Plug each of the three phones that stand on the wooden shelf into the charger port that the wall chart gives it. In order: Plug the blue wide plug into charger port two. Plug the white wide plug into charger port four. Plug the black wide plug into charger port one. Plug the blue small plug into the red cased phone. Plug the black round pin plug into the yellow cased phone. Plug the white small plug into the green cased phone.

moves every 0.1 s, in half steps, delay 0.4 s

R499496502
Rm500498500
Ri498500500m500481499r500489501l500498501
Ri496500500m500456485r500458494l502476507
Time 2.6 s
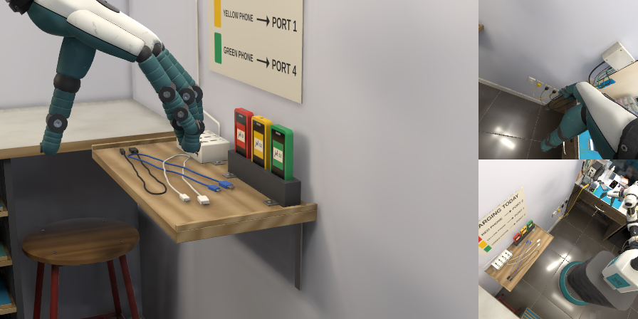C515 R470540416500600500598500519096t515488623i521606624m504606625r487607622l472604602e405553380

Ri495500500m502445462r502437467l506446496
Rm502459456r503450448l507439468
Ri498500500m502483469l505462455
Rl501489465
Rm500499494l500500486
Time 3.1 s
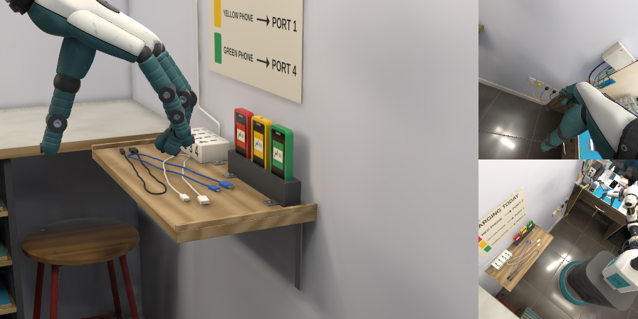C515 R470540416500600500598500519086t515488623i518605624m504572617r487576620l473589608e405553380

Rt500501500i500499500m500500496r500501495l500501494
R499500502t500512501i500489501
R499508502t500514501i500488501
R497508503t500513499i500485495r500500499
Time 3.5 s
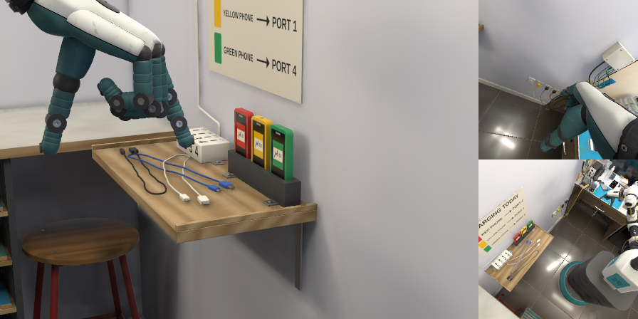C515 R470540416500600500598500519072t515488623i515605624m506544578r490540571l478538564e405553380

Rt500511493i500486487
R499498502t500513485i500487484
Rt501510484i501490488
Rt501511489i501490495
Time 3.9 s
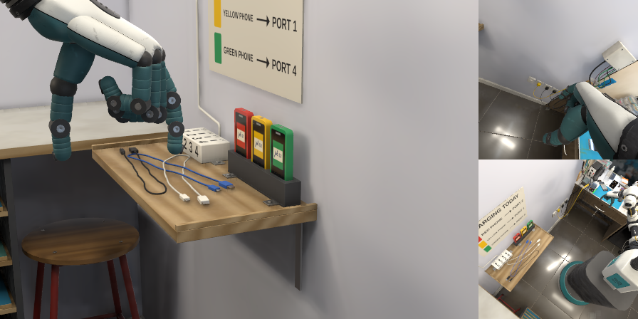C515 R470542416500600500598500519054t515500624i516594625m506544575r490541566l478539560e403552378

Rt501511496i501490499
Rt501508499i501495500
Rt501508500i501495500
Rt500501499i501495498m500500499r500500499l500500499 B500500502
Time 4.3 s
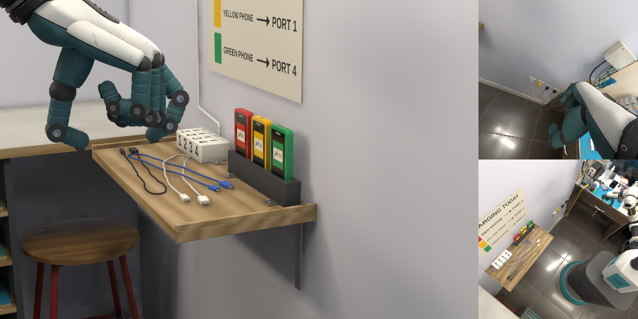C515 R470542416500600500598500519030t516515609i516576608m506544575r490540566l479539560e402552377

Rt500498500i500498500m501500500r500499500 B501501509
Rt500501500m501500500 B501503519
Rt500501499i500498500m500500501 B502505529
Rt501510497i502490496m499500497r500501498l501501498 B503507539
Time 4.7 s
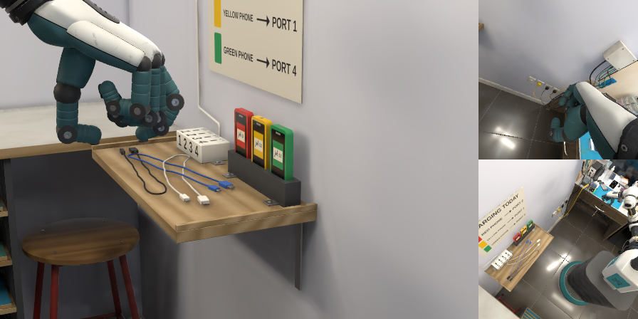C515 R470542416500600500598500519015t517526607i517568608m506544574r490540566l478539560e402552377

R500494506t500503499i500497499m499500500r500501500l501500500 B504509548
Rt500500501i499503501 B504510557
B504511563
Rl500500501 B505512569
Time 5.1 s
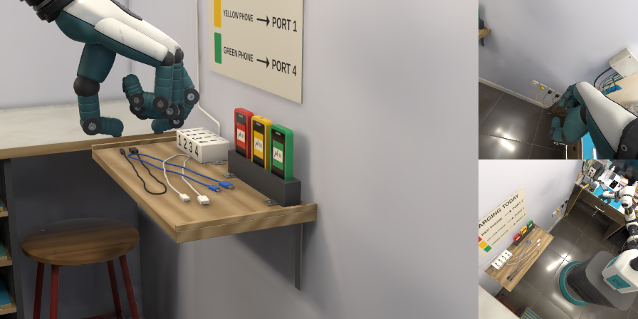C515 R474542426500600500597500525013t517526606i518565607m507544574r490540566l478539559e408552382

B505513576
B505513579
B505514581
B506515584
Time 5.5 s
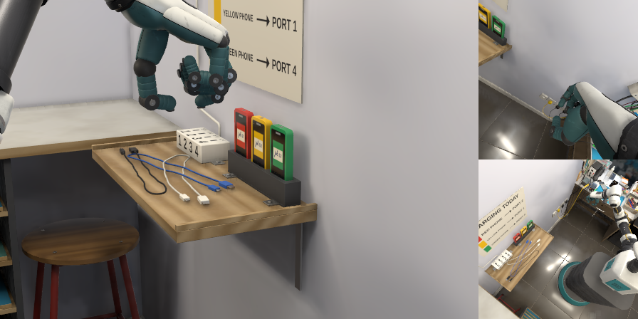C515 R484542455500600500591500542011t517528606i517565607m506544574r490540566l479539559e425552399

B506514583
B505514583
B505514580
B505513575
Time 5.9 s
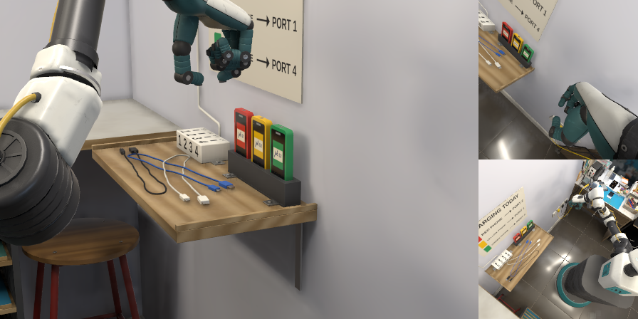C515 R488542495500600500579500562012t517528607i517566608m506544574r490541566l479539560e443552426

B505512571
B504511564
B504510558
B504508549
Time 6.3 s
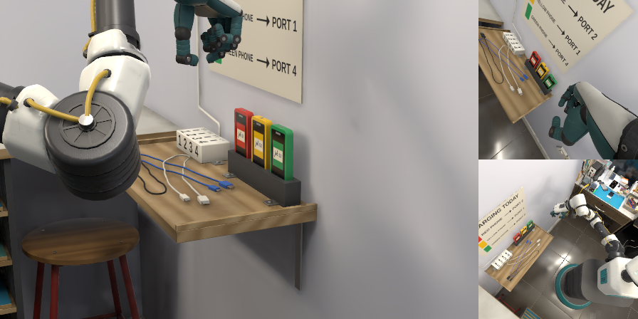C515 R482542536500600500562500579012t517528607i517566608m506544574r490541566l479539560e455552459

B503507540
B502505531
B501504520
B501502510
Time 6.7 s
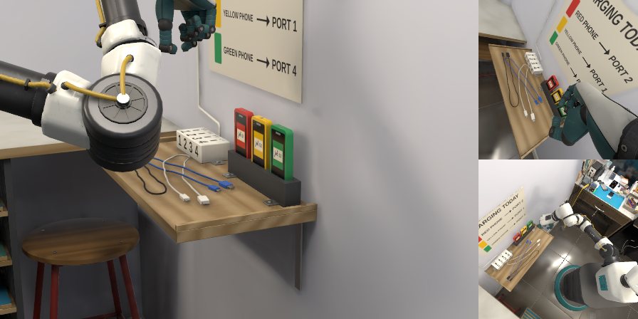C515 R472542566500600500547500588012t517528607i517566608m506544574r490541566l479539560e459552486

hold
hold
hold
hold
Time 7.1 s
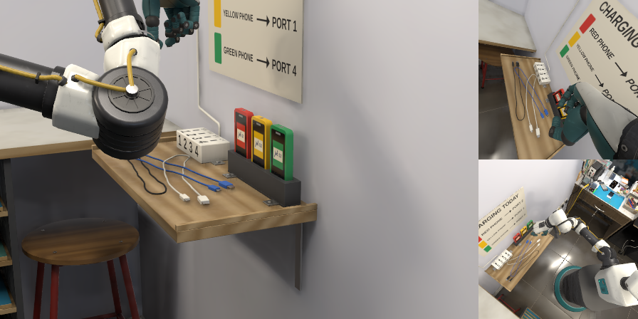C515 R465542578500600500539500592012t517528607i517566608m506544574r490541566l479539560e459552500

hold
R496492501
R498480499e499486496
R498466499e494478502
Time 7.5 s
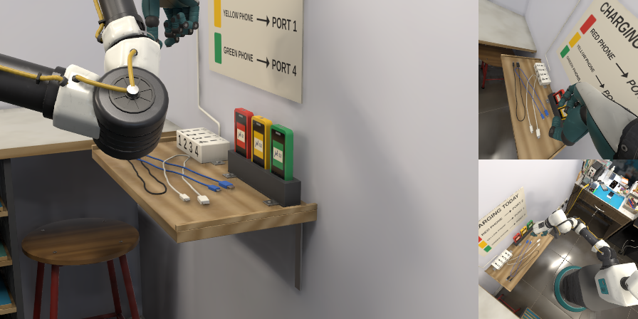C515 R465542578500600500539500592012t517528607i517566608m506544574r490541566l479539560e459552501

R496460499e491474507
R494474502e492486510
hold
R499500502
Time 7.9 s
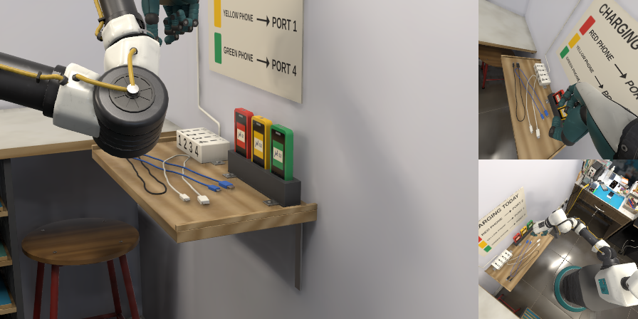C515 R465540578500600500539500592012t517528607i517566608m506544574r490541566l479539560e459552501

hold
hold
hold
R504516507503506495500
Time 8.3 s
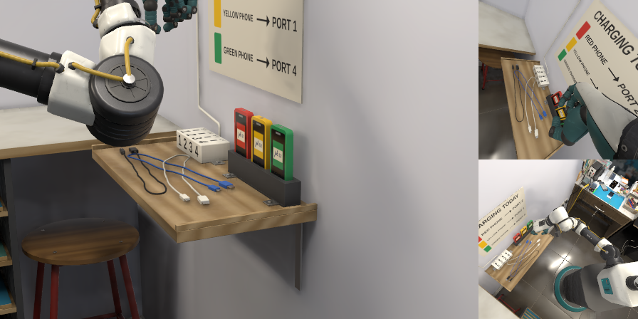C515 R465536578500600500539500592012t517528607i517566608m506544574r490541566l479539560e457549504

R514542515504510491500
R523568525505516488500
R531582531508520483500
R534592534507520479500
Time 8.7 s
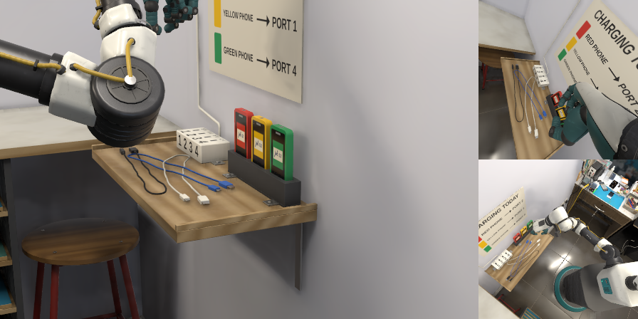C515 R465537579500600500540500592012t517528607i517566608m506544574r490541566l479539560e457549504

R534596534502520477500
R533598537493518475500
R533598537484516473500
R531592537477512471500
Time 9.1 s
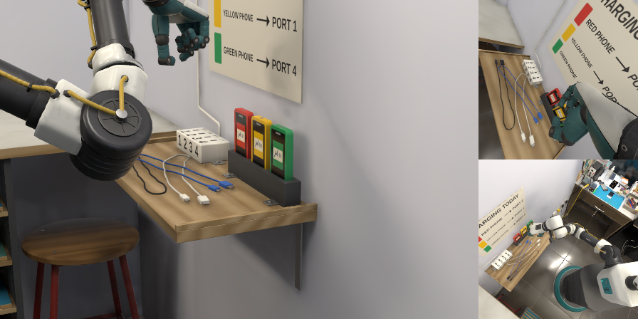C515 R472552584510599504550492586012t517528607i517566608m506544574r490541566l479539560e452561505

R530588533473508470500
R527582532471506471500
R525578530470504473500
R520562528475502478500
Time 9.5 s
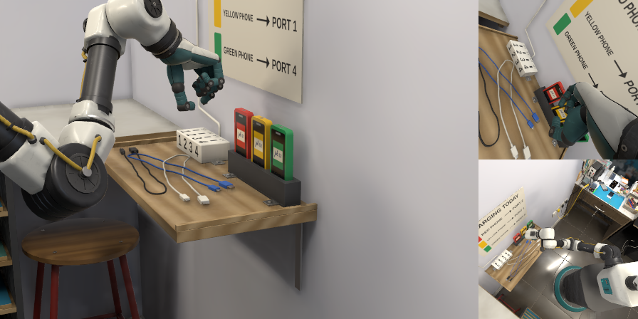C515 R480573591526596496558488580012t517528607i517566608m506544574r490541566l479539560e432581519

R514546521481502483500
R507522511
hold
hold
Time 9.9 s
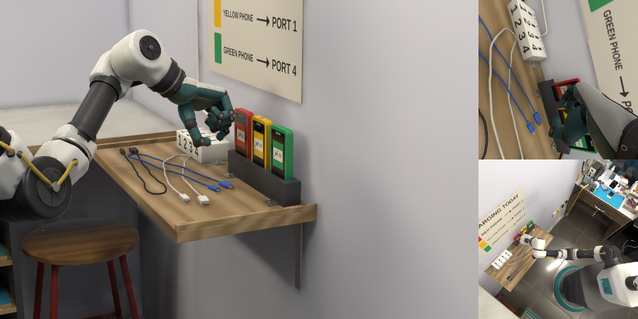C515 R487590597542587475560494580012t517528607i517566608m506544574r490541566l479539560e417588531

R499496498499500498500
hold
hold
hold
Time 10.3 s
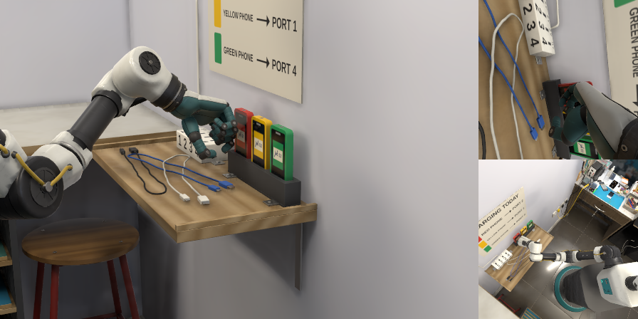C515 R488594599547583470560495580012t517528607i517566608m506544574r490541566l479539560e413588535

hold
R496494499
R496492499
hold
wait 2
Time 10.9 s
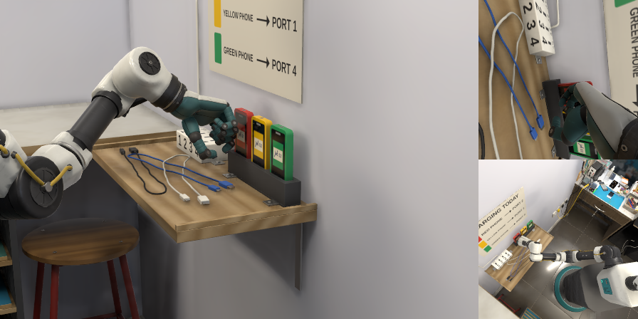C515 R489594599547583470560495580012t517528607i517566608m506544574r490541566l479539560e412588535

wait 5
R496512495t500504500i500498500
R498530492t501504499i501496499m500500499r500500499l500500499
R497540490t500504500i500496500m501500500r500499500l500501500
R497538490502498499500t500503498i500496498r500500499l500500499
R498530492t501508496i502492496m500500497r500500497l500500498
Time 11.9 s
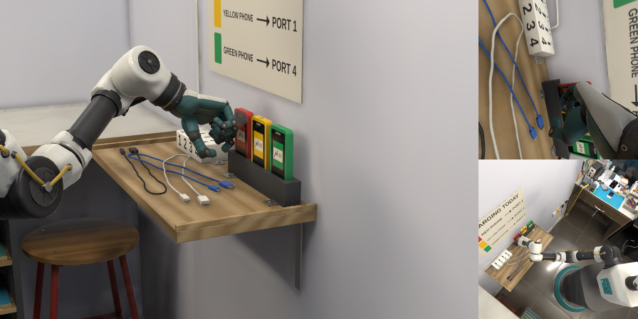C515 R489594599547583470560495580012t517528607i517566608m506544574r490541566l479539560e412588535

R498520494t500499500i500498500m499500500r499500500l500499500
R498514499t501503499i501495499m500500499r500500499l500500499
R496514499t500497503i499504503m500500502r500500502l500500502
R496514499
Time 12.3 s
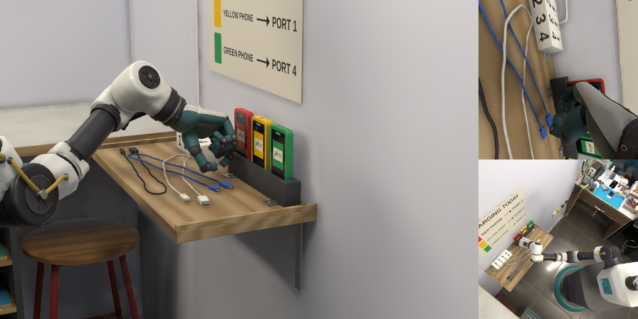C515 R488602597548583470560495580005t518532606i518562607m507543574r490540566l479539559e411591531

R498512499t499497502
hold
hold
hold
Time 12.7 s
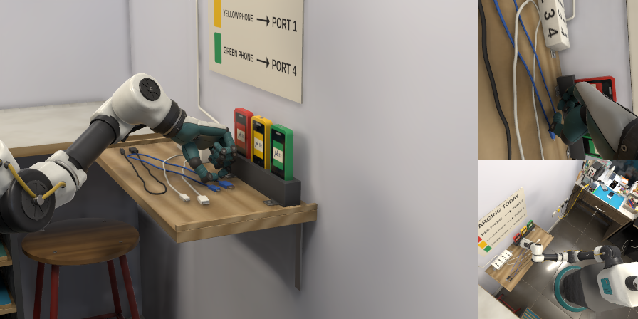C515 R488606597548583471559494580000t518535605i519557606m506543573r490540565l478539558e410592529

Rt500504501i500495500
hold
hold
Ri501495500
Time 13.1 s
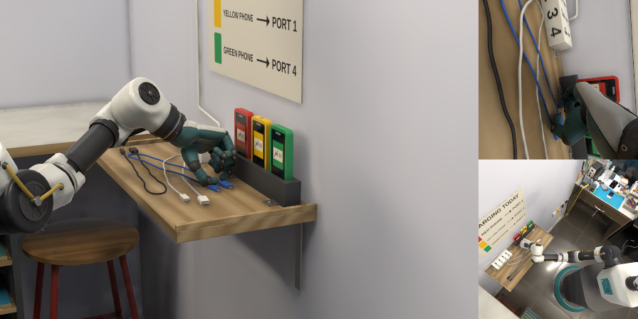C515 R488607597548583471559494580003t517534606i518561608m506543574r490540566l478539560e410592529

Rt501501500
Rt501501500i501495500
R498504499t500503500i500496500
Rt500503500i500496500
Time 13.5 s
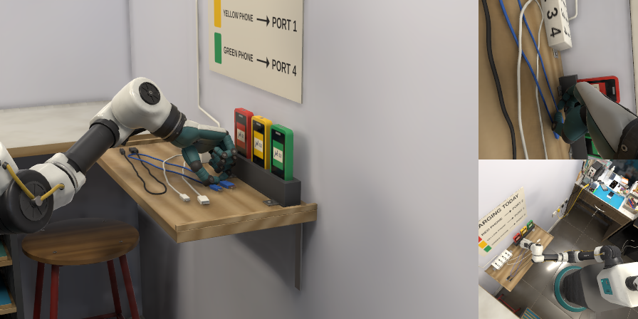C515 R488607597548583471559494580000t517538606i518557608m506543574r490540566l478539560e410592529

Rt500504500i500496500
Rt501504500
R497504497t501505500
Rt501503497i501497498l501500499
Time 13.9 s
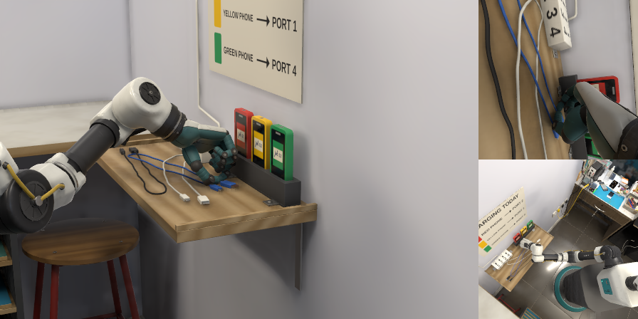C515 R489607597548583471559494580000t517539606i519553607m506543574r490540566l478539560e410592529

Rt502509494i502491495m500500498r500500497l501500498
Rt503515490i503486491m500500497l501500497
Rt503516490i503485491m500500497r500500497
Rm500500497r500500497l501500497
Rm500500497r500500497
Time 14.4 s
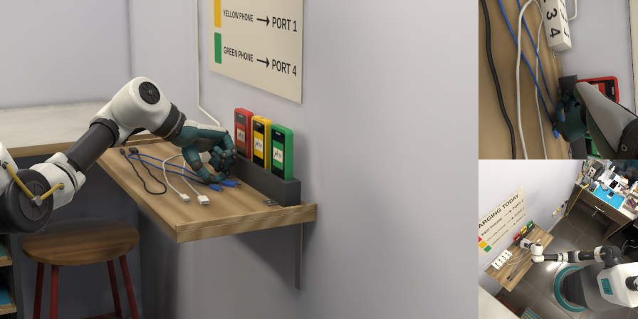C515 R488607597548583471559494580000t517541607i519553608m506543574r490540566l479539559e410592529

Rm500500497r500500497l500500498
Rm500500497r500500497l500500498
R497498497m500500497l500500498
R497486497501500502500m500500497r500501497l500501498
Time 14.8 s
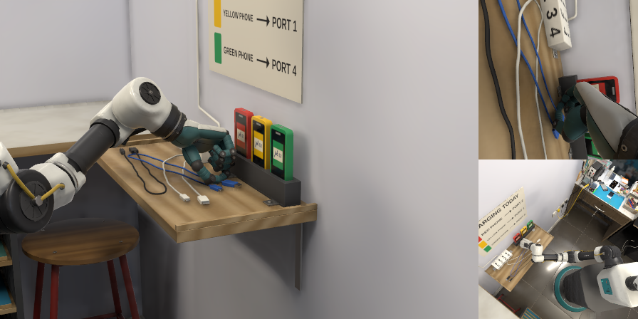C515 R489607597548583471559494580000t517541607i519553608m506543570r490540562l479539556e410592529

R495478497506502507500i503485490m500500497
R496474501515506517500t503514490i503487491m500501498l500501499
R494478502521508523500t502510494i502491494m500501498r499501499l500501499
R496480501524508527500t502509495i502492495l500501499
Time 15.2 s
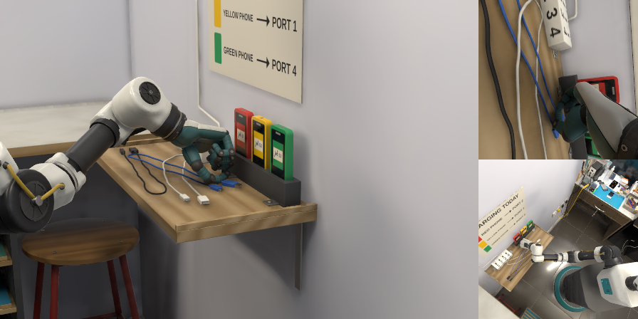C515 R488607597548583471559494580000t517541607i519552608m507544566r491540559l479539553e410592529

R494484502524508529500t502508495i502493496m500501499r500501499l500501499
R494484502525508530500r500502499
R494484502526510528500
R494486500526510528500
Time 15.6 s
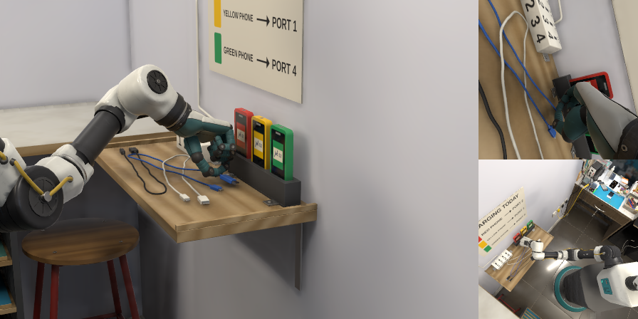C515 R487604597536591479563493577000t517541607i519552608m507545563r490541557l478541552e414591528

R494488500526510526500
R496486501528512526500
R496486501529514523500
R494486500529514523500
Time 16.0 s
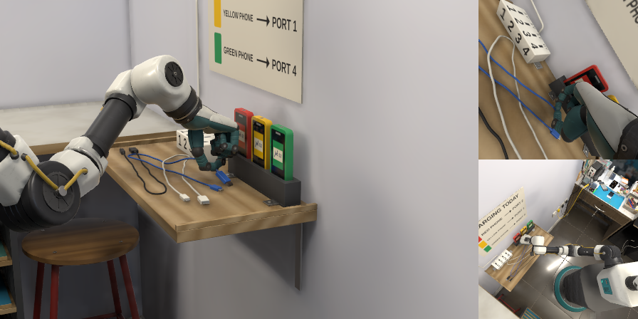C515 R486602598515599495570493571000t519540607i522552608m507545562r490543556l478542551e421588523

R494488500529516521500
R494488502529518521500
R494490502528520519500
R494490502530520517500
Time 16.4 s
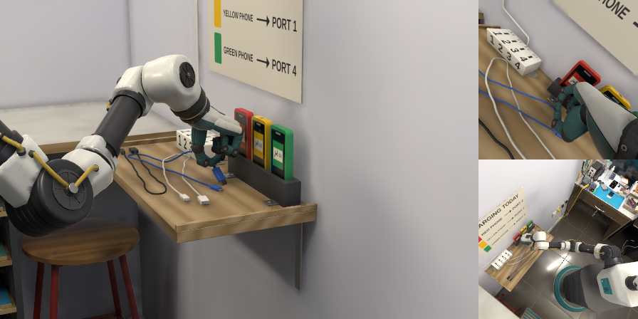C515 R485600600498599514577492563000t519540607i523552608m507545562r490543556l478542551e428586515

R494492500529520515500
R494490500529522515500
R494490500529522515500
R494490502529522515500
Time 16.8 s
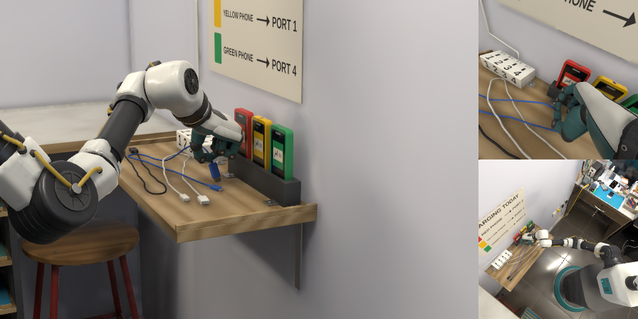C515 R484598601487593535586493551000t519540607i523552608m507545562r490543556l478542551e431585507

R494490502529522515500
R492492502529522515500
R492494502528522513500
R492492502524520512500
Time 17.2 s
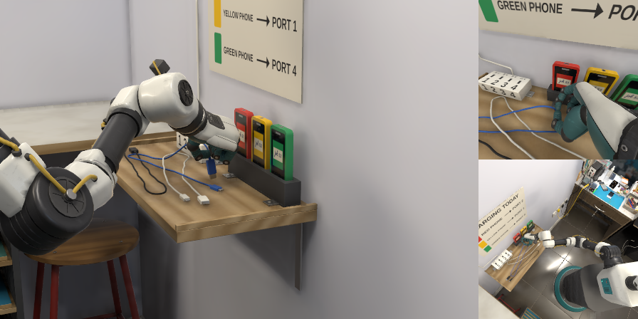C515 R483596602485582556593493535000t519540607i523552608m507545562r490543556l478542551e431585499

R494494500517514510500
hold
hold
hold
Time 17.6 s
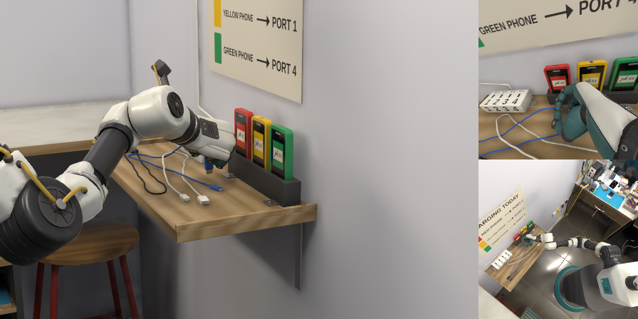C515 R482595603488567573598497519000t519540607i523552608m507545562r490543556l478542551e428587494

R496474501t500506496i498495497
R493454506500502500500t499505497i497496498
R482448526502512499500m500499502r500500501l500500501
R468460550504524501500t500504498i499497498m500499503r500499502l501499502
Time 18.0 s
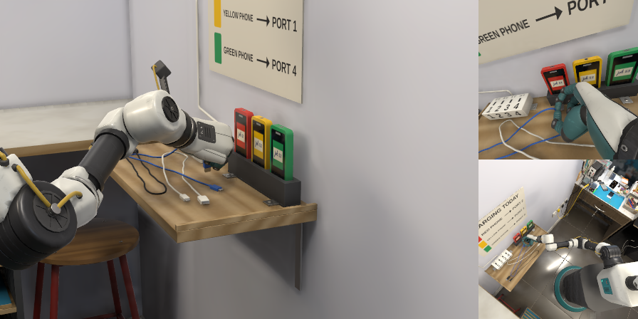C515 R482594603489563577599500515000t519540607i523552608m507545562r490543556l478542551e426588493

R459472569505532503500m500499504r500499503l501499503
R455482579505534503500r500499503
R463488583504534501500m500500502
R472490588506532500500t501503498m500500502l500500501
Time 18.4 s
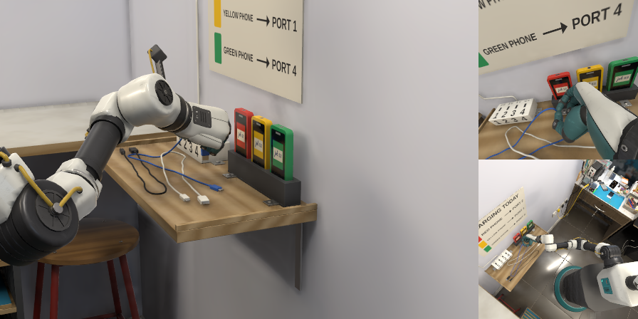C515 R480587606493562578600500509000t517540607i519552608m507545563r490543556l478542551e425589498

R489490596506528500500i500498499m500500502r500499501l500499501
R502492599504524501500m500500502r500499502l500499502
R509490601504522501500m500500502
R511490599504522501500t501502499m500500502r500500502
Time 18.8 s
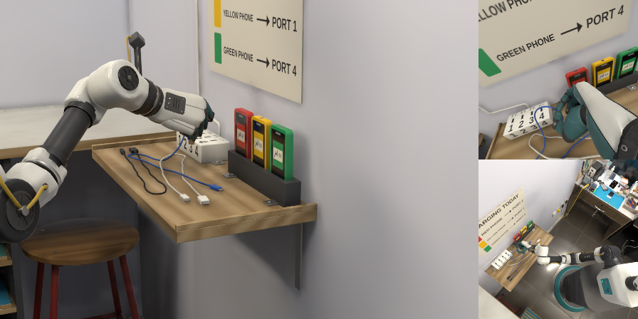C515 R473584623511559580599502485000t517540607i519553608m507544567r490542560l479541554e405595527

R509492585502518501500m500500502l501500501
R508496568502514501500
R511508539502510501500r500500501
R509514518m500500501l500500501
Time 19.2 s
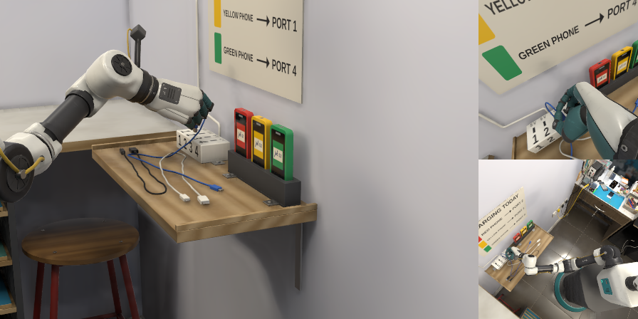C515 R474582644524557579595503469000t517540607i519553608m507544569r490541562l478539556e398585549

R505512503
R502500499r500500501
hold
R498496499
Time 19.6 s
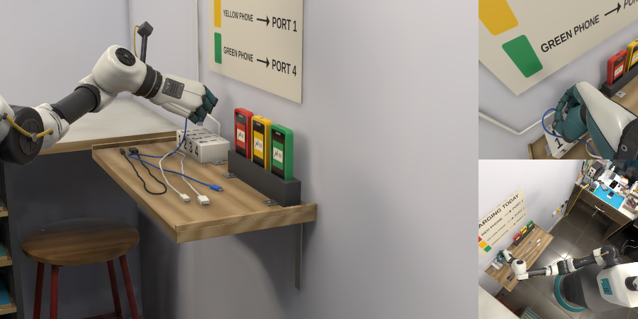C515 R477583657531556577592505460000t517540607i519552608m507544571r490541563l479539557e400573561

hold
hold
hold
Rm499500501
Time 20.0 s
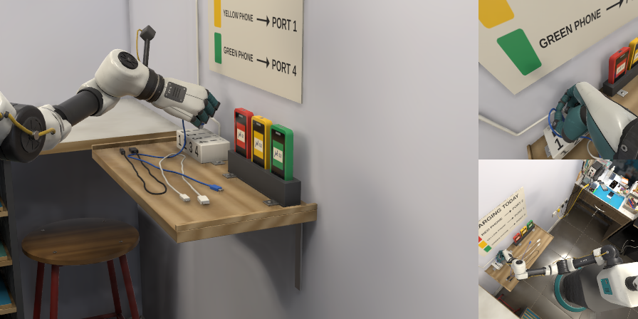C515 R478585657531556577592505460000t517540607i519552608m507543571r490541564l479539558e401572562

Rt501504497i501496498
Rt501507496i501494497m500500498r500500498l500500498
Rt502509495i502492496m500500497r500500497
Rm500500497l501501498
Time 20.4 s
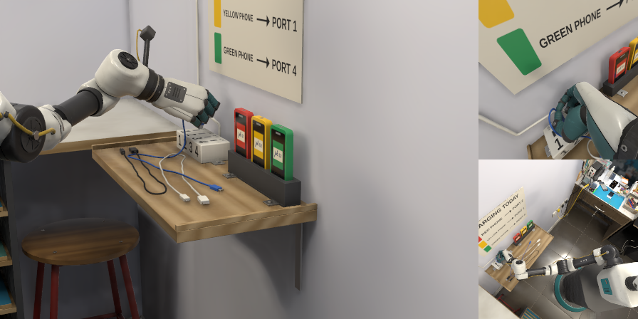C515 R478585657531556577592505460000t517540607i519552608m507543571r490541564l479539558e401572562

Rm500500497r500500497l501501498
Rm500500497l501501498
Rm500500497r500500497l500500498
Rm500500497l500500498
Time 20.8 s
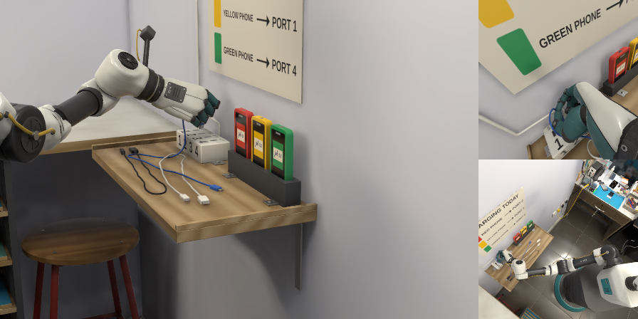C515 R478585657531556577592505460000t518540607i522552608m506543569r490541562l478539556e401572562

R495496497504494499500r499501498l500500498
R493496496510486497500m500501498r499501498l500501498
R492498494513478496500
R490498494516472498500m500501499r500501499l500501499
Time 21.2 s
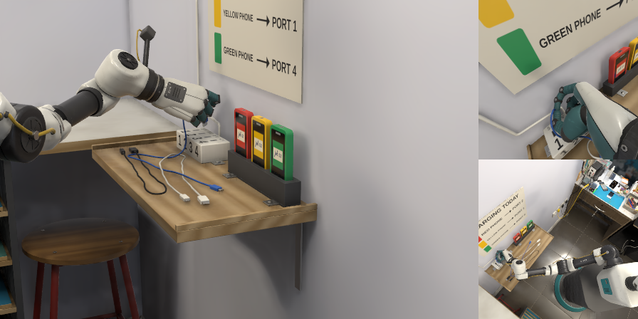C515 R478585657531556577592505460000t519540607i524551608m506543566r490541559l479540553e401572562

R488498495518470497500
R488496495518472497500r500501499
R488496493518472497500
R488496495518470497500
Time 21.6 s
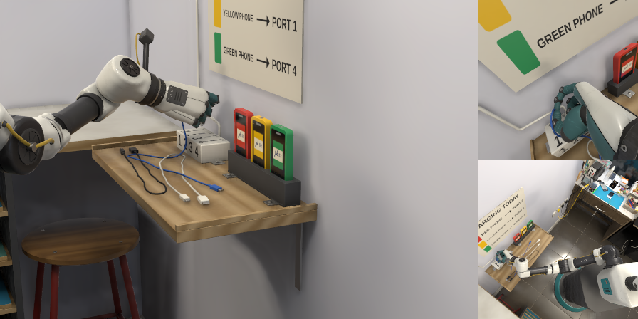C515 R476585657522550584596506471000t519540607i524551608m506544563r490542557l478541551e401577558

R490498494518472497500
R493496496515478496500
R493498496512484497500
hold
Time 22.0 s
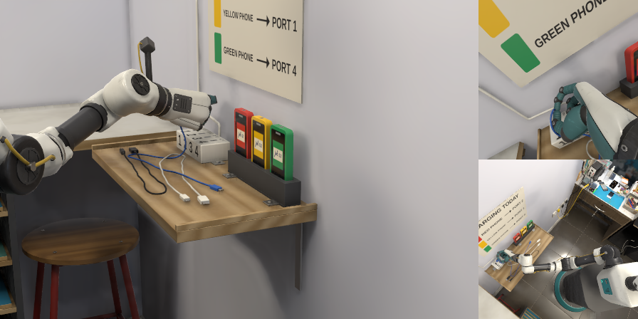C515 R473584656504538592599507492000t519540608i524551608m506545563r490543556l478542551e402583550

hold
hold
R498496499
hold
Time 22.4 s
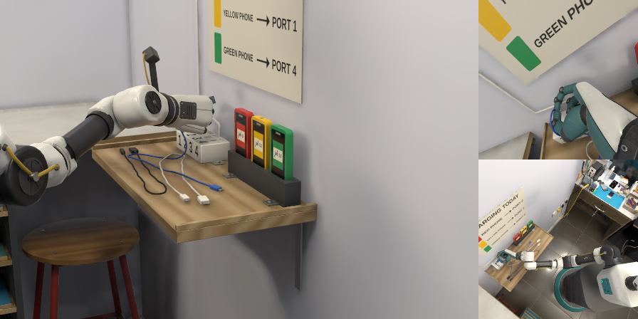C515 R472584656492529595600504507000t519540608i524551608m506545563r490543556l478542551e405586545

hold
hold
hold
hold
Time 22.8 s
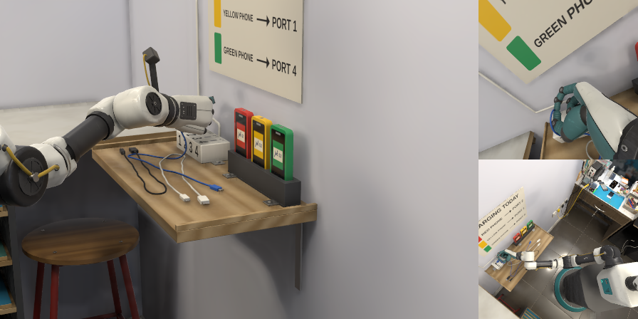C515 R472584656491529595600505508000t519540608i524551608m506545563r490543556l478542551e405586545

hold
R498496499495512504500
R498496499489526505500
R496496499488534508500t499510494i497493495
R498496499488536508500t499512493i497492494
R498496499486538508500t499510494i497493495r500501500
R500496500485536506500t500512493i498491494
R498494501485536506500t501513492i500489493
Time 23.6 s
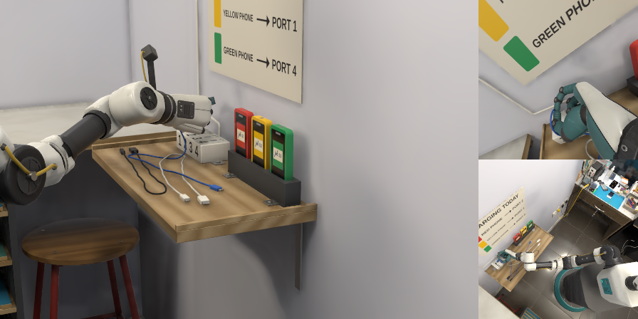C515 R472584655499533594600507499000t519540608i524551608m506545563r490543556l478542551e403585547

R498496501486536508500t501512492i500490493
R498496501486538508500t502510494i501492495
R500496500486538508500t502509494
R500496500485536506500
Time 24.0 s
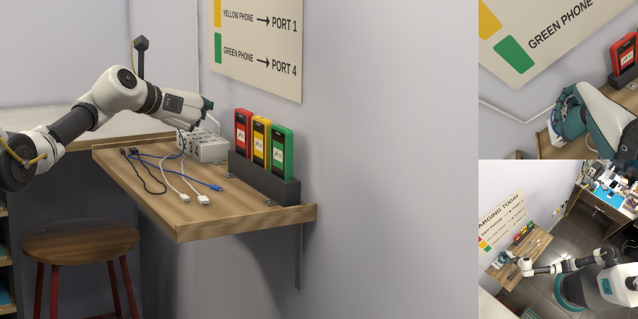C515 R473585655521542588595511472000t518540608i521552608m506545563r490543556l478542551e399581554

R498496501485534506500
R498500501489526505500
R498502499495516504500
R497504497
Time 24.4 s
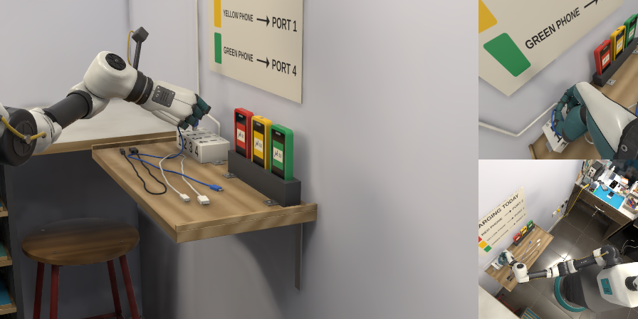C515 R474585655540553575584512447000t517540608i519552608m506545563r490543556l478542551e397572563

hold
R498496499
hold
hold
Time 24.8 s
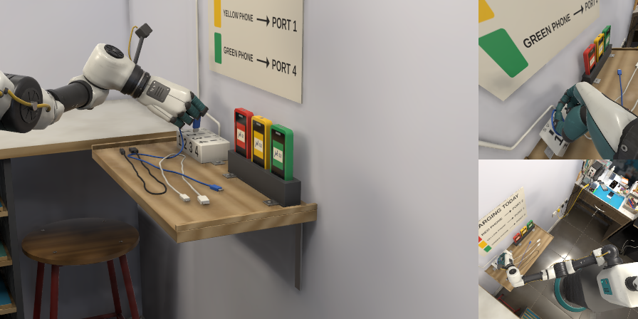C515 R475586655551560562572510431000t517540608i519552608m506545563r490543556l478542551e398561571

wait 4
R499490498499500496500
R500486500499500490500
R502486501499502482500
R504494501497502476500
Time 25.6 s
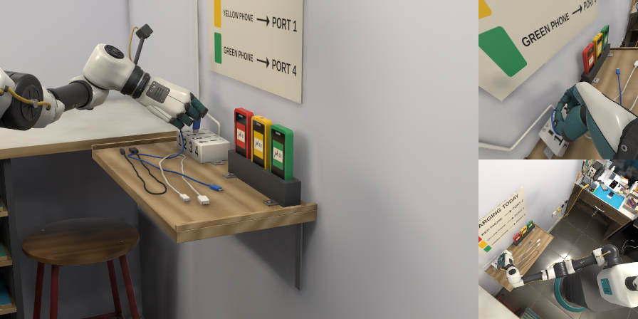C515 R475587655551560562572510431000t517540608i519552608m506545563r490543556l478542551e399561571

R504498501499500480500
R500502500499500490500
R498500499501500496500
R498496499
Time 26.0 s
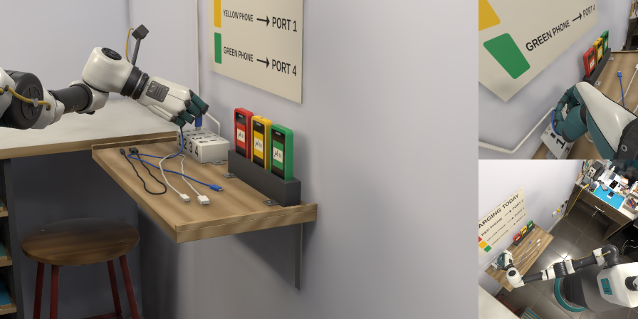C515 R476585655557556561572503430000t517540608i519552608m506545563r490543556l478542551e399560571

hold
hold
hold
hold
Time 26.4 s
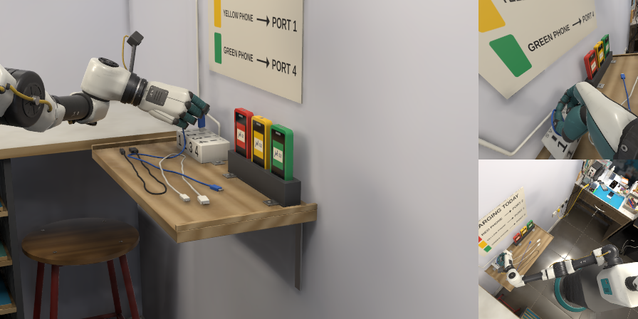C515 R477586656561551561572497430000t517540608i519552608m506545563r490543556l478542551e399560571

R497496497
hold
R497496497
hold
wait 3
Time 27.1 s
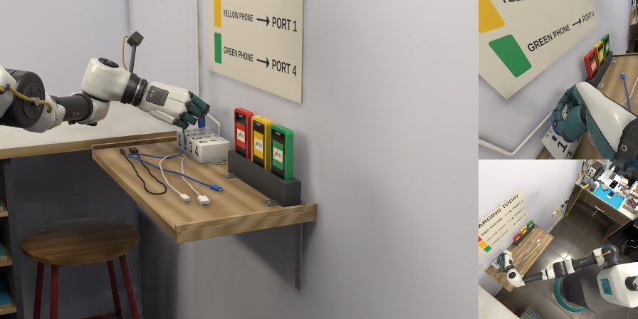C515 R477586655561551561572497430000t517540608i519552608m506545563r490543556l478542551e399560571

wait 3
R497498497
R497502497
R498504499
R498502499
R498500501
R499502502
R499502504
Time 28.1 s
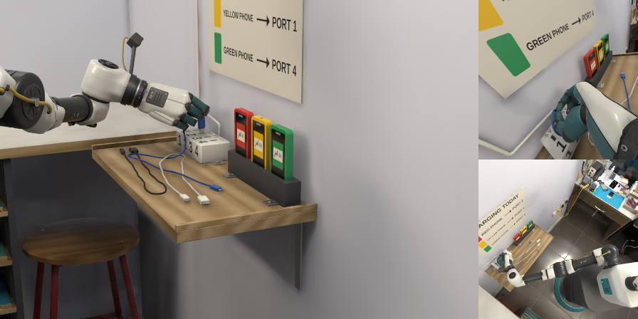C515 R477587655561551561572497430000t517540608i519552608m506545563r490543556l478542551e399560571

R499502504t502511493i502491494
Rt502510494i502492495
R498500499t502512493i502490494
Rt503513492i503489493
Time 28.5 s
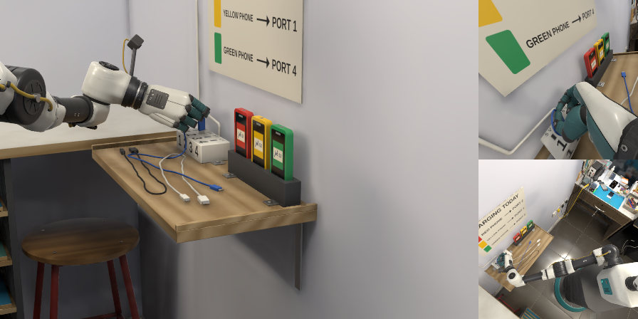C515 R477587656561551561572497430000t517540607i519552608m506545563r490543556l478542551e400559572

Rt503515491i503488492
Rt503516489i503487490
Rt503518488i503485489
hold
R497500497500490500500
R499500496500480500500
R501500496500474500500
R501500496500472500500
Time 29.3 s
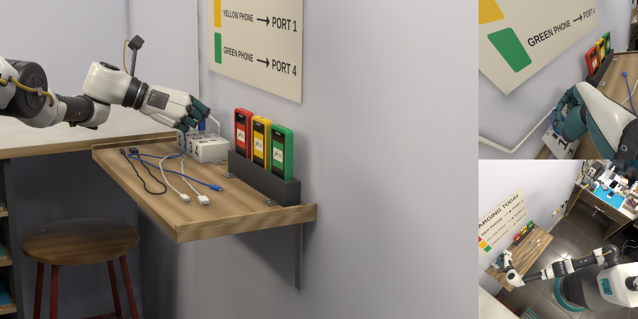C515 R477588657561551561572497430000t517540607i519551608m506545563r490543556l478542551e400556573

R499500496500472500500
R497500497499478498500
R498498499499494498500
R498498499500510500500
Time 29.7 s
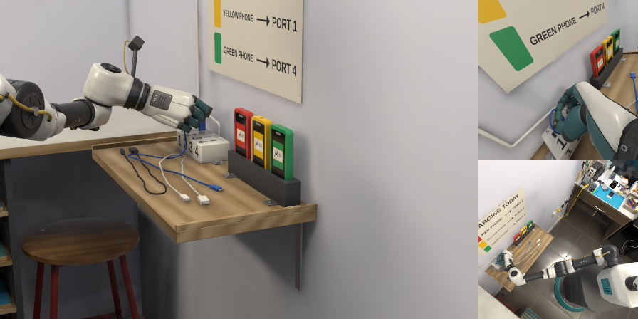C515 R477588657553551567579498439000t517541607i520552608m506545563r490543556l478542551e399565568

R496498499500518500500
R494498500500522500500
R494498500500522500500
R494498502500522500500
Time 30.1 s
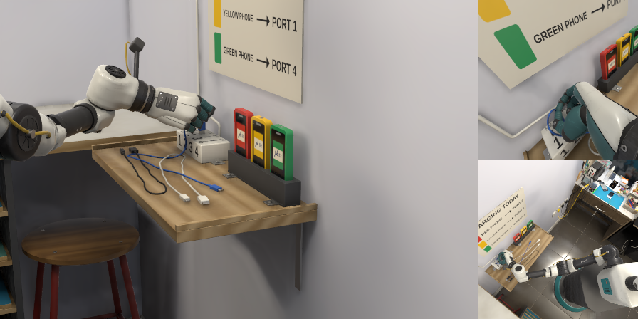C515 R477588657544551574587497450000t517541607i520551608m506545563r490543556l478542551e399572563

R496500501500522500500
R496500499500520500500
R497500497
R497502497500504500500
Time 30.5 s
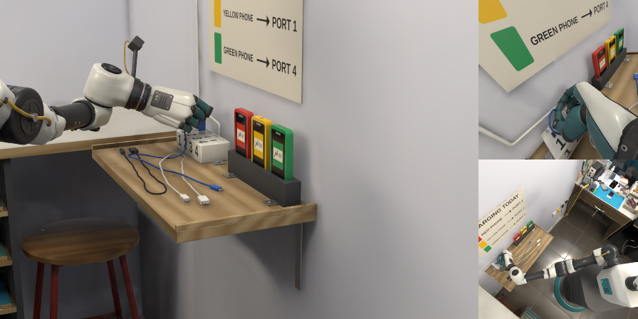C515 R477588657554551567579497438000t517541607i520552608m506545563r490543556l478542551e399565568

hold
hold
hold
R499502496498492501500
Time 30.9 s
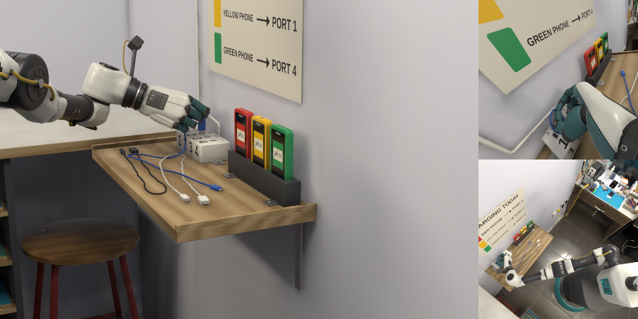C515 R477588657562551559570497429000t517541607i520552608m506545563r490543556l478542551e401553574

R499502496498484501500
R500502494500478500500
R501500496500476500500
R499502496500484500500
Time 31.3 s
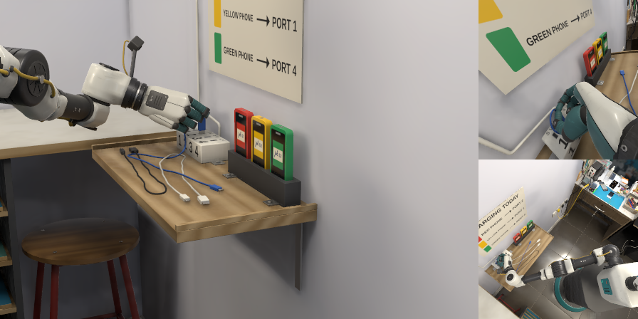C515 R477588657563551559570497428000t517541607i520552608m506545563r490543556l478542551e401552575

R498504499500496500500
R498508501500502500500
R496510499
R498514499498502501500
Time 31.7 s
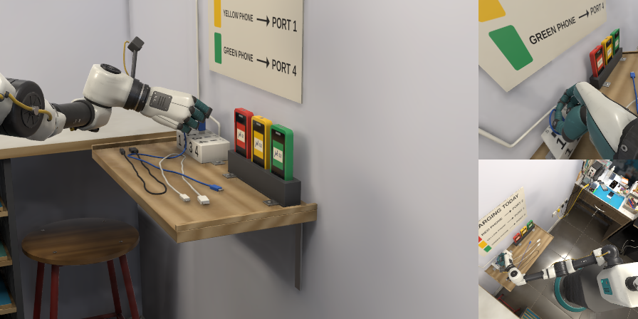C515 R477588657554551567579497438000t517541607i520551608m506545563r490543556l478542551e399565568

R497516497
R498518499
R497520497
R499520496t503517489
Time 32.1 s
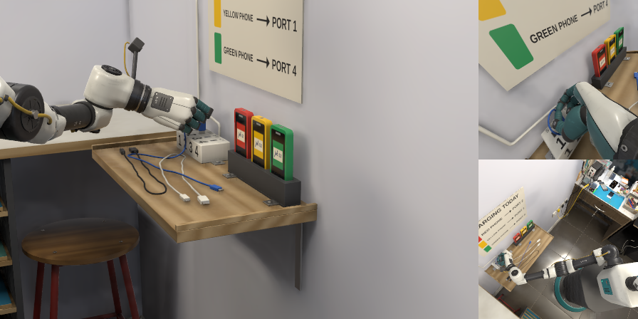C515 R477588657553551568579497439000t517541607i520551608m506545563r490543556l478542551e400565568

hold
R499512498500500500500
hold
hold
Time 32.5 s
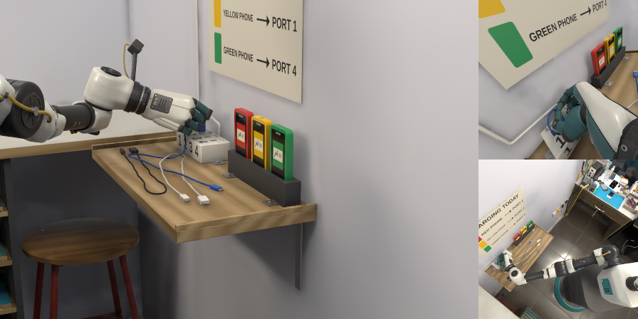C515 R477589657554551567579497439000t517541607i520551608m506545563r490543556l478542551e400564568

R497504497
R497496497
R498490499
R498486499i503486490
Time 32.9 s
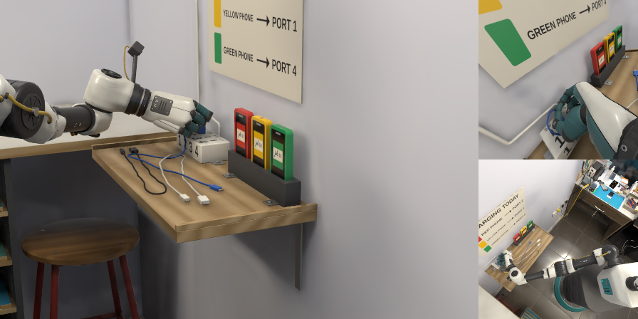C515 R477590657554551567579497439000t517541607i520551608m506545563r490543556l478542551e400564568

Rt502511492i501491493m500500502r500499502l500499501
Rt501500497i500502498m500498505r500499503l501498505
Rt501493499i499509500m500499507r500498508
Rt500491500i497510500m500500506r500498507l501499507
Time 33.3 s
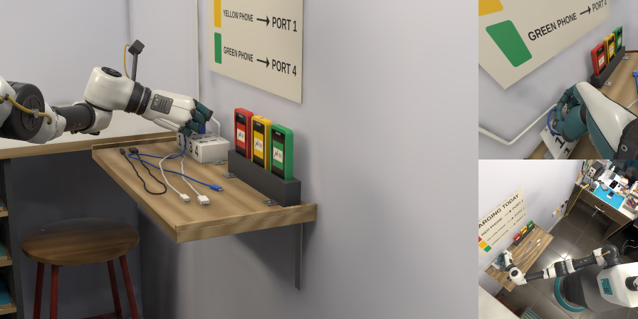C515 R477590657554551567579497439000t517541607i520551608m506545563r490543556l478542551e400565568

Rt500492501m500500506
Rt500497500i499503500r500499503l500499502
Rm500500502l500500501
R497496497m500500501
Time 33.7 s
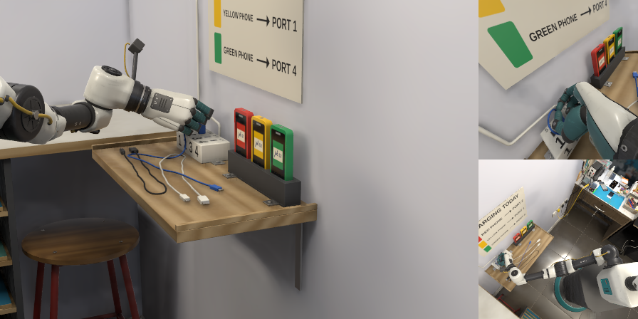C515 R477589657554551567579497439000t517539606i520554607m506543568r490542560l479540555e399565568

R492490492
R485484483
R477478475
R475474470
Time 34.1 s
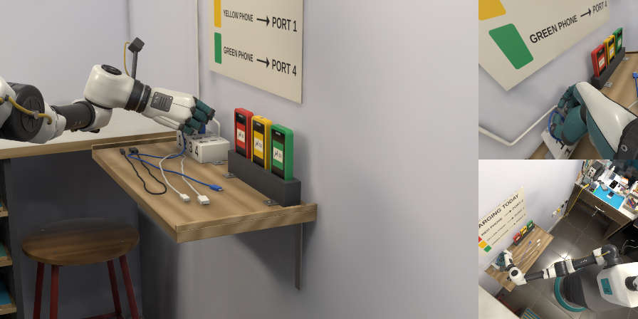C515 R477589657554551567579497439005t518532606i518562608m506543573r490540566l479539559e399565568

R475474470
R480480474
R488488485
R495492495
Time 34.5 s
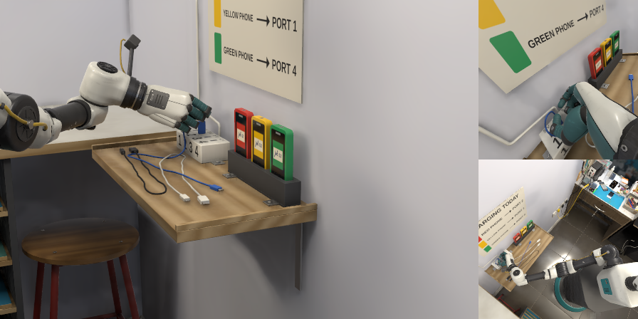C515 R475586654554551567579497439005t518532606i518562608m506543574r490540566l479539559e397570565

hold
hold
hold
hold
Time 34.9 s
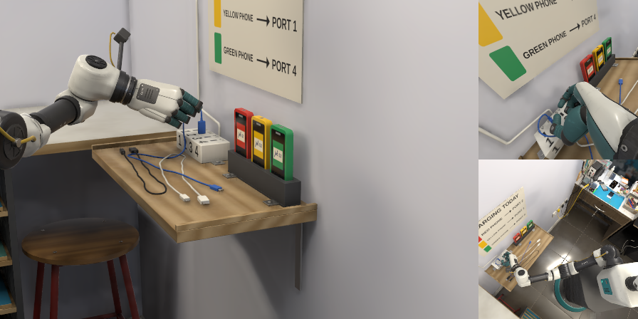C515 R471583649554551567579497439005t518532606i518562608m506543574r490540566l479539559e393575562

R500498479488494501500t500495501i500504500
R503500460474488505500
R506502446468486505500t500496500
R505502445466486505500
R505502445464484506500
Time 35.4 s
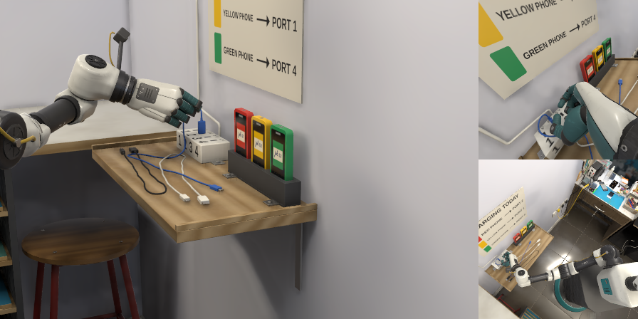C515 R471583649554551567579497439005t518532606i518562608m506543574r490540566l479539559e393575562

R506502446464484506500
R506504446464486506500
R506504446464486506500
R505502445464484506500
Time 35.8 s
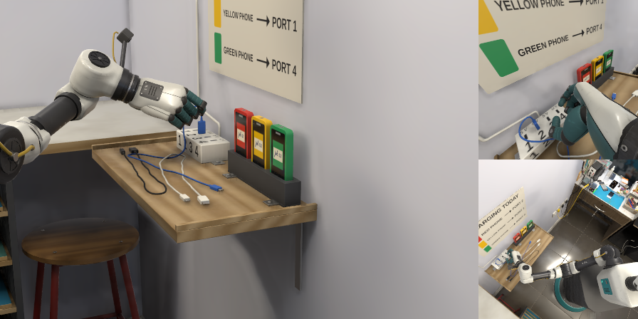C515 R472584639546566559585488448012t518528606i518566608m506543574r490540566l479539559e393580557

R505502445464484506500
R504504447466486505500
R505504449466486505500
R504504447464484506500
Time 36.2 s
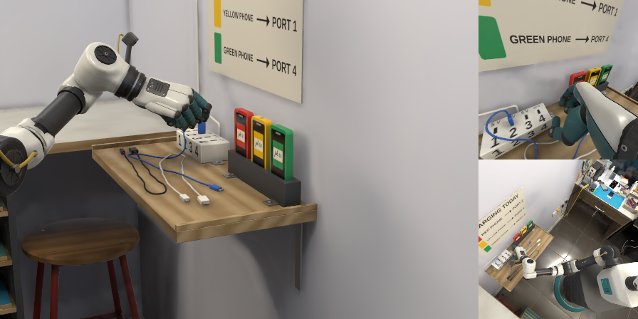C515 R473586628537581545590481462012t518528606i518566608m506543574r490540566l479539559e395584552

R506504446464484506500
R506506446464486506500
R506504446464486506500
R504504447464484506500
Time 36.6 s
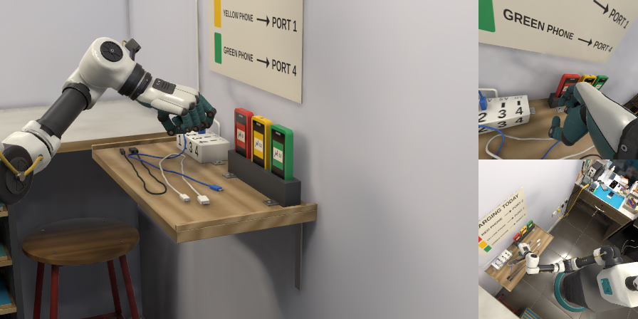C515 R474588616529592527595477478012t518528606i518566608m506543574r490540566l479539559e398586548

R504506447464484506500
R504508447464484506500
R504506447466486505500
R504506447466486505500
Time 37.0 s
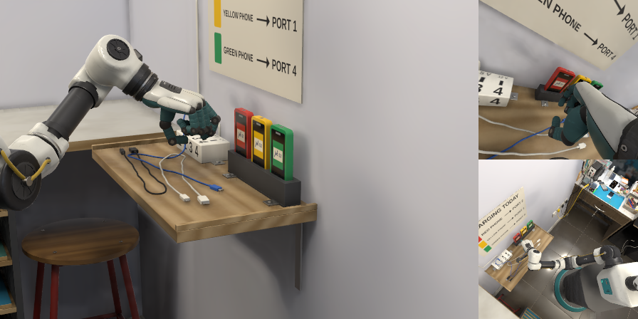C515 R476590604523597506597477494012t518528606i518566608m506543574r490540566l479539559e402587544

R504506447464484506500
R504506447464484506500
R504508447464486506500
R504508453468488505500
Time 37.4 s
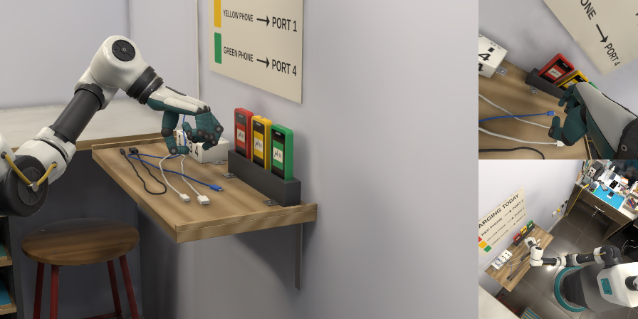C515 R477592592519597484598482511012t518528606i518566608m506543574r490540566l479539559e406589539

R502504462474488503500
R500500477486492502500
hold
hold
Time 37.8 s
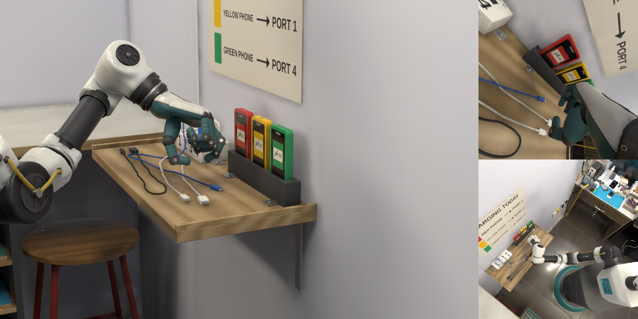C515 R478594580518590462596491525012t518528606i518566608m506543574r490540566l479539559e409590534

hold
hold
hold
R498498501
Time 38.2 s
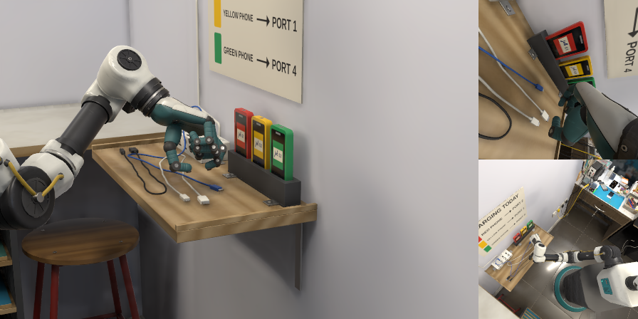C515 R479595575519586452595496531012t518528606i518566608m506543574r490540566l479539559e410591531

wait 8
R498516501503502503500t500505500i500495500
R500536500505502505500
R501540498505500505500
R499532498503500503500t500502500i500498500
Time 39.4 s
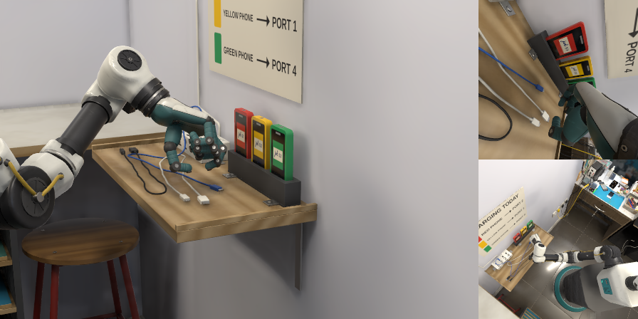C515 R479595575519586452595496531012t518528606i518566608m506543574r490540566l479539559e410591531

R498522499502500501500t500498499i500498499
R498518499t500503498i501494497m500500498r500501498l500500499
R498516499t500500499i500498499m500501500r500501500l501500500
R498514501t501505498i501495498m500501499r500500498l500500499
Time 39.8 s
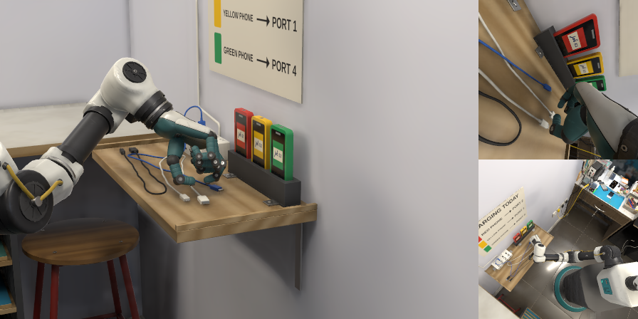C515 R479602575516588455595498531005t518532606i518562608m506543574r490540566l479539559e410592529

R498508501t500500502i500503502m500500502r500500501l500500501
Ri499503502m500500501
R499504498t501498503
Rt501497502
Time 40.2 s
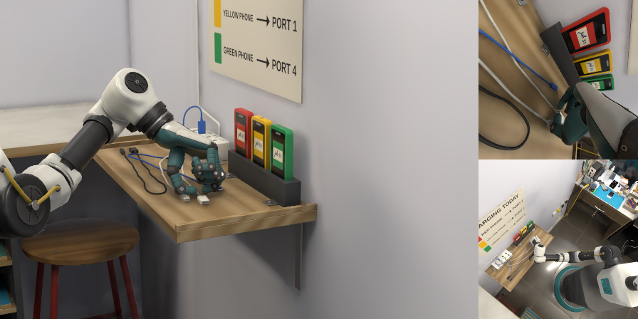C515 R479607575516588455595498531002t517534605i519558606m506543573r490541565l479539559e409593527

Rt502503502i501495500
R497504497t502504502
Rt502503501i501495500
Rt501502500i500495499
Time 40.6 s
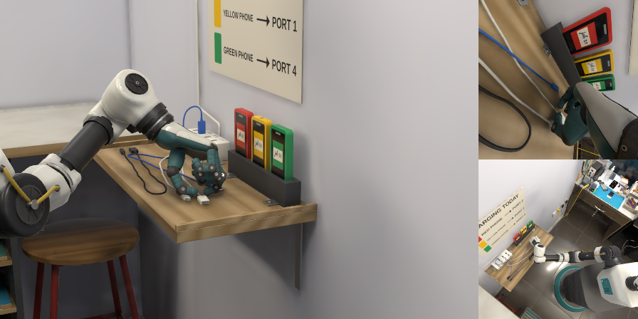C515 R479607576516588456595498531002t516535605i518560608m506544574r490541566l479539560e409593527

Ri500495499
Rt501501501
R498500499t501503501i500496499
R497490497500500500500i500496499
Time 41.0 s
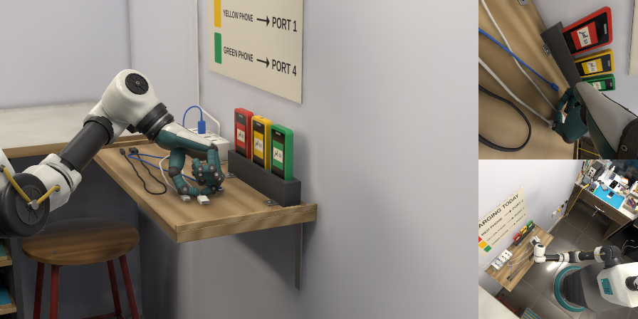C515 R479607576516588456595498531000t516538606i519555608m506544574r490541566l479539560e409593527

R496480499504500501500t501504500i501496499
R498476501516500504500t501505499
R496476501525500508500t502503498i501497498
R496480501532502510500t502509494i502491494m500500498r500500498l500500498
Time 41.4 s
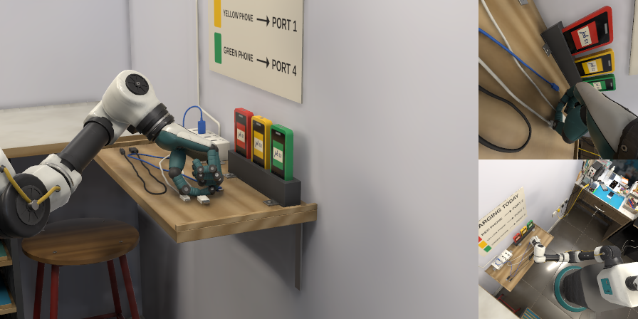C515 R480607576516588455595498531000t516540606i519552608m506543574r490541566l479539560e409593527

R497482503536502511500t503515490i503486490m500500497r500500497l501500497
R497484503538500510500t503517489i503485489m500500497
R497484503536500511500m500500497r500500497l501501497
R497486503537500513500m500500497r500500497
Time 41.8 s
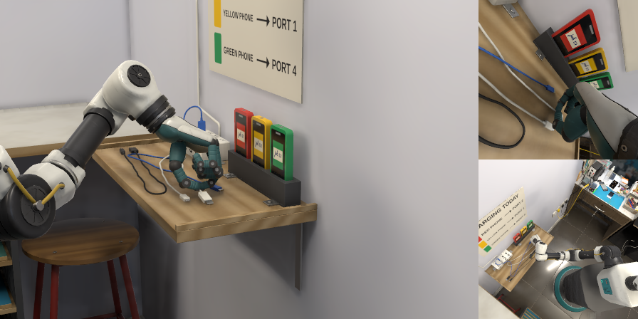C515 R479604576512594467595498530000t517540607i519552609m506544574r490541566l479539560e411593525

R497486503537500513500m500500497l500500498
R497486503539500512500m500500497r500500497l500500498
R497486503538500510500m500500497l500500498
R497486503536500511500m500500497r500501497l500501498
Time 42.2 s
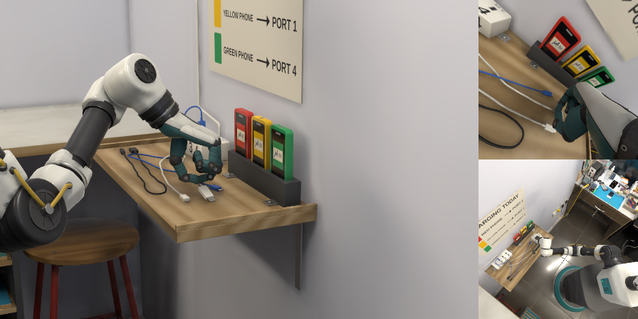C515 R479602578504600492596498529000t517541607i519551608m507544570r490541562l479540556e418592514

R495488504537502513500m500500497l500501498
R497488503539502512500l500501498
R497488503538500510500m500501498r499501498
R497488505538500510500i503485488l500501499
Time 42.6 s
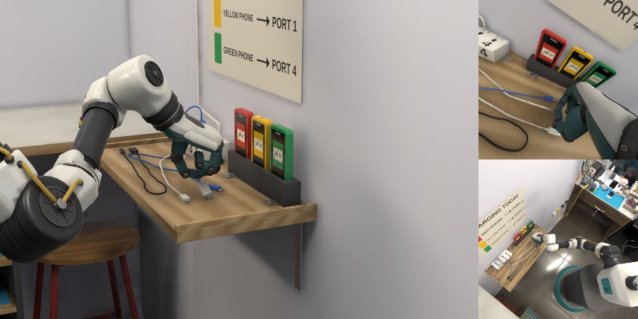C515 R478600580496598519596498529000t517541607i520551608m507544566r490540559l479540553e427588497

R495488505538502510500r499501499
R495490505539502512500r500501499
R497490505538500510500
R498490507538500510500
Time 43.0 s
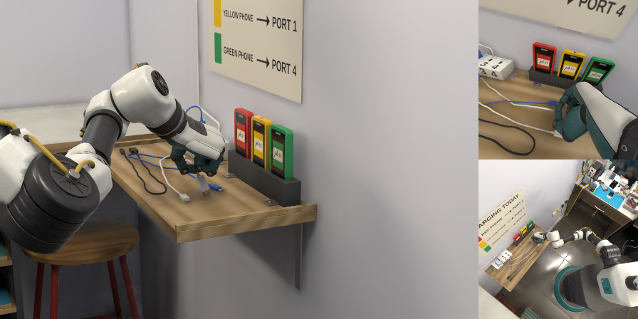C515 R478597581489589544596498527000t517541607i520551608m507544563r490542556l478541551e437575478

R496490507536500511500
R495492505532500512500
R497494503527502509500
R497496503518502505500
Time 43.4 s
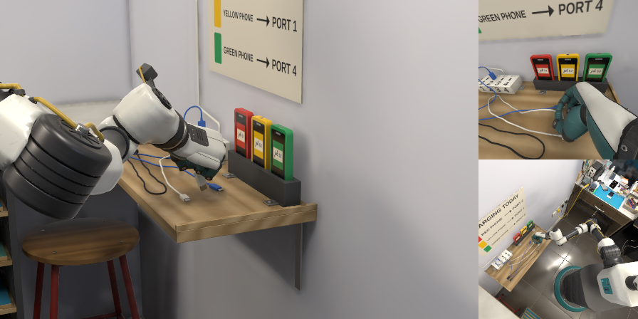C515 R477595583483573566597498526000t517541607i519551608m507545563r490543556l478542551e443560466

hold
hold
hold
hold
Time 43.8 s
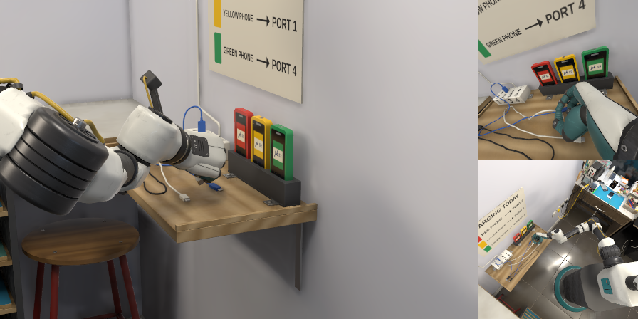C515 R476594585479556580597500525000t517541607i519551608m507545563r490543556l478542551e443558463

hold
hold
hold
hold
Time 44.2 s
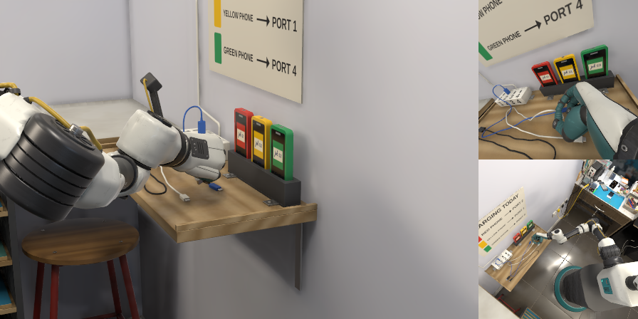C515 R476593585479555581597500525000t517541607i519551608m507545563r490543556l478542551e442559463

R497482511499512502500
R494466522497526505500
R489458534497534505500
R487460543495534505500
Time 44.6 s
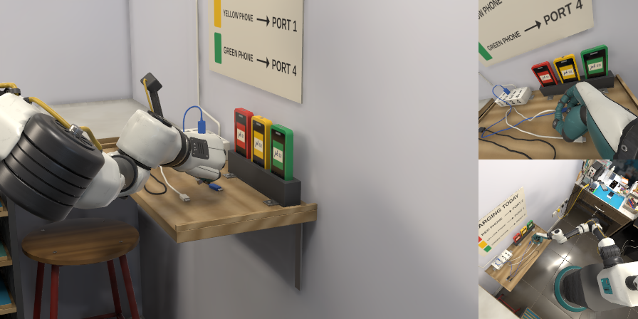C515 R476593585479555581597500525000t517541607i519551608m507545563r490543556l478542551e442559463

R487468558496530507500
R487476566498526507500
R488482576497524505500
R487484582497524505500
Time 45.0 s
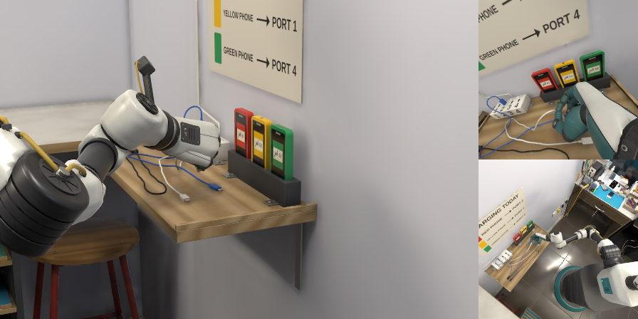C515 R476588590492555583600503507000t517541607i519551608m507545563r490543556l478542551e435572469

R490484586497524505500
R496488584499522502500
R502490582499520502500
R509494578499518502500
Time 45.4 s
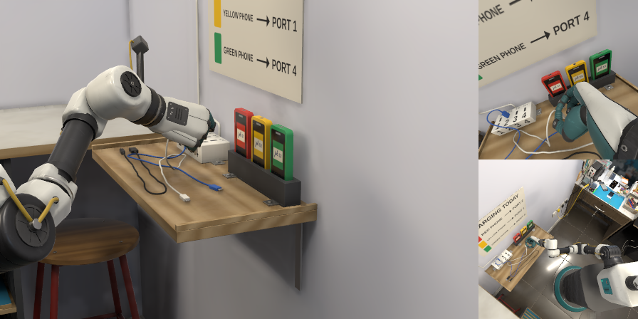C515 R474583604505557582599508489000t517541607i519551608m507545563r490543556l478542551e417594501

R514496575499516502500
R516498574499516502500
R517498568501514502500
R516500558501512502500
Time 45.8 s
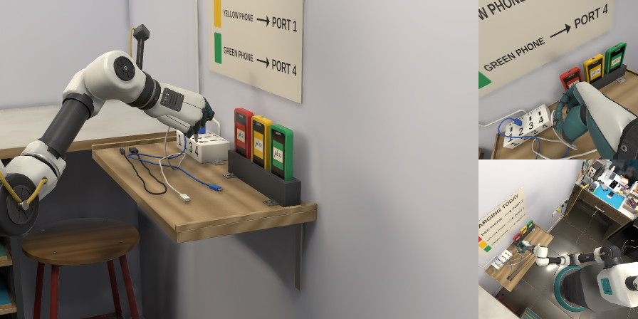C515 R475582622515559580596511474000t517541607i519551608m507545563r490543556l478542551e404594531

R515506539
R512510522500504500500
R508510508
R502504501
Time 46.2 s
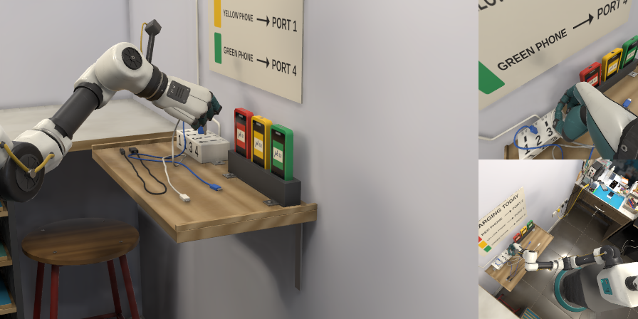C515 R479582637522560577593512464000t517541607i519551608m507545563r490543556l478542551e403585547

R499498498
hold
hold
hold
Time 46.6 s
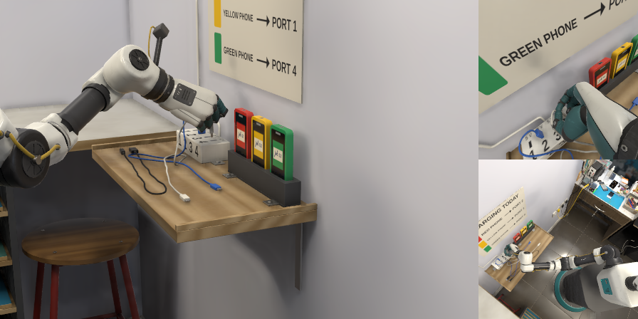C515 R482585642524560576591512461000t517541607i519551608m507545563r490543556l478542551e404581552

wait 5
R482498503
R467500507
R461502509
R467500507
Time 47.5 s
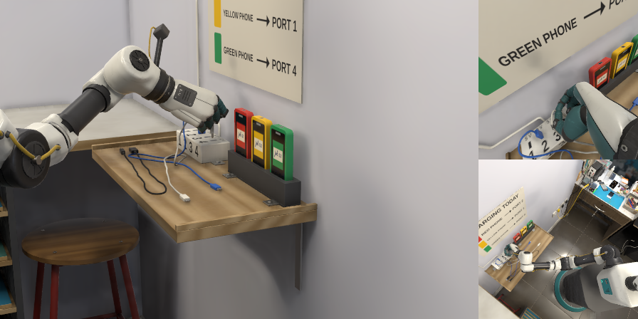C515 R482585641524560576591512462000t517541607i519551608m507545563r490543556l478542551e404581552

R480502503
R490504501500498500500
R497504497500494500500
R498502494500486500500
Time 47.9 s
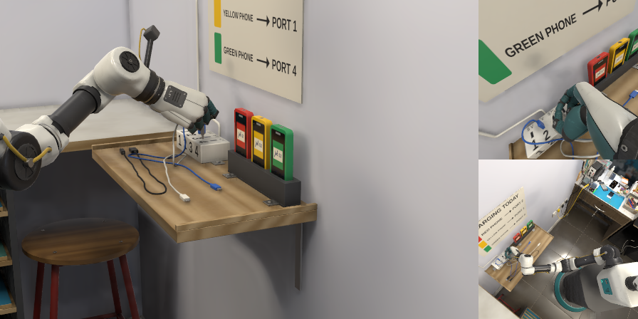C515 R476586643524560576591512462000t517541607i519551608m507545563r490543556l478542551e400582553

R500502494500478500500
R503502495500472500500
R503500497500468500500
R501502498498466501500
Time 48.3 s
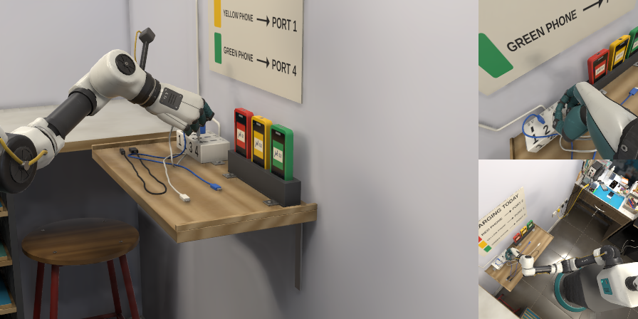C515 R474587643522560577593512464000t517541607i519551608m507545563r490543556l478542551e399583552

R501502498500464500500
R501500498500464500500
R501502498500464500500
R500502500498464501500
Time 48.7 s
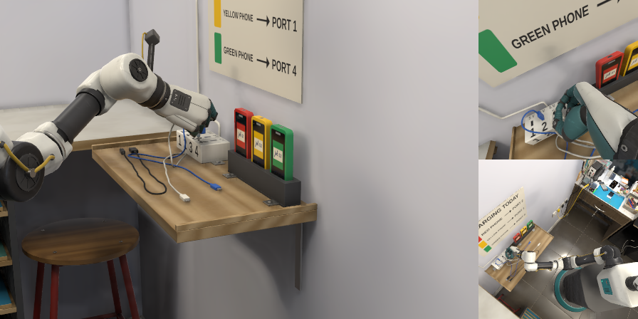C515 R475587642506560580598512483000t517541607i519551608m507545563r490543556l478542551e403585547

R502502499498464501500
R500502500498464501500i503485489
R500502500500466500500
R500500500500472500500
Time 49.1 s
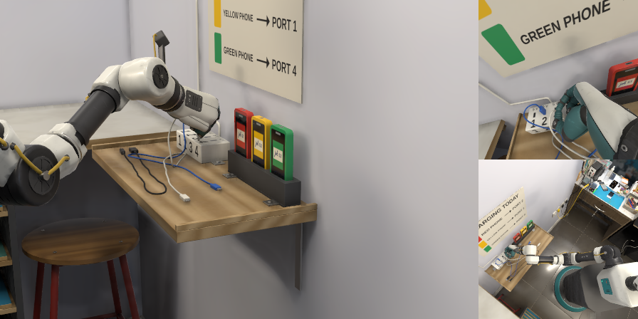C515 R475587642486560579599512509000t517541607i519551608m507545563r490543556l478542551e410585542

R499500498500484500500
hold
hold
hold
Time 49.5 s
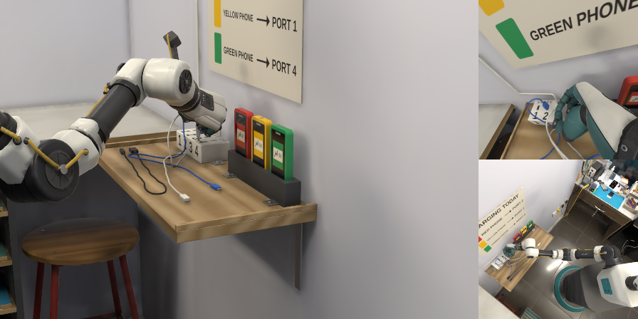C515 R474587642468560573594512532000t517541607i519551608m507545563r490543556l478542551e418583539

hold
hold
hold
hold
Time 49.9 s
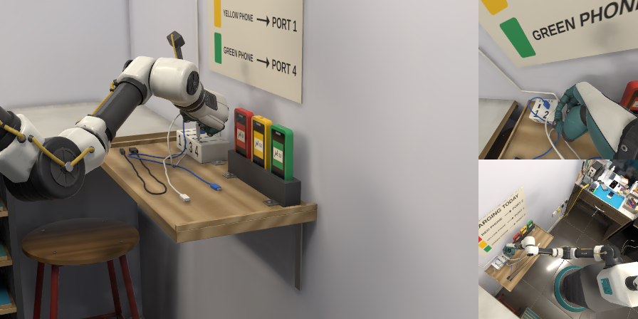C515 R474587642464560572592512536000t517541607i519551608m507545563r490543556l478542551e421582538

hold
R498492499498506501500
R498486499500514500500
R498486499500526500500
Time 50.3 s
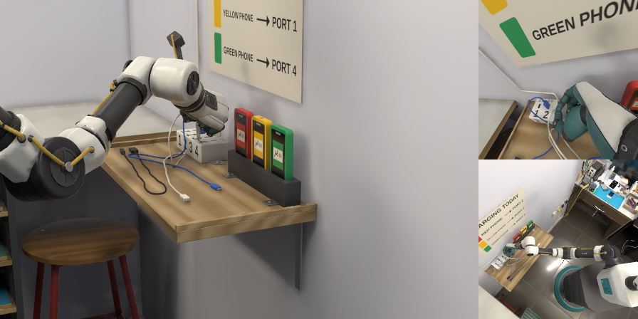C515 R474587642464560572592512536000t517541607i519551608m507545563r490543556l478542551e421582538

R499490496502534499500
R497492497502538499500
R497496497502540499500
R498496499501540498500
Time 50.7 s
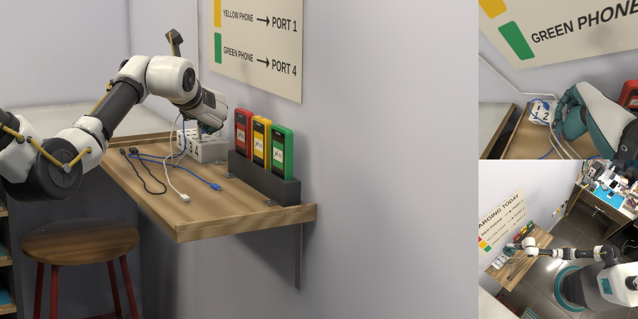C515 R475586642469560574595512530000t517541607i519551608m507545563r490543556l478542551e419582538

R499498498499540498500
R500496500499540498500
R500496500502542499500
R500494500502540499500
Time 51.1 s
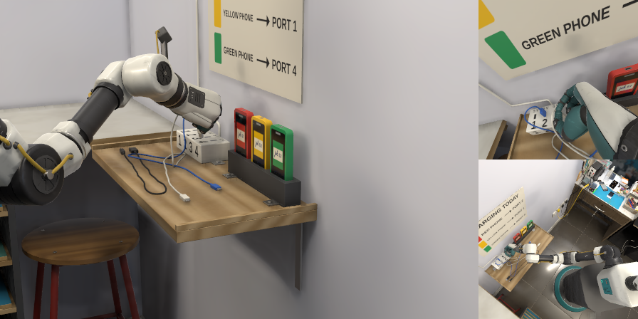C515 R476585642490559580599512504000t517541607i519551608m507545563r490543556l478542551e411585542

R502496499501540498500
R504496499501540498500
R504498501502540499500
R506496500502540499500
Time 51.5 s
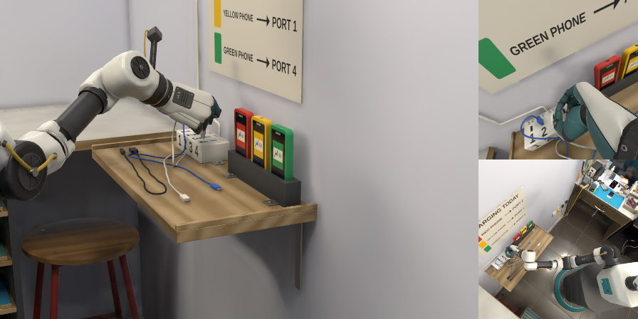C515 R477585642514559580596512475000t517541607i519551608m507545563r490543556l478542551e404584547

R507498502499540498500
R507498502499538498500
R507496502502538499500
R507496502502536499500
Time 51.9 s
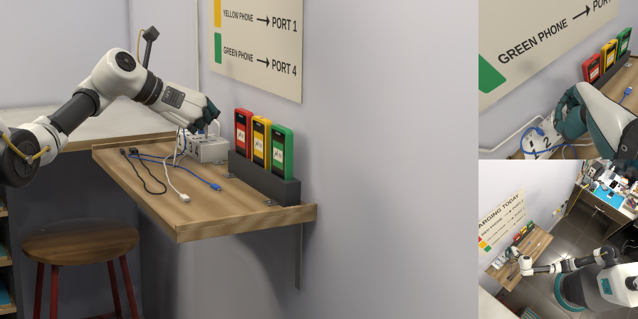C515 R479585642536558573585511449000t517541607i519551608m507545563r490543556l478542551e400581554

R505496503502530499500
R502498499500518500500
hold
hold
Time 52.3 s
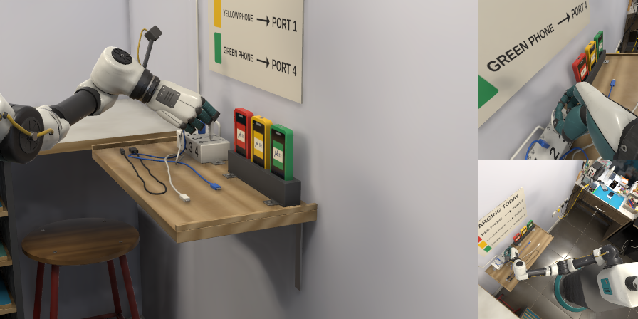C515 R482586642555557560568511427000t517541607i519551608m507545563r490543556l478542551e400573562

hold
hold
hold
hold
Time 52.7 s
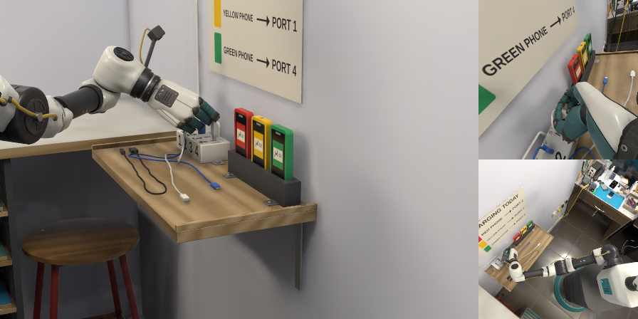C515 R483586642562557554559511420000t517541607i519551608m507545563r490543556l478542551e401566567

hold
hold
hold
hold
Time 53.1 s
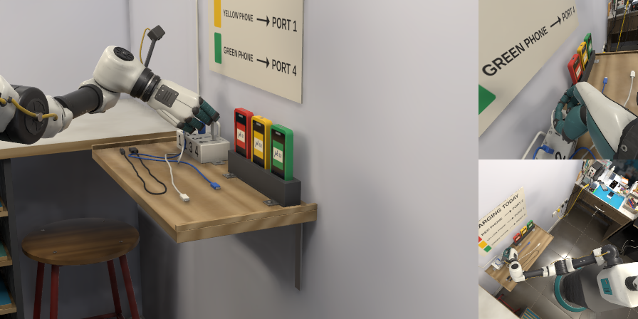C515 R483586642562557554559511420000t517541607i519551608m507545563r490543556l478542551e401566567

hold
hold
R483496498
R470498498
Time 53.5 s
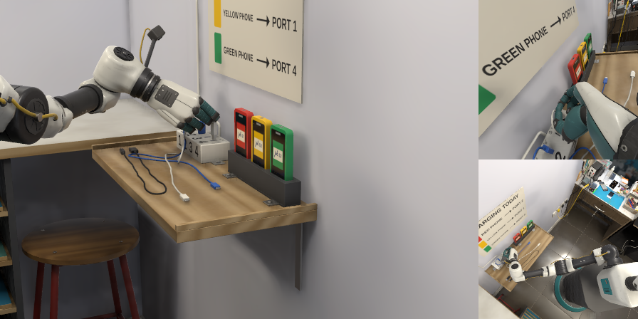C515 R483586642562557554559511420000t517541607i519551608m507545563r490543556l478542551e401566567

R472502497
R485504498
R495504495500494500500
R498504492500488500500
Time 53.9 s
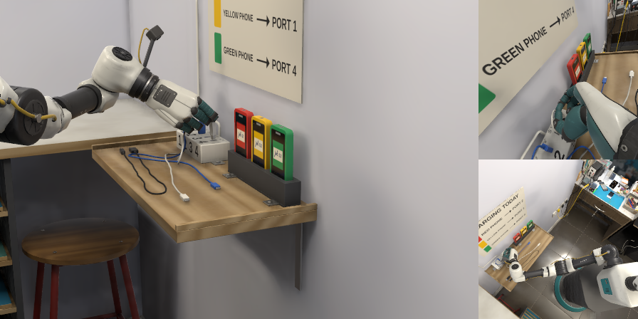C515 R481586642562558554559511420000t517541607i519551608m507545563r490543556l478542551e401566567

R499504490500480500500
R500502492500472500500
R502504491500466500500
R502504493500464500500
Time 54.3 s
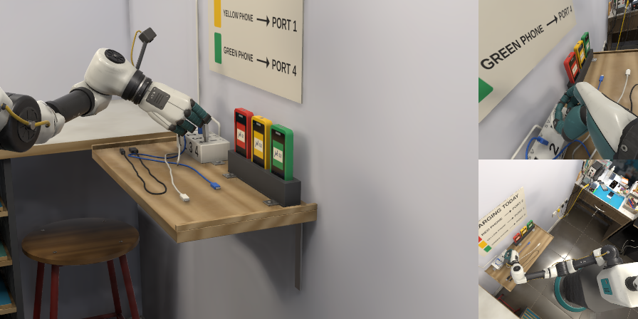C515 R479587641560557556562511422000t517541607i519551608m507545563r490543556l478542551e398569565

R502502493500464500500
R501500496500464500500
R501502498500464500500
R499502498500464500500
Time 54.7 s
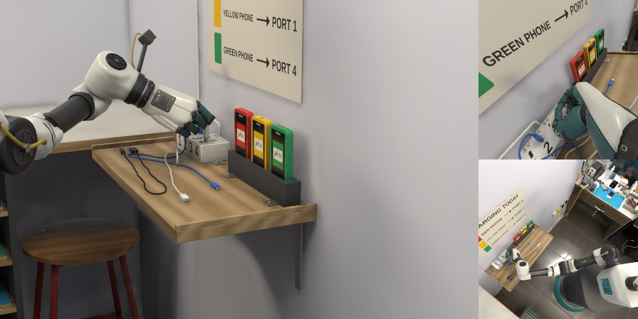C515 R479587640548557567576511436000t517541607i519551608m507545563r490543556l478542551e398577559

R499500498499468498500
R499500498499472498500
R499500498498482501500
hold
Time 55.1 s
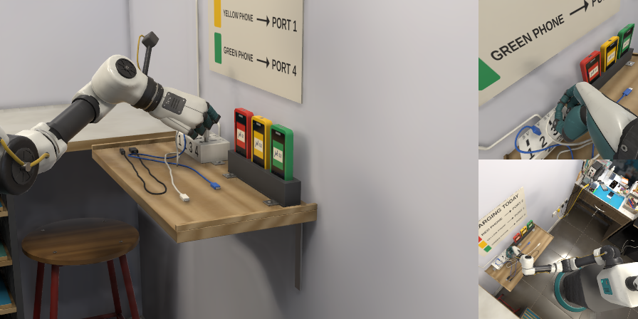C515 R479588640529557577590511457000t517541607i520550608m507545563r490543556l478542551e400583551

hold
hold
R499500498500494500500t503512492i502489492
R499500498500488500500t503510494i502491494
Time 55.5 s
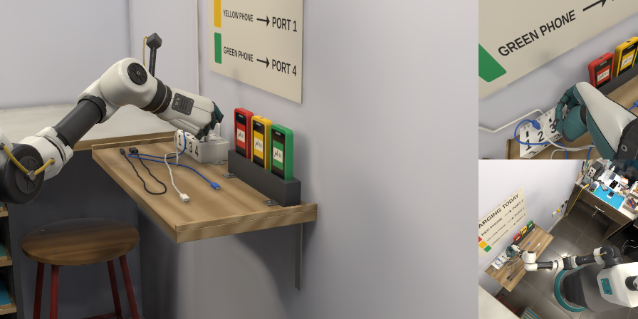C515 R478588640517557580596511473000t516541607i520550608m507545563r490543556l478542551e403586546

R501502498500484500500t502508495i501493495
R499502498500484500500t502506496i501494496
R499500498500484500500t502505497i501495497
R500498500500484500500i500496498
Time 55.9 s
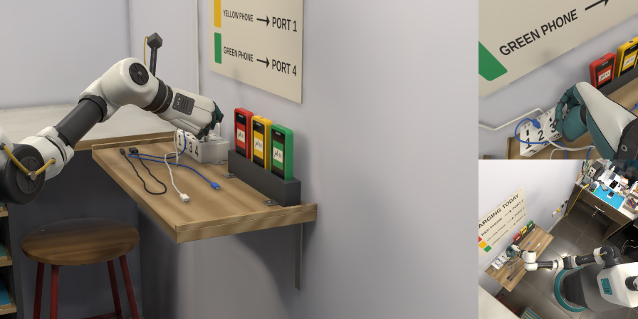C515 R478588640514557581596511475000t517541607i520550608m507545563r490543556l478542551e403586546

R500498500500484500500t501504498m500500501r500500501l501499501
R499496498500486500500i500497498m500500502r500500502l501499502
R498496499500490500500t501504498m500500503r500499503
R498494499i500498498m500499503l500499502
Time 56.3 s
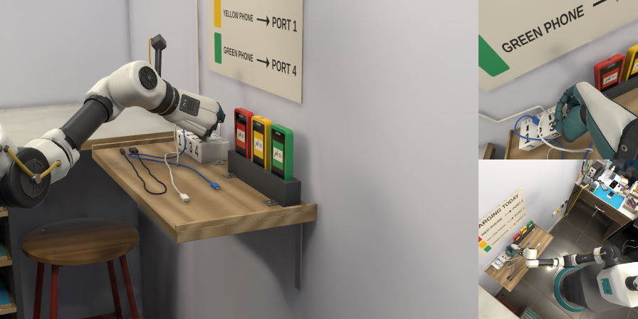C515 R478588640505557582598511486000t517541606i520550607m507545563r490543556l478542551e406586543

Ri500498499r500499502
Rm500500502l500499501
Rt501503499r500500501l501500501
Rr500500501
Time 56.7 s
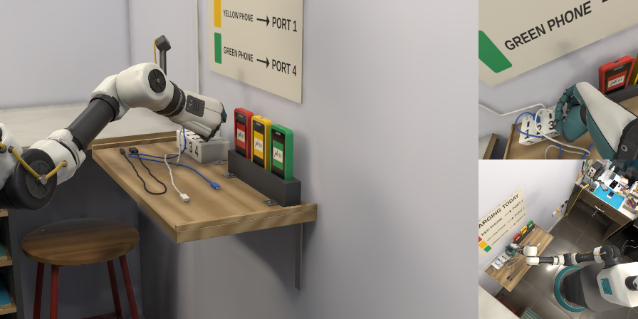C515 R478588640498557582599511495000t517541607i520551608m507545565r490542558l479541553e409587541

Ri500498499m500500501r500500501l500500501
Rl500500501
Rt501502498r500500501
hold
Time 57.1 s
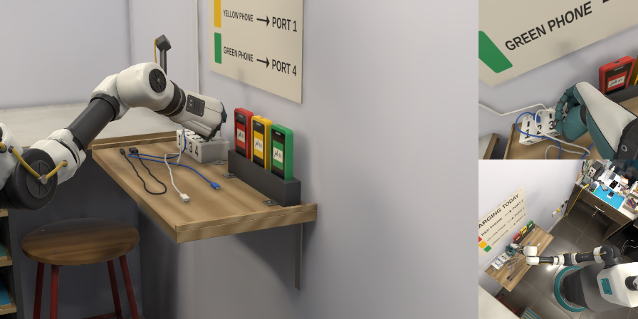C515 R478588640498557582599511495000t517541607i520551608m507544567r490541560l479540554e409587541

Ri500499499
hold
Rt501502499m500500501
hold
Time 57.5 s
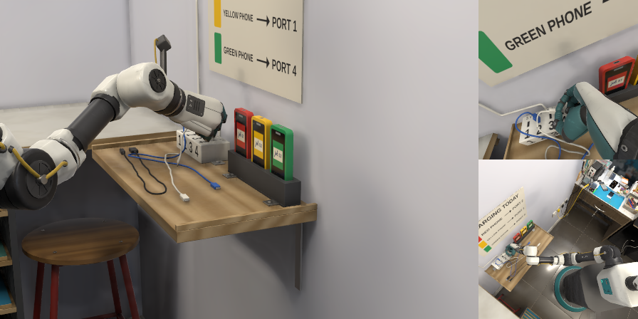C515 R479588640498557582599511495000t517540607i519551608m507544568r490541561l479540555e409587541

hold
hold
hold
hold
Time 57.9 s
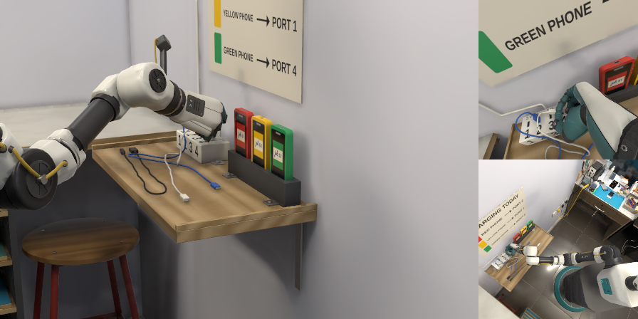C515 R479588640498557582599511495000t517540606i519552608m507544569r490541561l479540555e409587541

R486498508491510498500
R476500517481520497500t500499499i500502499m500500501r500500501l500499501
R466498526474524497500t500494500i499508500m500500502r500500502l501499503
R466498528474526497500t501490500i499511500l500499504
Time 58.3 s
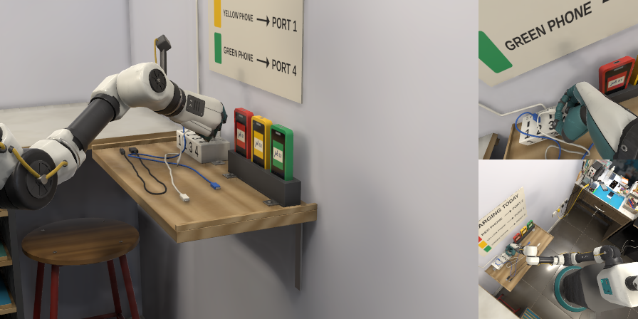C515 R479588640498557582599511495000t517540606i519552608m507544569r490541561l479540555e409587541

R466500526474526495500i499510501m500500502r500500502
R470502525474524497500m499500502r500500502
R477504521481518497500m500499503
R486508516489512497500i499500500r500499502
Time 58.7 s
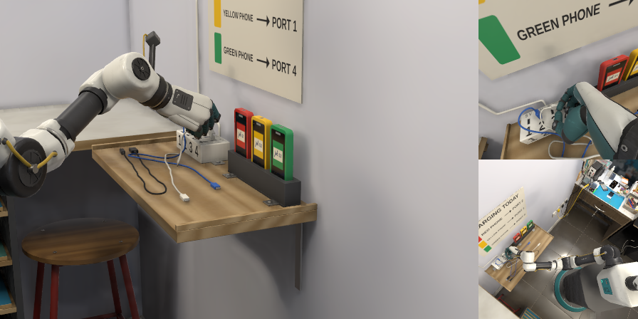C515 R474589644509568573598507480000t517537606i519557607m507544570r490541563l479539557e403583549

R492516510493506498500i500499500
R496516509
R498516507t500501501
R499514504i500499500
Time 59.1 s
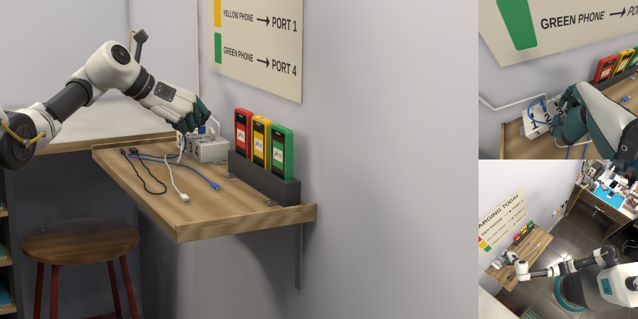C515 R470591648521578559594501465009t518530606i518564608m506543573r490541565l478539559e397575560

R499508502t500501500
hold
hold
Rt500504500i501495500
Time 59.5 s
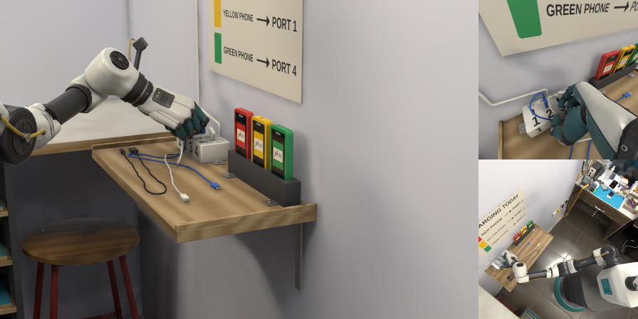C515 R469595650523579557593499464008t518531606i518563608m507543574r490540566l478539559e397573562

hold
Ri501495500
Rt500502500i500495500
Rt500502500i500495500
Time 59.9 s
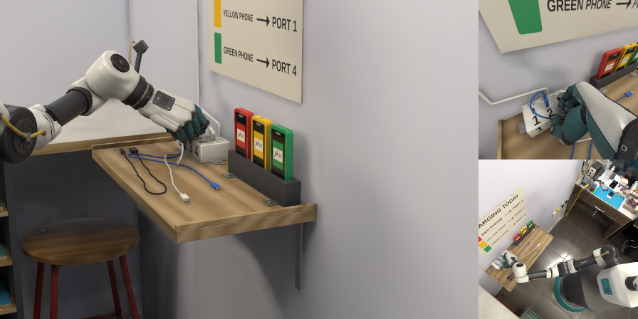C515 R470596650523579557593499464006t518532606i518563608m507543574r490540566l478539559e397573562

Ri500495500
Rt500497500i501495499
Ri501495499
R498494499t500499500i500499500
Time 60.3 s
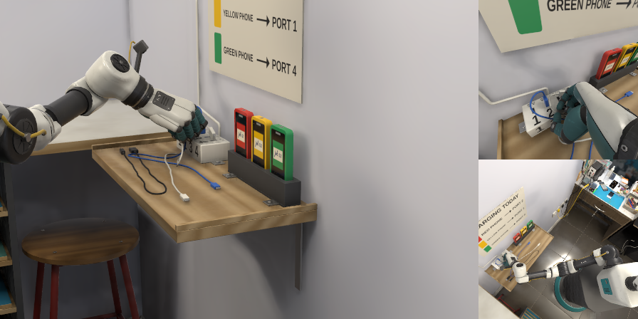C515 R470596650523579557593500464000t518536607i519556608m507543574r490540566l478539559e397573562

R503482495t500507497i500496497m500500499r500500499l501500499
R508470492t501515493i502490493m500500497r500500497l501500497
R511462489t503520488i504484487
R509462489t503520487i504483486m500500497r500500497l501500497
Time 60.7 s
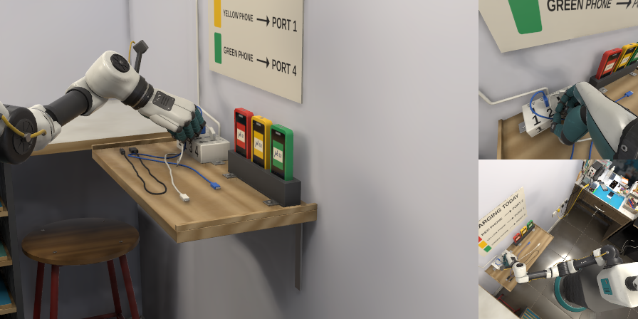C515 R470596650523579557593500464000t518534606i520550608m507543574r490540566l478539559e397573562

R509458487t503520487m500500497r500500497l501500498
R509456487502502499500t503520487i504482486m500500497r500500497l501500498
R509454487t502517490i503487490m500500497r500500497l500500498
R507452488502502499500t502512493i502491493m500500497r500500497l500500498
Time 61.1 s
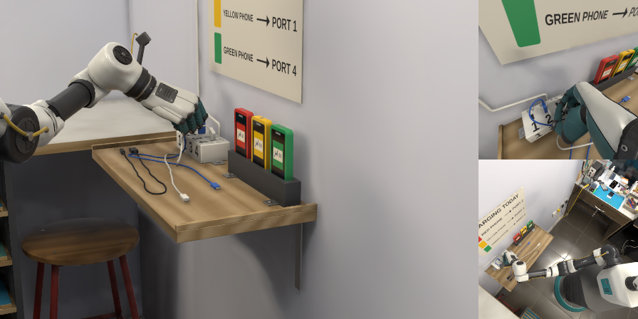C515 R472591649523579557593500464000t518539605i520549606m507543571r490540563l479539557e398573562

R507452488504504499500t501506496i501496496m500500497l500500498
R507454488t500502498i500500499m500500497r500501497l500501498
R507458488502502499500t500500499i500501500m500500497
R505464488501502498500i500501500m500501499r499502500l500501500
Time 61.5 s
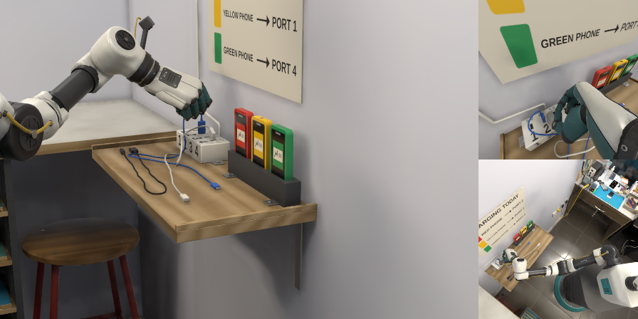C515 R474583646523578558593500463000t517539606i520549607m507543567r491540560l479539554e400572563

R502476493m499501502l500501501
Rr499501502l500500502
Rt501504498i501496498m500500503r500500502l500500502
Rt502512493i503489493
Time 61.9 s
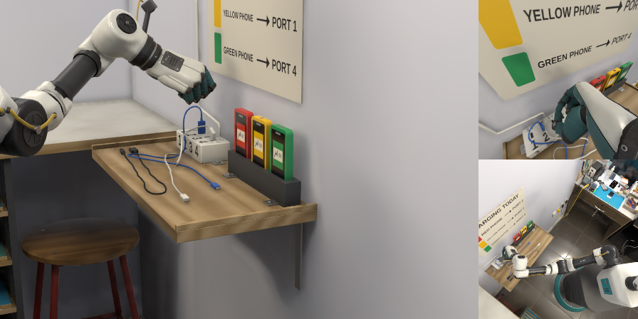C515 R476574644525577559592500461000t517539605i519551607m507543564r491541557l479540552e401570563

Rt502516490i503486490m500500499r500501499l500501499
Rt502511494i502492494m500500497r500501497l500501498
Rt501506497i501496498
Rt500500499i501500500m500500497r500501498l500501498
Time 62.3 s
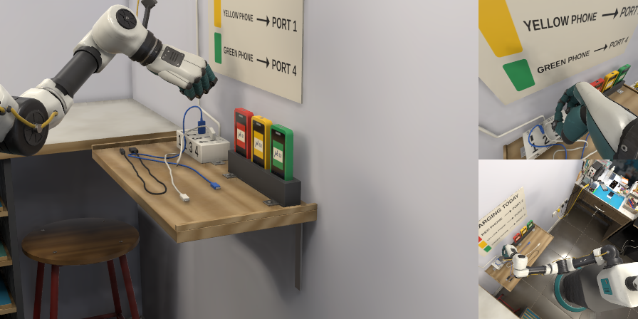C515 R476572644526577559592499461000t517539605i520550607m506544567r490542559l478540554e402570563

Rt500499500i500501501m500501498r500501498
Ri500502501m500501500r499500500l501500500
R491510496498496501500t500498500i499504500m500500503r500499502l501499502
R484524496495490504500t500493502i499509501m500499506r500499504
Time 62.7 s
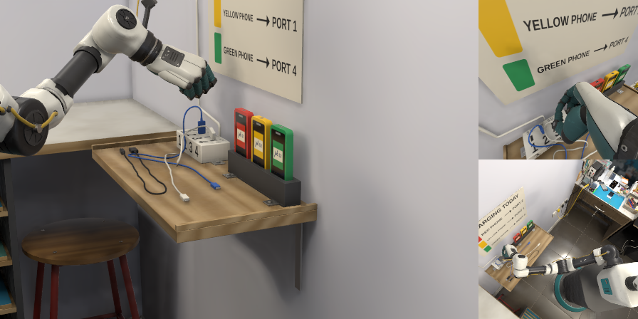C515 R476572644526577559592499461000t517540605i520550606m507544564r490542557l478541552e402570563

R480534495493486504500t500491501i498512501m500499510r500498508l501498507
R480536495492486502500i498510501m500499508
R478540496490486503500r500500504
R478538496490486503500r500500502l500500502
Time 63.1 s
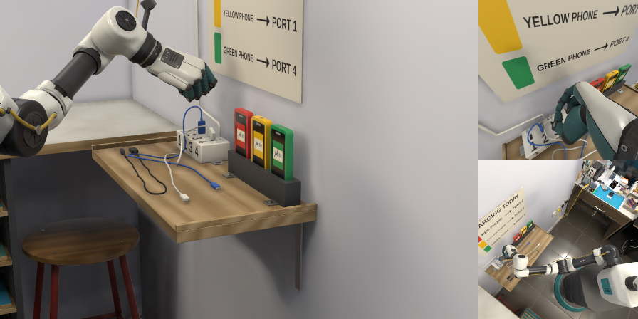C515 R475574643524578558593500462000t517537605i520553607m507544565r490542557l478541552e402571563

R478538496492486502500
R481538497492488502500i500499499
R485530500494490502500
R490524503496494501500t500501501i500499500
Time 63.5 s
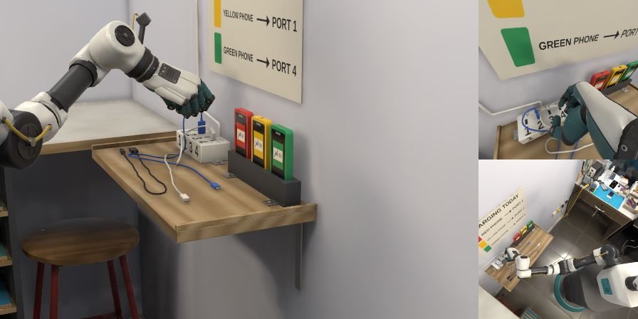C515 R471583643516582555596500472010t517529606i517565608m507543574r490541565l479540559e400575560

R495520505t500501500
R498516507500498500500
R498514509
R500514508
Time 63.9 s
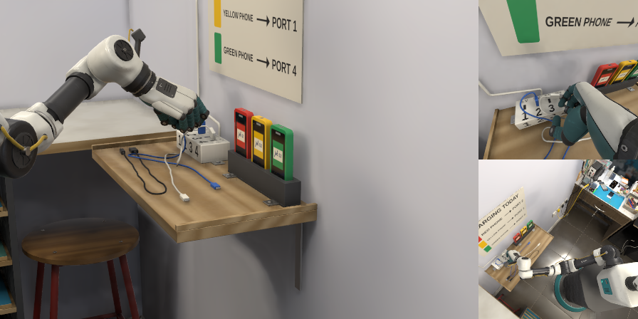C515 R468591642511584553598500480010t517529606i518564608m507543574r490541566l479540559e398578558

R500514508
R500512508
R499506504
R498500501
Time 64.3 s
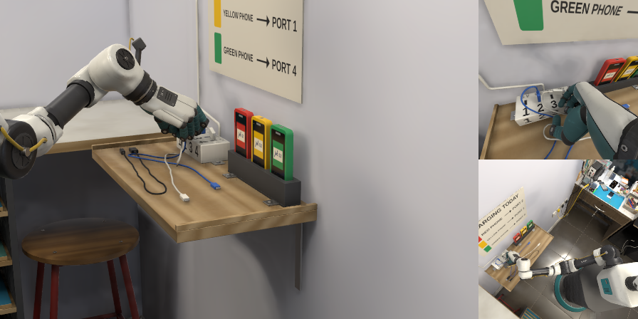C515 R468595644510585552598500481009t517530606i518564608m507543574r490541566l479540559e398578557

R498498499
Rt500504500i501495500
hold
Ri500495500
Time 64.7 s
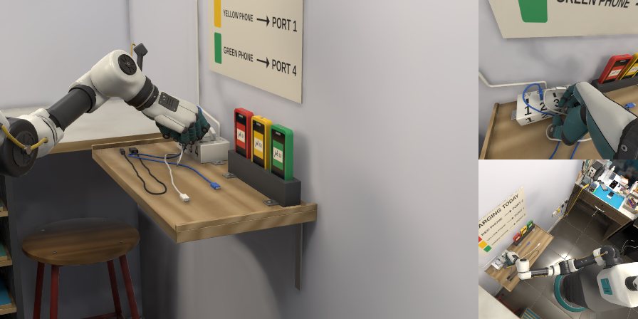C515 R468598646510585552598500481008t517530606i518564608m507543574r490541566l479540559e398577558

Rt500502500i500495500
Rt500502500i500495500
Rt500499500i501495500
Rt500496500i501495500
Ri501495499
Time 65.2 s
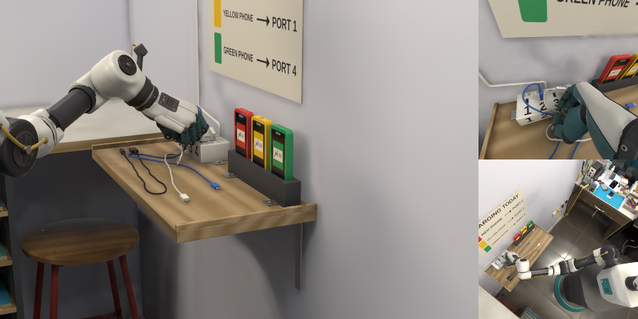C515 R468598646510585552598500481003t517534606i518559608m507543574r490541566l479540559e398577558

Rt500498500i500495499
Ri500498499
Rt500504499i500498499
Rt500503500i500498499
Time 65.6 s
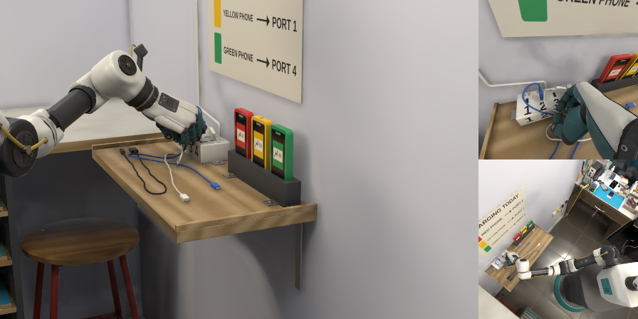C515 R468598646510585552598500481000t517534606i519554608m507543574r490541566l479540559e398577558

R498490499t500505500
R500476500t500505500
R502464501t500505500
R505460503t500506500
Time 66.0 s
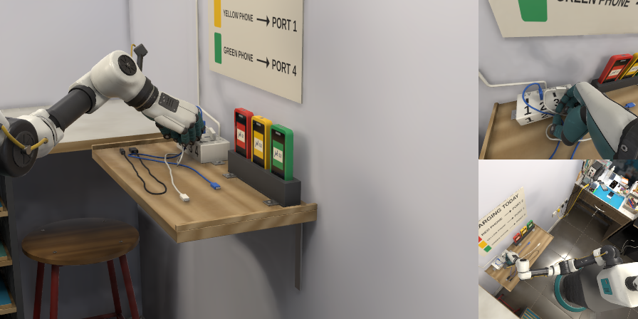C515 R468598646510585552598500481000t517533606i519550607m507543574r490541566l479540559e398577558

R502468501t501504498i501496498
R500482500t502508495i502491494m500500497r500500497l500500498
Rt502513492i503487491
Rm500500497r500500497l501500497
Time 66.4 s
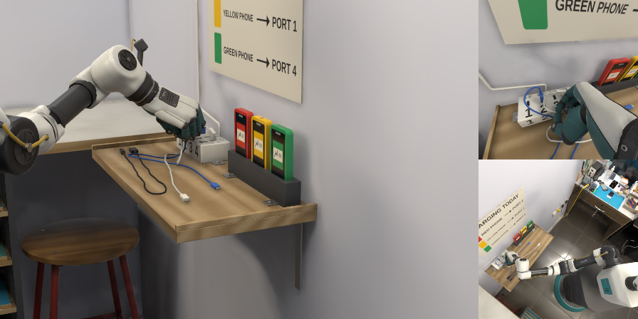C515 R469595646510585552598500481000t517536607i519550608m507543574r490541566l479540559e399576559

Rm500500497r500500497
Rm500500497l501501498
Rm500500497r500500497l500500498
Rm500500497l500500498
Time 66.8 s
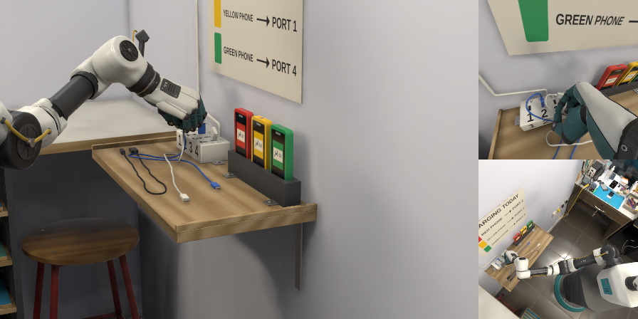C515 R469591646510585552598500481000t517537607i520549608m507543572r490541563l478540558e399575560

Rm500500497r500501497l500500498
Rm500500497l500501498
Rr500501498l500501498
Rm500501498r500501498l500501498
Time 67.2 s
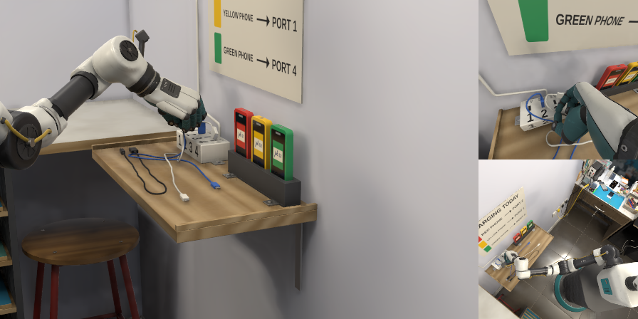C515 R469591646510585552598500481000t517537607i519549608m507543568r490541560l479540555e399575560

hold
R497492497r500501499l500501499
R495482489m500501499
R492470479502500499500
R490464472r499501500
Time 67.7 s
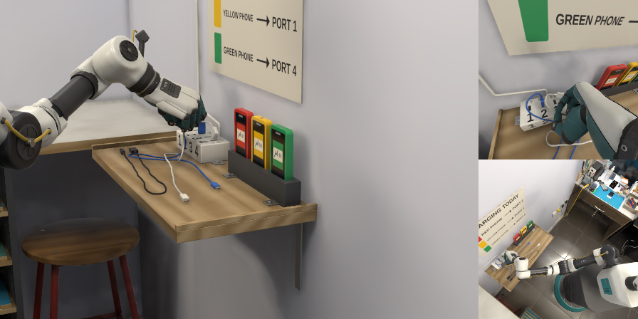C515 R469591646510585552598500481000t517537607i519549608m507544564r490542557l478541552e399575560

R492462471504500499500
R495462472
R494464471504500499500
R498464469
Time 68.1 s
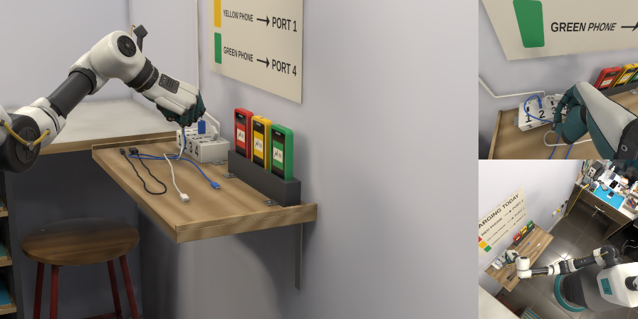C515 R469588644510584553598500481000t517537607i519549608m507545563r490542556l478542551e399576559

R500464469502500499500
R502464468502500499500
R503466466504500499500
R504472464
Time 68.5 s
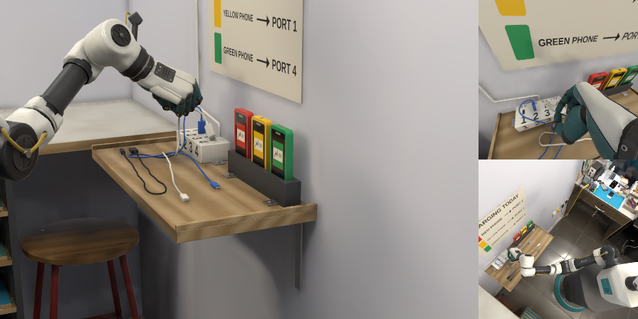C515 R468581638511583555598500481000t517537607i519549608m507545563r489543556l478542551e399579557

R504478462502500499500
R503486460502500499500
R505492457
R505496457502500499500
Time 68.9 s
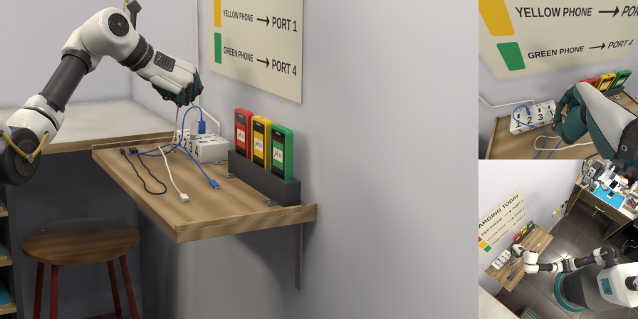C515 R469574631511581557598500481000t517537607i519549608m507545563r489543556l478542551e400580554

R503500458502500499500
R503502458502500499500
R503502458
R503502458502500499500
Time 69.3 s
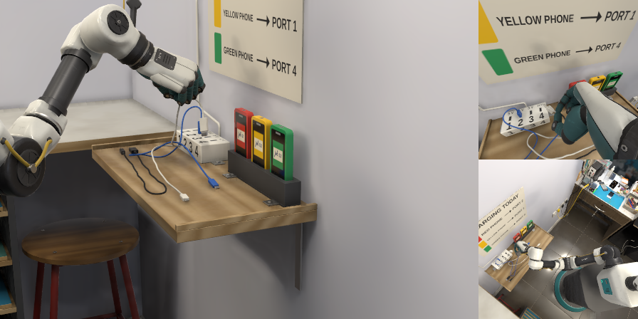C515 R470572623511581558598500481000t517537607i519549608m507545563r489543556l478542551e403583549

R503500458
R504500462
R503500466
R500500479500500500500
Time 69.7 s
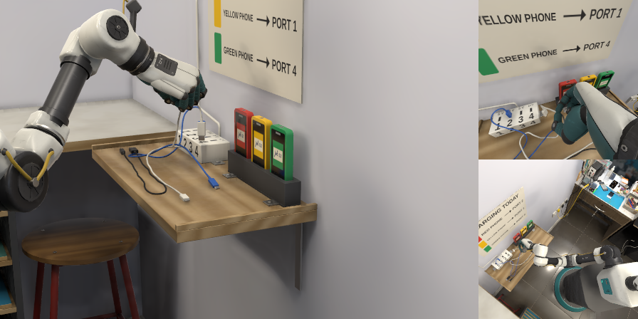C515 R471573614512580559598500481000t517537607i519549608m507545563r489543556l478542551e405587542

R498498492
hold
hold
hold
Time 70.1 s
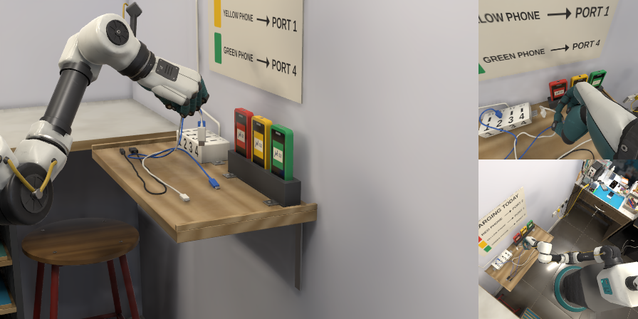C515 R473574607512579560598500481000t517537607i519549608m507545563r489543556l478542551e409590534

hold
R498496499502500499500
hold
hold
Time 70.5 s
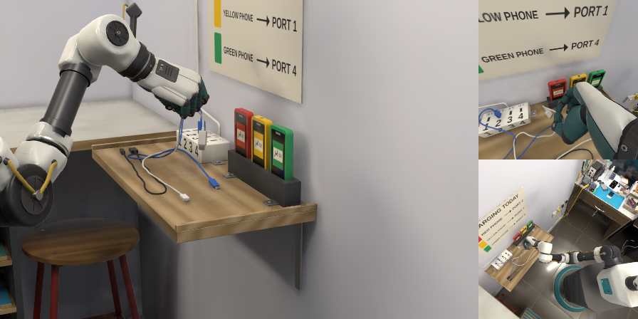C515 R472574606512579560598500481000t517537607i519549608m507545563r489543556l478542551e409591533

hold
hold
hold
hold
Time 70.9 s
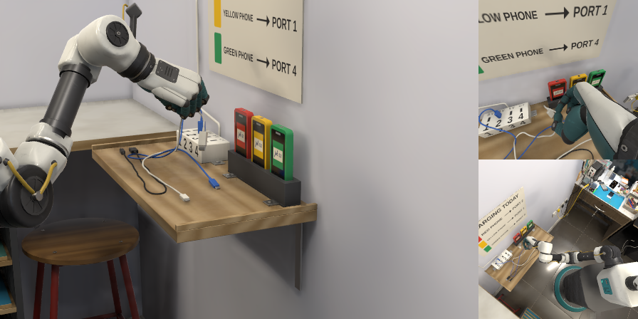C515 R473574606512579560598500481000t517537607i519549608m507545563r489543556l478542551e409591532

R496510501496502501500
R494526502492502502500
R492536502492502500500
R492538502492504500500
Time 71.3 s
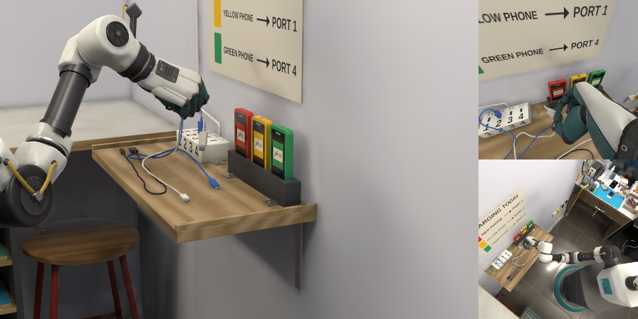C515 R473574606512579560598500481000t517537607i519549608m507545563r489543556l478542551e409591532

R492536502490504503500
R493534498490504503500
R494526487490506503500
R497516476492508500500
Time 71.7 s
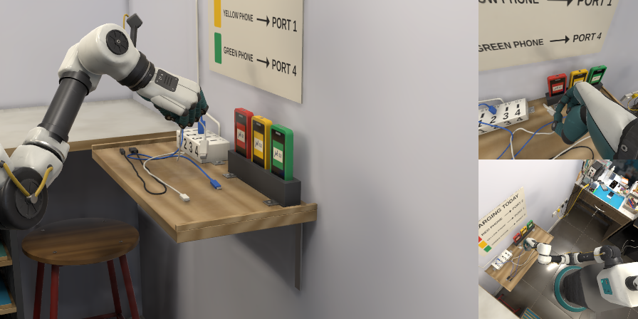C515 R472580607512582556598500479000t517537607i519549608m507545563r489543556l478542551e407592533

R499508467492508500500
R499506465490508503500
R497506466490508503500
R495510466490506503500
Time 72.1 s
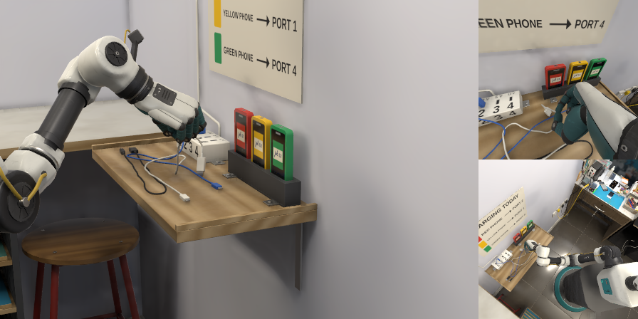C515 R471588605512586550597500475000t517537607i519549608m507545563r489543556l478542551e404593533

R493512469490504503500
R492512471492502502500
R490516472492500502500
R490518472490500503500
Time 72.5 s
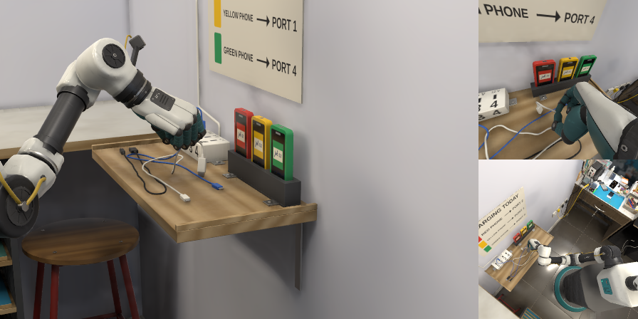C515 R471590598514589544595500470000t517537607i519549608m507545563r489543556l478542551e404594530

R489520474492500502500
R490522478494500502500
R490524480494500502500
R493526481
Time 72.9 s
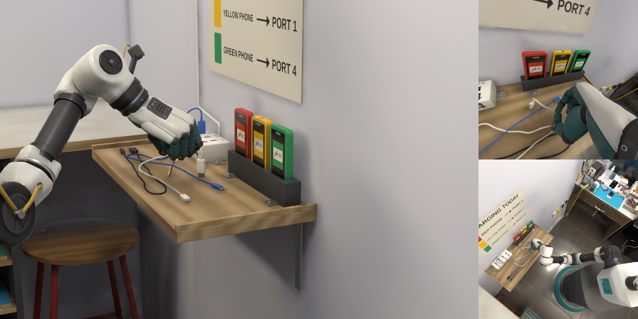C515 R470594592513591538595500469000t517537607i519549608m507545563r489543556l478542551e404595526

R493526481496500501500
R493524483
R495512491498500501500
hold
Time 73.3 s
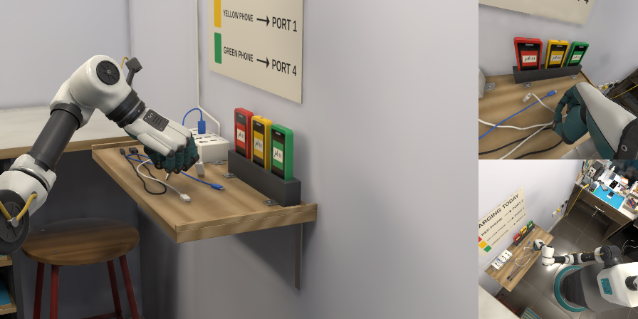C515 R468599587511593534595500469000t517537607i519549608m507545563r489543556l478542551e402597521

hold
hold
R498496499
hold
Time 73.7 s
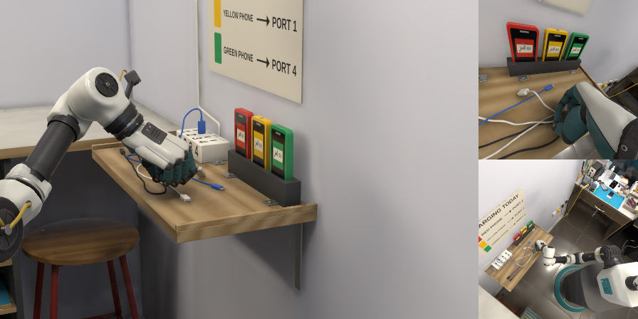C515 R467604584511594533595500469000t517537607i519549608m507545563r489543556l478542551e401599517

hold
hold
hold
hold
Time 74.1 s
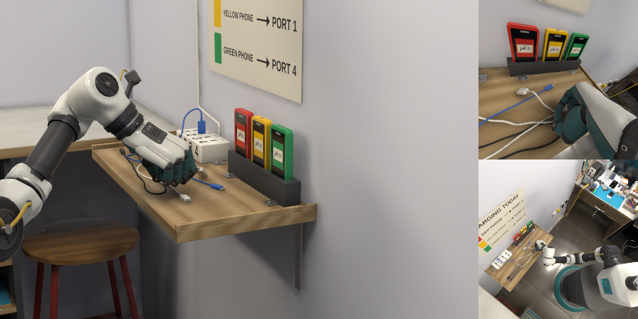C515 R467604584511594532595500469000t517537607i519549608m507545563r489543556l478542551e401598517

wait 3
R490498494496502501500
R483502490490504503500
R480502487489504505500
R482502486489504505500
R482502486488502503500
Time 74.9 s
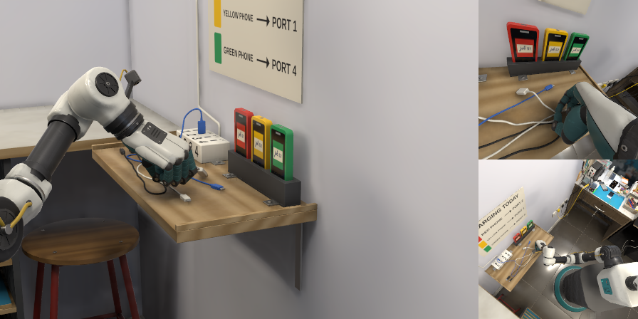C515 R467604584511594532595500469000t517537607i519549608m507545563r489543556l478542551e401598517

R482502486488504503500
R482502486488504503500
R484502488491504505500
R488500493493502504500
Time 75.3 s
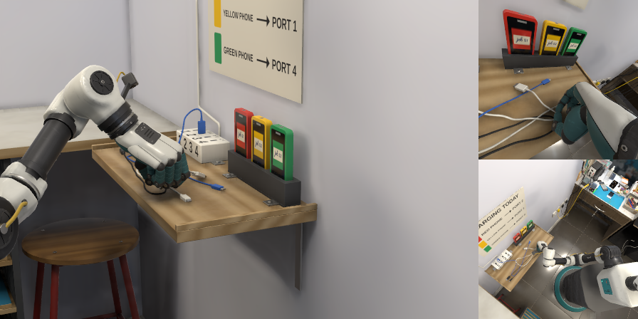C515 R464605581508597525594500466000t517537607i519549608m507545563r489543556l478542551e399599519

hold
hold
hold
hold
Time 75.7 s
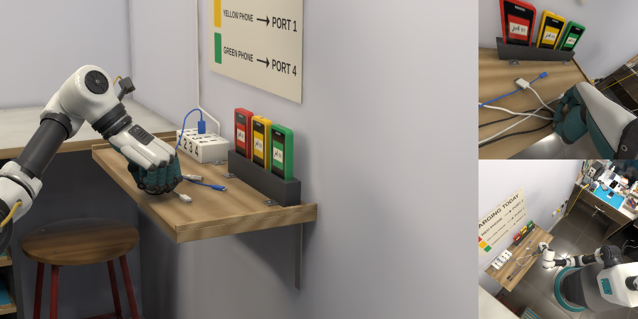C515 R461606579506598517593501464000t517537607i519549608m507545563r489543556l478542551e396599521

hold
hold
hold
hold
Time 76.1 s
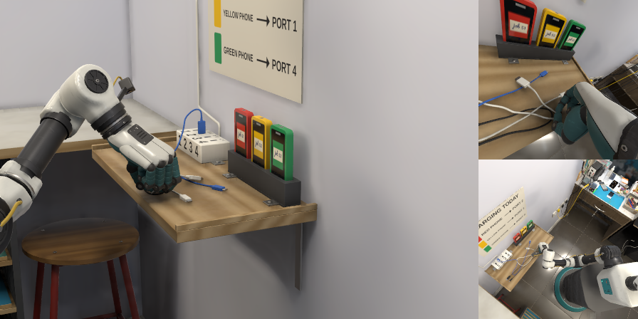C515 R460606579506599516593501464000t517537607i519549608m507545563r489543556l478542551e396599522

hold
Rt502511493i502490493m500500501
Rt501505496i500499496m499500503r500500502l501498502
Rt501496499i499510500m500497507r501498507l501498506
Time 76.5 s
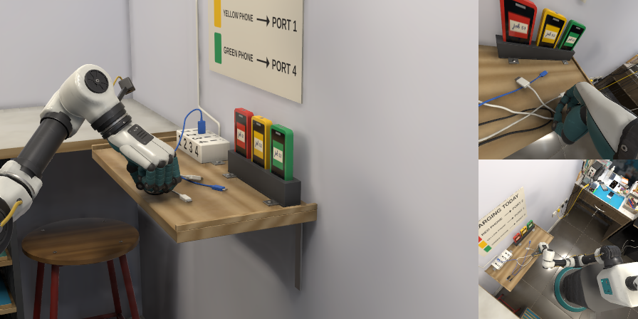C515 R460606579506599516593501464000t517537607i519549608m507545563r489543556l478542551e396599522

Rt500492501i498515500m500498509r501497508
Rt500490503i498515502r500498506l500499503
Rt500494501i499508501m499501504r500499503l500500502
Rt500498499i500502500m499501503r500500502l500500502
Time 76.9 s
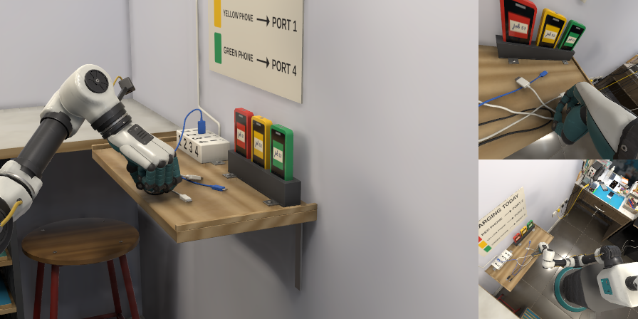C515 R460606579506599516593501464000t517538606i519551607m506545565r490543557l478541552e396599522

Rt500500499i500499500
R498492499m500500501
R498478499l500500501
R501468504503502497500
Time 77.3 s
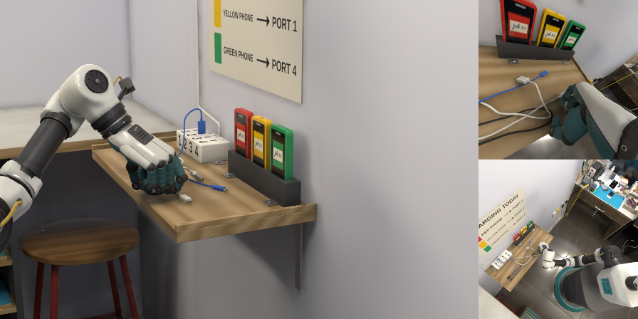C515 R460606579506599516593501464011t517529607i517566608m506543573r490540565l478540557e396599522

R509466516505508495500
R516474529508516492500l501499501
R523482539512522491500
R527486546513526488500
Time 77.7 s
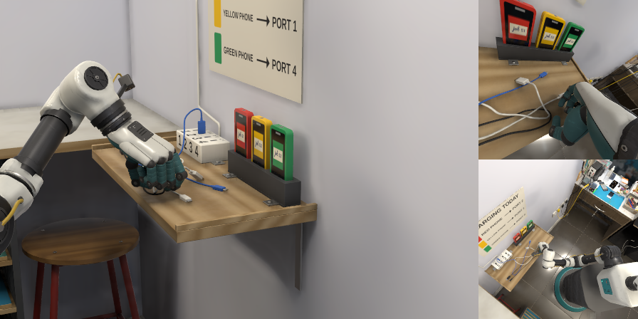C515 R460604579506598517593500464011t517529606i518565608m506543574r490540566l478540559e396598522

R528486550515528488500
R525488547513526488500
R523490537512520491500
R515492523509514493500
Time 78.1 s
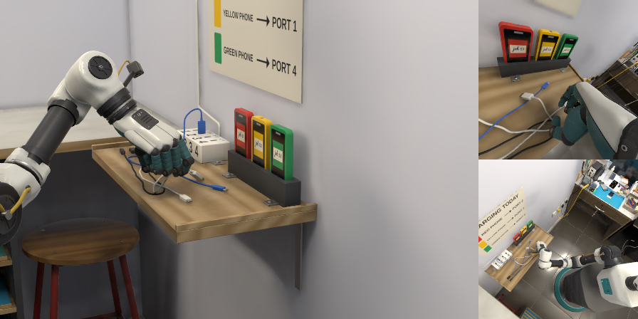C515 R465600585514597522588498452011t517529606i518565608m506543574r490540566l479539560e398596529

R505494509
R499496502501502498500
hold
R498496499
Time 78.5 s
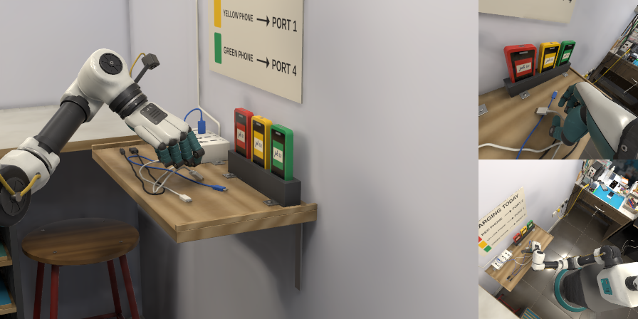C515 R471598595525593527578497438011t517529606i518565608m506543574r490540566l479539560e399592538

hold
hold
hold
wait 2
R502500499495490505500t500501499i500498499
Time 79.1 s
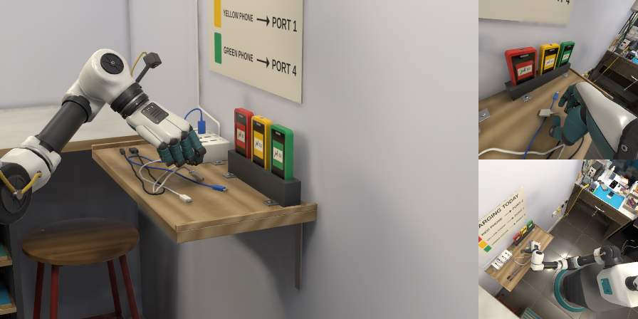C515 R472598595527592527577496437011t517529606i518565608m506543574r490540566l479539560e399591539

R506504498491482513500t501506497i501494497m500500498r500500498l500501498
R508506498491480513500t500503499i500497499m500500499r499500500l500500499
R506508500492484510500t501508497i501493497m500500498r500500498l500500498
R502512501t500500501i500499501m500500501r500500501l500500501
R501512504499496502500t500505499i501494498m500500499r500501498l500500499
R499512502t500497502i500500502m500500502r500500501l500500501
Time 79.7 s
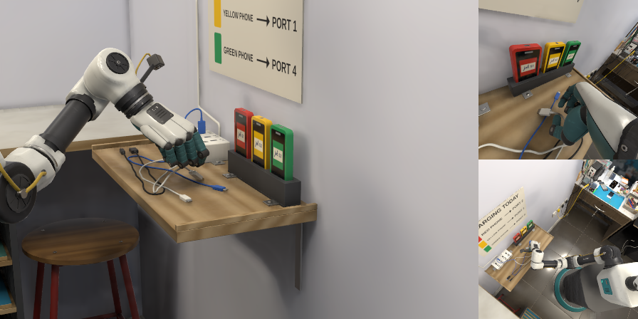C515 R472599595519595525582498443006t518532605i518562606m506543573r490540565l479539559e401591539

R501510502i499503502r500500501
R498506501t500496502
R498500501
Ri500501500
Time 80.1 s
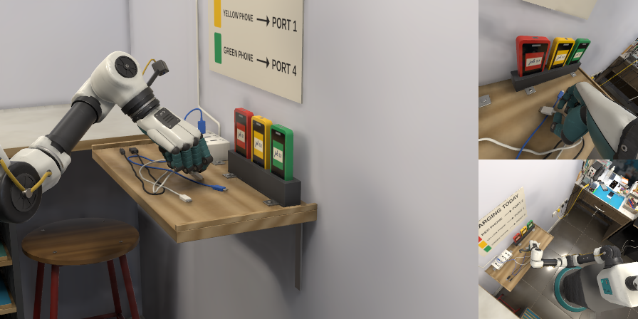C515 R473602596514596524586500448000t518536604i519558606m506543572r490540564l479539558e403590538

Rt500505500i501495500
hold
Ri501495500
Ri500495500
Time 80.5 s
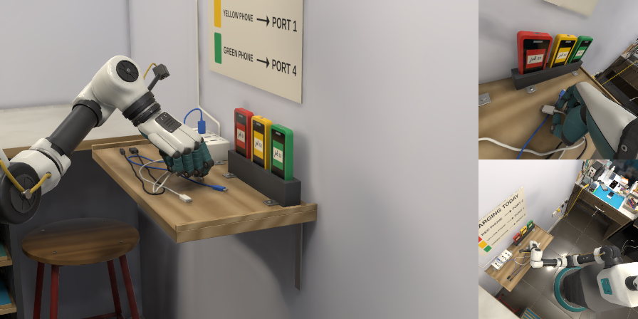C515 R473604596514596524586500448005t518532606i518562608m506543574r490540566l479539559e403591537

Ri500495500
Rt499501500i500495499
Rt500502500i501495499
Rt500504500i501495498
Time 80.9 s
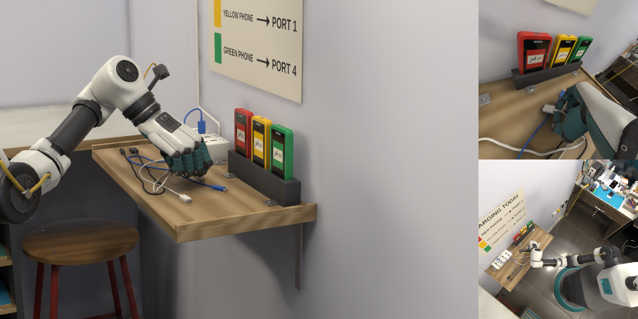C515 R473604596514596524586500448000t518537606i519556608m506543574r490540566l479539559e403591537

Rt500504500i501495498
Rt500500499i500498499
Rt500506496i501493495m500500499r500500499l500500499
Rt501512492i502488491m500500497r500500497l501500497
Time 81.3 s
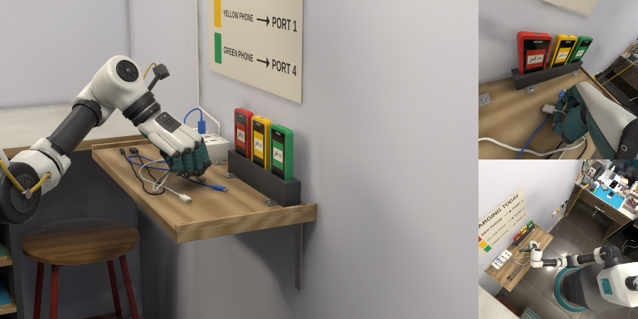C515 R473604596514596524586500448000t518538607i519552609m506543574r490540566l479539559e403591537

Rt502516490i504485489m500500497
Ri503487491m500500497r500500497l501501497
Rt502514492m500500497r500500497l501500498
Rm500500497l500500498
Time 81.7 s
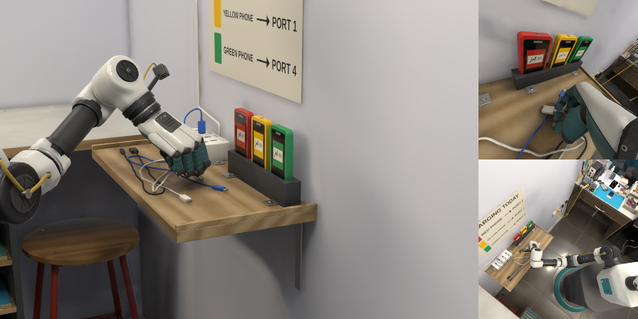C515 R473604596514596524586500448000t518539606i519550607m506543573r490540565l478539559e403591537

Rm500500497r500500497l500500498
Rt502513493i502489493m500500497l500500498
R498486501494494500500t502509495i502492495m500500497r500501497l500501498
R499474504485486498500t501507497i501494497m500500497l500501498
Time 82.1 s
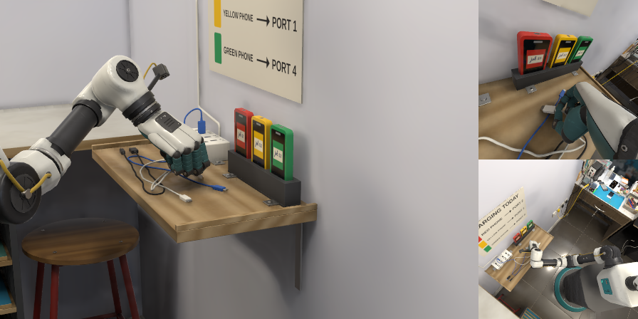C515 R473604596514596524586500448000t518540605i520549606m506543570r490540561l479539555e403591537

R498470509478480496500t501505498i501495498m500500497
R497476511474476497500t501504498i501496498m500501498r499501499l500501499
R497478513472474495500t501504498i500497498
R497478513470472496500t500503499m500501501r500501500
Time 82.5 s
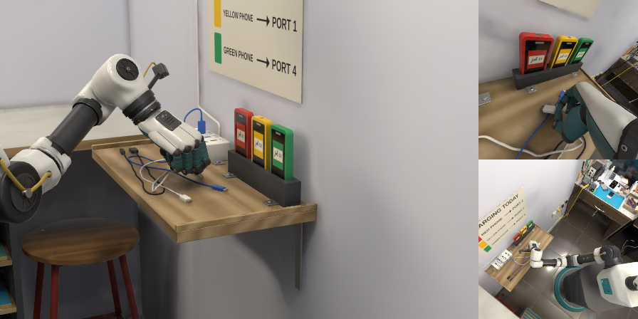C515 R474602596514597521587498451000t517540606i520549606m506544566r490541558l479540553e403590538

R497480513470472496500i499498499m500500502r500501501l500500501
R497480513472474497500t501502499i500498499m500499503r500500502l501499502
R497482513472474497500m500499503r500500503l501499503
R497482513472472495500m500500503r500499503
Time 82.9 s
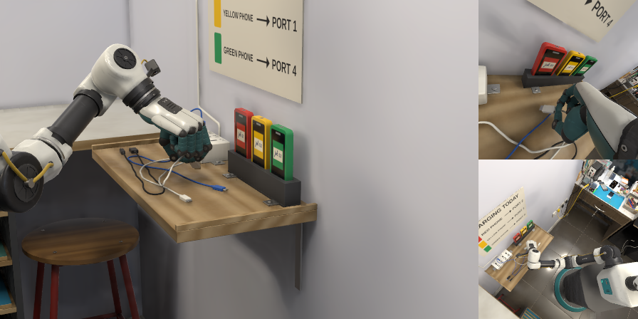C515 R474598598514599505594488468000t517540606i520549607m506544564r490541557l478541551e403588543

R497482513472472495500m500500503l500500502
R497484511472474495500r500500502
R497484511472474495500i500499499m500500502l500499502
R495486514472472497500r500500501
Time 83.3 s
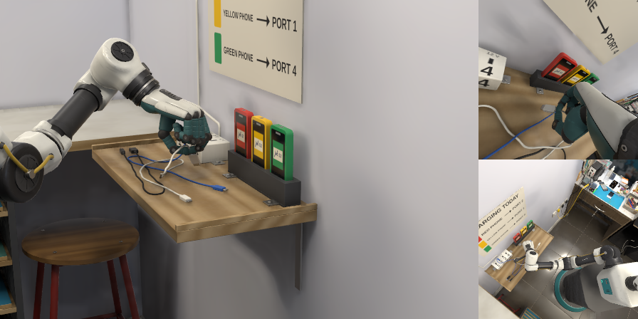C515 R474595600517598487598482491000t517539606i519549607m506543567r490542560l479540554e402585547

R495484514470472498500
R495486514470472496500t500501500m500500501r500499501
R497486513472474495500
R497486511472474495500
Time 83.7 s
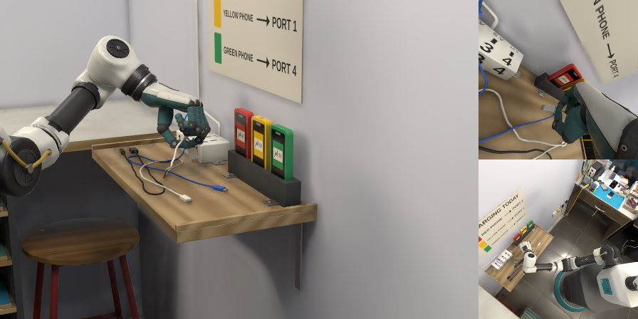C515 R474592603524593471597479514000t517540606i519550607m507543569r490541562l478540556e401583550

R497486511472472497500
R495488512472472497500
R497488511474476497500m500500501
R496490509478480496500
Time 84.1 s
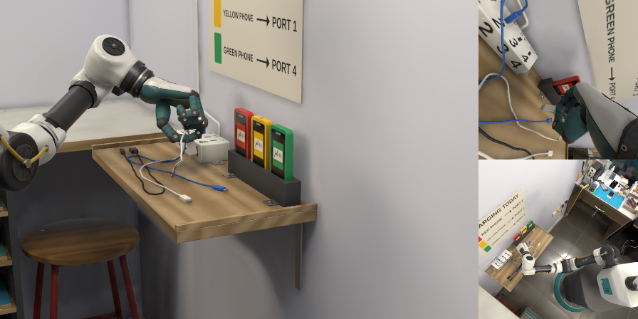C515 R474589605533584457592483536000t517540606i519550607m507543570r490540563l478539557e399582553

R497492503487488497500
hold
hold
hold
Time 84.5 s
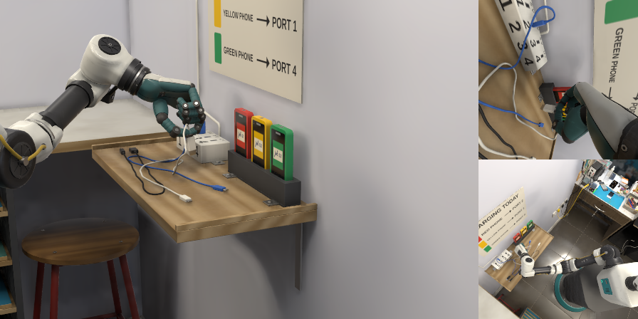C515 R474587607543574449583490555000t517540606i519550607m507543570r490540563l478539557e398581554

Rt501505498i501495498
Rt502510494i502491494m500501499r500501499l500501499
Rt503515491i503486490m500500497r500500497l501501498
Rt503515490r500500497l501501498
Rm500500497r500500497l501501498
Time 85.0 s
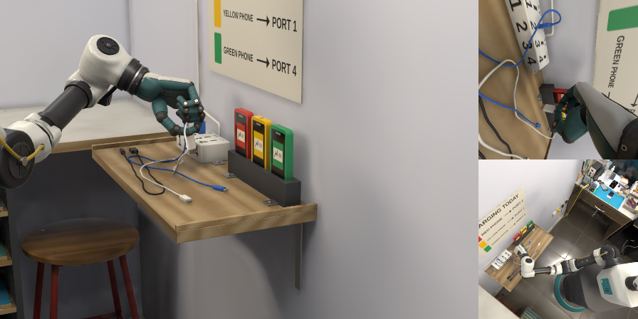C515 R474586608546572447580492559000t517540606i519550607m507543571r490540563l478539557e397581554

Rm500500497r500501497l500500498
R499494502m500500497l500500498
R500490521501496496500m500500497r500501498l500500498
R502484545501490489500m500501498r499501498l500501498
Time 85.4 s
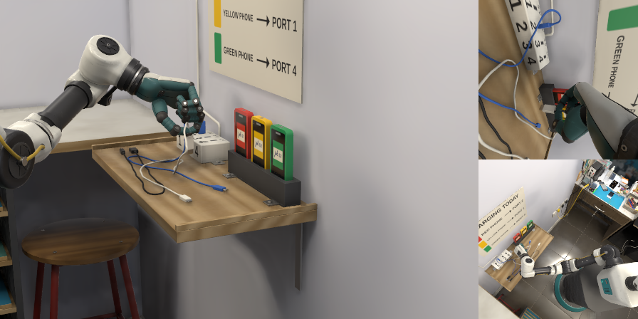C515 R474586608546572447581492559000t517540606i520549607m507543568r490541561l479540555e397581554

R504482567502486483500
R507480579503486481500m500501499r499501499l500501499
R510486582503486482500r500501499
R513490577503488487500
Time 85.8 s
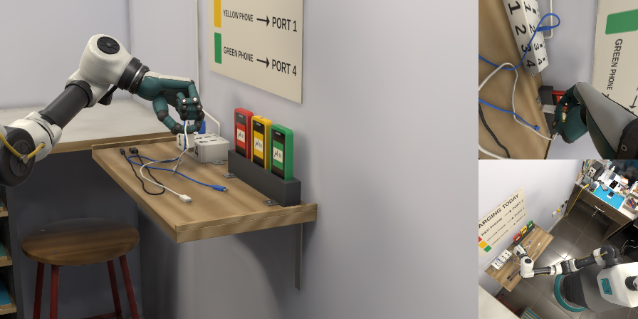C515 R474586610548571448579490560000t517540606i520549607m507543564r490542557l479541552e398580555

R515496569501490489500
R515500556502492491500
R514508538
R514512519501498498500
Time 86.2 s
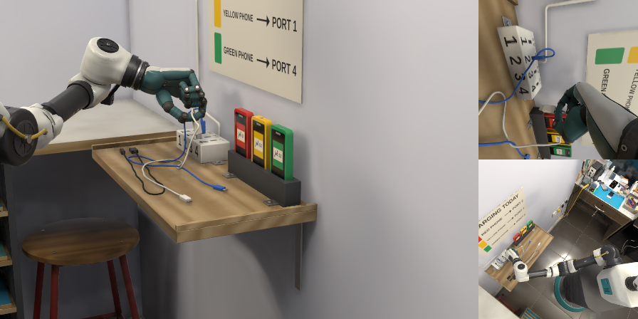C515 R477583627561565454571480567000t517540606i520549607m507545563r490543556l478542551e398574562

R508508506
R502502499502498499500
hold
R497496497
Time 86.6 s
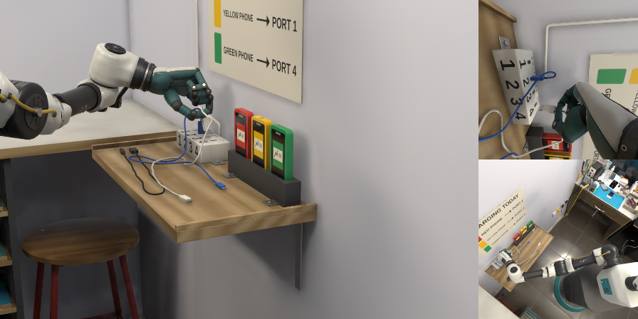C515 R481584638566562457568477570000t517540606i520549607m507545563r490543556l478542551e401564568

hold
hold
hold
hold
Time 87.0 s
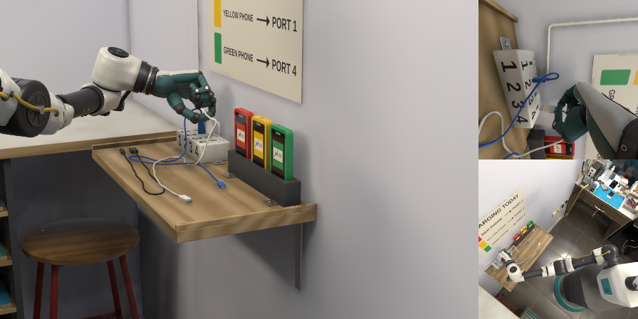C515 R482585638566562458567476570000t517540606i520549607m507545563r490543556l478542551e402563568

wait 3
R497496497505508496500
R497498497513514494500t503514491i503487491
R495500497515518494500t502513492i502488492
R495500495515520494500t502512493i502489493
R496498495515518494500
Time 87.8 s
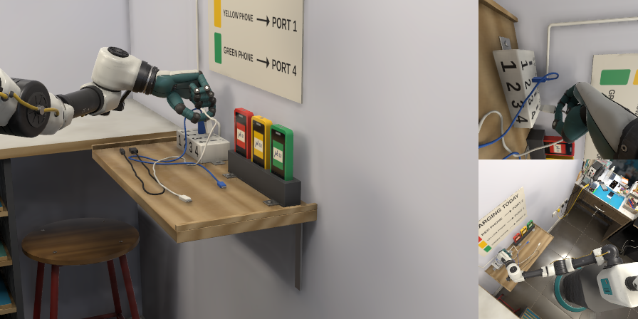C515 R482585638566562458567476570000t517540606i520549607m507545563r490543556l478542551e402563568

R496498495513516494500
R496498495510510497500i502490493
R497500497t502511493
R497502497t502511494
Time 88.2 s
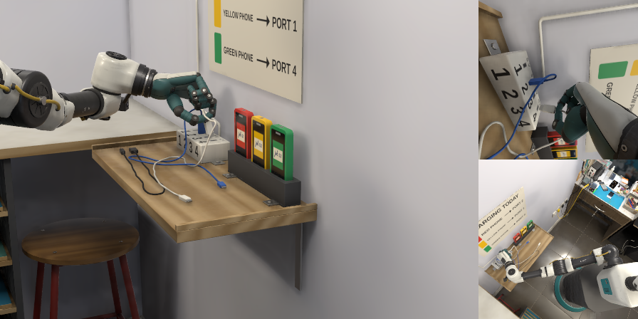C515 R481586638563564456574466558000t517540606i520549607m507545563r490543556l478542551e402560570

R498500499
R498502499500502500500
R498502499
R499502496499500502500
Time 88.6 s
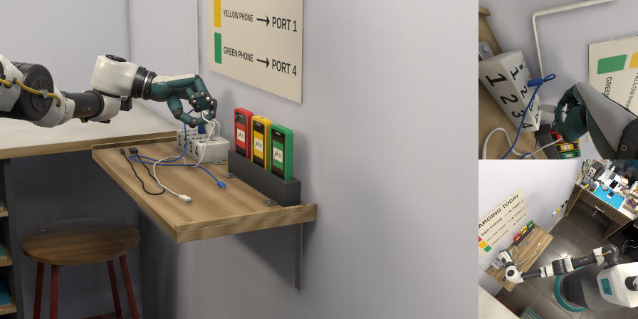C515 R481587637562565456577462551000t517540606i520549607m507545563r490543556l478542551e403557572

R499502496
Ri502490494
R498498499
hold
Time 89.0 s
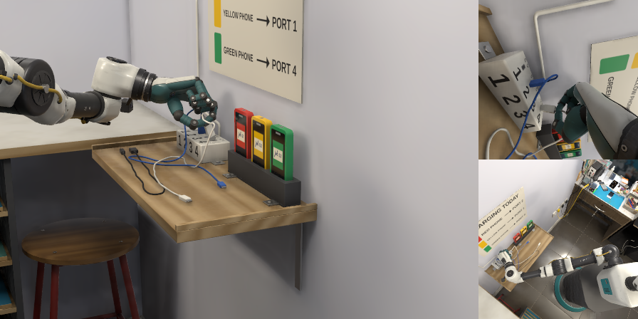C515 R481588637561565455578462550000t517540606i520549607m507545563r490543556l478542551e403555572

hold
R498498499496490499500
R499498498490480501500
R499498498485472500500
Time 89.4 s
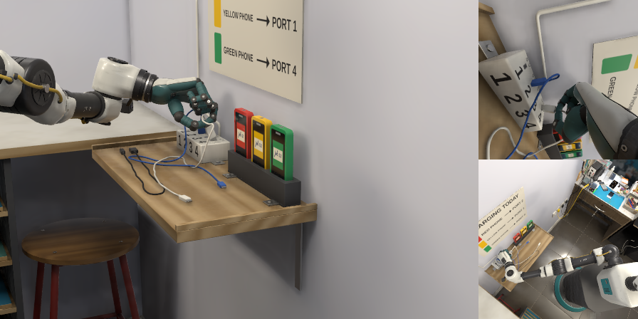C515 R481589637561566455578463551000t517540606i520549607m507545563r490543556l478542551e404555572

R502498499485472500500
R502498499485472500500
R502496499485470500500
R502498499486470502500
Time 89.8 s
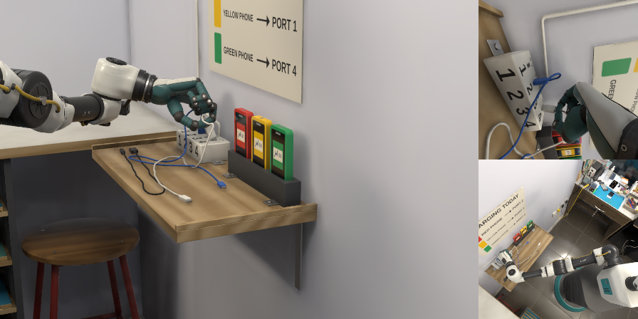C515 R482589638564564458573466559000t517540606i520549607m507545563r490543556l478542551e403560570

R502498499488472503500
R502498501487472504500
R504498501487470506500
R506498500488472508500
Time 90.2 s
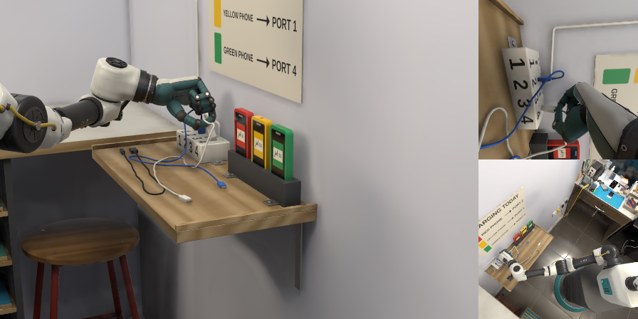C515 R482588638572560466559473576000t517540606i520549607m507545563r490543556l478542551e401569564

R506500500488472508500
R503500503487474506500
R502502501489478505500
R502502501493490504500
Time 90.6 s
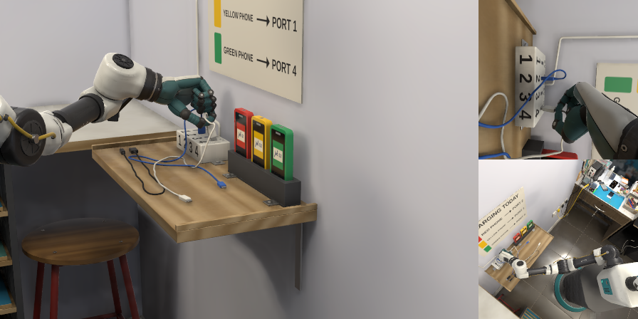C515 R484588639576561476543482589000t517540606i520549607m507545563r490543556l478542551e401574560

R502502499495504504500
hold
hold
hold
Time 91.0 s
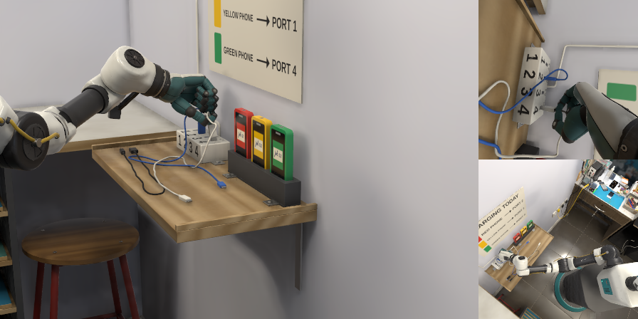C515 R485588640577562484528491595000t517540606i520549607m507545563r490543556l478542551e403575559

R501502498501506502500t502513493i502489493
R503502497501510502500t503515491i503487491
R503504497500508500500
R501506498
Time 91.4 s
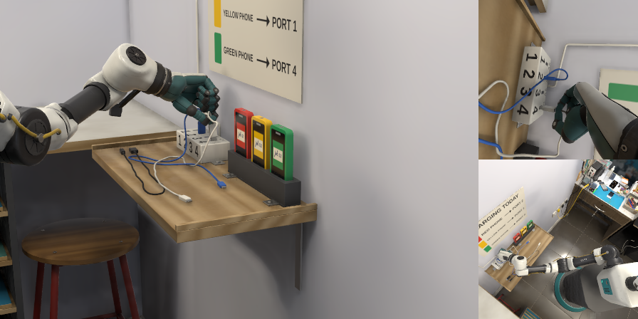C515 R485588640575563481531492595000t517540606i520549607m507545563r490543556l478542551e403573560

R499510498498502501500
R499512498498502501500
R497516497
R497520497
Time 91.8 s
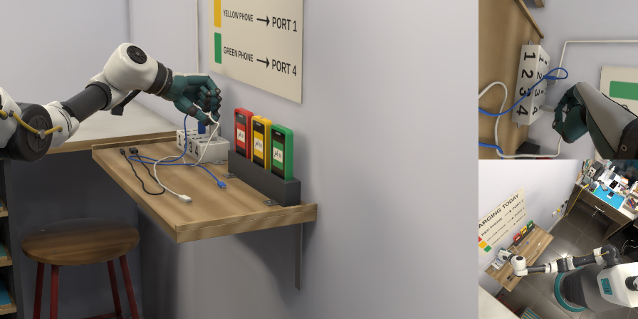C515 R486588640574563478535492593000t517540606i520549607m507545563r490543556l478542551e404572561

R499522498
R499522498
hold
hold
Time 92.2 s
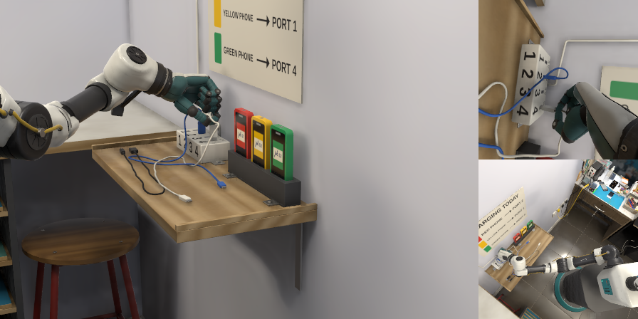C515 R486588640574563477536492593000t517540606i520549607m507545563r490543556l478542551e404572561

hold
hold
R497510497498504501500
R496506495
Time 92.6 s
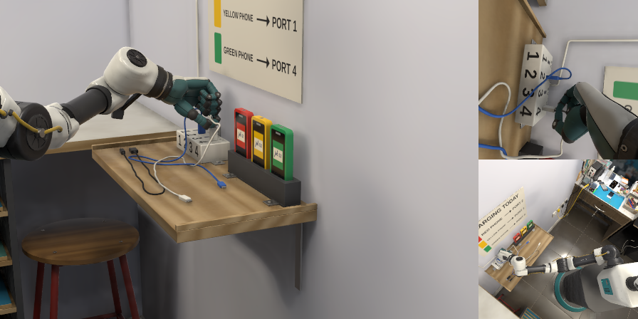C515 R486590640574563477536492593000t517540606i520549606m507545563r490543556l478542551e404572561

R496508495
R496510495500498500500
R496512495500496500500
R496512495498496501500
R497512497
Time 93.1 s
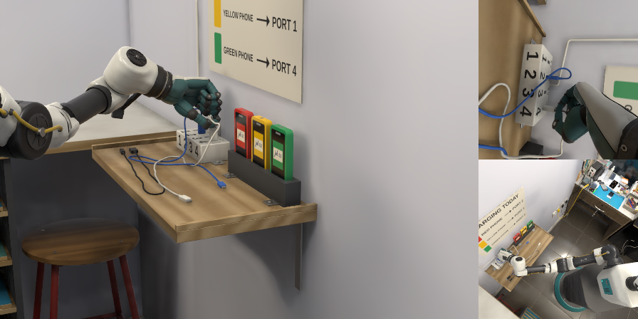C515 R486590640573564476537493593000t517540606i520549607m507545563r490543556l478542551e404572561

R496512499
R498512499498502501500
hold
hold
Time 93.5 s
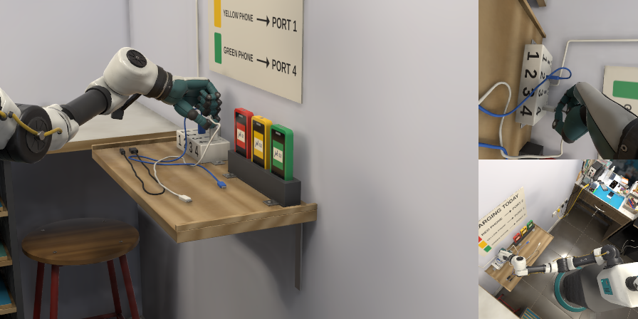C515 R486590640574563478535492593000t517540606i520549607m507545563r490543556l478542551e404573560

R497506497
R498500499
R498494499
R498488499i503487491
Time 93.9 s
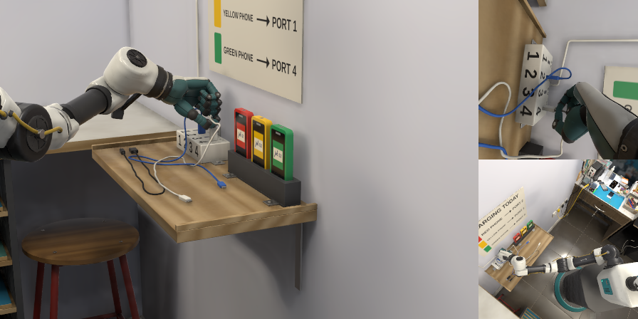C515 R486590640574563477536492593000t517540606i520549607m507545563r490543556l478542551e404572561

Rt502510494i502492494m500500502r500499502l500499501
Rt501500499i500504499m500500504r500498507l501499503
Rt501492502i499511501m499499510r500498506l501498507
R496488499t500491502i498513501l500499504
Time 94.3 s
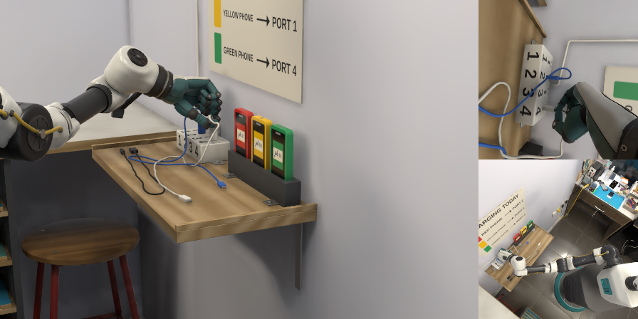C515 R486590640573564477536493593000t517540606i520549607m507545563r490543556l478542551e404572561

Rt500492501i498510501r500500502
R498498499t500497499i499504500m500500502r500500502l500500502
Rt500500499i500499500r500500502
R498496499i500498500m500500501r500500502
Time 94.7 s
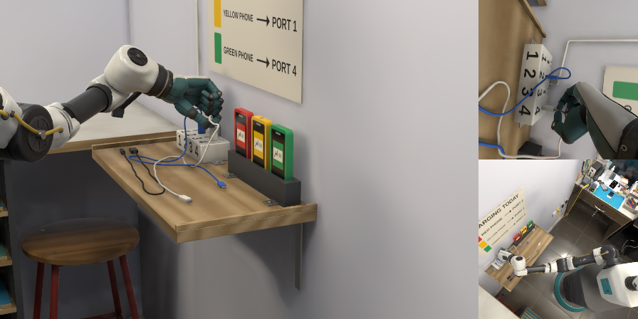C515 R486589640574563477536493593000t518536607i519557607m506544570r490541562l479540556e404572561

R490490501r500500502l501500501
R480484503
R471474506
R465468510l500499501
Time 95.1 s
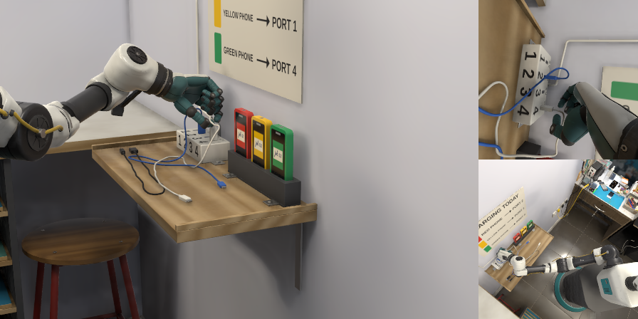C515 R486588640574563477536493593006t518532606i518562608m506543573r490541564l478540558e404572561

R465470510
R473474507
R482484503
hold
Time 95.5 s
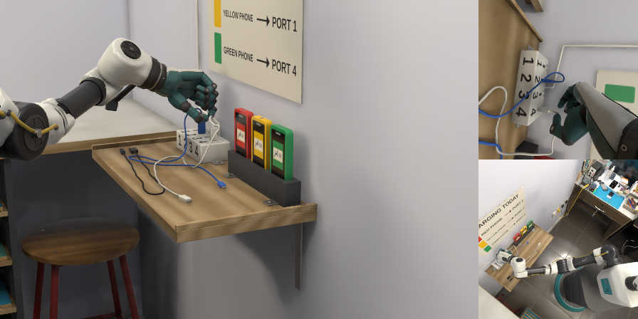C515 R482585641574564477536493593006t518532606i518562608m506543574r490541566l479540559e402572562

hold
hold
hold
hold
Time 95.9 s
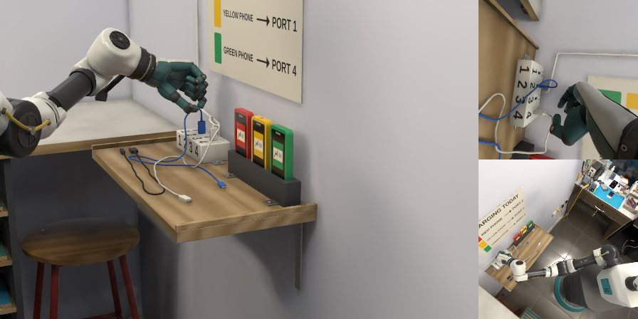C515 R477581642574563477536493593005t517532606i518562608m506543574r490540566l479539560e399571564

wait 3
R499496496
R502496491 B501501501
R505496486500502500500 B503502503
R509498479 B505503505
R512498474500504500500 B506505506
R516498467 B507506507
R517494462501504498500 B509506508
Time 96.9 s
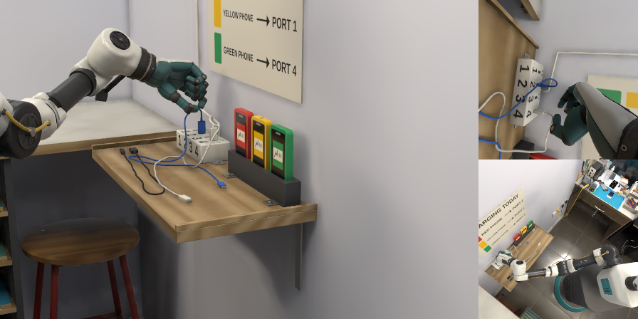C515 R478581642574563477536493593005t517532606i518562608m506543574r490540566l479539560e399571564

R520496453499504498500 B510507510
R525496449500504500500 B511508511
R525496447500504500500 B512509512
R526496445500506500500 B513510512
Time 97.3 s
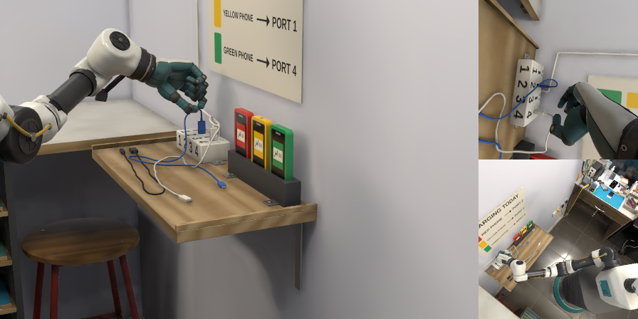C515 R477581642574563477536493593005t517532606i518562608m506543574r490540566l479539560e399574565

R528496443500506500500 B513510513
R529496440500506500500 B513510513
R529496440500506500500 B513510513
R529496440500506500500 B513510513
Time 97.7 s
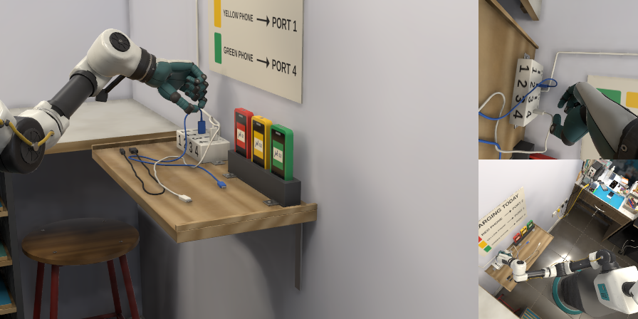C515 R478581642574563477536492593005t517532606i518562608m506543574r490540566l479539560e399579566

R527494441500506500500 B513510513
R526496445498506501500 B512509512
R527496447 B512509511
R524496452499504498500 B511508511
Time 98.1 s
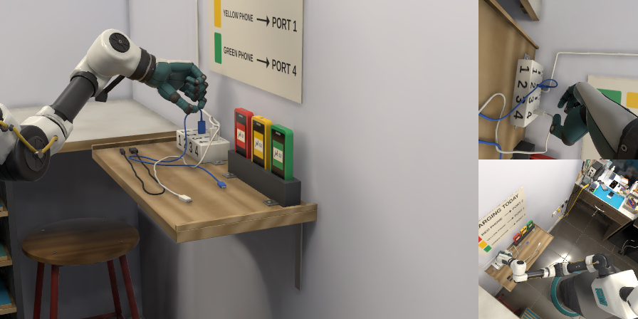C515 R477581642574564477536492593005t517532606i518562608m506543574r490540566l479539560e400583568

R521496455499504498500 B510507510
R517496462500504500500 B509506509
R515496465500504500500 B507506507
R511496472 B506505506
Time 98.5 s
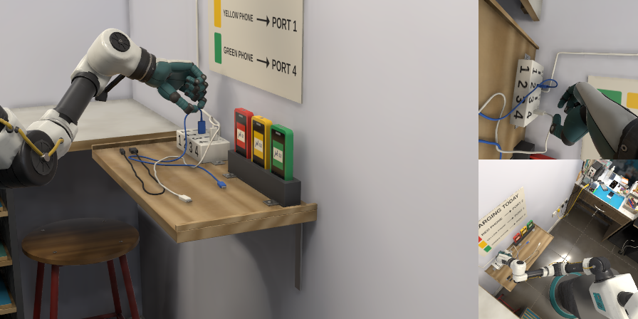C515 R478581642574564477536493593005t517532606i518562608m506543574r490540566l479539560e403586569

R507494479500502500500 B504503504
R505494488 B503502503
R502498493
hold
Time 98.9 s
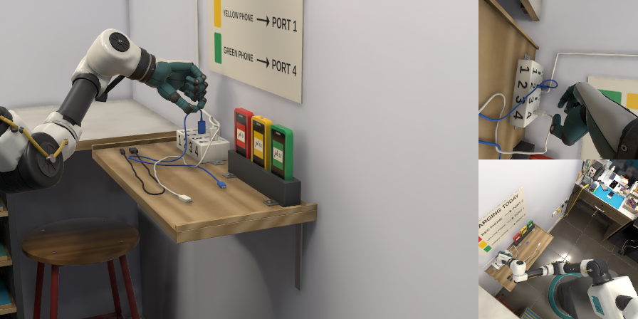C515 R477582642574563476536493593005t517532606i518562608m506543574r490540566l479539560e405588568

hold
R484490500508506508500t500495500i500504499
R469484502517510518500
R462484506523514523500i500503500
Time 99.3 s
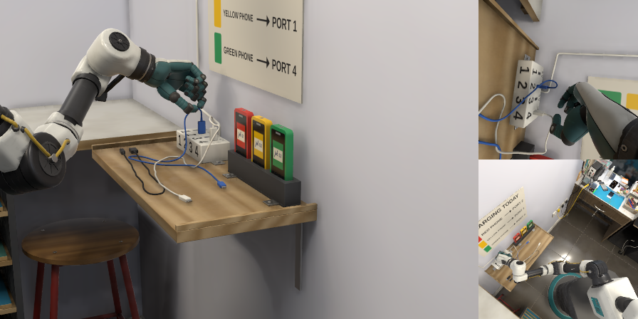C515 R477581643574563477536493593005t517532606i518562608m506543574r490540566l479539560e406588568

R464492506525516522500t500499500
R466498505525516524500
R470506504523516525500
R472508504523516525500
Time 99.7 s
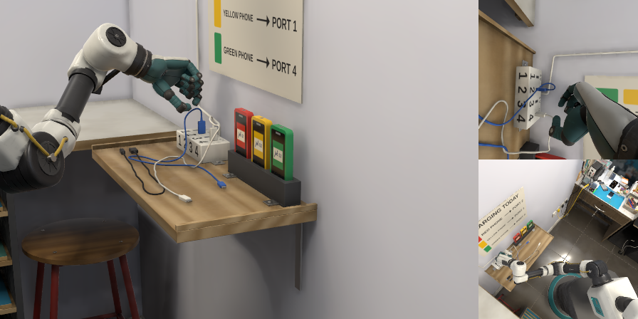C515 R473580643567571479541489591011t517528606i518565607m506544574r490540566l479539560e406588569

R472510505525516524500
R472510504525516524500
R474510503523514525500
R474510503523514525500
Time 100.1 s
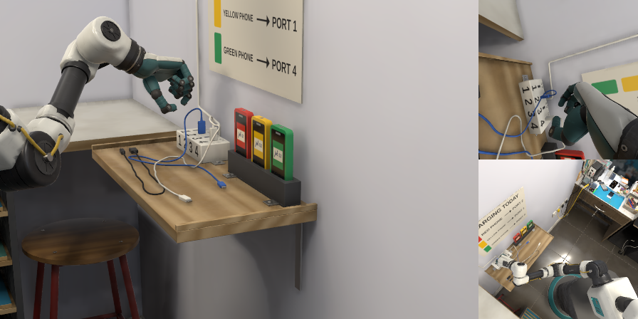C515 R466582645552584485554482582012t517528606i518566608m506544574r490540566l479539560e404588571

R474510503525516524500
R472510504525516524500
R472512504525516524500
R472510505525516524500
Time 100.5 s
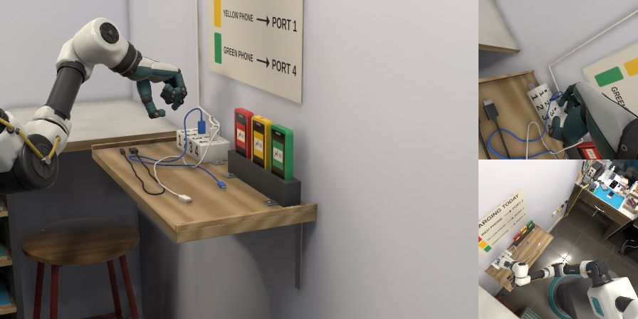C515 R461585646535594496566479572012t517528606i518566608m506544574r490540566l479539560e403589570

R474512503523514525500
R472512504523514525500
R472514504523516525500
R472512504525516524500
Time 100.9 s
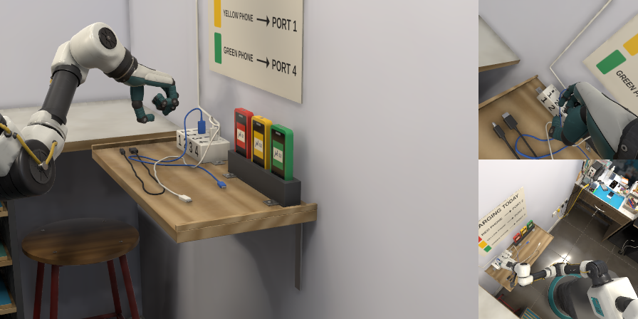C515 R455588648518598511577479560012t517528606i518566608m506544574r490540566l479539560e402591567

R471512502525516524500
R471512502525516524500
R472514504525514524500
R476512503522512521500
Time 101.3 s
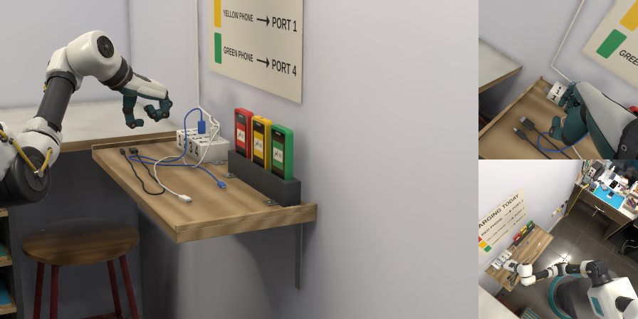C515 R449591650503596527587484547012t517528606i518566608m506544574r490540566l479539560e401593563

R480510501517510518500
R486504502509508512500
hold
hold
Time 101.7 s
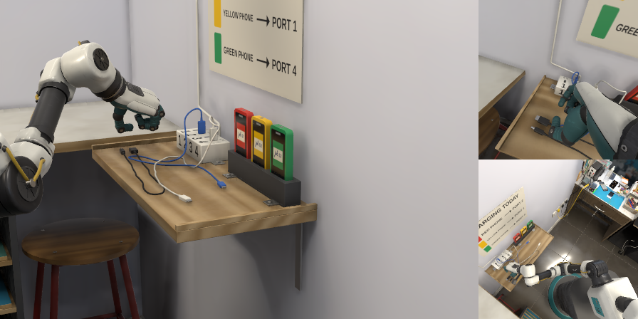C515 R443595651491589544593492535012t517528606i518566608m506544574r490540566l479539560e399595557

hold
hold
hold
hold
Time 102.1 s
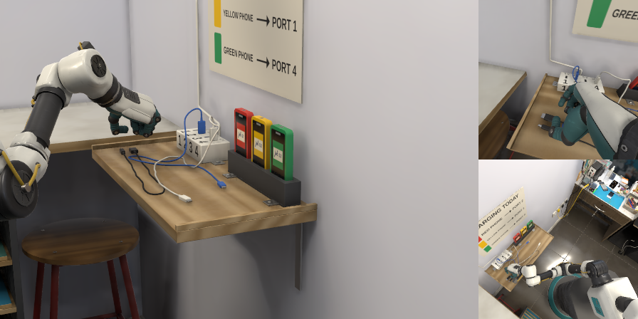C515 R441596652487586550595497531012t517528606i518566608m506544574r490540566l479539560e397596555

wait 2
R499518498502496499500t500502500i500499500
R501536498t500505498i500496498m500500499r500500499l500501499
R503540495501496502500t500504500i500496500m500500501r500500501l500501500
R501530498501496502500t500503499i500496499m500500499r500500499
R499524498t501508497i502492497m500500497r500500497l501500498
R498518499t500499500i500498500m500501500r500499500l501499500
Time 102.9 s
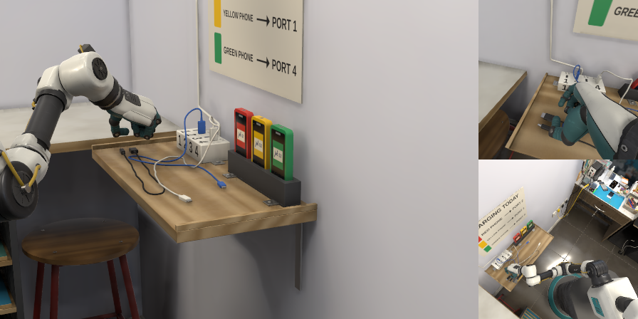C515 R441598651486586550595497532011t517529606i518565608m506544574r490540566l479539560e398597554

R498516499t501504498i501494498m500500499r500500499l500500499
R498516499t500497502i499503502m500500502r500500502l500500501
Rm500500502l500500501
R498500499t499497502i499504502
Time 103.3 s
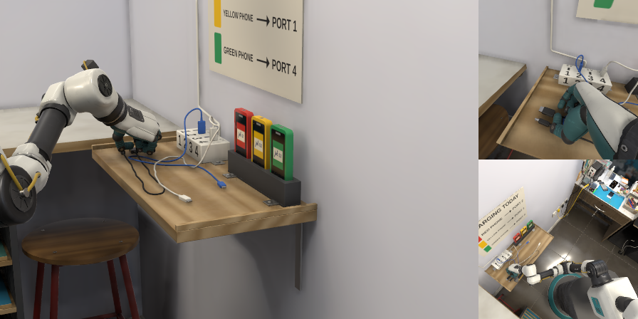C515 R441605651484585550594497534000t518536604i519558605m506543572r490540564l479539558e398597550

Rt499498502
Rt499504501i500496501
hold
Ri501495500
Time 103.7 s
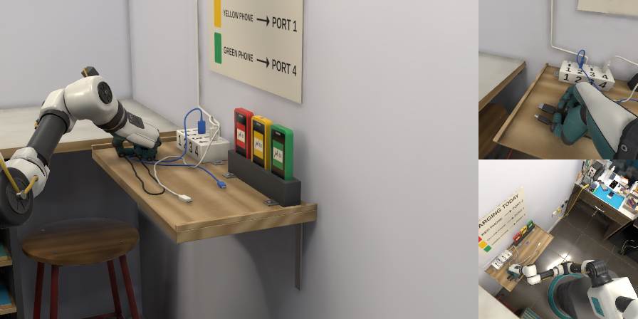C515 R441608651484585550594497534003t518534605i518560607m506544574r490540565l479539559e397598549

Ri501494499
Rt500502500i501494499
Ri501495499
Rt499502500i500495499
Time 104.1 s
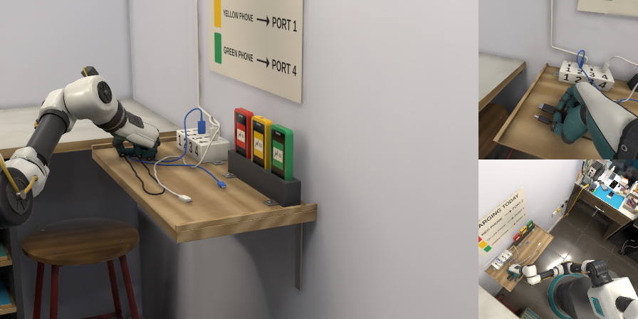C515 R441608651484585550594497534000t518537606i518557609m506544574r490540566l479539560e397598549

Rt499504500i500495499
hold
Rt500503498i501496497
Rt501510494i502490493m500500497r500500498l500500498
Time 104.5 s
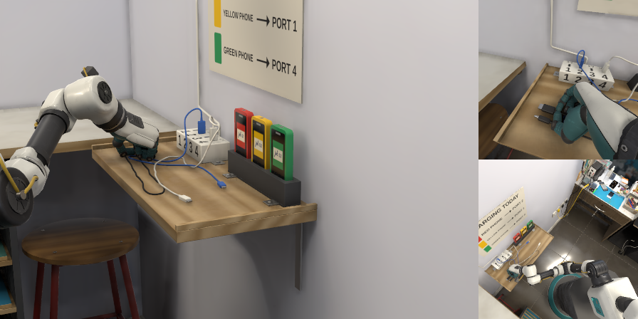C515 R441608651484585550594497534000t518538607i519552608m506544574r490540566l479539560e397598549

Rt502515490i504486489r500500497l501500497
R500492500t501516490i503485489m500500497
R498480499498500499500t501516490m500500497r500500497l501501497
R499472498493500496500t501514492i503488491m500500497r500500497
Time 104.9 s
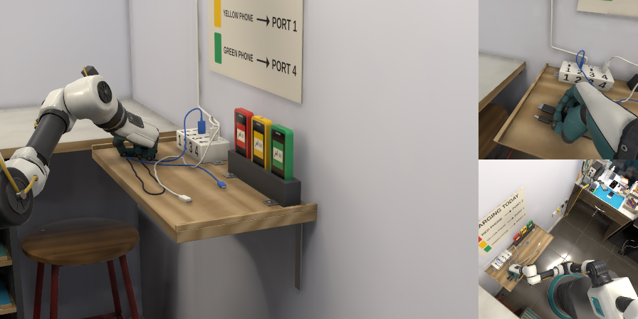C515 R441608651484585550594497534000t518538607i519551609m506544574r490540566l479539560e397598549

R499474496481498491500t501509495i502491494m500500497l500500498
R499478496470498488500t500507496i501493495m500500497r500500497l500500498
R497482497465498487500m500500497l500500498
R499482496465496485500t500508496i501492495m500500497r500501497l500501498
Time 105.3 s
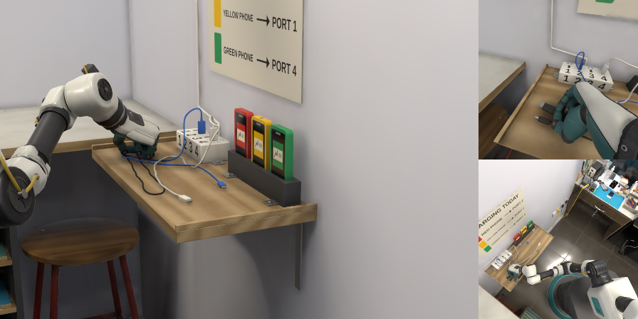C515 R442606651485586548594497534000t518539606i520550607m506544570r490540562l479540556e397598550

R500484494463496485500i499493496m500500497l500501498
R500484494463498485500
R499484496465498485500i500493495m500501498r499501499l500501499
R499484496464496483500l500501499
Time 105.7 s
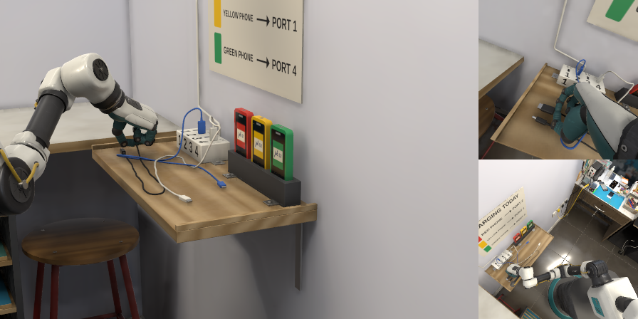C515 R442603650492595529593497536000t519539607i521550608m506544566r490540559l479540553e395596559

R498484494464496483500r500501499
R498486494464496483500r500502499
R499486496464494483500
R499486496466494482500
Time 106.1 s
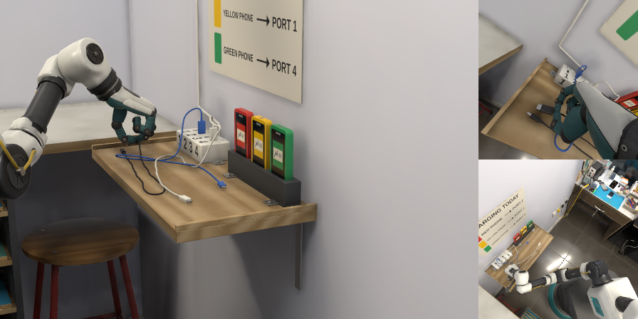C515 R443601648502600504592497539000t519538607i520550608m506545563r490541557l478541552e391593571

R499486496466494482500
R499488496466492482500
R498488494466492482500
R498490494468492482500
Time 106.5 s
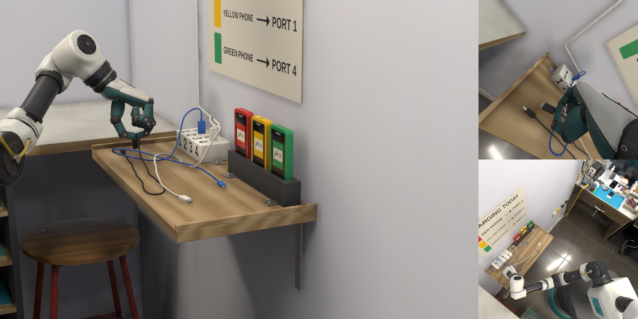C515 R444598646514597478590497544000t518539607i519550608m506545563r490543556l478542551e386589580

R498490494468490480500
R499488496466490480500
R498488494466492482500
R498490494470492481500
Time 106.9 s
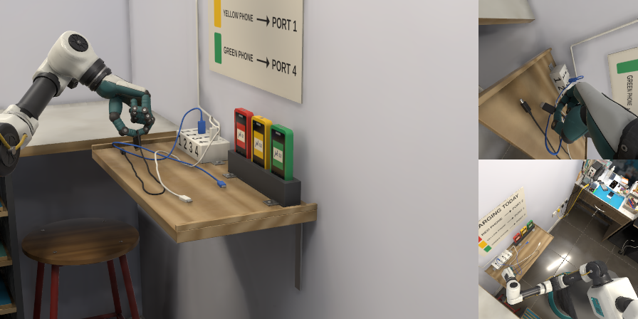C515 R444596644527586457587497549000t518539607i519550608m506545563r490543556l478542551e383586585

R500492494473492485500
R499494496480494489500
hold
hold
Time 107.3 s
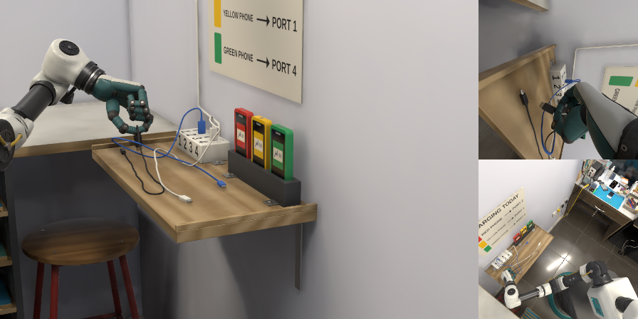C515 R445594643541569440583498555000t518539607i519550608m506545563r490543556l478542551e380584588

R497496497500500500500
hold
hold
hold
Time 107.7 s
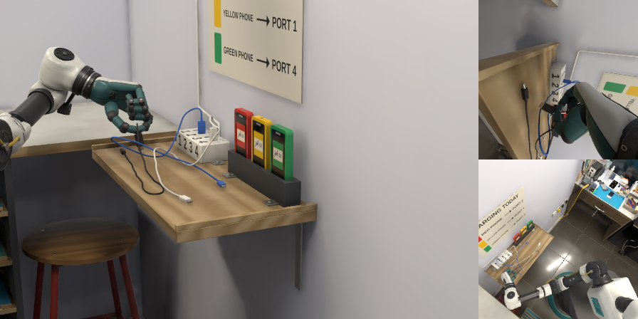C515 R445593642547559435581499558000t518539607i519550608m506545563r490543556l478542551e379584588

R502482514499496496500
R504464530500492494500
R513450546502488491500
R526450555502486491500
R542456555501486489500
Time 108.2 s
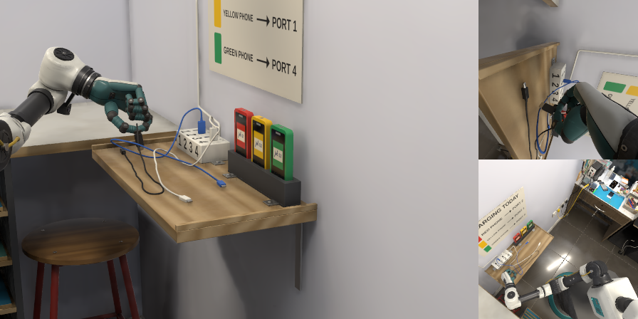C515 R445593642547559435581499558000t518539607i519550608m506545563r490543556l478542551e379584588

R556466551501488489500t501509495i502492495
R565480540500488492500t501511494i502490494
R570488528500488494500t501512493i503489492
R564496515502490493500t501514492i503488491
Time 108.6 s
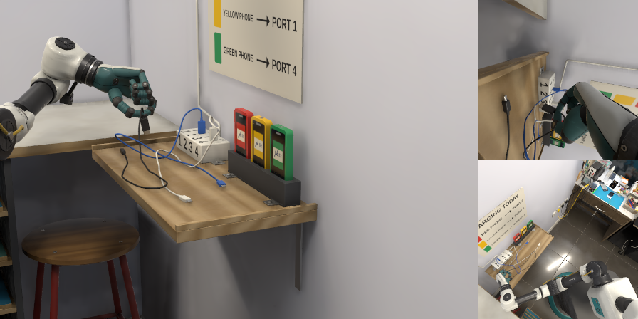C515 R449585651555556439577495564000t518539607i519550608m506545563r490543556l478542551e381579593

R554500506503494495500t501515491i503487490
R536508503501496498500t502516490i504485489
R521512502t501512493i503489492
R507510502t500508495i501493495
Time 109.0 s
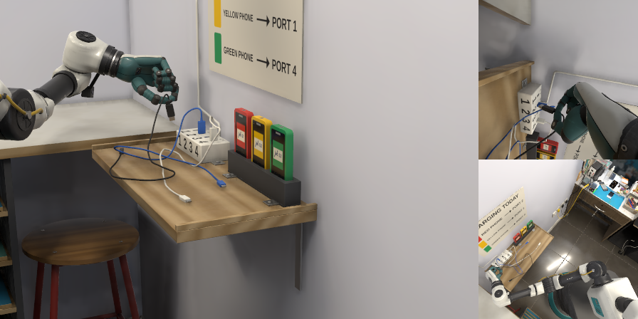C515 R462580661563552443571491570000t518539607i519550608m506545563r490543556l478542551e389572598

hold
Ri501492495
hold
hold
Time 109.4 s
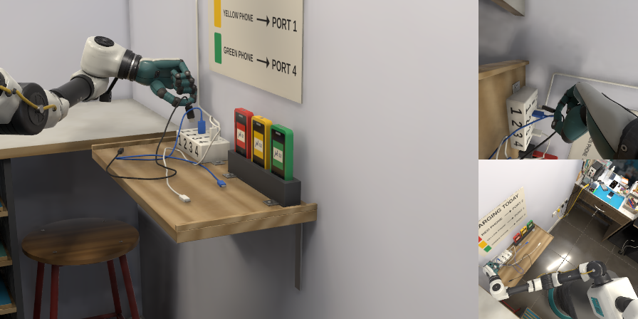C515 R471583662566552445568489572000t518539607i519550608m506545563r490543556l478542551e394570598

hold
hold
hold
hold
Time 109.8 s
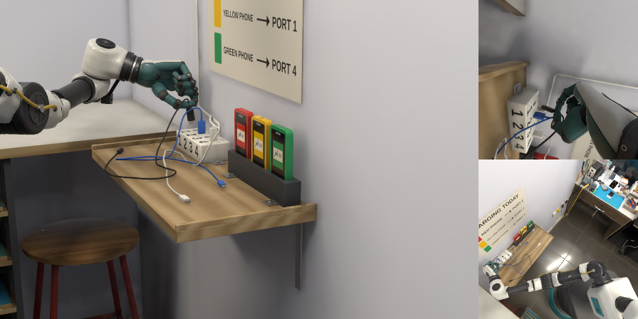C515 R471583662566552446568489572000t519539607i520550608m506545563r490543556l478542551e394570598

hold
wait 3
R498496501498488499500t500511494i501490493
R500496500495476497500
R499498498493470496500
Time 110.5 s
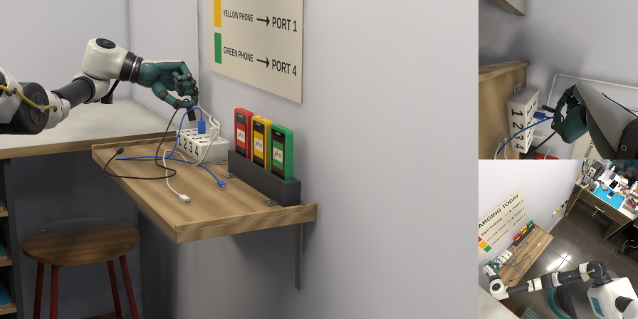C515 R471583662566552446568489572000t519539607i520550608m506545563r490543556l478542551e394570598

R499498496492468494500
R498498499493466496500i501490493
R499498498493466498500
R499498498491466498500
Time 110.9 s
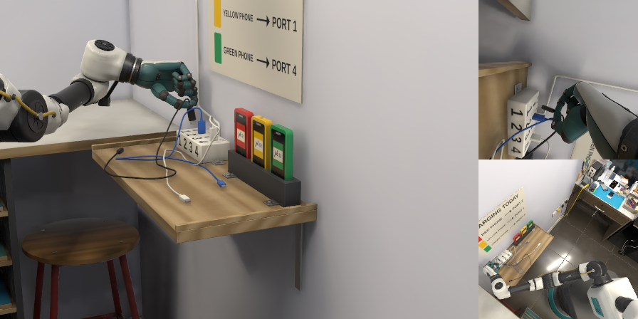C515 R472583663572550452560490580000t519539607i520550608m506545563r490543556l478542551e394573595

R499500498491466498500
R498500499492466500500
R498498499492468500500
R498498499492472500500
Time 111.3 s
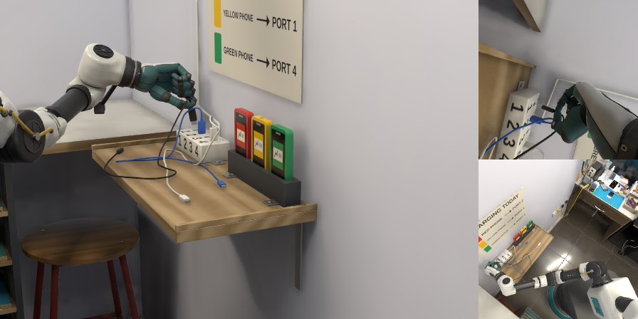C515 R473583663583546468539493592000t519539607i520550608m506545563r490543556l478542551e394581587

R498498501492476500500
R498498501496486501500
hold
hold
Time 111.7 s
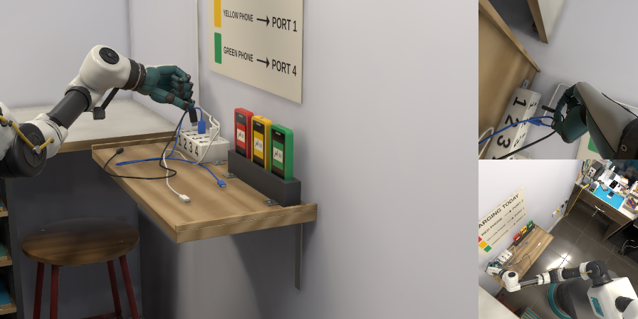C515 R473584664589544486516500599000t519539607i520550608m506545563r490543556l478542551e396586580

R498494499500500500500
hold
hold
hold
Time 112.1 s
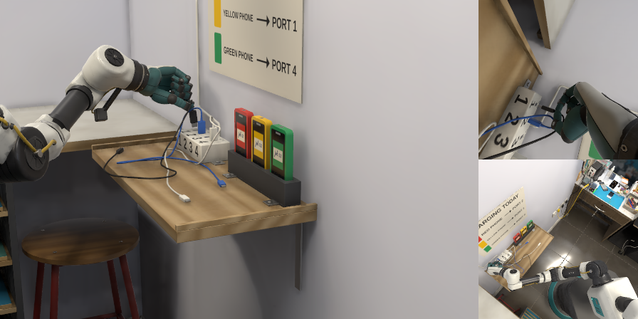C515 R473584664590544492507502600000t519539607i520550608m506545563r490543556l478542551e397587578

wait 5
R499502496504500493500
R499508496509498489500
R499510496508498492500
R499504496t500509495i501491494
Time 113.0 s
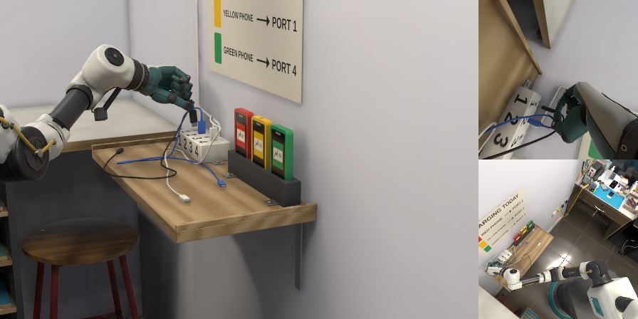C515 R473584664589544492507502600000t519539607i520550608m506545563r490543556l478542551e397587578

hold
R498500499501500504500i501492494
R498500499500500508500
R499500498497500511500
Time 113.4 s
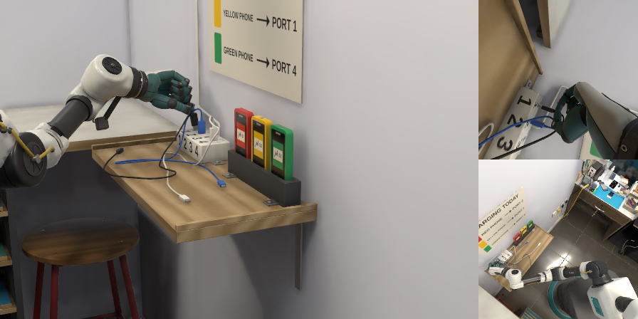C515 R473586664592540495507497600000t519539607i520550608m506545563r490543556l478542551e397589575

R502500499495500512500t500508495
R504500501495500514500
R507500502494500514500
R507500502495500514500t500509495i501491494
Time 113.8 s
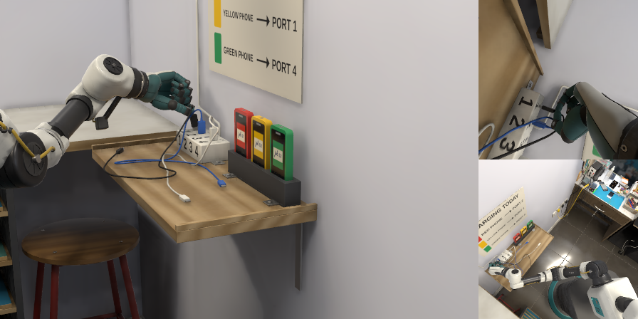C515 R473587664590543495507498600000t519539607i520550608m506545563r490543556l478542551e397589575

R502500501496500509500t500511494i501490493
R499500498t501512493i502489492
Rt501514492i502487491
Rt501515491i503486490
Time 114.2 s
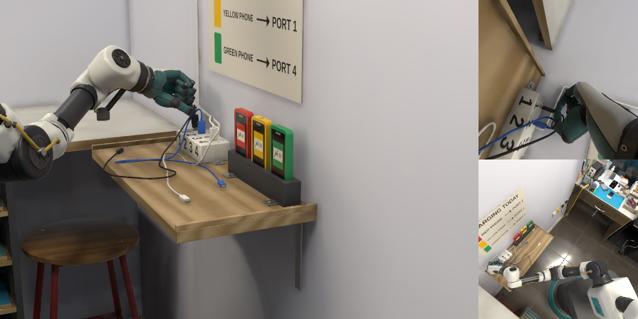C515 R474587665586551493507502600000t519539607i520550608m506545563r490543556l478542551e399586577

Rt501516490i503485489
R499502498
R501504498
R499508498
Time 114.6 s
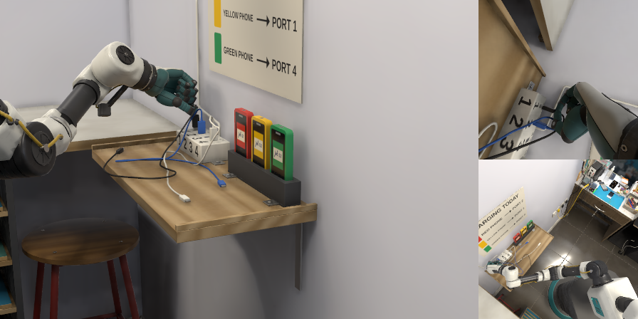C515 R475587665584554493507503600000t518539607i519550608m506545563r490543556l478542551e400585578

R499512498
R498516499
R499518498
R499522498
R499524498
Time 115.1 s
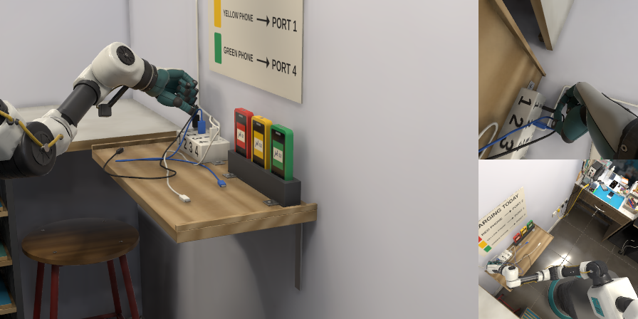C515 R475587665584553493507503600000t518540607i520550608m506545563r490543556l478542551e401585578

hold
hold
R499518496
R501520496
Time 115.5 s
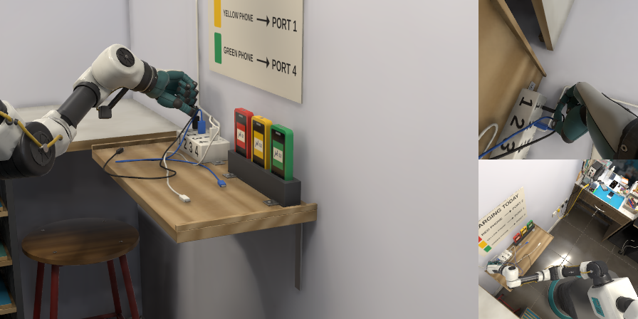C515 R475588665584553493507503600000t518540607i520550608m506545563r490543556l478542551e400585578

R499522496
hold
R499524498
hold
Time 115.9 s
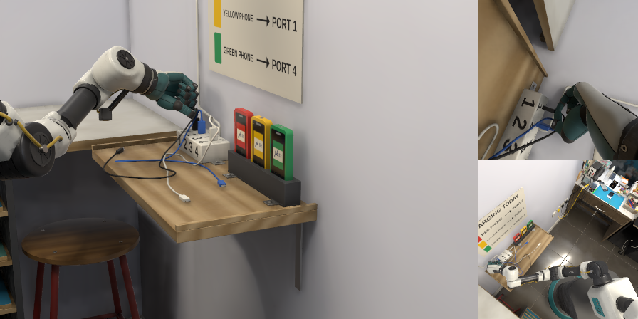C515 R475589665584553493507502600000t518540606i520550608m506545563r490543556l478542551e400585578

hold
R499514498
R499506498
R499498498
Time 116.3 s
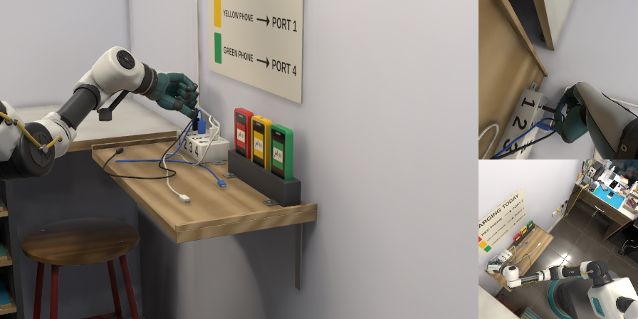C515 R475589665584553493507502600000t518540606i520550608m506545563r490543556l478542551e401585578

R498490499
R498490499t501511493i502491493m500500502r500499502l500499501
R497490497t500501498i500503498m500500504r500499504l500499503
Rt499494500i498511500m500497508r500497507l501497506
Rt499492500i498511500m500499509r500498507l501498507
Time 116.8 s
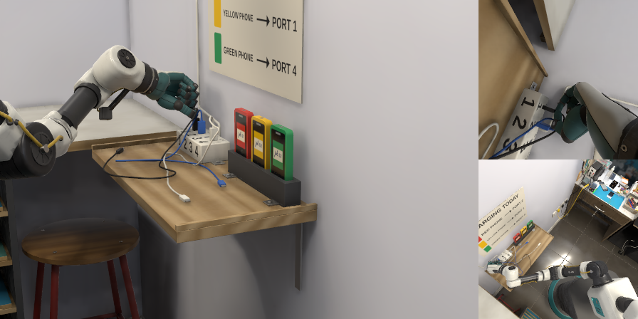C515 R475589665584554493507503600000t518540606i520550608m506545563r490543556l478542551e401585578

Rt499492501i499509501r500499505
Rt499494500i500503500
Rt499496500m500500502r500500502
R496496499i500499500
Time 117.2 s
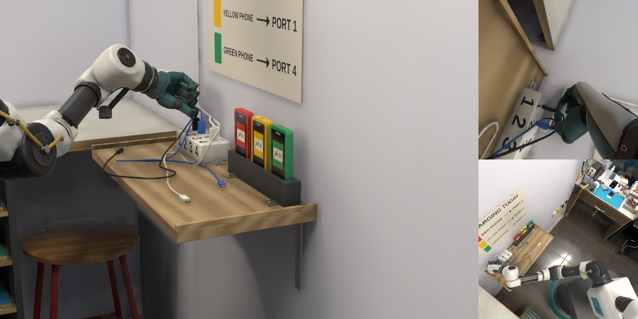C515 R475589664584554492507504600000t519539606i519554607m506544567r490541560l478540554e401585578

R487490499
R477482500t500500501
R463472502
R454464500501500502500t500502500
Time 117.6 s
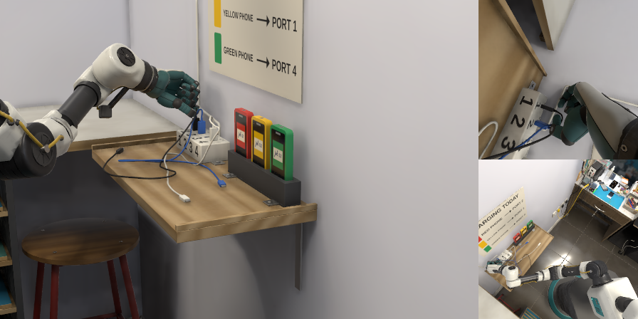C515 R475588664584554493507503600007t518531606i518562607m506543574r490540565l479539559e401585578

R452452492501502510500t500502500
R456442483501502518500
R466444480501500518500
R475460484500500515500
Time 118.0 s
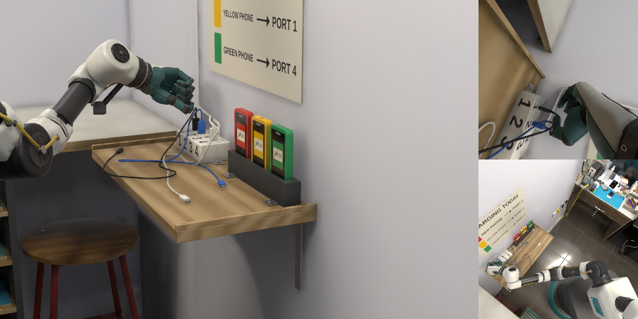C515 R471585665584553493507503600008t517530607i518562608m507543575r490540566l479539559e398586579

R487476491501500510500
hold
hold
R498496499
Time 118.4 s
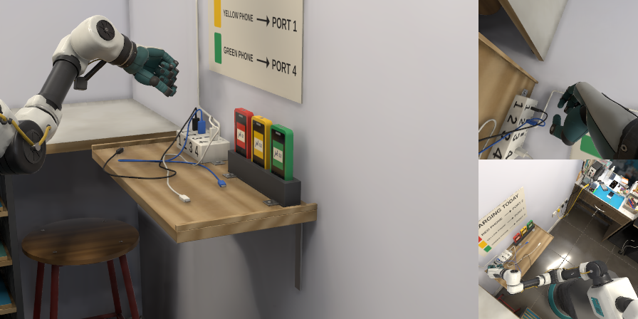C515 R462576662579561493507503600006t517532607i518562608m507543575r490540566l479539559e395584582

hold
B493497500
B481492499
B467487498
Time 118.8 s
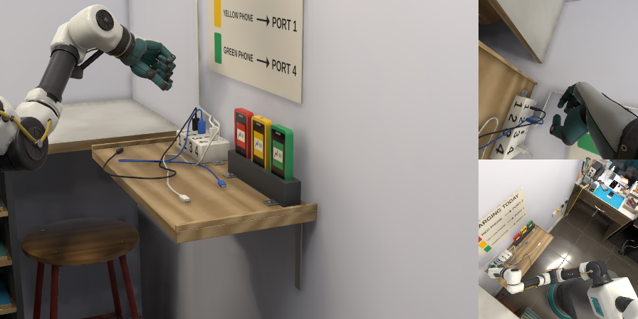C515 R461573662576565493506503600006t517532607i518562608m507543575r490540566l479539559e396583583

B458483497
B454481497
B455482497
B461484497
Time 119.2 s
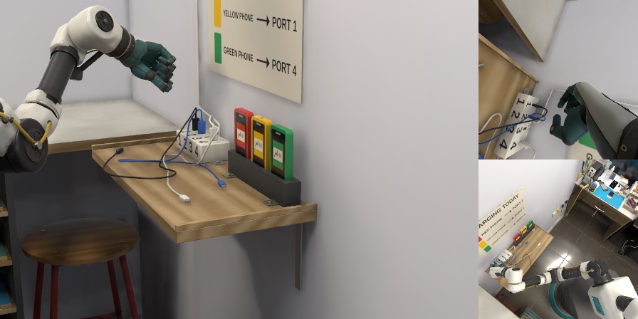C515 R461574657576565492507504600006t517532607i518562608m507543575r490540566l479539559e397583580

B472489498
B485494499
hold
hold
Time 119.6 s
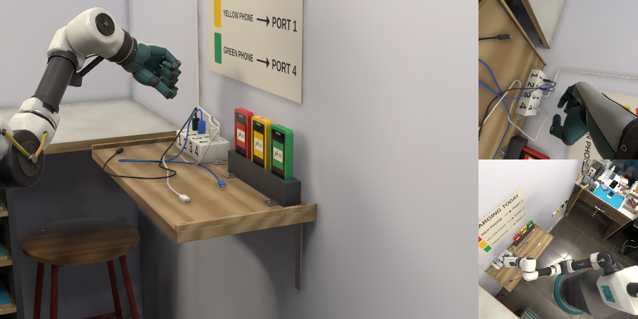C515 R466573634576565492508503600006t517532607i518562608m507543575r490540566l479539559e400584559

hold
hold
hold
hold
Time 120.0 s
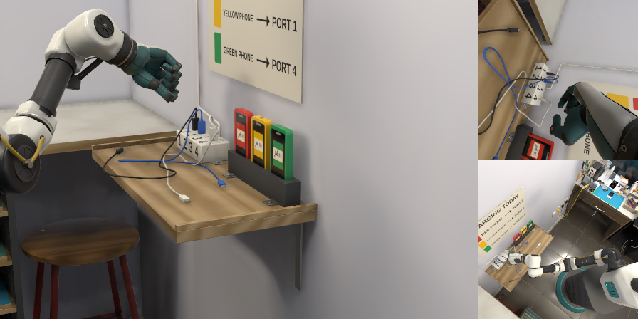C515 R466573628576565492508503600006t517532607i518562608m507543575r490540566l479539559e400583551

hold
hold
R505500482499506504500t500498500i499503500
R516506460497512511500
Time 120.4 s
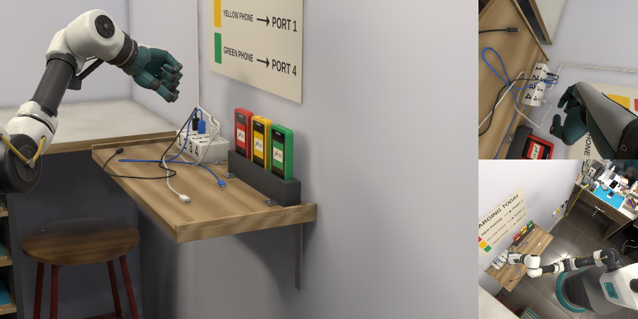C515 R467573628576565492508503600006t517532607i518562608m507543575r490540566l479539559e401583551

R525514439495518518500
R532518429491522521500
R538524425492524523500
R541530429492524523500
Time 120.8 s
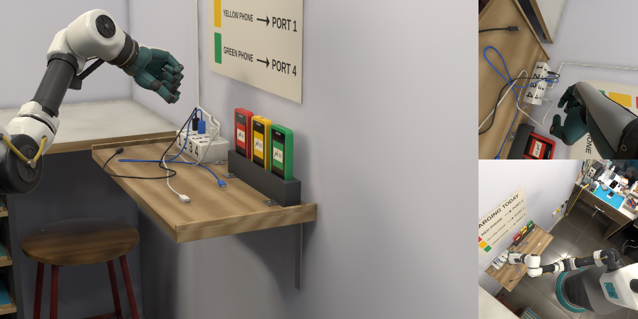C515 R468574626574567490511504599007t517531607i518563608m507543575r490540566l479539559e401584551

R540538435493522521500
R542540443493520519500
R542544449492518517500
R541542453494516516500
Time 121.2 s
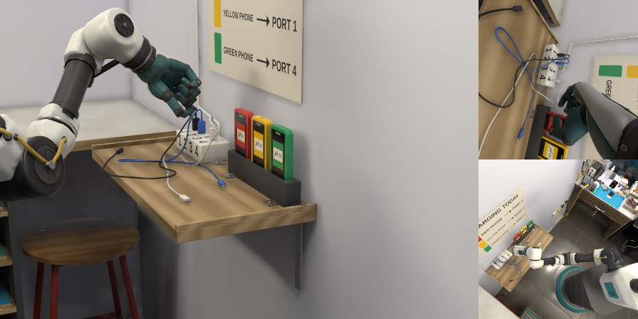C515 R474580611560576476524512596009t517530607i518565608m507543575r490540566l479539559e411583544

R534536464497514513500
R524524475498510509500
R511510487
hold
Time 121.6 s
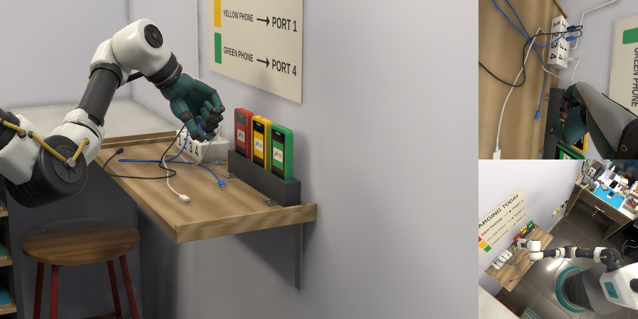C515 R483589599546581464535521591009t517530607i518565608m507543575r490540566l479539559e422582534

hold
R498496499
hold
hold
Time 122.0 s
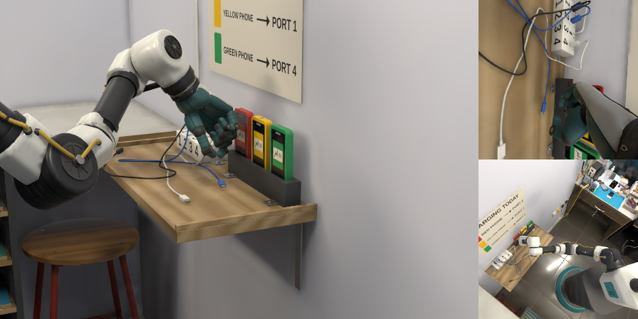C515 R487594595539583460539524589009t517530607i518565608m507543575r490540566l479539559e427580529

hold
R499496496
hold
hold
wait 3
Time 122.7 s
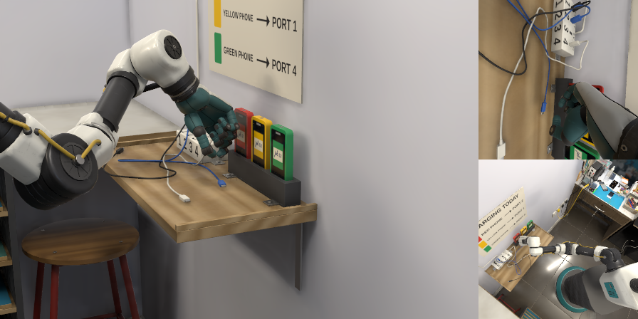C515 R487594595539583460539524589009t517530607i518565608m507543575r490540566l479539559e427580529

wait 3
R504514501500498500500
R511532503498494501500
R511536503498494501500
R507528502500496500500
R502522499
R498520499
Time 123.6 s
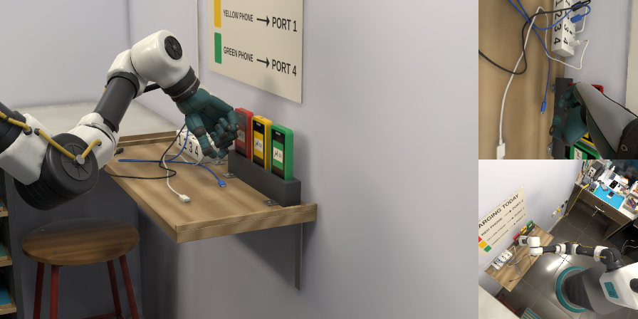C515 R488595595539583461539524589009t517530607i518565608m507543575r490540566l479539559e427580528

R496518499
R493514498
R486510494
R479500491
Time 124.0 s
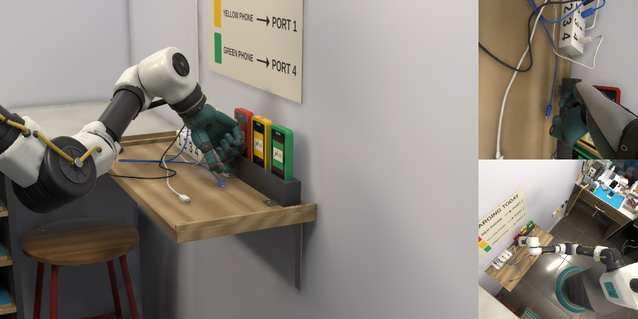C515 R490603595540583461536525590009t517530607i518565608m507543575r490540566l479539559e427581528

R473498491
R473496491
R477490492
R484482494t500495500i500505500
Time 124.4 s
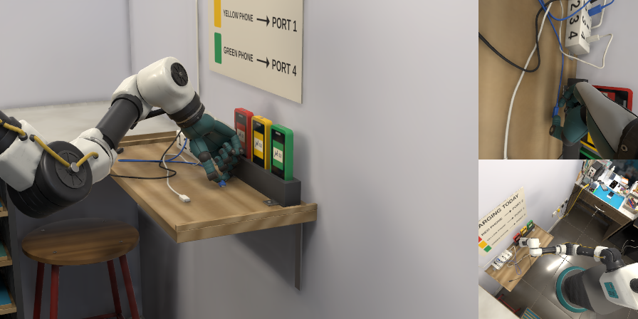C515 R489606595540583461536524590009t517530607i518565608m507543575r490540566l479539559e425583526

R495474497507508502500
R502474499515516502500
R504478499520524505500
R502486499522528506500
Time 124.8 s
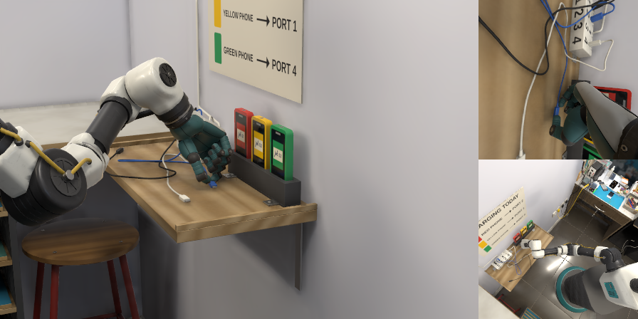C515 R484606593540583461536524590009t517530607i518565608m507543575r490540566l479539559e424585524

R504490499524528506500
R504492499526528505500
R504490499526530505500
R502490499524528504500
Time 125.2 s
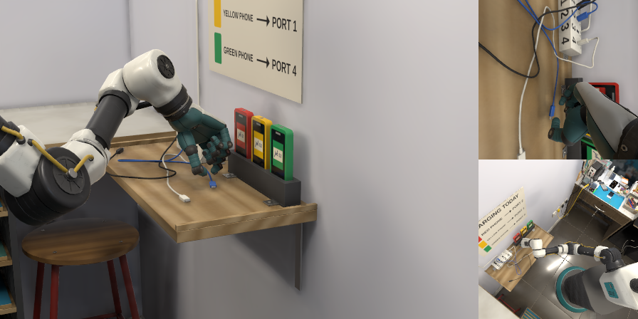C515 R484602593535587465545517588016t517525607i518569608m507543575r490540566l479539559e426584522

R502492499522526504500
R502492499518522503500
R499492498511512503500
R498496499504504501500
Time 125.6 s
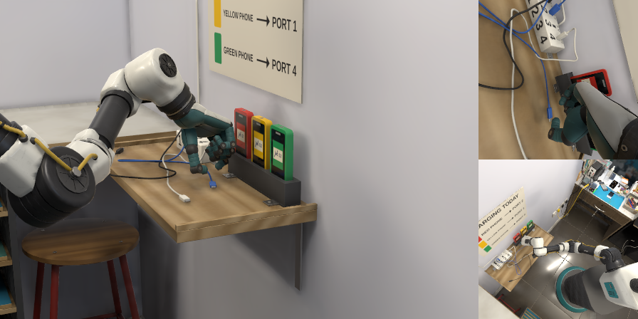C515 R485601594524594476562504579016t517525607i518570608m507543575r490540566l479539559e428583518

hold
hold
hold
hold
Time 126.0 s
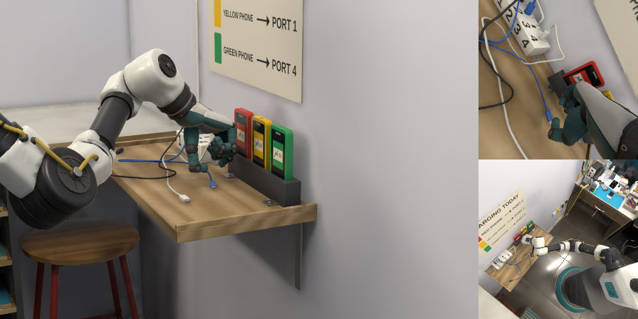C515 R485600594519597484573497569016t517525607i518570608m507543575r490540566l479539559e429583516

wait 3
R498498499500514500500t500504500i500496500
R497500497500528500500t500503499i500498499m500500499r500500499
R497502497500536500500t500503500i500496500r500501500
R497502497499538498500t500501499i500499499r500500499
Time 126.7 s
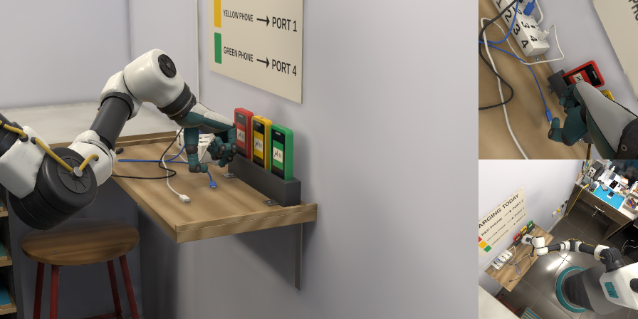C515 R485601594519597484573497568016t517525607i518570608m507543575r490540566l479539559e429583516

R497502497499540498500t500501500i500498501r500500501
R497502497499540498500i500499500r500500499
R497502497500540500500t500499500i500501500m500500501r500500501
R497504497500538500500t500500501i500500501
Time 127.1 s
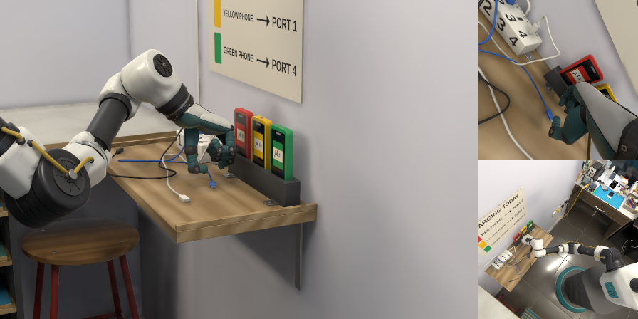C515 R485602594515597481585497553012t517528606i518566607m507543574r490540566l479539559e426584521

R497504497499534498500i500500501
R497506497499528498500i500499500
R497510497500518500500t500500499
R497516497500508500500t500500499
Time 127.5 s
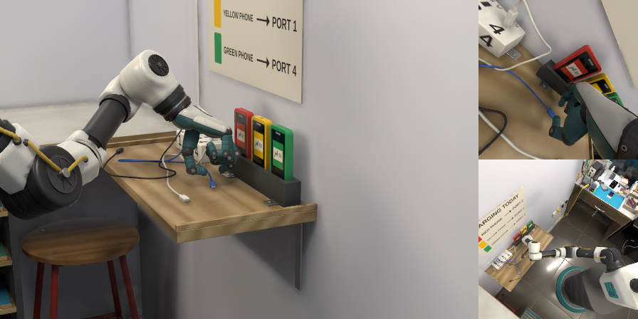C515 R484603593509597478596497527011t517529606i518566607m507543574r490540566l479539559e421585530

R498518499
R498516499
R498508499
hold
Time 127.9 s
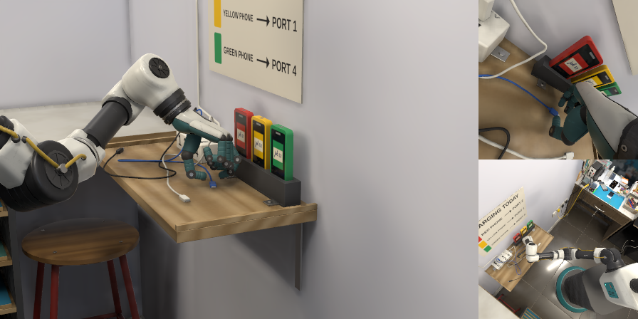C515 R484605593506597476599497510010t517529607i518565608m507543575r490540567l479539559e418584535

Rt500505500i500495500
hold
hold
Ri501496501
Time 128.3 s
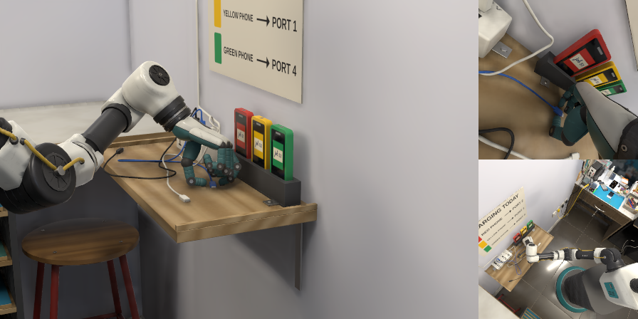C515 R484608593506597476599496509010t517529606i518565607m507543575r490540567l479539559e418585535

Ri501496501
Rt501502501i501496501
Rt501499500i499500500
Rt501501499i500498499m500500498r500500498
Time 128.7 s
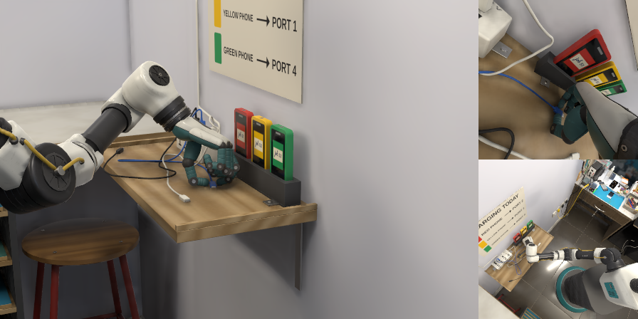C515 R484608593506597477599496509003t517534606i518560607m507543575r490540567l479539559e418585535

Rt500502498i500497498m500500497r500500497l501500497
R498494499m500500497
R498486499t500503499m500500497r500500497
R498480499m500500497r500500497l500500498
R498480499t500501500i500498500m500500497r500500497
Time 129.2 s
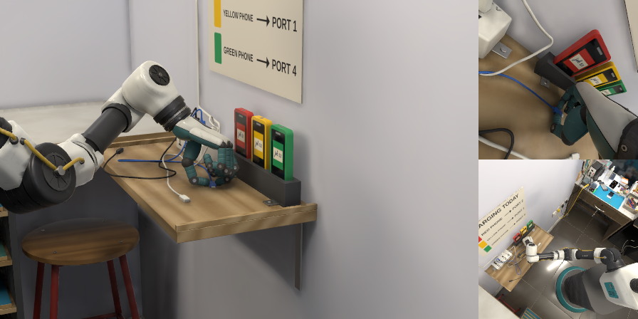C515 R484608593506597477599496509002t518534606i518558607m507543574r490540566l479539559e418585535

R498486499m500500497r500501498l500501499
Rm500501498l500501499
Rt500502499i501497499
hold
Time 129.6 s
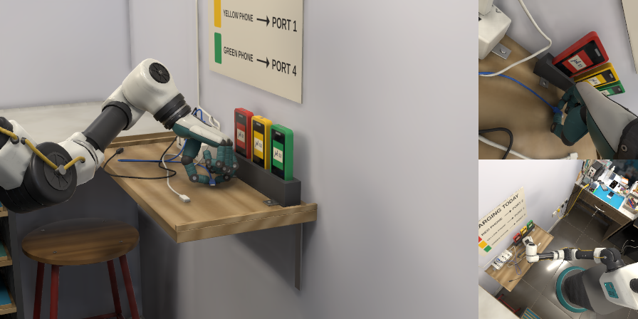C515 R484607593506597476599496510001t517534606i518558607m507543570r490540562l479539556e418584535

R498492499t500503499i501496499m500500501l500500501
R498476499500502500500t501506497i501494497l500501500
R495458497501502498500t501510496i501491495m500500499r499501498l500501499
R485442498509506493500t501510495m500500497l500501498
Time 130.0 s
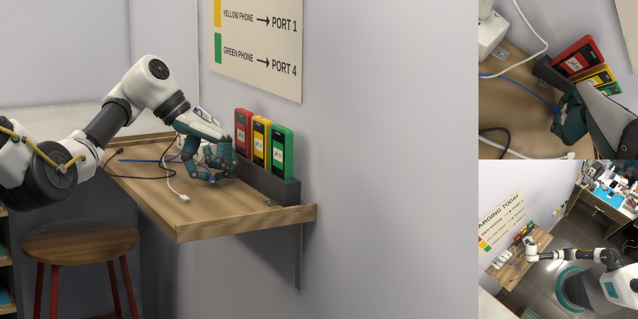C515 R484605593506597476599496510002t517534606i518558608m507544567r490541560l479540554e418584535

R474436495516512489500t501511495i502490494r500501497l500501498
R467432493523516487500m500500497l500501498
R463432494527518484500t501513494i502488493m500501498r500501498
R465436495529518484500t501515492i502486491
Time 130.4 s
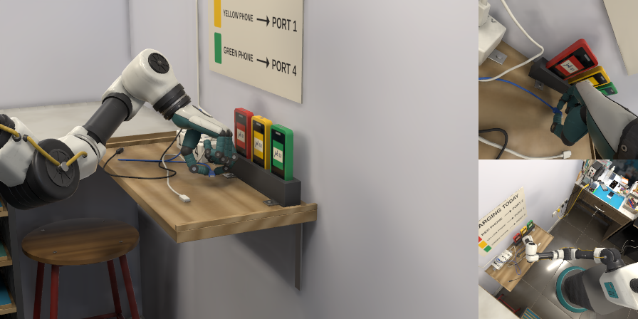C515 R484601593506597477600496509001t517534606i519557608m507544568r490541560l478541554e419583536

R470442496529518484500t502517491i502484490
R479450498529518484500t503518489i502482488m500500499
R486456502528518482500t502514492i501486491r500501499l500500499
R495464504528520482500t502510494i501490493m500500499
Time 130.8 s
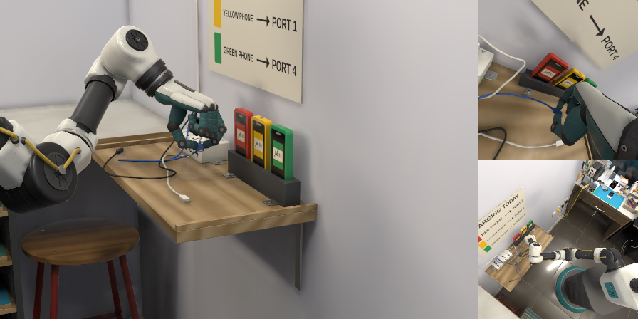C515 R478588592514599491599486497001t517535606i520557608m507544564r490542557l478542552e417585535

R502472506527520484500
R508480508529518484500
R513484511528518482500i502490494
R518488512528518482500
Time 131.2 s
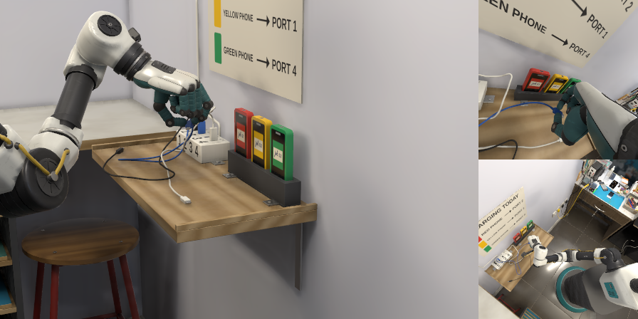C515 R474578593526596509595476480001t516535607i519557609m507545563r490543556l478542551e414587535

R520490511528518482500
R520490511528518482500
R520490511529520484500
R520490513531520483500
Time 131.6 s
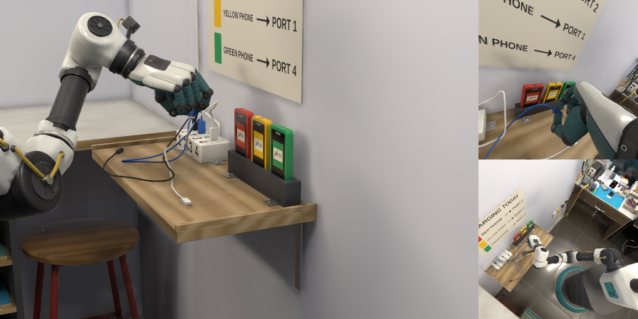C515 R477574595539589523588471462002t517535606i518557608m507545562r490543556l478542551e412588535

R522492513530518481500
R520492513528518482500
R520492513528518482500
R521490515528518482500
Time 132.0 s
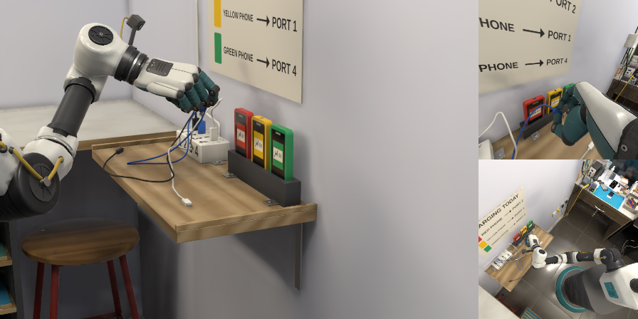C515 R482572598553578534578470445002t517535606i518557608m507545562r490543556l478542551e411588535

R521492515528518482500
R521492515531518483500
R520492513531518483500
R522490513530518481500
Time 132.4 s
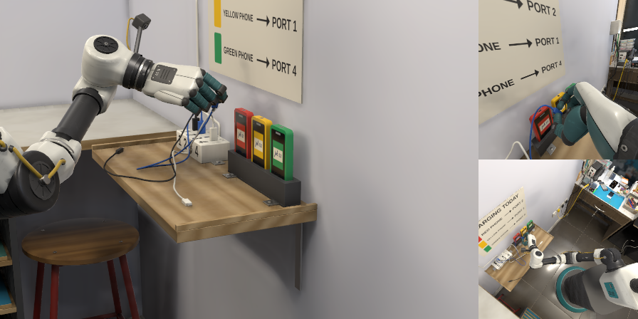C515 R487570602568562540566474429002t517535606i518557608m507545562r490543556l478542551e411588537

R523492515528518482500
R521492515529518484500
R521494515527518484500
R518506512518512489500
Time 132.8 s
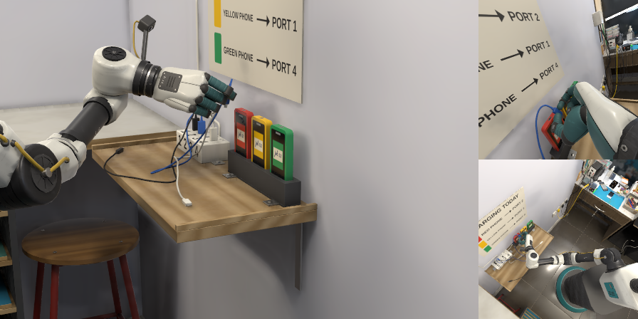C515 R493569605580544542553483417002t517535606i518557608m507545562r490543556l478542551e411585541

R514514506509506495500
R507512502
hold
hold
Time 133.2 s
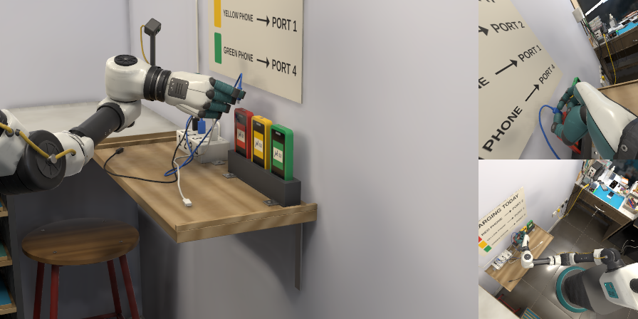C515 R498567608589526537540495408002t517535606i518557608m507545562r490543556l478542551e412581547

hold
hold
hold
hold
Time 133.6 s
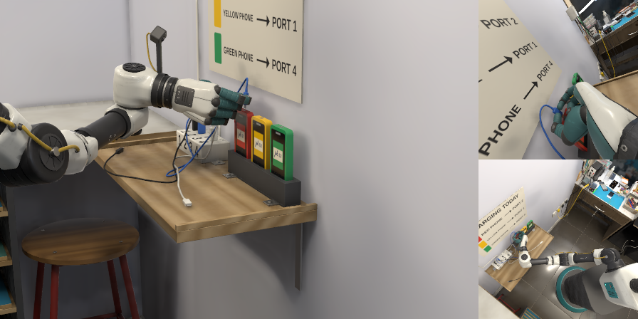C515 R501570610591522536537498407002t517535606i518557608m507545562r490543556l478542551e412579549

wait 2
R496498499501500498500
R496500499501500496500
R496502499
R498500499
R498500499499498498500
R498500499499496498500
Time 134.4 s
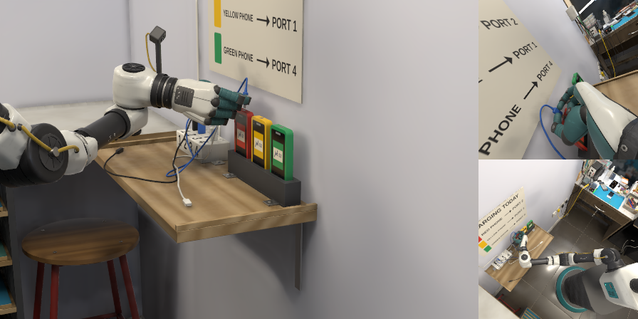C515 R500570610591521536537498407002t517535606i518557608m507545562r490543556l478542551e412579549

R498502499500494500500
R499502498498492501500
R499502498498492499500t502512494i503488492l501500500
R498502499498492499500t501515492i503486491
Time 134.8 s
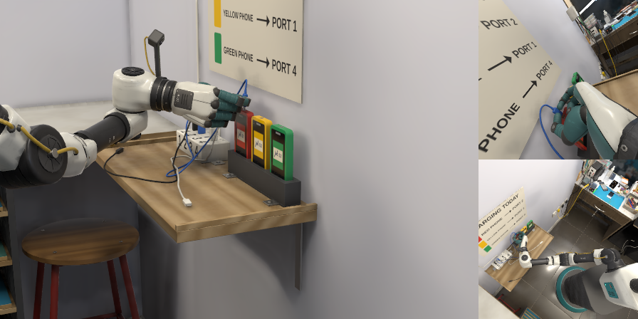C515 R500571610591520537538497407002t517535606i518557608m507545562r490543556l478542551e412580549

R498502499t501517491i503484490
Rt502519489i504482488
Rt502521487i504481486
Rt502521486i504480485
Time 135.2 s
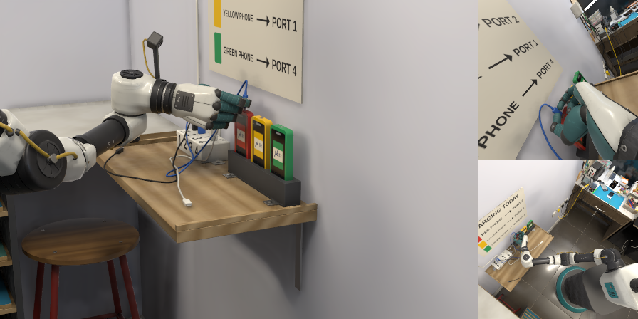C515 R500571610589520541543496410002t518535606i518557608m507545562r490543556l478542551e412582546

hold
hold
hold
hold
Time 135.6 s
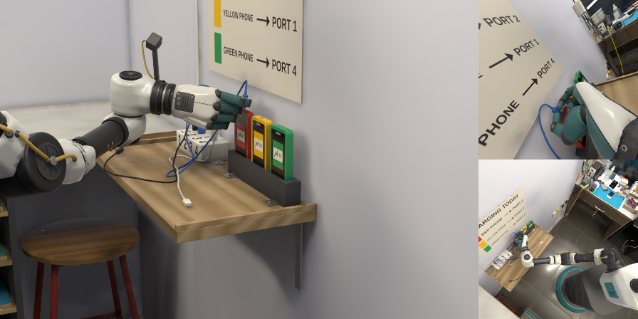C515 R500572610588520542544496410001t518535607i519557608m507545562r490543556l478542551e412582545

hold
R498498499500504500500
R498494499500508500500
R498496499500508500500
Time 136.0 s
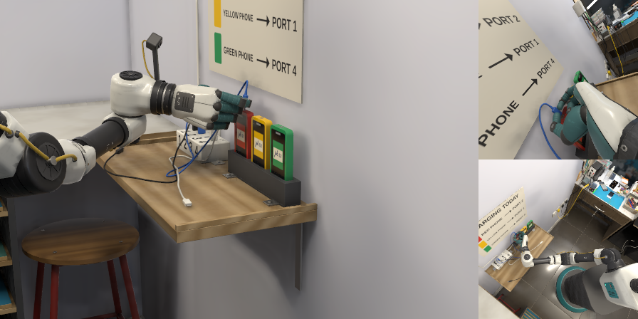C515 R500572610588520542544496410001t519535607i518557608m507545562r490543556l478542551e412582545

Rt500520487i504481486
R497498497500498500500t500517490i504484489
R497500497500492500500t500519488i504482487
R497500497500490500500t501521487i504481486
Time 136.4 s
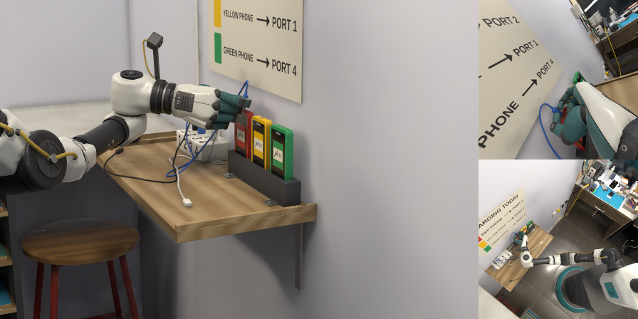C515 R500571610590520539541496409001t519535607i518557608m507545562r490543556l478542551e412581546

R498502499500490500500t501522486i505480485
hold
hold
hold
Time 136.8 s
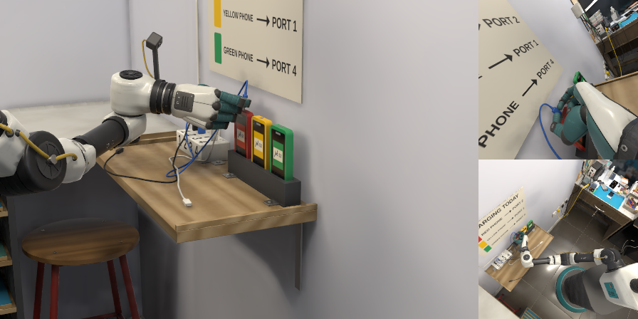C515 R500571610589520542543496410001t518535607i518557608m507545562r490543556l478542551e412582546

R498498499500504500500
R498496499500508500500
R498494499500510500500
R498490499500510500500
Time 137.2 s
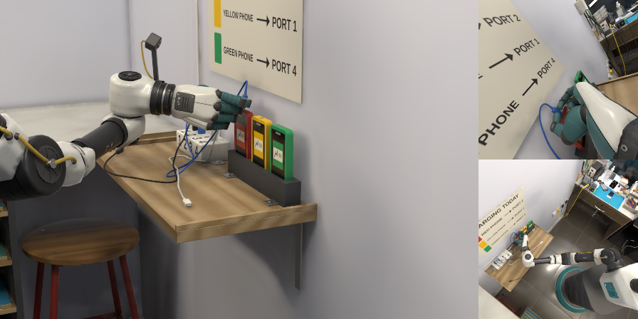C515 R500571610587520545546496411001t519535607i518557608m507545562r490543556l478542551e412583544

Rt500520487i504481486
Rt499516491i503485490r500500499
Rt499511494i502489493m500501499l500500499
Rt500510494
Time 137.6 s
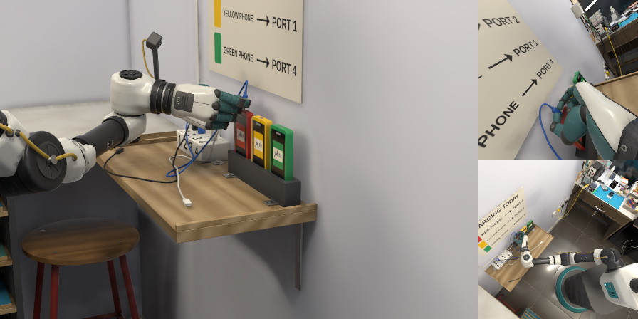C515 R500571610589521540541496409001t518535607i518557608m507545562r490543556l478542551e412582546

hold
Rm500499501l500500501
hold
hold
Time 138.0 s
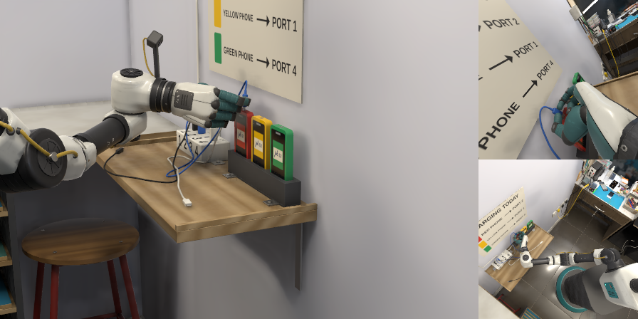C515 R500571610590520538540496408002t516535607i518557609m507546562r490543555l478542550e412581547

R498496499500502500500
hold
hold
R498494499501502498500
R498494501501504496500
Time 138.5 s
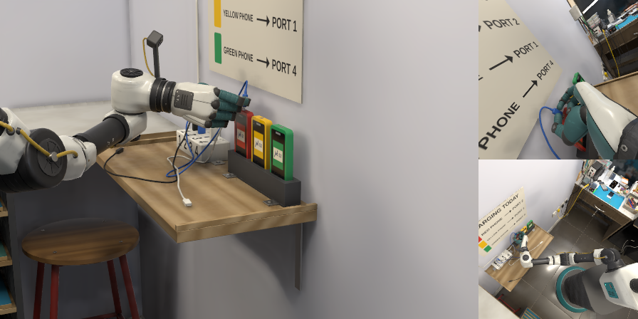C515 R500571610590520538540496408001t516535606i518557609m507545562r490543555l478542551e412581547

R496494501503504495500
R496496501503504495500
R496496501503504495500
R498496501503504495500
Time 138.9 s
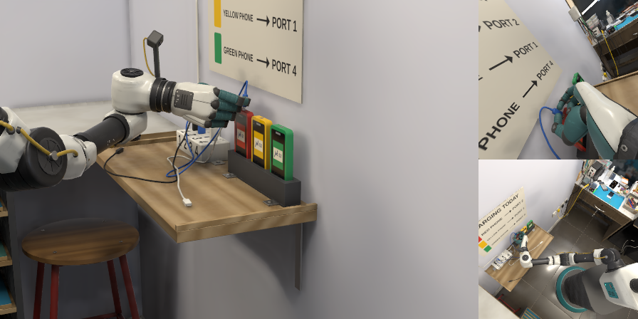C515 R500571610591520537539496408001t516535606i518557609m507545562r490543555l478542551e412581548

hold
hold
hold
hold
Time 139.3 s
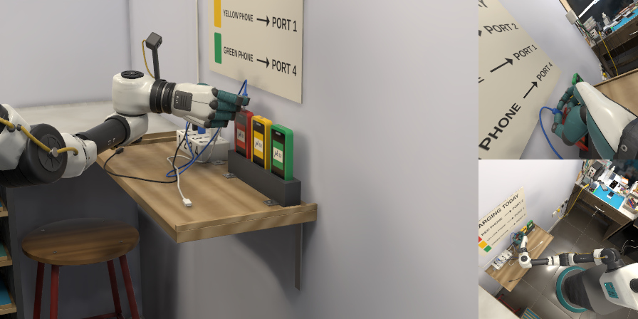C515 R500570610592516535536496407001t516535606i518557609m507545562r490543555l478542551e411579549

hold
R497496497500502500500
R497498497
R498498499499502498500
R498500499
hold
R495500497
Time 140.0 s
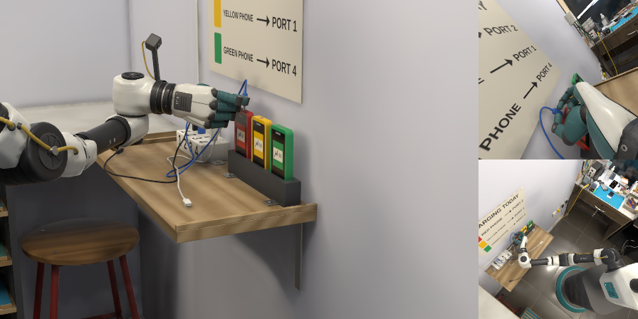C515 R500570610593515533534496406001t516535606i518557609m507545562r490543555l478542551e411579550

hold
R497500497501498502500t502510495r500500501
Rt502512494i502488492
Rt503514492i503486490
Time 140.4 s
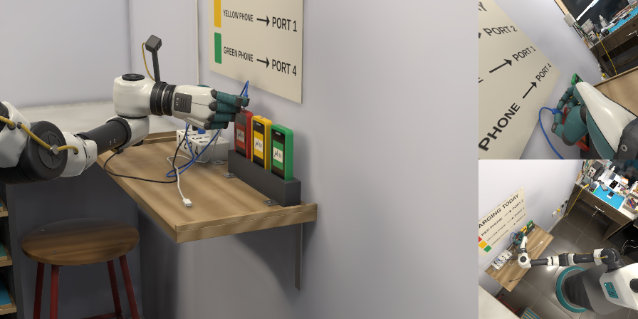C515 R500571610594514532533496406001t516535606i519557608m507545562r490543555l478542551e411579550

Ri501487491
Rt501510494i498491494
Rt502513493i501489493
Rt503516491i503487492
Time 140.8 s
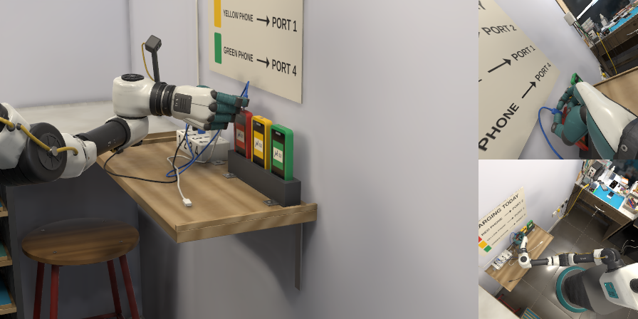C515 R500571610593515533534496406001t517535607i520556608m507545562r490543556l478542551e411579550

Rt502514492i502489493
Rt503517490i503486491
R496496499499496498500t502516491i501487492
R495494497501492498500t501511494i498492495r499500499
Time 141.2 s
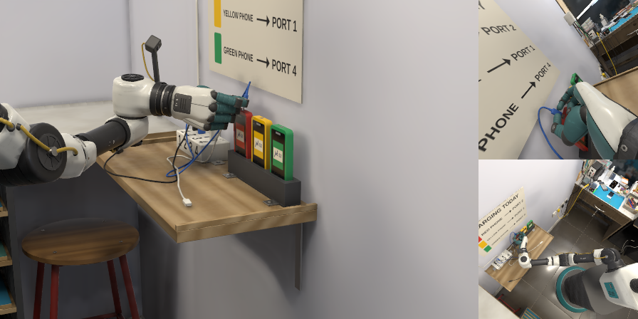C515 R500571610593515533534496406002t517534607i519556607m507545562r490543556l478542551e411579550

R495496497502492499500t502512493i500490494
R495496497500492500500i500491494
R495496497500492500500i501490494
R495496497500492500500i501491495
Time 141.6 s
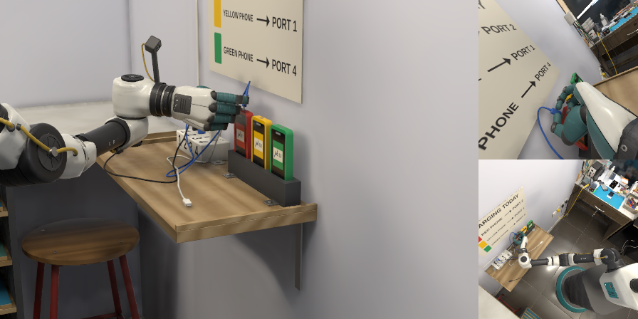C515 R500571610593515534535496406001t517534607i521556608m507545562r490543556l478542551e411580549

Rt502512493
Ri501491495
hold
hold
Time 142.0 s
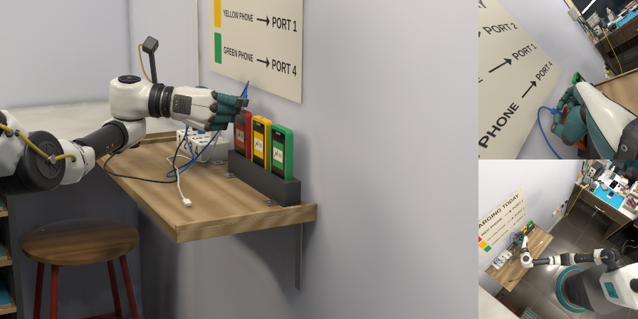C515 R499571610591515540541496409002t517534607i519556607m507545562r489543555l478542551e411582546

R498492499499500502500
R500488500497500505500
R504486501498500507500
R509488504498500507500
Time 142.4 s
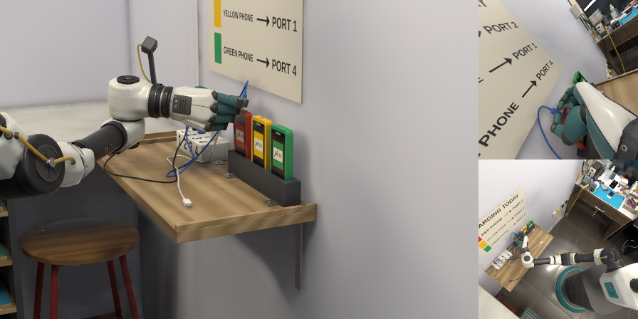C515 R499571610590515541542496410002t517534607i519556608m507545562r489543555l478542551e411583545

R514492505496500507500
R514494506496500507500
R512494505498500507500
R509494504497500505500
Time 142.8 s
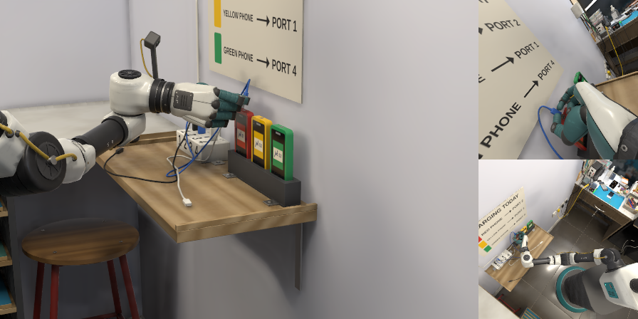C515 R500570610589519541543496410002t517534607i519556608m507545562r489543555l478542551e412582546

R507496502
R507496502499500502500
R507496502
R507496502
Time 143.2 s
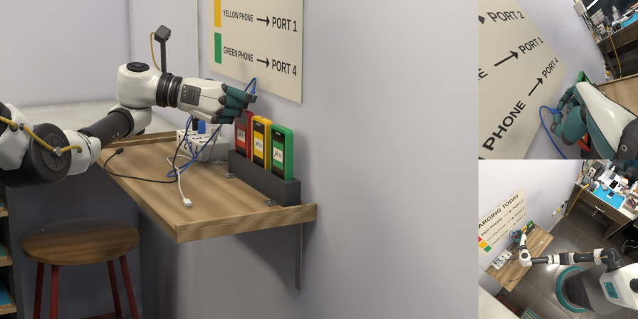C515 R503570611588524541543496410002t517534607i519556608m507545562r489543555l478542551e413579548

R502496501501500502500i502492496
Rt502514492i502490495
R502496501500500500500t502516490i502488493
Rt502518488i502486492
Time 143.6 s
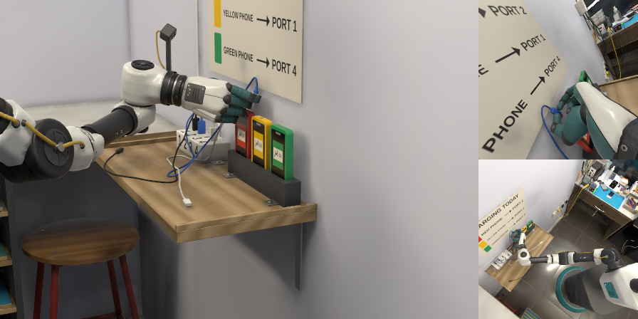C515 R505570612588526540543496410002t517534607i519556608m507545562r489543555l478542551e414578549

Rt502520487i502484491
Rt502522485i501483490
Rt503521486
R504496501t503517489i502487493
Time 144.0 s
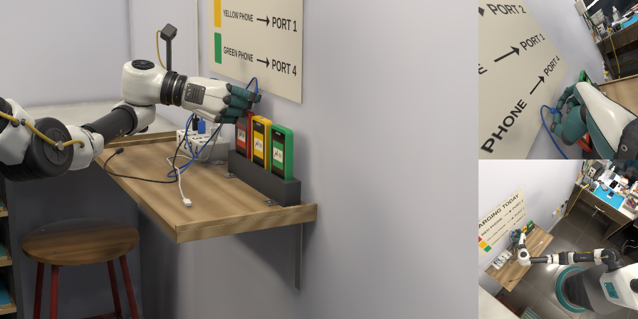C515 R505570612588527540542496410001t518534607i521556607m507545562r489543555l478542551e414577550

R507498502t503514491i502490495
Rt502512492i501492496
R509496504t502511494i500493498
R512494505t501509495i499495499
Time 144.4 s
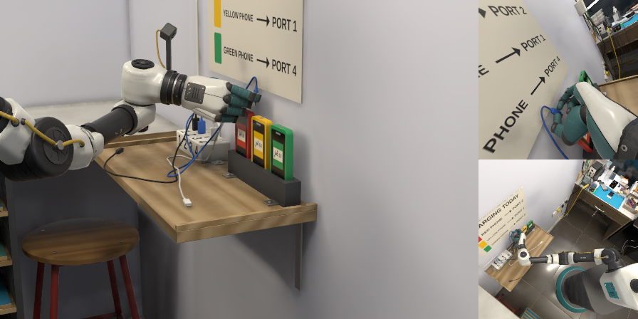C515 R505570612588526540543496410002t517534607i519556607m507545562r489543555l478542551e414577550

hold
Rt502508495i500496500
R512496505t501507497i500495499
Rt501506497
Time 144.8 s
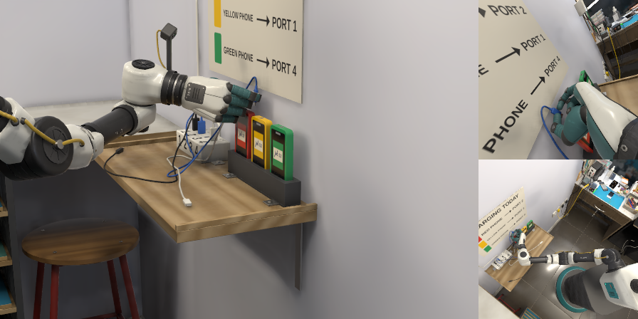C515 R505570612588526540542496410002t517534607i519556607m507545562r489543555l478542551e414577550

hold
hold
R507498502
R500496500
R497492497
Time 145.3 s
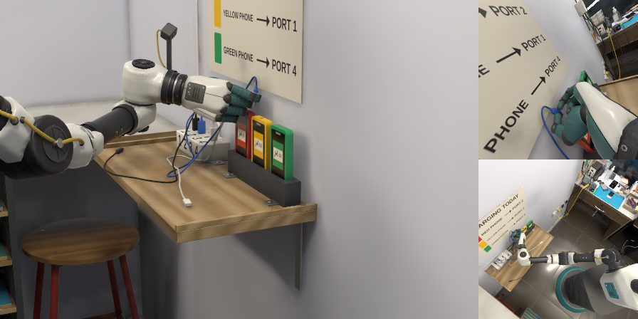C515 R505570612588526540542496409002t516534606i519557606m507545562r489543555l478542551e415577550

R495488495
R495480497
R495472497
R496470499t501504498i501497498m500500501r500500501
R498474501t501503498m500500503r500499502l501499502
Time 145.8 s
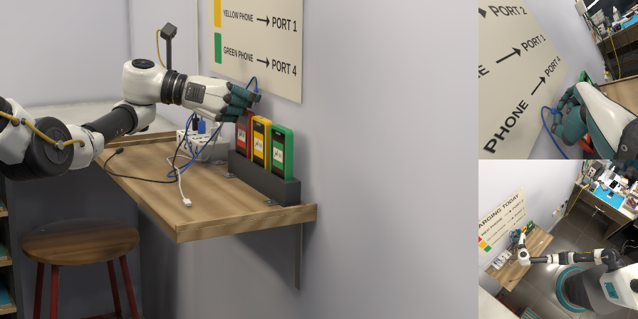C515 R505570612588527540543496410002t516534607i519556607m507545562r489543555l478542551e414577550

R502482501m500499504r500499503
R504490501t501503499r500499503l501499503
R504494501i500498499m500499502r500499503l501499502
R507494502
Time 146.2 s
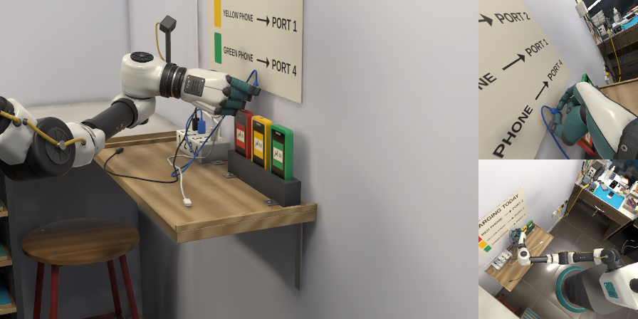C515 R505566612588527540543496410002t517534607i519556608m507545563r489543555l478542551e415577550

R509494504t500504498i500497499r501500500
R509494504t501505498i501496499m500501499r500501499l500500499
R512494505m500501498r500501498l500501498
R514494505i501495499r500501498
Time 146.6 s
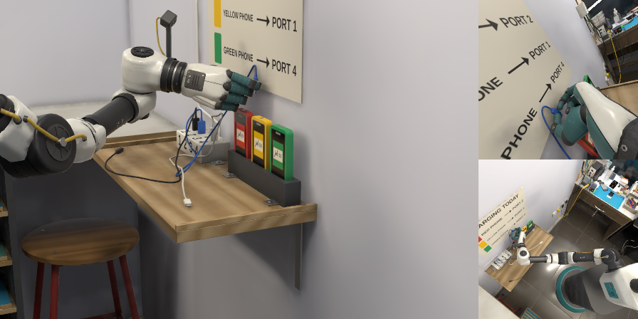C515 R505564612588527540543496410001t517534607i519556607m507544567r490542559l478541554e415576551

Rt501506498m500500498r500501498l500501498
R514494505m500500498r500501498
hold
hold
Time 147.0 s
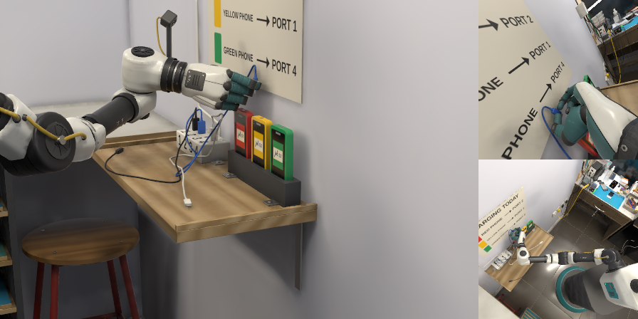C515 R505564612588527540542496409002t517534606i519557606m507544566r490542559l478540553e415575551

R514494505501498498500t501505498i500496500
R514494505503498495500t501504498i500497500m500500501r500499501
R514494505502500493500t501504499m500500502l501500501
R514494505502500493500t501503499m500500503r500499502l501499502
R514494505i500498501r500499502l501499502
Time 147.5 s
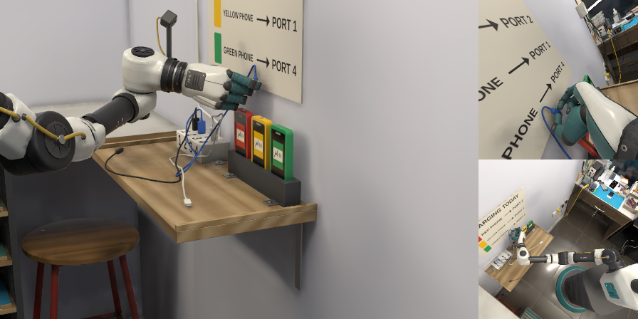C515 R505564612588526540542496409002t516534606i519557606m507544563r490543556l478541551e415575551

Rm500499502r500499503l500499502
Rm500499502
Rm500500502l500500502
Rr500500501
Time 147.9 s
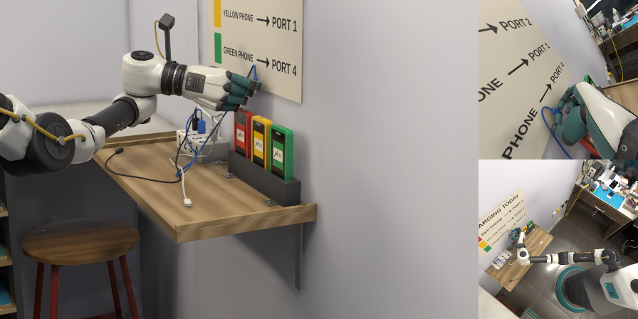C515 R505564613589522540542496409002t516534606i519557606m507544565r490542558l478541552e415576551

Rm500500502
Ri500497501r500500501
R509494502t502507497i501494499
R506494500t503512495i502490497m500500498r500500499l501500499
R502494499t503514493i502488495m500500497r500500497l501501498
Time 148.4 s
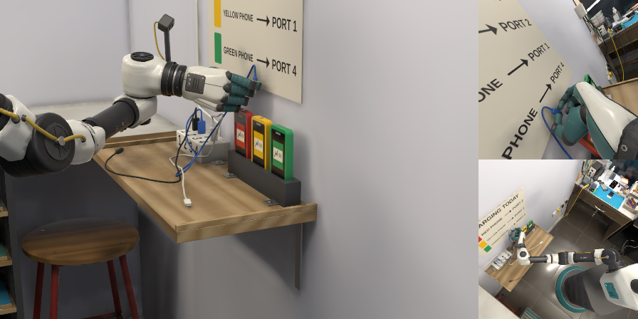C515 R505564613589521540542496409001t516534606i519557606m507544569r490541561l478540555e415576551

R499494498
R495494497500498500500m500500497r500501497l500500498
R488496495m500500497l500500498
R483502492500496500500
R478508489500494500500t502511494i498493496m500501498r499501498l500501498
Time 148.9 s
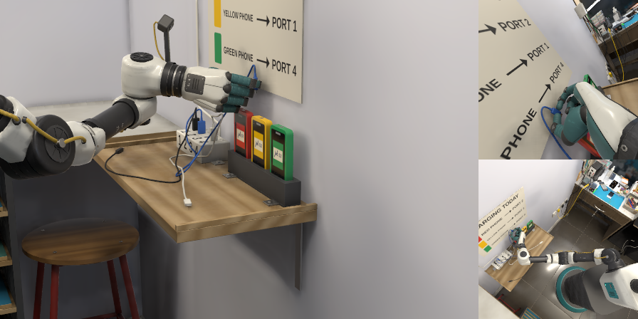C515 R505564612589521540542496409001t517534607i521555606m507544567r490541560l479541554e415576550

R478510489500494500500t501507496i497496498
R481508491500494500500
R486508494i499495497
R490508494
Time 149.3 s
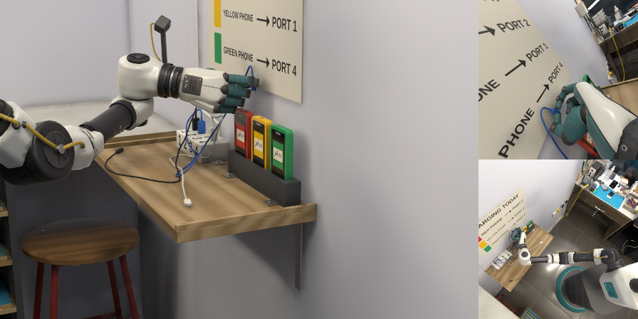C515 R503565611588522542544496410000t517534607i523555607m507544564r490542557l479541552e414578549

R493506496
R493508496
R495504497
hold
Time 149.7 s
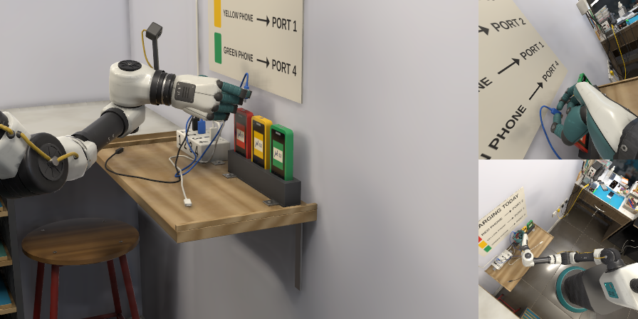C515 R500568610586522545547496412002t517534607i518556608m507545563r490543556l478542551e413582544

hold
hold
hold
R498498499501498498500
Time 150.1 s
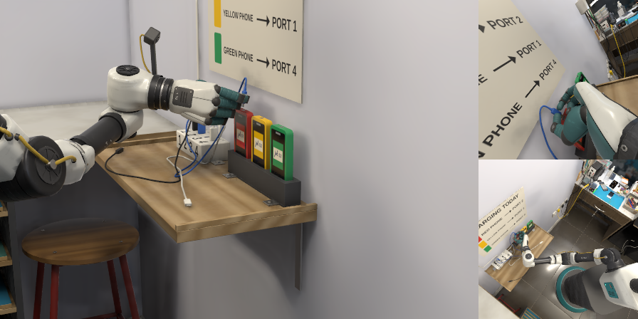C515 R499569610586522545547496412002t517534607i519556608m507545563r490543556l478542551e412583543

R498498499503496495500
R499500496504496493500
R499500496
R497500497503498495500
R498498499
R498498499
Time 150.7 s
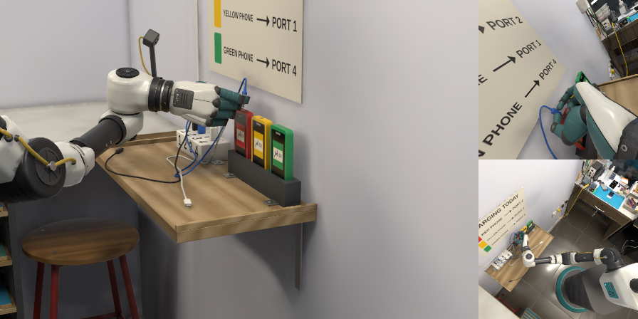C515 R499570610586519547548496413002t517534607i519556608m507545563r490543556l478542551e412584543

hold
hold
hold
hold
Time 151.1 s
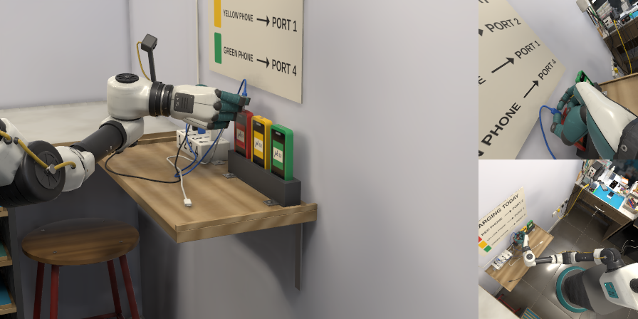C515 R499570609586516548549496413002t517534607i519556608m507545563r490543556l478542551e412585541

R498496499
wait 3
R498498499499498498500t500506497i501494496
hold
R499498498500498500500
hold
R498498499500498500500
R498500499
R498500499
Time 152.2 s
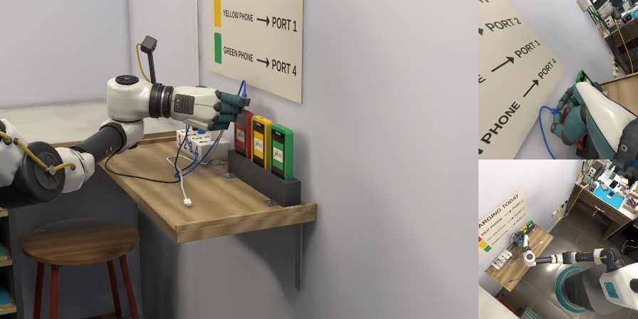C515 R499571610586516549550496414002t517534607i519556607m507545563r490543556l478542551e412585540

R498500499
Rt500509495i501494498
Rt500510494
Rt500512493i501493497
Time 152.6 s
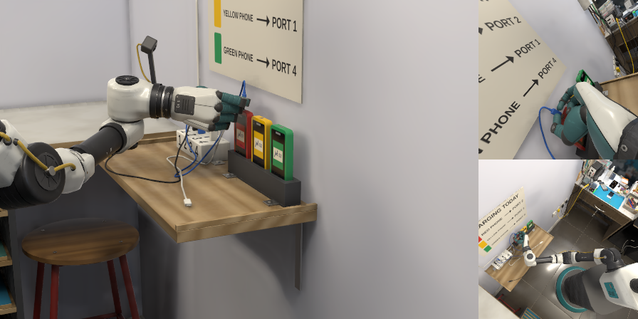C515 R499571610585516550551496414002t517533608i519555606m507545563r490543556l478542551e412585540

Rt501513492i502492496
Rt501514491i502491495
Rt501515491i502490495
Rt500511493i499494497m500501499
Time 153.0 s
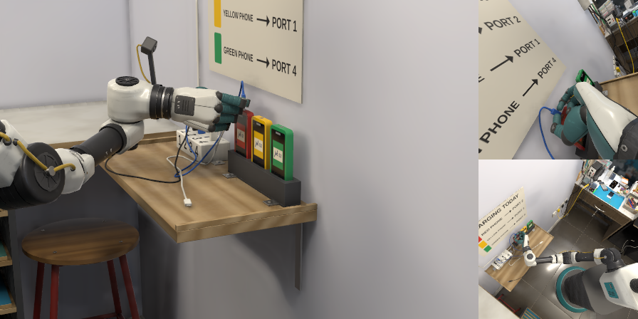C515 R499571610585516550551496414002t517533608i519555606m507545563r490543556l478542551e412585540

Rt500510494i499495498
Rt501511493i501494498
R498496499t501509494i501496499r500501499
R498490499t500507495i500498500
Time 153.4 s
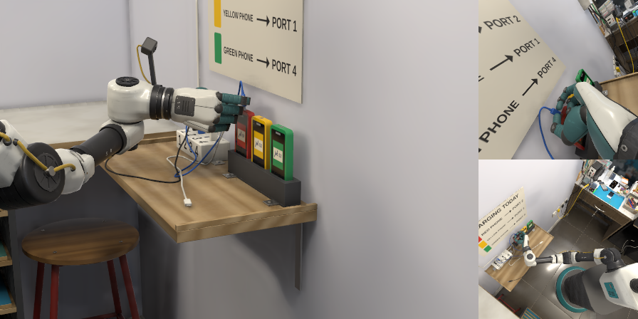C515 R499572610585516550551496414001t517533608i521555606m507545563r490543556l478542551e412585540

R495484495t500506496i499499501
R487484489494496502500m500499501r500499501l500500501
R476490482487490504500t501505497m500499502r500499502
R468496474479486506500t502504498m500499503r500499502l501499502
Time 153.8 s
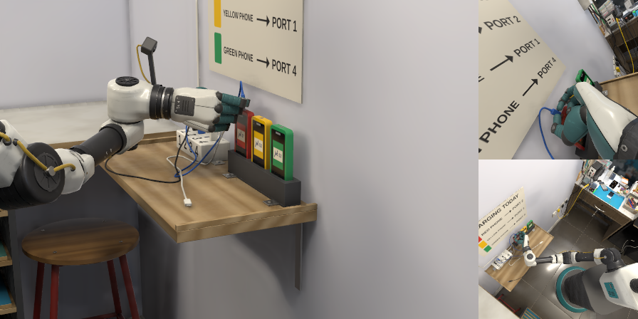C515 R499571610585516550551496414002t516533608i520555606m507545562r490543556l478542551e412585540

R465500470473484507500t501503498r500500502
R469504471472482510500i501496498m500500502l501499502
R474508474472482510500r500500502
R480510479474482509500t501503499m500500502r500499501
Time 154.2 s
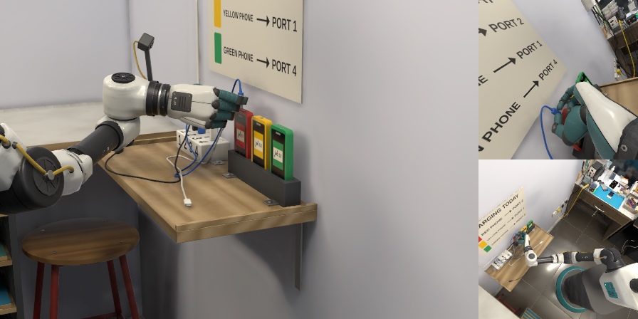C515 R497570608583520552554493416002t516534606i518557608m507545563r490542556l478542551e412587537

R485512483474482509500
R488514485471482508500
R488516485471482508500r500500501
R489516484472482510500l500500501
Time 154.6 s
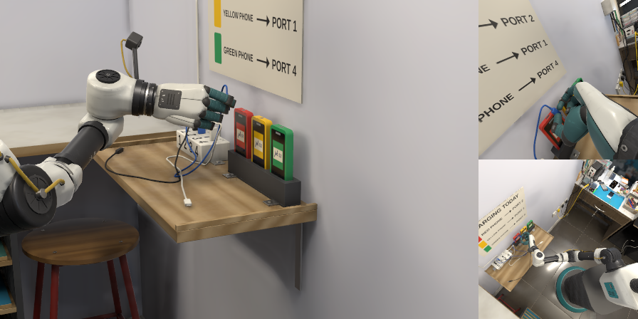C515 R491572602574536556565481426001t516534606i519557609m507544566r490542559l479541553e411591526

R490514486472482510500
R488514487472482510500
R488514487472482510500
R490516486472482510500
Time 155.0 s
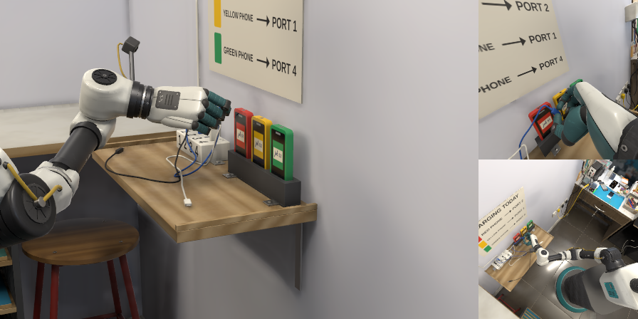C515 R488577599564552557575472440002t516534607i519556608m507544567r490541559l479541554e413593519

R490516486472482510500
R488516487471482508500
R488516487471482508500
R491516488472482510500
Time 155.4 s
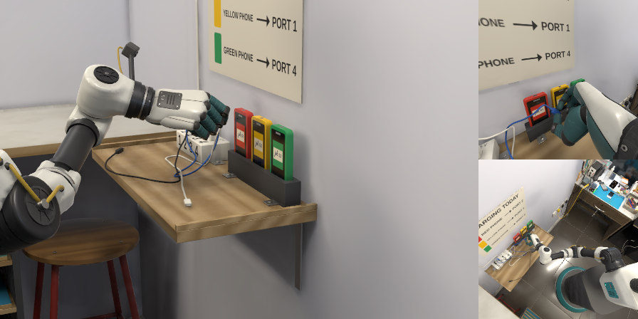C515 R486581596552567552584468457002t516534607i519556608m507544567r490542560l478540555e416592513

R493514489474482509500
R495514491472482510500
R496516493472482510500
R497516497472482510500
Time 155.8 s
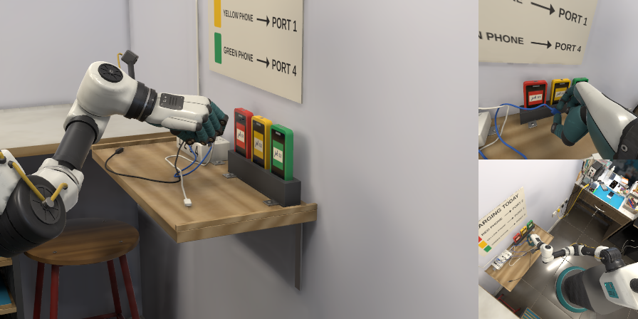C515 R483586593541580543591466475002t517534607i519556608m507544567r490542560l478540555e419591509

R499516496472482510500
R499516498472482510500
R501516498472482510500
R499516498474482509500
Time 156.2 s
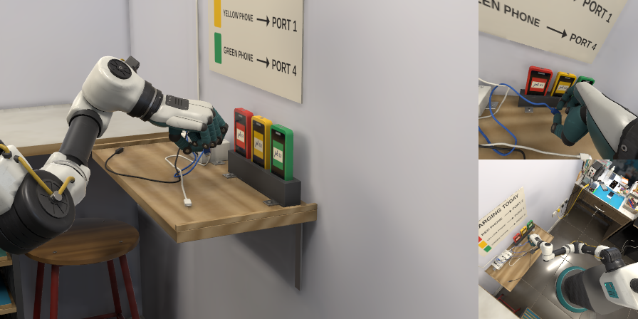C515 R482590591530590530595470494002t517534607i519556608m507544567r490542560l478540555e423588508

R501516498473482507500
R500516500471480508500
R500518500472482510500
R499518498474484509500
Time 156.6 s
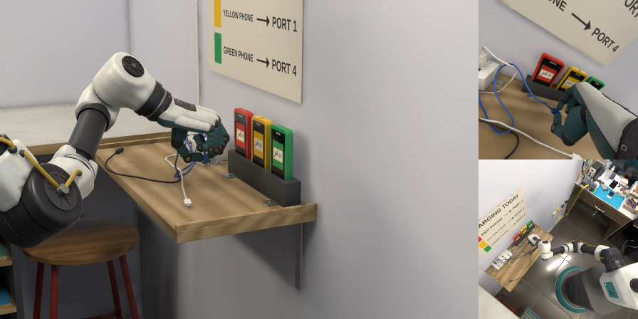C515 R482595590520597514597478512002t517534607i519556608m507544567r490542560l478540555e425587510

R499518498477484506500
R498516499485488504500
R498512499492494502500
R498512499
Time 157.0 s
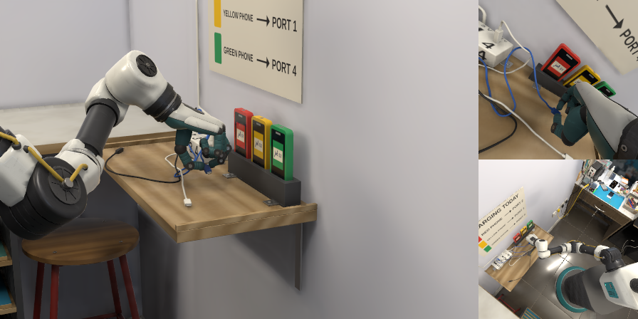C515 R482599590513599497595488529002t517534607i519556608m507544567r490542560l478540555e426586515

R499512498
R499512498
R498510499t500502499i500498498
R498506499500500500500t500501500i500499500
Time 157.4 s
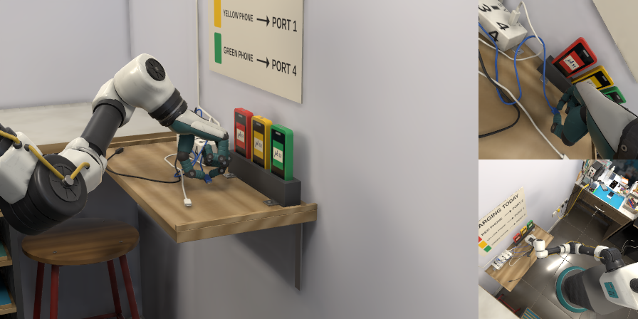C515 R482603589510598486593496538002t517534607i519556608m507544567r490542560l478540555e425586518

R498500499t500499500i500501500
Rt500496501i500503500
Rt500494501i500506500
Rt500496500i499508500m500499503r500500502l500500502
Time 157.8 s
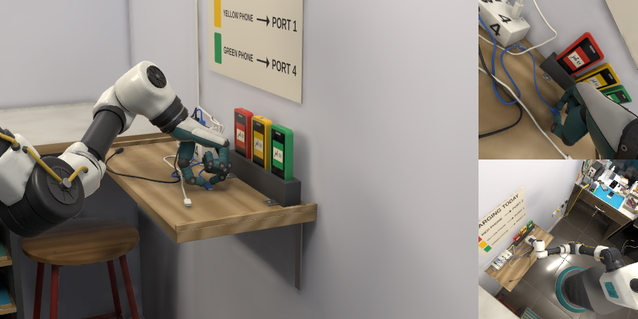C515 R483607589510598485593496538002t517534607i519556608m507544567r490542560l478540555e424586517

Rm500499505l501499503
Rt501500499m499500505l501498503
Rm499500504r500500502l501499503
Rr500500502l500500502
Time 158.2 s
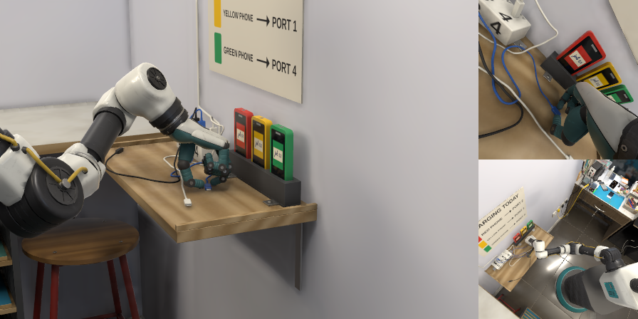C515 R483607589510598485593497538007t517530608i519559608m507544567r490542560l478540555e424586517

Rr500500502
hold
Rr500499501
hold
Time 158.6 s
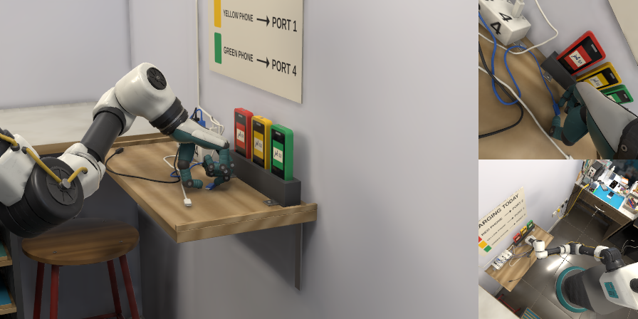C515 R483607589510598485593496538011t517529607i518565608m506543573r490542563l479539558e424586517

Rr500499501
R498496499500502500500
R498496501500514500500
R499494502498526499500
R499494502496532499500
R501494502496534499500
R500496500498536501500
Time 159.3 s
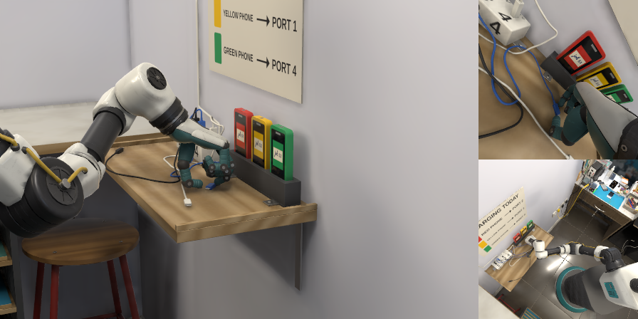C515 R483607589510598485593497536011t518529607i518566608m506543574r490540566l479539559e424586517

R498494501498536499500
R500494500496536499500
R498494501496536499500
R500494500496536499500
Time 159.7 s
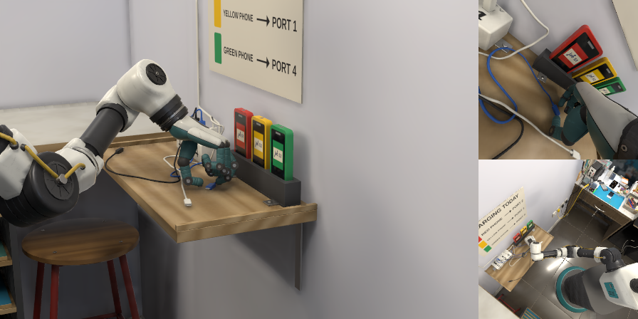C515 R483607589506598481599497514011t518529607i518566608m506543574r490540566l479539559e420586526

R498494501496536499500
R500494500498532501500
R500494500498528501500
hold
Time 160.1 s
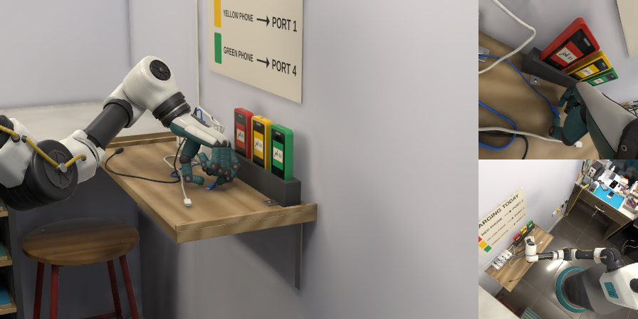C515 R483606590500598478599497488011t518529607i518566608m506543574r490540566l479539559e418584536

hold
R498496499500500500500
hold
hold
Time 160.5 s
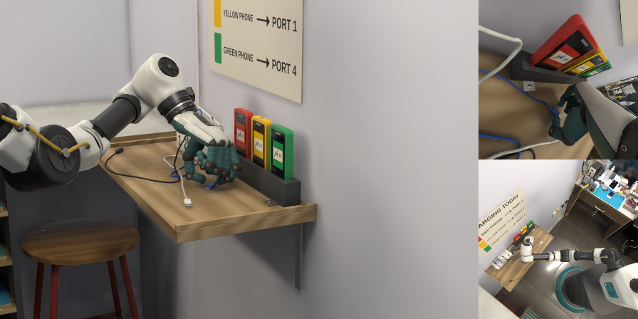C515 R483606590495597476594497467011t518529607i518566608m506543574r490540566l479539559e418579544

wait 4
R498502499500502500500
R498508499499504498500
R498510499
R498508499500502500500
R498504499
hold
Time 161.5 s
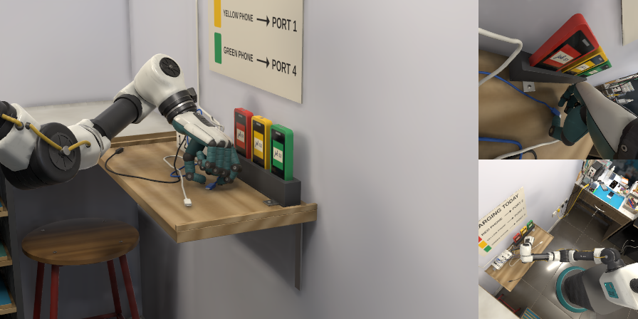C515 R483607590495597476594497465011t518529607i518566608m506543574r490540566l479539559e418579545

hold
Rt500505500i500495500
R498502499500500500500
Ri500495500
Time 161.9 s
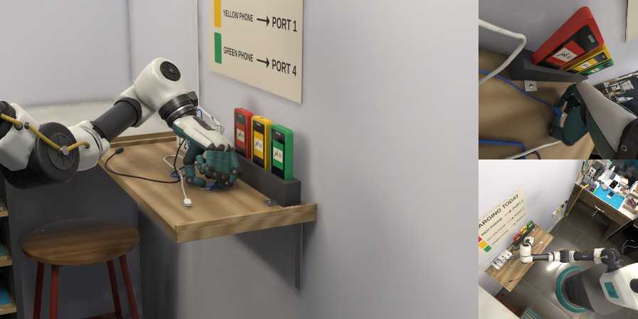C515 R483608590495597476593496464011t517529606i518566608m506543574r490540566l479539559e417579545

Ri500495500
hold
Rt500501500i500495500
Rt500502500i500496500
Rt500499500i500499500
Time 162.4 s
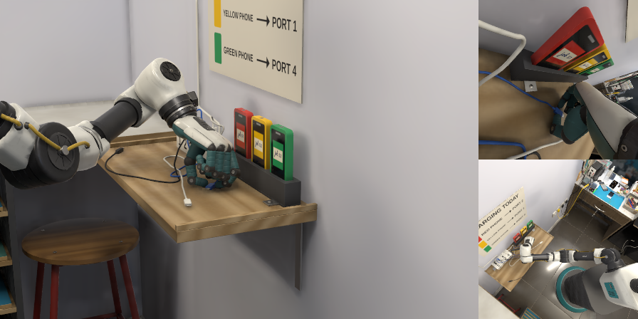C515 R483608590495597476593496464005t517533606i518562608m506543574r490540566l479539559e417579545

Rt501501499i500498499m500500499r500500499l500500499
Rt501502499m500500497r500500497l501500497
R496500499t501503499i501497499
R496494499m500500497r500500497
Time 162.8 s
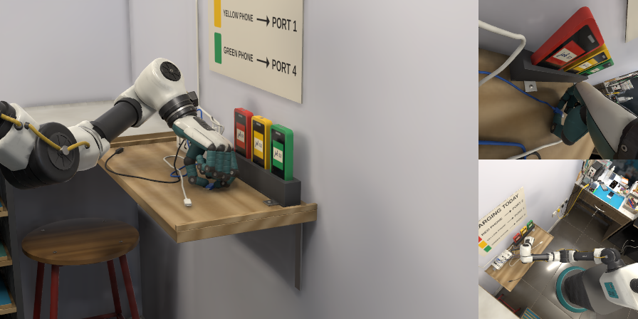C515 R483608590495597476593496464002t517534606i518558607m506543574r490540566l479539559e417579545

R496488499t500503499m500500497r500500497l500500498
R498482499t500502499i500497499m500500497l500500498
R499480498t500501500i500498500m500500497r500501498l500501498
R499486498m500501498
R498492499i500498499m500501500
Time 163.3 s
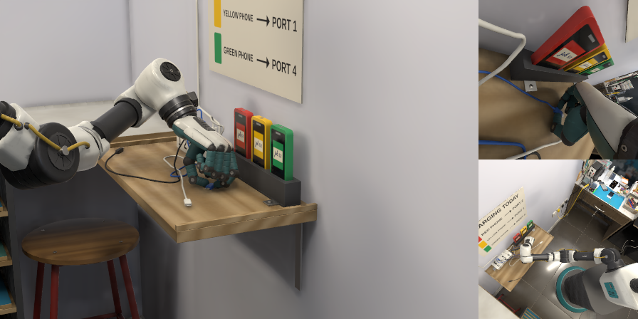C515 R483608590495597476593496464001t518534606i519558607m506543571r490540563l479539557e417579545

Rt500502499i500497498
hold
R498492499501502498500t500504499i500496499m500500501r500500501l500500501
R496476499510506491500t500507497i501494497r499500500
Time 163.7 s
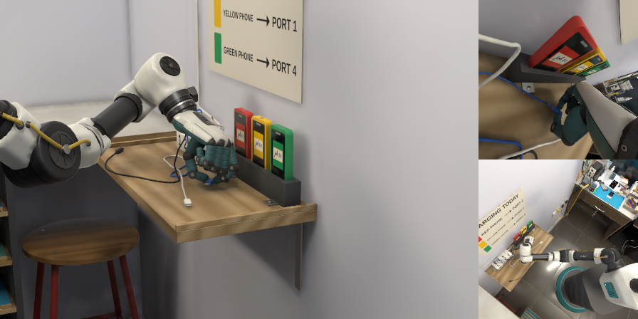C515 R483606590495597476593496464002t518534606i519558608m506543567r490541560l479540554e418578546

R492458500518510483500t501510495i502490495m500500498r499501499l500500499
R492448500523512477500m500500497r500501497l500501498
R492448500527514476500
R492452500527514476500t501510495i502490494m500501498r500501498l500501498
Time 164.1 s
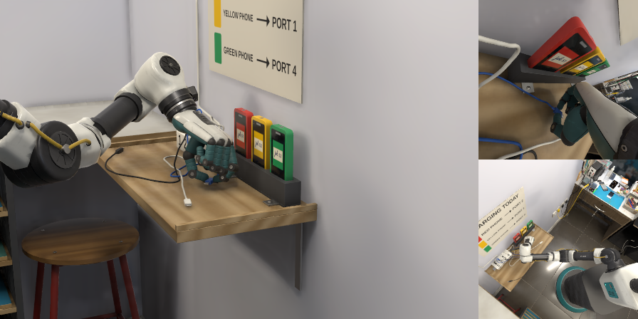C515 R483605590495597477593496464002t517534606i518557608m506544567r490541560l479540554e418578546

R494456502526514474500m500501498r500501498
R495460504526516474500
R497462503526516474500
R497462503526514474500
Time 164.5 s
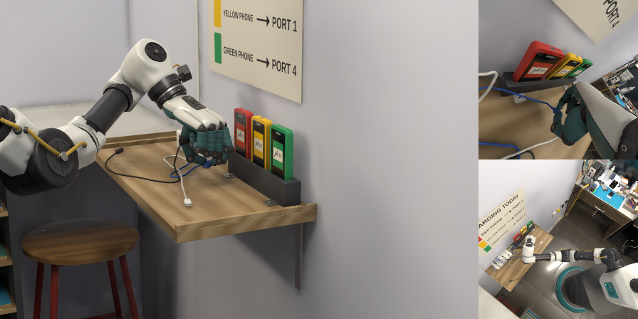C515 R482597591508599492589489455001t517534606i519557608m506544565r490542558l478541553e417581542

R495464504526514474500
R495464504527514476500
R495466505527514476500
R500468506526516474500
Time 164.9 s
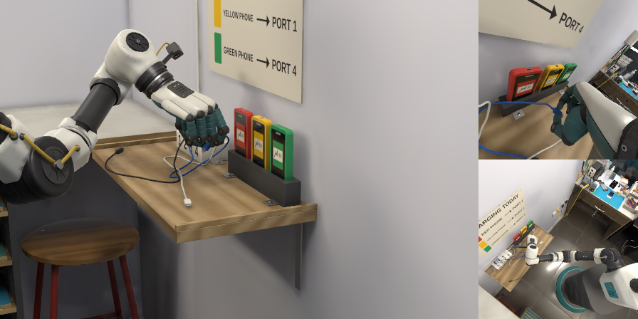C515 R482588592526596509580483443002t517534606i519557608m506545563r490543556l478542552e415583540

R502470508526516474500
R505472509526514474500
R508474512526514474500
R512478515526514474500
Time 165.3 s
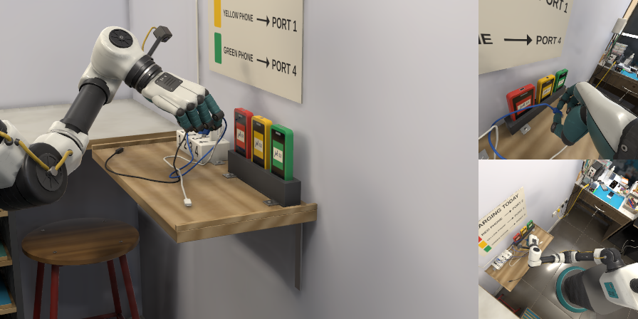C515 R483581594544587523571482432002t517534606i519557608m506545563r490543556l478542552e413585539

R515478519528514474500
R518482522529514476500
R521484523527514476500
R521484523526514474500
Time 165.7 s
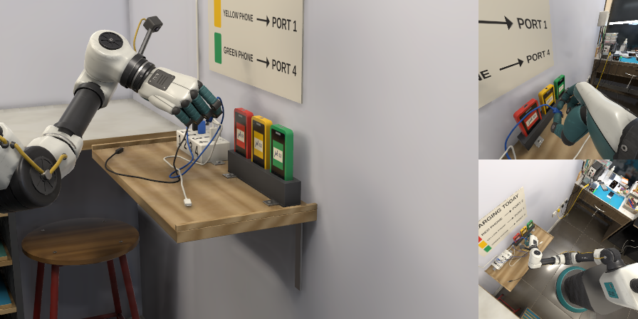C515 R485576597562572531559483421002t517534606i519557608m506545563r490543556l478542552e411586539

R521484523526514474500
R521484523526514474500
R520484521525514477500
R519492517518510483500
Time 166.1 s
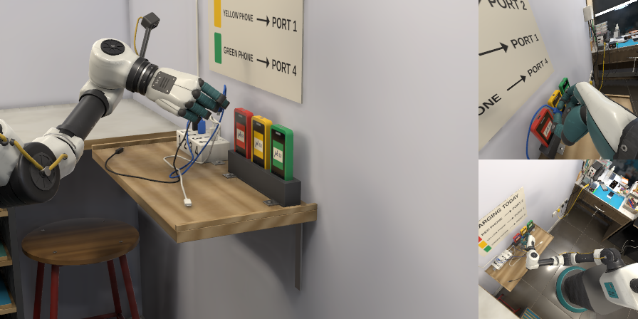C515 R490572601577553536548490413002t517534606i519557608m506545563r490543556l478542552e410585542

R518498512512506491500
R517504508
R516506504501500498500
R509502502
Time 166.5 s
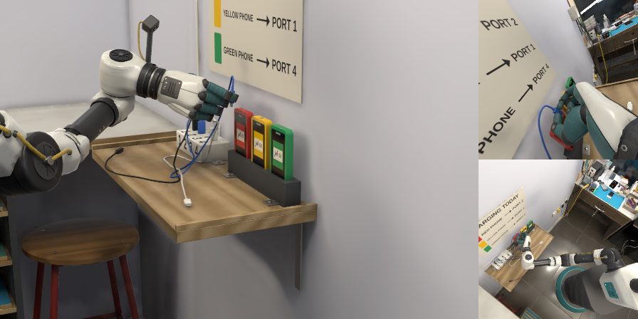C515 R495568607588531535538498407002t517535606i519557608m506545563r490543556l478542552e410582548

hold
hold
hold
hold
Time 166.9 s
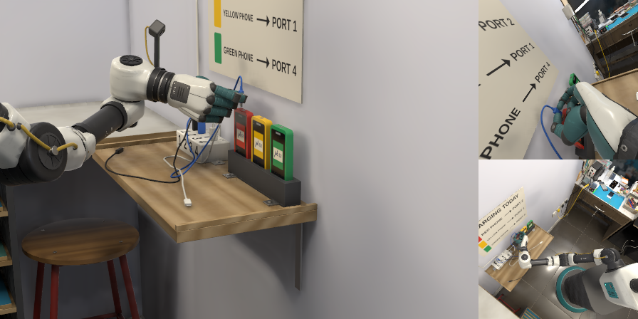C515 R499569609591525534535501406002t517535606i519557608m506545563r490543556l478542552e412579550

R498498501502502501500
R499500502504506501500
R497500503
R496500501502504499500
R498498499
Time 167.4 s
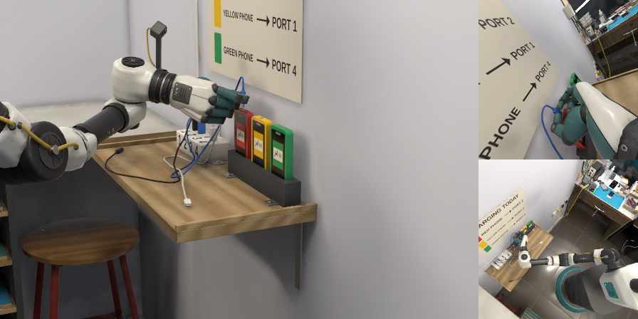C515 R500569609591525534535501406002t517535606i519557608m506545563r490543556l478542552e412579550

hold
hold
hold
hold
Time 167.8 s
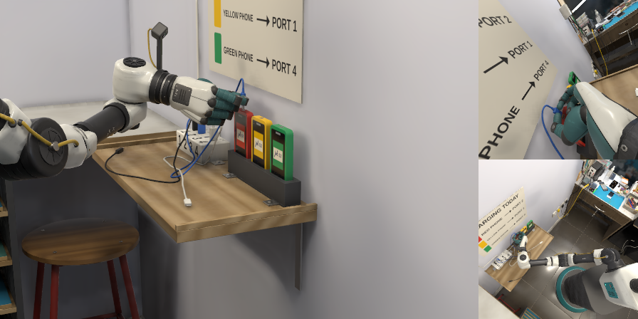C515 R500571610591525532532503405002t517535606i519557608m506545563r490543556l478542552e411577552

Rt502510496l500500499
hold
hold
hold
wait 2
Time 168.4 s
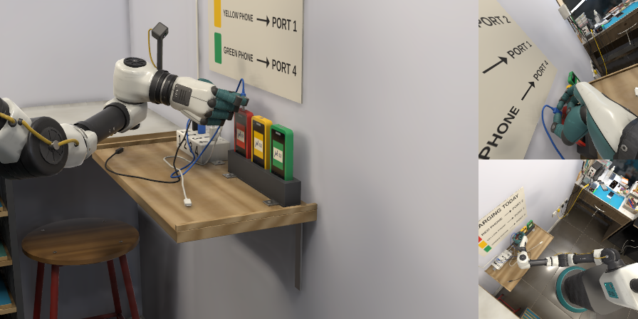C515 R500571610592525532532504405002t517535606i519557608m506545563r490543556l478542551e411577552

R499498498
hold
hold
hold
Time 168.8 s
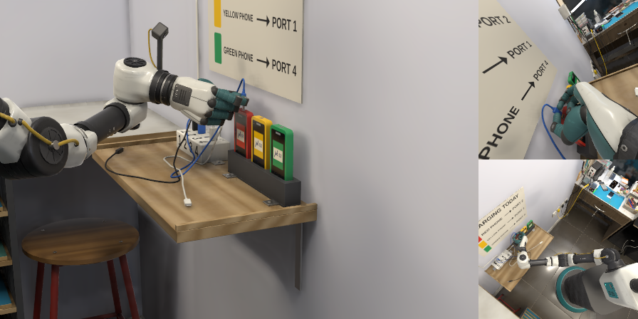C515 R500571610592525532532504405002t518535607i519557608m506545563r490543556l478542551e411577552

hold
hold
hold
hold
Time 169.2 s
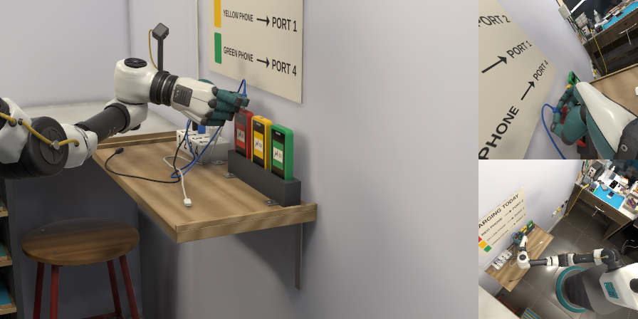C515 R500571610592525532532504405001t518535607i519557608m506545563r490543556l478542551e412577552

R498496499498496499500
R497496497497494497500
R497496497496492495500
R498496499496492495500
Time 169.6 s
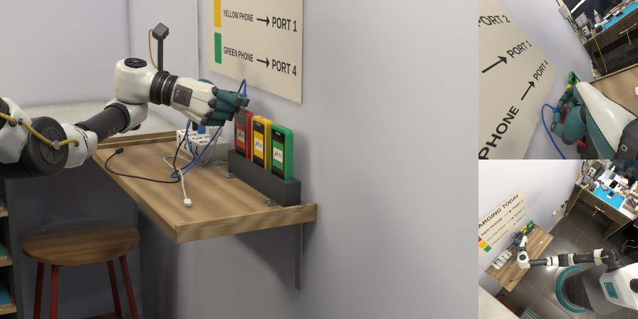C515 R500571610592525532532504405001t518535607i519557608m506545563r490543556l478542551e412577552

R498496499496494495500
R498496499499496496500
R498498499499496498500
R498500499499496498500
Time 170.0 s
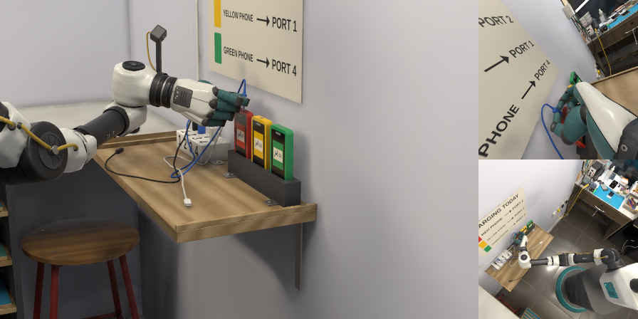C515 R500571610591523535536501407001t518535607i519557608m506545563r490543556l478542551e412579550

R497502497499496498500
R497502497499494498500
R498502499500492500500t501512493i502488493
R498504499500492500500t501514491i503486491
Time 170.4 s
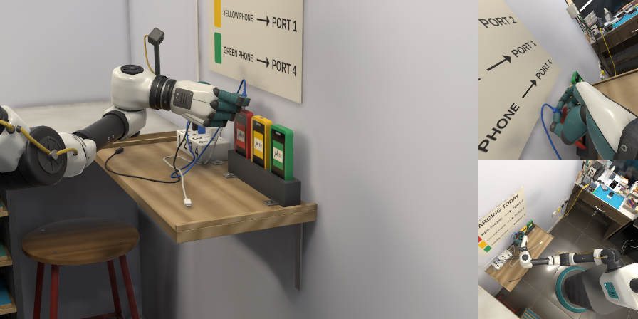C515 R500571610590522538539499408001t518535607i519557608m506545563r490543556l478542551e412580548

Rt501516490i503485490
Rt501519488i504483488
Rt501520487i505481487
Rt501521486i505481486
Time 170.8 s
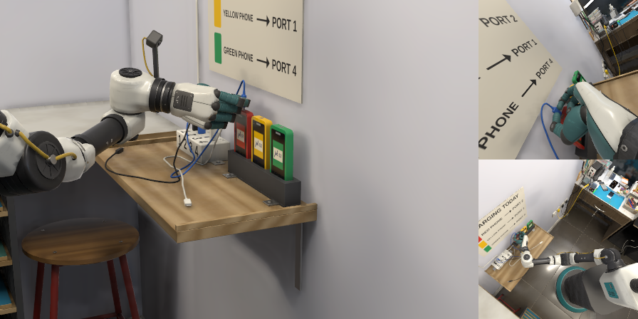C515 R500571610588521542543498410001t519535607i519557608m506545563r490543556l478542551e412582546

R498500501498500501500
R498500501496498499500
R498500499495498497500
R498502499493498498500
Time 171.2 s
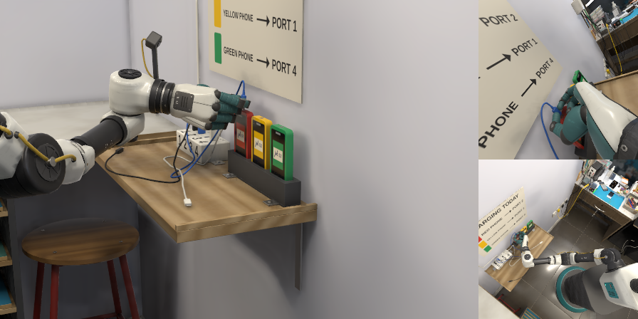C515 R500572610588521543544498410001t520535607i518557608m506545563r490543556l478542551e412583545

R498502499493498498500
R498502499493498498500
R498502499493498498500
R498502501491498498500
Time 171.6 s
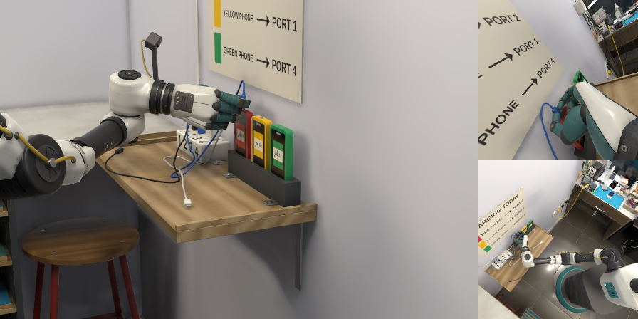C515 R500572610588521543545495411001t520535607i518557608m506545563r490543556l478542551e412583544

R498502501493498498500
R499502498496498499500
hold
R498502499
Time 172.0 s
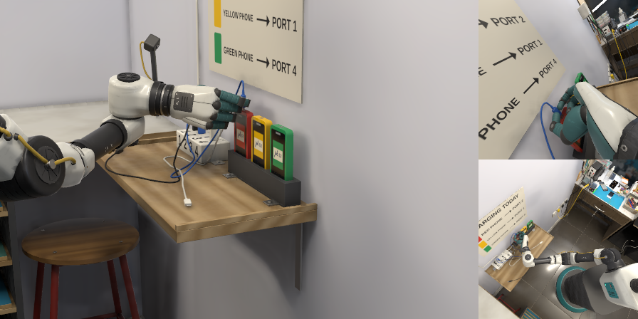C515 R499572610587522544546490412001t520535607i518557608m506545563r490543556l478542551e412583544

hold
Rt500521485
hold
hold
R498500499
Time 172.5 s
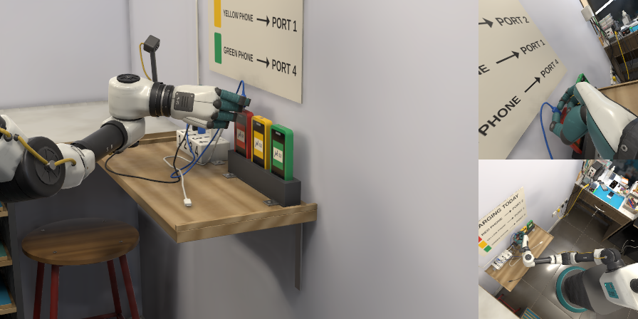C515 R500572610587522544547487413001t520535607i518557608m506545563r490543556l478542551e412584543

hold
R499498498
R499498496
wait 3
R498500499
R498502499
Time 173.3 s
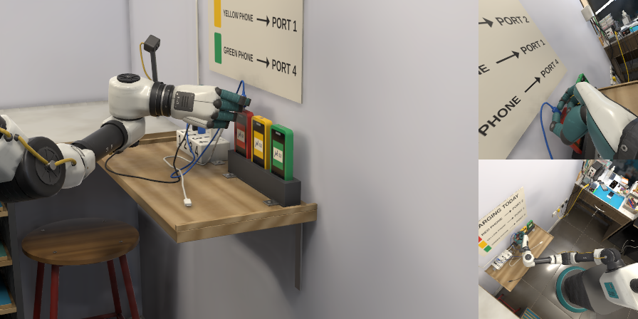C515 R500572610587523544547487413001t520535607i518557608m506545563r490543556l478542551e412584543

R498504499
Rt499521485
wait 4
R499502498
R499500498
R497498497
R497496497
hold
hold
hold
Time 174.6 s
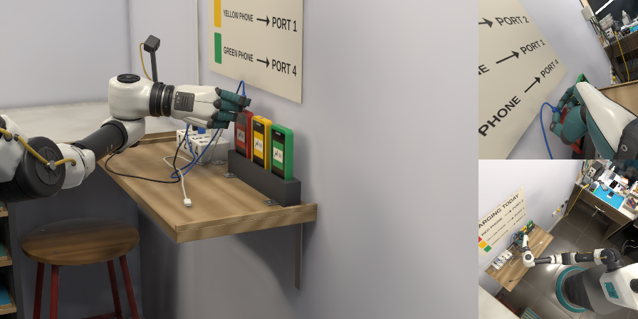C515 R500572610587522544547487413001t520535607i518557608m506545563r490543556l478542551e412584543

hold
R498496499
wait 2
R498494499t497517488i503484489m500501498r499501499l500501499
Rt496513491i503487492r499501498
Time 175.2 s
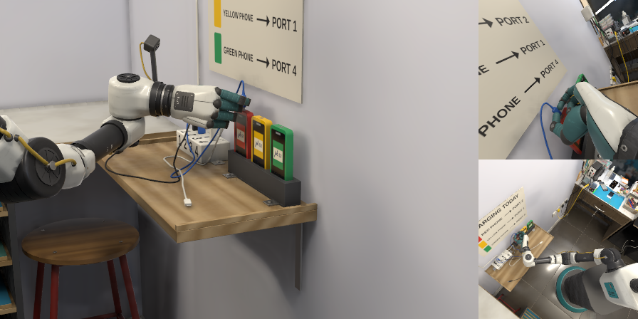C515 R500571610587523544547487413001t519535607i518557608m506545563r490543556l478542551e412584543

Rt496510493i502490494
Rt498511493i502489493
Rt500513493i503486491m500499501r500500501l501499501
Rt501515492i503484490
Rt501513493i502486491
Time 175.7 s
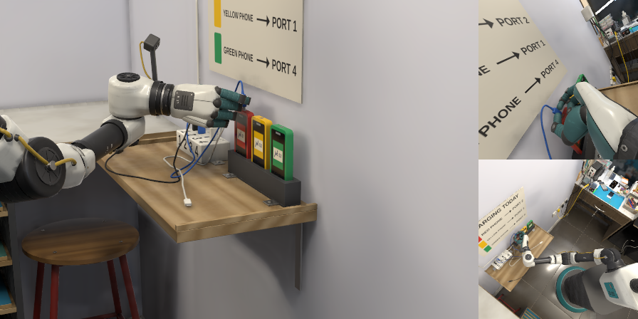C515 R500571610587523544547487413002t516535606i518557608m506546561r490544555l477543550e412584543

Rt502515492i503485489
Rt502514492i502486490
Rt501509495i501490493r500500499
Rt502513494i502487491
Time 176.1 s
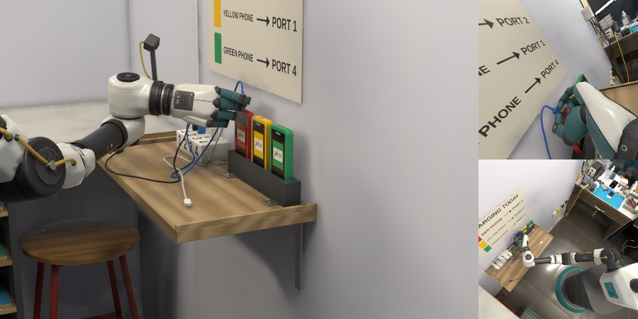C515 R500571610587523544547487413001t515535606i519557609m506545562r490543556l478542551e412584543

Rt502512494
Rt502509495i501490493
R498498499
R497500497
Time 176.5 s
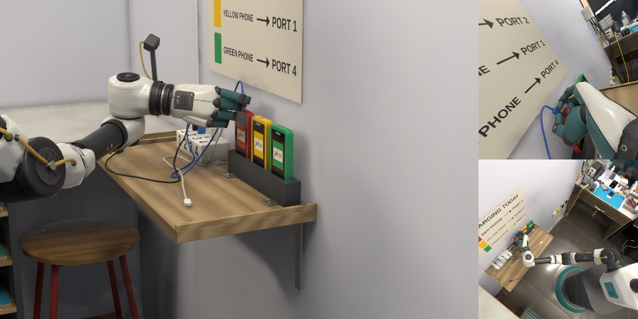C515 R500571610587523544547487413001t515535606i519557609m506545562r490543556l478542551e412584543

hold
R499502498t502512494i501488492
Rt503514493i502486491r500500501
R499502498t503516491i500485489
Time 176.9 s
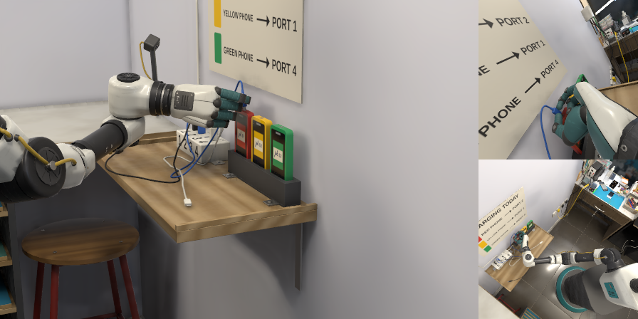C515 R500571610587523544547487413001t515535606i519557608m506545562r490543555l478542551e412584543

Rt503512494i497490493r500500499
Rr500500499
Rt503514492i500487491
Ri498488492
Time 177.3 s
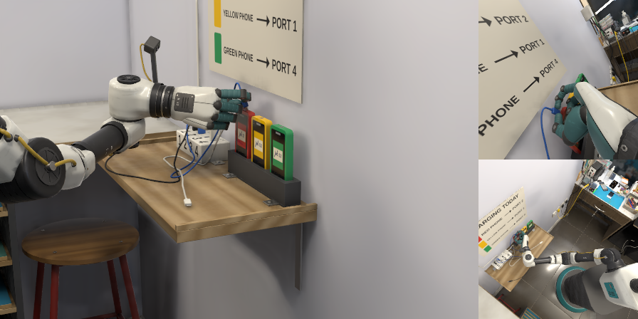C515 R500572609587522544547487413001t515535606i522556608m506545562r490543556l478542551e412584543

Rt503514492
Rt503516491i499485490
Rt504518489i500483488
Rt504520487i501482486
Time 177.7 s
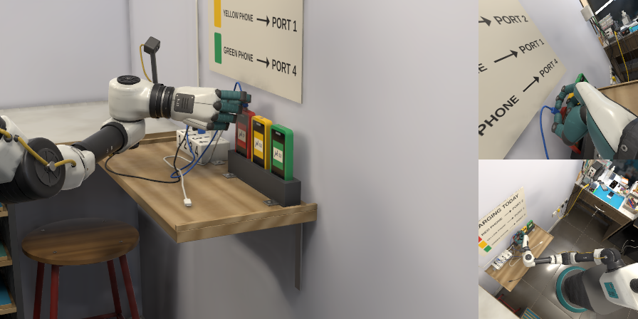C515 R500572609587523544547487413001t516535606i523556608m506545562r490543555l478542551e412584542

Rt505521486i503481485
R496492499i504481486
R493482498t504523484
R485474492498498501500t503523483i502489496
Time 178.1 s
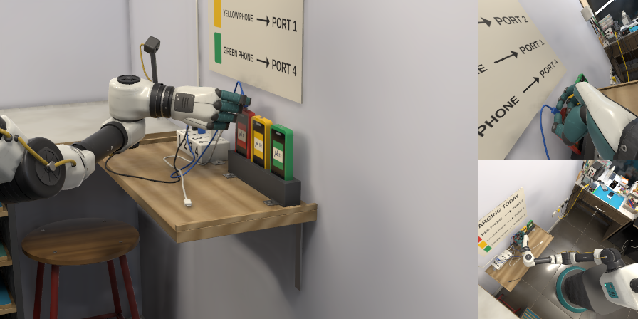C515 R500572609587522544547487413001t516535607i520556608m506545562r490543555l478542551e412584542

R476476482493496504500t502515490i499500508
R459486470484492509500t501514493m500501499r500501499l500501499
R446494461477490513500t501511494i498502509m500501500r500501500
R441502460471486514500t502512493i499501507m500500501r500500501l501500501
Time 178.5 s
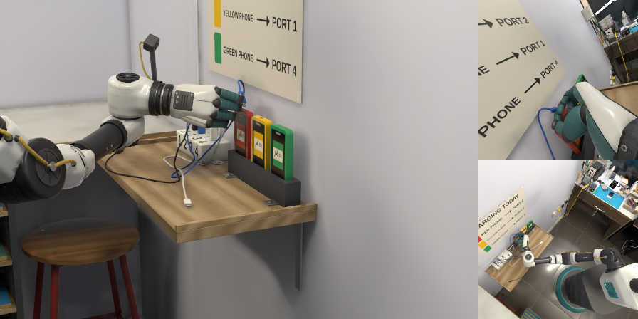C515 R499571609587523544547487413000t518539607i522542594m506545562r490543555l478542551e412584542

R448504462469484517500t501504497i498509510m500498506r500498505l501498504
R460508467469484517500m500498508r500497507l501497506
R475506478475488513500m500499508r500498507l501498506
Rm500500506r500499505l501499505
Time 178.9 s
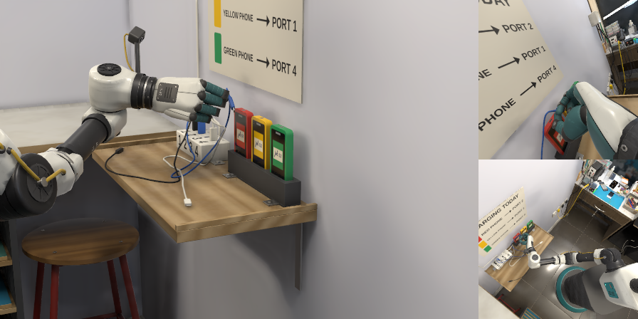C515 R490569603582535545554480418000t517539610i522541598m506546562r490544555l478543550e410588536

R497498497i498508508m500500504l500500503
Rr500500502l500500502
R498496499500500500500
Ri498508508m500500501
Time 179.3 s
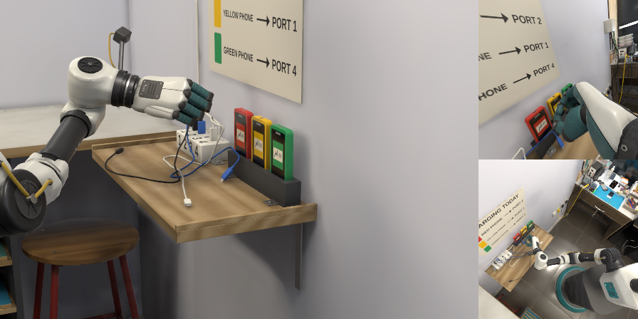C515 R483572597573552545564471429000t516539611i521543600m506543570r490541563l479539557e407593528

hold
hold
hold
hold
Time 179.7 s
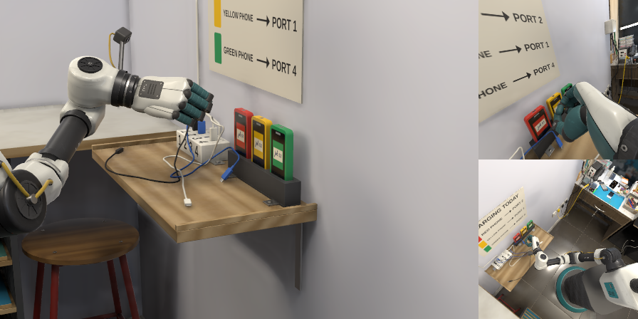C515 R483572597572552545565471429000t516539611i521543600m506543573r490541565l479539559e407593528

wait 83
R499504498504502513500
R503512495507504527500t501501497i497511508
R505516495510506535500t502495496i497517508
R505518495510506537500t502492496i497519507
R505520496511508539500t501493497i497516505
R507520496509508539500t500495499
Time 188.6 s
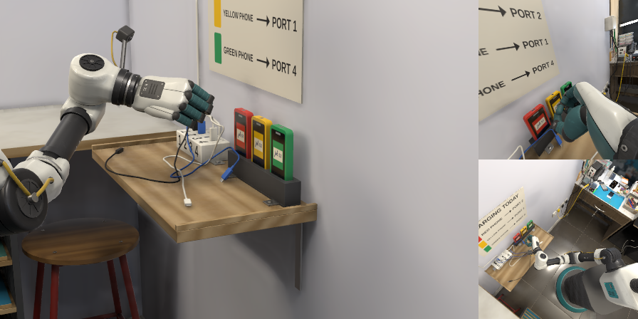C515 R483573597570556545565476428000t516539611i521543600m506543574r490541565l479539559e408592529

R507522496509506539500
R511522495511506539500
R515526496511506539500
R520528499511508539500
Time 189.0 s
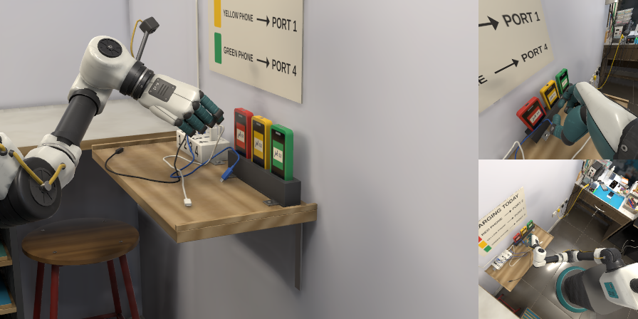C515 R484579596555569547565500424007t518531607i518563607m506543574r490541565l479539559e412589531

R523530500509506539500
R525530501509506539500
R523530500510506535500
R521526500508506529500
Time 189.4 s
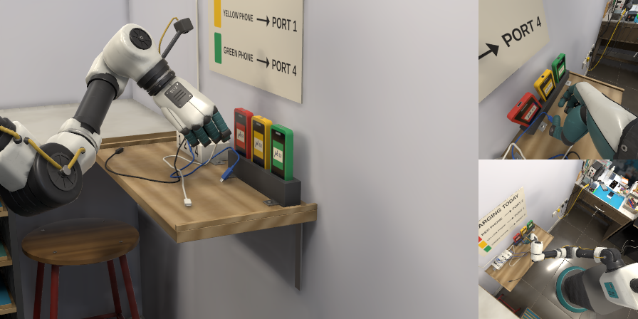C515 R487585596537578550558523422009t518530606i518564608m506543574r490541565l479539559e421584531

R510512499505502517500
hold
R498496499
R498496499500500500500
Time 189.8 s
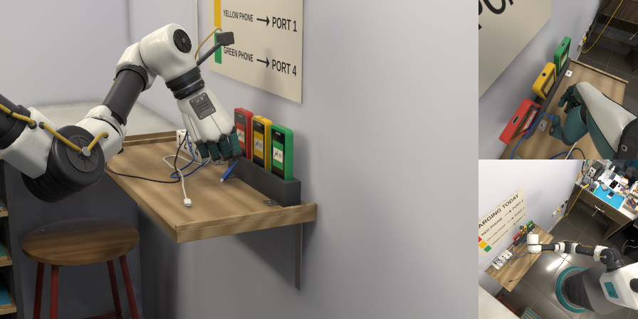C515 R491593597518582554546542422009t518530606i518564608m506543574r490541565l479539559e430578530

hold
hold
hold
hold
hold
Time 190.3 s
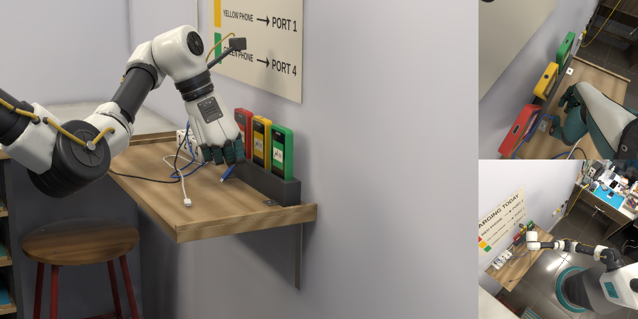C515 R492594597514582555543545422009t518530606i518564608m506543574r490541565l479539559e432575529

R500508506t500503500i500497500
R502518514t500504499i500496499
R501524518t500502500i500498500
R500520516t501504498i501496498m500500499r500500499l500500499
R499516513t500499500i500500501m500501500r500500501l500500501
R500510508t500502499i501496499m500500499r500500499l500500499
R500508506t499498501i499502501m500500501r500500501l500500501
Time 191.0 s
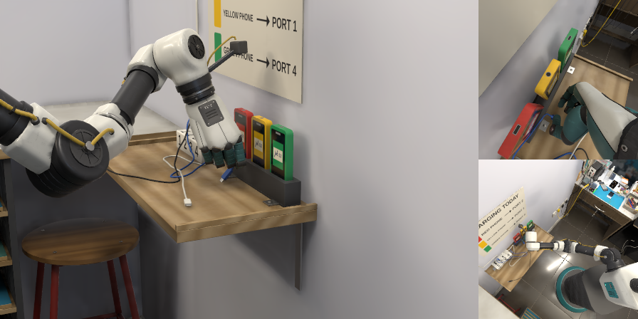C515 R493596598514582555543545422006t518532606i518562608m506543574r490541565l479539559e431576531

R500508506
hold
hold
hold
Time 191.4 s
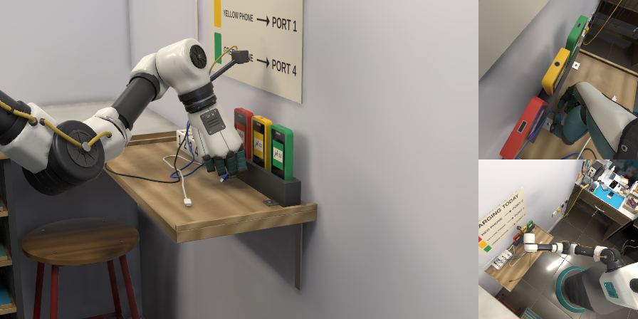C515 R493601601514582555543545422004t518533605i518560607m506544573r490541566l478539559e429576534

Rt500504500i500495500
hold
Rt500504500i500495500
Ri500495500
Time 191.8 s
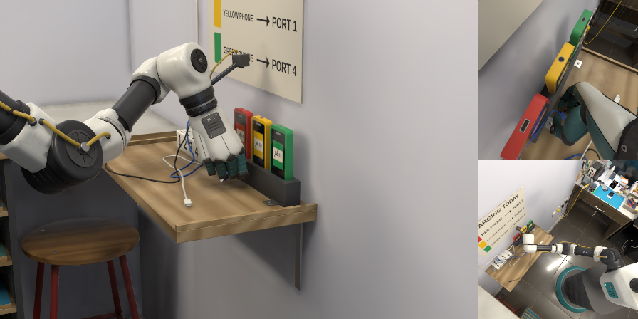C515 R494602602514582555543545422006t517532606i518562608m506543574r490541566l478539560e428576535

Ri500495500
Rt500496500i501495499
Ri501495499
Ri501495499
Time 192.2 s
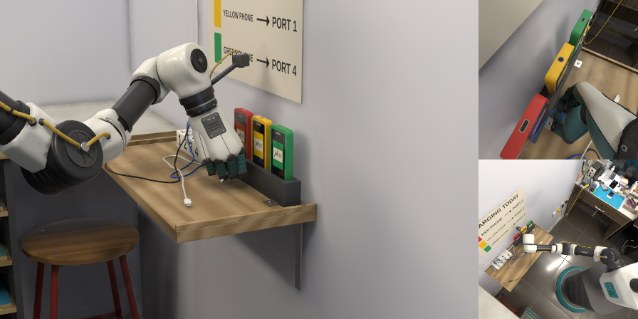C515 R494602602514582555543545422000t517536606i518557608m506543574r490541566l478539560e428576535

R495492497i500496499
R493486496t500503499i500499499l501500499
R488480495499500498500t501509497i501494496m500500498r500500498l501500498
R486478494500500494500t502515493i503489492m500500497r500500497l501500497
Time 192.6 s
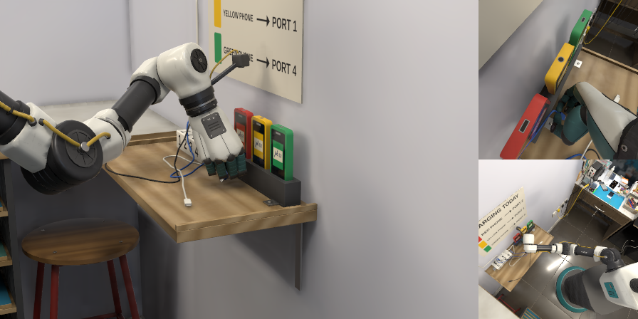C515 R494602602514582555543545422000t517533606i519551608m506543574r490541566l478539560e428576535

R481474493501500487500t502516492i503487490m500500497r500500497
R476472490498502478500i502487490m500500497r500500497l501500497
R472468489496502470500t502515492m500500497r500500497
R468468490497502466500t502515492i503486490m500500497r500500497l500500498
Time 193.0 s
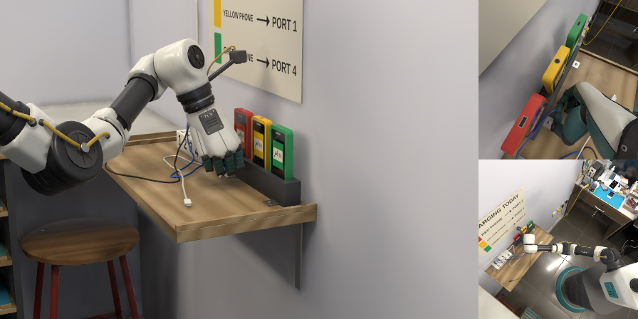C515 R492600602515582555544545422000t518536605i520549607m506543573r490541565l479539559e428577534

R471468491497504468500m500500497r500500497l500500498
R477474492498504471500i503486489m500500497l500500498
R484480494499502482500t502516491i503486489m500500497r500501497l500501498
R491490496499500490500m500500497l500501498
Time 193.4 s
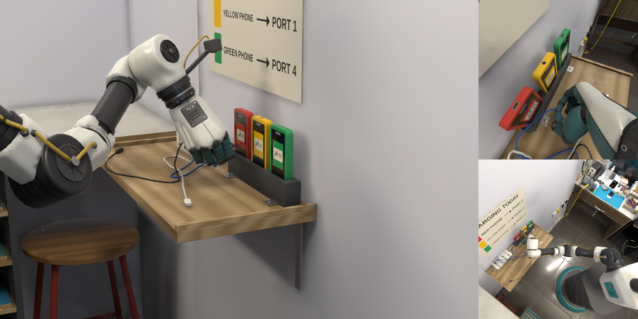C515 R488594600529579554550535421000t518537606i520549607m507543569r490540561l480539555e424581533

hold
Rm500501498r499501499l500501499
hold
Rm500501499l500501499
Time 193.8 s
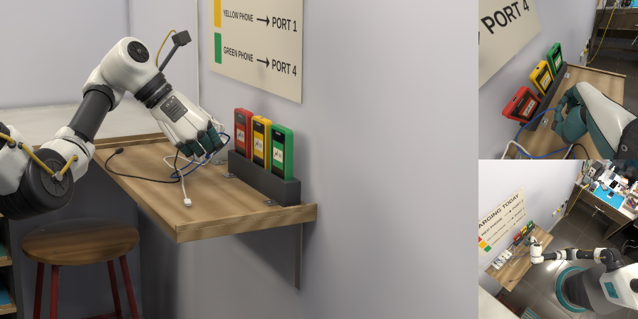C515 R485590598543574552554525420000t518538606i520548607m507544565r490541558l479540553e417586532

Rr500501499
hold
Rr500501499
hold
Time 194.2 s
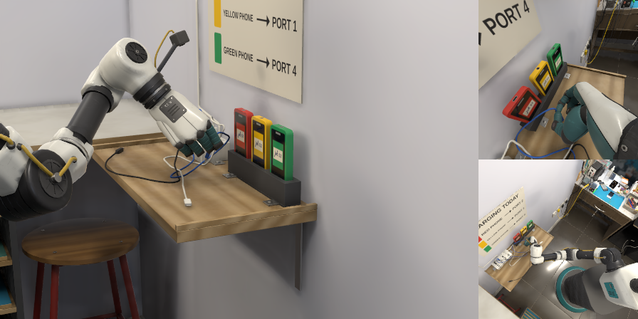C515 R485590599544573552554525420000t518538606i520549608m507545563r490542557l478541551e417587532

hold
hold
hold
R500474500500492494500
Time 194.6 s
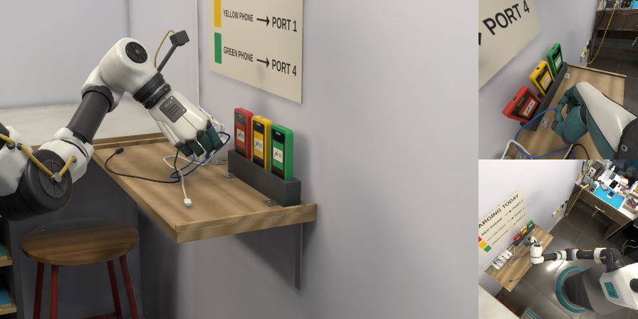C515 R485590599544573552554525420000t518538606i520549608m507545563r490543556l478542551e417587532

R501452502500484485500
R501434504500478479500
R499428504499474475500
R504422505499472473500
R508426508499472473500
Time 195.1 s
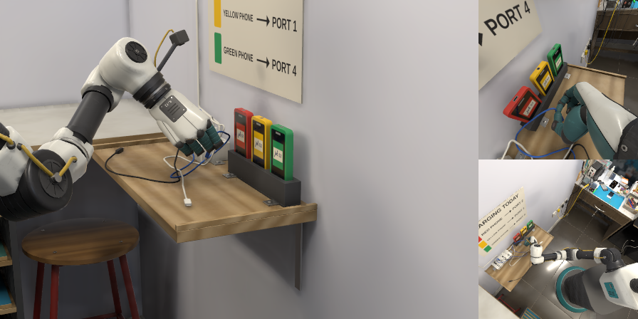C515 R485588599544573553556524421000t518538606i520549608m507545563r490543556l478542551e417586532

R519440517499474475500
R532454524500476477500
R543470528500478479500
R545480529501482481500
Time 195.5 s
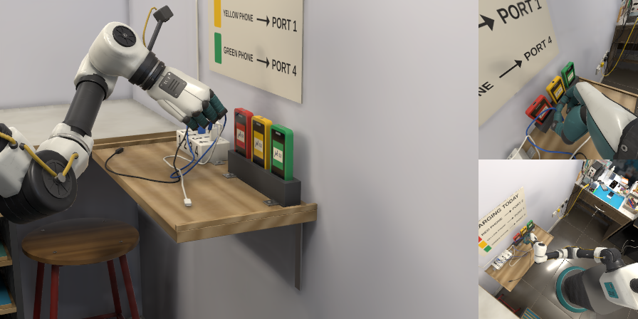C515 R486574600545566560572513432000t518538606i520549608m507545563r490543556l478542551e420586528

R535492521501488487500
R523498515502492493500
R515506508
R509510504
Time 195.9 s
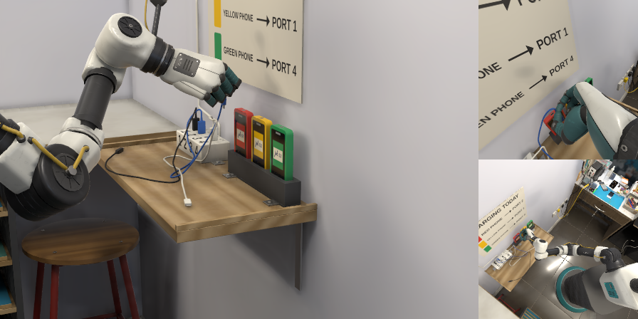C515 R492564605544559568584500446000t518538606i520549608m507545563r490543556l478542551e425583525

hold
hold
R498496499
hold
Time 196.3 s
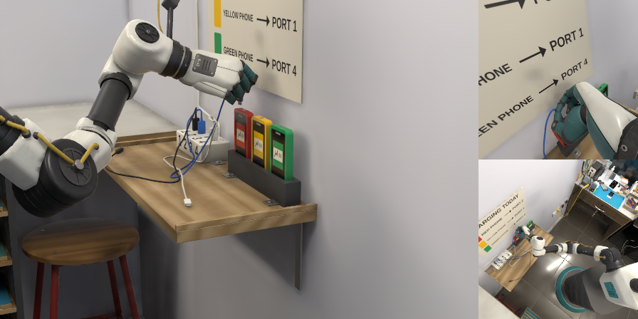C515 R499565609543556571587495452000t518538606i520549608m507545563r490543556l478542551e428581524

hold
hold
hold
hold
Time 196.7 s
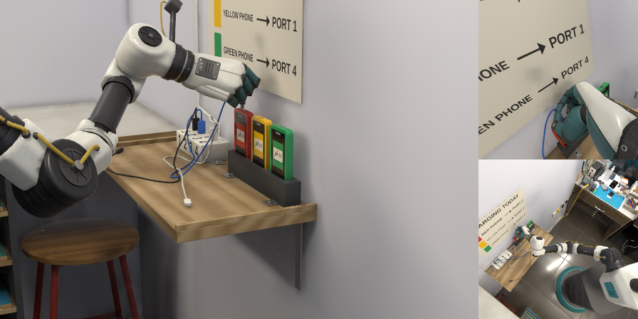C515 R499566609543556571587495451000t518538606i520549608m507545563r490543556l478542551e428581524

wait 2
R498496499500514500500
R496496499500528500500t503520487i505482484
R494498502500534500500t503521486i505481483
R494496500499536498500
R494496500499538498500
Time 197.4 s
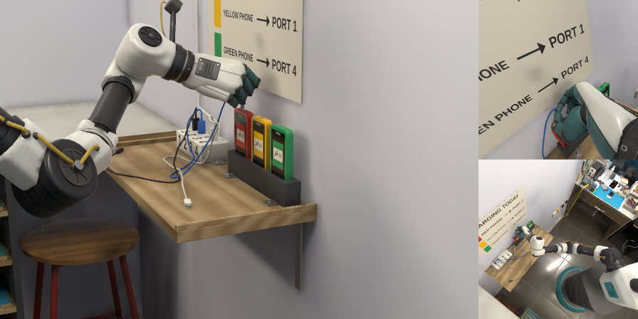C515 R499566609543556571587495451000t518538606i520549608m507545563r490543556l478542551e428581524

R494496500500538500500t503521486
R496496499500534500500
R496496499500528500500
R496496499500518500500
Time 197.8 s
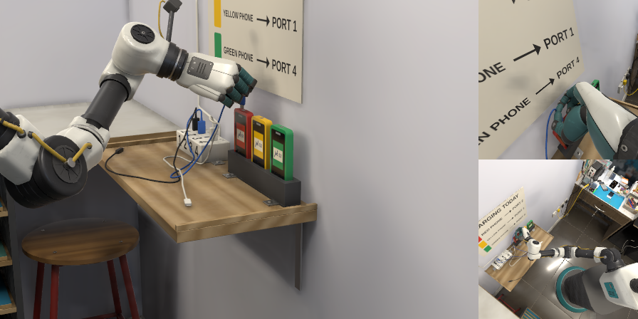C515 R500566609557556560575495434000t518538606i520548608m507545563r490543556l478542551e421582536

hold
hold
hold
hold
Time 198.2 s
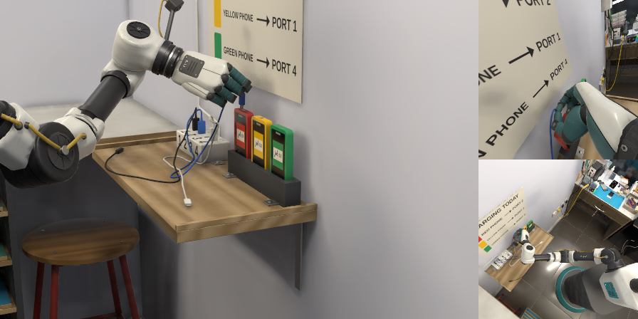C515 R499566609570556545557495418000t518538606i520549608m507545563r490543556l478542551e417578547

hold
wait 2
R499496498499490502500
R502494499497482505500t503519487i505482484
R504494499496478507500t503518488i504483485
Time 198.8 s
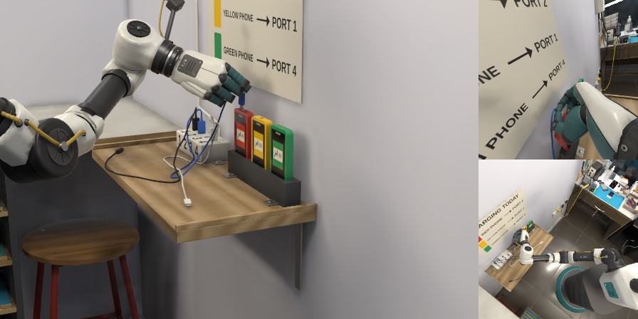C515 R499566609571556542554495416000t517538606i520549608m507545563r490543556l478542551e416577548

R504494499496480507500t503518489i504484486
R502496499496478507500t502517489i504484487
R502494501496478509500
R502494501496480509500t502516490
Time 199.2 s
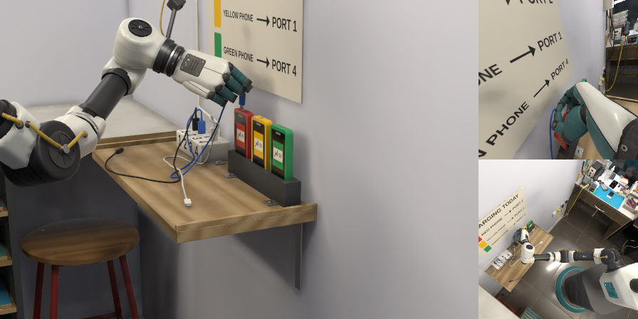C515 R500566609566558547561495421000t518538606i520549608m507545563r490543556l478542551e417578546

R502494499496482507500
Ri503485488
hold
hold
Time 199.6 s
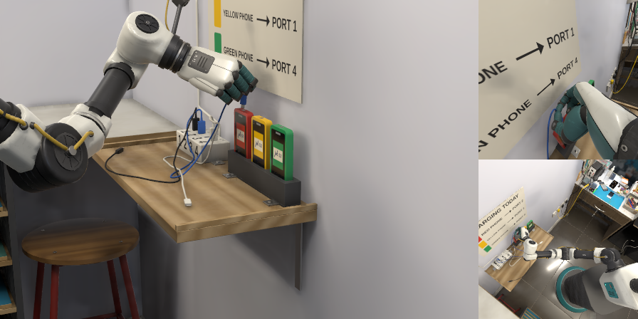C515 R500566610555564555572497431000t518538606i520549608m507545563r490543556l478542551e421578542

Ri503485488
hold
hold
R498496499
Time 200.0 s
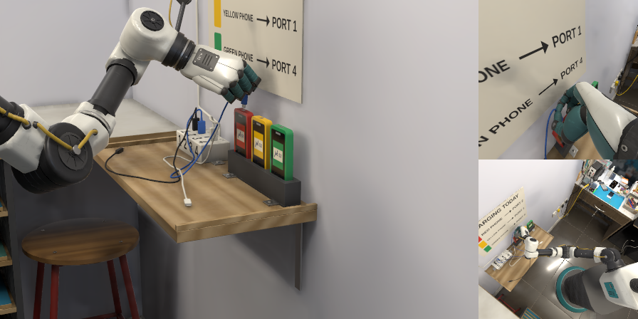C515 R501566610549566557577498436000t518538606i520549608m507545563r490543556l478542551e423578539

hold
hold
hold
hold
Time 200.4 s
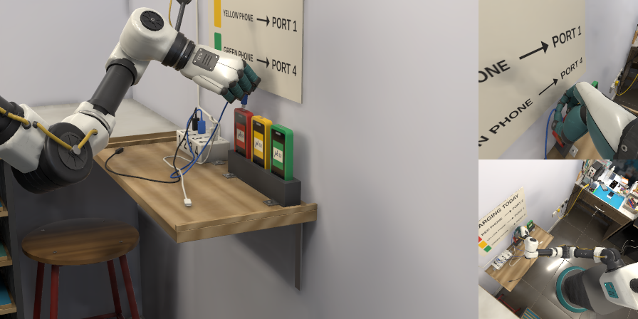C515 R501566610550566557577498436000t518538606i520549608m507545563r490543556l478542551e423578539

R497496497506496500500
R498498494515492500500
R497498490518492499500
R498500492516492500500
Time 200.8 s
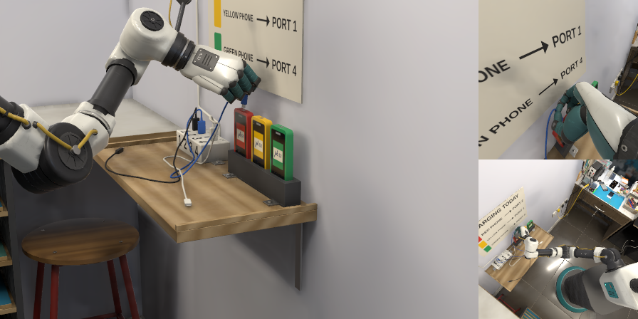C515 R501566610550566557577498436000t518538606i520549608m507545563r490543556l478542551e423578540

R497500497511494501500
hold
R498496499
hold
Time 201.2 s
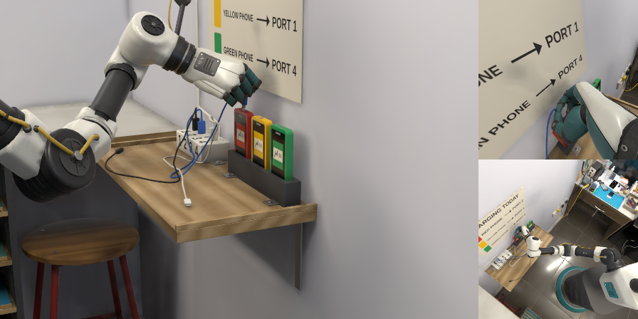C515 R501566609547560565579503439000t518538606i520549608m507545563r490543556l478542551e425579534

R498496499502500499500
hold
hold
hold
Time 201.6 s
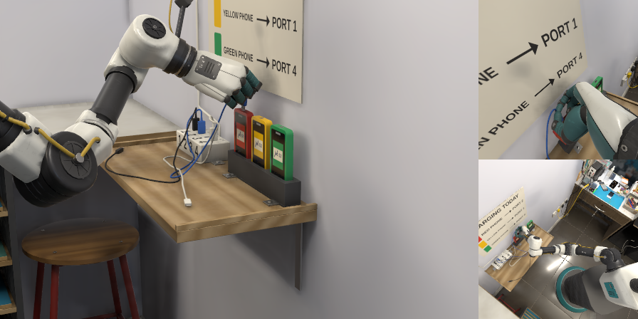C515 R501566609545558568581506441000t518538606i520549608m507545563r490543556l478542551e427580531

hold
hold
hold
hold
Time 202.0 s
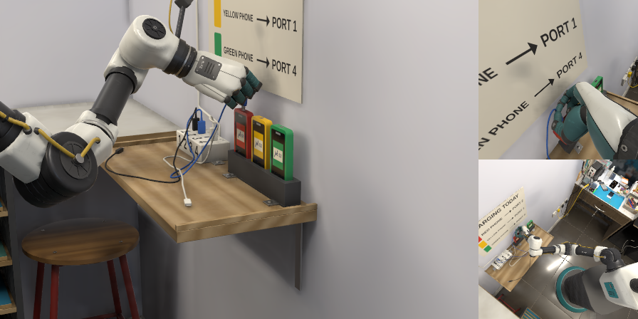C515 R501566609545557568581506441000t518538606i520549608m507545563r490543556l478542551e427580530

R499498498
R499500498
R499500498
R499498498
R500500500
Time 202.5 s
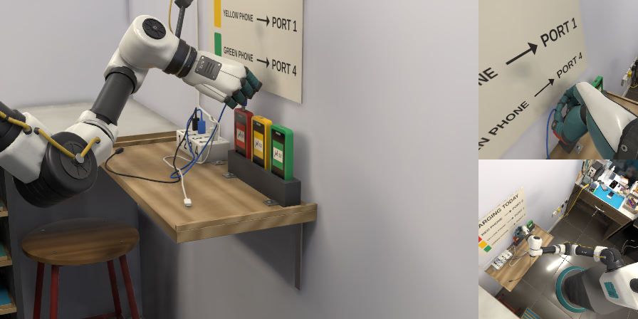C515 R501566609545557568581506441000t518538606i520549608m507545563r490543556l478542551e427580530

hold
R498500501
R498500499
hold
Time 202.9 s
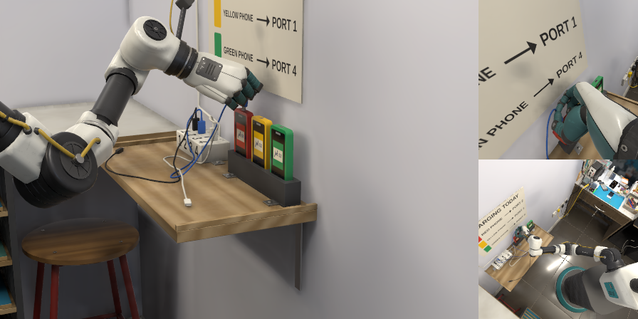C515 R501567609545557568581506441000t518538606i520549608m507545563r490543556l478542551e427580530

hold
hold
hold
hold
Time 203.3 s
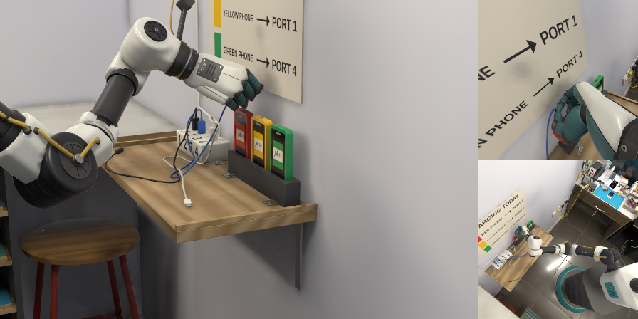C515 R501567609545557568581506441000t518538606i520549608m507545563r490543556l478542551e427580530

R498500499498508501500
R496500499498518501500
R494498502498522501500
R496500501496524501500
R498500499496524501500
R496500499499524502500
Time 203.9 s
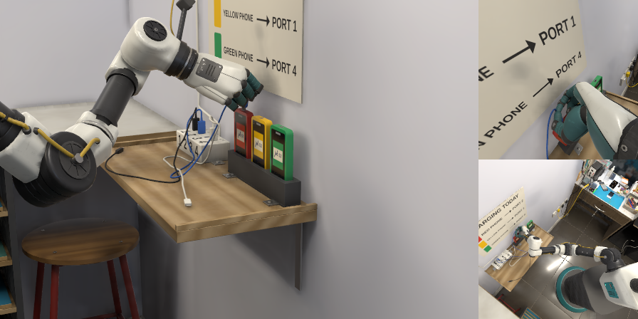C515 R501567609548558566578506438000t518538606i520549608m507545563r490543556l478542551e426580531

R496500499499524502500
R496500499496524501500
R496500501496524501500
R496500501499522502500
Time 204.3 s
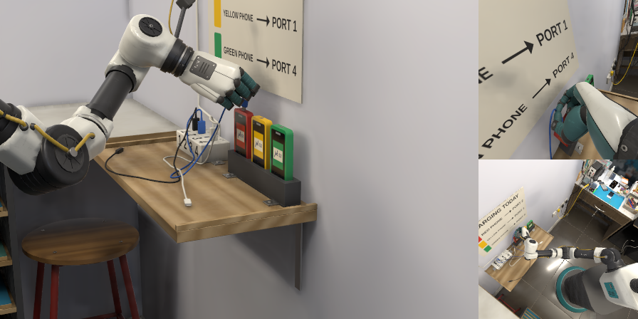C515 R501568609557559556567505426000t518538606i520549608m507545563r490543556l478542551e422579540

R496500499499522502500
R496500499498520501500
R498500499498514501500
hold
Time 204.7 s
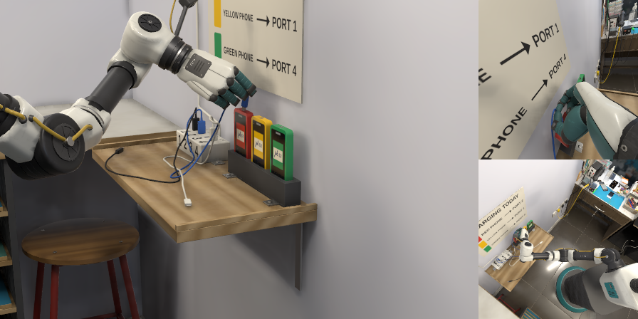C515 R501568608565561545554505416000t518538606i520549608m507545563r490543556l478542551e419576548

R498500499
hold
hold
R498496499
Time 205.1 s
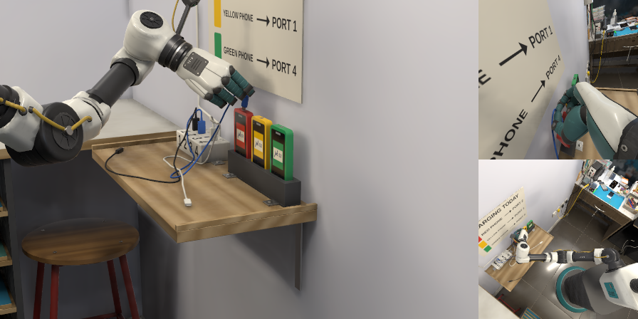C515 R501568608569562537544504410000t518538606i520549608m507545563r490543556l478542551e418572553

R498494499499504498500
R495494497499510496500
R493494498498516492500
R492494500497518490500
R492494500497520490500
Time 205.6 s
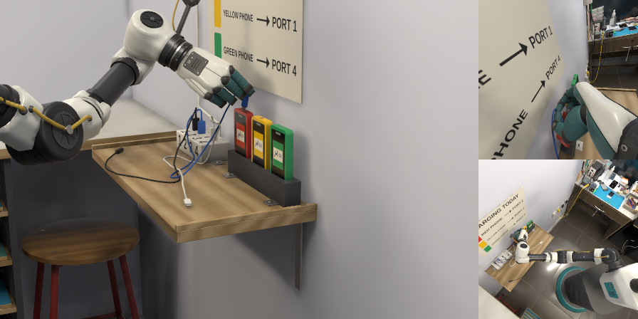C515 R501567608569562536544504410000t518538606i520549608m507545563r490543556l478542551e418572554

R494496500500520492500
R494496500500520492500
R494496500497518490500
R494496500497518490500
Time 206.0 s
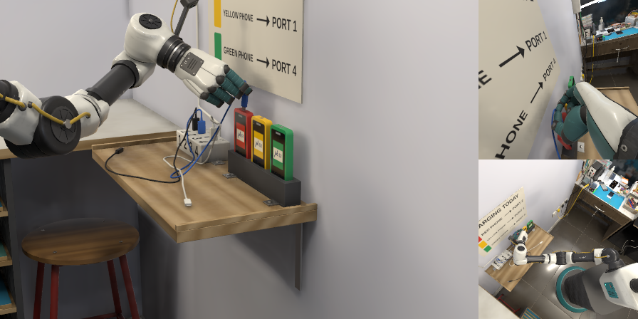C515 R501567608576559527533501406000t518538606i520549608m507545563r490543556l478542551e416570557

R494496500498518492500
R494496500498518494500
R496496499499510496500
R496496499499504498500
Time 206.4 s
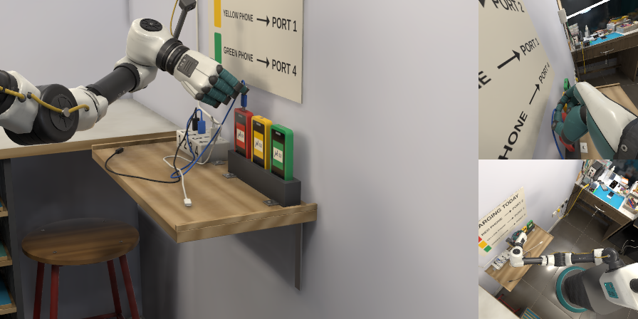C515 R500567608583554515520497402000t518538606i520549608m507545563r490543556l478542551e415566561

R497496497
hold
hold
R498496501499504502500
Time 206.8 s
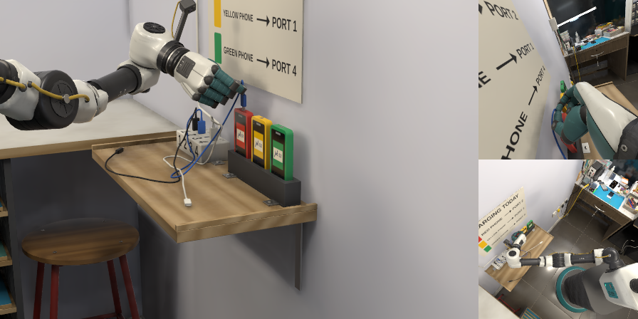C515 R500567608586551507510496401000t518538606i520549608m507545563r490543556l478542551e414560565

R501496502495510505500
R501496502492512508500
R499496502492512508500
R498496501494508508500
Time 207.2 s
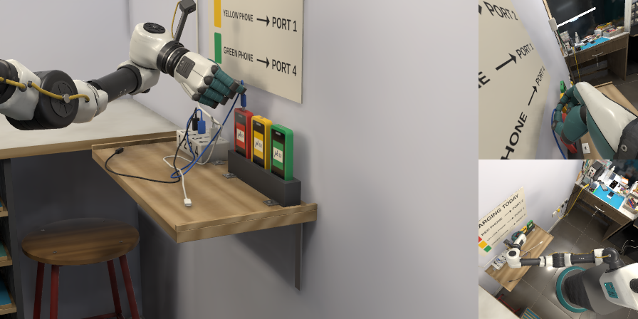C515 R500567608586551506510496401000t518538606i520549608m507545563r490543556l478542551e414560566

R498496499497506505500
R497498497
R497498497
R497500497
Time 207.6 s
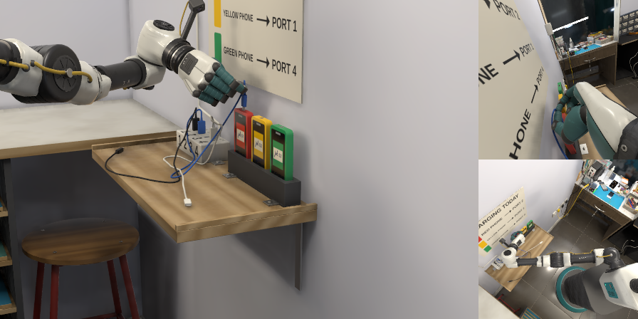C515 R500567608583556496502491400000t518538606i520549608m507545563r490543556l478542551e415550571

R497502497
hold
R497502497t502516491
hold
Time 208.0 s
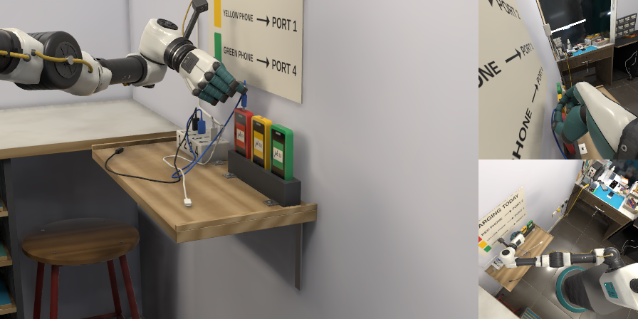C515 R500567608582557494500490400000t518538606i520549608m507545563r490543556l478542551e415545573

hold
hold
hold
hold
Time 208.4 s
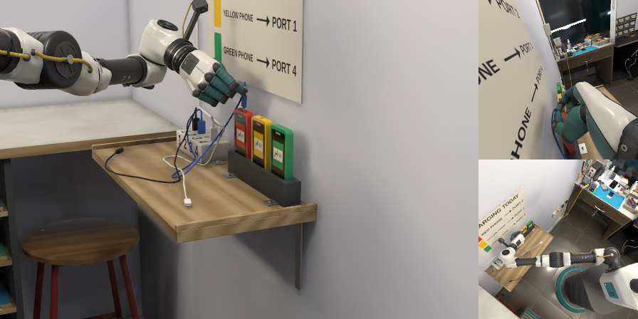C515 R500567608582557494500490400000t518538606i520549608m507545563r490543556l478542551e415545573

R497502497
R495504497
hold
R495506497
R497508497
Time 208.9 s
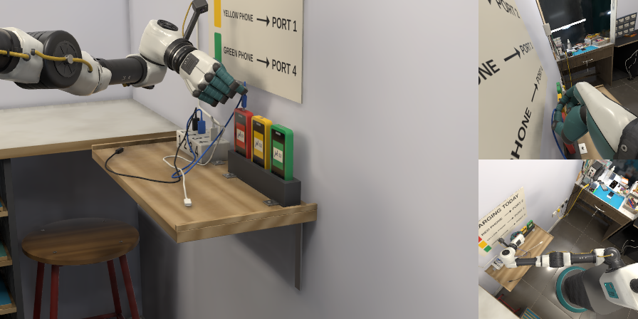C515 R500567608582557494500490400000t518538606i520549608m507545563r490543556l478542551e415545573

R497508497
hold
hold
hold
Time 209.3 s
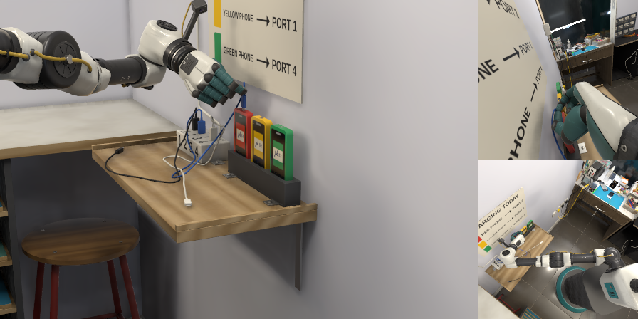C515 R500568608582557494500491400000t518538606i520549608m507545563r490543556l478542551e415545573

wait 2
R499508496498494501500
R499508496498488501500
R498508494498486501500
R498508494498486501500
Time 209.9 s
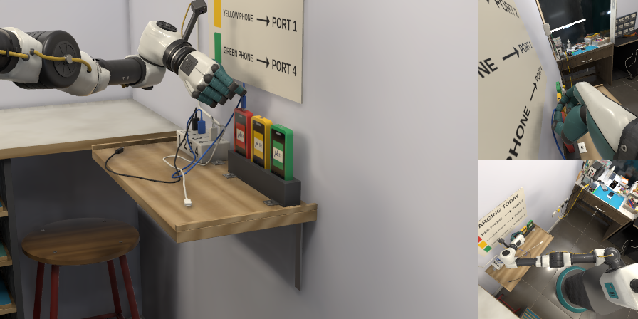C515 R500568608582557495500491400000t518538606i520549608m507545563r490543556l478542551e415545573

R499510496498486501500
R499512496498486501500
R499514496498486501500
R501516496498488501500
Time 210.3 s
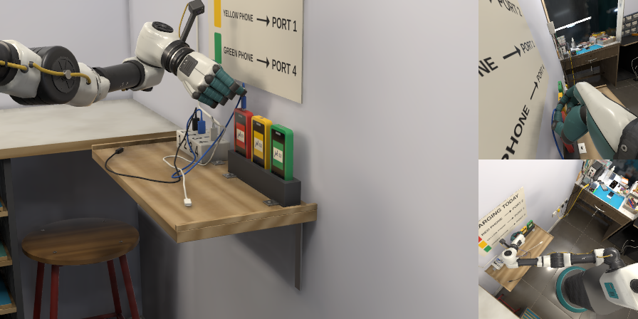C515 R500568608582557500506490401000t518538606i520549608m507545563r490543556l478542551e415552570

R501518496499492502500
R499514498498494501500
R499516498498496501500
hold
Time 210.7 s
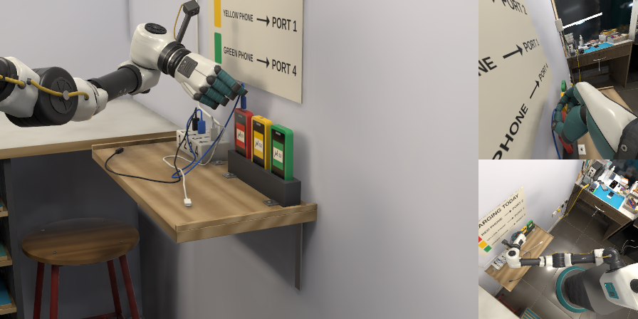C515 R500568609582557508516490402000t518538606i520549607m507545563r490543556l478542551e414560566

hold
R499508498
R499502498
R498496499
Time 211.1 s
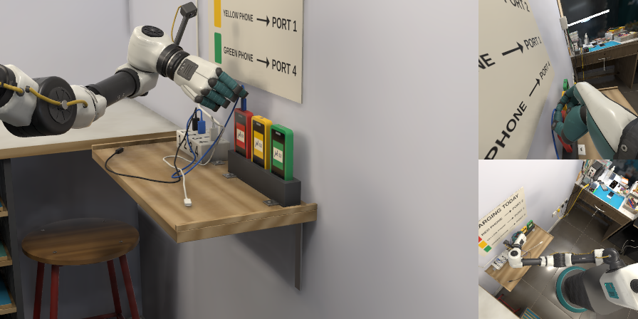C515 R500569609582556511520490403000t518538606i520549607m507545563r490543556l478542551e414563564

R497490497t502515491
Rt501511494i502492493m500500502r500499502l500499501
R497492497t501502498i500503498m500499506r500498506l501498505
Rt500495500i498512500m500499509l501497506
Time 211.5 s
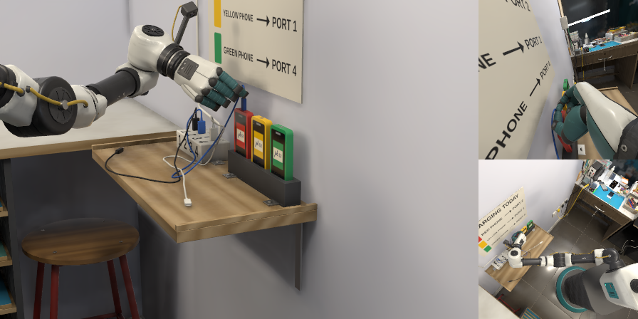C515 R500569609581557511520490403000t518538606i520549607m507545563r490543556l478542551e414563564

Rt500494500i498512500m499499508l501499506
Rt500493501i499510501r500500502l500500504
Rt500497501i500503501m500500502r500500502
Rm500500502r500500502l500500502
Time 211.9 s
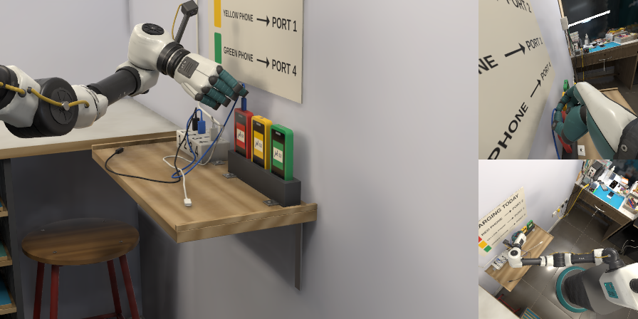C515 R500568609581557511521490403000t518538605i519552607m507544567r490541560l479540554e414563564

R496496499i500499500m500500501r500500502
R489490497r500500502
R478484496
R469478494r500499501
R463474494
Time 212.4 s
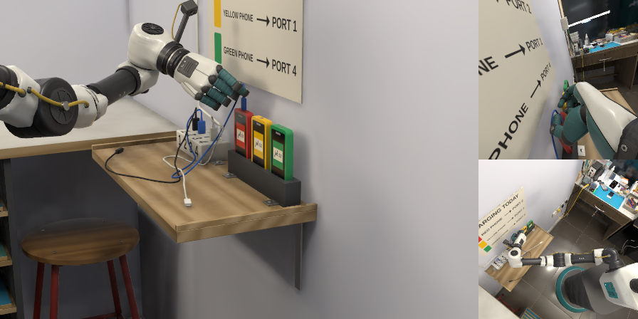C515 R500568609581557511521490403006t518532606i518562608m506543574r490541564l478539559e414563564

R463472494
R469476494
R482484497
hold
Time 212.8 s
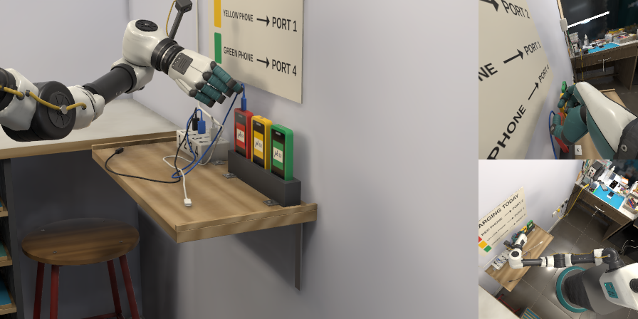C515 R496566608581557511521489403006t517532607i518562608m506543574r490541565l478539560e413565563

hold
hold
hold
hold
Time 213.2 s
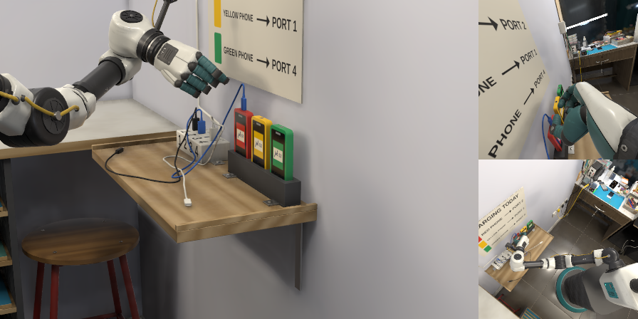C515 R491562607581557511521490403006t517532607i518562608m506543574r490540566l478539560e410567563

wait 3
R482506509499492502500t500496500i499504500
R462516521495484505500
R443526534494474510500
R433530543493470512500
R428534547493466512500
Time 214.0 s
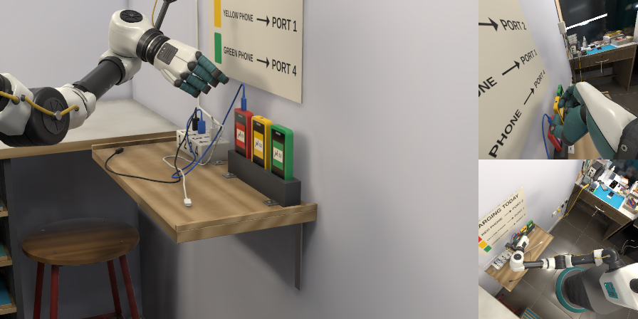C515 R491562607581557511521489403006t517532607i518562608m506543574r490540566l478539560e410567563

R426538547491466513500
R428538547491466513500
R428536549493466512500
R428536549493466512500
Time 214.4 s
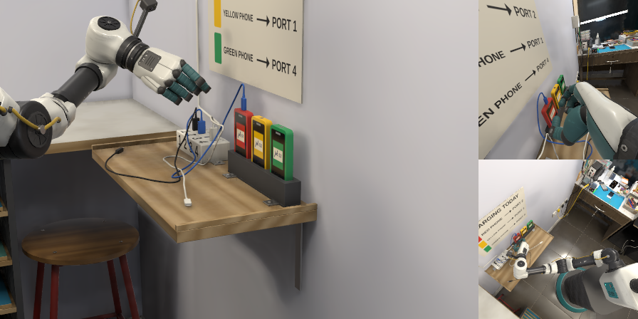C515 R479568616573564523539488409012t518528607i517566608m506543574r490540566l478539560e403572562

R426536549493466512500
R426538549491464513500
R426538549491464513500
R428536549493466512500
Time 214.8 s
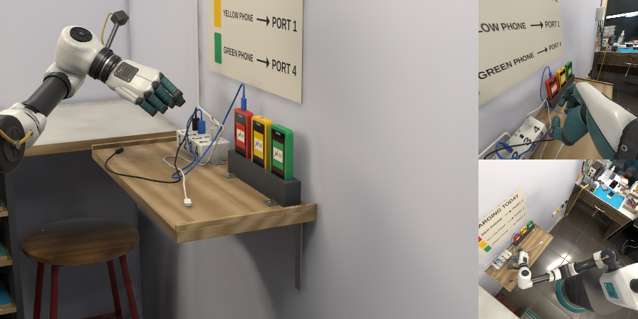C515 R463577627560572536562487422012t518528607i517566608m506543574r490540566l478539560e392577562

R428536549493466512500
R430536548493466512500
R434534545493468512500
R447526535494476510500
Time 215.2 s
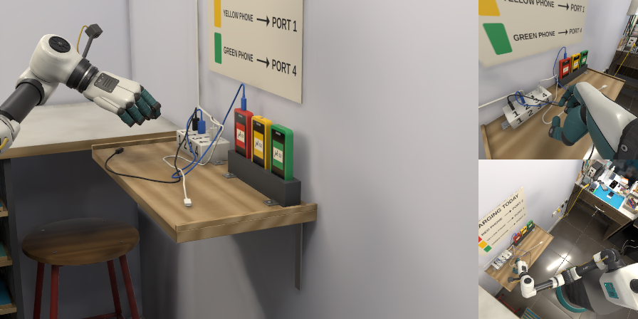C515 R448586638543579544580490441012t518528607i517566608m506543574r490540566l478539560e382579561

R463516525496482507500
R480506512
hold
hold
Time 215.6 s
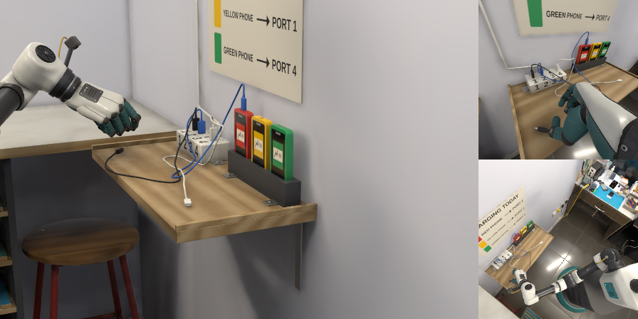C515 R433594648525585547592495461012t518528607i517566608m506543574r490540566l478539560e375579562

hold
hold
hold
hold
hold
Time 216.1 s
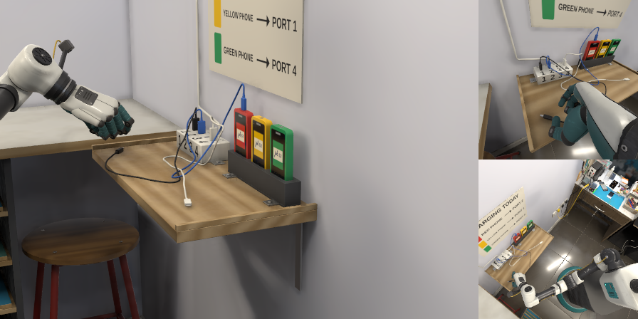C515 R430596650520586547594496466012t518528607i517566608m506543574r490540566l478539560e373579562

hold
R498516501500498500500t500502499i500498499
R501536502500496500500t500507497i501494497m500500498r500501499l500500498
R500540500t500502499i500498499m500501500r500501500l501500500
R500530500t501507498i501494498m500500498r500500498l501500498
R498522499t500499501i500500501m500500501r500500501l500500501
R498520499t500505499i501494498m500500499r500500499l500500499
R498516499t500498501i500500501m500500502r500500501l500500501
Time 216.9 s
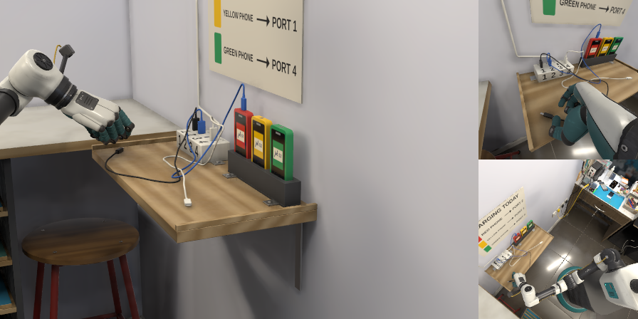C515 R430600651520586548595496468008t517530606i518564607m506543574r490540566l478539559e373579562

R499514498t501504498i501494498m500500499r500500499l500500499
R499508498t500498502i499502502m500500502r500500501l500500501
hold
Rt499497502i499504502
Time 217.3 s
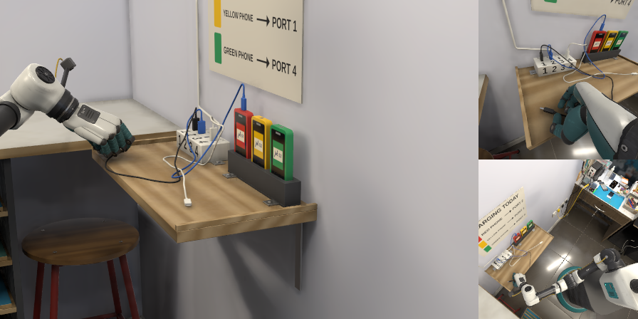C515 R430606651519586548595496468003t518534605i518560606m506543573r490540565l479539559e373581560

Rt499503502i500496501
Rt499503501
Ri501495500
Ri501494499
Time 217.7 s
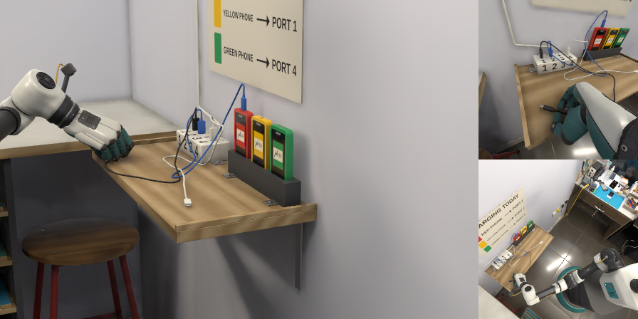C515 R430608651519586548595496468001t518535605i518559607m506543574r490540565l478539559e374581560

Rt500501500
Rt499501500i500495499
Rt499503500i500496499
Rt499503501i501495499
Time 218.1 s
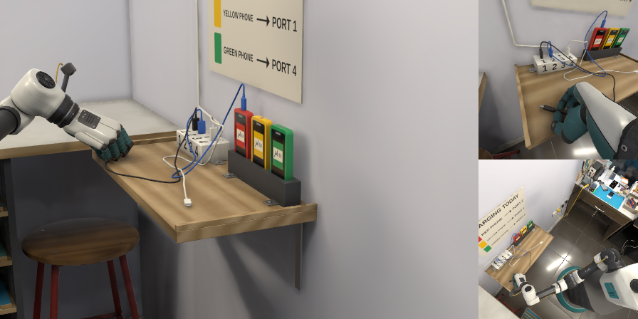C515 R430608651519586548595496468000t518538606i519556608m506543574r490540566l478539560e374581560

R498500499t499504500
Rt500503499i501496498
Rt500509494i502491493m500500497r500500498l501500498
Rt501515491i503486489r500500497
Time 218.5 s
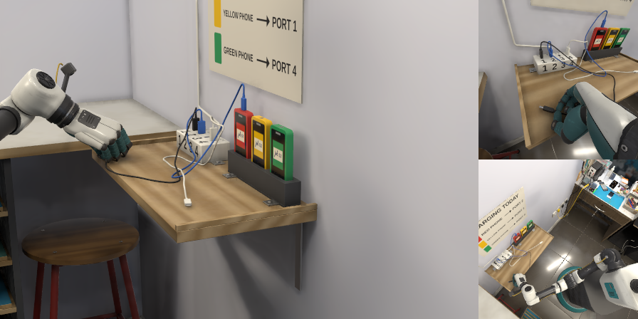C515 R430608651519586548595497468000t518538606i519552608m506543574r490540566l478539560e374581560

R498494499t501516490i503485488m500500497l501500497
R499484498m500500497r500500497
R497468497494498502500i503485489m500500497r500500497l501500497
R496456495483498505500t500511493i502489492m500500497r500500497
R495450495475500509500t500507496i501492495m500500497r500500497l500500498
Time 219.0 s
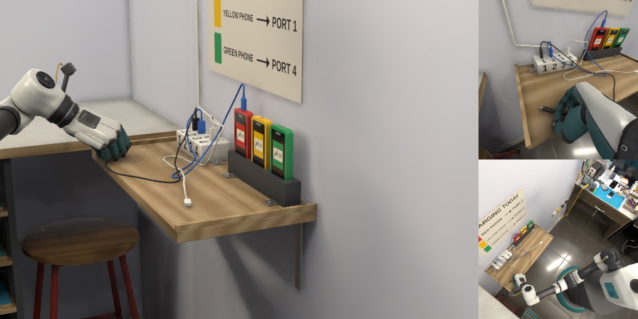C515 R430608651519586548595497468000t518539606i519551608m506543572r490540564l479539558e374581560

R496454495474500509500m500500497r500501497l500500498
R496464495479500506500t500508496m500500497l500500498
R496482495488500503500t499507496m500500497r500501498l500501498
hold
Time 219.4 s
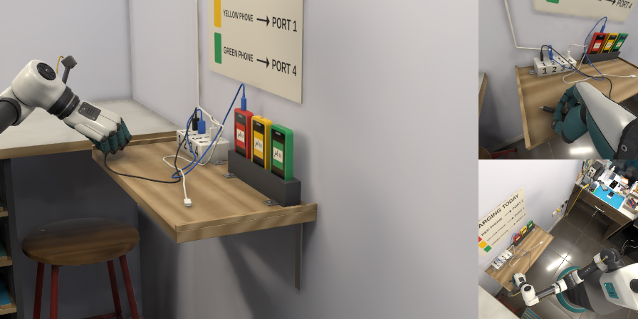C515 R430603650517588543595496469000t518539606i520551608m506543569r490540561l480539555e374579562

Rm500501498r499501498
Rl500501499
Rm500501499r499501499
Rr500502499l500501499
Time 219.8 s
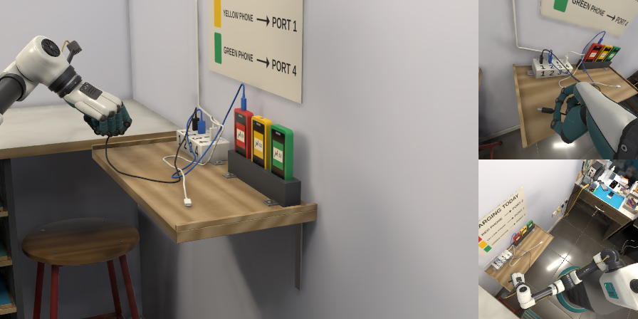C515 R430597649513594530595497470000t520539607i522551608m506543565r490541558l479539552e376573568

hold
Rr500501500l500501500
R499494498499498498500
R502478493494490493500
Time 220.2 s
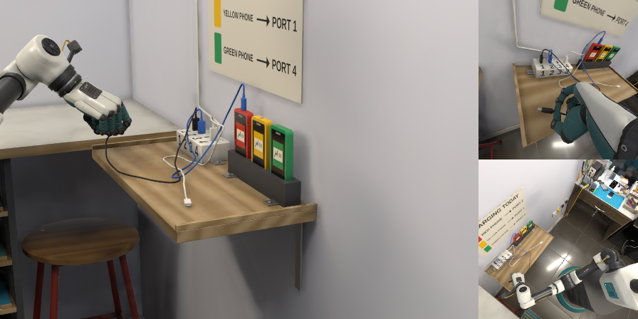C515 R429597649513595530595497470000t520539607i522551608m506544563r490542556l478541551e376573568

R503460489488480487500
R505446486485474483500
R504444484483470482500
R504448484482470480500
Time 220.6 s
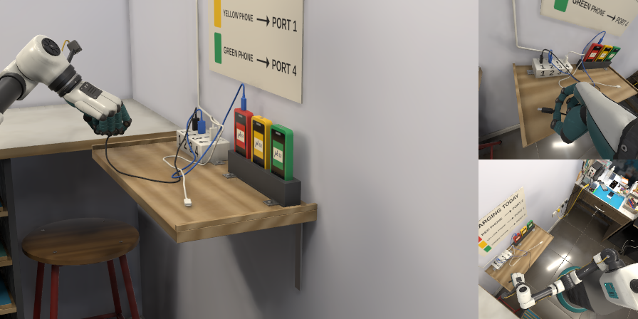C515 R430597649513595530595496470000t520539607i522551608m506545563r490543556l478542551e376573568

R504452484482470480500t499508495
R504458484483470482500t499510494i499491493
R505462482483470482500t499507496i499493495
R505468482483470482500t499509495i499491494
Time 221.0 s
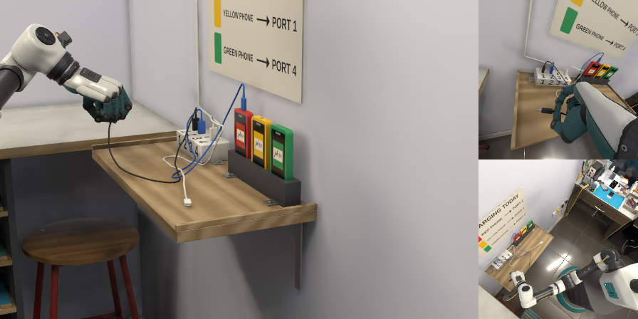C515 R431588646518596523598484488000t520539607i522551608m506545563r490543556l478542551e375574567

R505468482485470481500t500508495
R503470482484470480500i501491494
R503472482482470480500t499510494i500490493
R503472482483470482500t500511493i501489492
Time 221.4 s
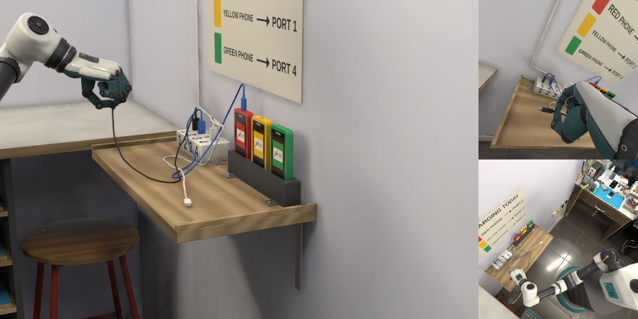C515 R433580643527595515595471512000t519539606i520551608m506545563r490543556l478542551e373577564

R505470482483470482500t500507496i501492495
R505470482483470482500t500507496
R505472482483470482500
R504474484485472483500
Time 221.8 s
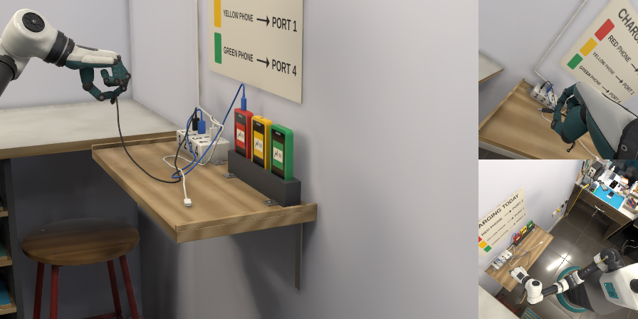C515 R435574639537592511585462536000t519539606i520551608m506545563r490543556l478542551e372580561

R505478486488478485500
R502486491493486489500
hold
hold
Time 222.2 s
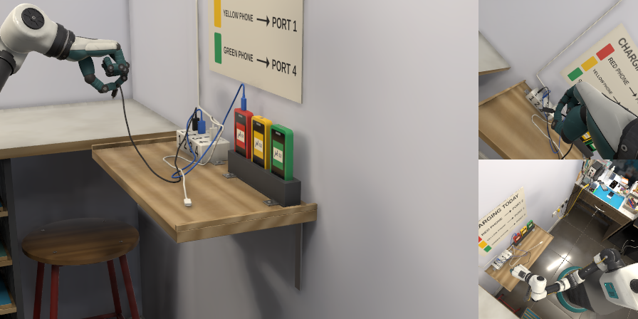C515 R437568636546588509570458558000t518539606i519551608m506545563r490543556l478542551e372582558

R498496499
hold
hold
B500500499
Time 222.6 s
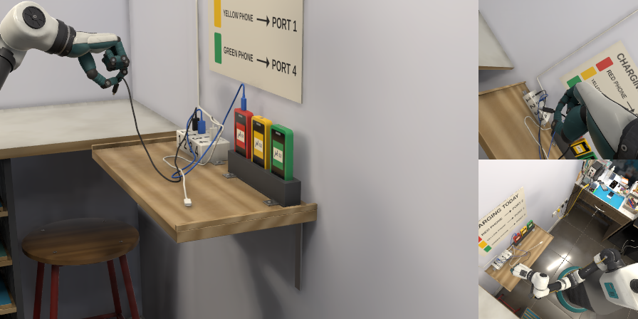C515 R438566634552585509559457568000t518539606i519551608m506545563r490543556l478542551e373584557

B500500490
B500500474
B500500456
B500500444
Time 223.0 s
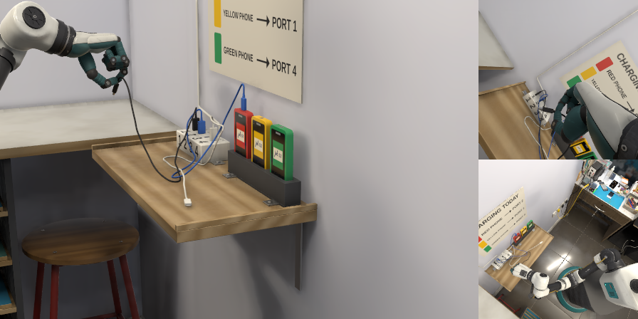C515 R438566634552585509559457568000t518539606i519551608m506545563r490543556l478542551e373584557

B500500438
B500500438
B500500446
B500500459
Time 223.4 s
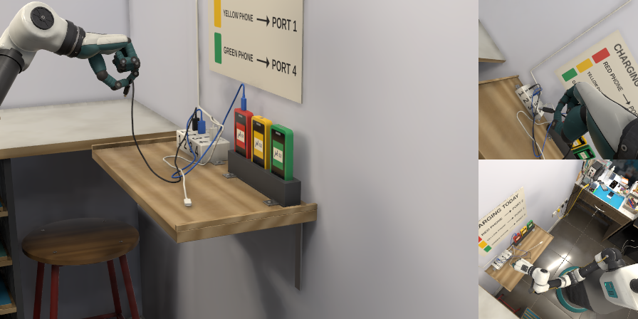C515 R446566626552585505564457563000t518539606i519551608m506545563r490543556l478542551e376584554

B500500477
hold
hold
hold
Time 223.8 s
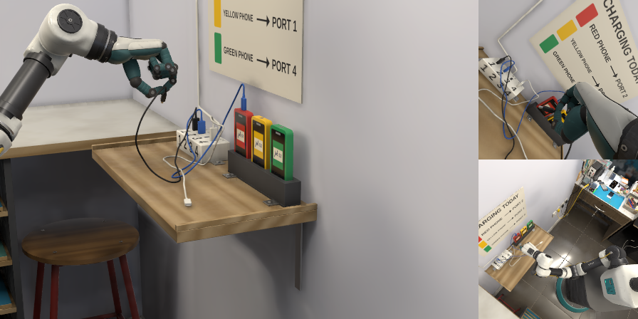C515 R465566604552585496574457551000t518539606i519551608m506545563r490543556l478542551e384584545

hold
hold
hold
hold
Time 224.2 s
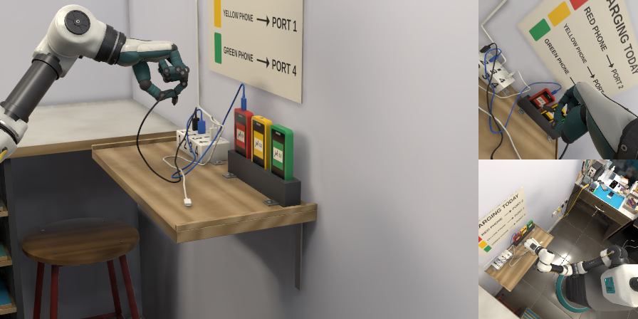C515 R469566599552585494576457548000t518539606i519551608m506545563r490543556l478542551e385584543

hold
hold
hold
hold
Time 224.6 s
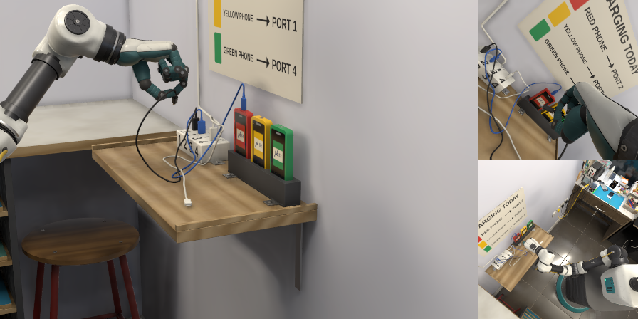C515 R469566599552585494576457548000t518539606i519551608m506545563r490543556l478542551e385584543

R508492490491490496500
R517486481481480493500
R524484475476476490500
R524484475475474490500
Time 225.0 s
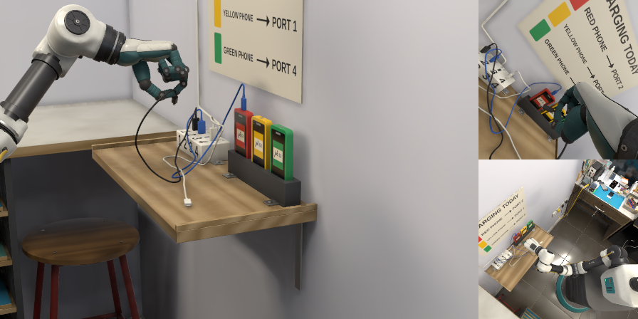C515 R469566599552585494576457548000t518539606i519551608m506545563r490543556l478542551e385584543

R524484475472474489500
R524482475472472489500
R526482474472472489500
R527482472475474490500
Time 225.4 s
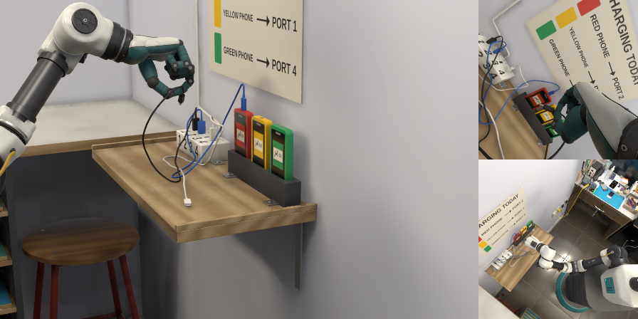C515 R473564595558581491566460563000t518539606i519551608m506545563r490543556l478542551e389585541

R529484476475474490500
R530484479474474488500
R536488486472474489500
R542490493472472489500
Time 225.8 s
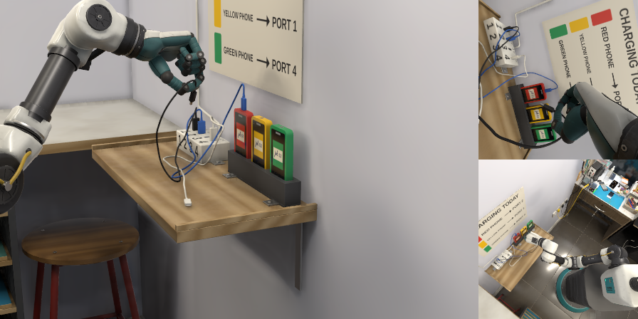C515 R480561590566574487549471582000t518539606i519551608m506545563r490543556l478542551e397585536

R549496503475472490500
R555500510475474490500t500509495i502491494
R561502518475474490500t500511494i502490493
R560504523475474490500t501512493i503488492
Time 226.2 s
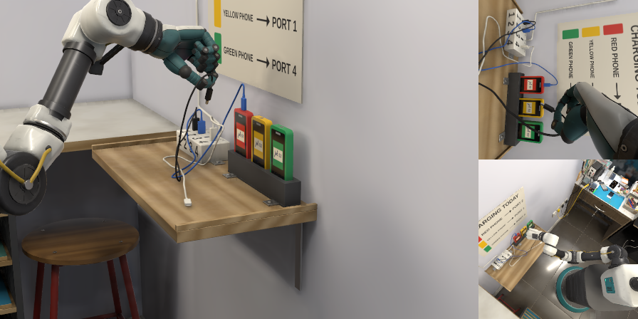C515 R487558586573566486531485594000t518539606i519551608m506545563r490543556l478542551e407584531

R549504520481480493500t501513492i503487490
R533506516488488495500t501515491i503485489
R521508509495494497500t501515490
R512510505t501512493i503488492
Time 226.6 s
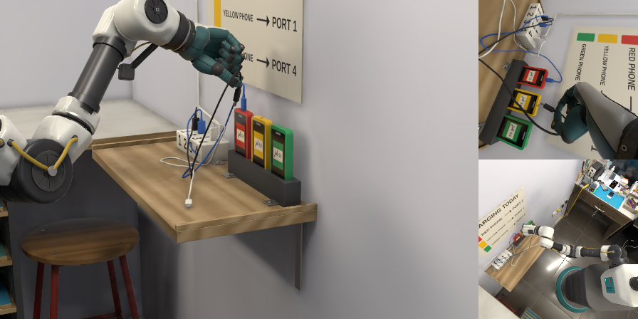C515 R500559589580559489512503599000t519539606i519551608m506545563r490543556l478542551e418580528

R505506503t500507496i502492495
hold
R496496499499500498500
hold
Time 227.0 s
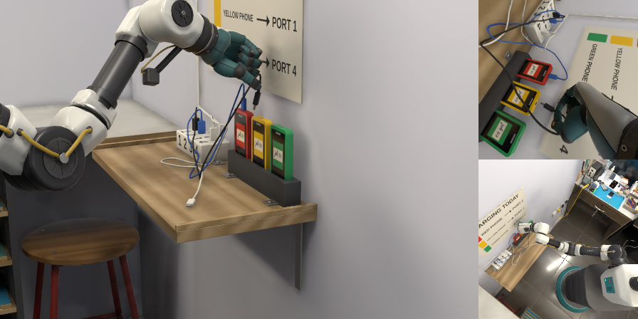C515 R508561592583556491504510599000t519539606i519551608m506545563r490543556l478542551e423575529

hold
hold
hold
hold
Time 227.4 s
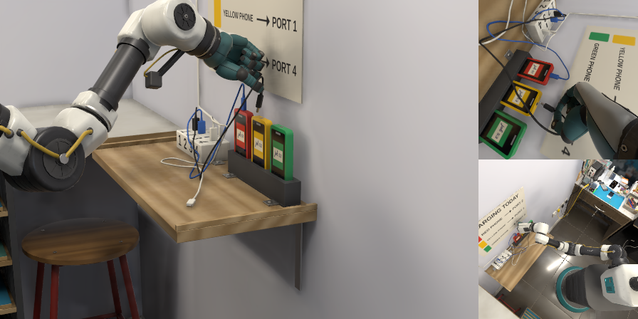C515 R508562592583555491504510599000t518539607i519551609m506545563r490543556l478542551e423575528

hold
hold
hold
hold
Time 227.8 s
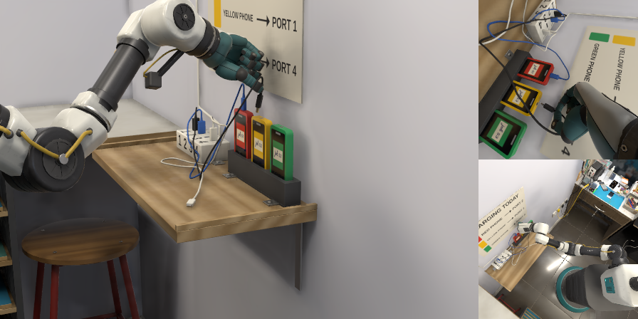C515 R508562592583555491504510599000t518539607i519551609m506545563r490543556l478542551e423575528

hold
R498498501496496499500
R498498501489494499500
R498498499487494497500
R496500499487496497500
R496500499
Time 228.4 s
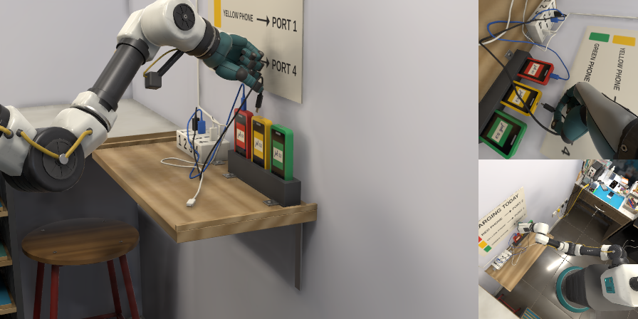C515 R508562592583555491504511599000t518539607i519551609m506545563r490543556l478542551e423575528

R498500499
hold
hold
hold
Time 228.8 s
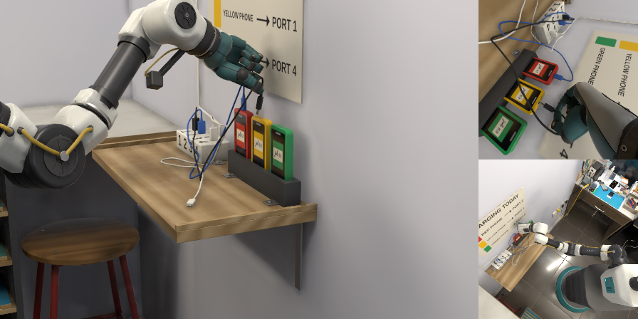C515 R508563592584553489500519598000t518539607i519551609m506545563r490543556l478542551e423575529

hold
hold
hold
hold
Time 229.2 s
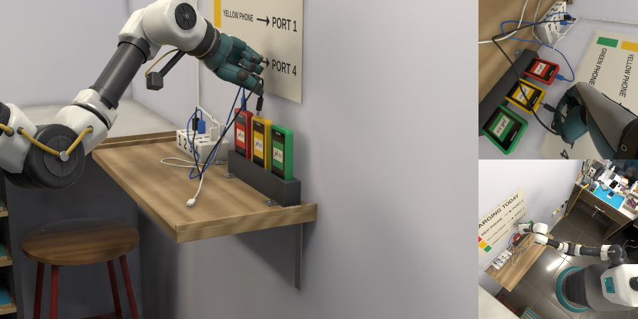C515 R508563592584553489500519598000t518539607i519551609m506545563r490543556l478542551e422575530

R496496499500498494500
R494496500501496489500
R494498500503496489500
R496498499503498489500
hold
R498500499
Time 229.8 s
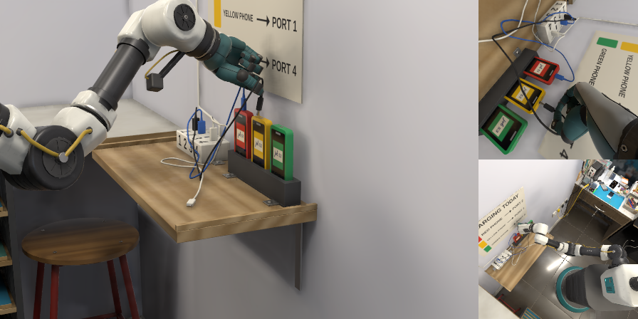C515 R508563592585551490500519598000t518539607i519551609m506545563r490543556l478542551e422575529

R498500501
R498502499499500498500
R498502499
R496502499499500498500
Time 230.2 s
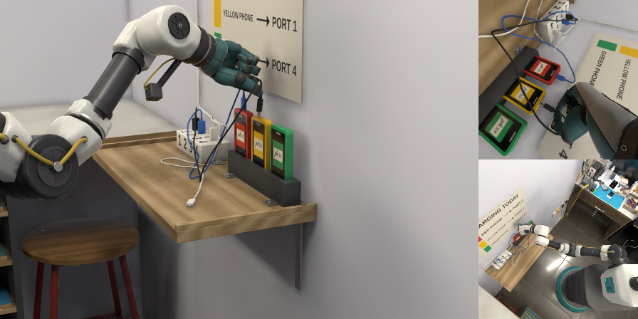C515 R508564592588546492500518598000t518539607i519551609m506545563r490543556l478542551e420578527

hold
hold
R498500501t500509495i502491494
Rt500511494i502489492
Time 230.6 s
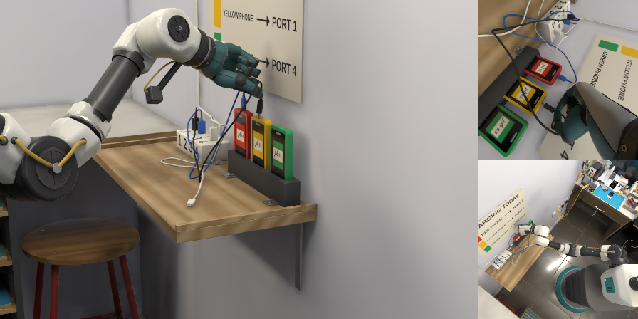C515 R508565592589545492500518598000t518539607i519551609m506545563r490543556l478542551e420578527

Rt501512493i503488491
Rt501514492i503487490
Rt501515491i503485489
Rt501516490
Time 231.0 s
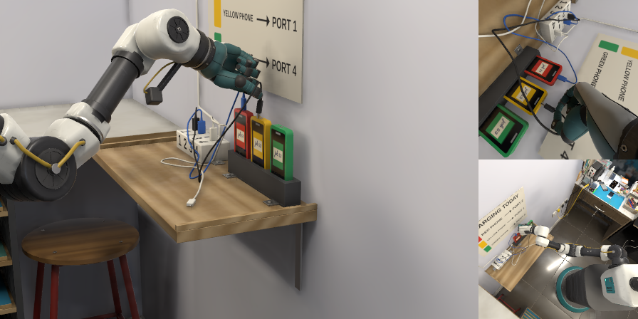C515 R508565592589545492500518598000t518539607i519551609m506545563r490543556l478542551e420579527

Ri504485488
R498494499
R498492501
R498492501505498495500
R499492498508498492500t501512493i503488492
R501494496510498491500t500507496i502492495
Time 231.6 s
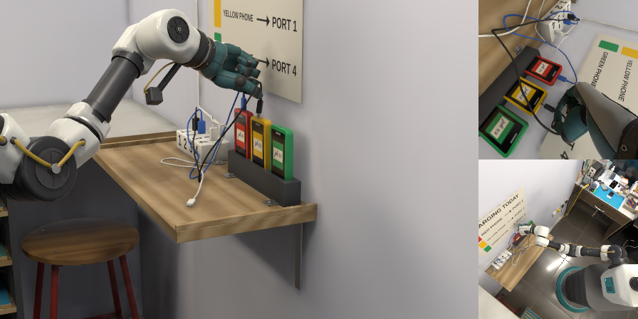C515 R508565592589545492500518598000t518540606i519551608m506545563r490543556l478542551e420579527

R501494498510498491500
R499496498507498494500
hold
hold
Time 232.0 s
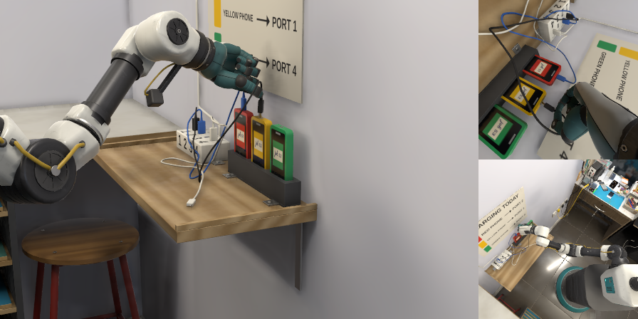C515 R508564592590543494499516599000t518540606i519551608m506545563r490543556l478542551e420580526

hold
hold
R496494501
R496492501499500502500
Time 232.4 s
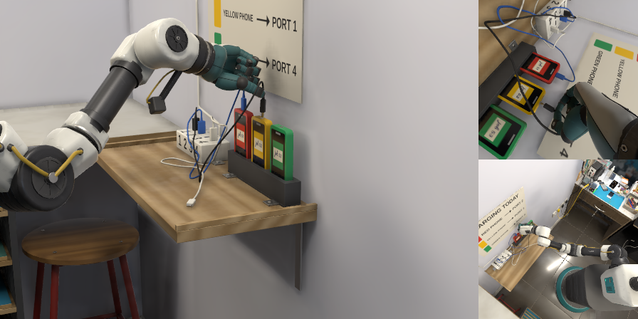C515 R509564592592540497499511599000t518539607i519551609m506545563r490543556l478542551e420581523

R496492501495502505500
R498494499493502506500
R496496499493502506500
R496496499493502506500
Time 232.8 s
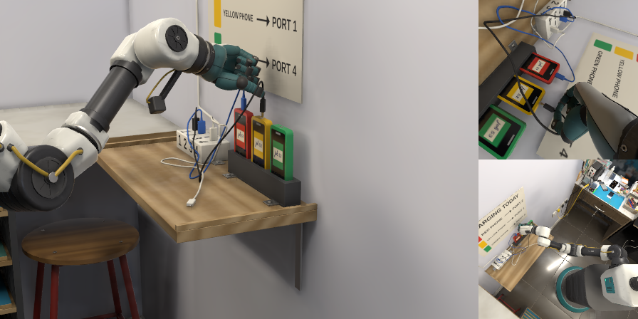C515 R509564592592540497499511599000t518539607i519551609m506545563r490543556l478542551e419581523

hold
hold
R498496499
hold
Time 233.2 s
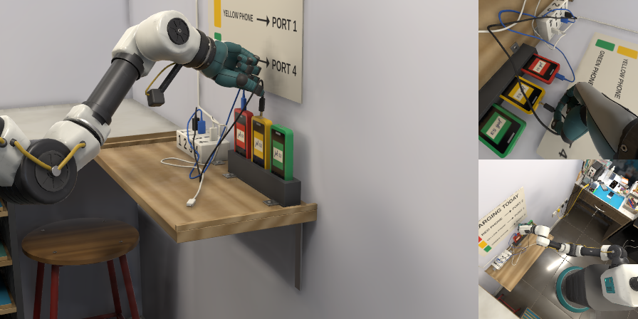C515 R508564592590544494500515599000t518539607i519551609m506545563r490543556l478542551e420579525

hold
R500496500
R502498499
hold
R500500500
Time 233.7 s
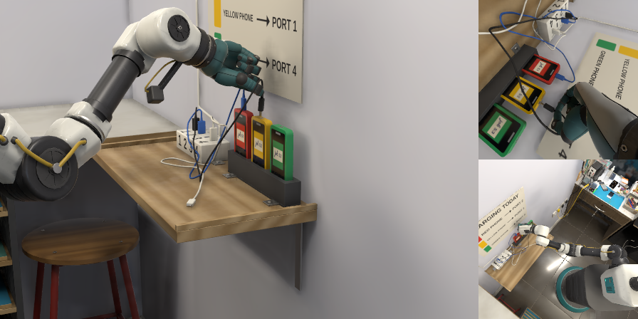C515 R508563592589544493500516599000t518539607i519551609m506545563r490543556l478542551e420578527

hold
R498500501
R498498499
R498500499
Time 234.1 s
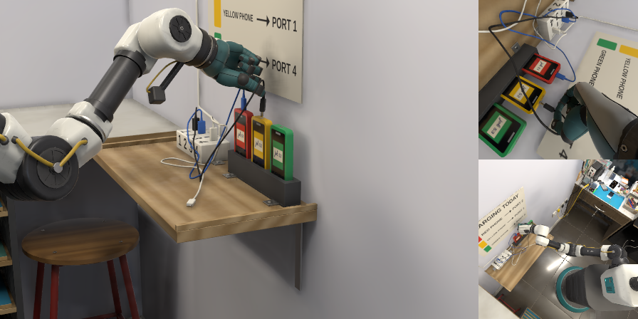C515 R509564592589544493500516599000t518539607i519551609m506545563r490543556l478542551e421578526

hold
R498500501
hold
hold
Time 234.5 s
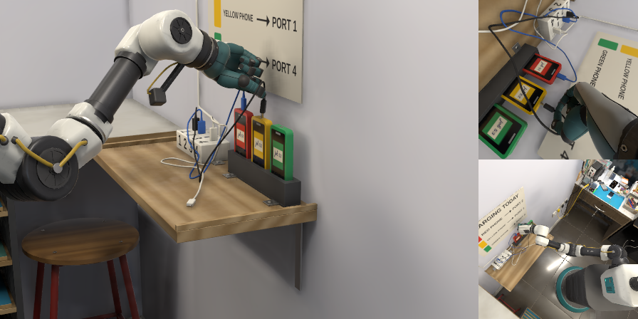C515 R509564592589544493500516599000t518539607i519551609m506545563r490543556l478542551e421578526

hold
hold
hold
R495498497
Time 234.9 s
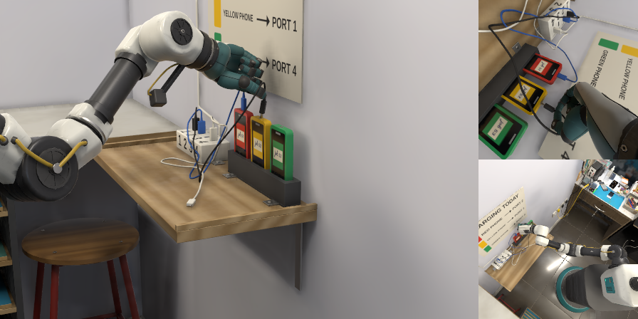C515 R509565592589544493500516599000t518539607i519551609m506545563r490543556l478542551e421578526

R495500497
R495500497t500508495i502491494
R495502497t500510494i502490493
R493504498t501512493i503488491
Rt501513492i503487490
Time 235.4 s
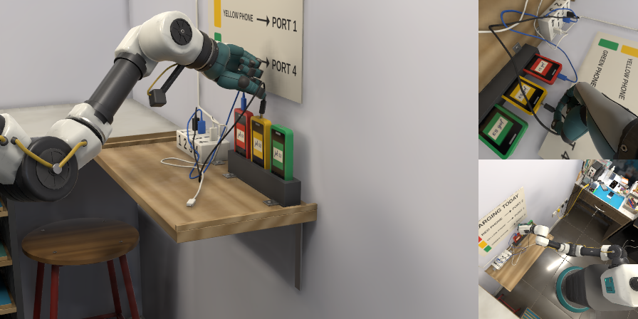C515 R509565592589544493500516599000t518539607i519551609m506545563r490543556l478542551e420579526

R496506499t501514491i503486489
R496506499t502516490i504485488
hold
R498504499
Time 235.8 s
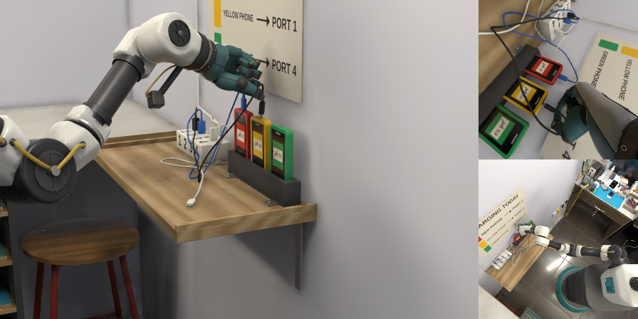C515 R508565592589544493500516599000t518539607i519551609m506545563r490543556l478542551e420579526

hold
hold
hold
R499506498
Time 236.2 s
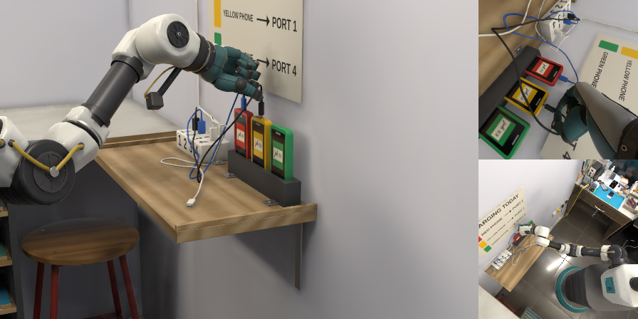C515 R508566592589544493500516599000t518540606i519551608m506545563r490543556l478542551e420580525

R499508498
R499512498
R499514498
R499516498
R501518498
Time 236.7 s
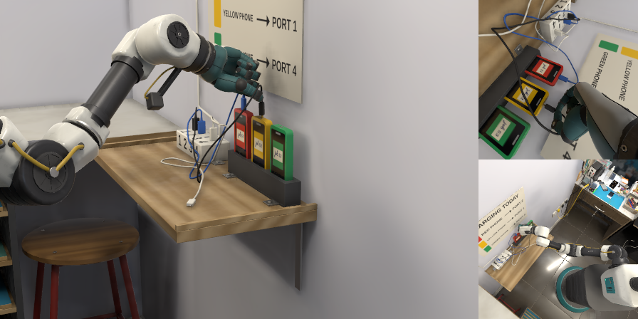C515 R508566592590544493500516599000t518540606i519551608m506545563r490543556l478542551e420580525

R501520498
R501522498
hold
R499516498
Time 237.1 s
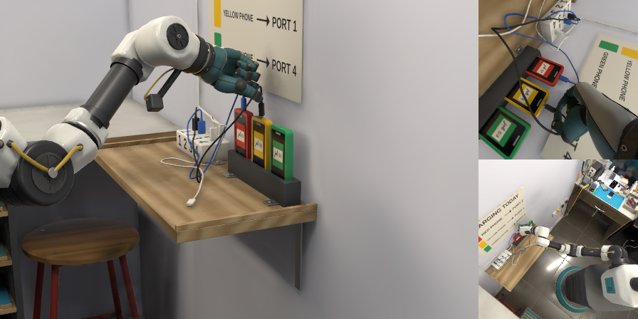C515 R508566592590544493500516599000t518540606i519551608m506545563r490543556l478542551e420580525

hold
hold
hold
R499508498
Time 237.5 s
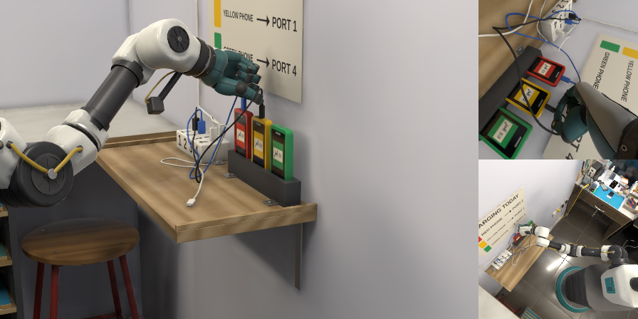C515 R508567592590544493500515599000t518540606i519551608m506545563r490543556l478542551e419580525

R499502498
R498496501
R498490501498500501500i503485489
Rt500511493i502491492m500500502r500499502l500499501
Rt499501497i500501497m500499507r500499503l501498505
R496494499t499495500i499509499r500498508
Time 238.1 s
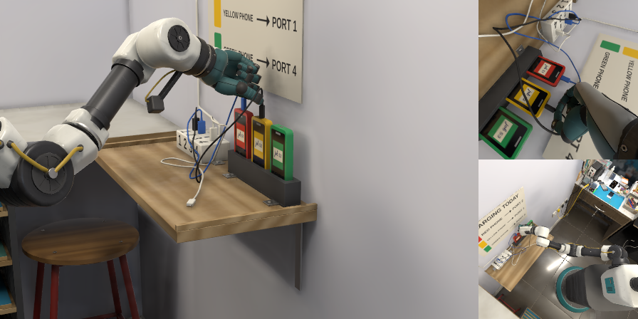C515 R508567592589544493500516599000t518540606i519551608m506545563r490543556l478542551e420580525

Rt499493501i499509500m500499508r500498507
Rt499493502i499508501l500500502
Rt499497501i499503501r500499503l500500502
Rt500499500m500500502r500500502
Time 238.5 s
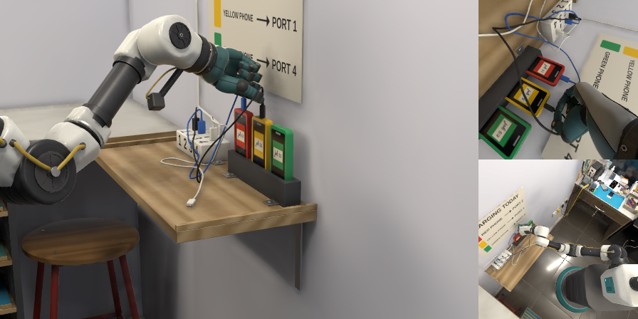C515 R509567592589545493500517599000t519540606i519552608m506544565r490542558l478541553e420579526

R496496499i500499500l500500502
R485494500
R471494500
R454492500
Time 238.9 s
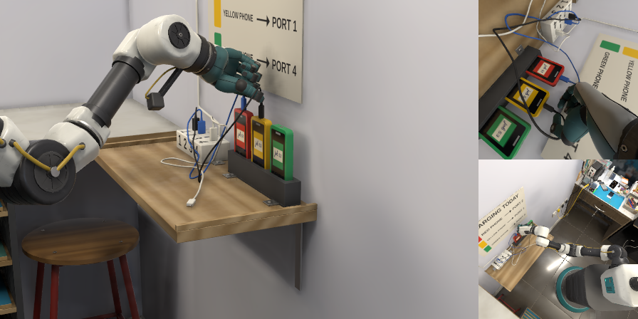C515 R508567592589545493500517599004t517533607i518562608m506543573r490540565l478540557e420580526

R446492498l501499501
R445490496
R454490498
R473494499
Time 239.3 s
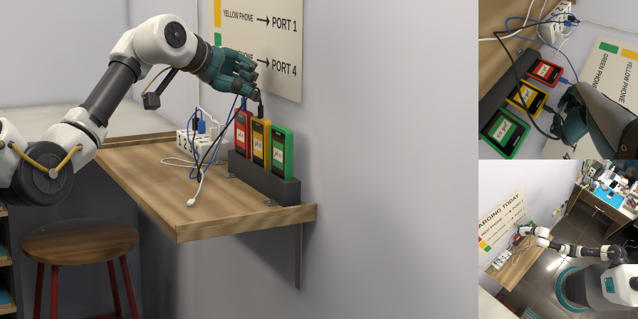C515 R506566592589544493500517599004t518533606i518561608m507543574r490540566l478540559e418581526

hold
R498496499
hold
R495496497502502499500t500494500i499506500
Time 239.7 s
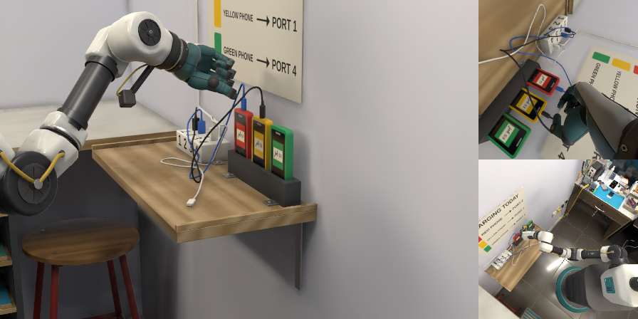C515 R496565592589544493499517599004t518533606i518561608m507543574r490540566l479539560e411584527

R488498493507512502500
R478502487512524507500
R472504481515530508500
R471506479517532510500
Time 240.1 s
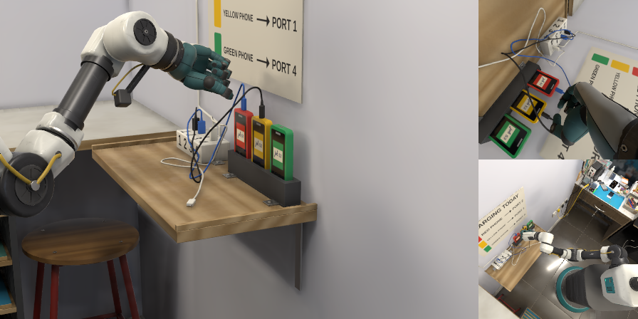C515 R495565592589545493500517599004t518533606i518561608m507543574r490540566l479539560e411584528

R473506476517534510500
R473506478517534510500
R473506478517534510500
R473506478517534510500
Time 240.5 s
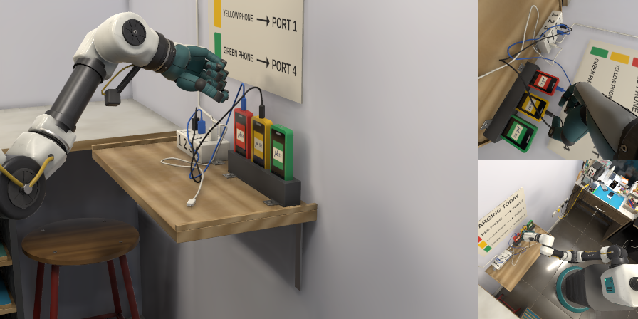C515 R491566589586549484513510599013t518527606i517567608m507543574r490540566l479539560e406586529

R473506478517534508500
R476508480517534508500
R480512481517534510500
R482514480517534510500
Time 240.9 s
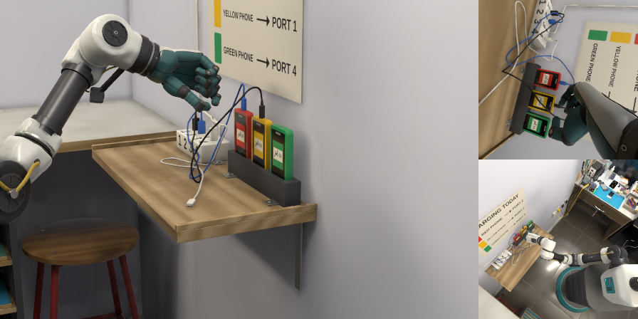C515 R486568584576558471536499593013t518527606i517567608m507543574r490540566l479539560e401587531

R485516481517534510500
R485516483517534510500
R489516484517534510500
R491520484517534510500
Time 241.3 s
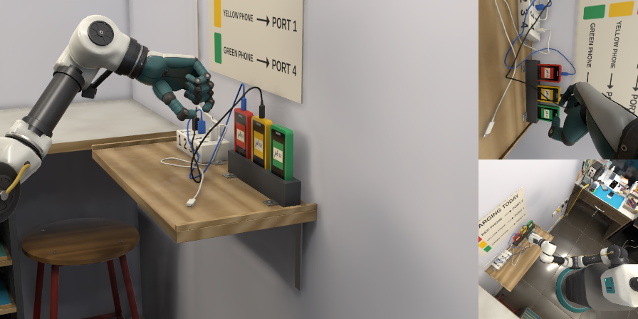C515 R481571580564567462558491581013t518527606i517567608m507543574r490540566l479539560e396588533

R494522485517534510500
R494524485517534510500
R496526487519534507500
R498528486517532508500
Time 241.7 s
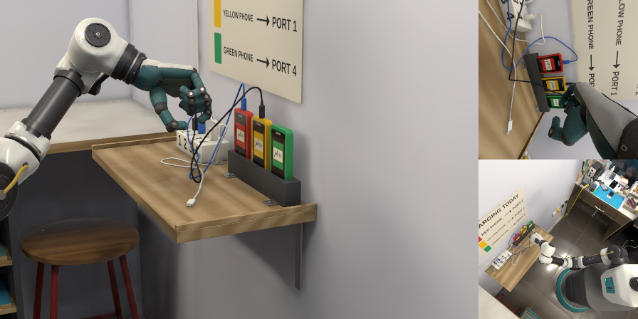C515 R478576576549576457576486563013t518527606i517567608m507543574r490540566l479539560e396588533

R498528486517532510500
R498526486517534510500
R498526486517534510500
R498528486517534510500
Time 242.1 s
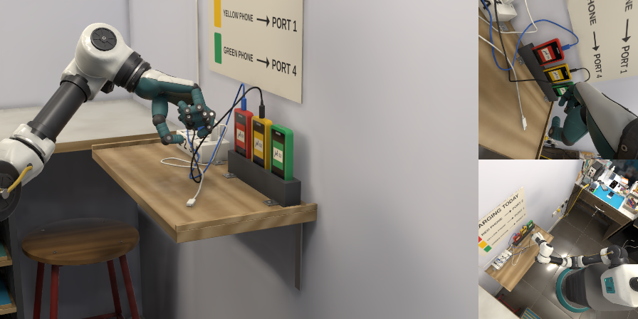C515 R476582573533585458590485540013t518527606i517567608m507543574r490540566l479539560e397588533

R498528486519532509500
R496528487517532510500
R496524487515530508500
R499518490512526507500
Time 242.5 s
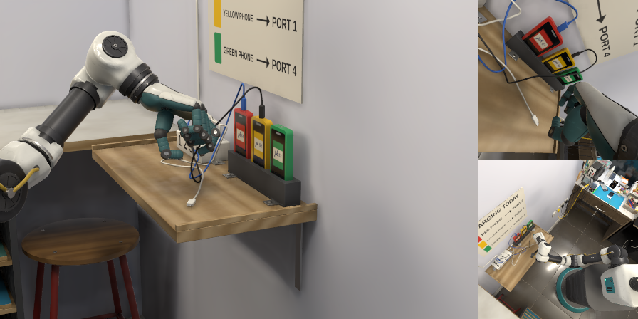C515 R476589570517591463598488516013t518527606i517567608m507543574r490540566l479539560e400587532

R498510494507514504500
hold
R498496499502500499500
hold
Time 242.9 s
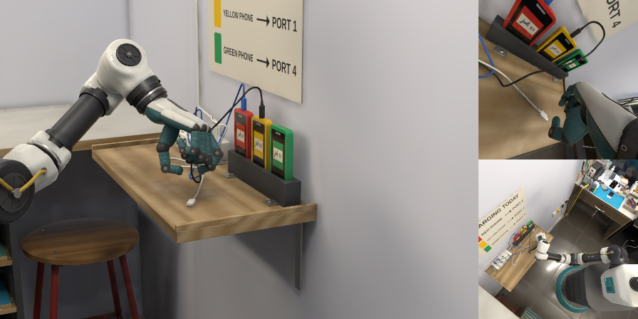C515 R475595568503596472599494492013t518527606i517567608m507543574r490540566l479539560e403587530

R498496499
hold
hold
hold
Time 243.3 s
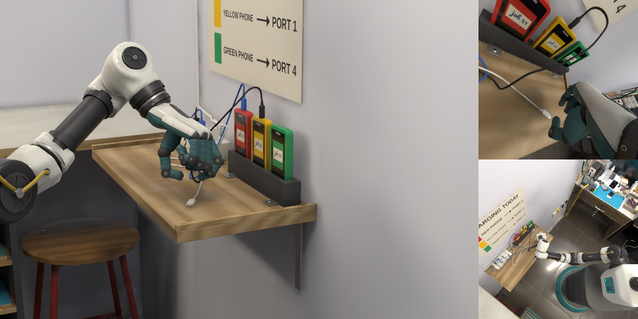C515 R475597567500597476599497485013t518527606i517567608m507543574r490540566l479539560e404587529

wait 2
R498514499t500501500
R498532499t500503499i501497499m500500499r500500499l500500499
R498536499498498501500t500501500i500499500m500501500r500499500l501500500
R498526501t500502499i500498499m500500499r500500499l500500499
R496518501t500499500i499500500m500500501r500500501l500500501
R496516499t500500501
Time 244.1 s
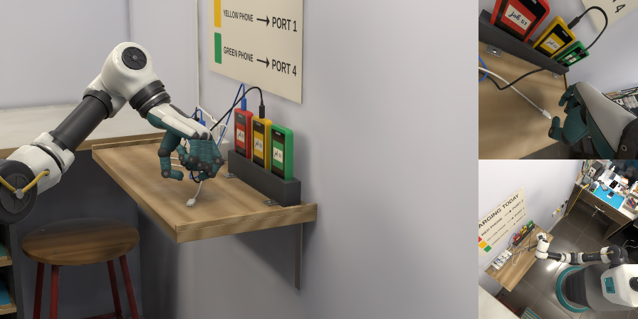C515 R475598567500597476599497485013t518527606i517567608m507543574r490540566l479539560e404587528

R498516499i500500501
R498514499
R498508499r500500499
hold
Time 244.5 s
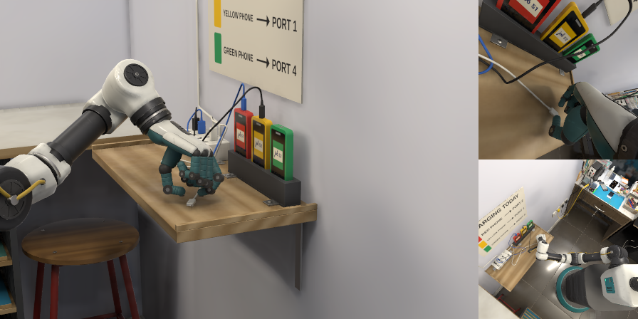C515 R475605567500597475599497486010t518529606i518565607m507543574r490540566l479539559e402589527

hold
Rt500505500i501495500
hold
Ri500495500
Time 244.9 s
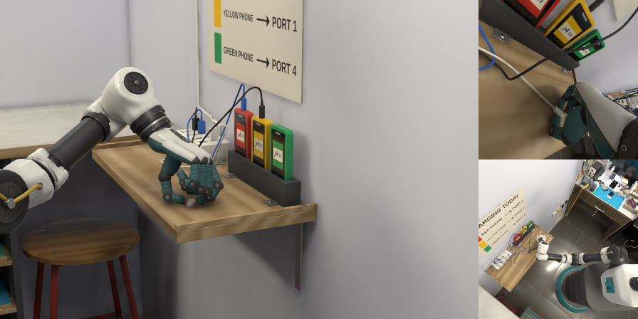C515 R475608567500597475599497486010t518529607i517565608m507543575r490540567l479539560e402590526

Ri500495500
Ri500495500
Rt500502500
Rt500499500i500499500m500500499l500500499
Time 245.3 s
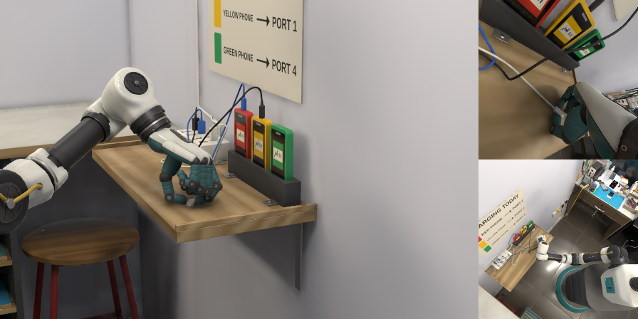C515 R475608567500597476599497486005t517533606i518561608m507543575r490540566l479539560e402590526

Rt501501498i501498498m500500497r500500498l500500498
R498500501r500500497l501500497
R498494501t501503499i501497499m500500497r500500497
R496486501i500497500m500500497r500500497l501501497
R496480499t500502500m500500497r500500497
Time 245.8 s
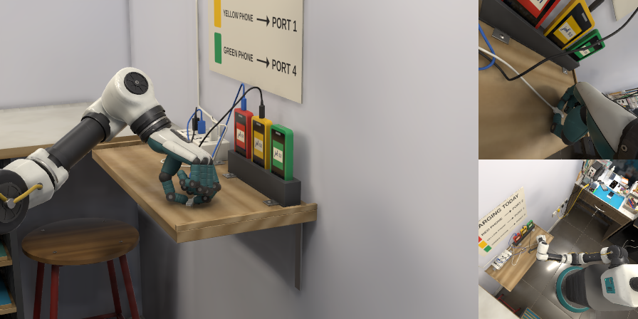C515 R475608567500597476599497486002t517534606i518558608m507543574r490540566l479539560e402590526

R498480499t500501500i500498500m500500497l500500498
R498486499r500501498l500501498
Rm500501499l500501499
Rr500501500
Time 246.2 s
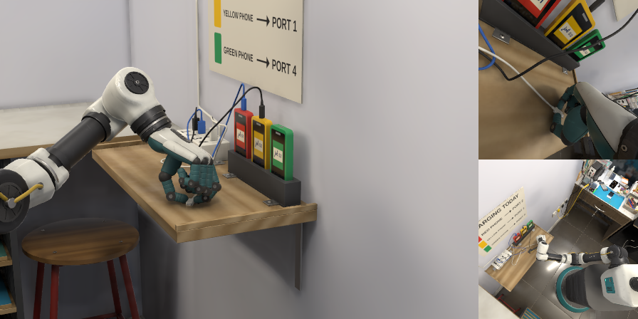C515 R475608567500597475599497486001t518534606i519557607m507543570r490540562l479539556e402590526

Rt499503499i500497499l500500501
R500492500501502498500i501496498
R505476496510506491500t500505498i501495498m500500499r499501499l500500499
R511456493520512484500i501495497m500500497r500501498l500501498
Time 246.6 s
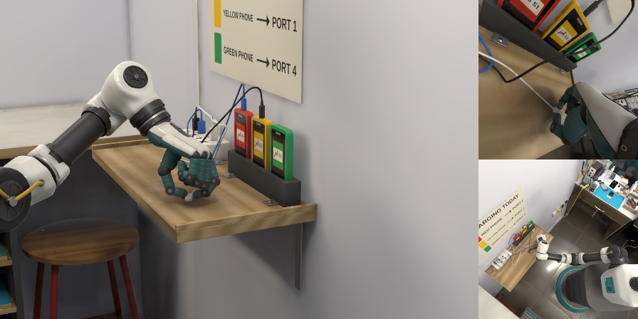C515 R475605567500597475599497486002t518534606i519557608m507544568r490541560l479541554e402589526

R513448488528514480500r500501497
R515448488529516477500t501506498m500500497l500501498
R515452488529516477500i501495497m500501498r500501498
R518456489529516477500
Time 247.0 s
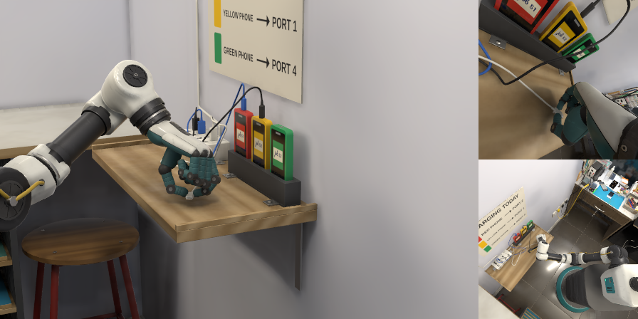C515 R476604567502598478599495484002t517534606i519557608m507544567r490541560l478541554e402589526

R518456489529518477500
R517460487527518478500
R517458487529516477500
R518460489529516477500
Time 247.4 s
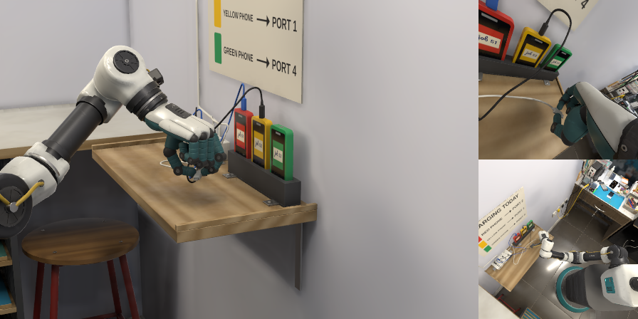C515 R480594565515599497595485471002t517534607i519557608m507545564r490542557l478542552e404591522

R520460488529516476500
R520462490529516476500
R521462492531516477500
R521464494529516477500
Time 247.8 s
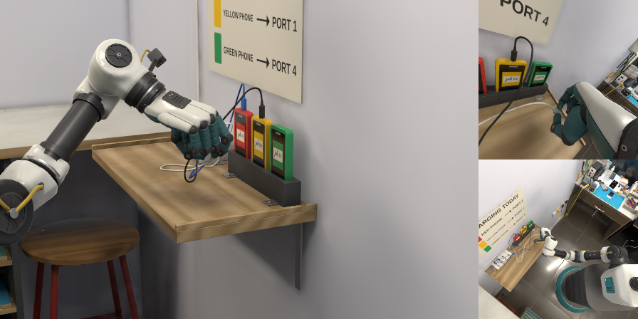C515 R485586564531594514587478456002t517534607i519557608m507545563r490543557l478542552e405592517

R522468496529518477500
R522470498529518477500
R525470499531516477500
R527472501529516476500
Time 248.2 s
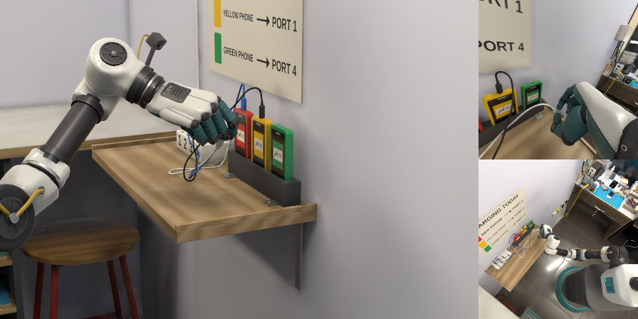C515 R490578562549582529577475441002t517534607i519557608m507545563r490543557l478542552e407593513

R528472503529516476500
R529472507529516477500
R529474507529516477500
R529476509529516477500
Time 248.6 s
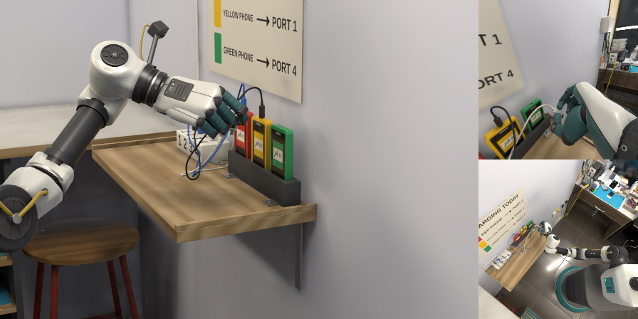C515 R496571562565566537565477427002t517534607i519557608m507545563r490543557l478542552e408592511

R531484516529516477500
R534494526528514480500
R530506533520510484500
R527512536515508488500
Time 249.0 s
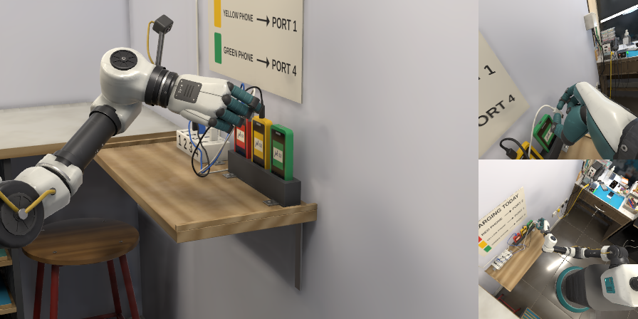C515 R503566564579546540552484416002t517534607i519557608m507545563r490543557l478542552e411591512

R521514530512506491500
R516512520509504493500
R509514510
R505514505
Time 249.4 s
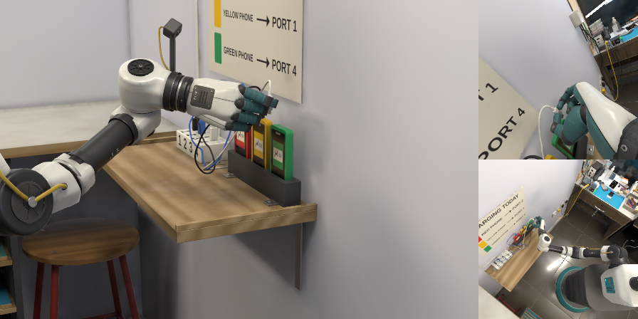C515 R511564568588527539542493409002t517534607i519557608m507545563r490543557l478542552e413588518

hold
hold
R498496499
hold
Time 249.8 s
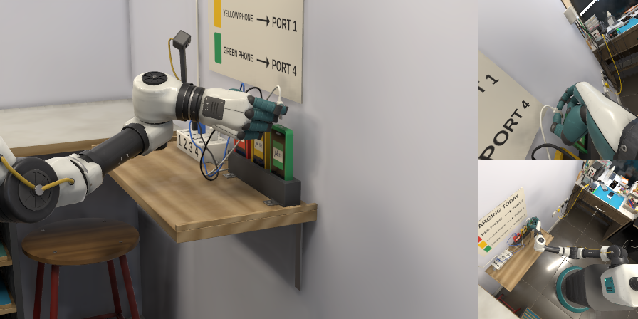C515 R515568573591520537538497408002t517534607i519557608m507545563r490543557l478542552e414585523

hold
R496498501503498503500
R496498501505496505500
R496498501505496505500
R498500499504498505500
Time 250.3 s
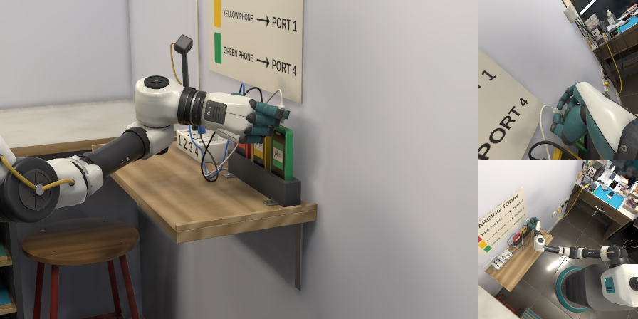C515 R516569574591520537539497408002t517534607i519557608m507545563r490543557l478542552e414585522

R498500499
R498500499
hold
hold
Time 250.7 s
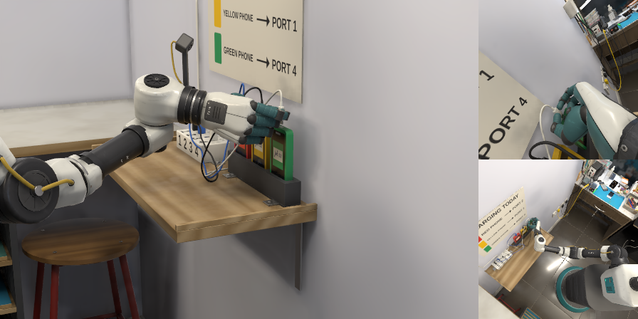C515 R516570574589522540541500409002t517534607i519557608m507545563r490543557l478542552e414585522

hold
hold
hold
hold
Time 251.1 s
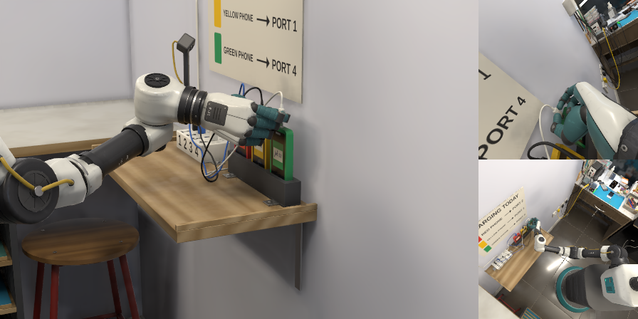C515 R516571574589523540541502409002t517534607i519557608m507545563r490543557l478542552e414585522

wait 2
R498496499499500498500
R498498501
hold
R498498499
hold
R498498499
hold
Rt502505498r499500499l500500499
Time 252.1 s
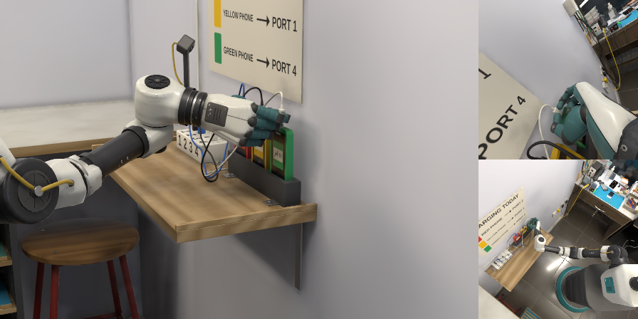C515 R516571574589522540541501409002t517534607i519557608m507545563r490543557l478542552e414585522

hold
hold
hold
hold
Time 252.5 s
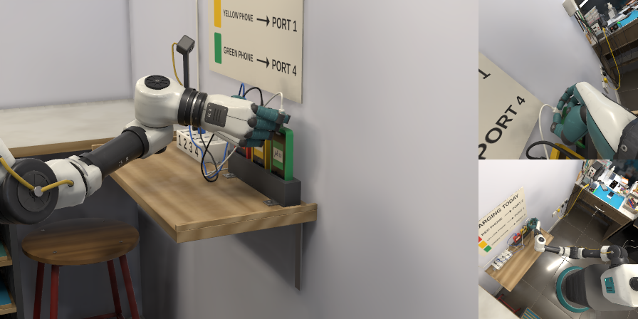C515 R516571574589522540541501409002t518534607i519557608m507545563r490543556l478542551e414586522

R496496499498498501500
R496498501498498499500
R498498501498498499500
R498500501498498499500
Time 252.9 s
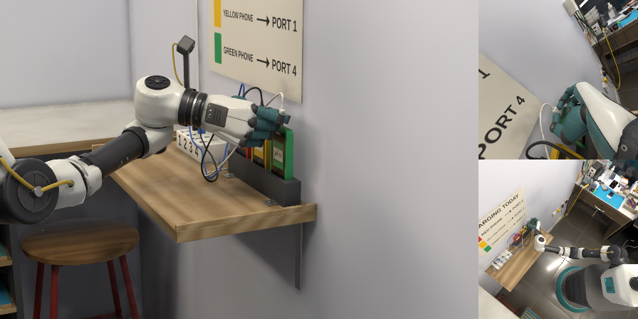C515 R516571574589523540541501409002t519534607i519557608m507545563r489543556l478542551e414586522

R498500499498498499500
R498500499498498499500t500506497i501494497
R498498501498498499500t500507497i501493497
Rt500508496i501492496
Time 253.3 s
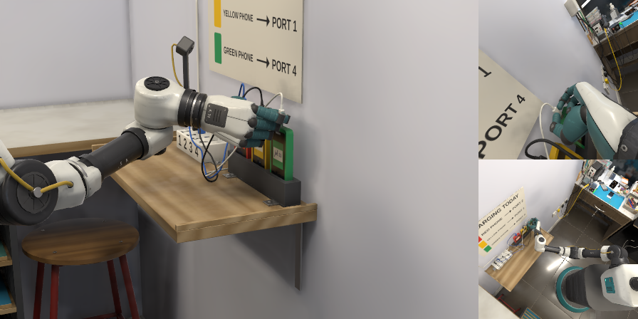C515 R516571574588523541542499409002t519534607i519557608m507545563r489543556l478542551e414586521

Rt500509495i501491495
Rt500511495i502490495
Rt500512494i502489494
hold
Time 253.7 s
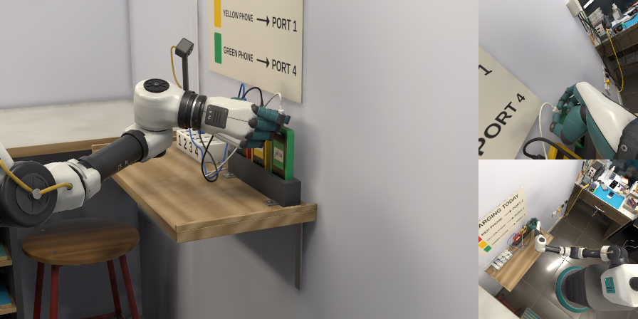C515 R516572574588523542543498410002t519534607i519557608m507545563r489543556l478542551e414586521

R498496499t500510495i501490494
Rt500512494i502489494
hold
hold
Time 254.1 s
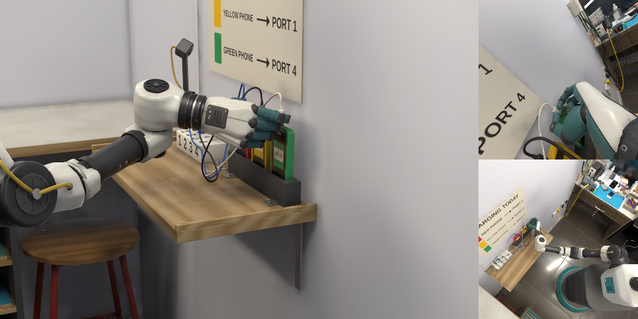C515 R516572574588523542543497410002t519534607i519557608m507545563r489543556l478542551e414586521

R496496499i502489493
R496494499
hold
R497494497t500510494i502490494
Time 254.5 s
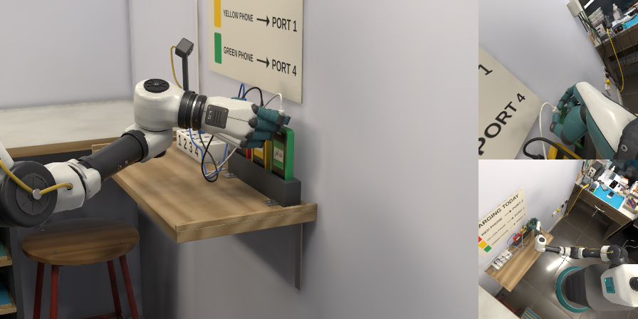C515 R516571574588523542543497410002t519534607i518557608m507545563r489543556l478542551e414586521

Rt499506496i501493496m500500499r500501500
Rt499505497i501495497
hold
hold
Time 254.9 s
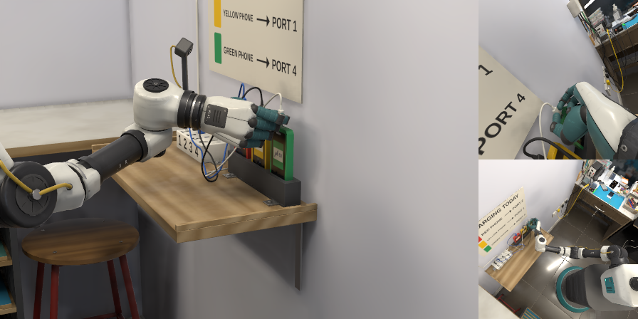C515 R515571574588523542543497410002t519534607i518557608m507545563r489543556l478542551e413586521

hold
R499496496
hold
R498498499
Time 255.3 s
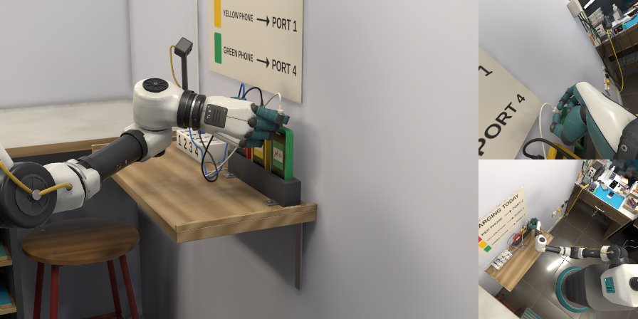C515 R515571574588523542543497410002t518534607i518556608m507545562r490543556l478542551e413586520

hold
hold
Rt499507497i501494497
Rt499508496i501493496
Rt500509495i502492495
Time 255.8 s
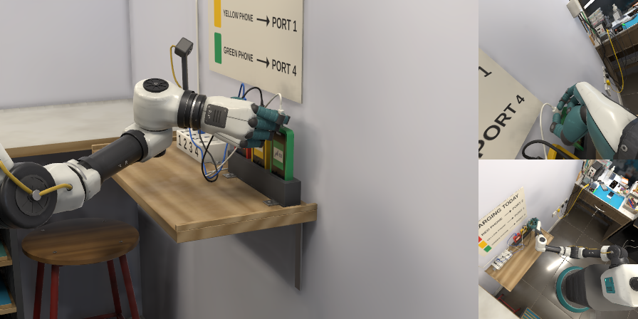C515 R515571573588523542543497410002t518534607i519556608m507545562r490543556l478542551e414587520

Rt500510495i502491494
Rt500512494i502489493
R498494499
hold
R499492498t500510495i502491495
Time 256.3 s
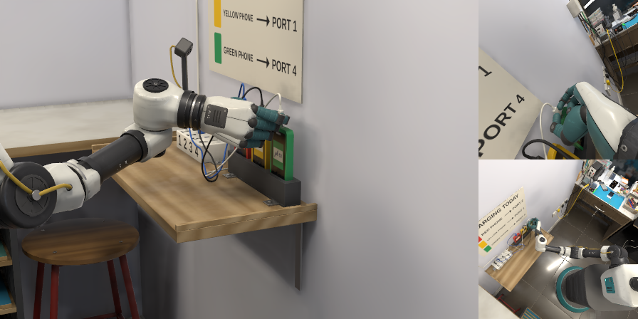C515 R515571573588523542543497410002t518534607i519556608m507545562r490543556l478542551e414587520

Rt499507497i501494497
Rt499506497i501495497
hold
hold
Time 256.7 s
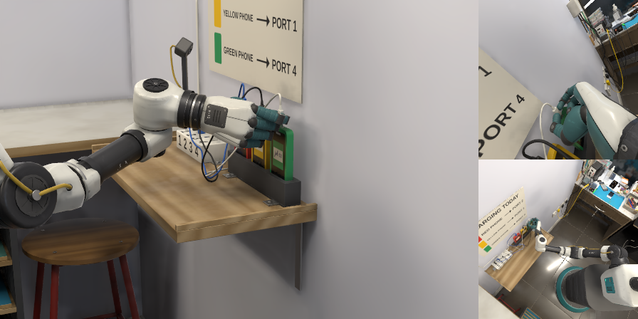C515 R515571573588523542543497410002t518534607i519556608m507545562r490543556l478542551e414587520

hold
hold
hold
R496496501
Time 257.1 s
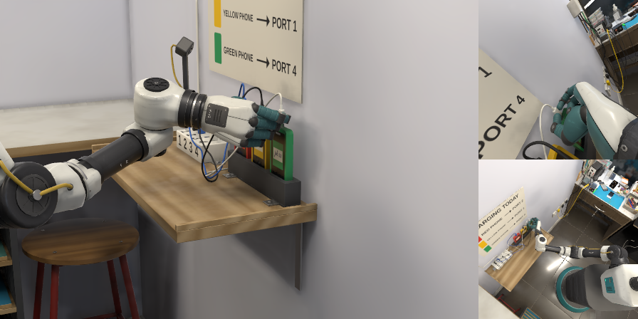C515 R516571573588523542543497410002t517534607i519557608m507545562r490543556l478542551e414586520

R494496502
R494496502
R496496501
hold
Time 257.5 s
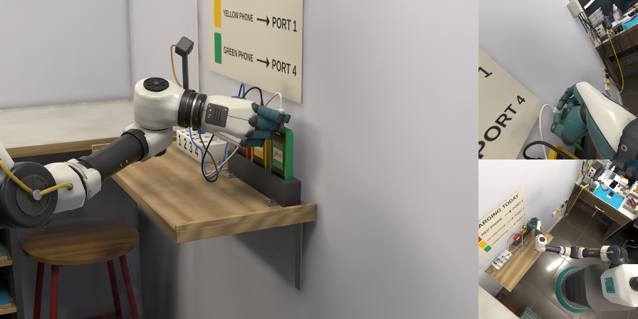C515 R516571573588523542543497410002t517534606i519557608m507545562r490543556l478542551e414586520

hold
hold
hold
hold
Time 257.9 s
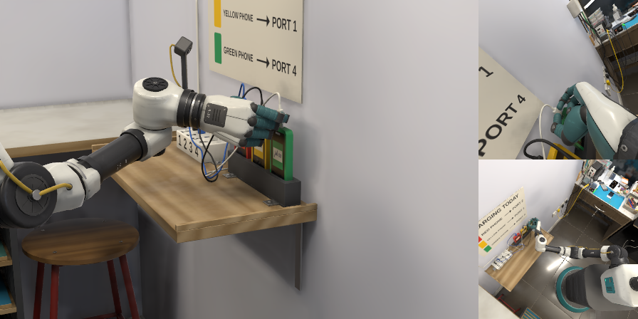C515 R515571574588523542543497410002t517534606i519557608m507545562r490543556l478542551e413586520

hold
hold
R496498501
hold
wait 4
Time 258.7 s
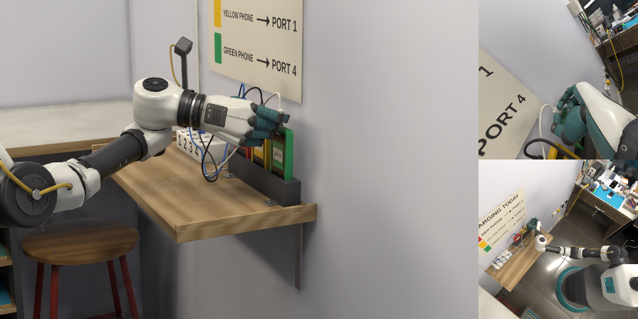C515 R515571574588523542543497410002t517534606i519557608m507545562r490543556l478542551e413586520

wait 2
R498498501t501505498
Rt501506497i501493496
R498500501t501507497i501492496
Rt501509496i501491495
R498500499i502490494
R498500499t501511495i502489494
Ri502489493
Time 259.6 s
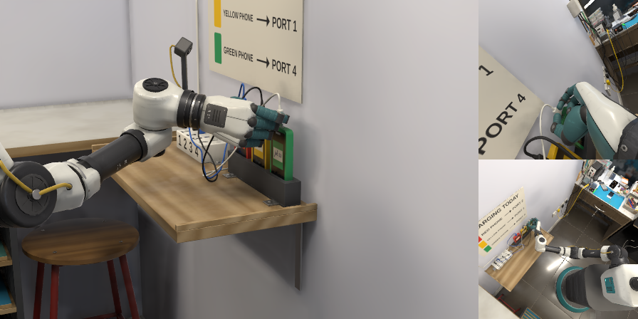C515 R515571574588523542543497410002t517534606i519557608m507545562r490543556l478542551e413586521

hold
hold
hold
hold
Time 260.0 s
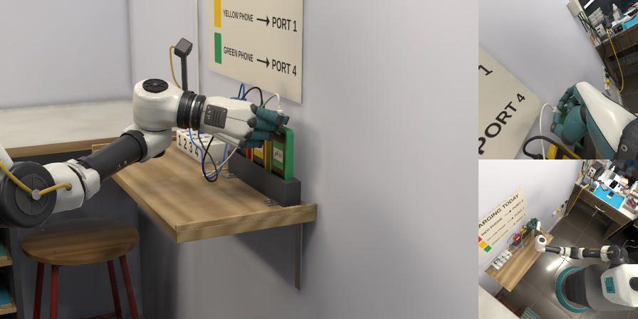C515 R515571574588523542543498410002t518534607i518557608m507545562r490543556l478542551e413586520

R498500501499500502500
R498500501496500507500
R498500501496500509500
R498500499496500509500
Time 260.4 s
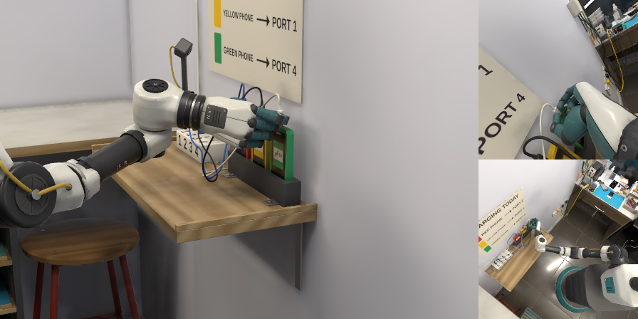C515 R515571574588523542543497410002t518534607i519557608m507545562r490543556l478542551e413586520

hold
hold
hold
R498500499499500502500
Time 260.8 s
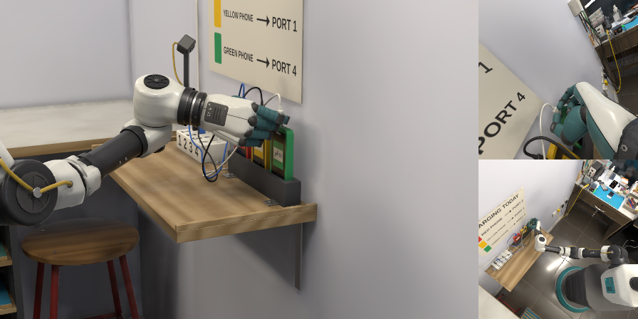C515 R515572574587527541543498410002t518534607i519557608m507545562r490543556l478542551e414586521

R499500498499500504500
hold
hold
R498502499498500501500
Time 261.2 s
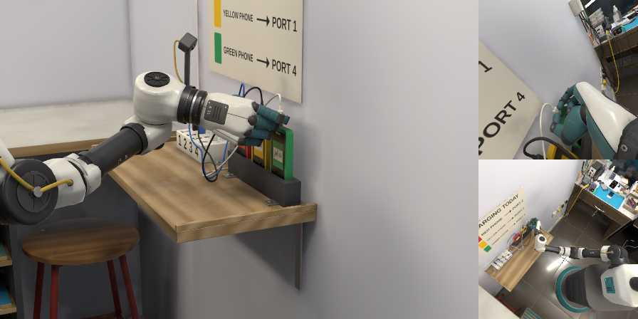C515 R515572574586529541543498410002t518534607i519557608m507545562r490543556l478542551e414586522

hold
hold
R498498499
Rt500509496i502492496
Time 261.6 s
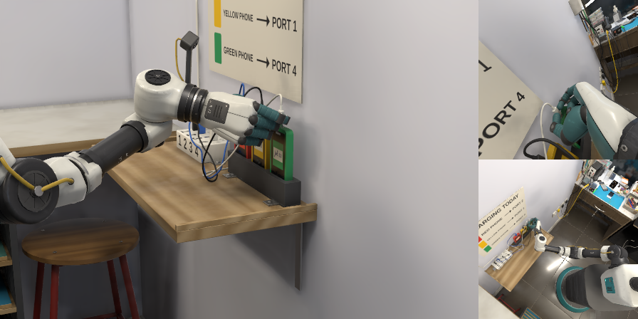C515 R515572574586531541544498410002t519534607i519556608m507545562r490543556l478542551e414585522

R498496499t500503499i501497499
R498496499t500499500i499501500
Rt500496500i499503500
Rt500496500i499504499
Ri500503500
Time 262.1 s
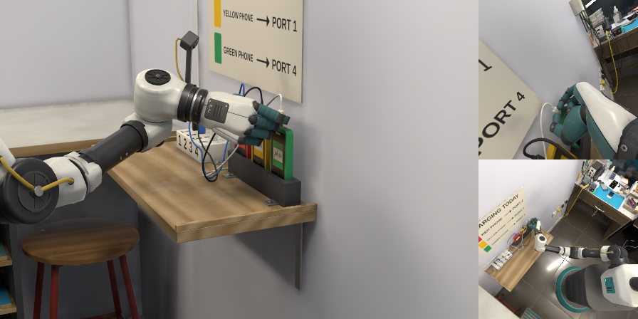C515 R515572574586531541544498410002t519534607i519556608m507545562r490543556l478542551e414585522

R498494499500500500500t499500500i499503500m500499504r500498503l501499503
R500484500498502509500t499501500m500498507r500499503l500499503
R500472500496504516500m500499508r500498506l501498506
R501466502495506520500m500500506r500499503l500499503
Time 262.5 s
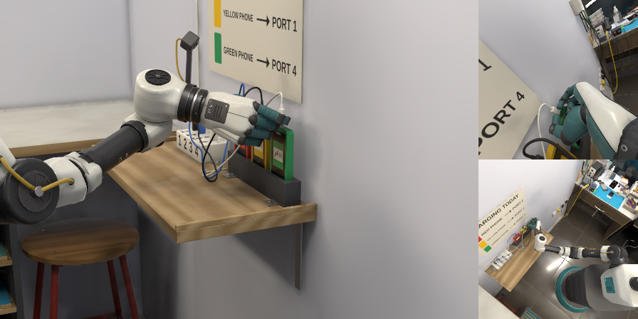C515 R515572574586532541544498410006t519531607i519559608m507545562r490543556l478542551e414585522

R501472502495504518500m500500504l500500503
R500480500495502512500r500500502l500500502
Rm499500502
Rr500500502
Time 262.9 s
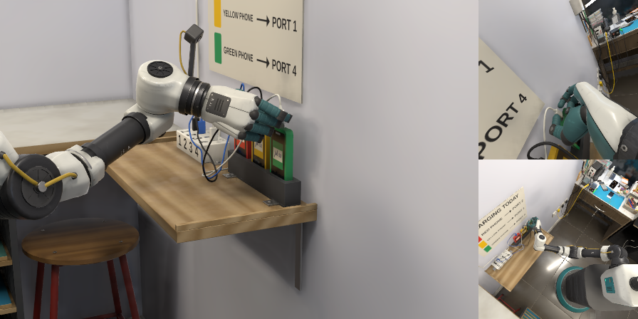C515 R516570574584537539542499409007t518531607i518562608m507543569r490542559l478541554e415584524

Rr500500502l501500501
Rm500500501r500500502
hold
Rr500499501l500499501
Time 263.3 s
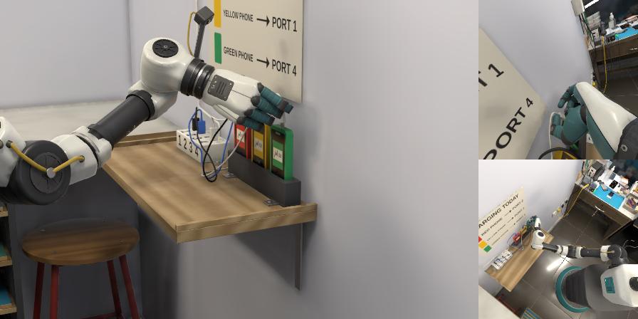C515 R516567574581546536541500409007t518531607i518562608m507543573r490541563l478540558e417580528

Rr500499501
hold
Rl501500500
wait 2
R496494499t500505499i501495500
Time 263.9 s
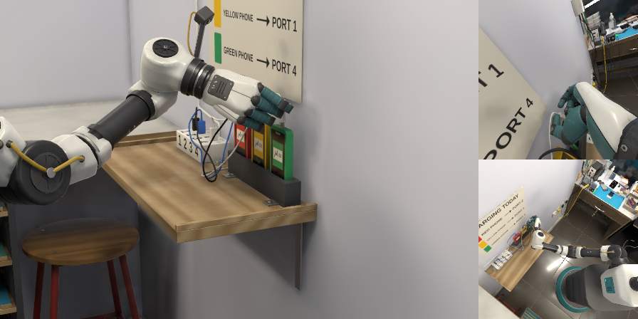C515 R516567574581545536541500409007t518531607i518562608m506543574r490540566l479539559e417580528

hold
Ri501495500
Ri500495500
Ri500495500
Rt499502501i500495500
Rt500503500i501495499
Ri501495499
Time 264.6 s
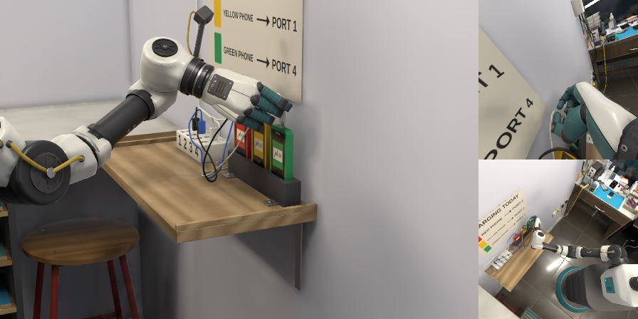C515 R516567574581545536541500409000t518535606i519558608m506543574r490540566l479539559e417580528

Rt500504500i501495499
Rt500504500i501495498
Rt500502499
Rt500506496i501494495m500500499r500500499l500500499
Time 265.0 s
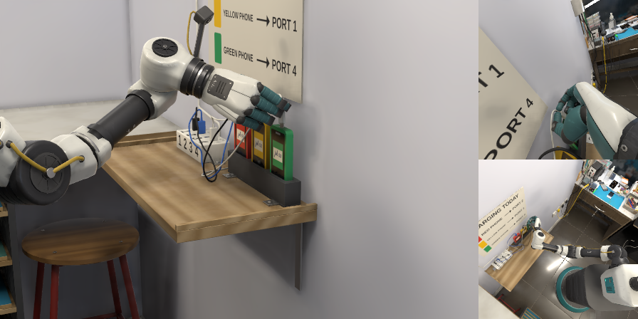C515 R516567574581545536541500409000t517537607i519553608m506543574r490540566l479539559e417580528

Rt501512492i502488491m500500497r500500497l500500498
Rt502517489i503485488l501500497
Ri503486490m500500497r500500497
Rt501515491m500500497r500500497l501501497
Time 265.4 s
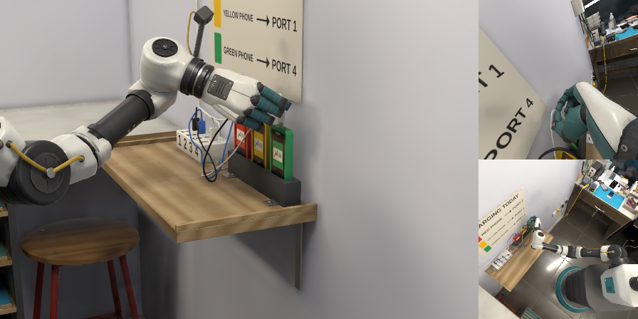C515 R516567574581545536541500409000t518538608i520551609m506543574r490540566l479539559e417580528

Rm500500497
R498492499m500500497r500500497l500500498
R498490499m500500497r500501497l500500498
R498490499m500500497l500500498
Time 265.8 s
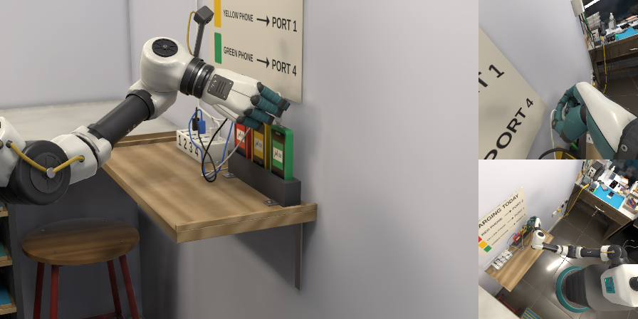C515 R516567574581545536541500409000t518540606i520549607m506543571r490540563l479539557e417580528

Rm500500497r500501498l500501498
Rr500501498
Rm500501498l500501499
Rr500501499l500501499
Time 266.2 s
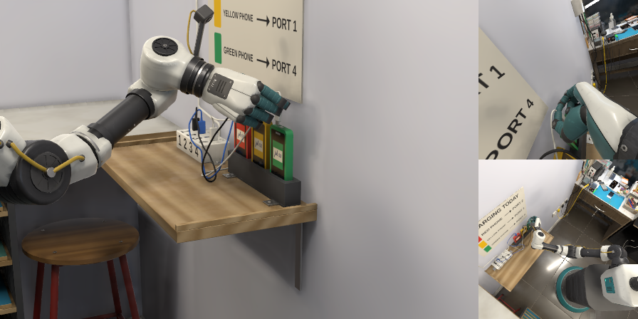C515 R516566574581545536541500409000t518540606i520549607m506543567r490540559l479540554e417580528

Rm500501499r500501499
hold
Rr499501499
hold
R496494501500504494500
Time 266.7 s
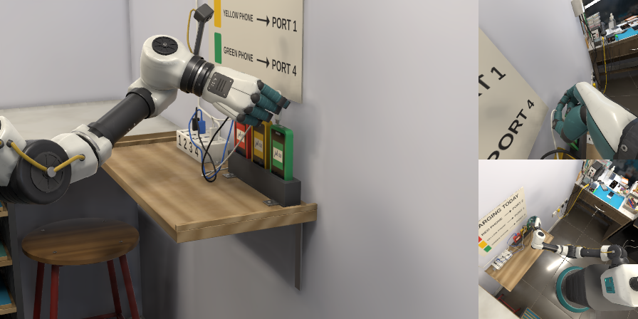C515 R516566573581545536541500409000t518540606i520549607m506545563r490542556l478541551e417580528

R496494501498510486500r500501500
R496496501497512482500
R496496501497512480500
R498494501497510480500
R498494501497510482500
R498496499497512482500
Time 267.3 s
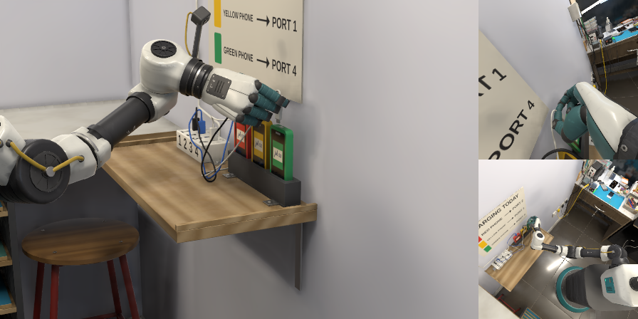C515 R516565574586541532536496407000t518540606i520549607m506545563r490543556l478542551e417580528

R498496499498510484500
R498496499497506490500
hold
hold
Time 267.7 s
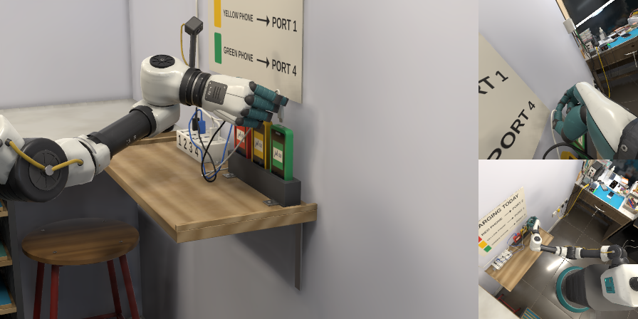C515 R516565574592530524528490405000t518540606i520549607m506545563r490543556l478542551e416580530

hold
hold
hold
hold
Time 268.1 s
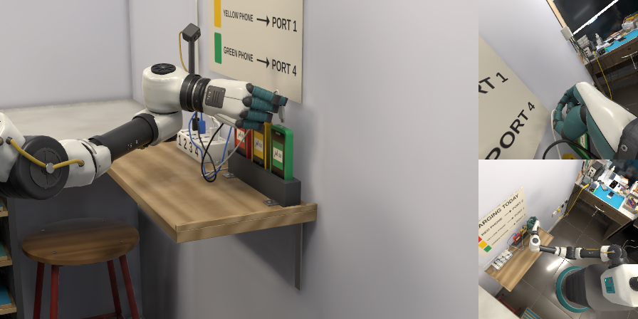C515 R516564573595524520524487404000t518540606i520549607m506545563r490543556l478542551e416579531

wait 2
R496496501502504499500
R494498502502506499500
R494500500502508499500
R494500500502508501500
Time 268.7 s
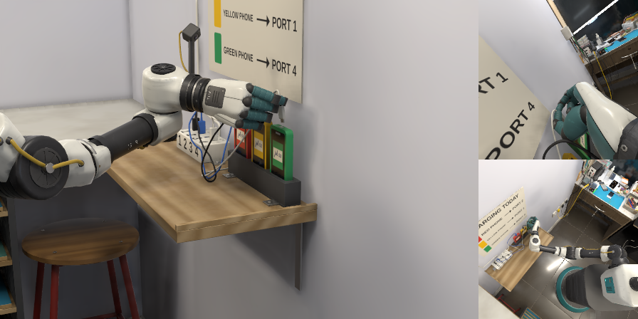C515 R516565573595524520524487404000t518540606i520549607m506545563r490543556l478542551e416579531

R496500499502508501500
R496498499502508501500
hold
hold
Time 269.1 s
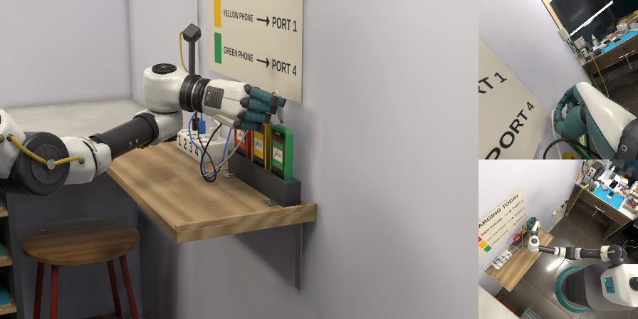C515 R516565573596524516519488403000t518540606i520549607m506545563r490543556l478542551e416578532

hold
hold
hold
hold
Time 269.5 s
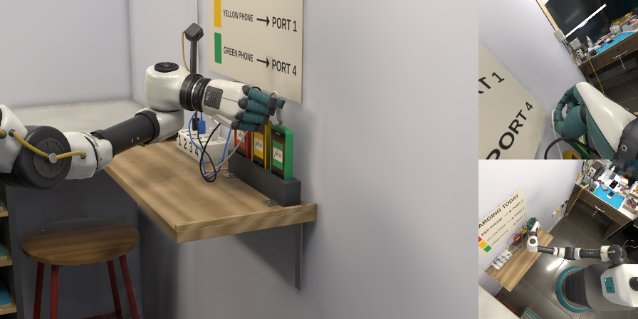C515 R516566573596525512515490402000t518540606i520549607m506545563r490543556l478542551e416576535

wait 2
R498498499
R498500499
hold
R498498499
R500498500
R500500500
hold
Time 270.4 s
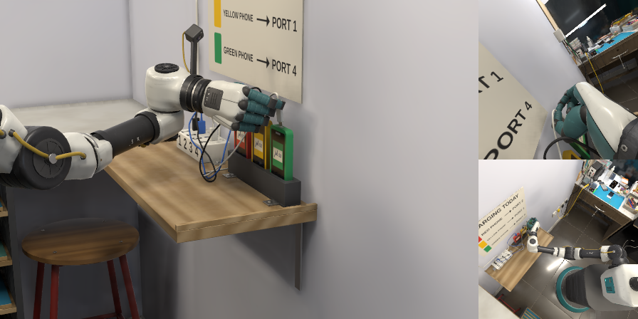C515 R516566573596525512515490402000t518540606i520549607m506545563r490543556l478542551e416576534

R498500499t502513492i503488492
Rt501509495i502492495m500501499
R498502499t500507496i501494496
R498502499t501508495i502492495
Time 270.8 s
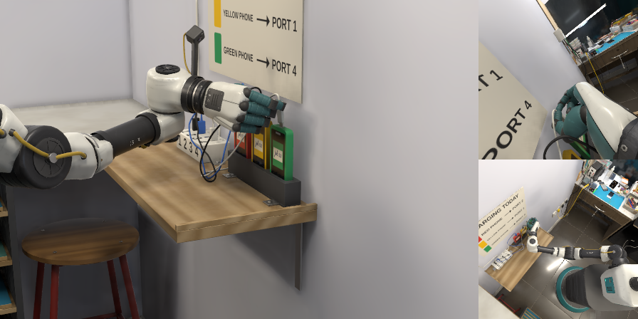C515 R516567573596525512515490402000t518540606i520549607m506545563r490543556l478542551e417576535

R498502499t501510494i502491494
Rt501512494i502489493m500499500
R500502500t501513492i502488492
Rt502515491i503487491
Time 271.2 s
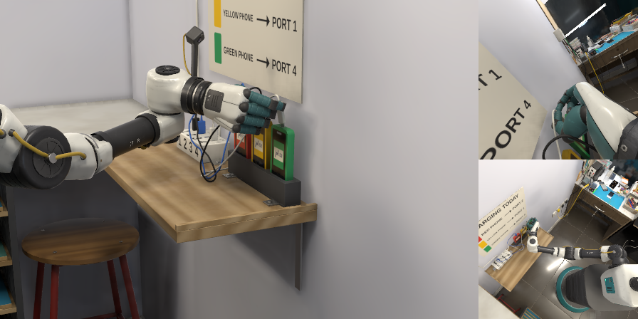C515 R516567573596525512515490402000t518540606i520549607m506546562r490543556l478542551e417576534

hold
R498502499
hold
hold
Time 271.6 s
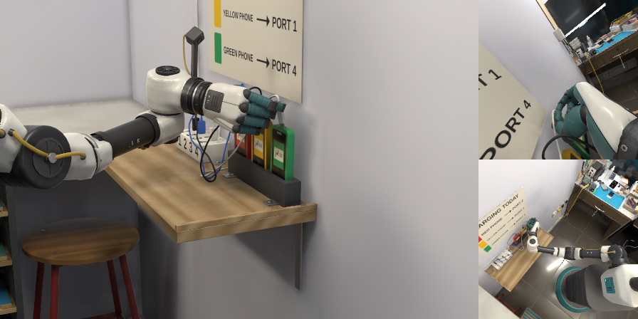C515 R516567573596525512515490402000t518540606i520549607m506545562r490543556l478542551e417576535

hold
R498502501499504502500
R498502501499508504500
R498502501500510506500
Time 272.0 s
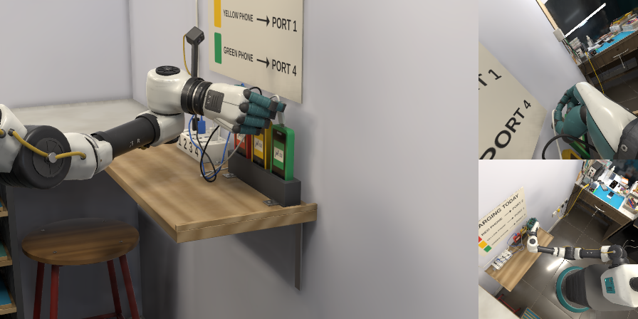C515 R516567573596525512515490402000t518540606i520549607m506545562r490543556l478542551e417576535

R498502501500510506500
R498502499500510506500
R498502499500510506500
R498502501500510506500
R498502501500510506500
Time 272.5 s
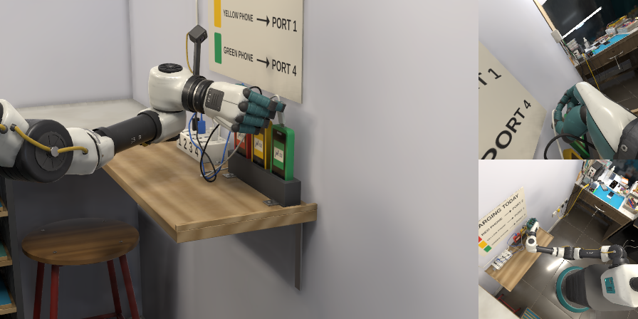C515 R516567573596527508511490401000t518540606i520549607m506545562r490543556l478542551e417573537

R498504501500510506500
R498504501500508506500
R498504501499506504500
hold
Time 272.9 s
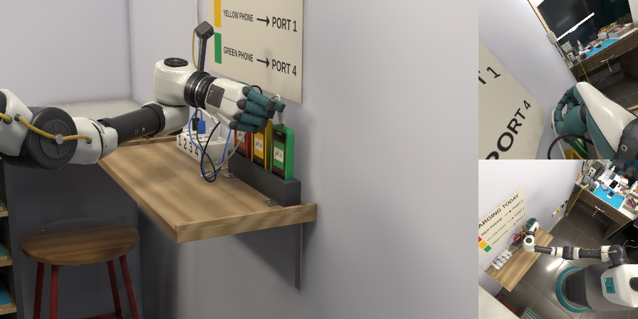C515 R516567573595531501504490401000t518540606i520549607m506545562r490543556l478542551e418569540

hold
hold
hold
hold
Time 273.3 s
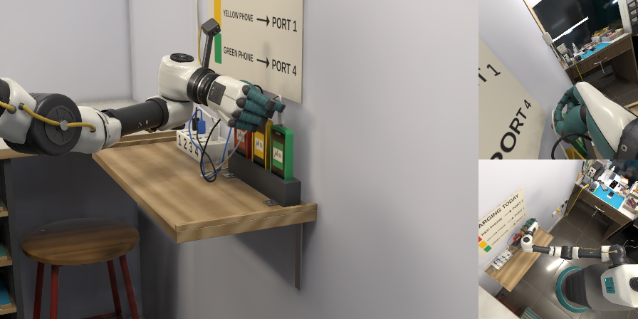C515 R516567573594534496499491400000t518540606i520549607m506545562r490543556l478542551e420565543

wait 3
R496502499499502504500
R495502497500506508500
R495502497500508508500
R498502499500508508500
R498504499500508508500
R498504499500508508500
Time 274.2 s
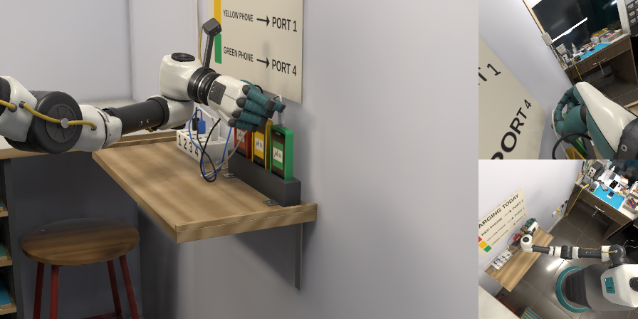C515 R516567573593535495498490400000t518540606i520549607m506545562r490543556l478542551e420564544

hold
hold
hold
hold
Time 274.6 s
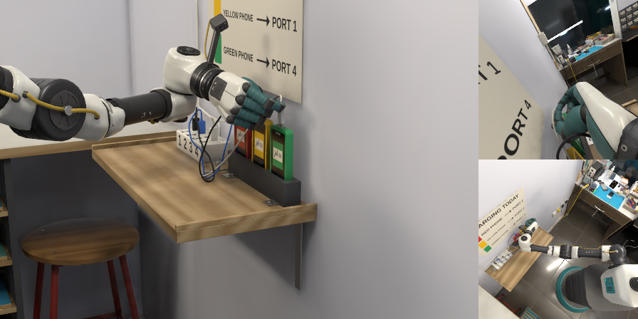C515 R516568573591540490493491401000t518540606i520549607m506545562r490543556l478542551e421559546

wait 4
R498504499505492503500
R497504497509486504500
R499502496511482503500
R498502499509478504500
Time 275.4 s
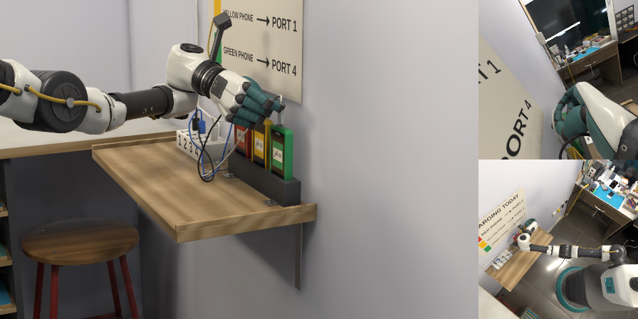C515 R516568573590542488491491401000t518540606i520549607m506545562r490543556l478542551e422557547

R498502499507478502500
R498502499505478503500
R498500499501476504500
R497500497500476506500
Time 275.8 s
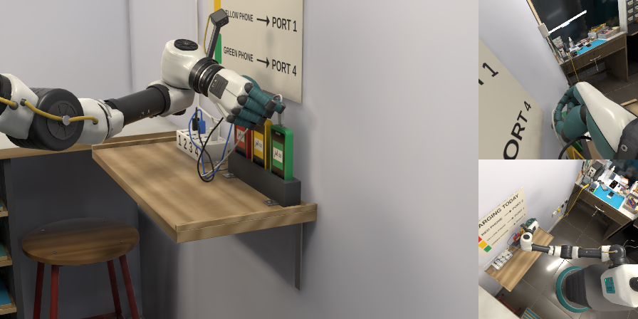C515 R516568573590544500501497400000t518540606i520549607m506545562r490543556l478542551e420563544

R499500496497476505500
R499500498497478505500
R498502501497478505500
R498502499497478505500
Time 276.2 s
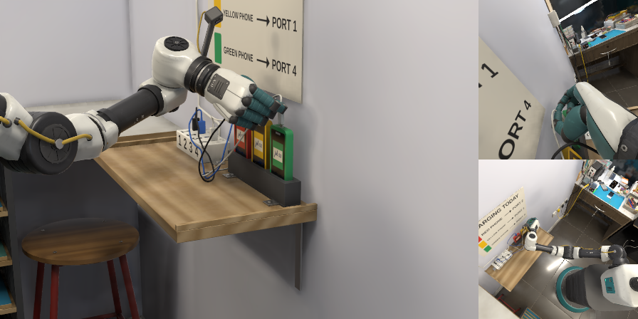C515 R516568573587547516517500402000t518540606i520549607m506545562r490543556l478542551e419571538

R498500499497478505500
R498500499499480504500
R498502499499486504500
hold
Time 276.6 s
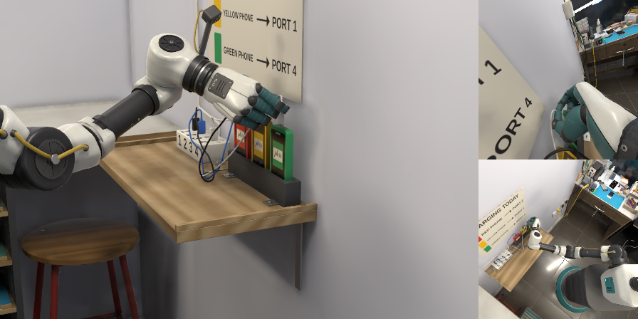C515 R516568574582550528533500405000t518540606i520549607m506545562r490543556l478542551e418576533

R498502501
hold
hold
hold
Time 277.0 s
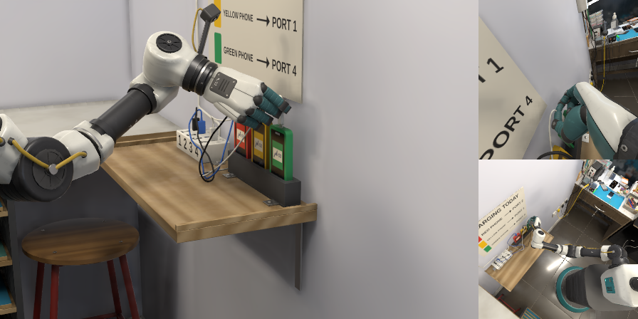C515 R516568573577553537543500410000t518540606i520549607m506545562r490543556l478542551e418579528

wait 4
R496502499499506498500
R496504501501510496500
R496504501503512495500
R496506501503512495500
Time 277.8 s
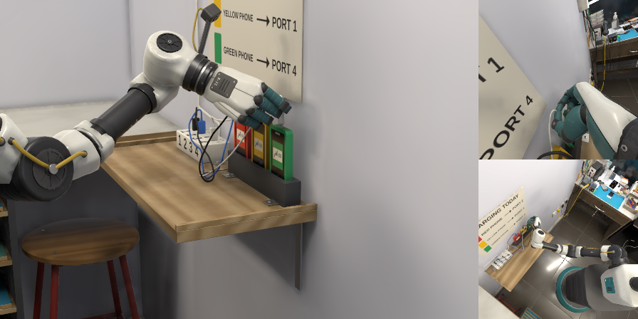C515 R516568574576553537543500410000t518540606i520549607m506545562r490543556l478542551e419579528

R496508501501512496500
R498510501501510498500
R498512501
R500516500
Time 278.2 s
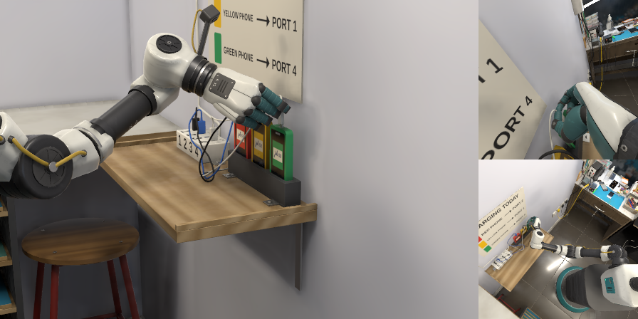C515 R516568574580550533538500408000t518540606i520549607m506545562r490543556l478542551e418578530

R500518500498500501500
R499520498
hold
hold
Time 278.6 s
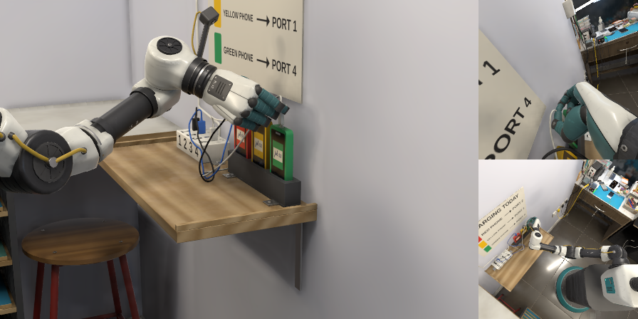C515 R516568574583548529532501405000t518540606i520549607m506545562r490543556l478542551e418577532

hold
R498506501
R498500501
R498494501
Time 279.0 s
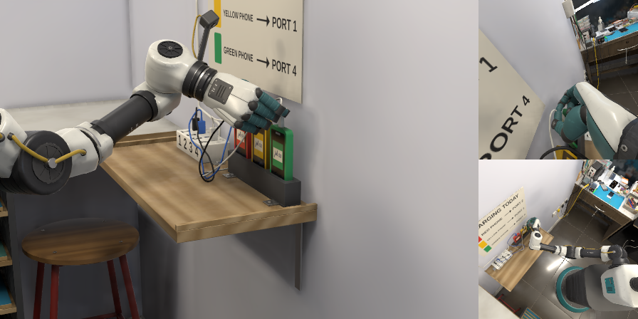C515 R516569573583547528532500405000t518540606i520549606m506545562r490543556l478542551e418577531

R496490499
R496490499t501510494i502493494m500500502r500499502l500499501
Rt500500499i500504499m500499505r500499503l500499503
Rt499493502i498512501m500499510r500498508l501497506
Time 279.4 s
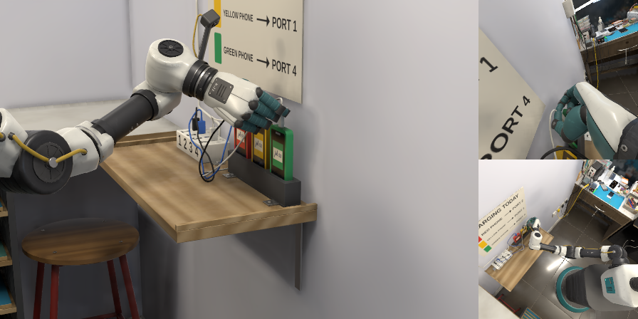C515 R516569573583548528532500405000t518540606i520549607m506545562r490543556l478542551e418577531

Rt499491503i498512502m500499506r500499505l501498507
Rt500491501i498510501
Rt500496499i499503500m500500502r500500502
Rt500500499r500500502
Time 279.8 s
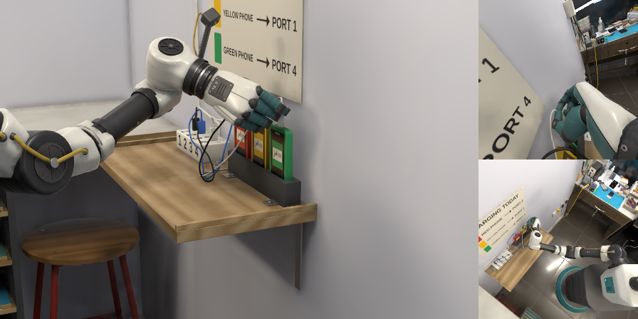C515 R516569574583548528532500405000t518540605i519552606m506544566r490542558l478540553e418577532

R496496499t500496500i500503500m500500502r500500502
R488490495m500500502
R477484492r500499501
R466478489
R456474485t499494500i499506500
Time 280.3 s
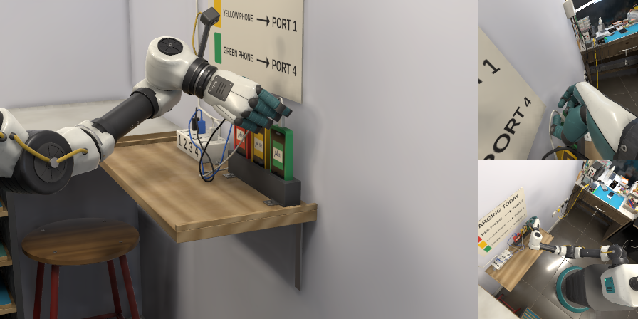C515 R516568574583548528532500405007t517531606i518563608m506543572r490541564l479539559e418577532

R450464485t499492500i499508500
R445458482
R441450481
R438444478
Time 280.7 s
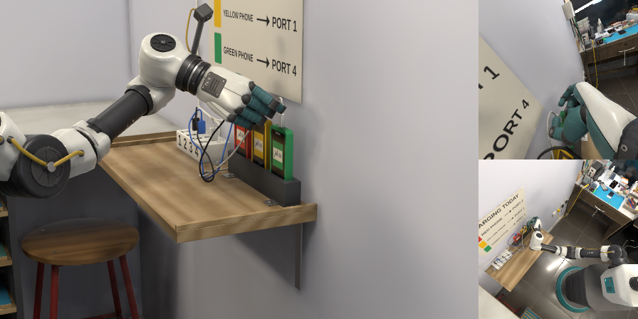C515 R513566572583548528532500405012t517527607i518566608m506543574r490540566l479539559e416579531

R436440478
R440444479
R453456486
R468468490
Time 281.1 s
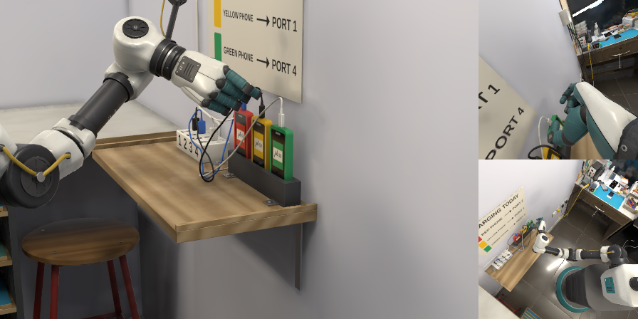C515 R502558569583548528532500405024t516520607i517574608m506543574r490540566l479539559e412582530

R482482495
hold
hold
hold
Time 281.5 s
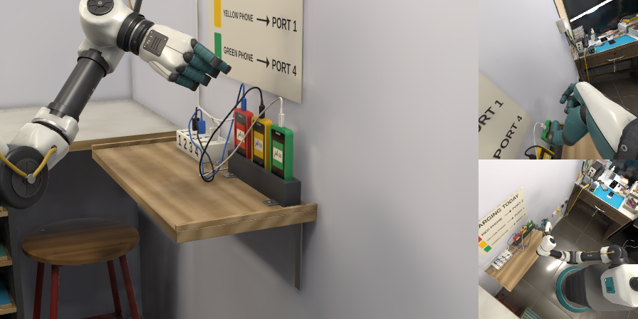C515 R490548565583548528532500405024t516520607i517574608m506543574r490540566l479539559e407583533

R498496499
hold
hold
hold
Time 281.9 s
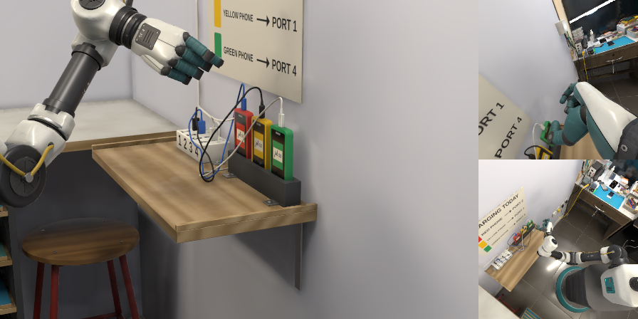C515 R488546564583548528532500405024t516520607i517574608m506543574r490540566l479539559e406582534

hold
hold
hold
hold
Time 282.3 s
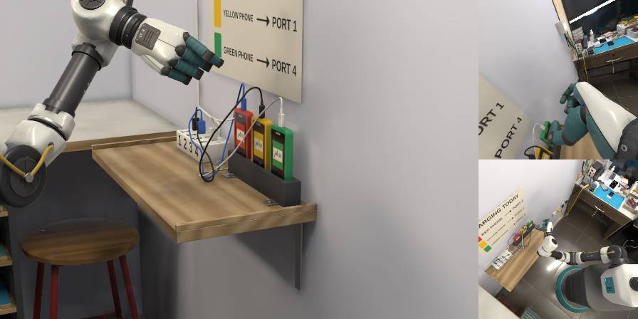C515 R488546564583548528532500405024t516520607i517574608m506543574r490540566l479539559e406582534

hold
hold
hold
hold
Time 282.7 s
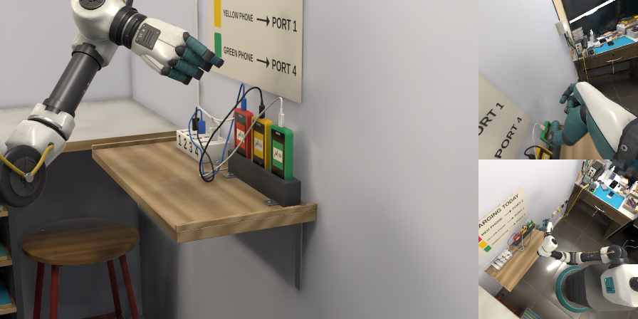C515 R488546564583548528532500405024t516520607i517574608m506543574r490540566l479539559e406582534

done
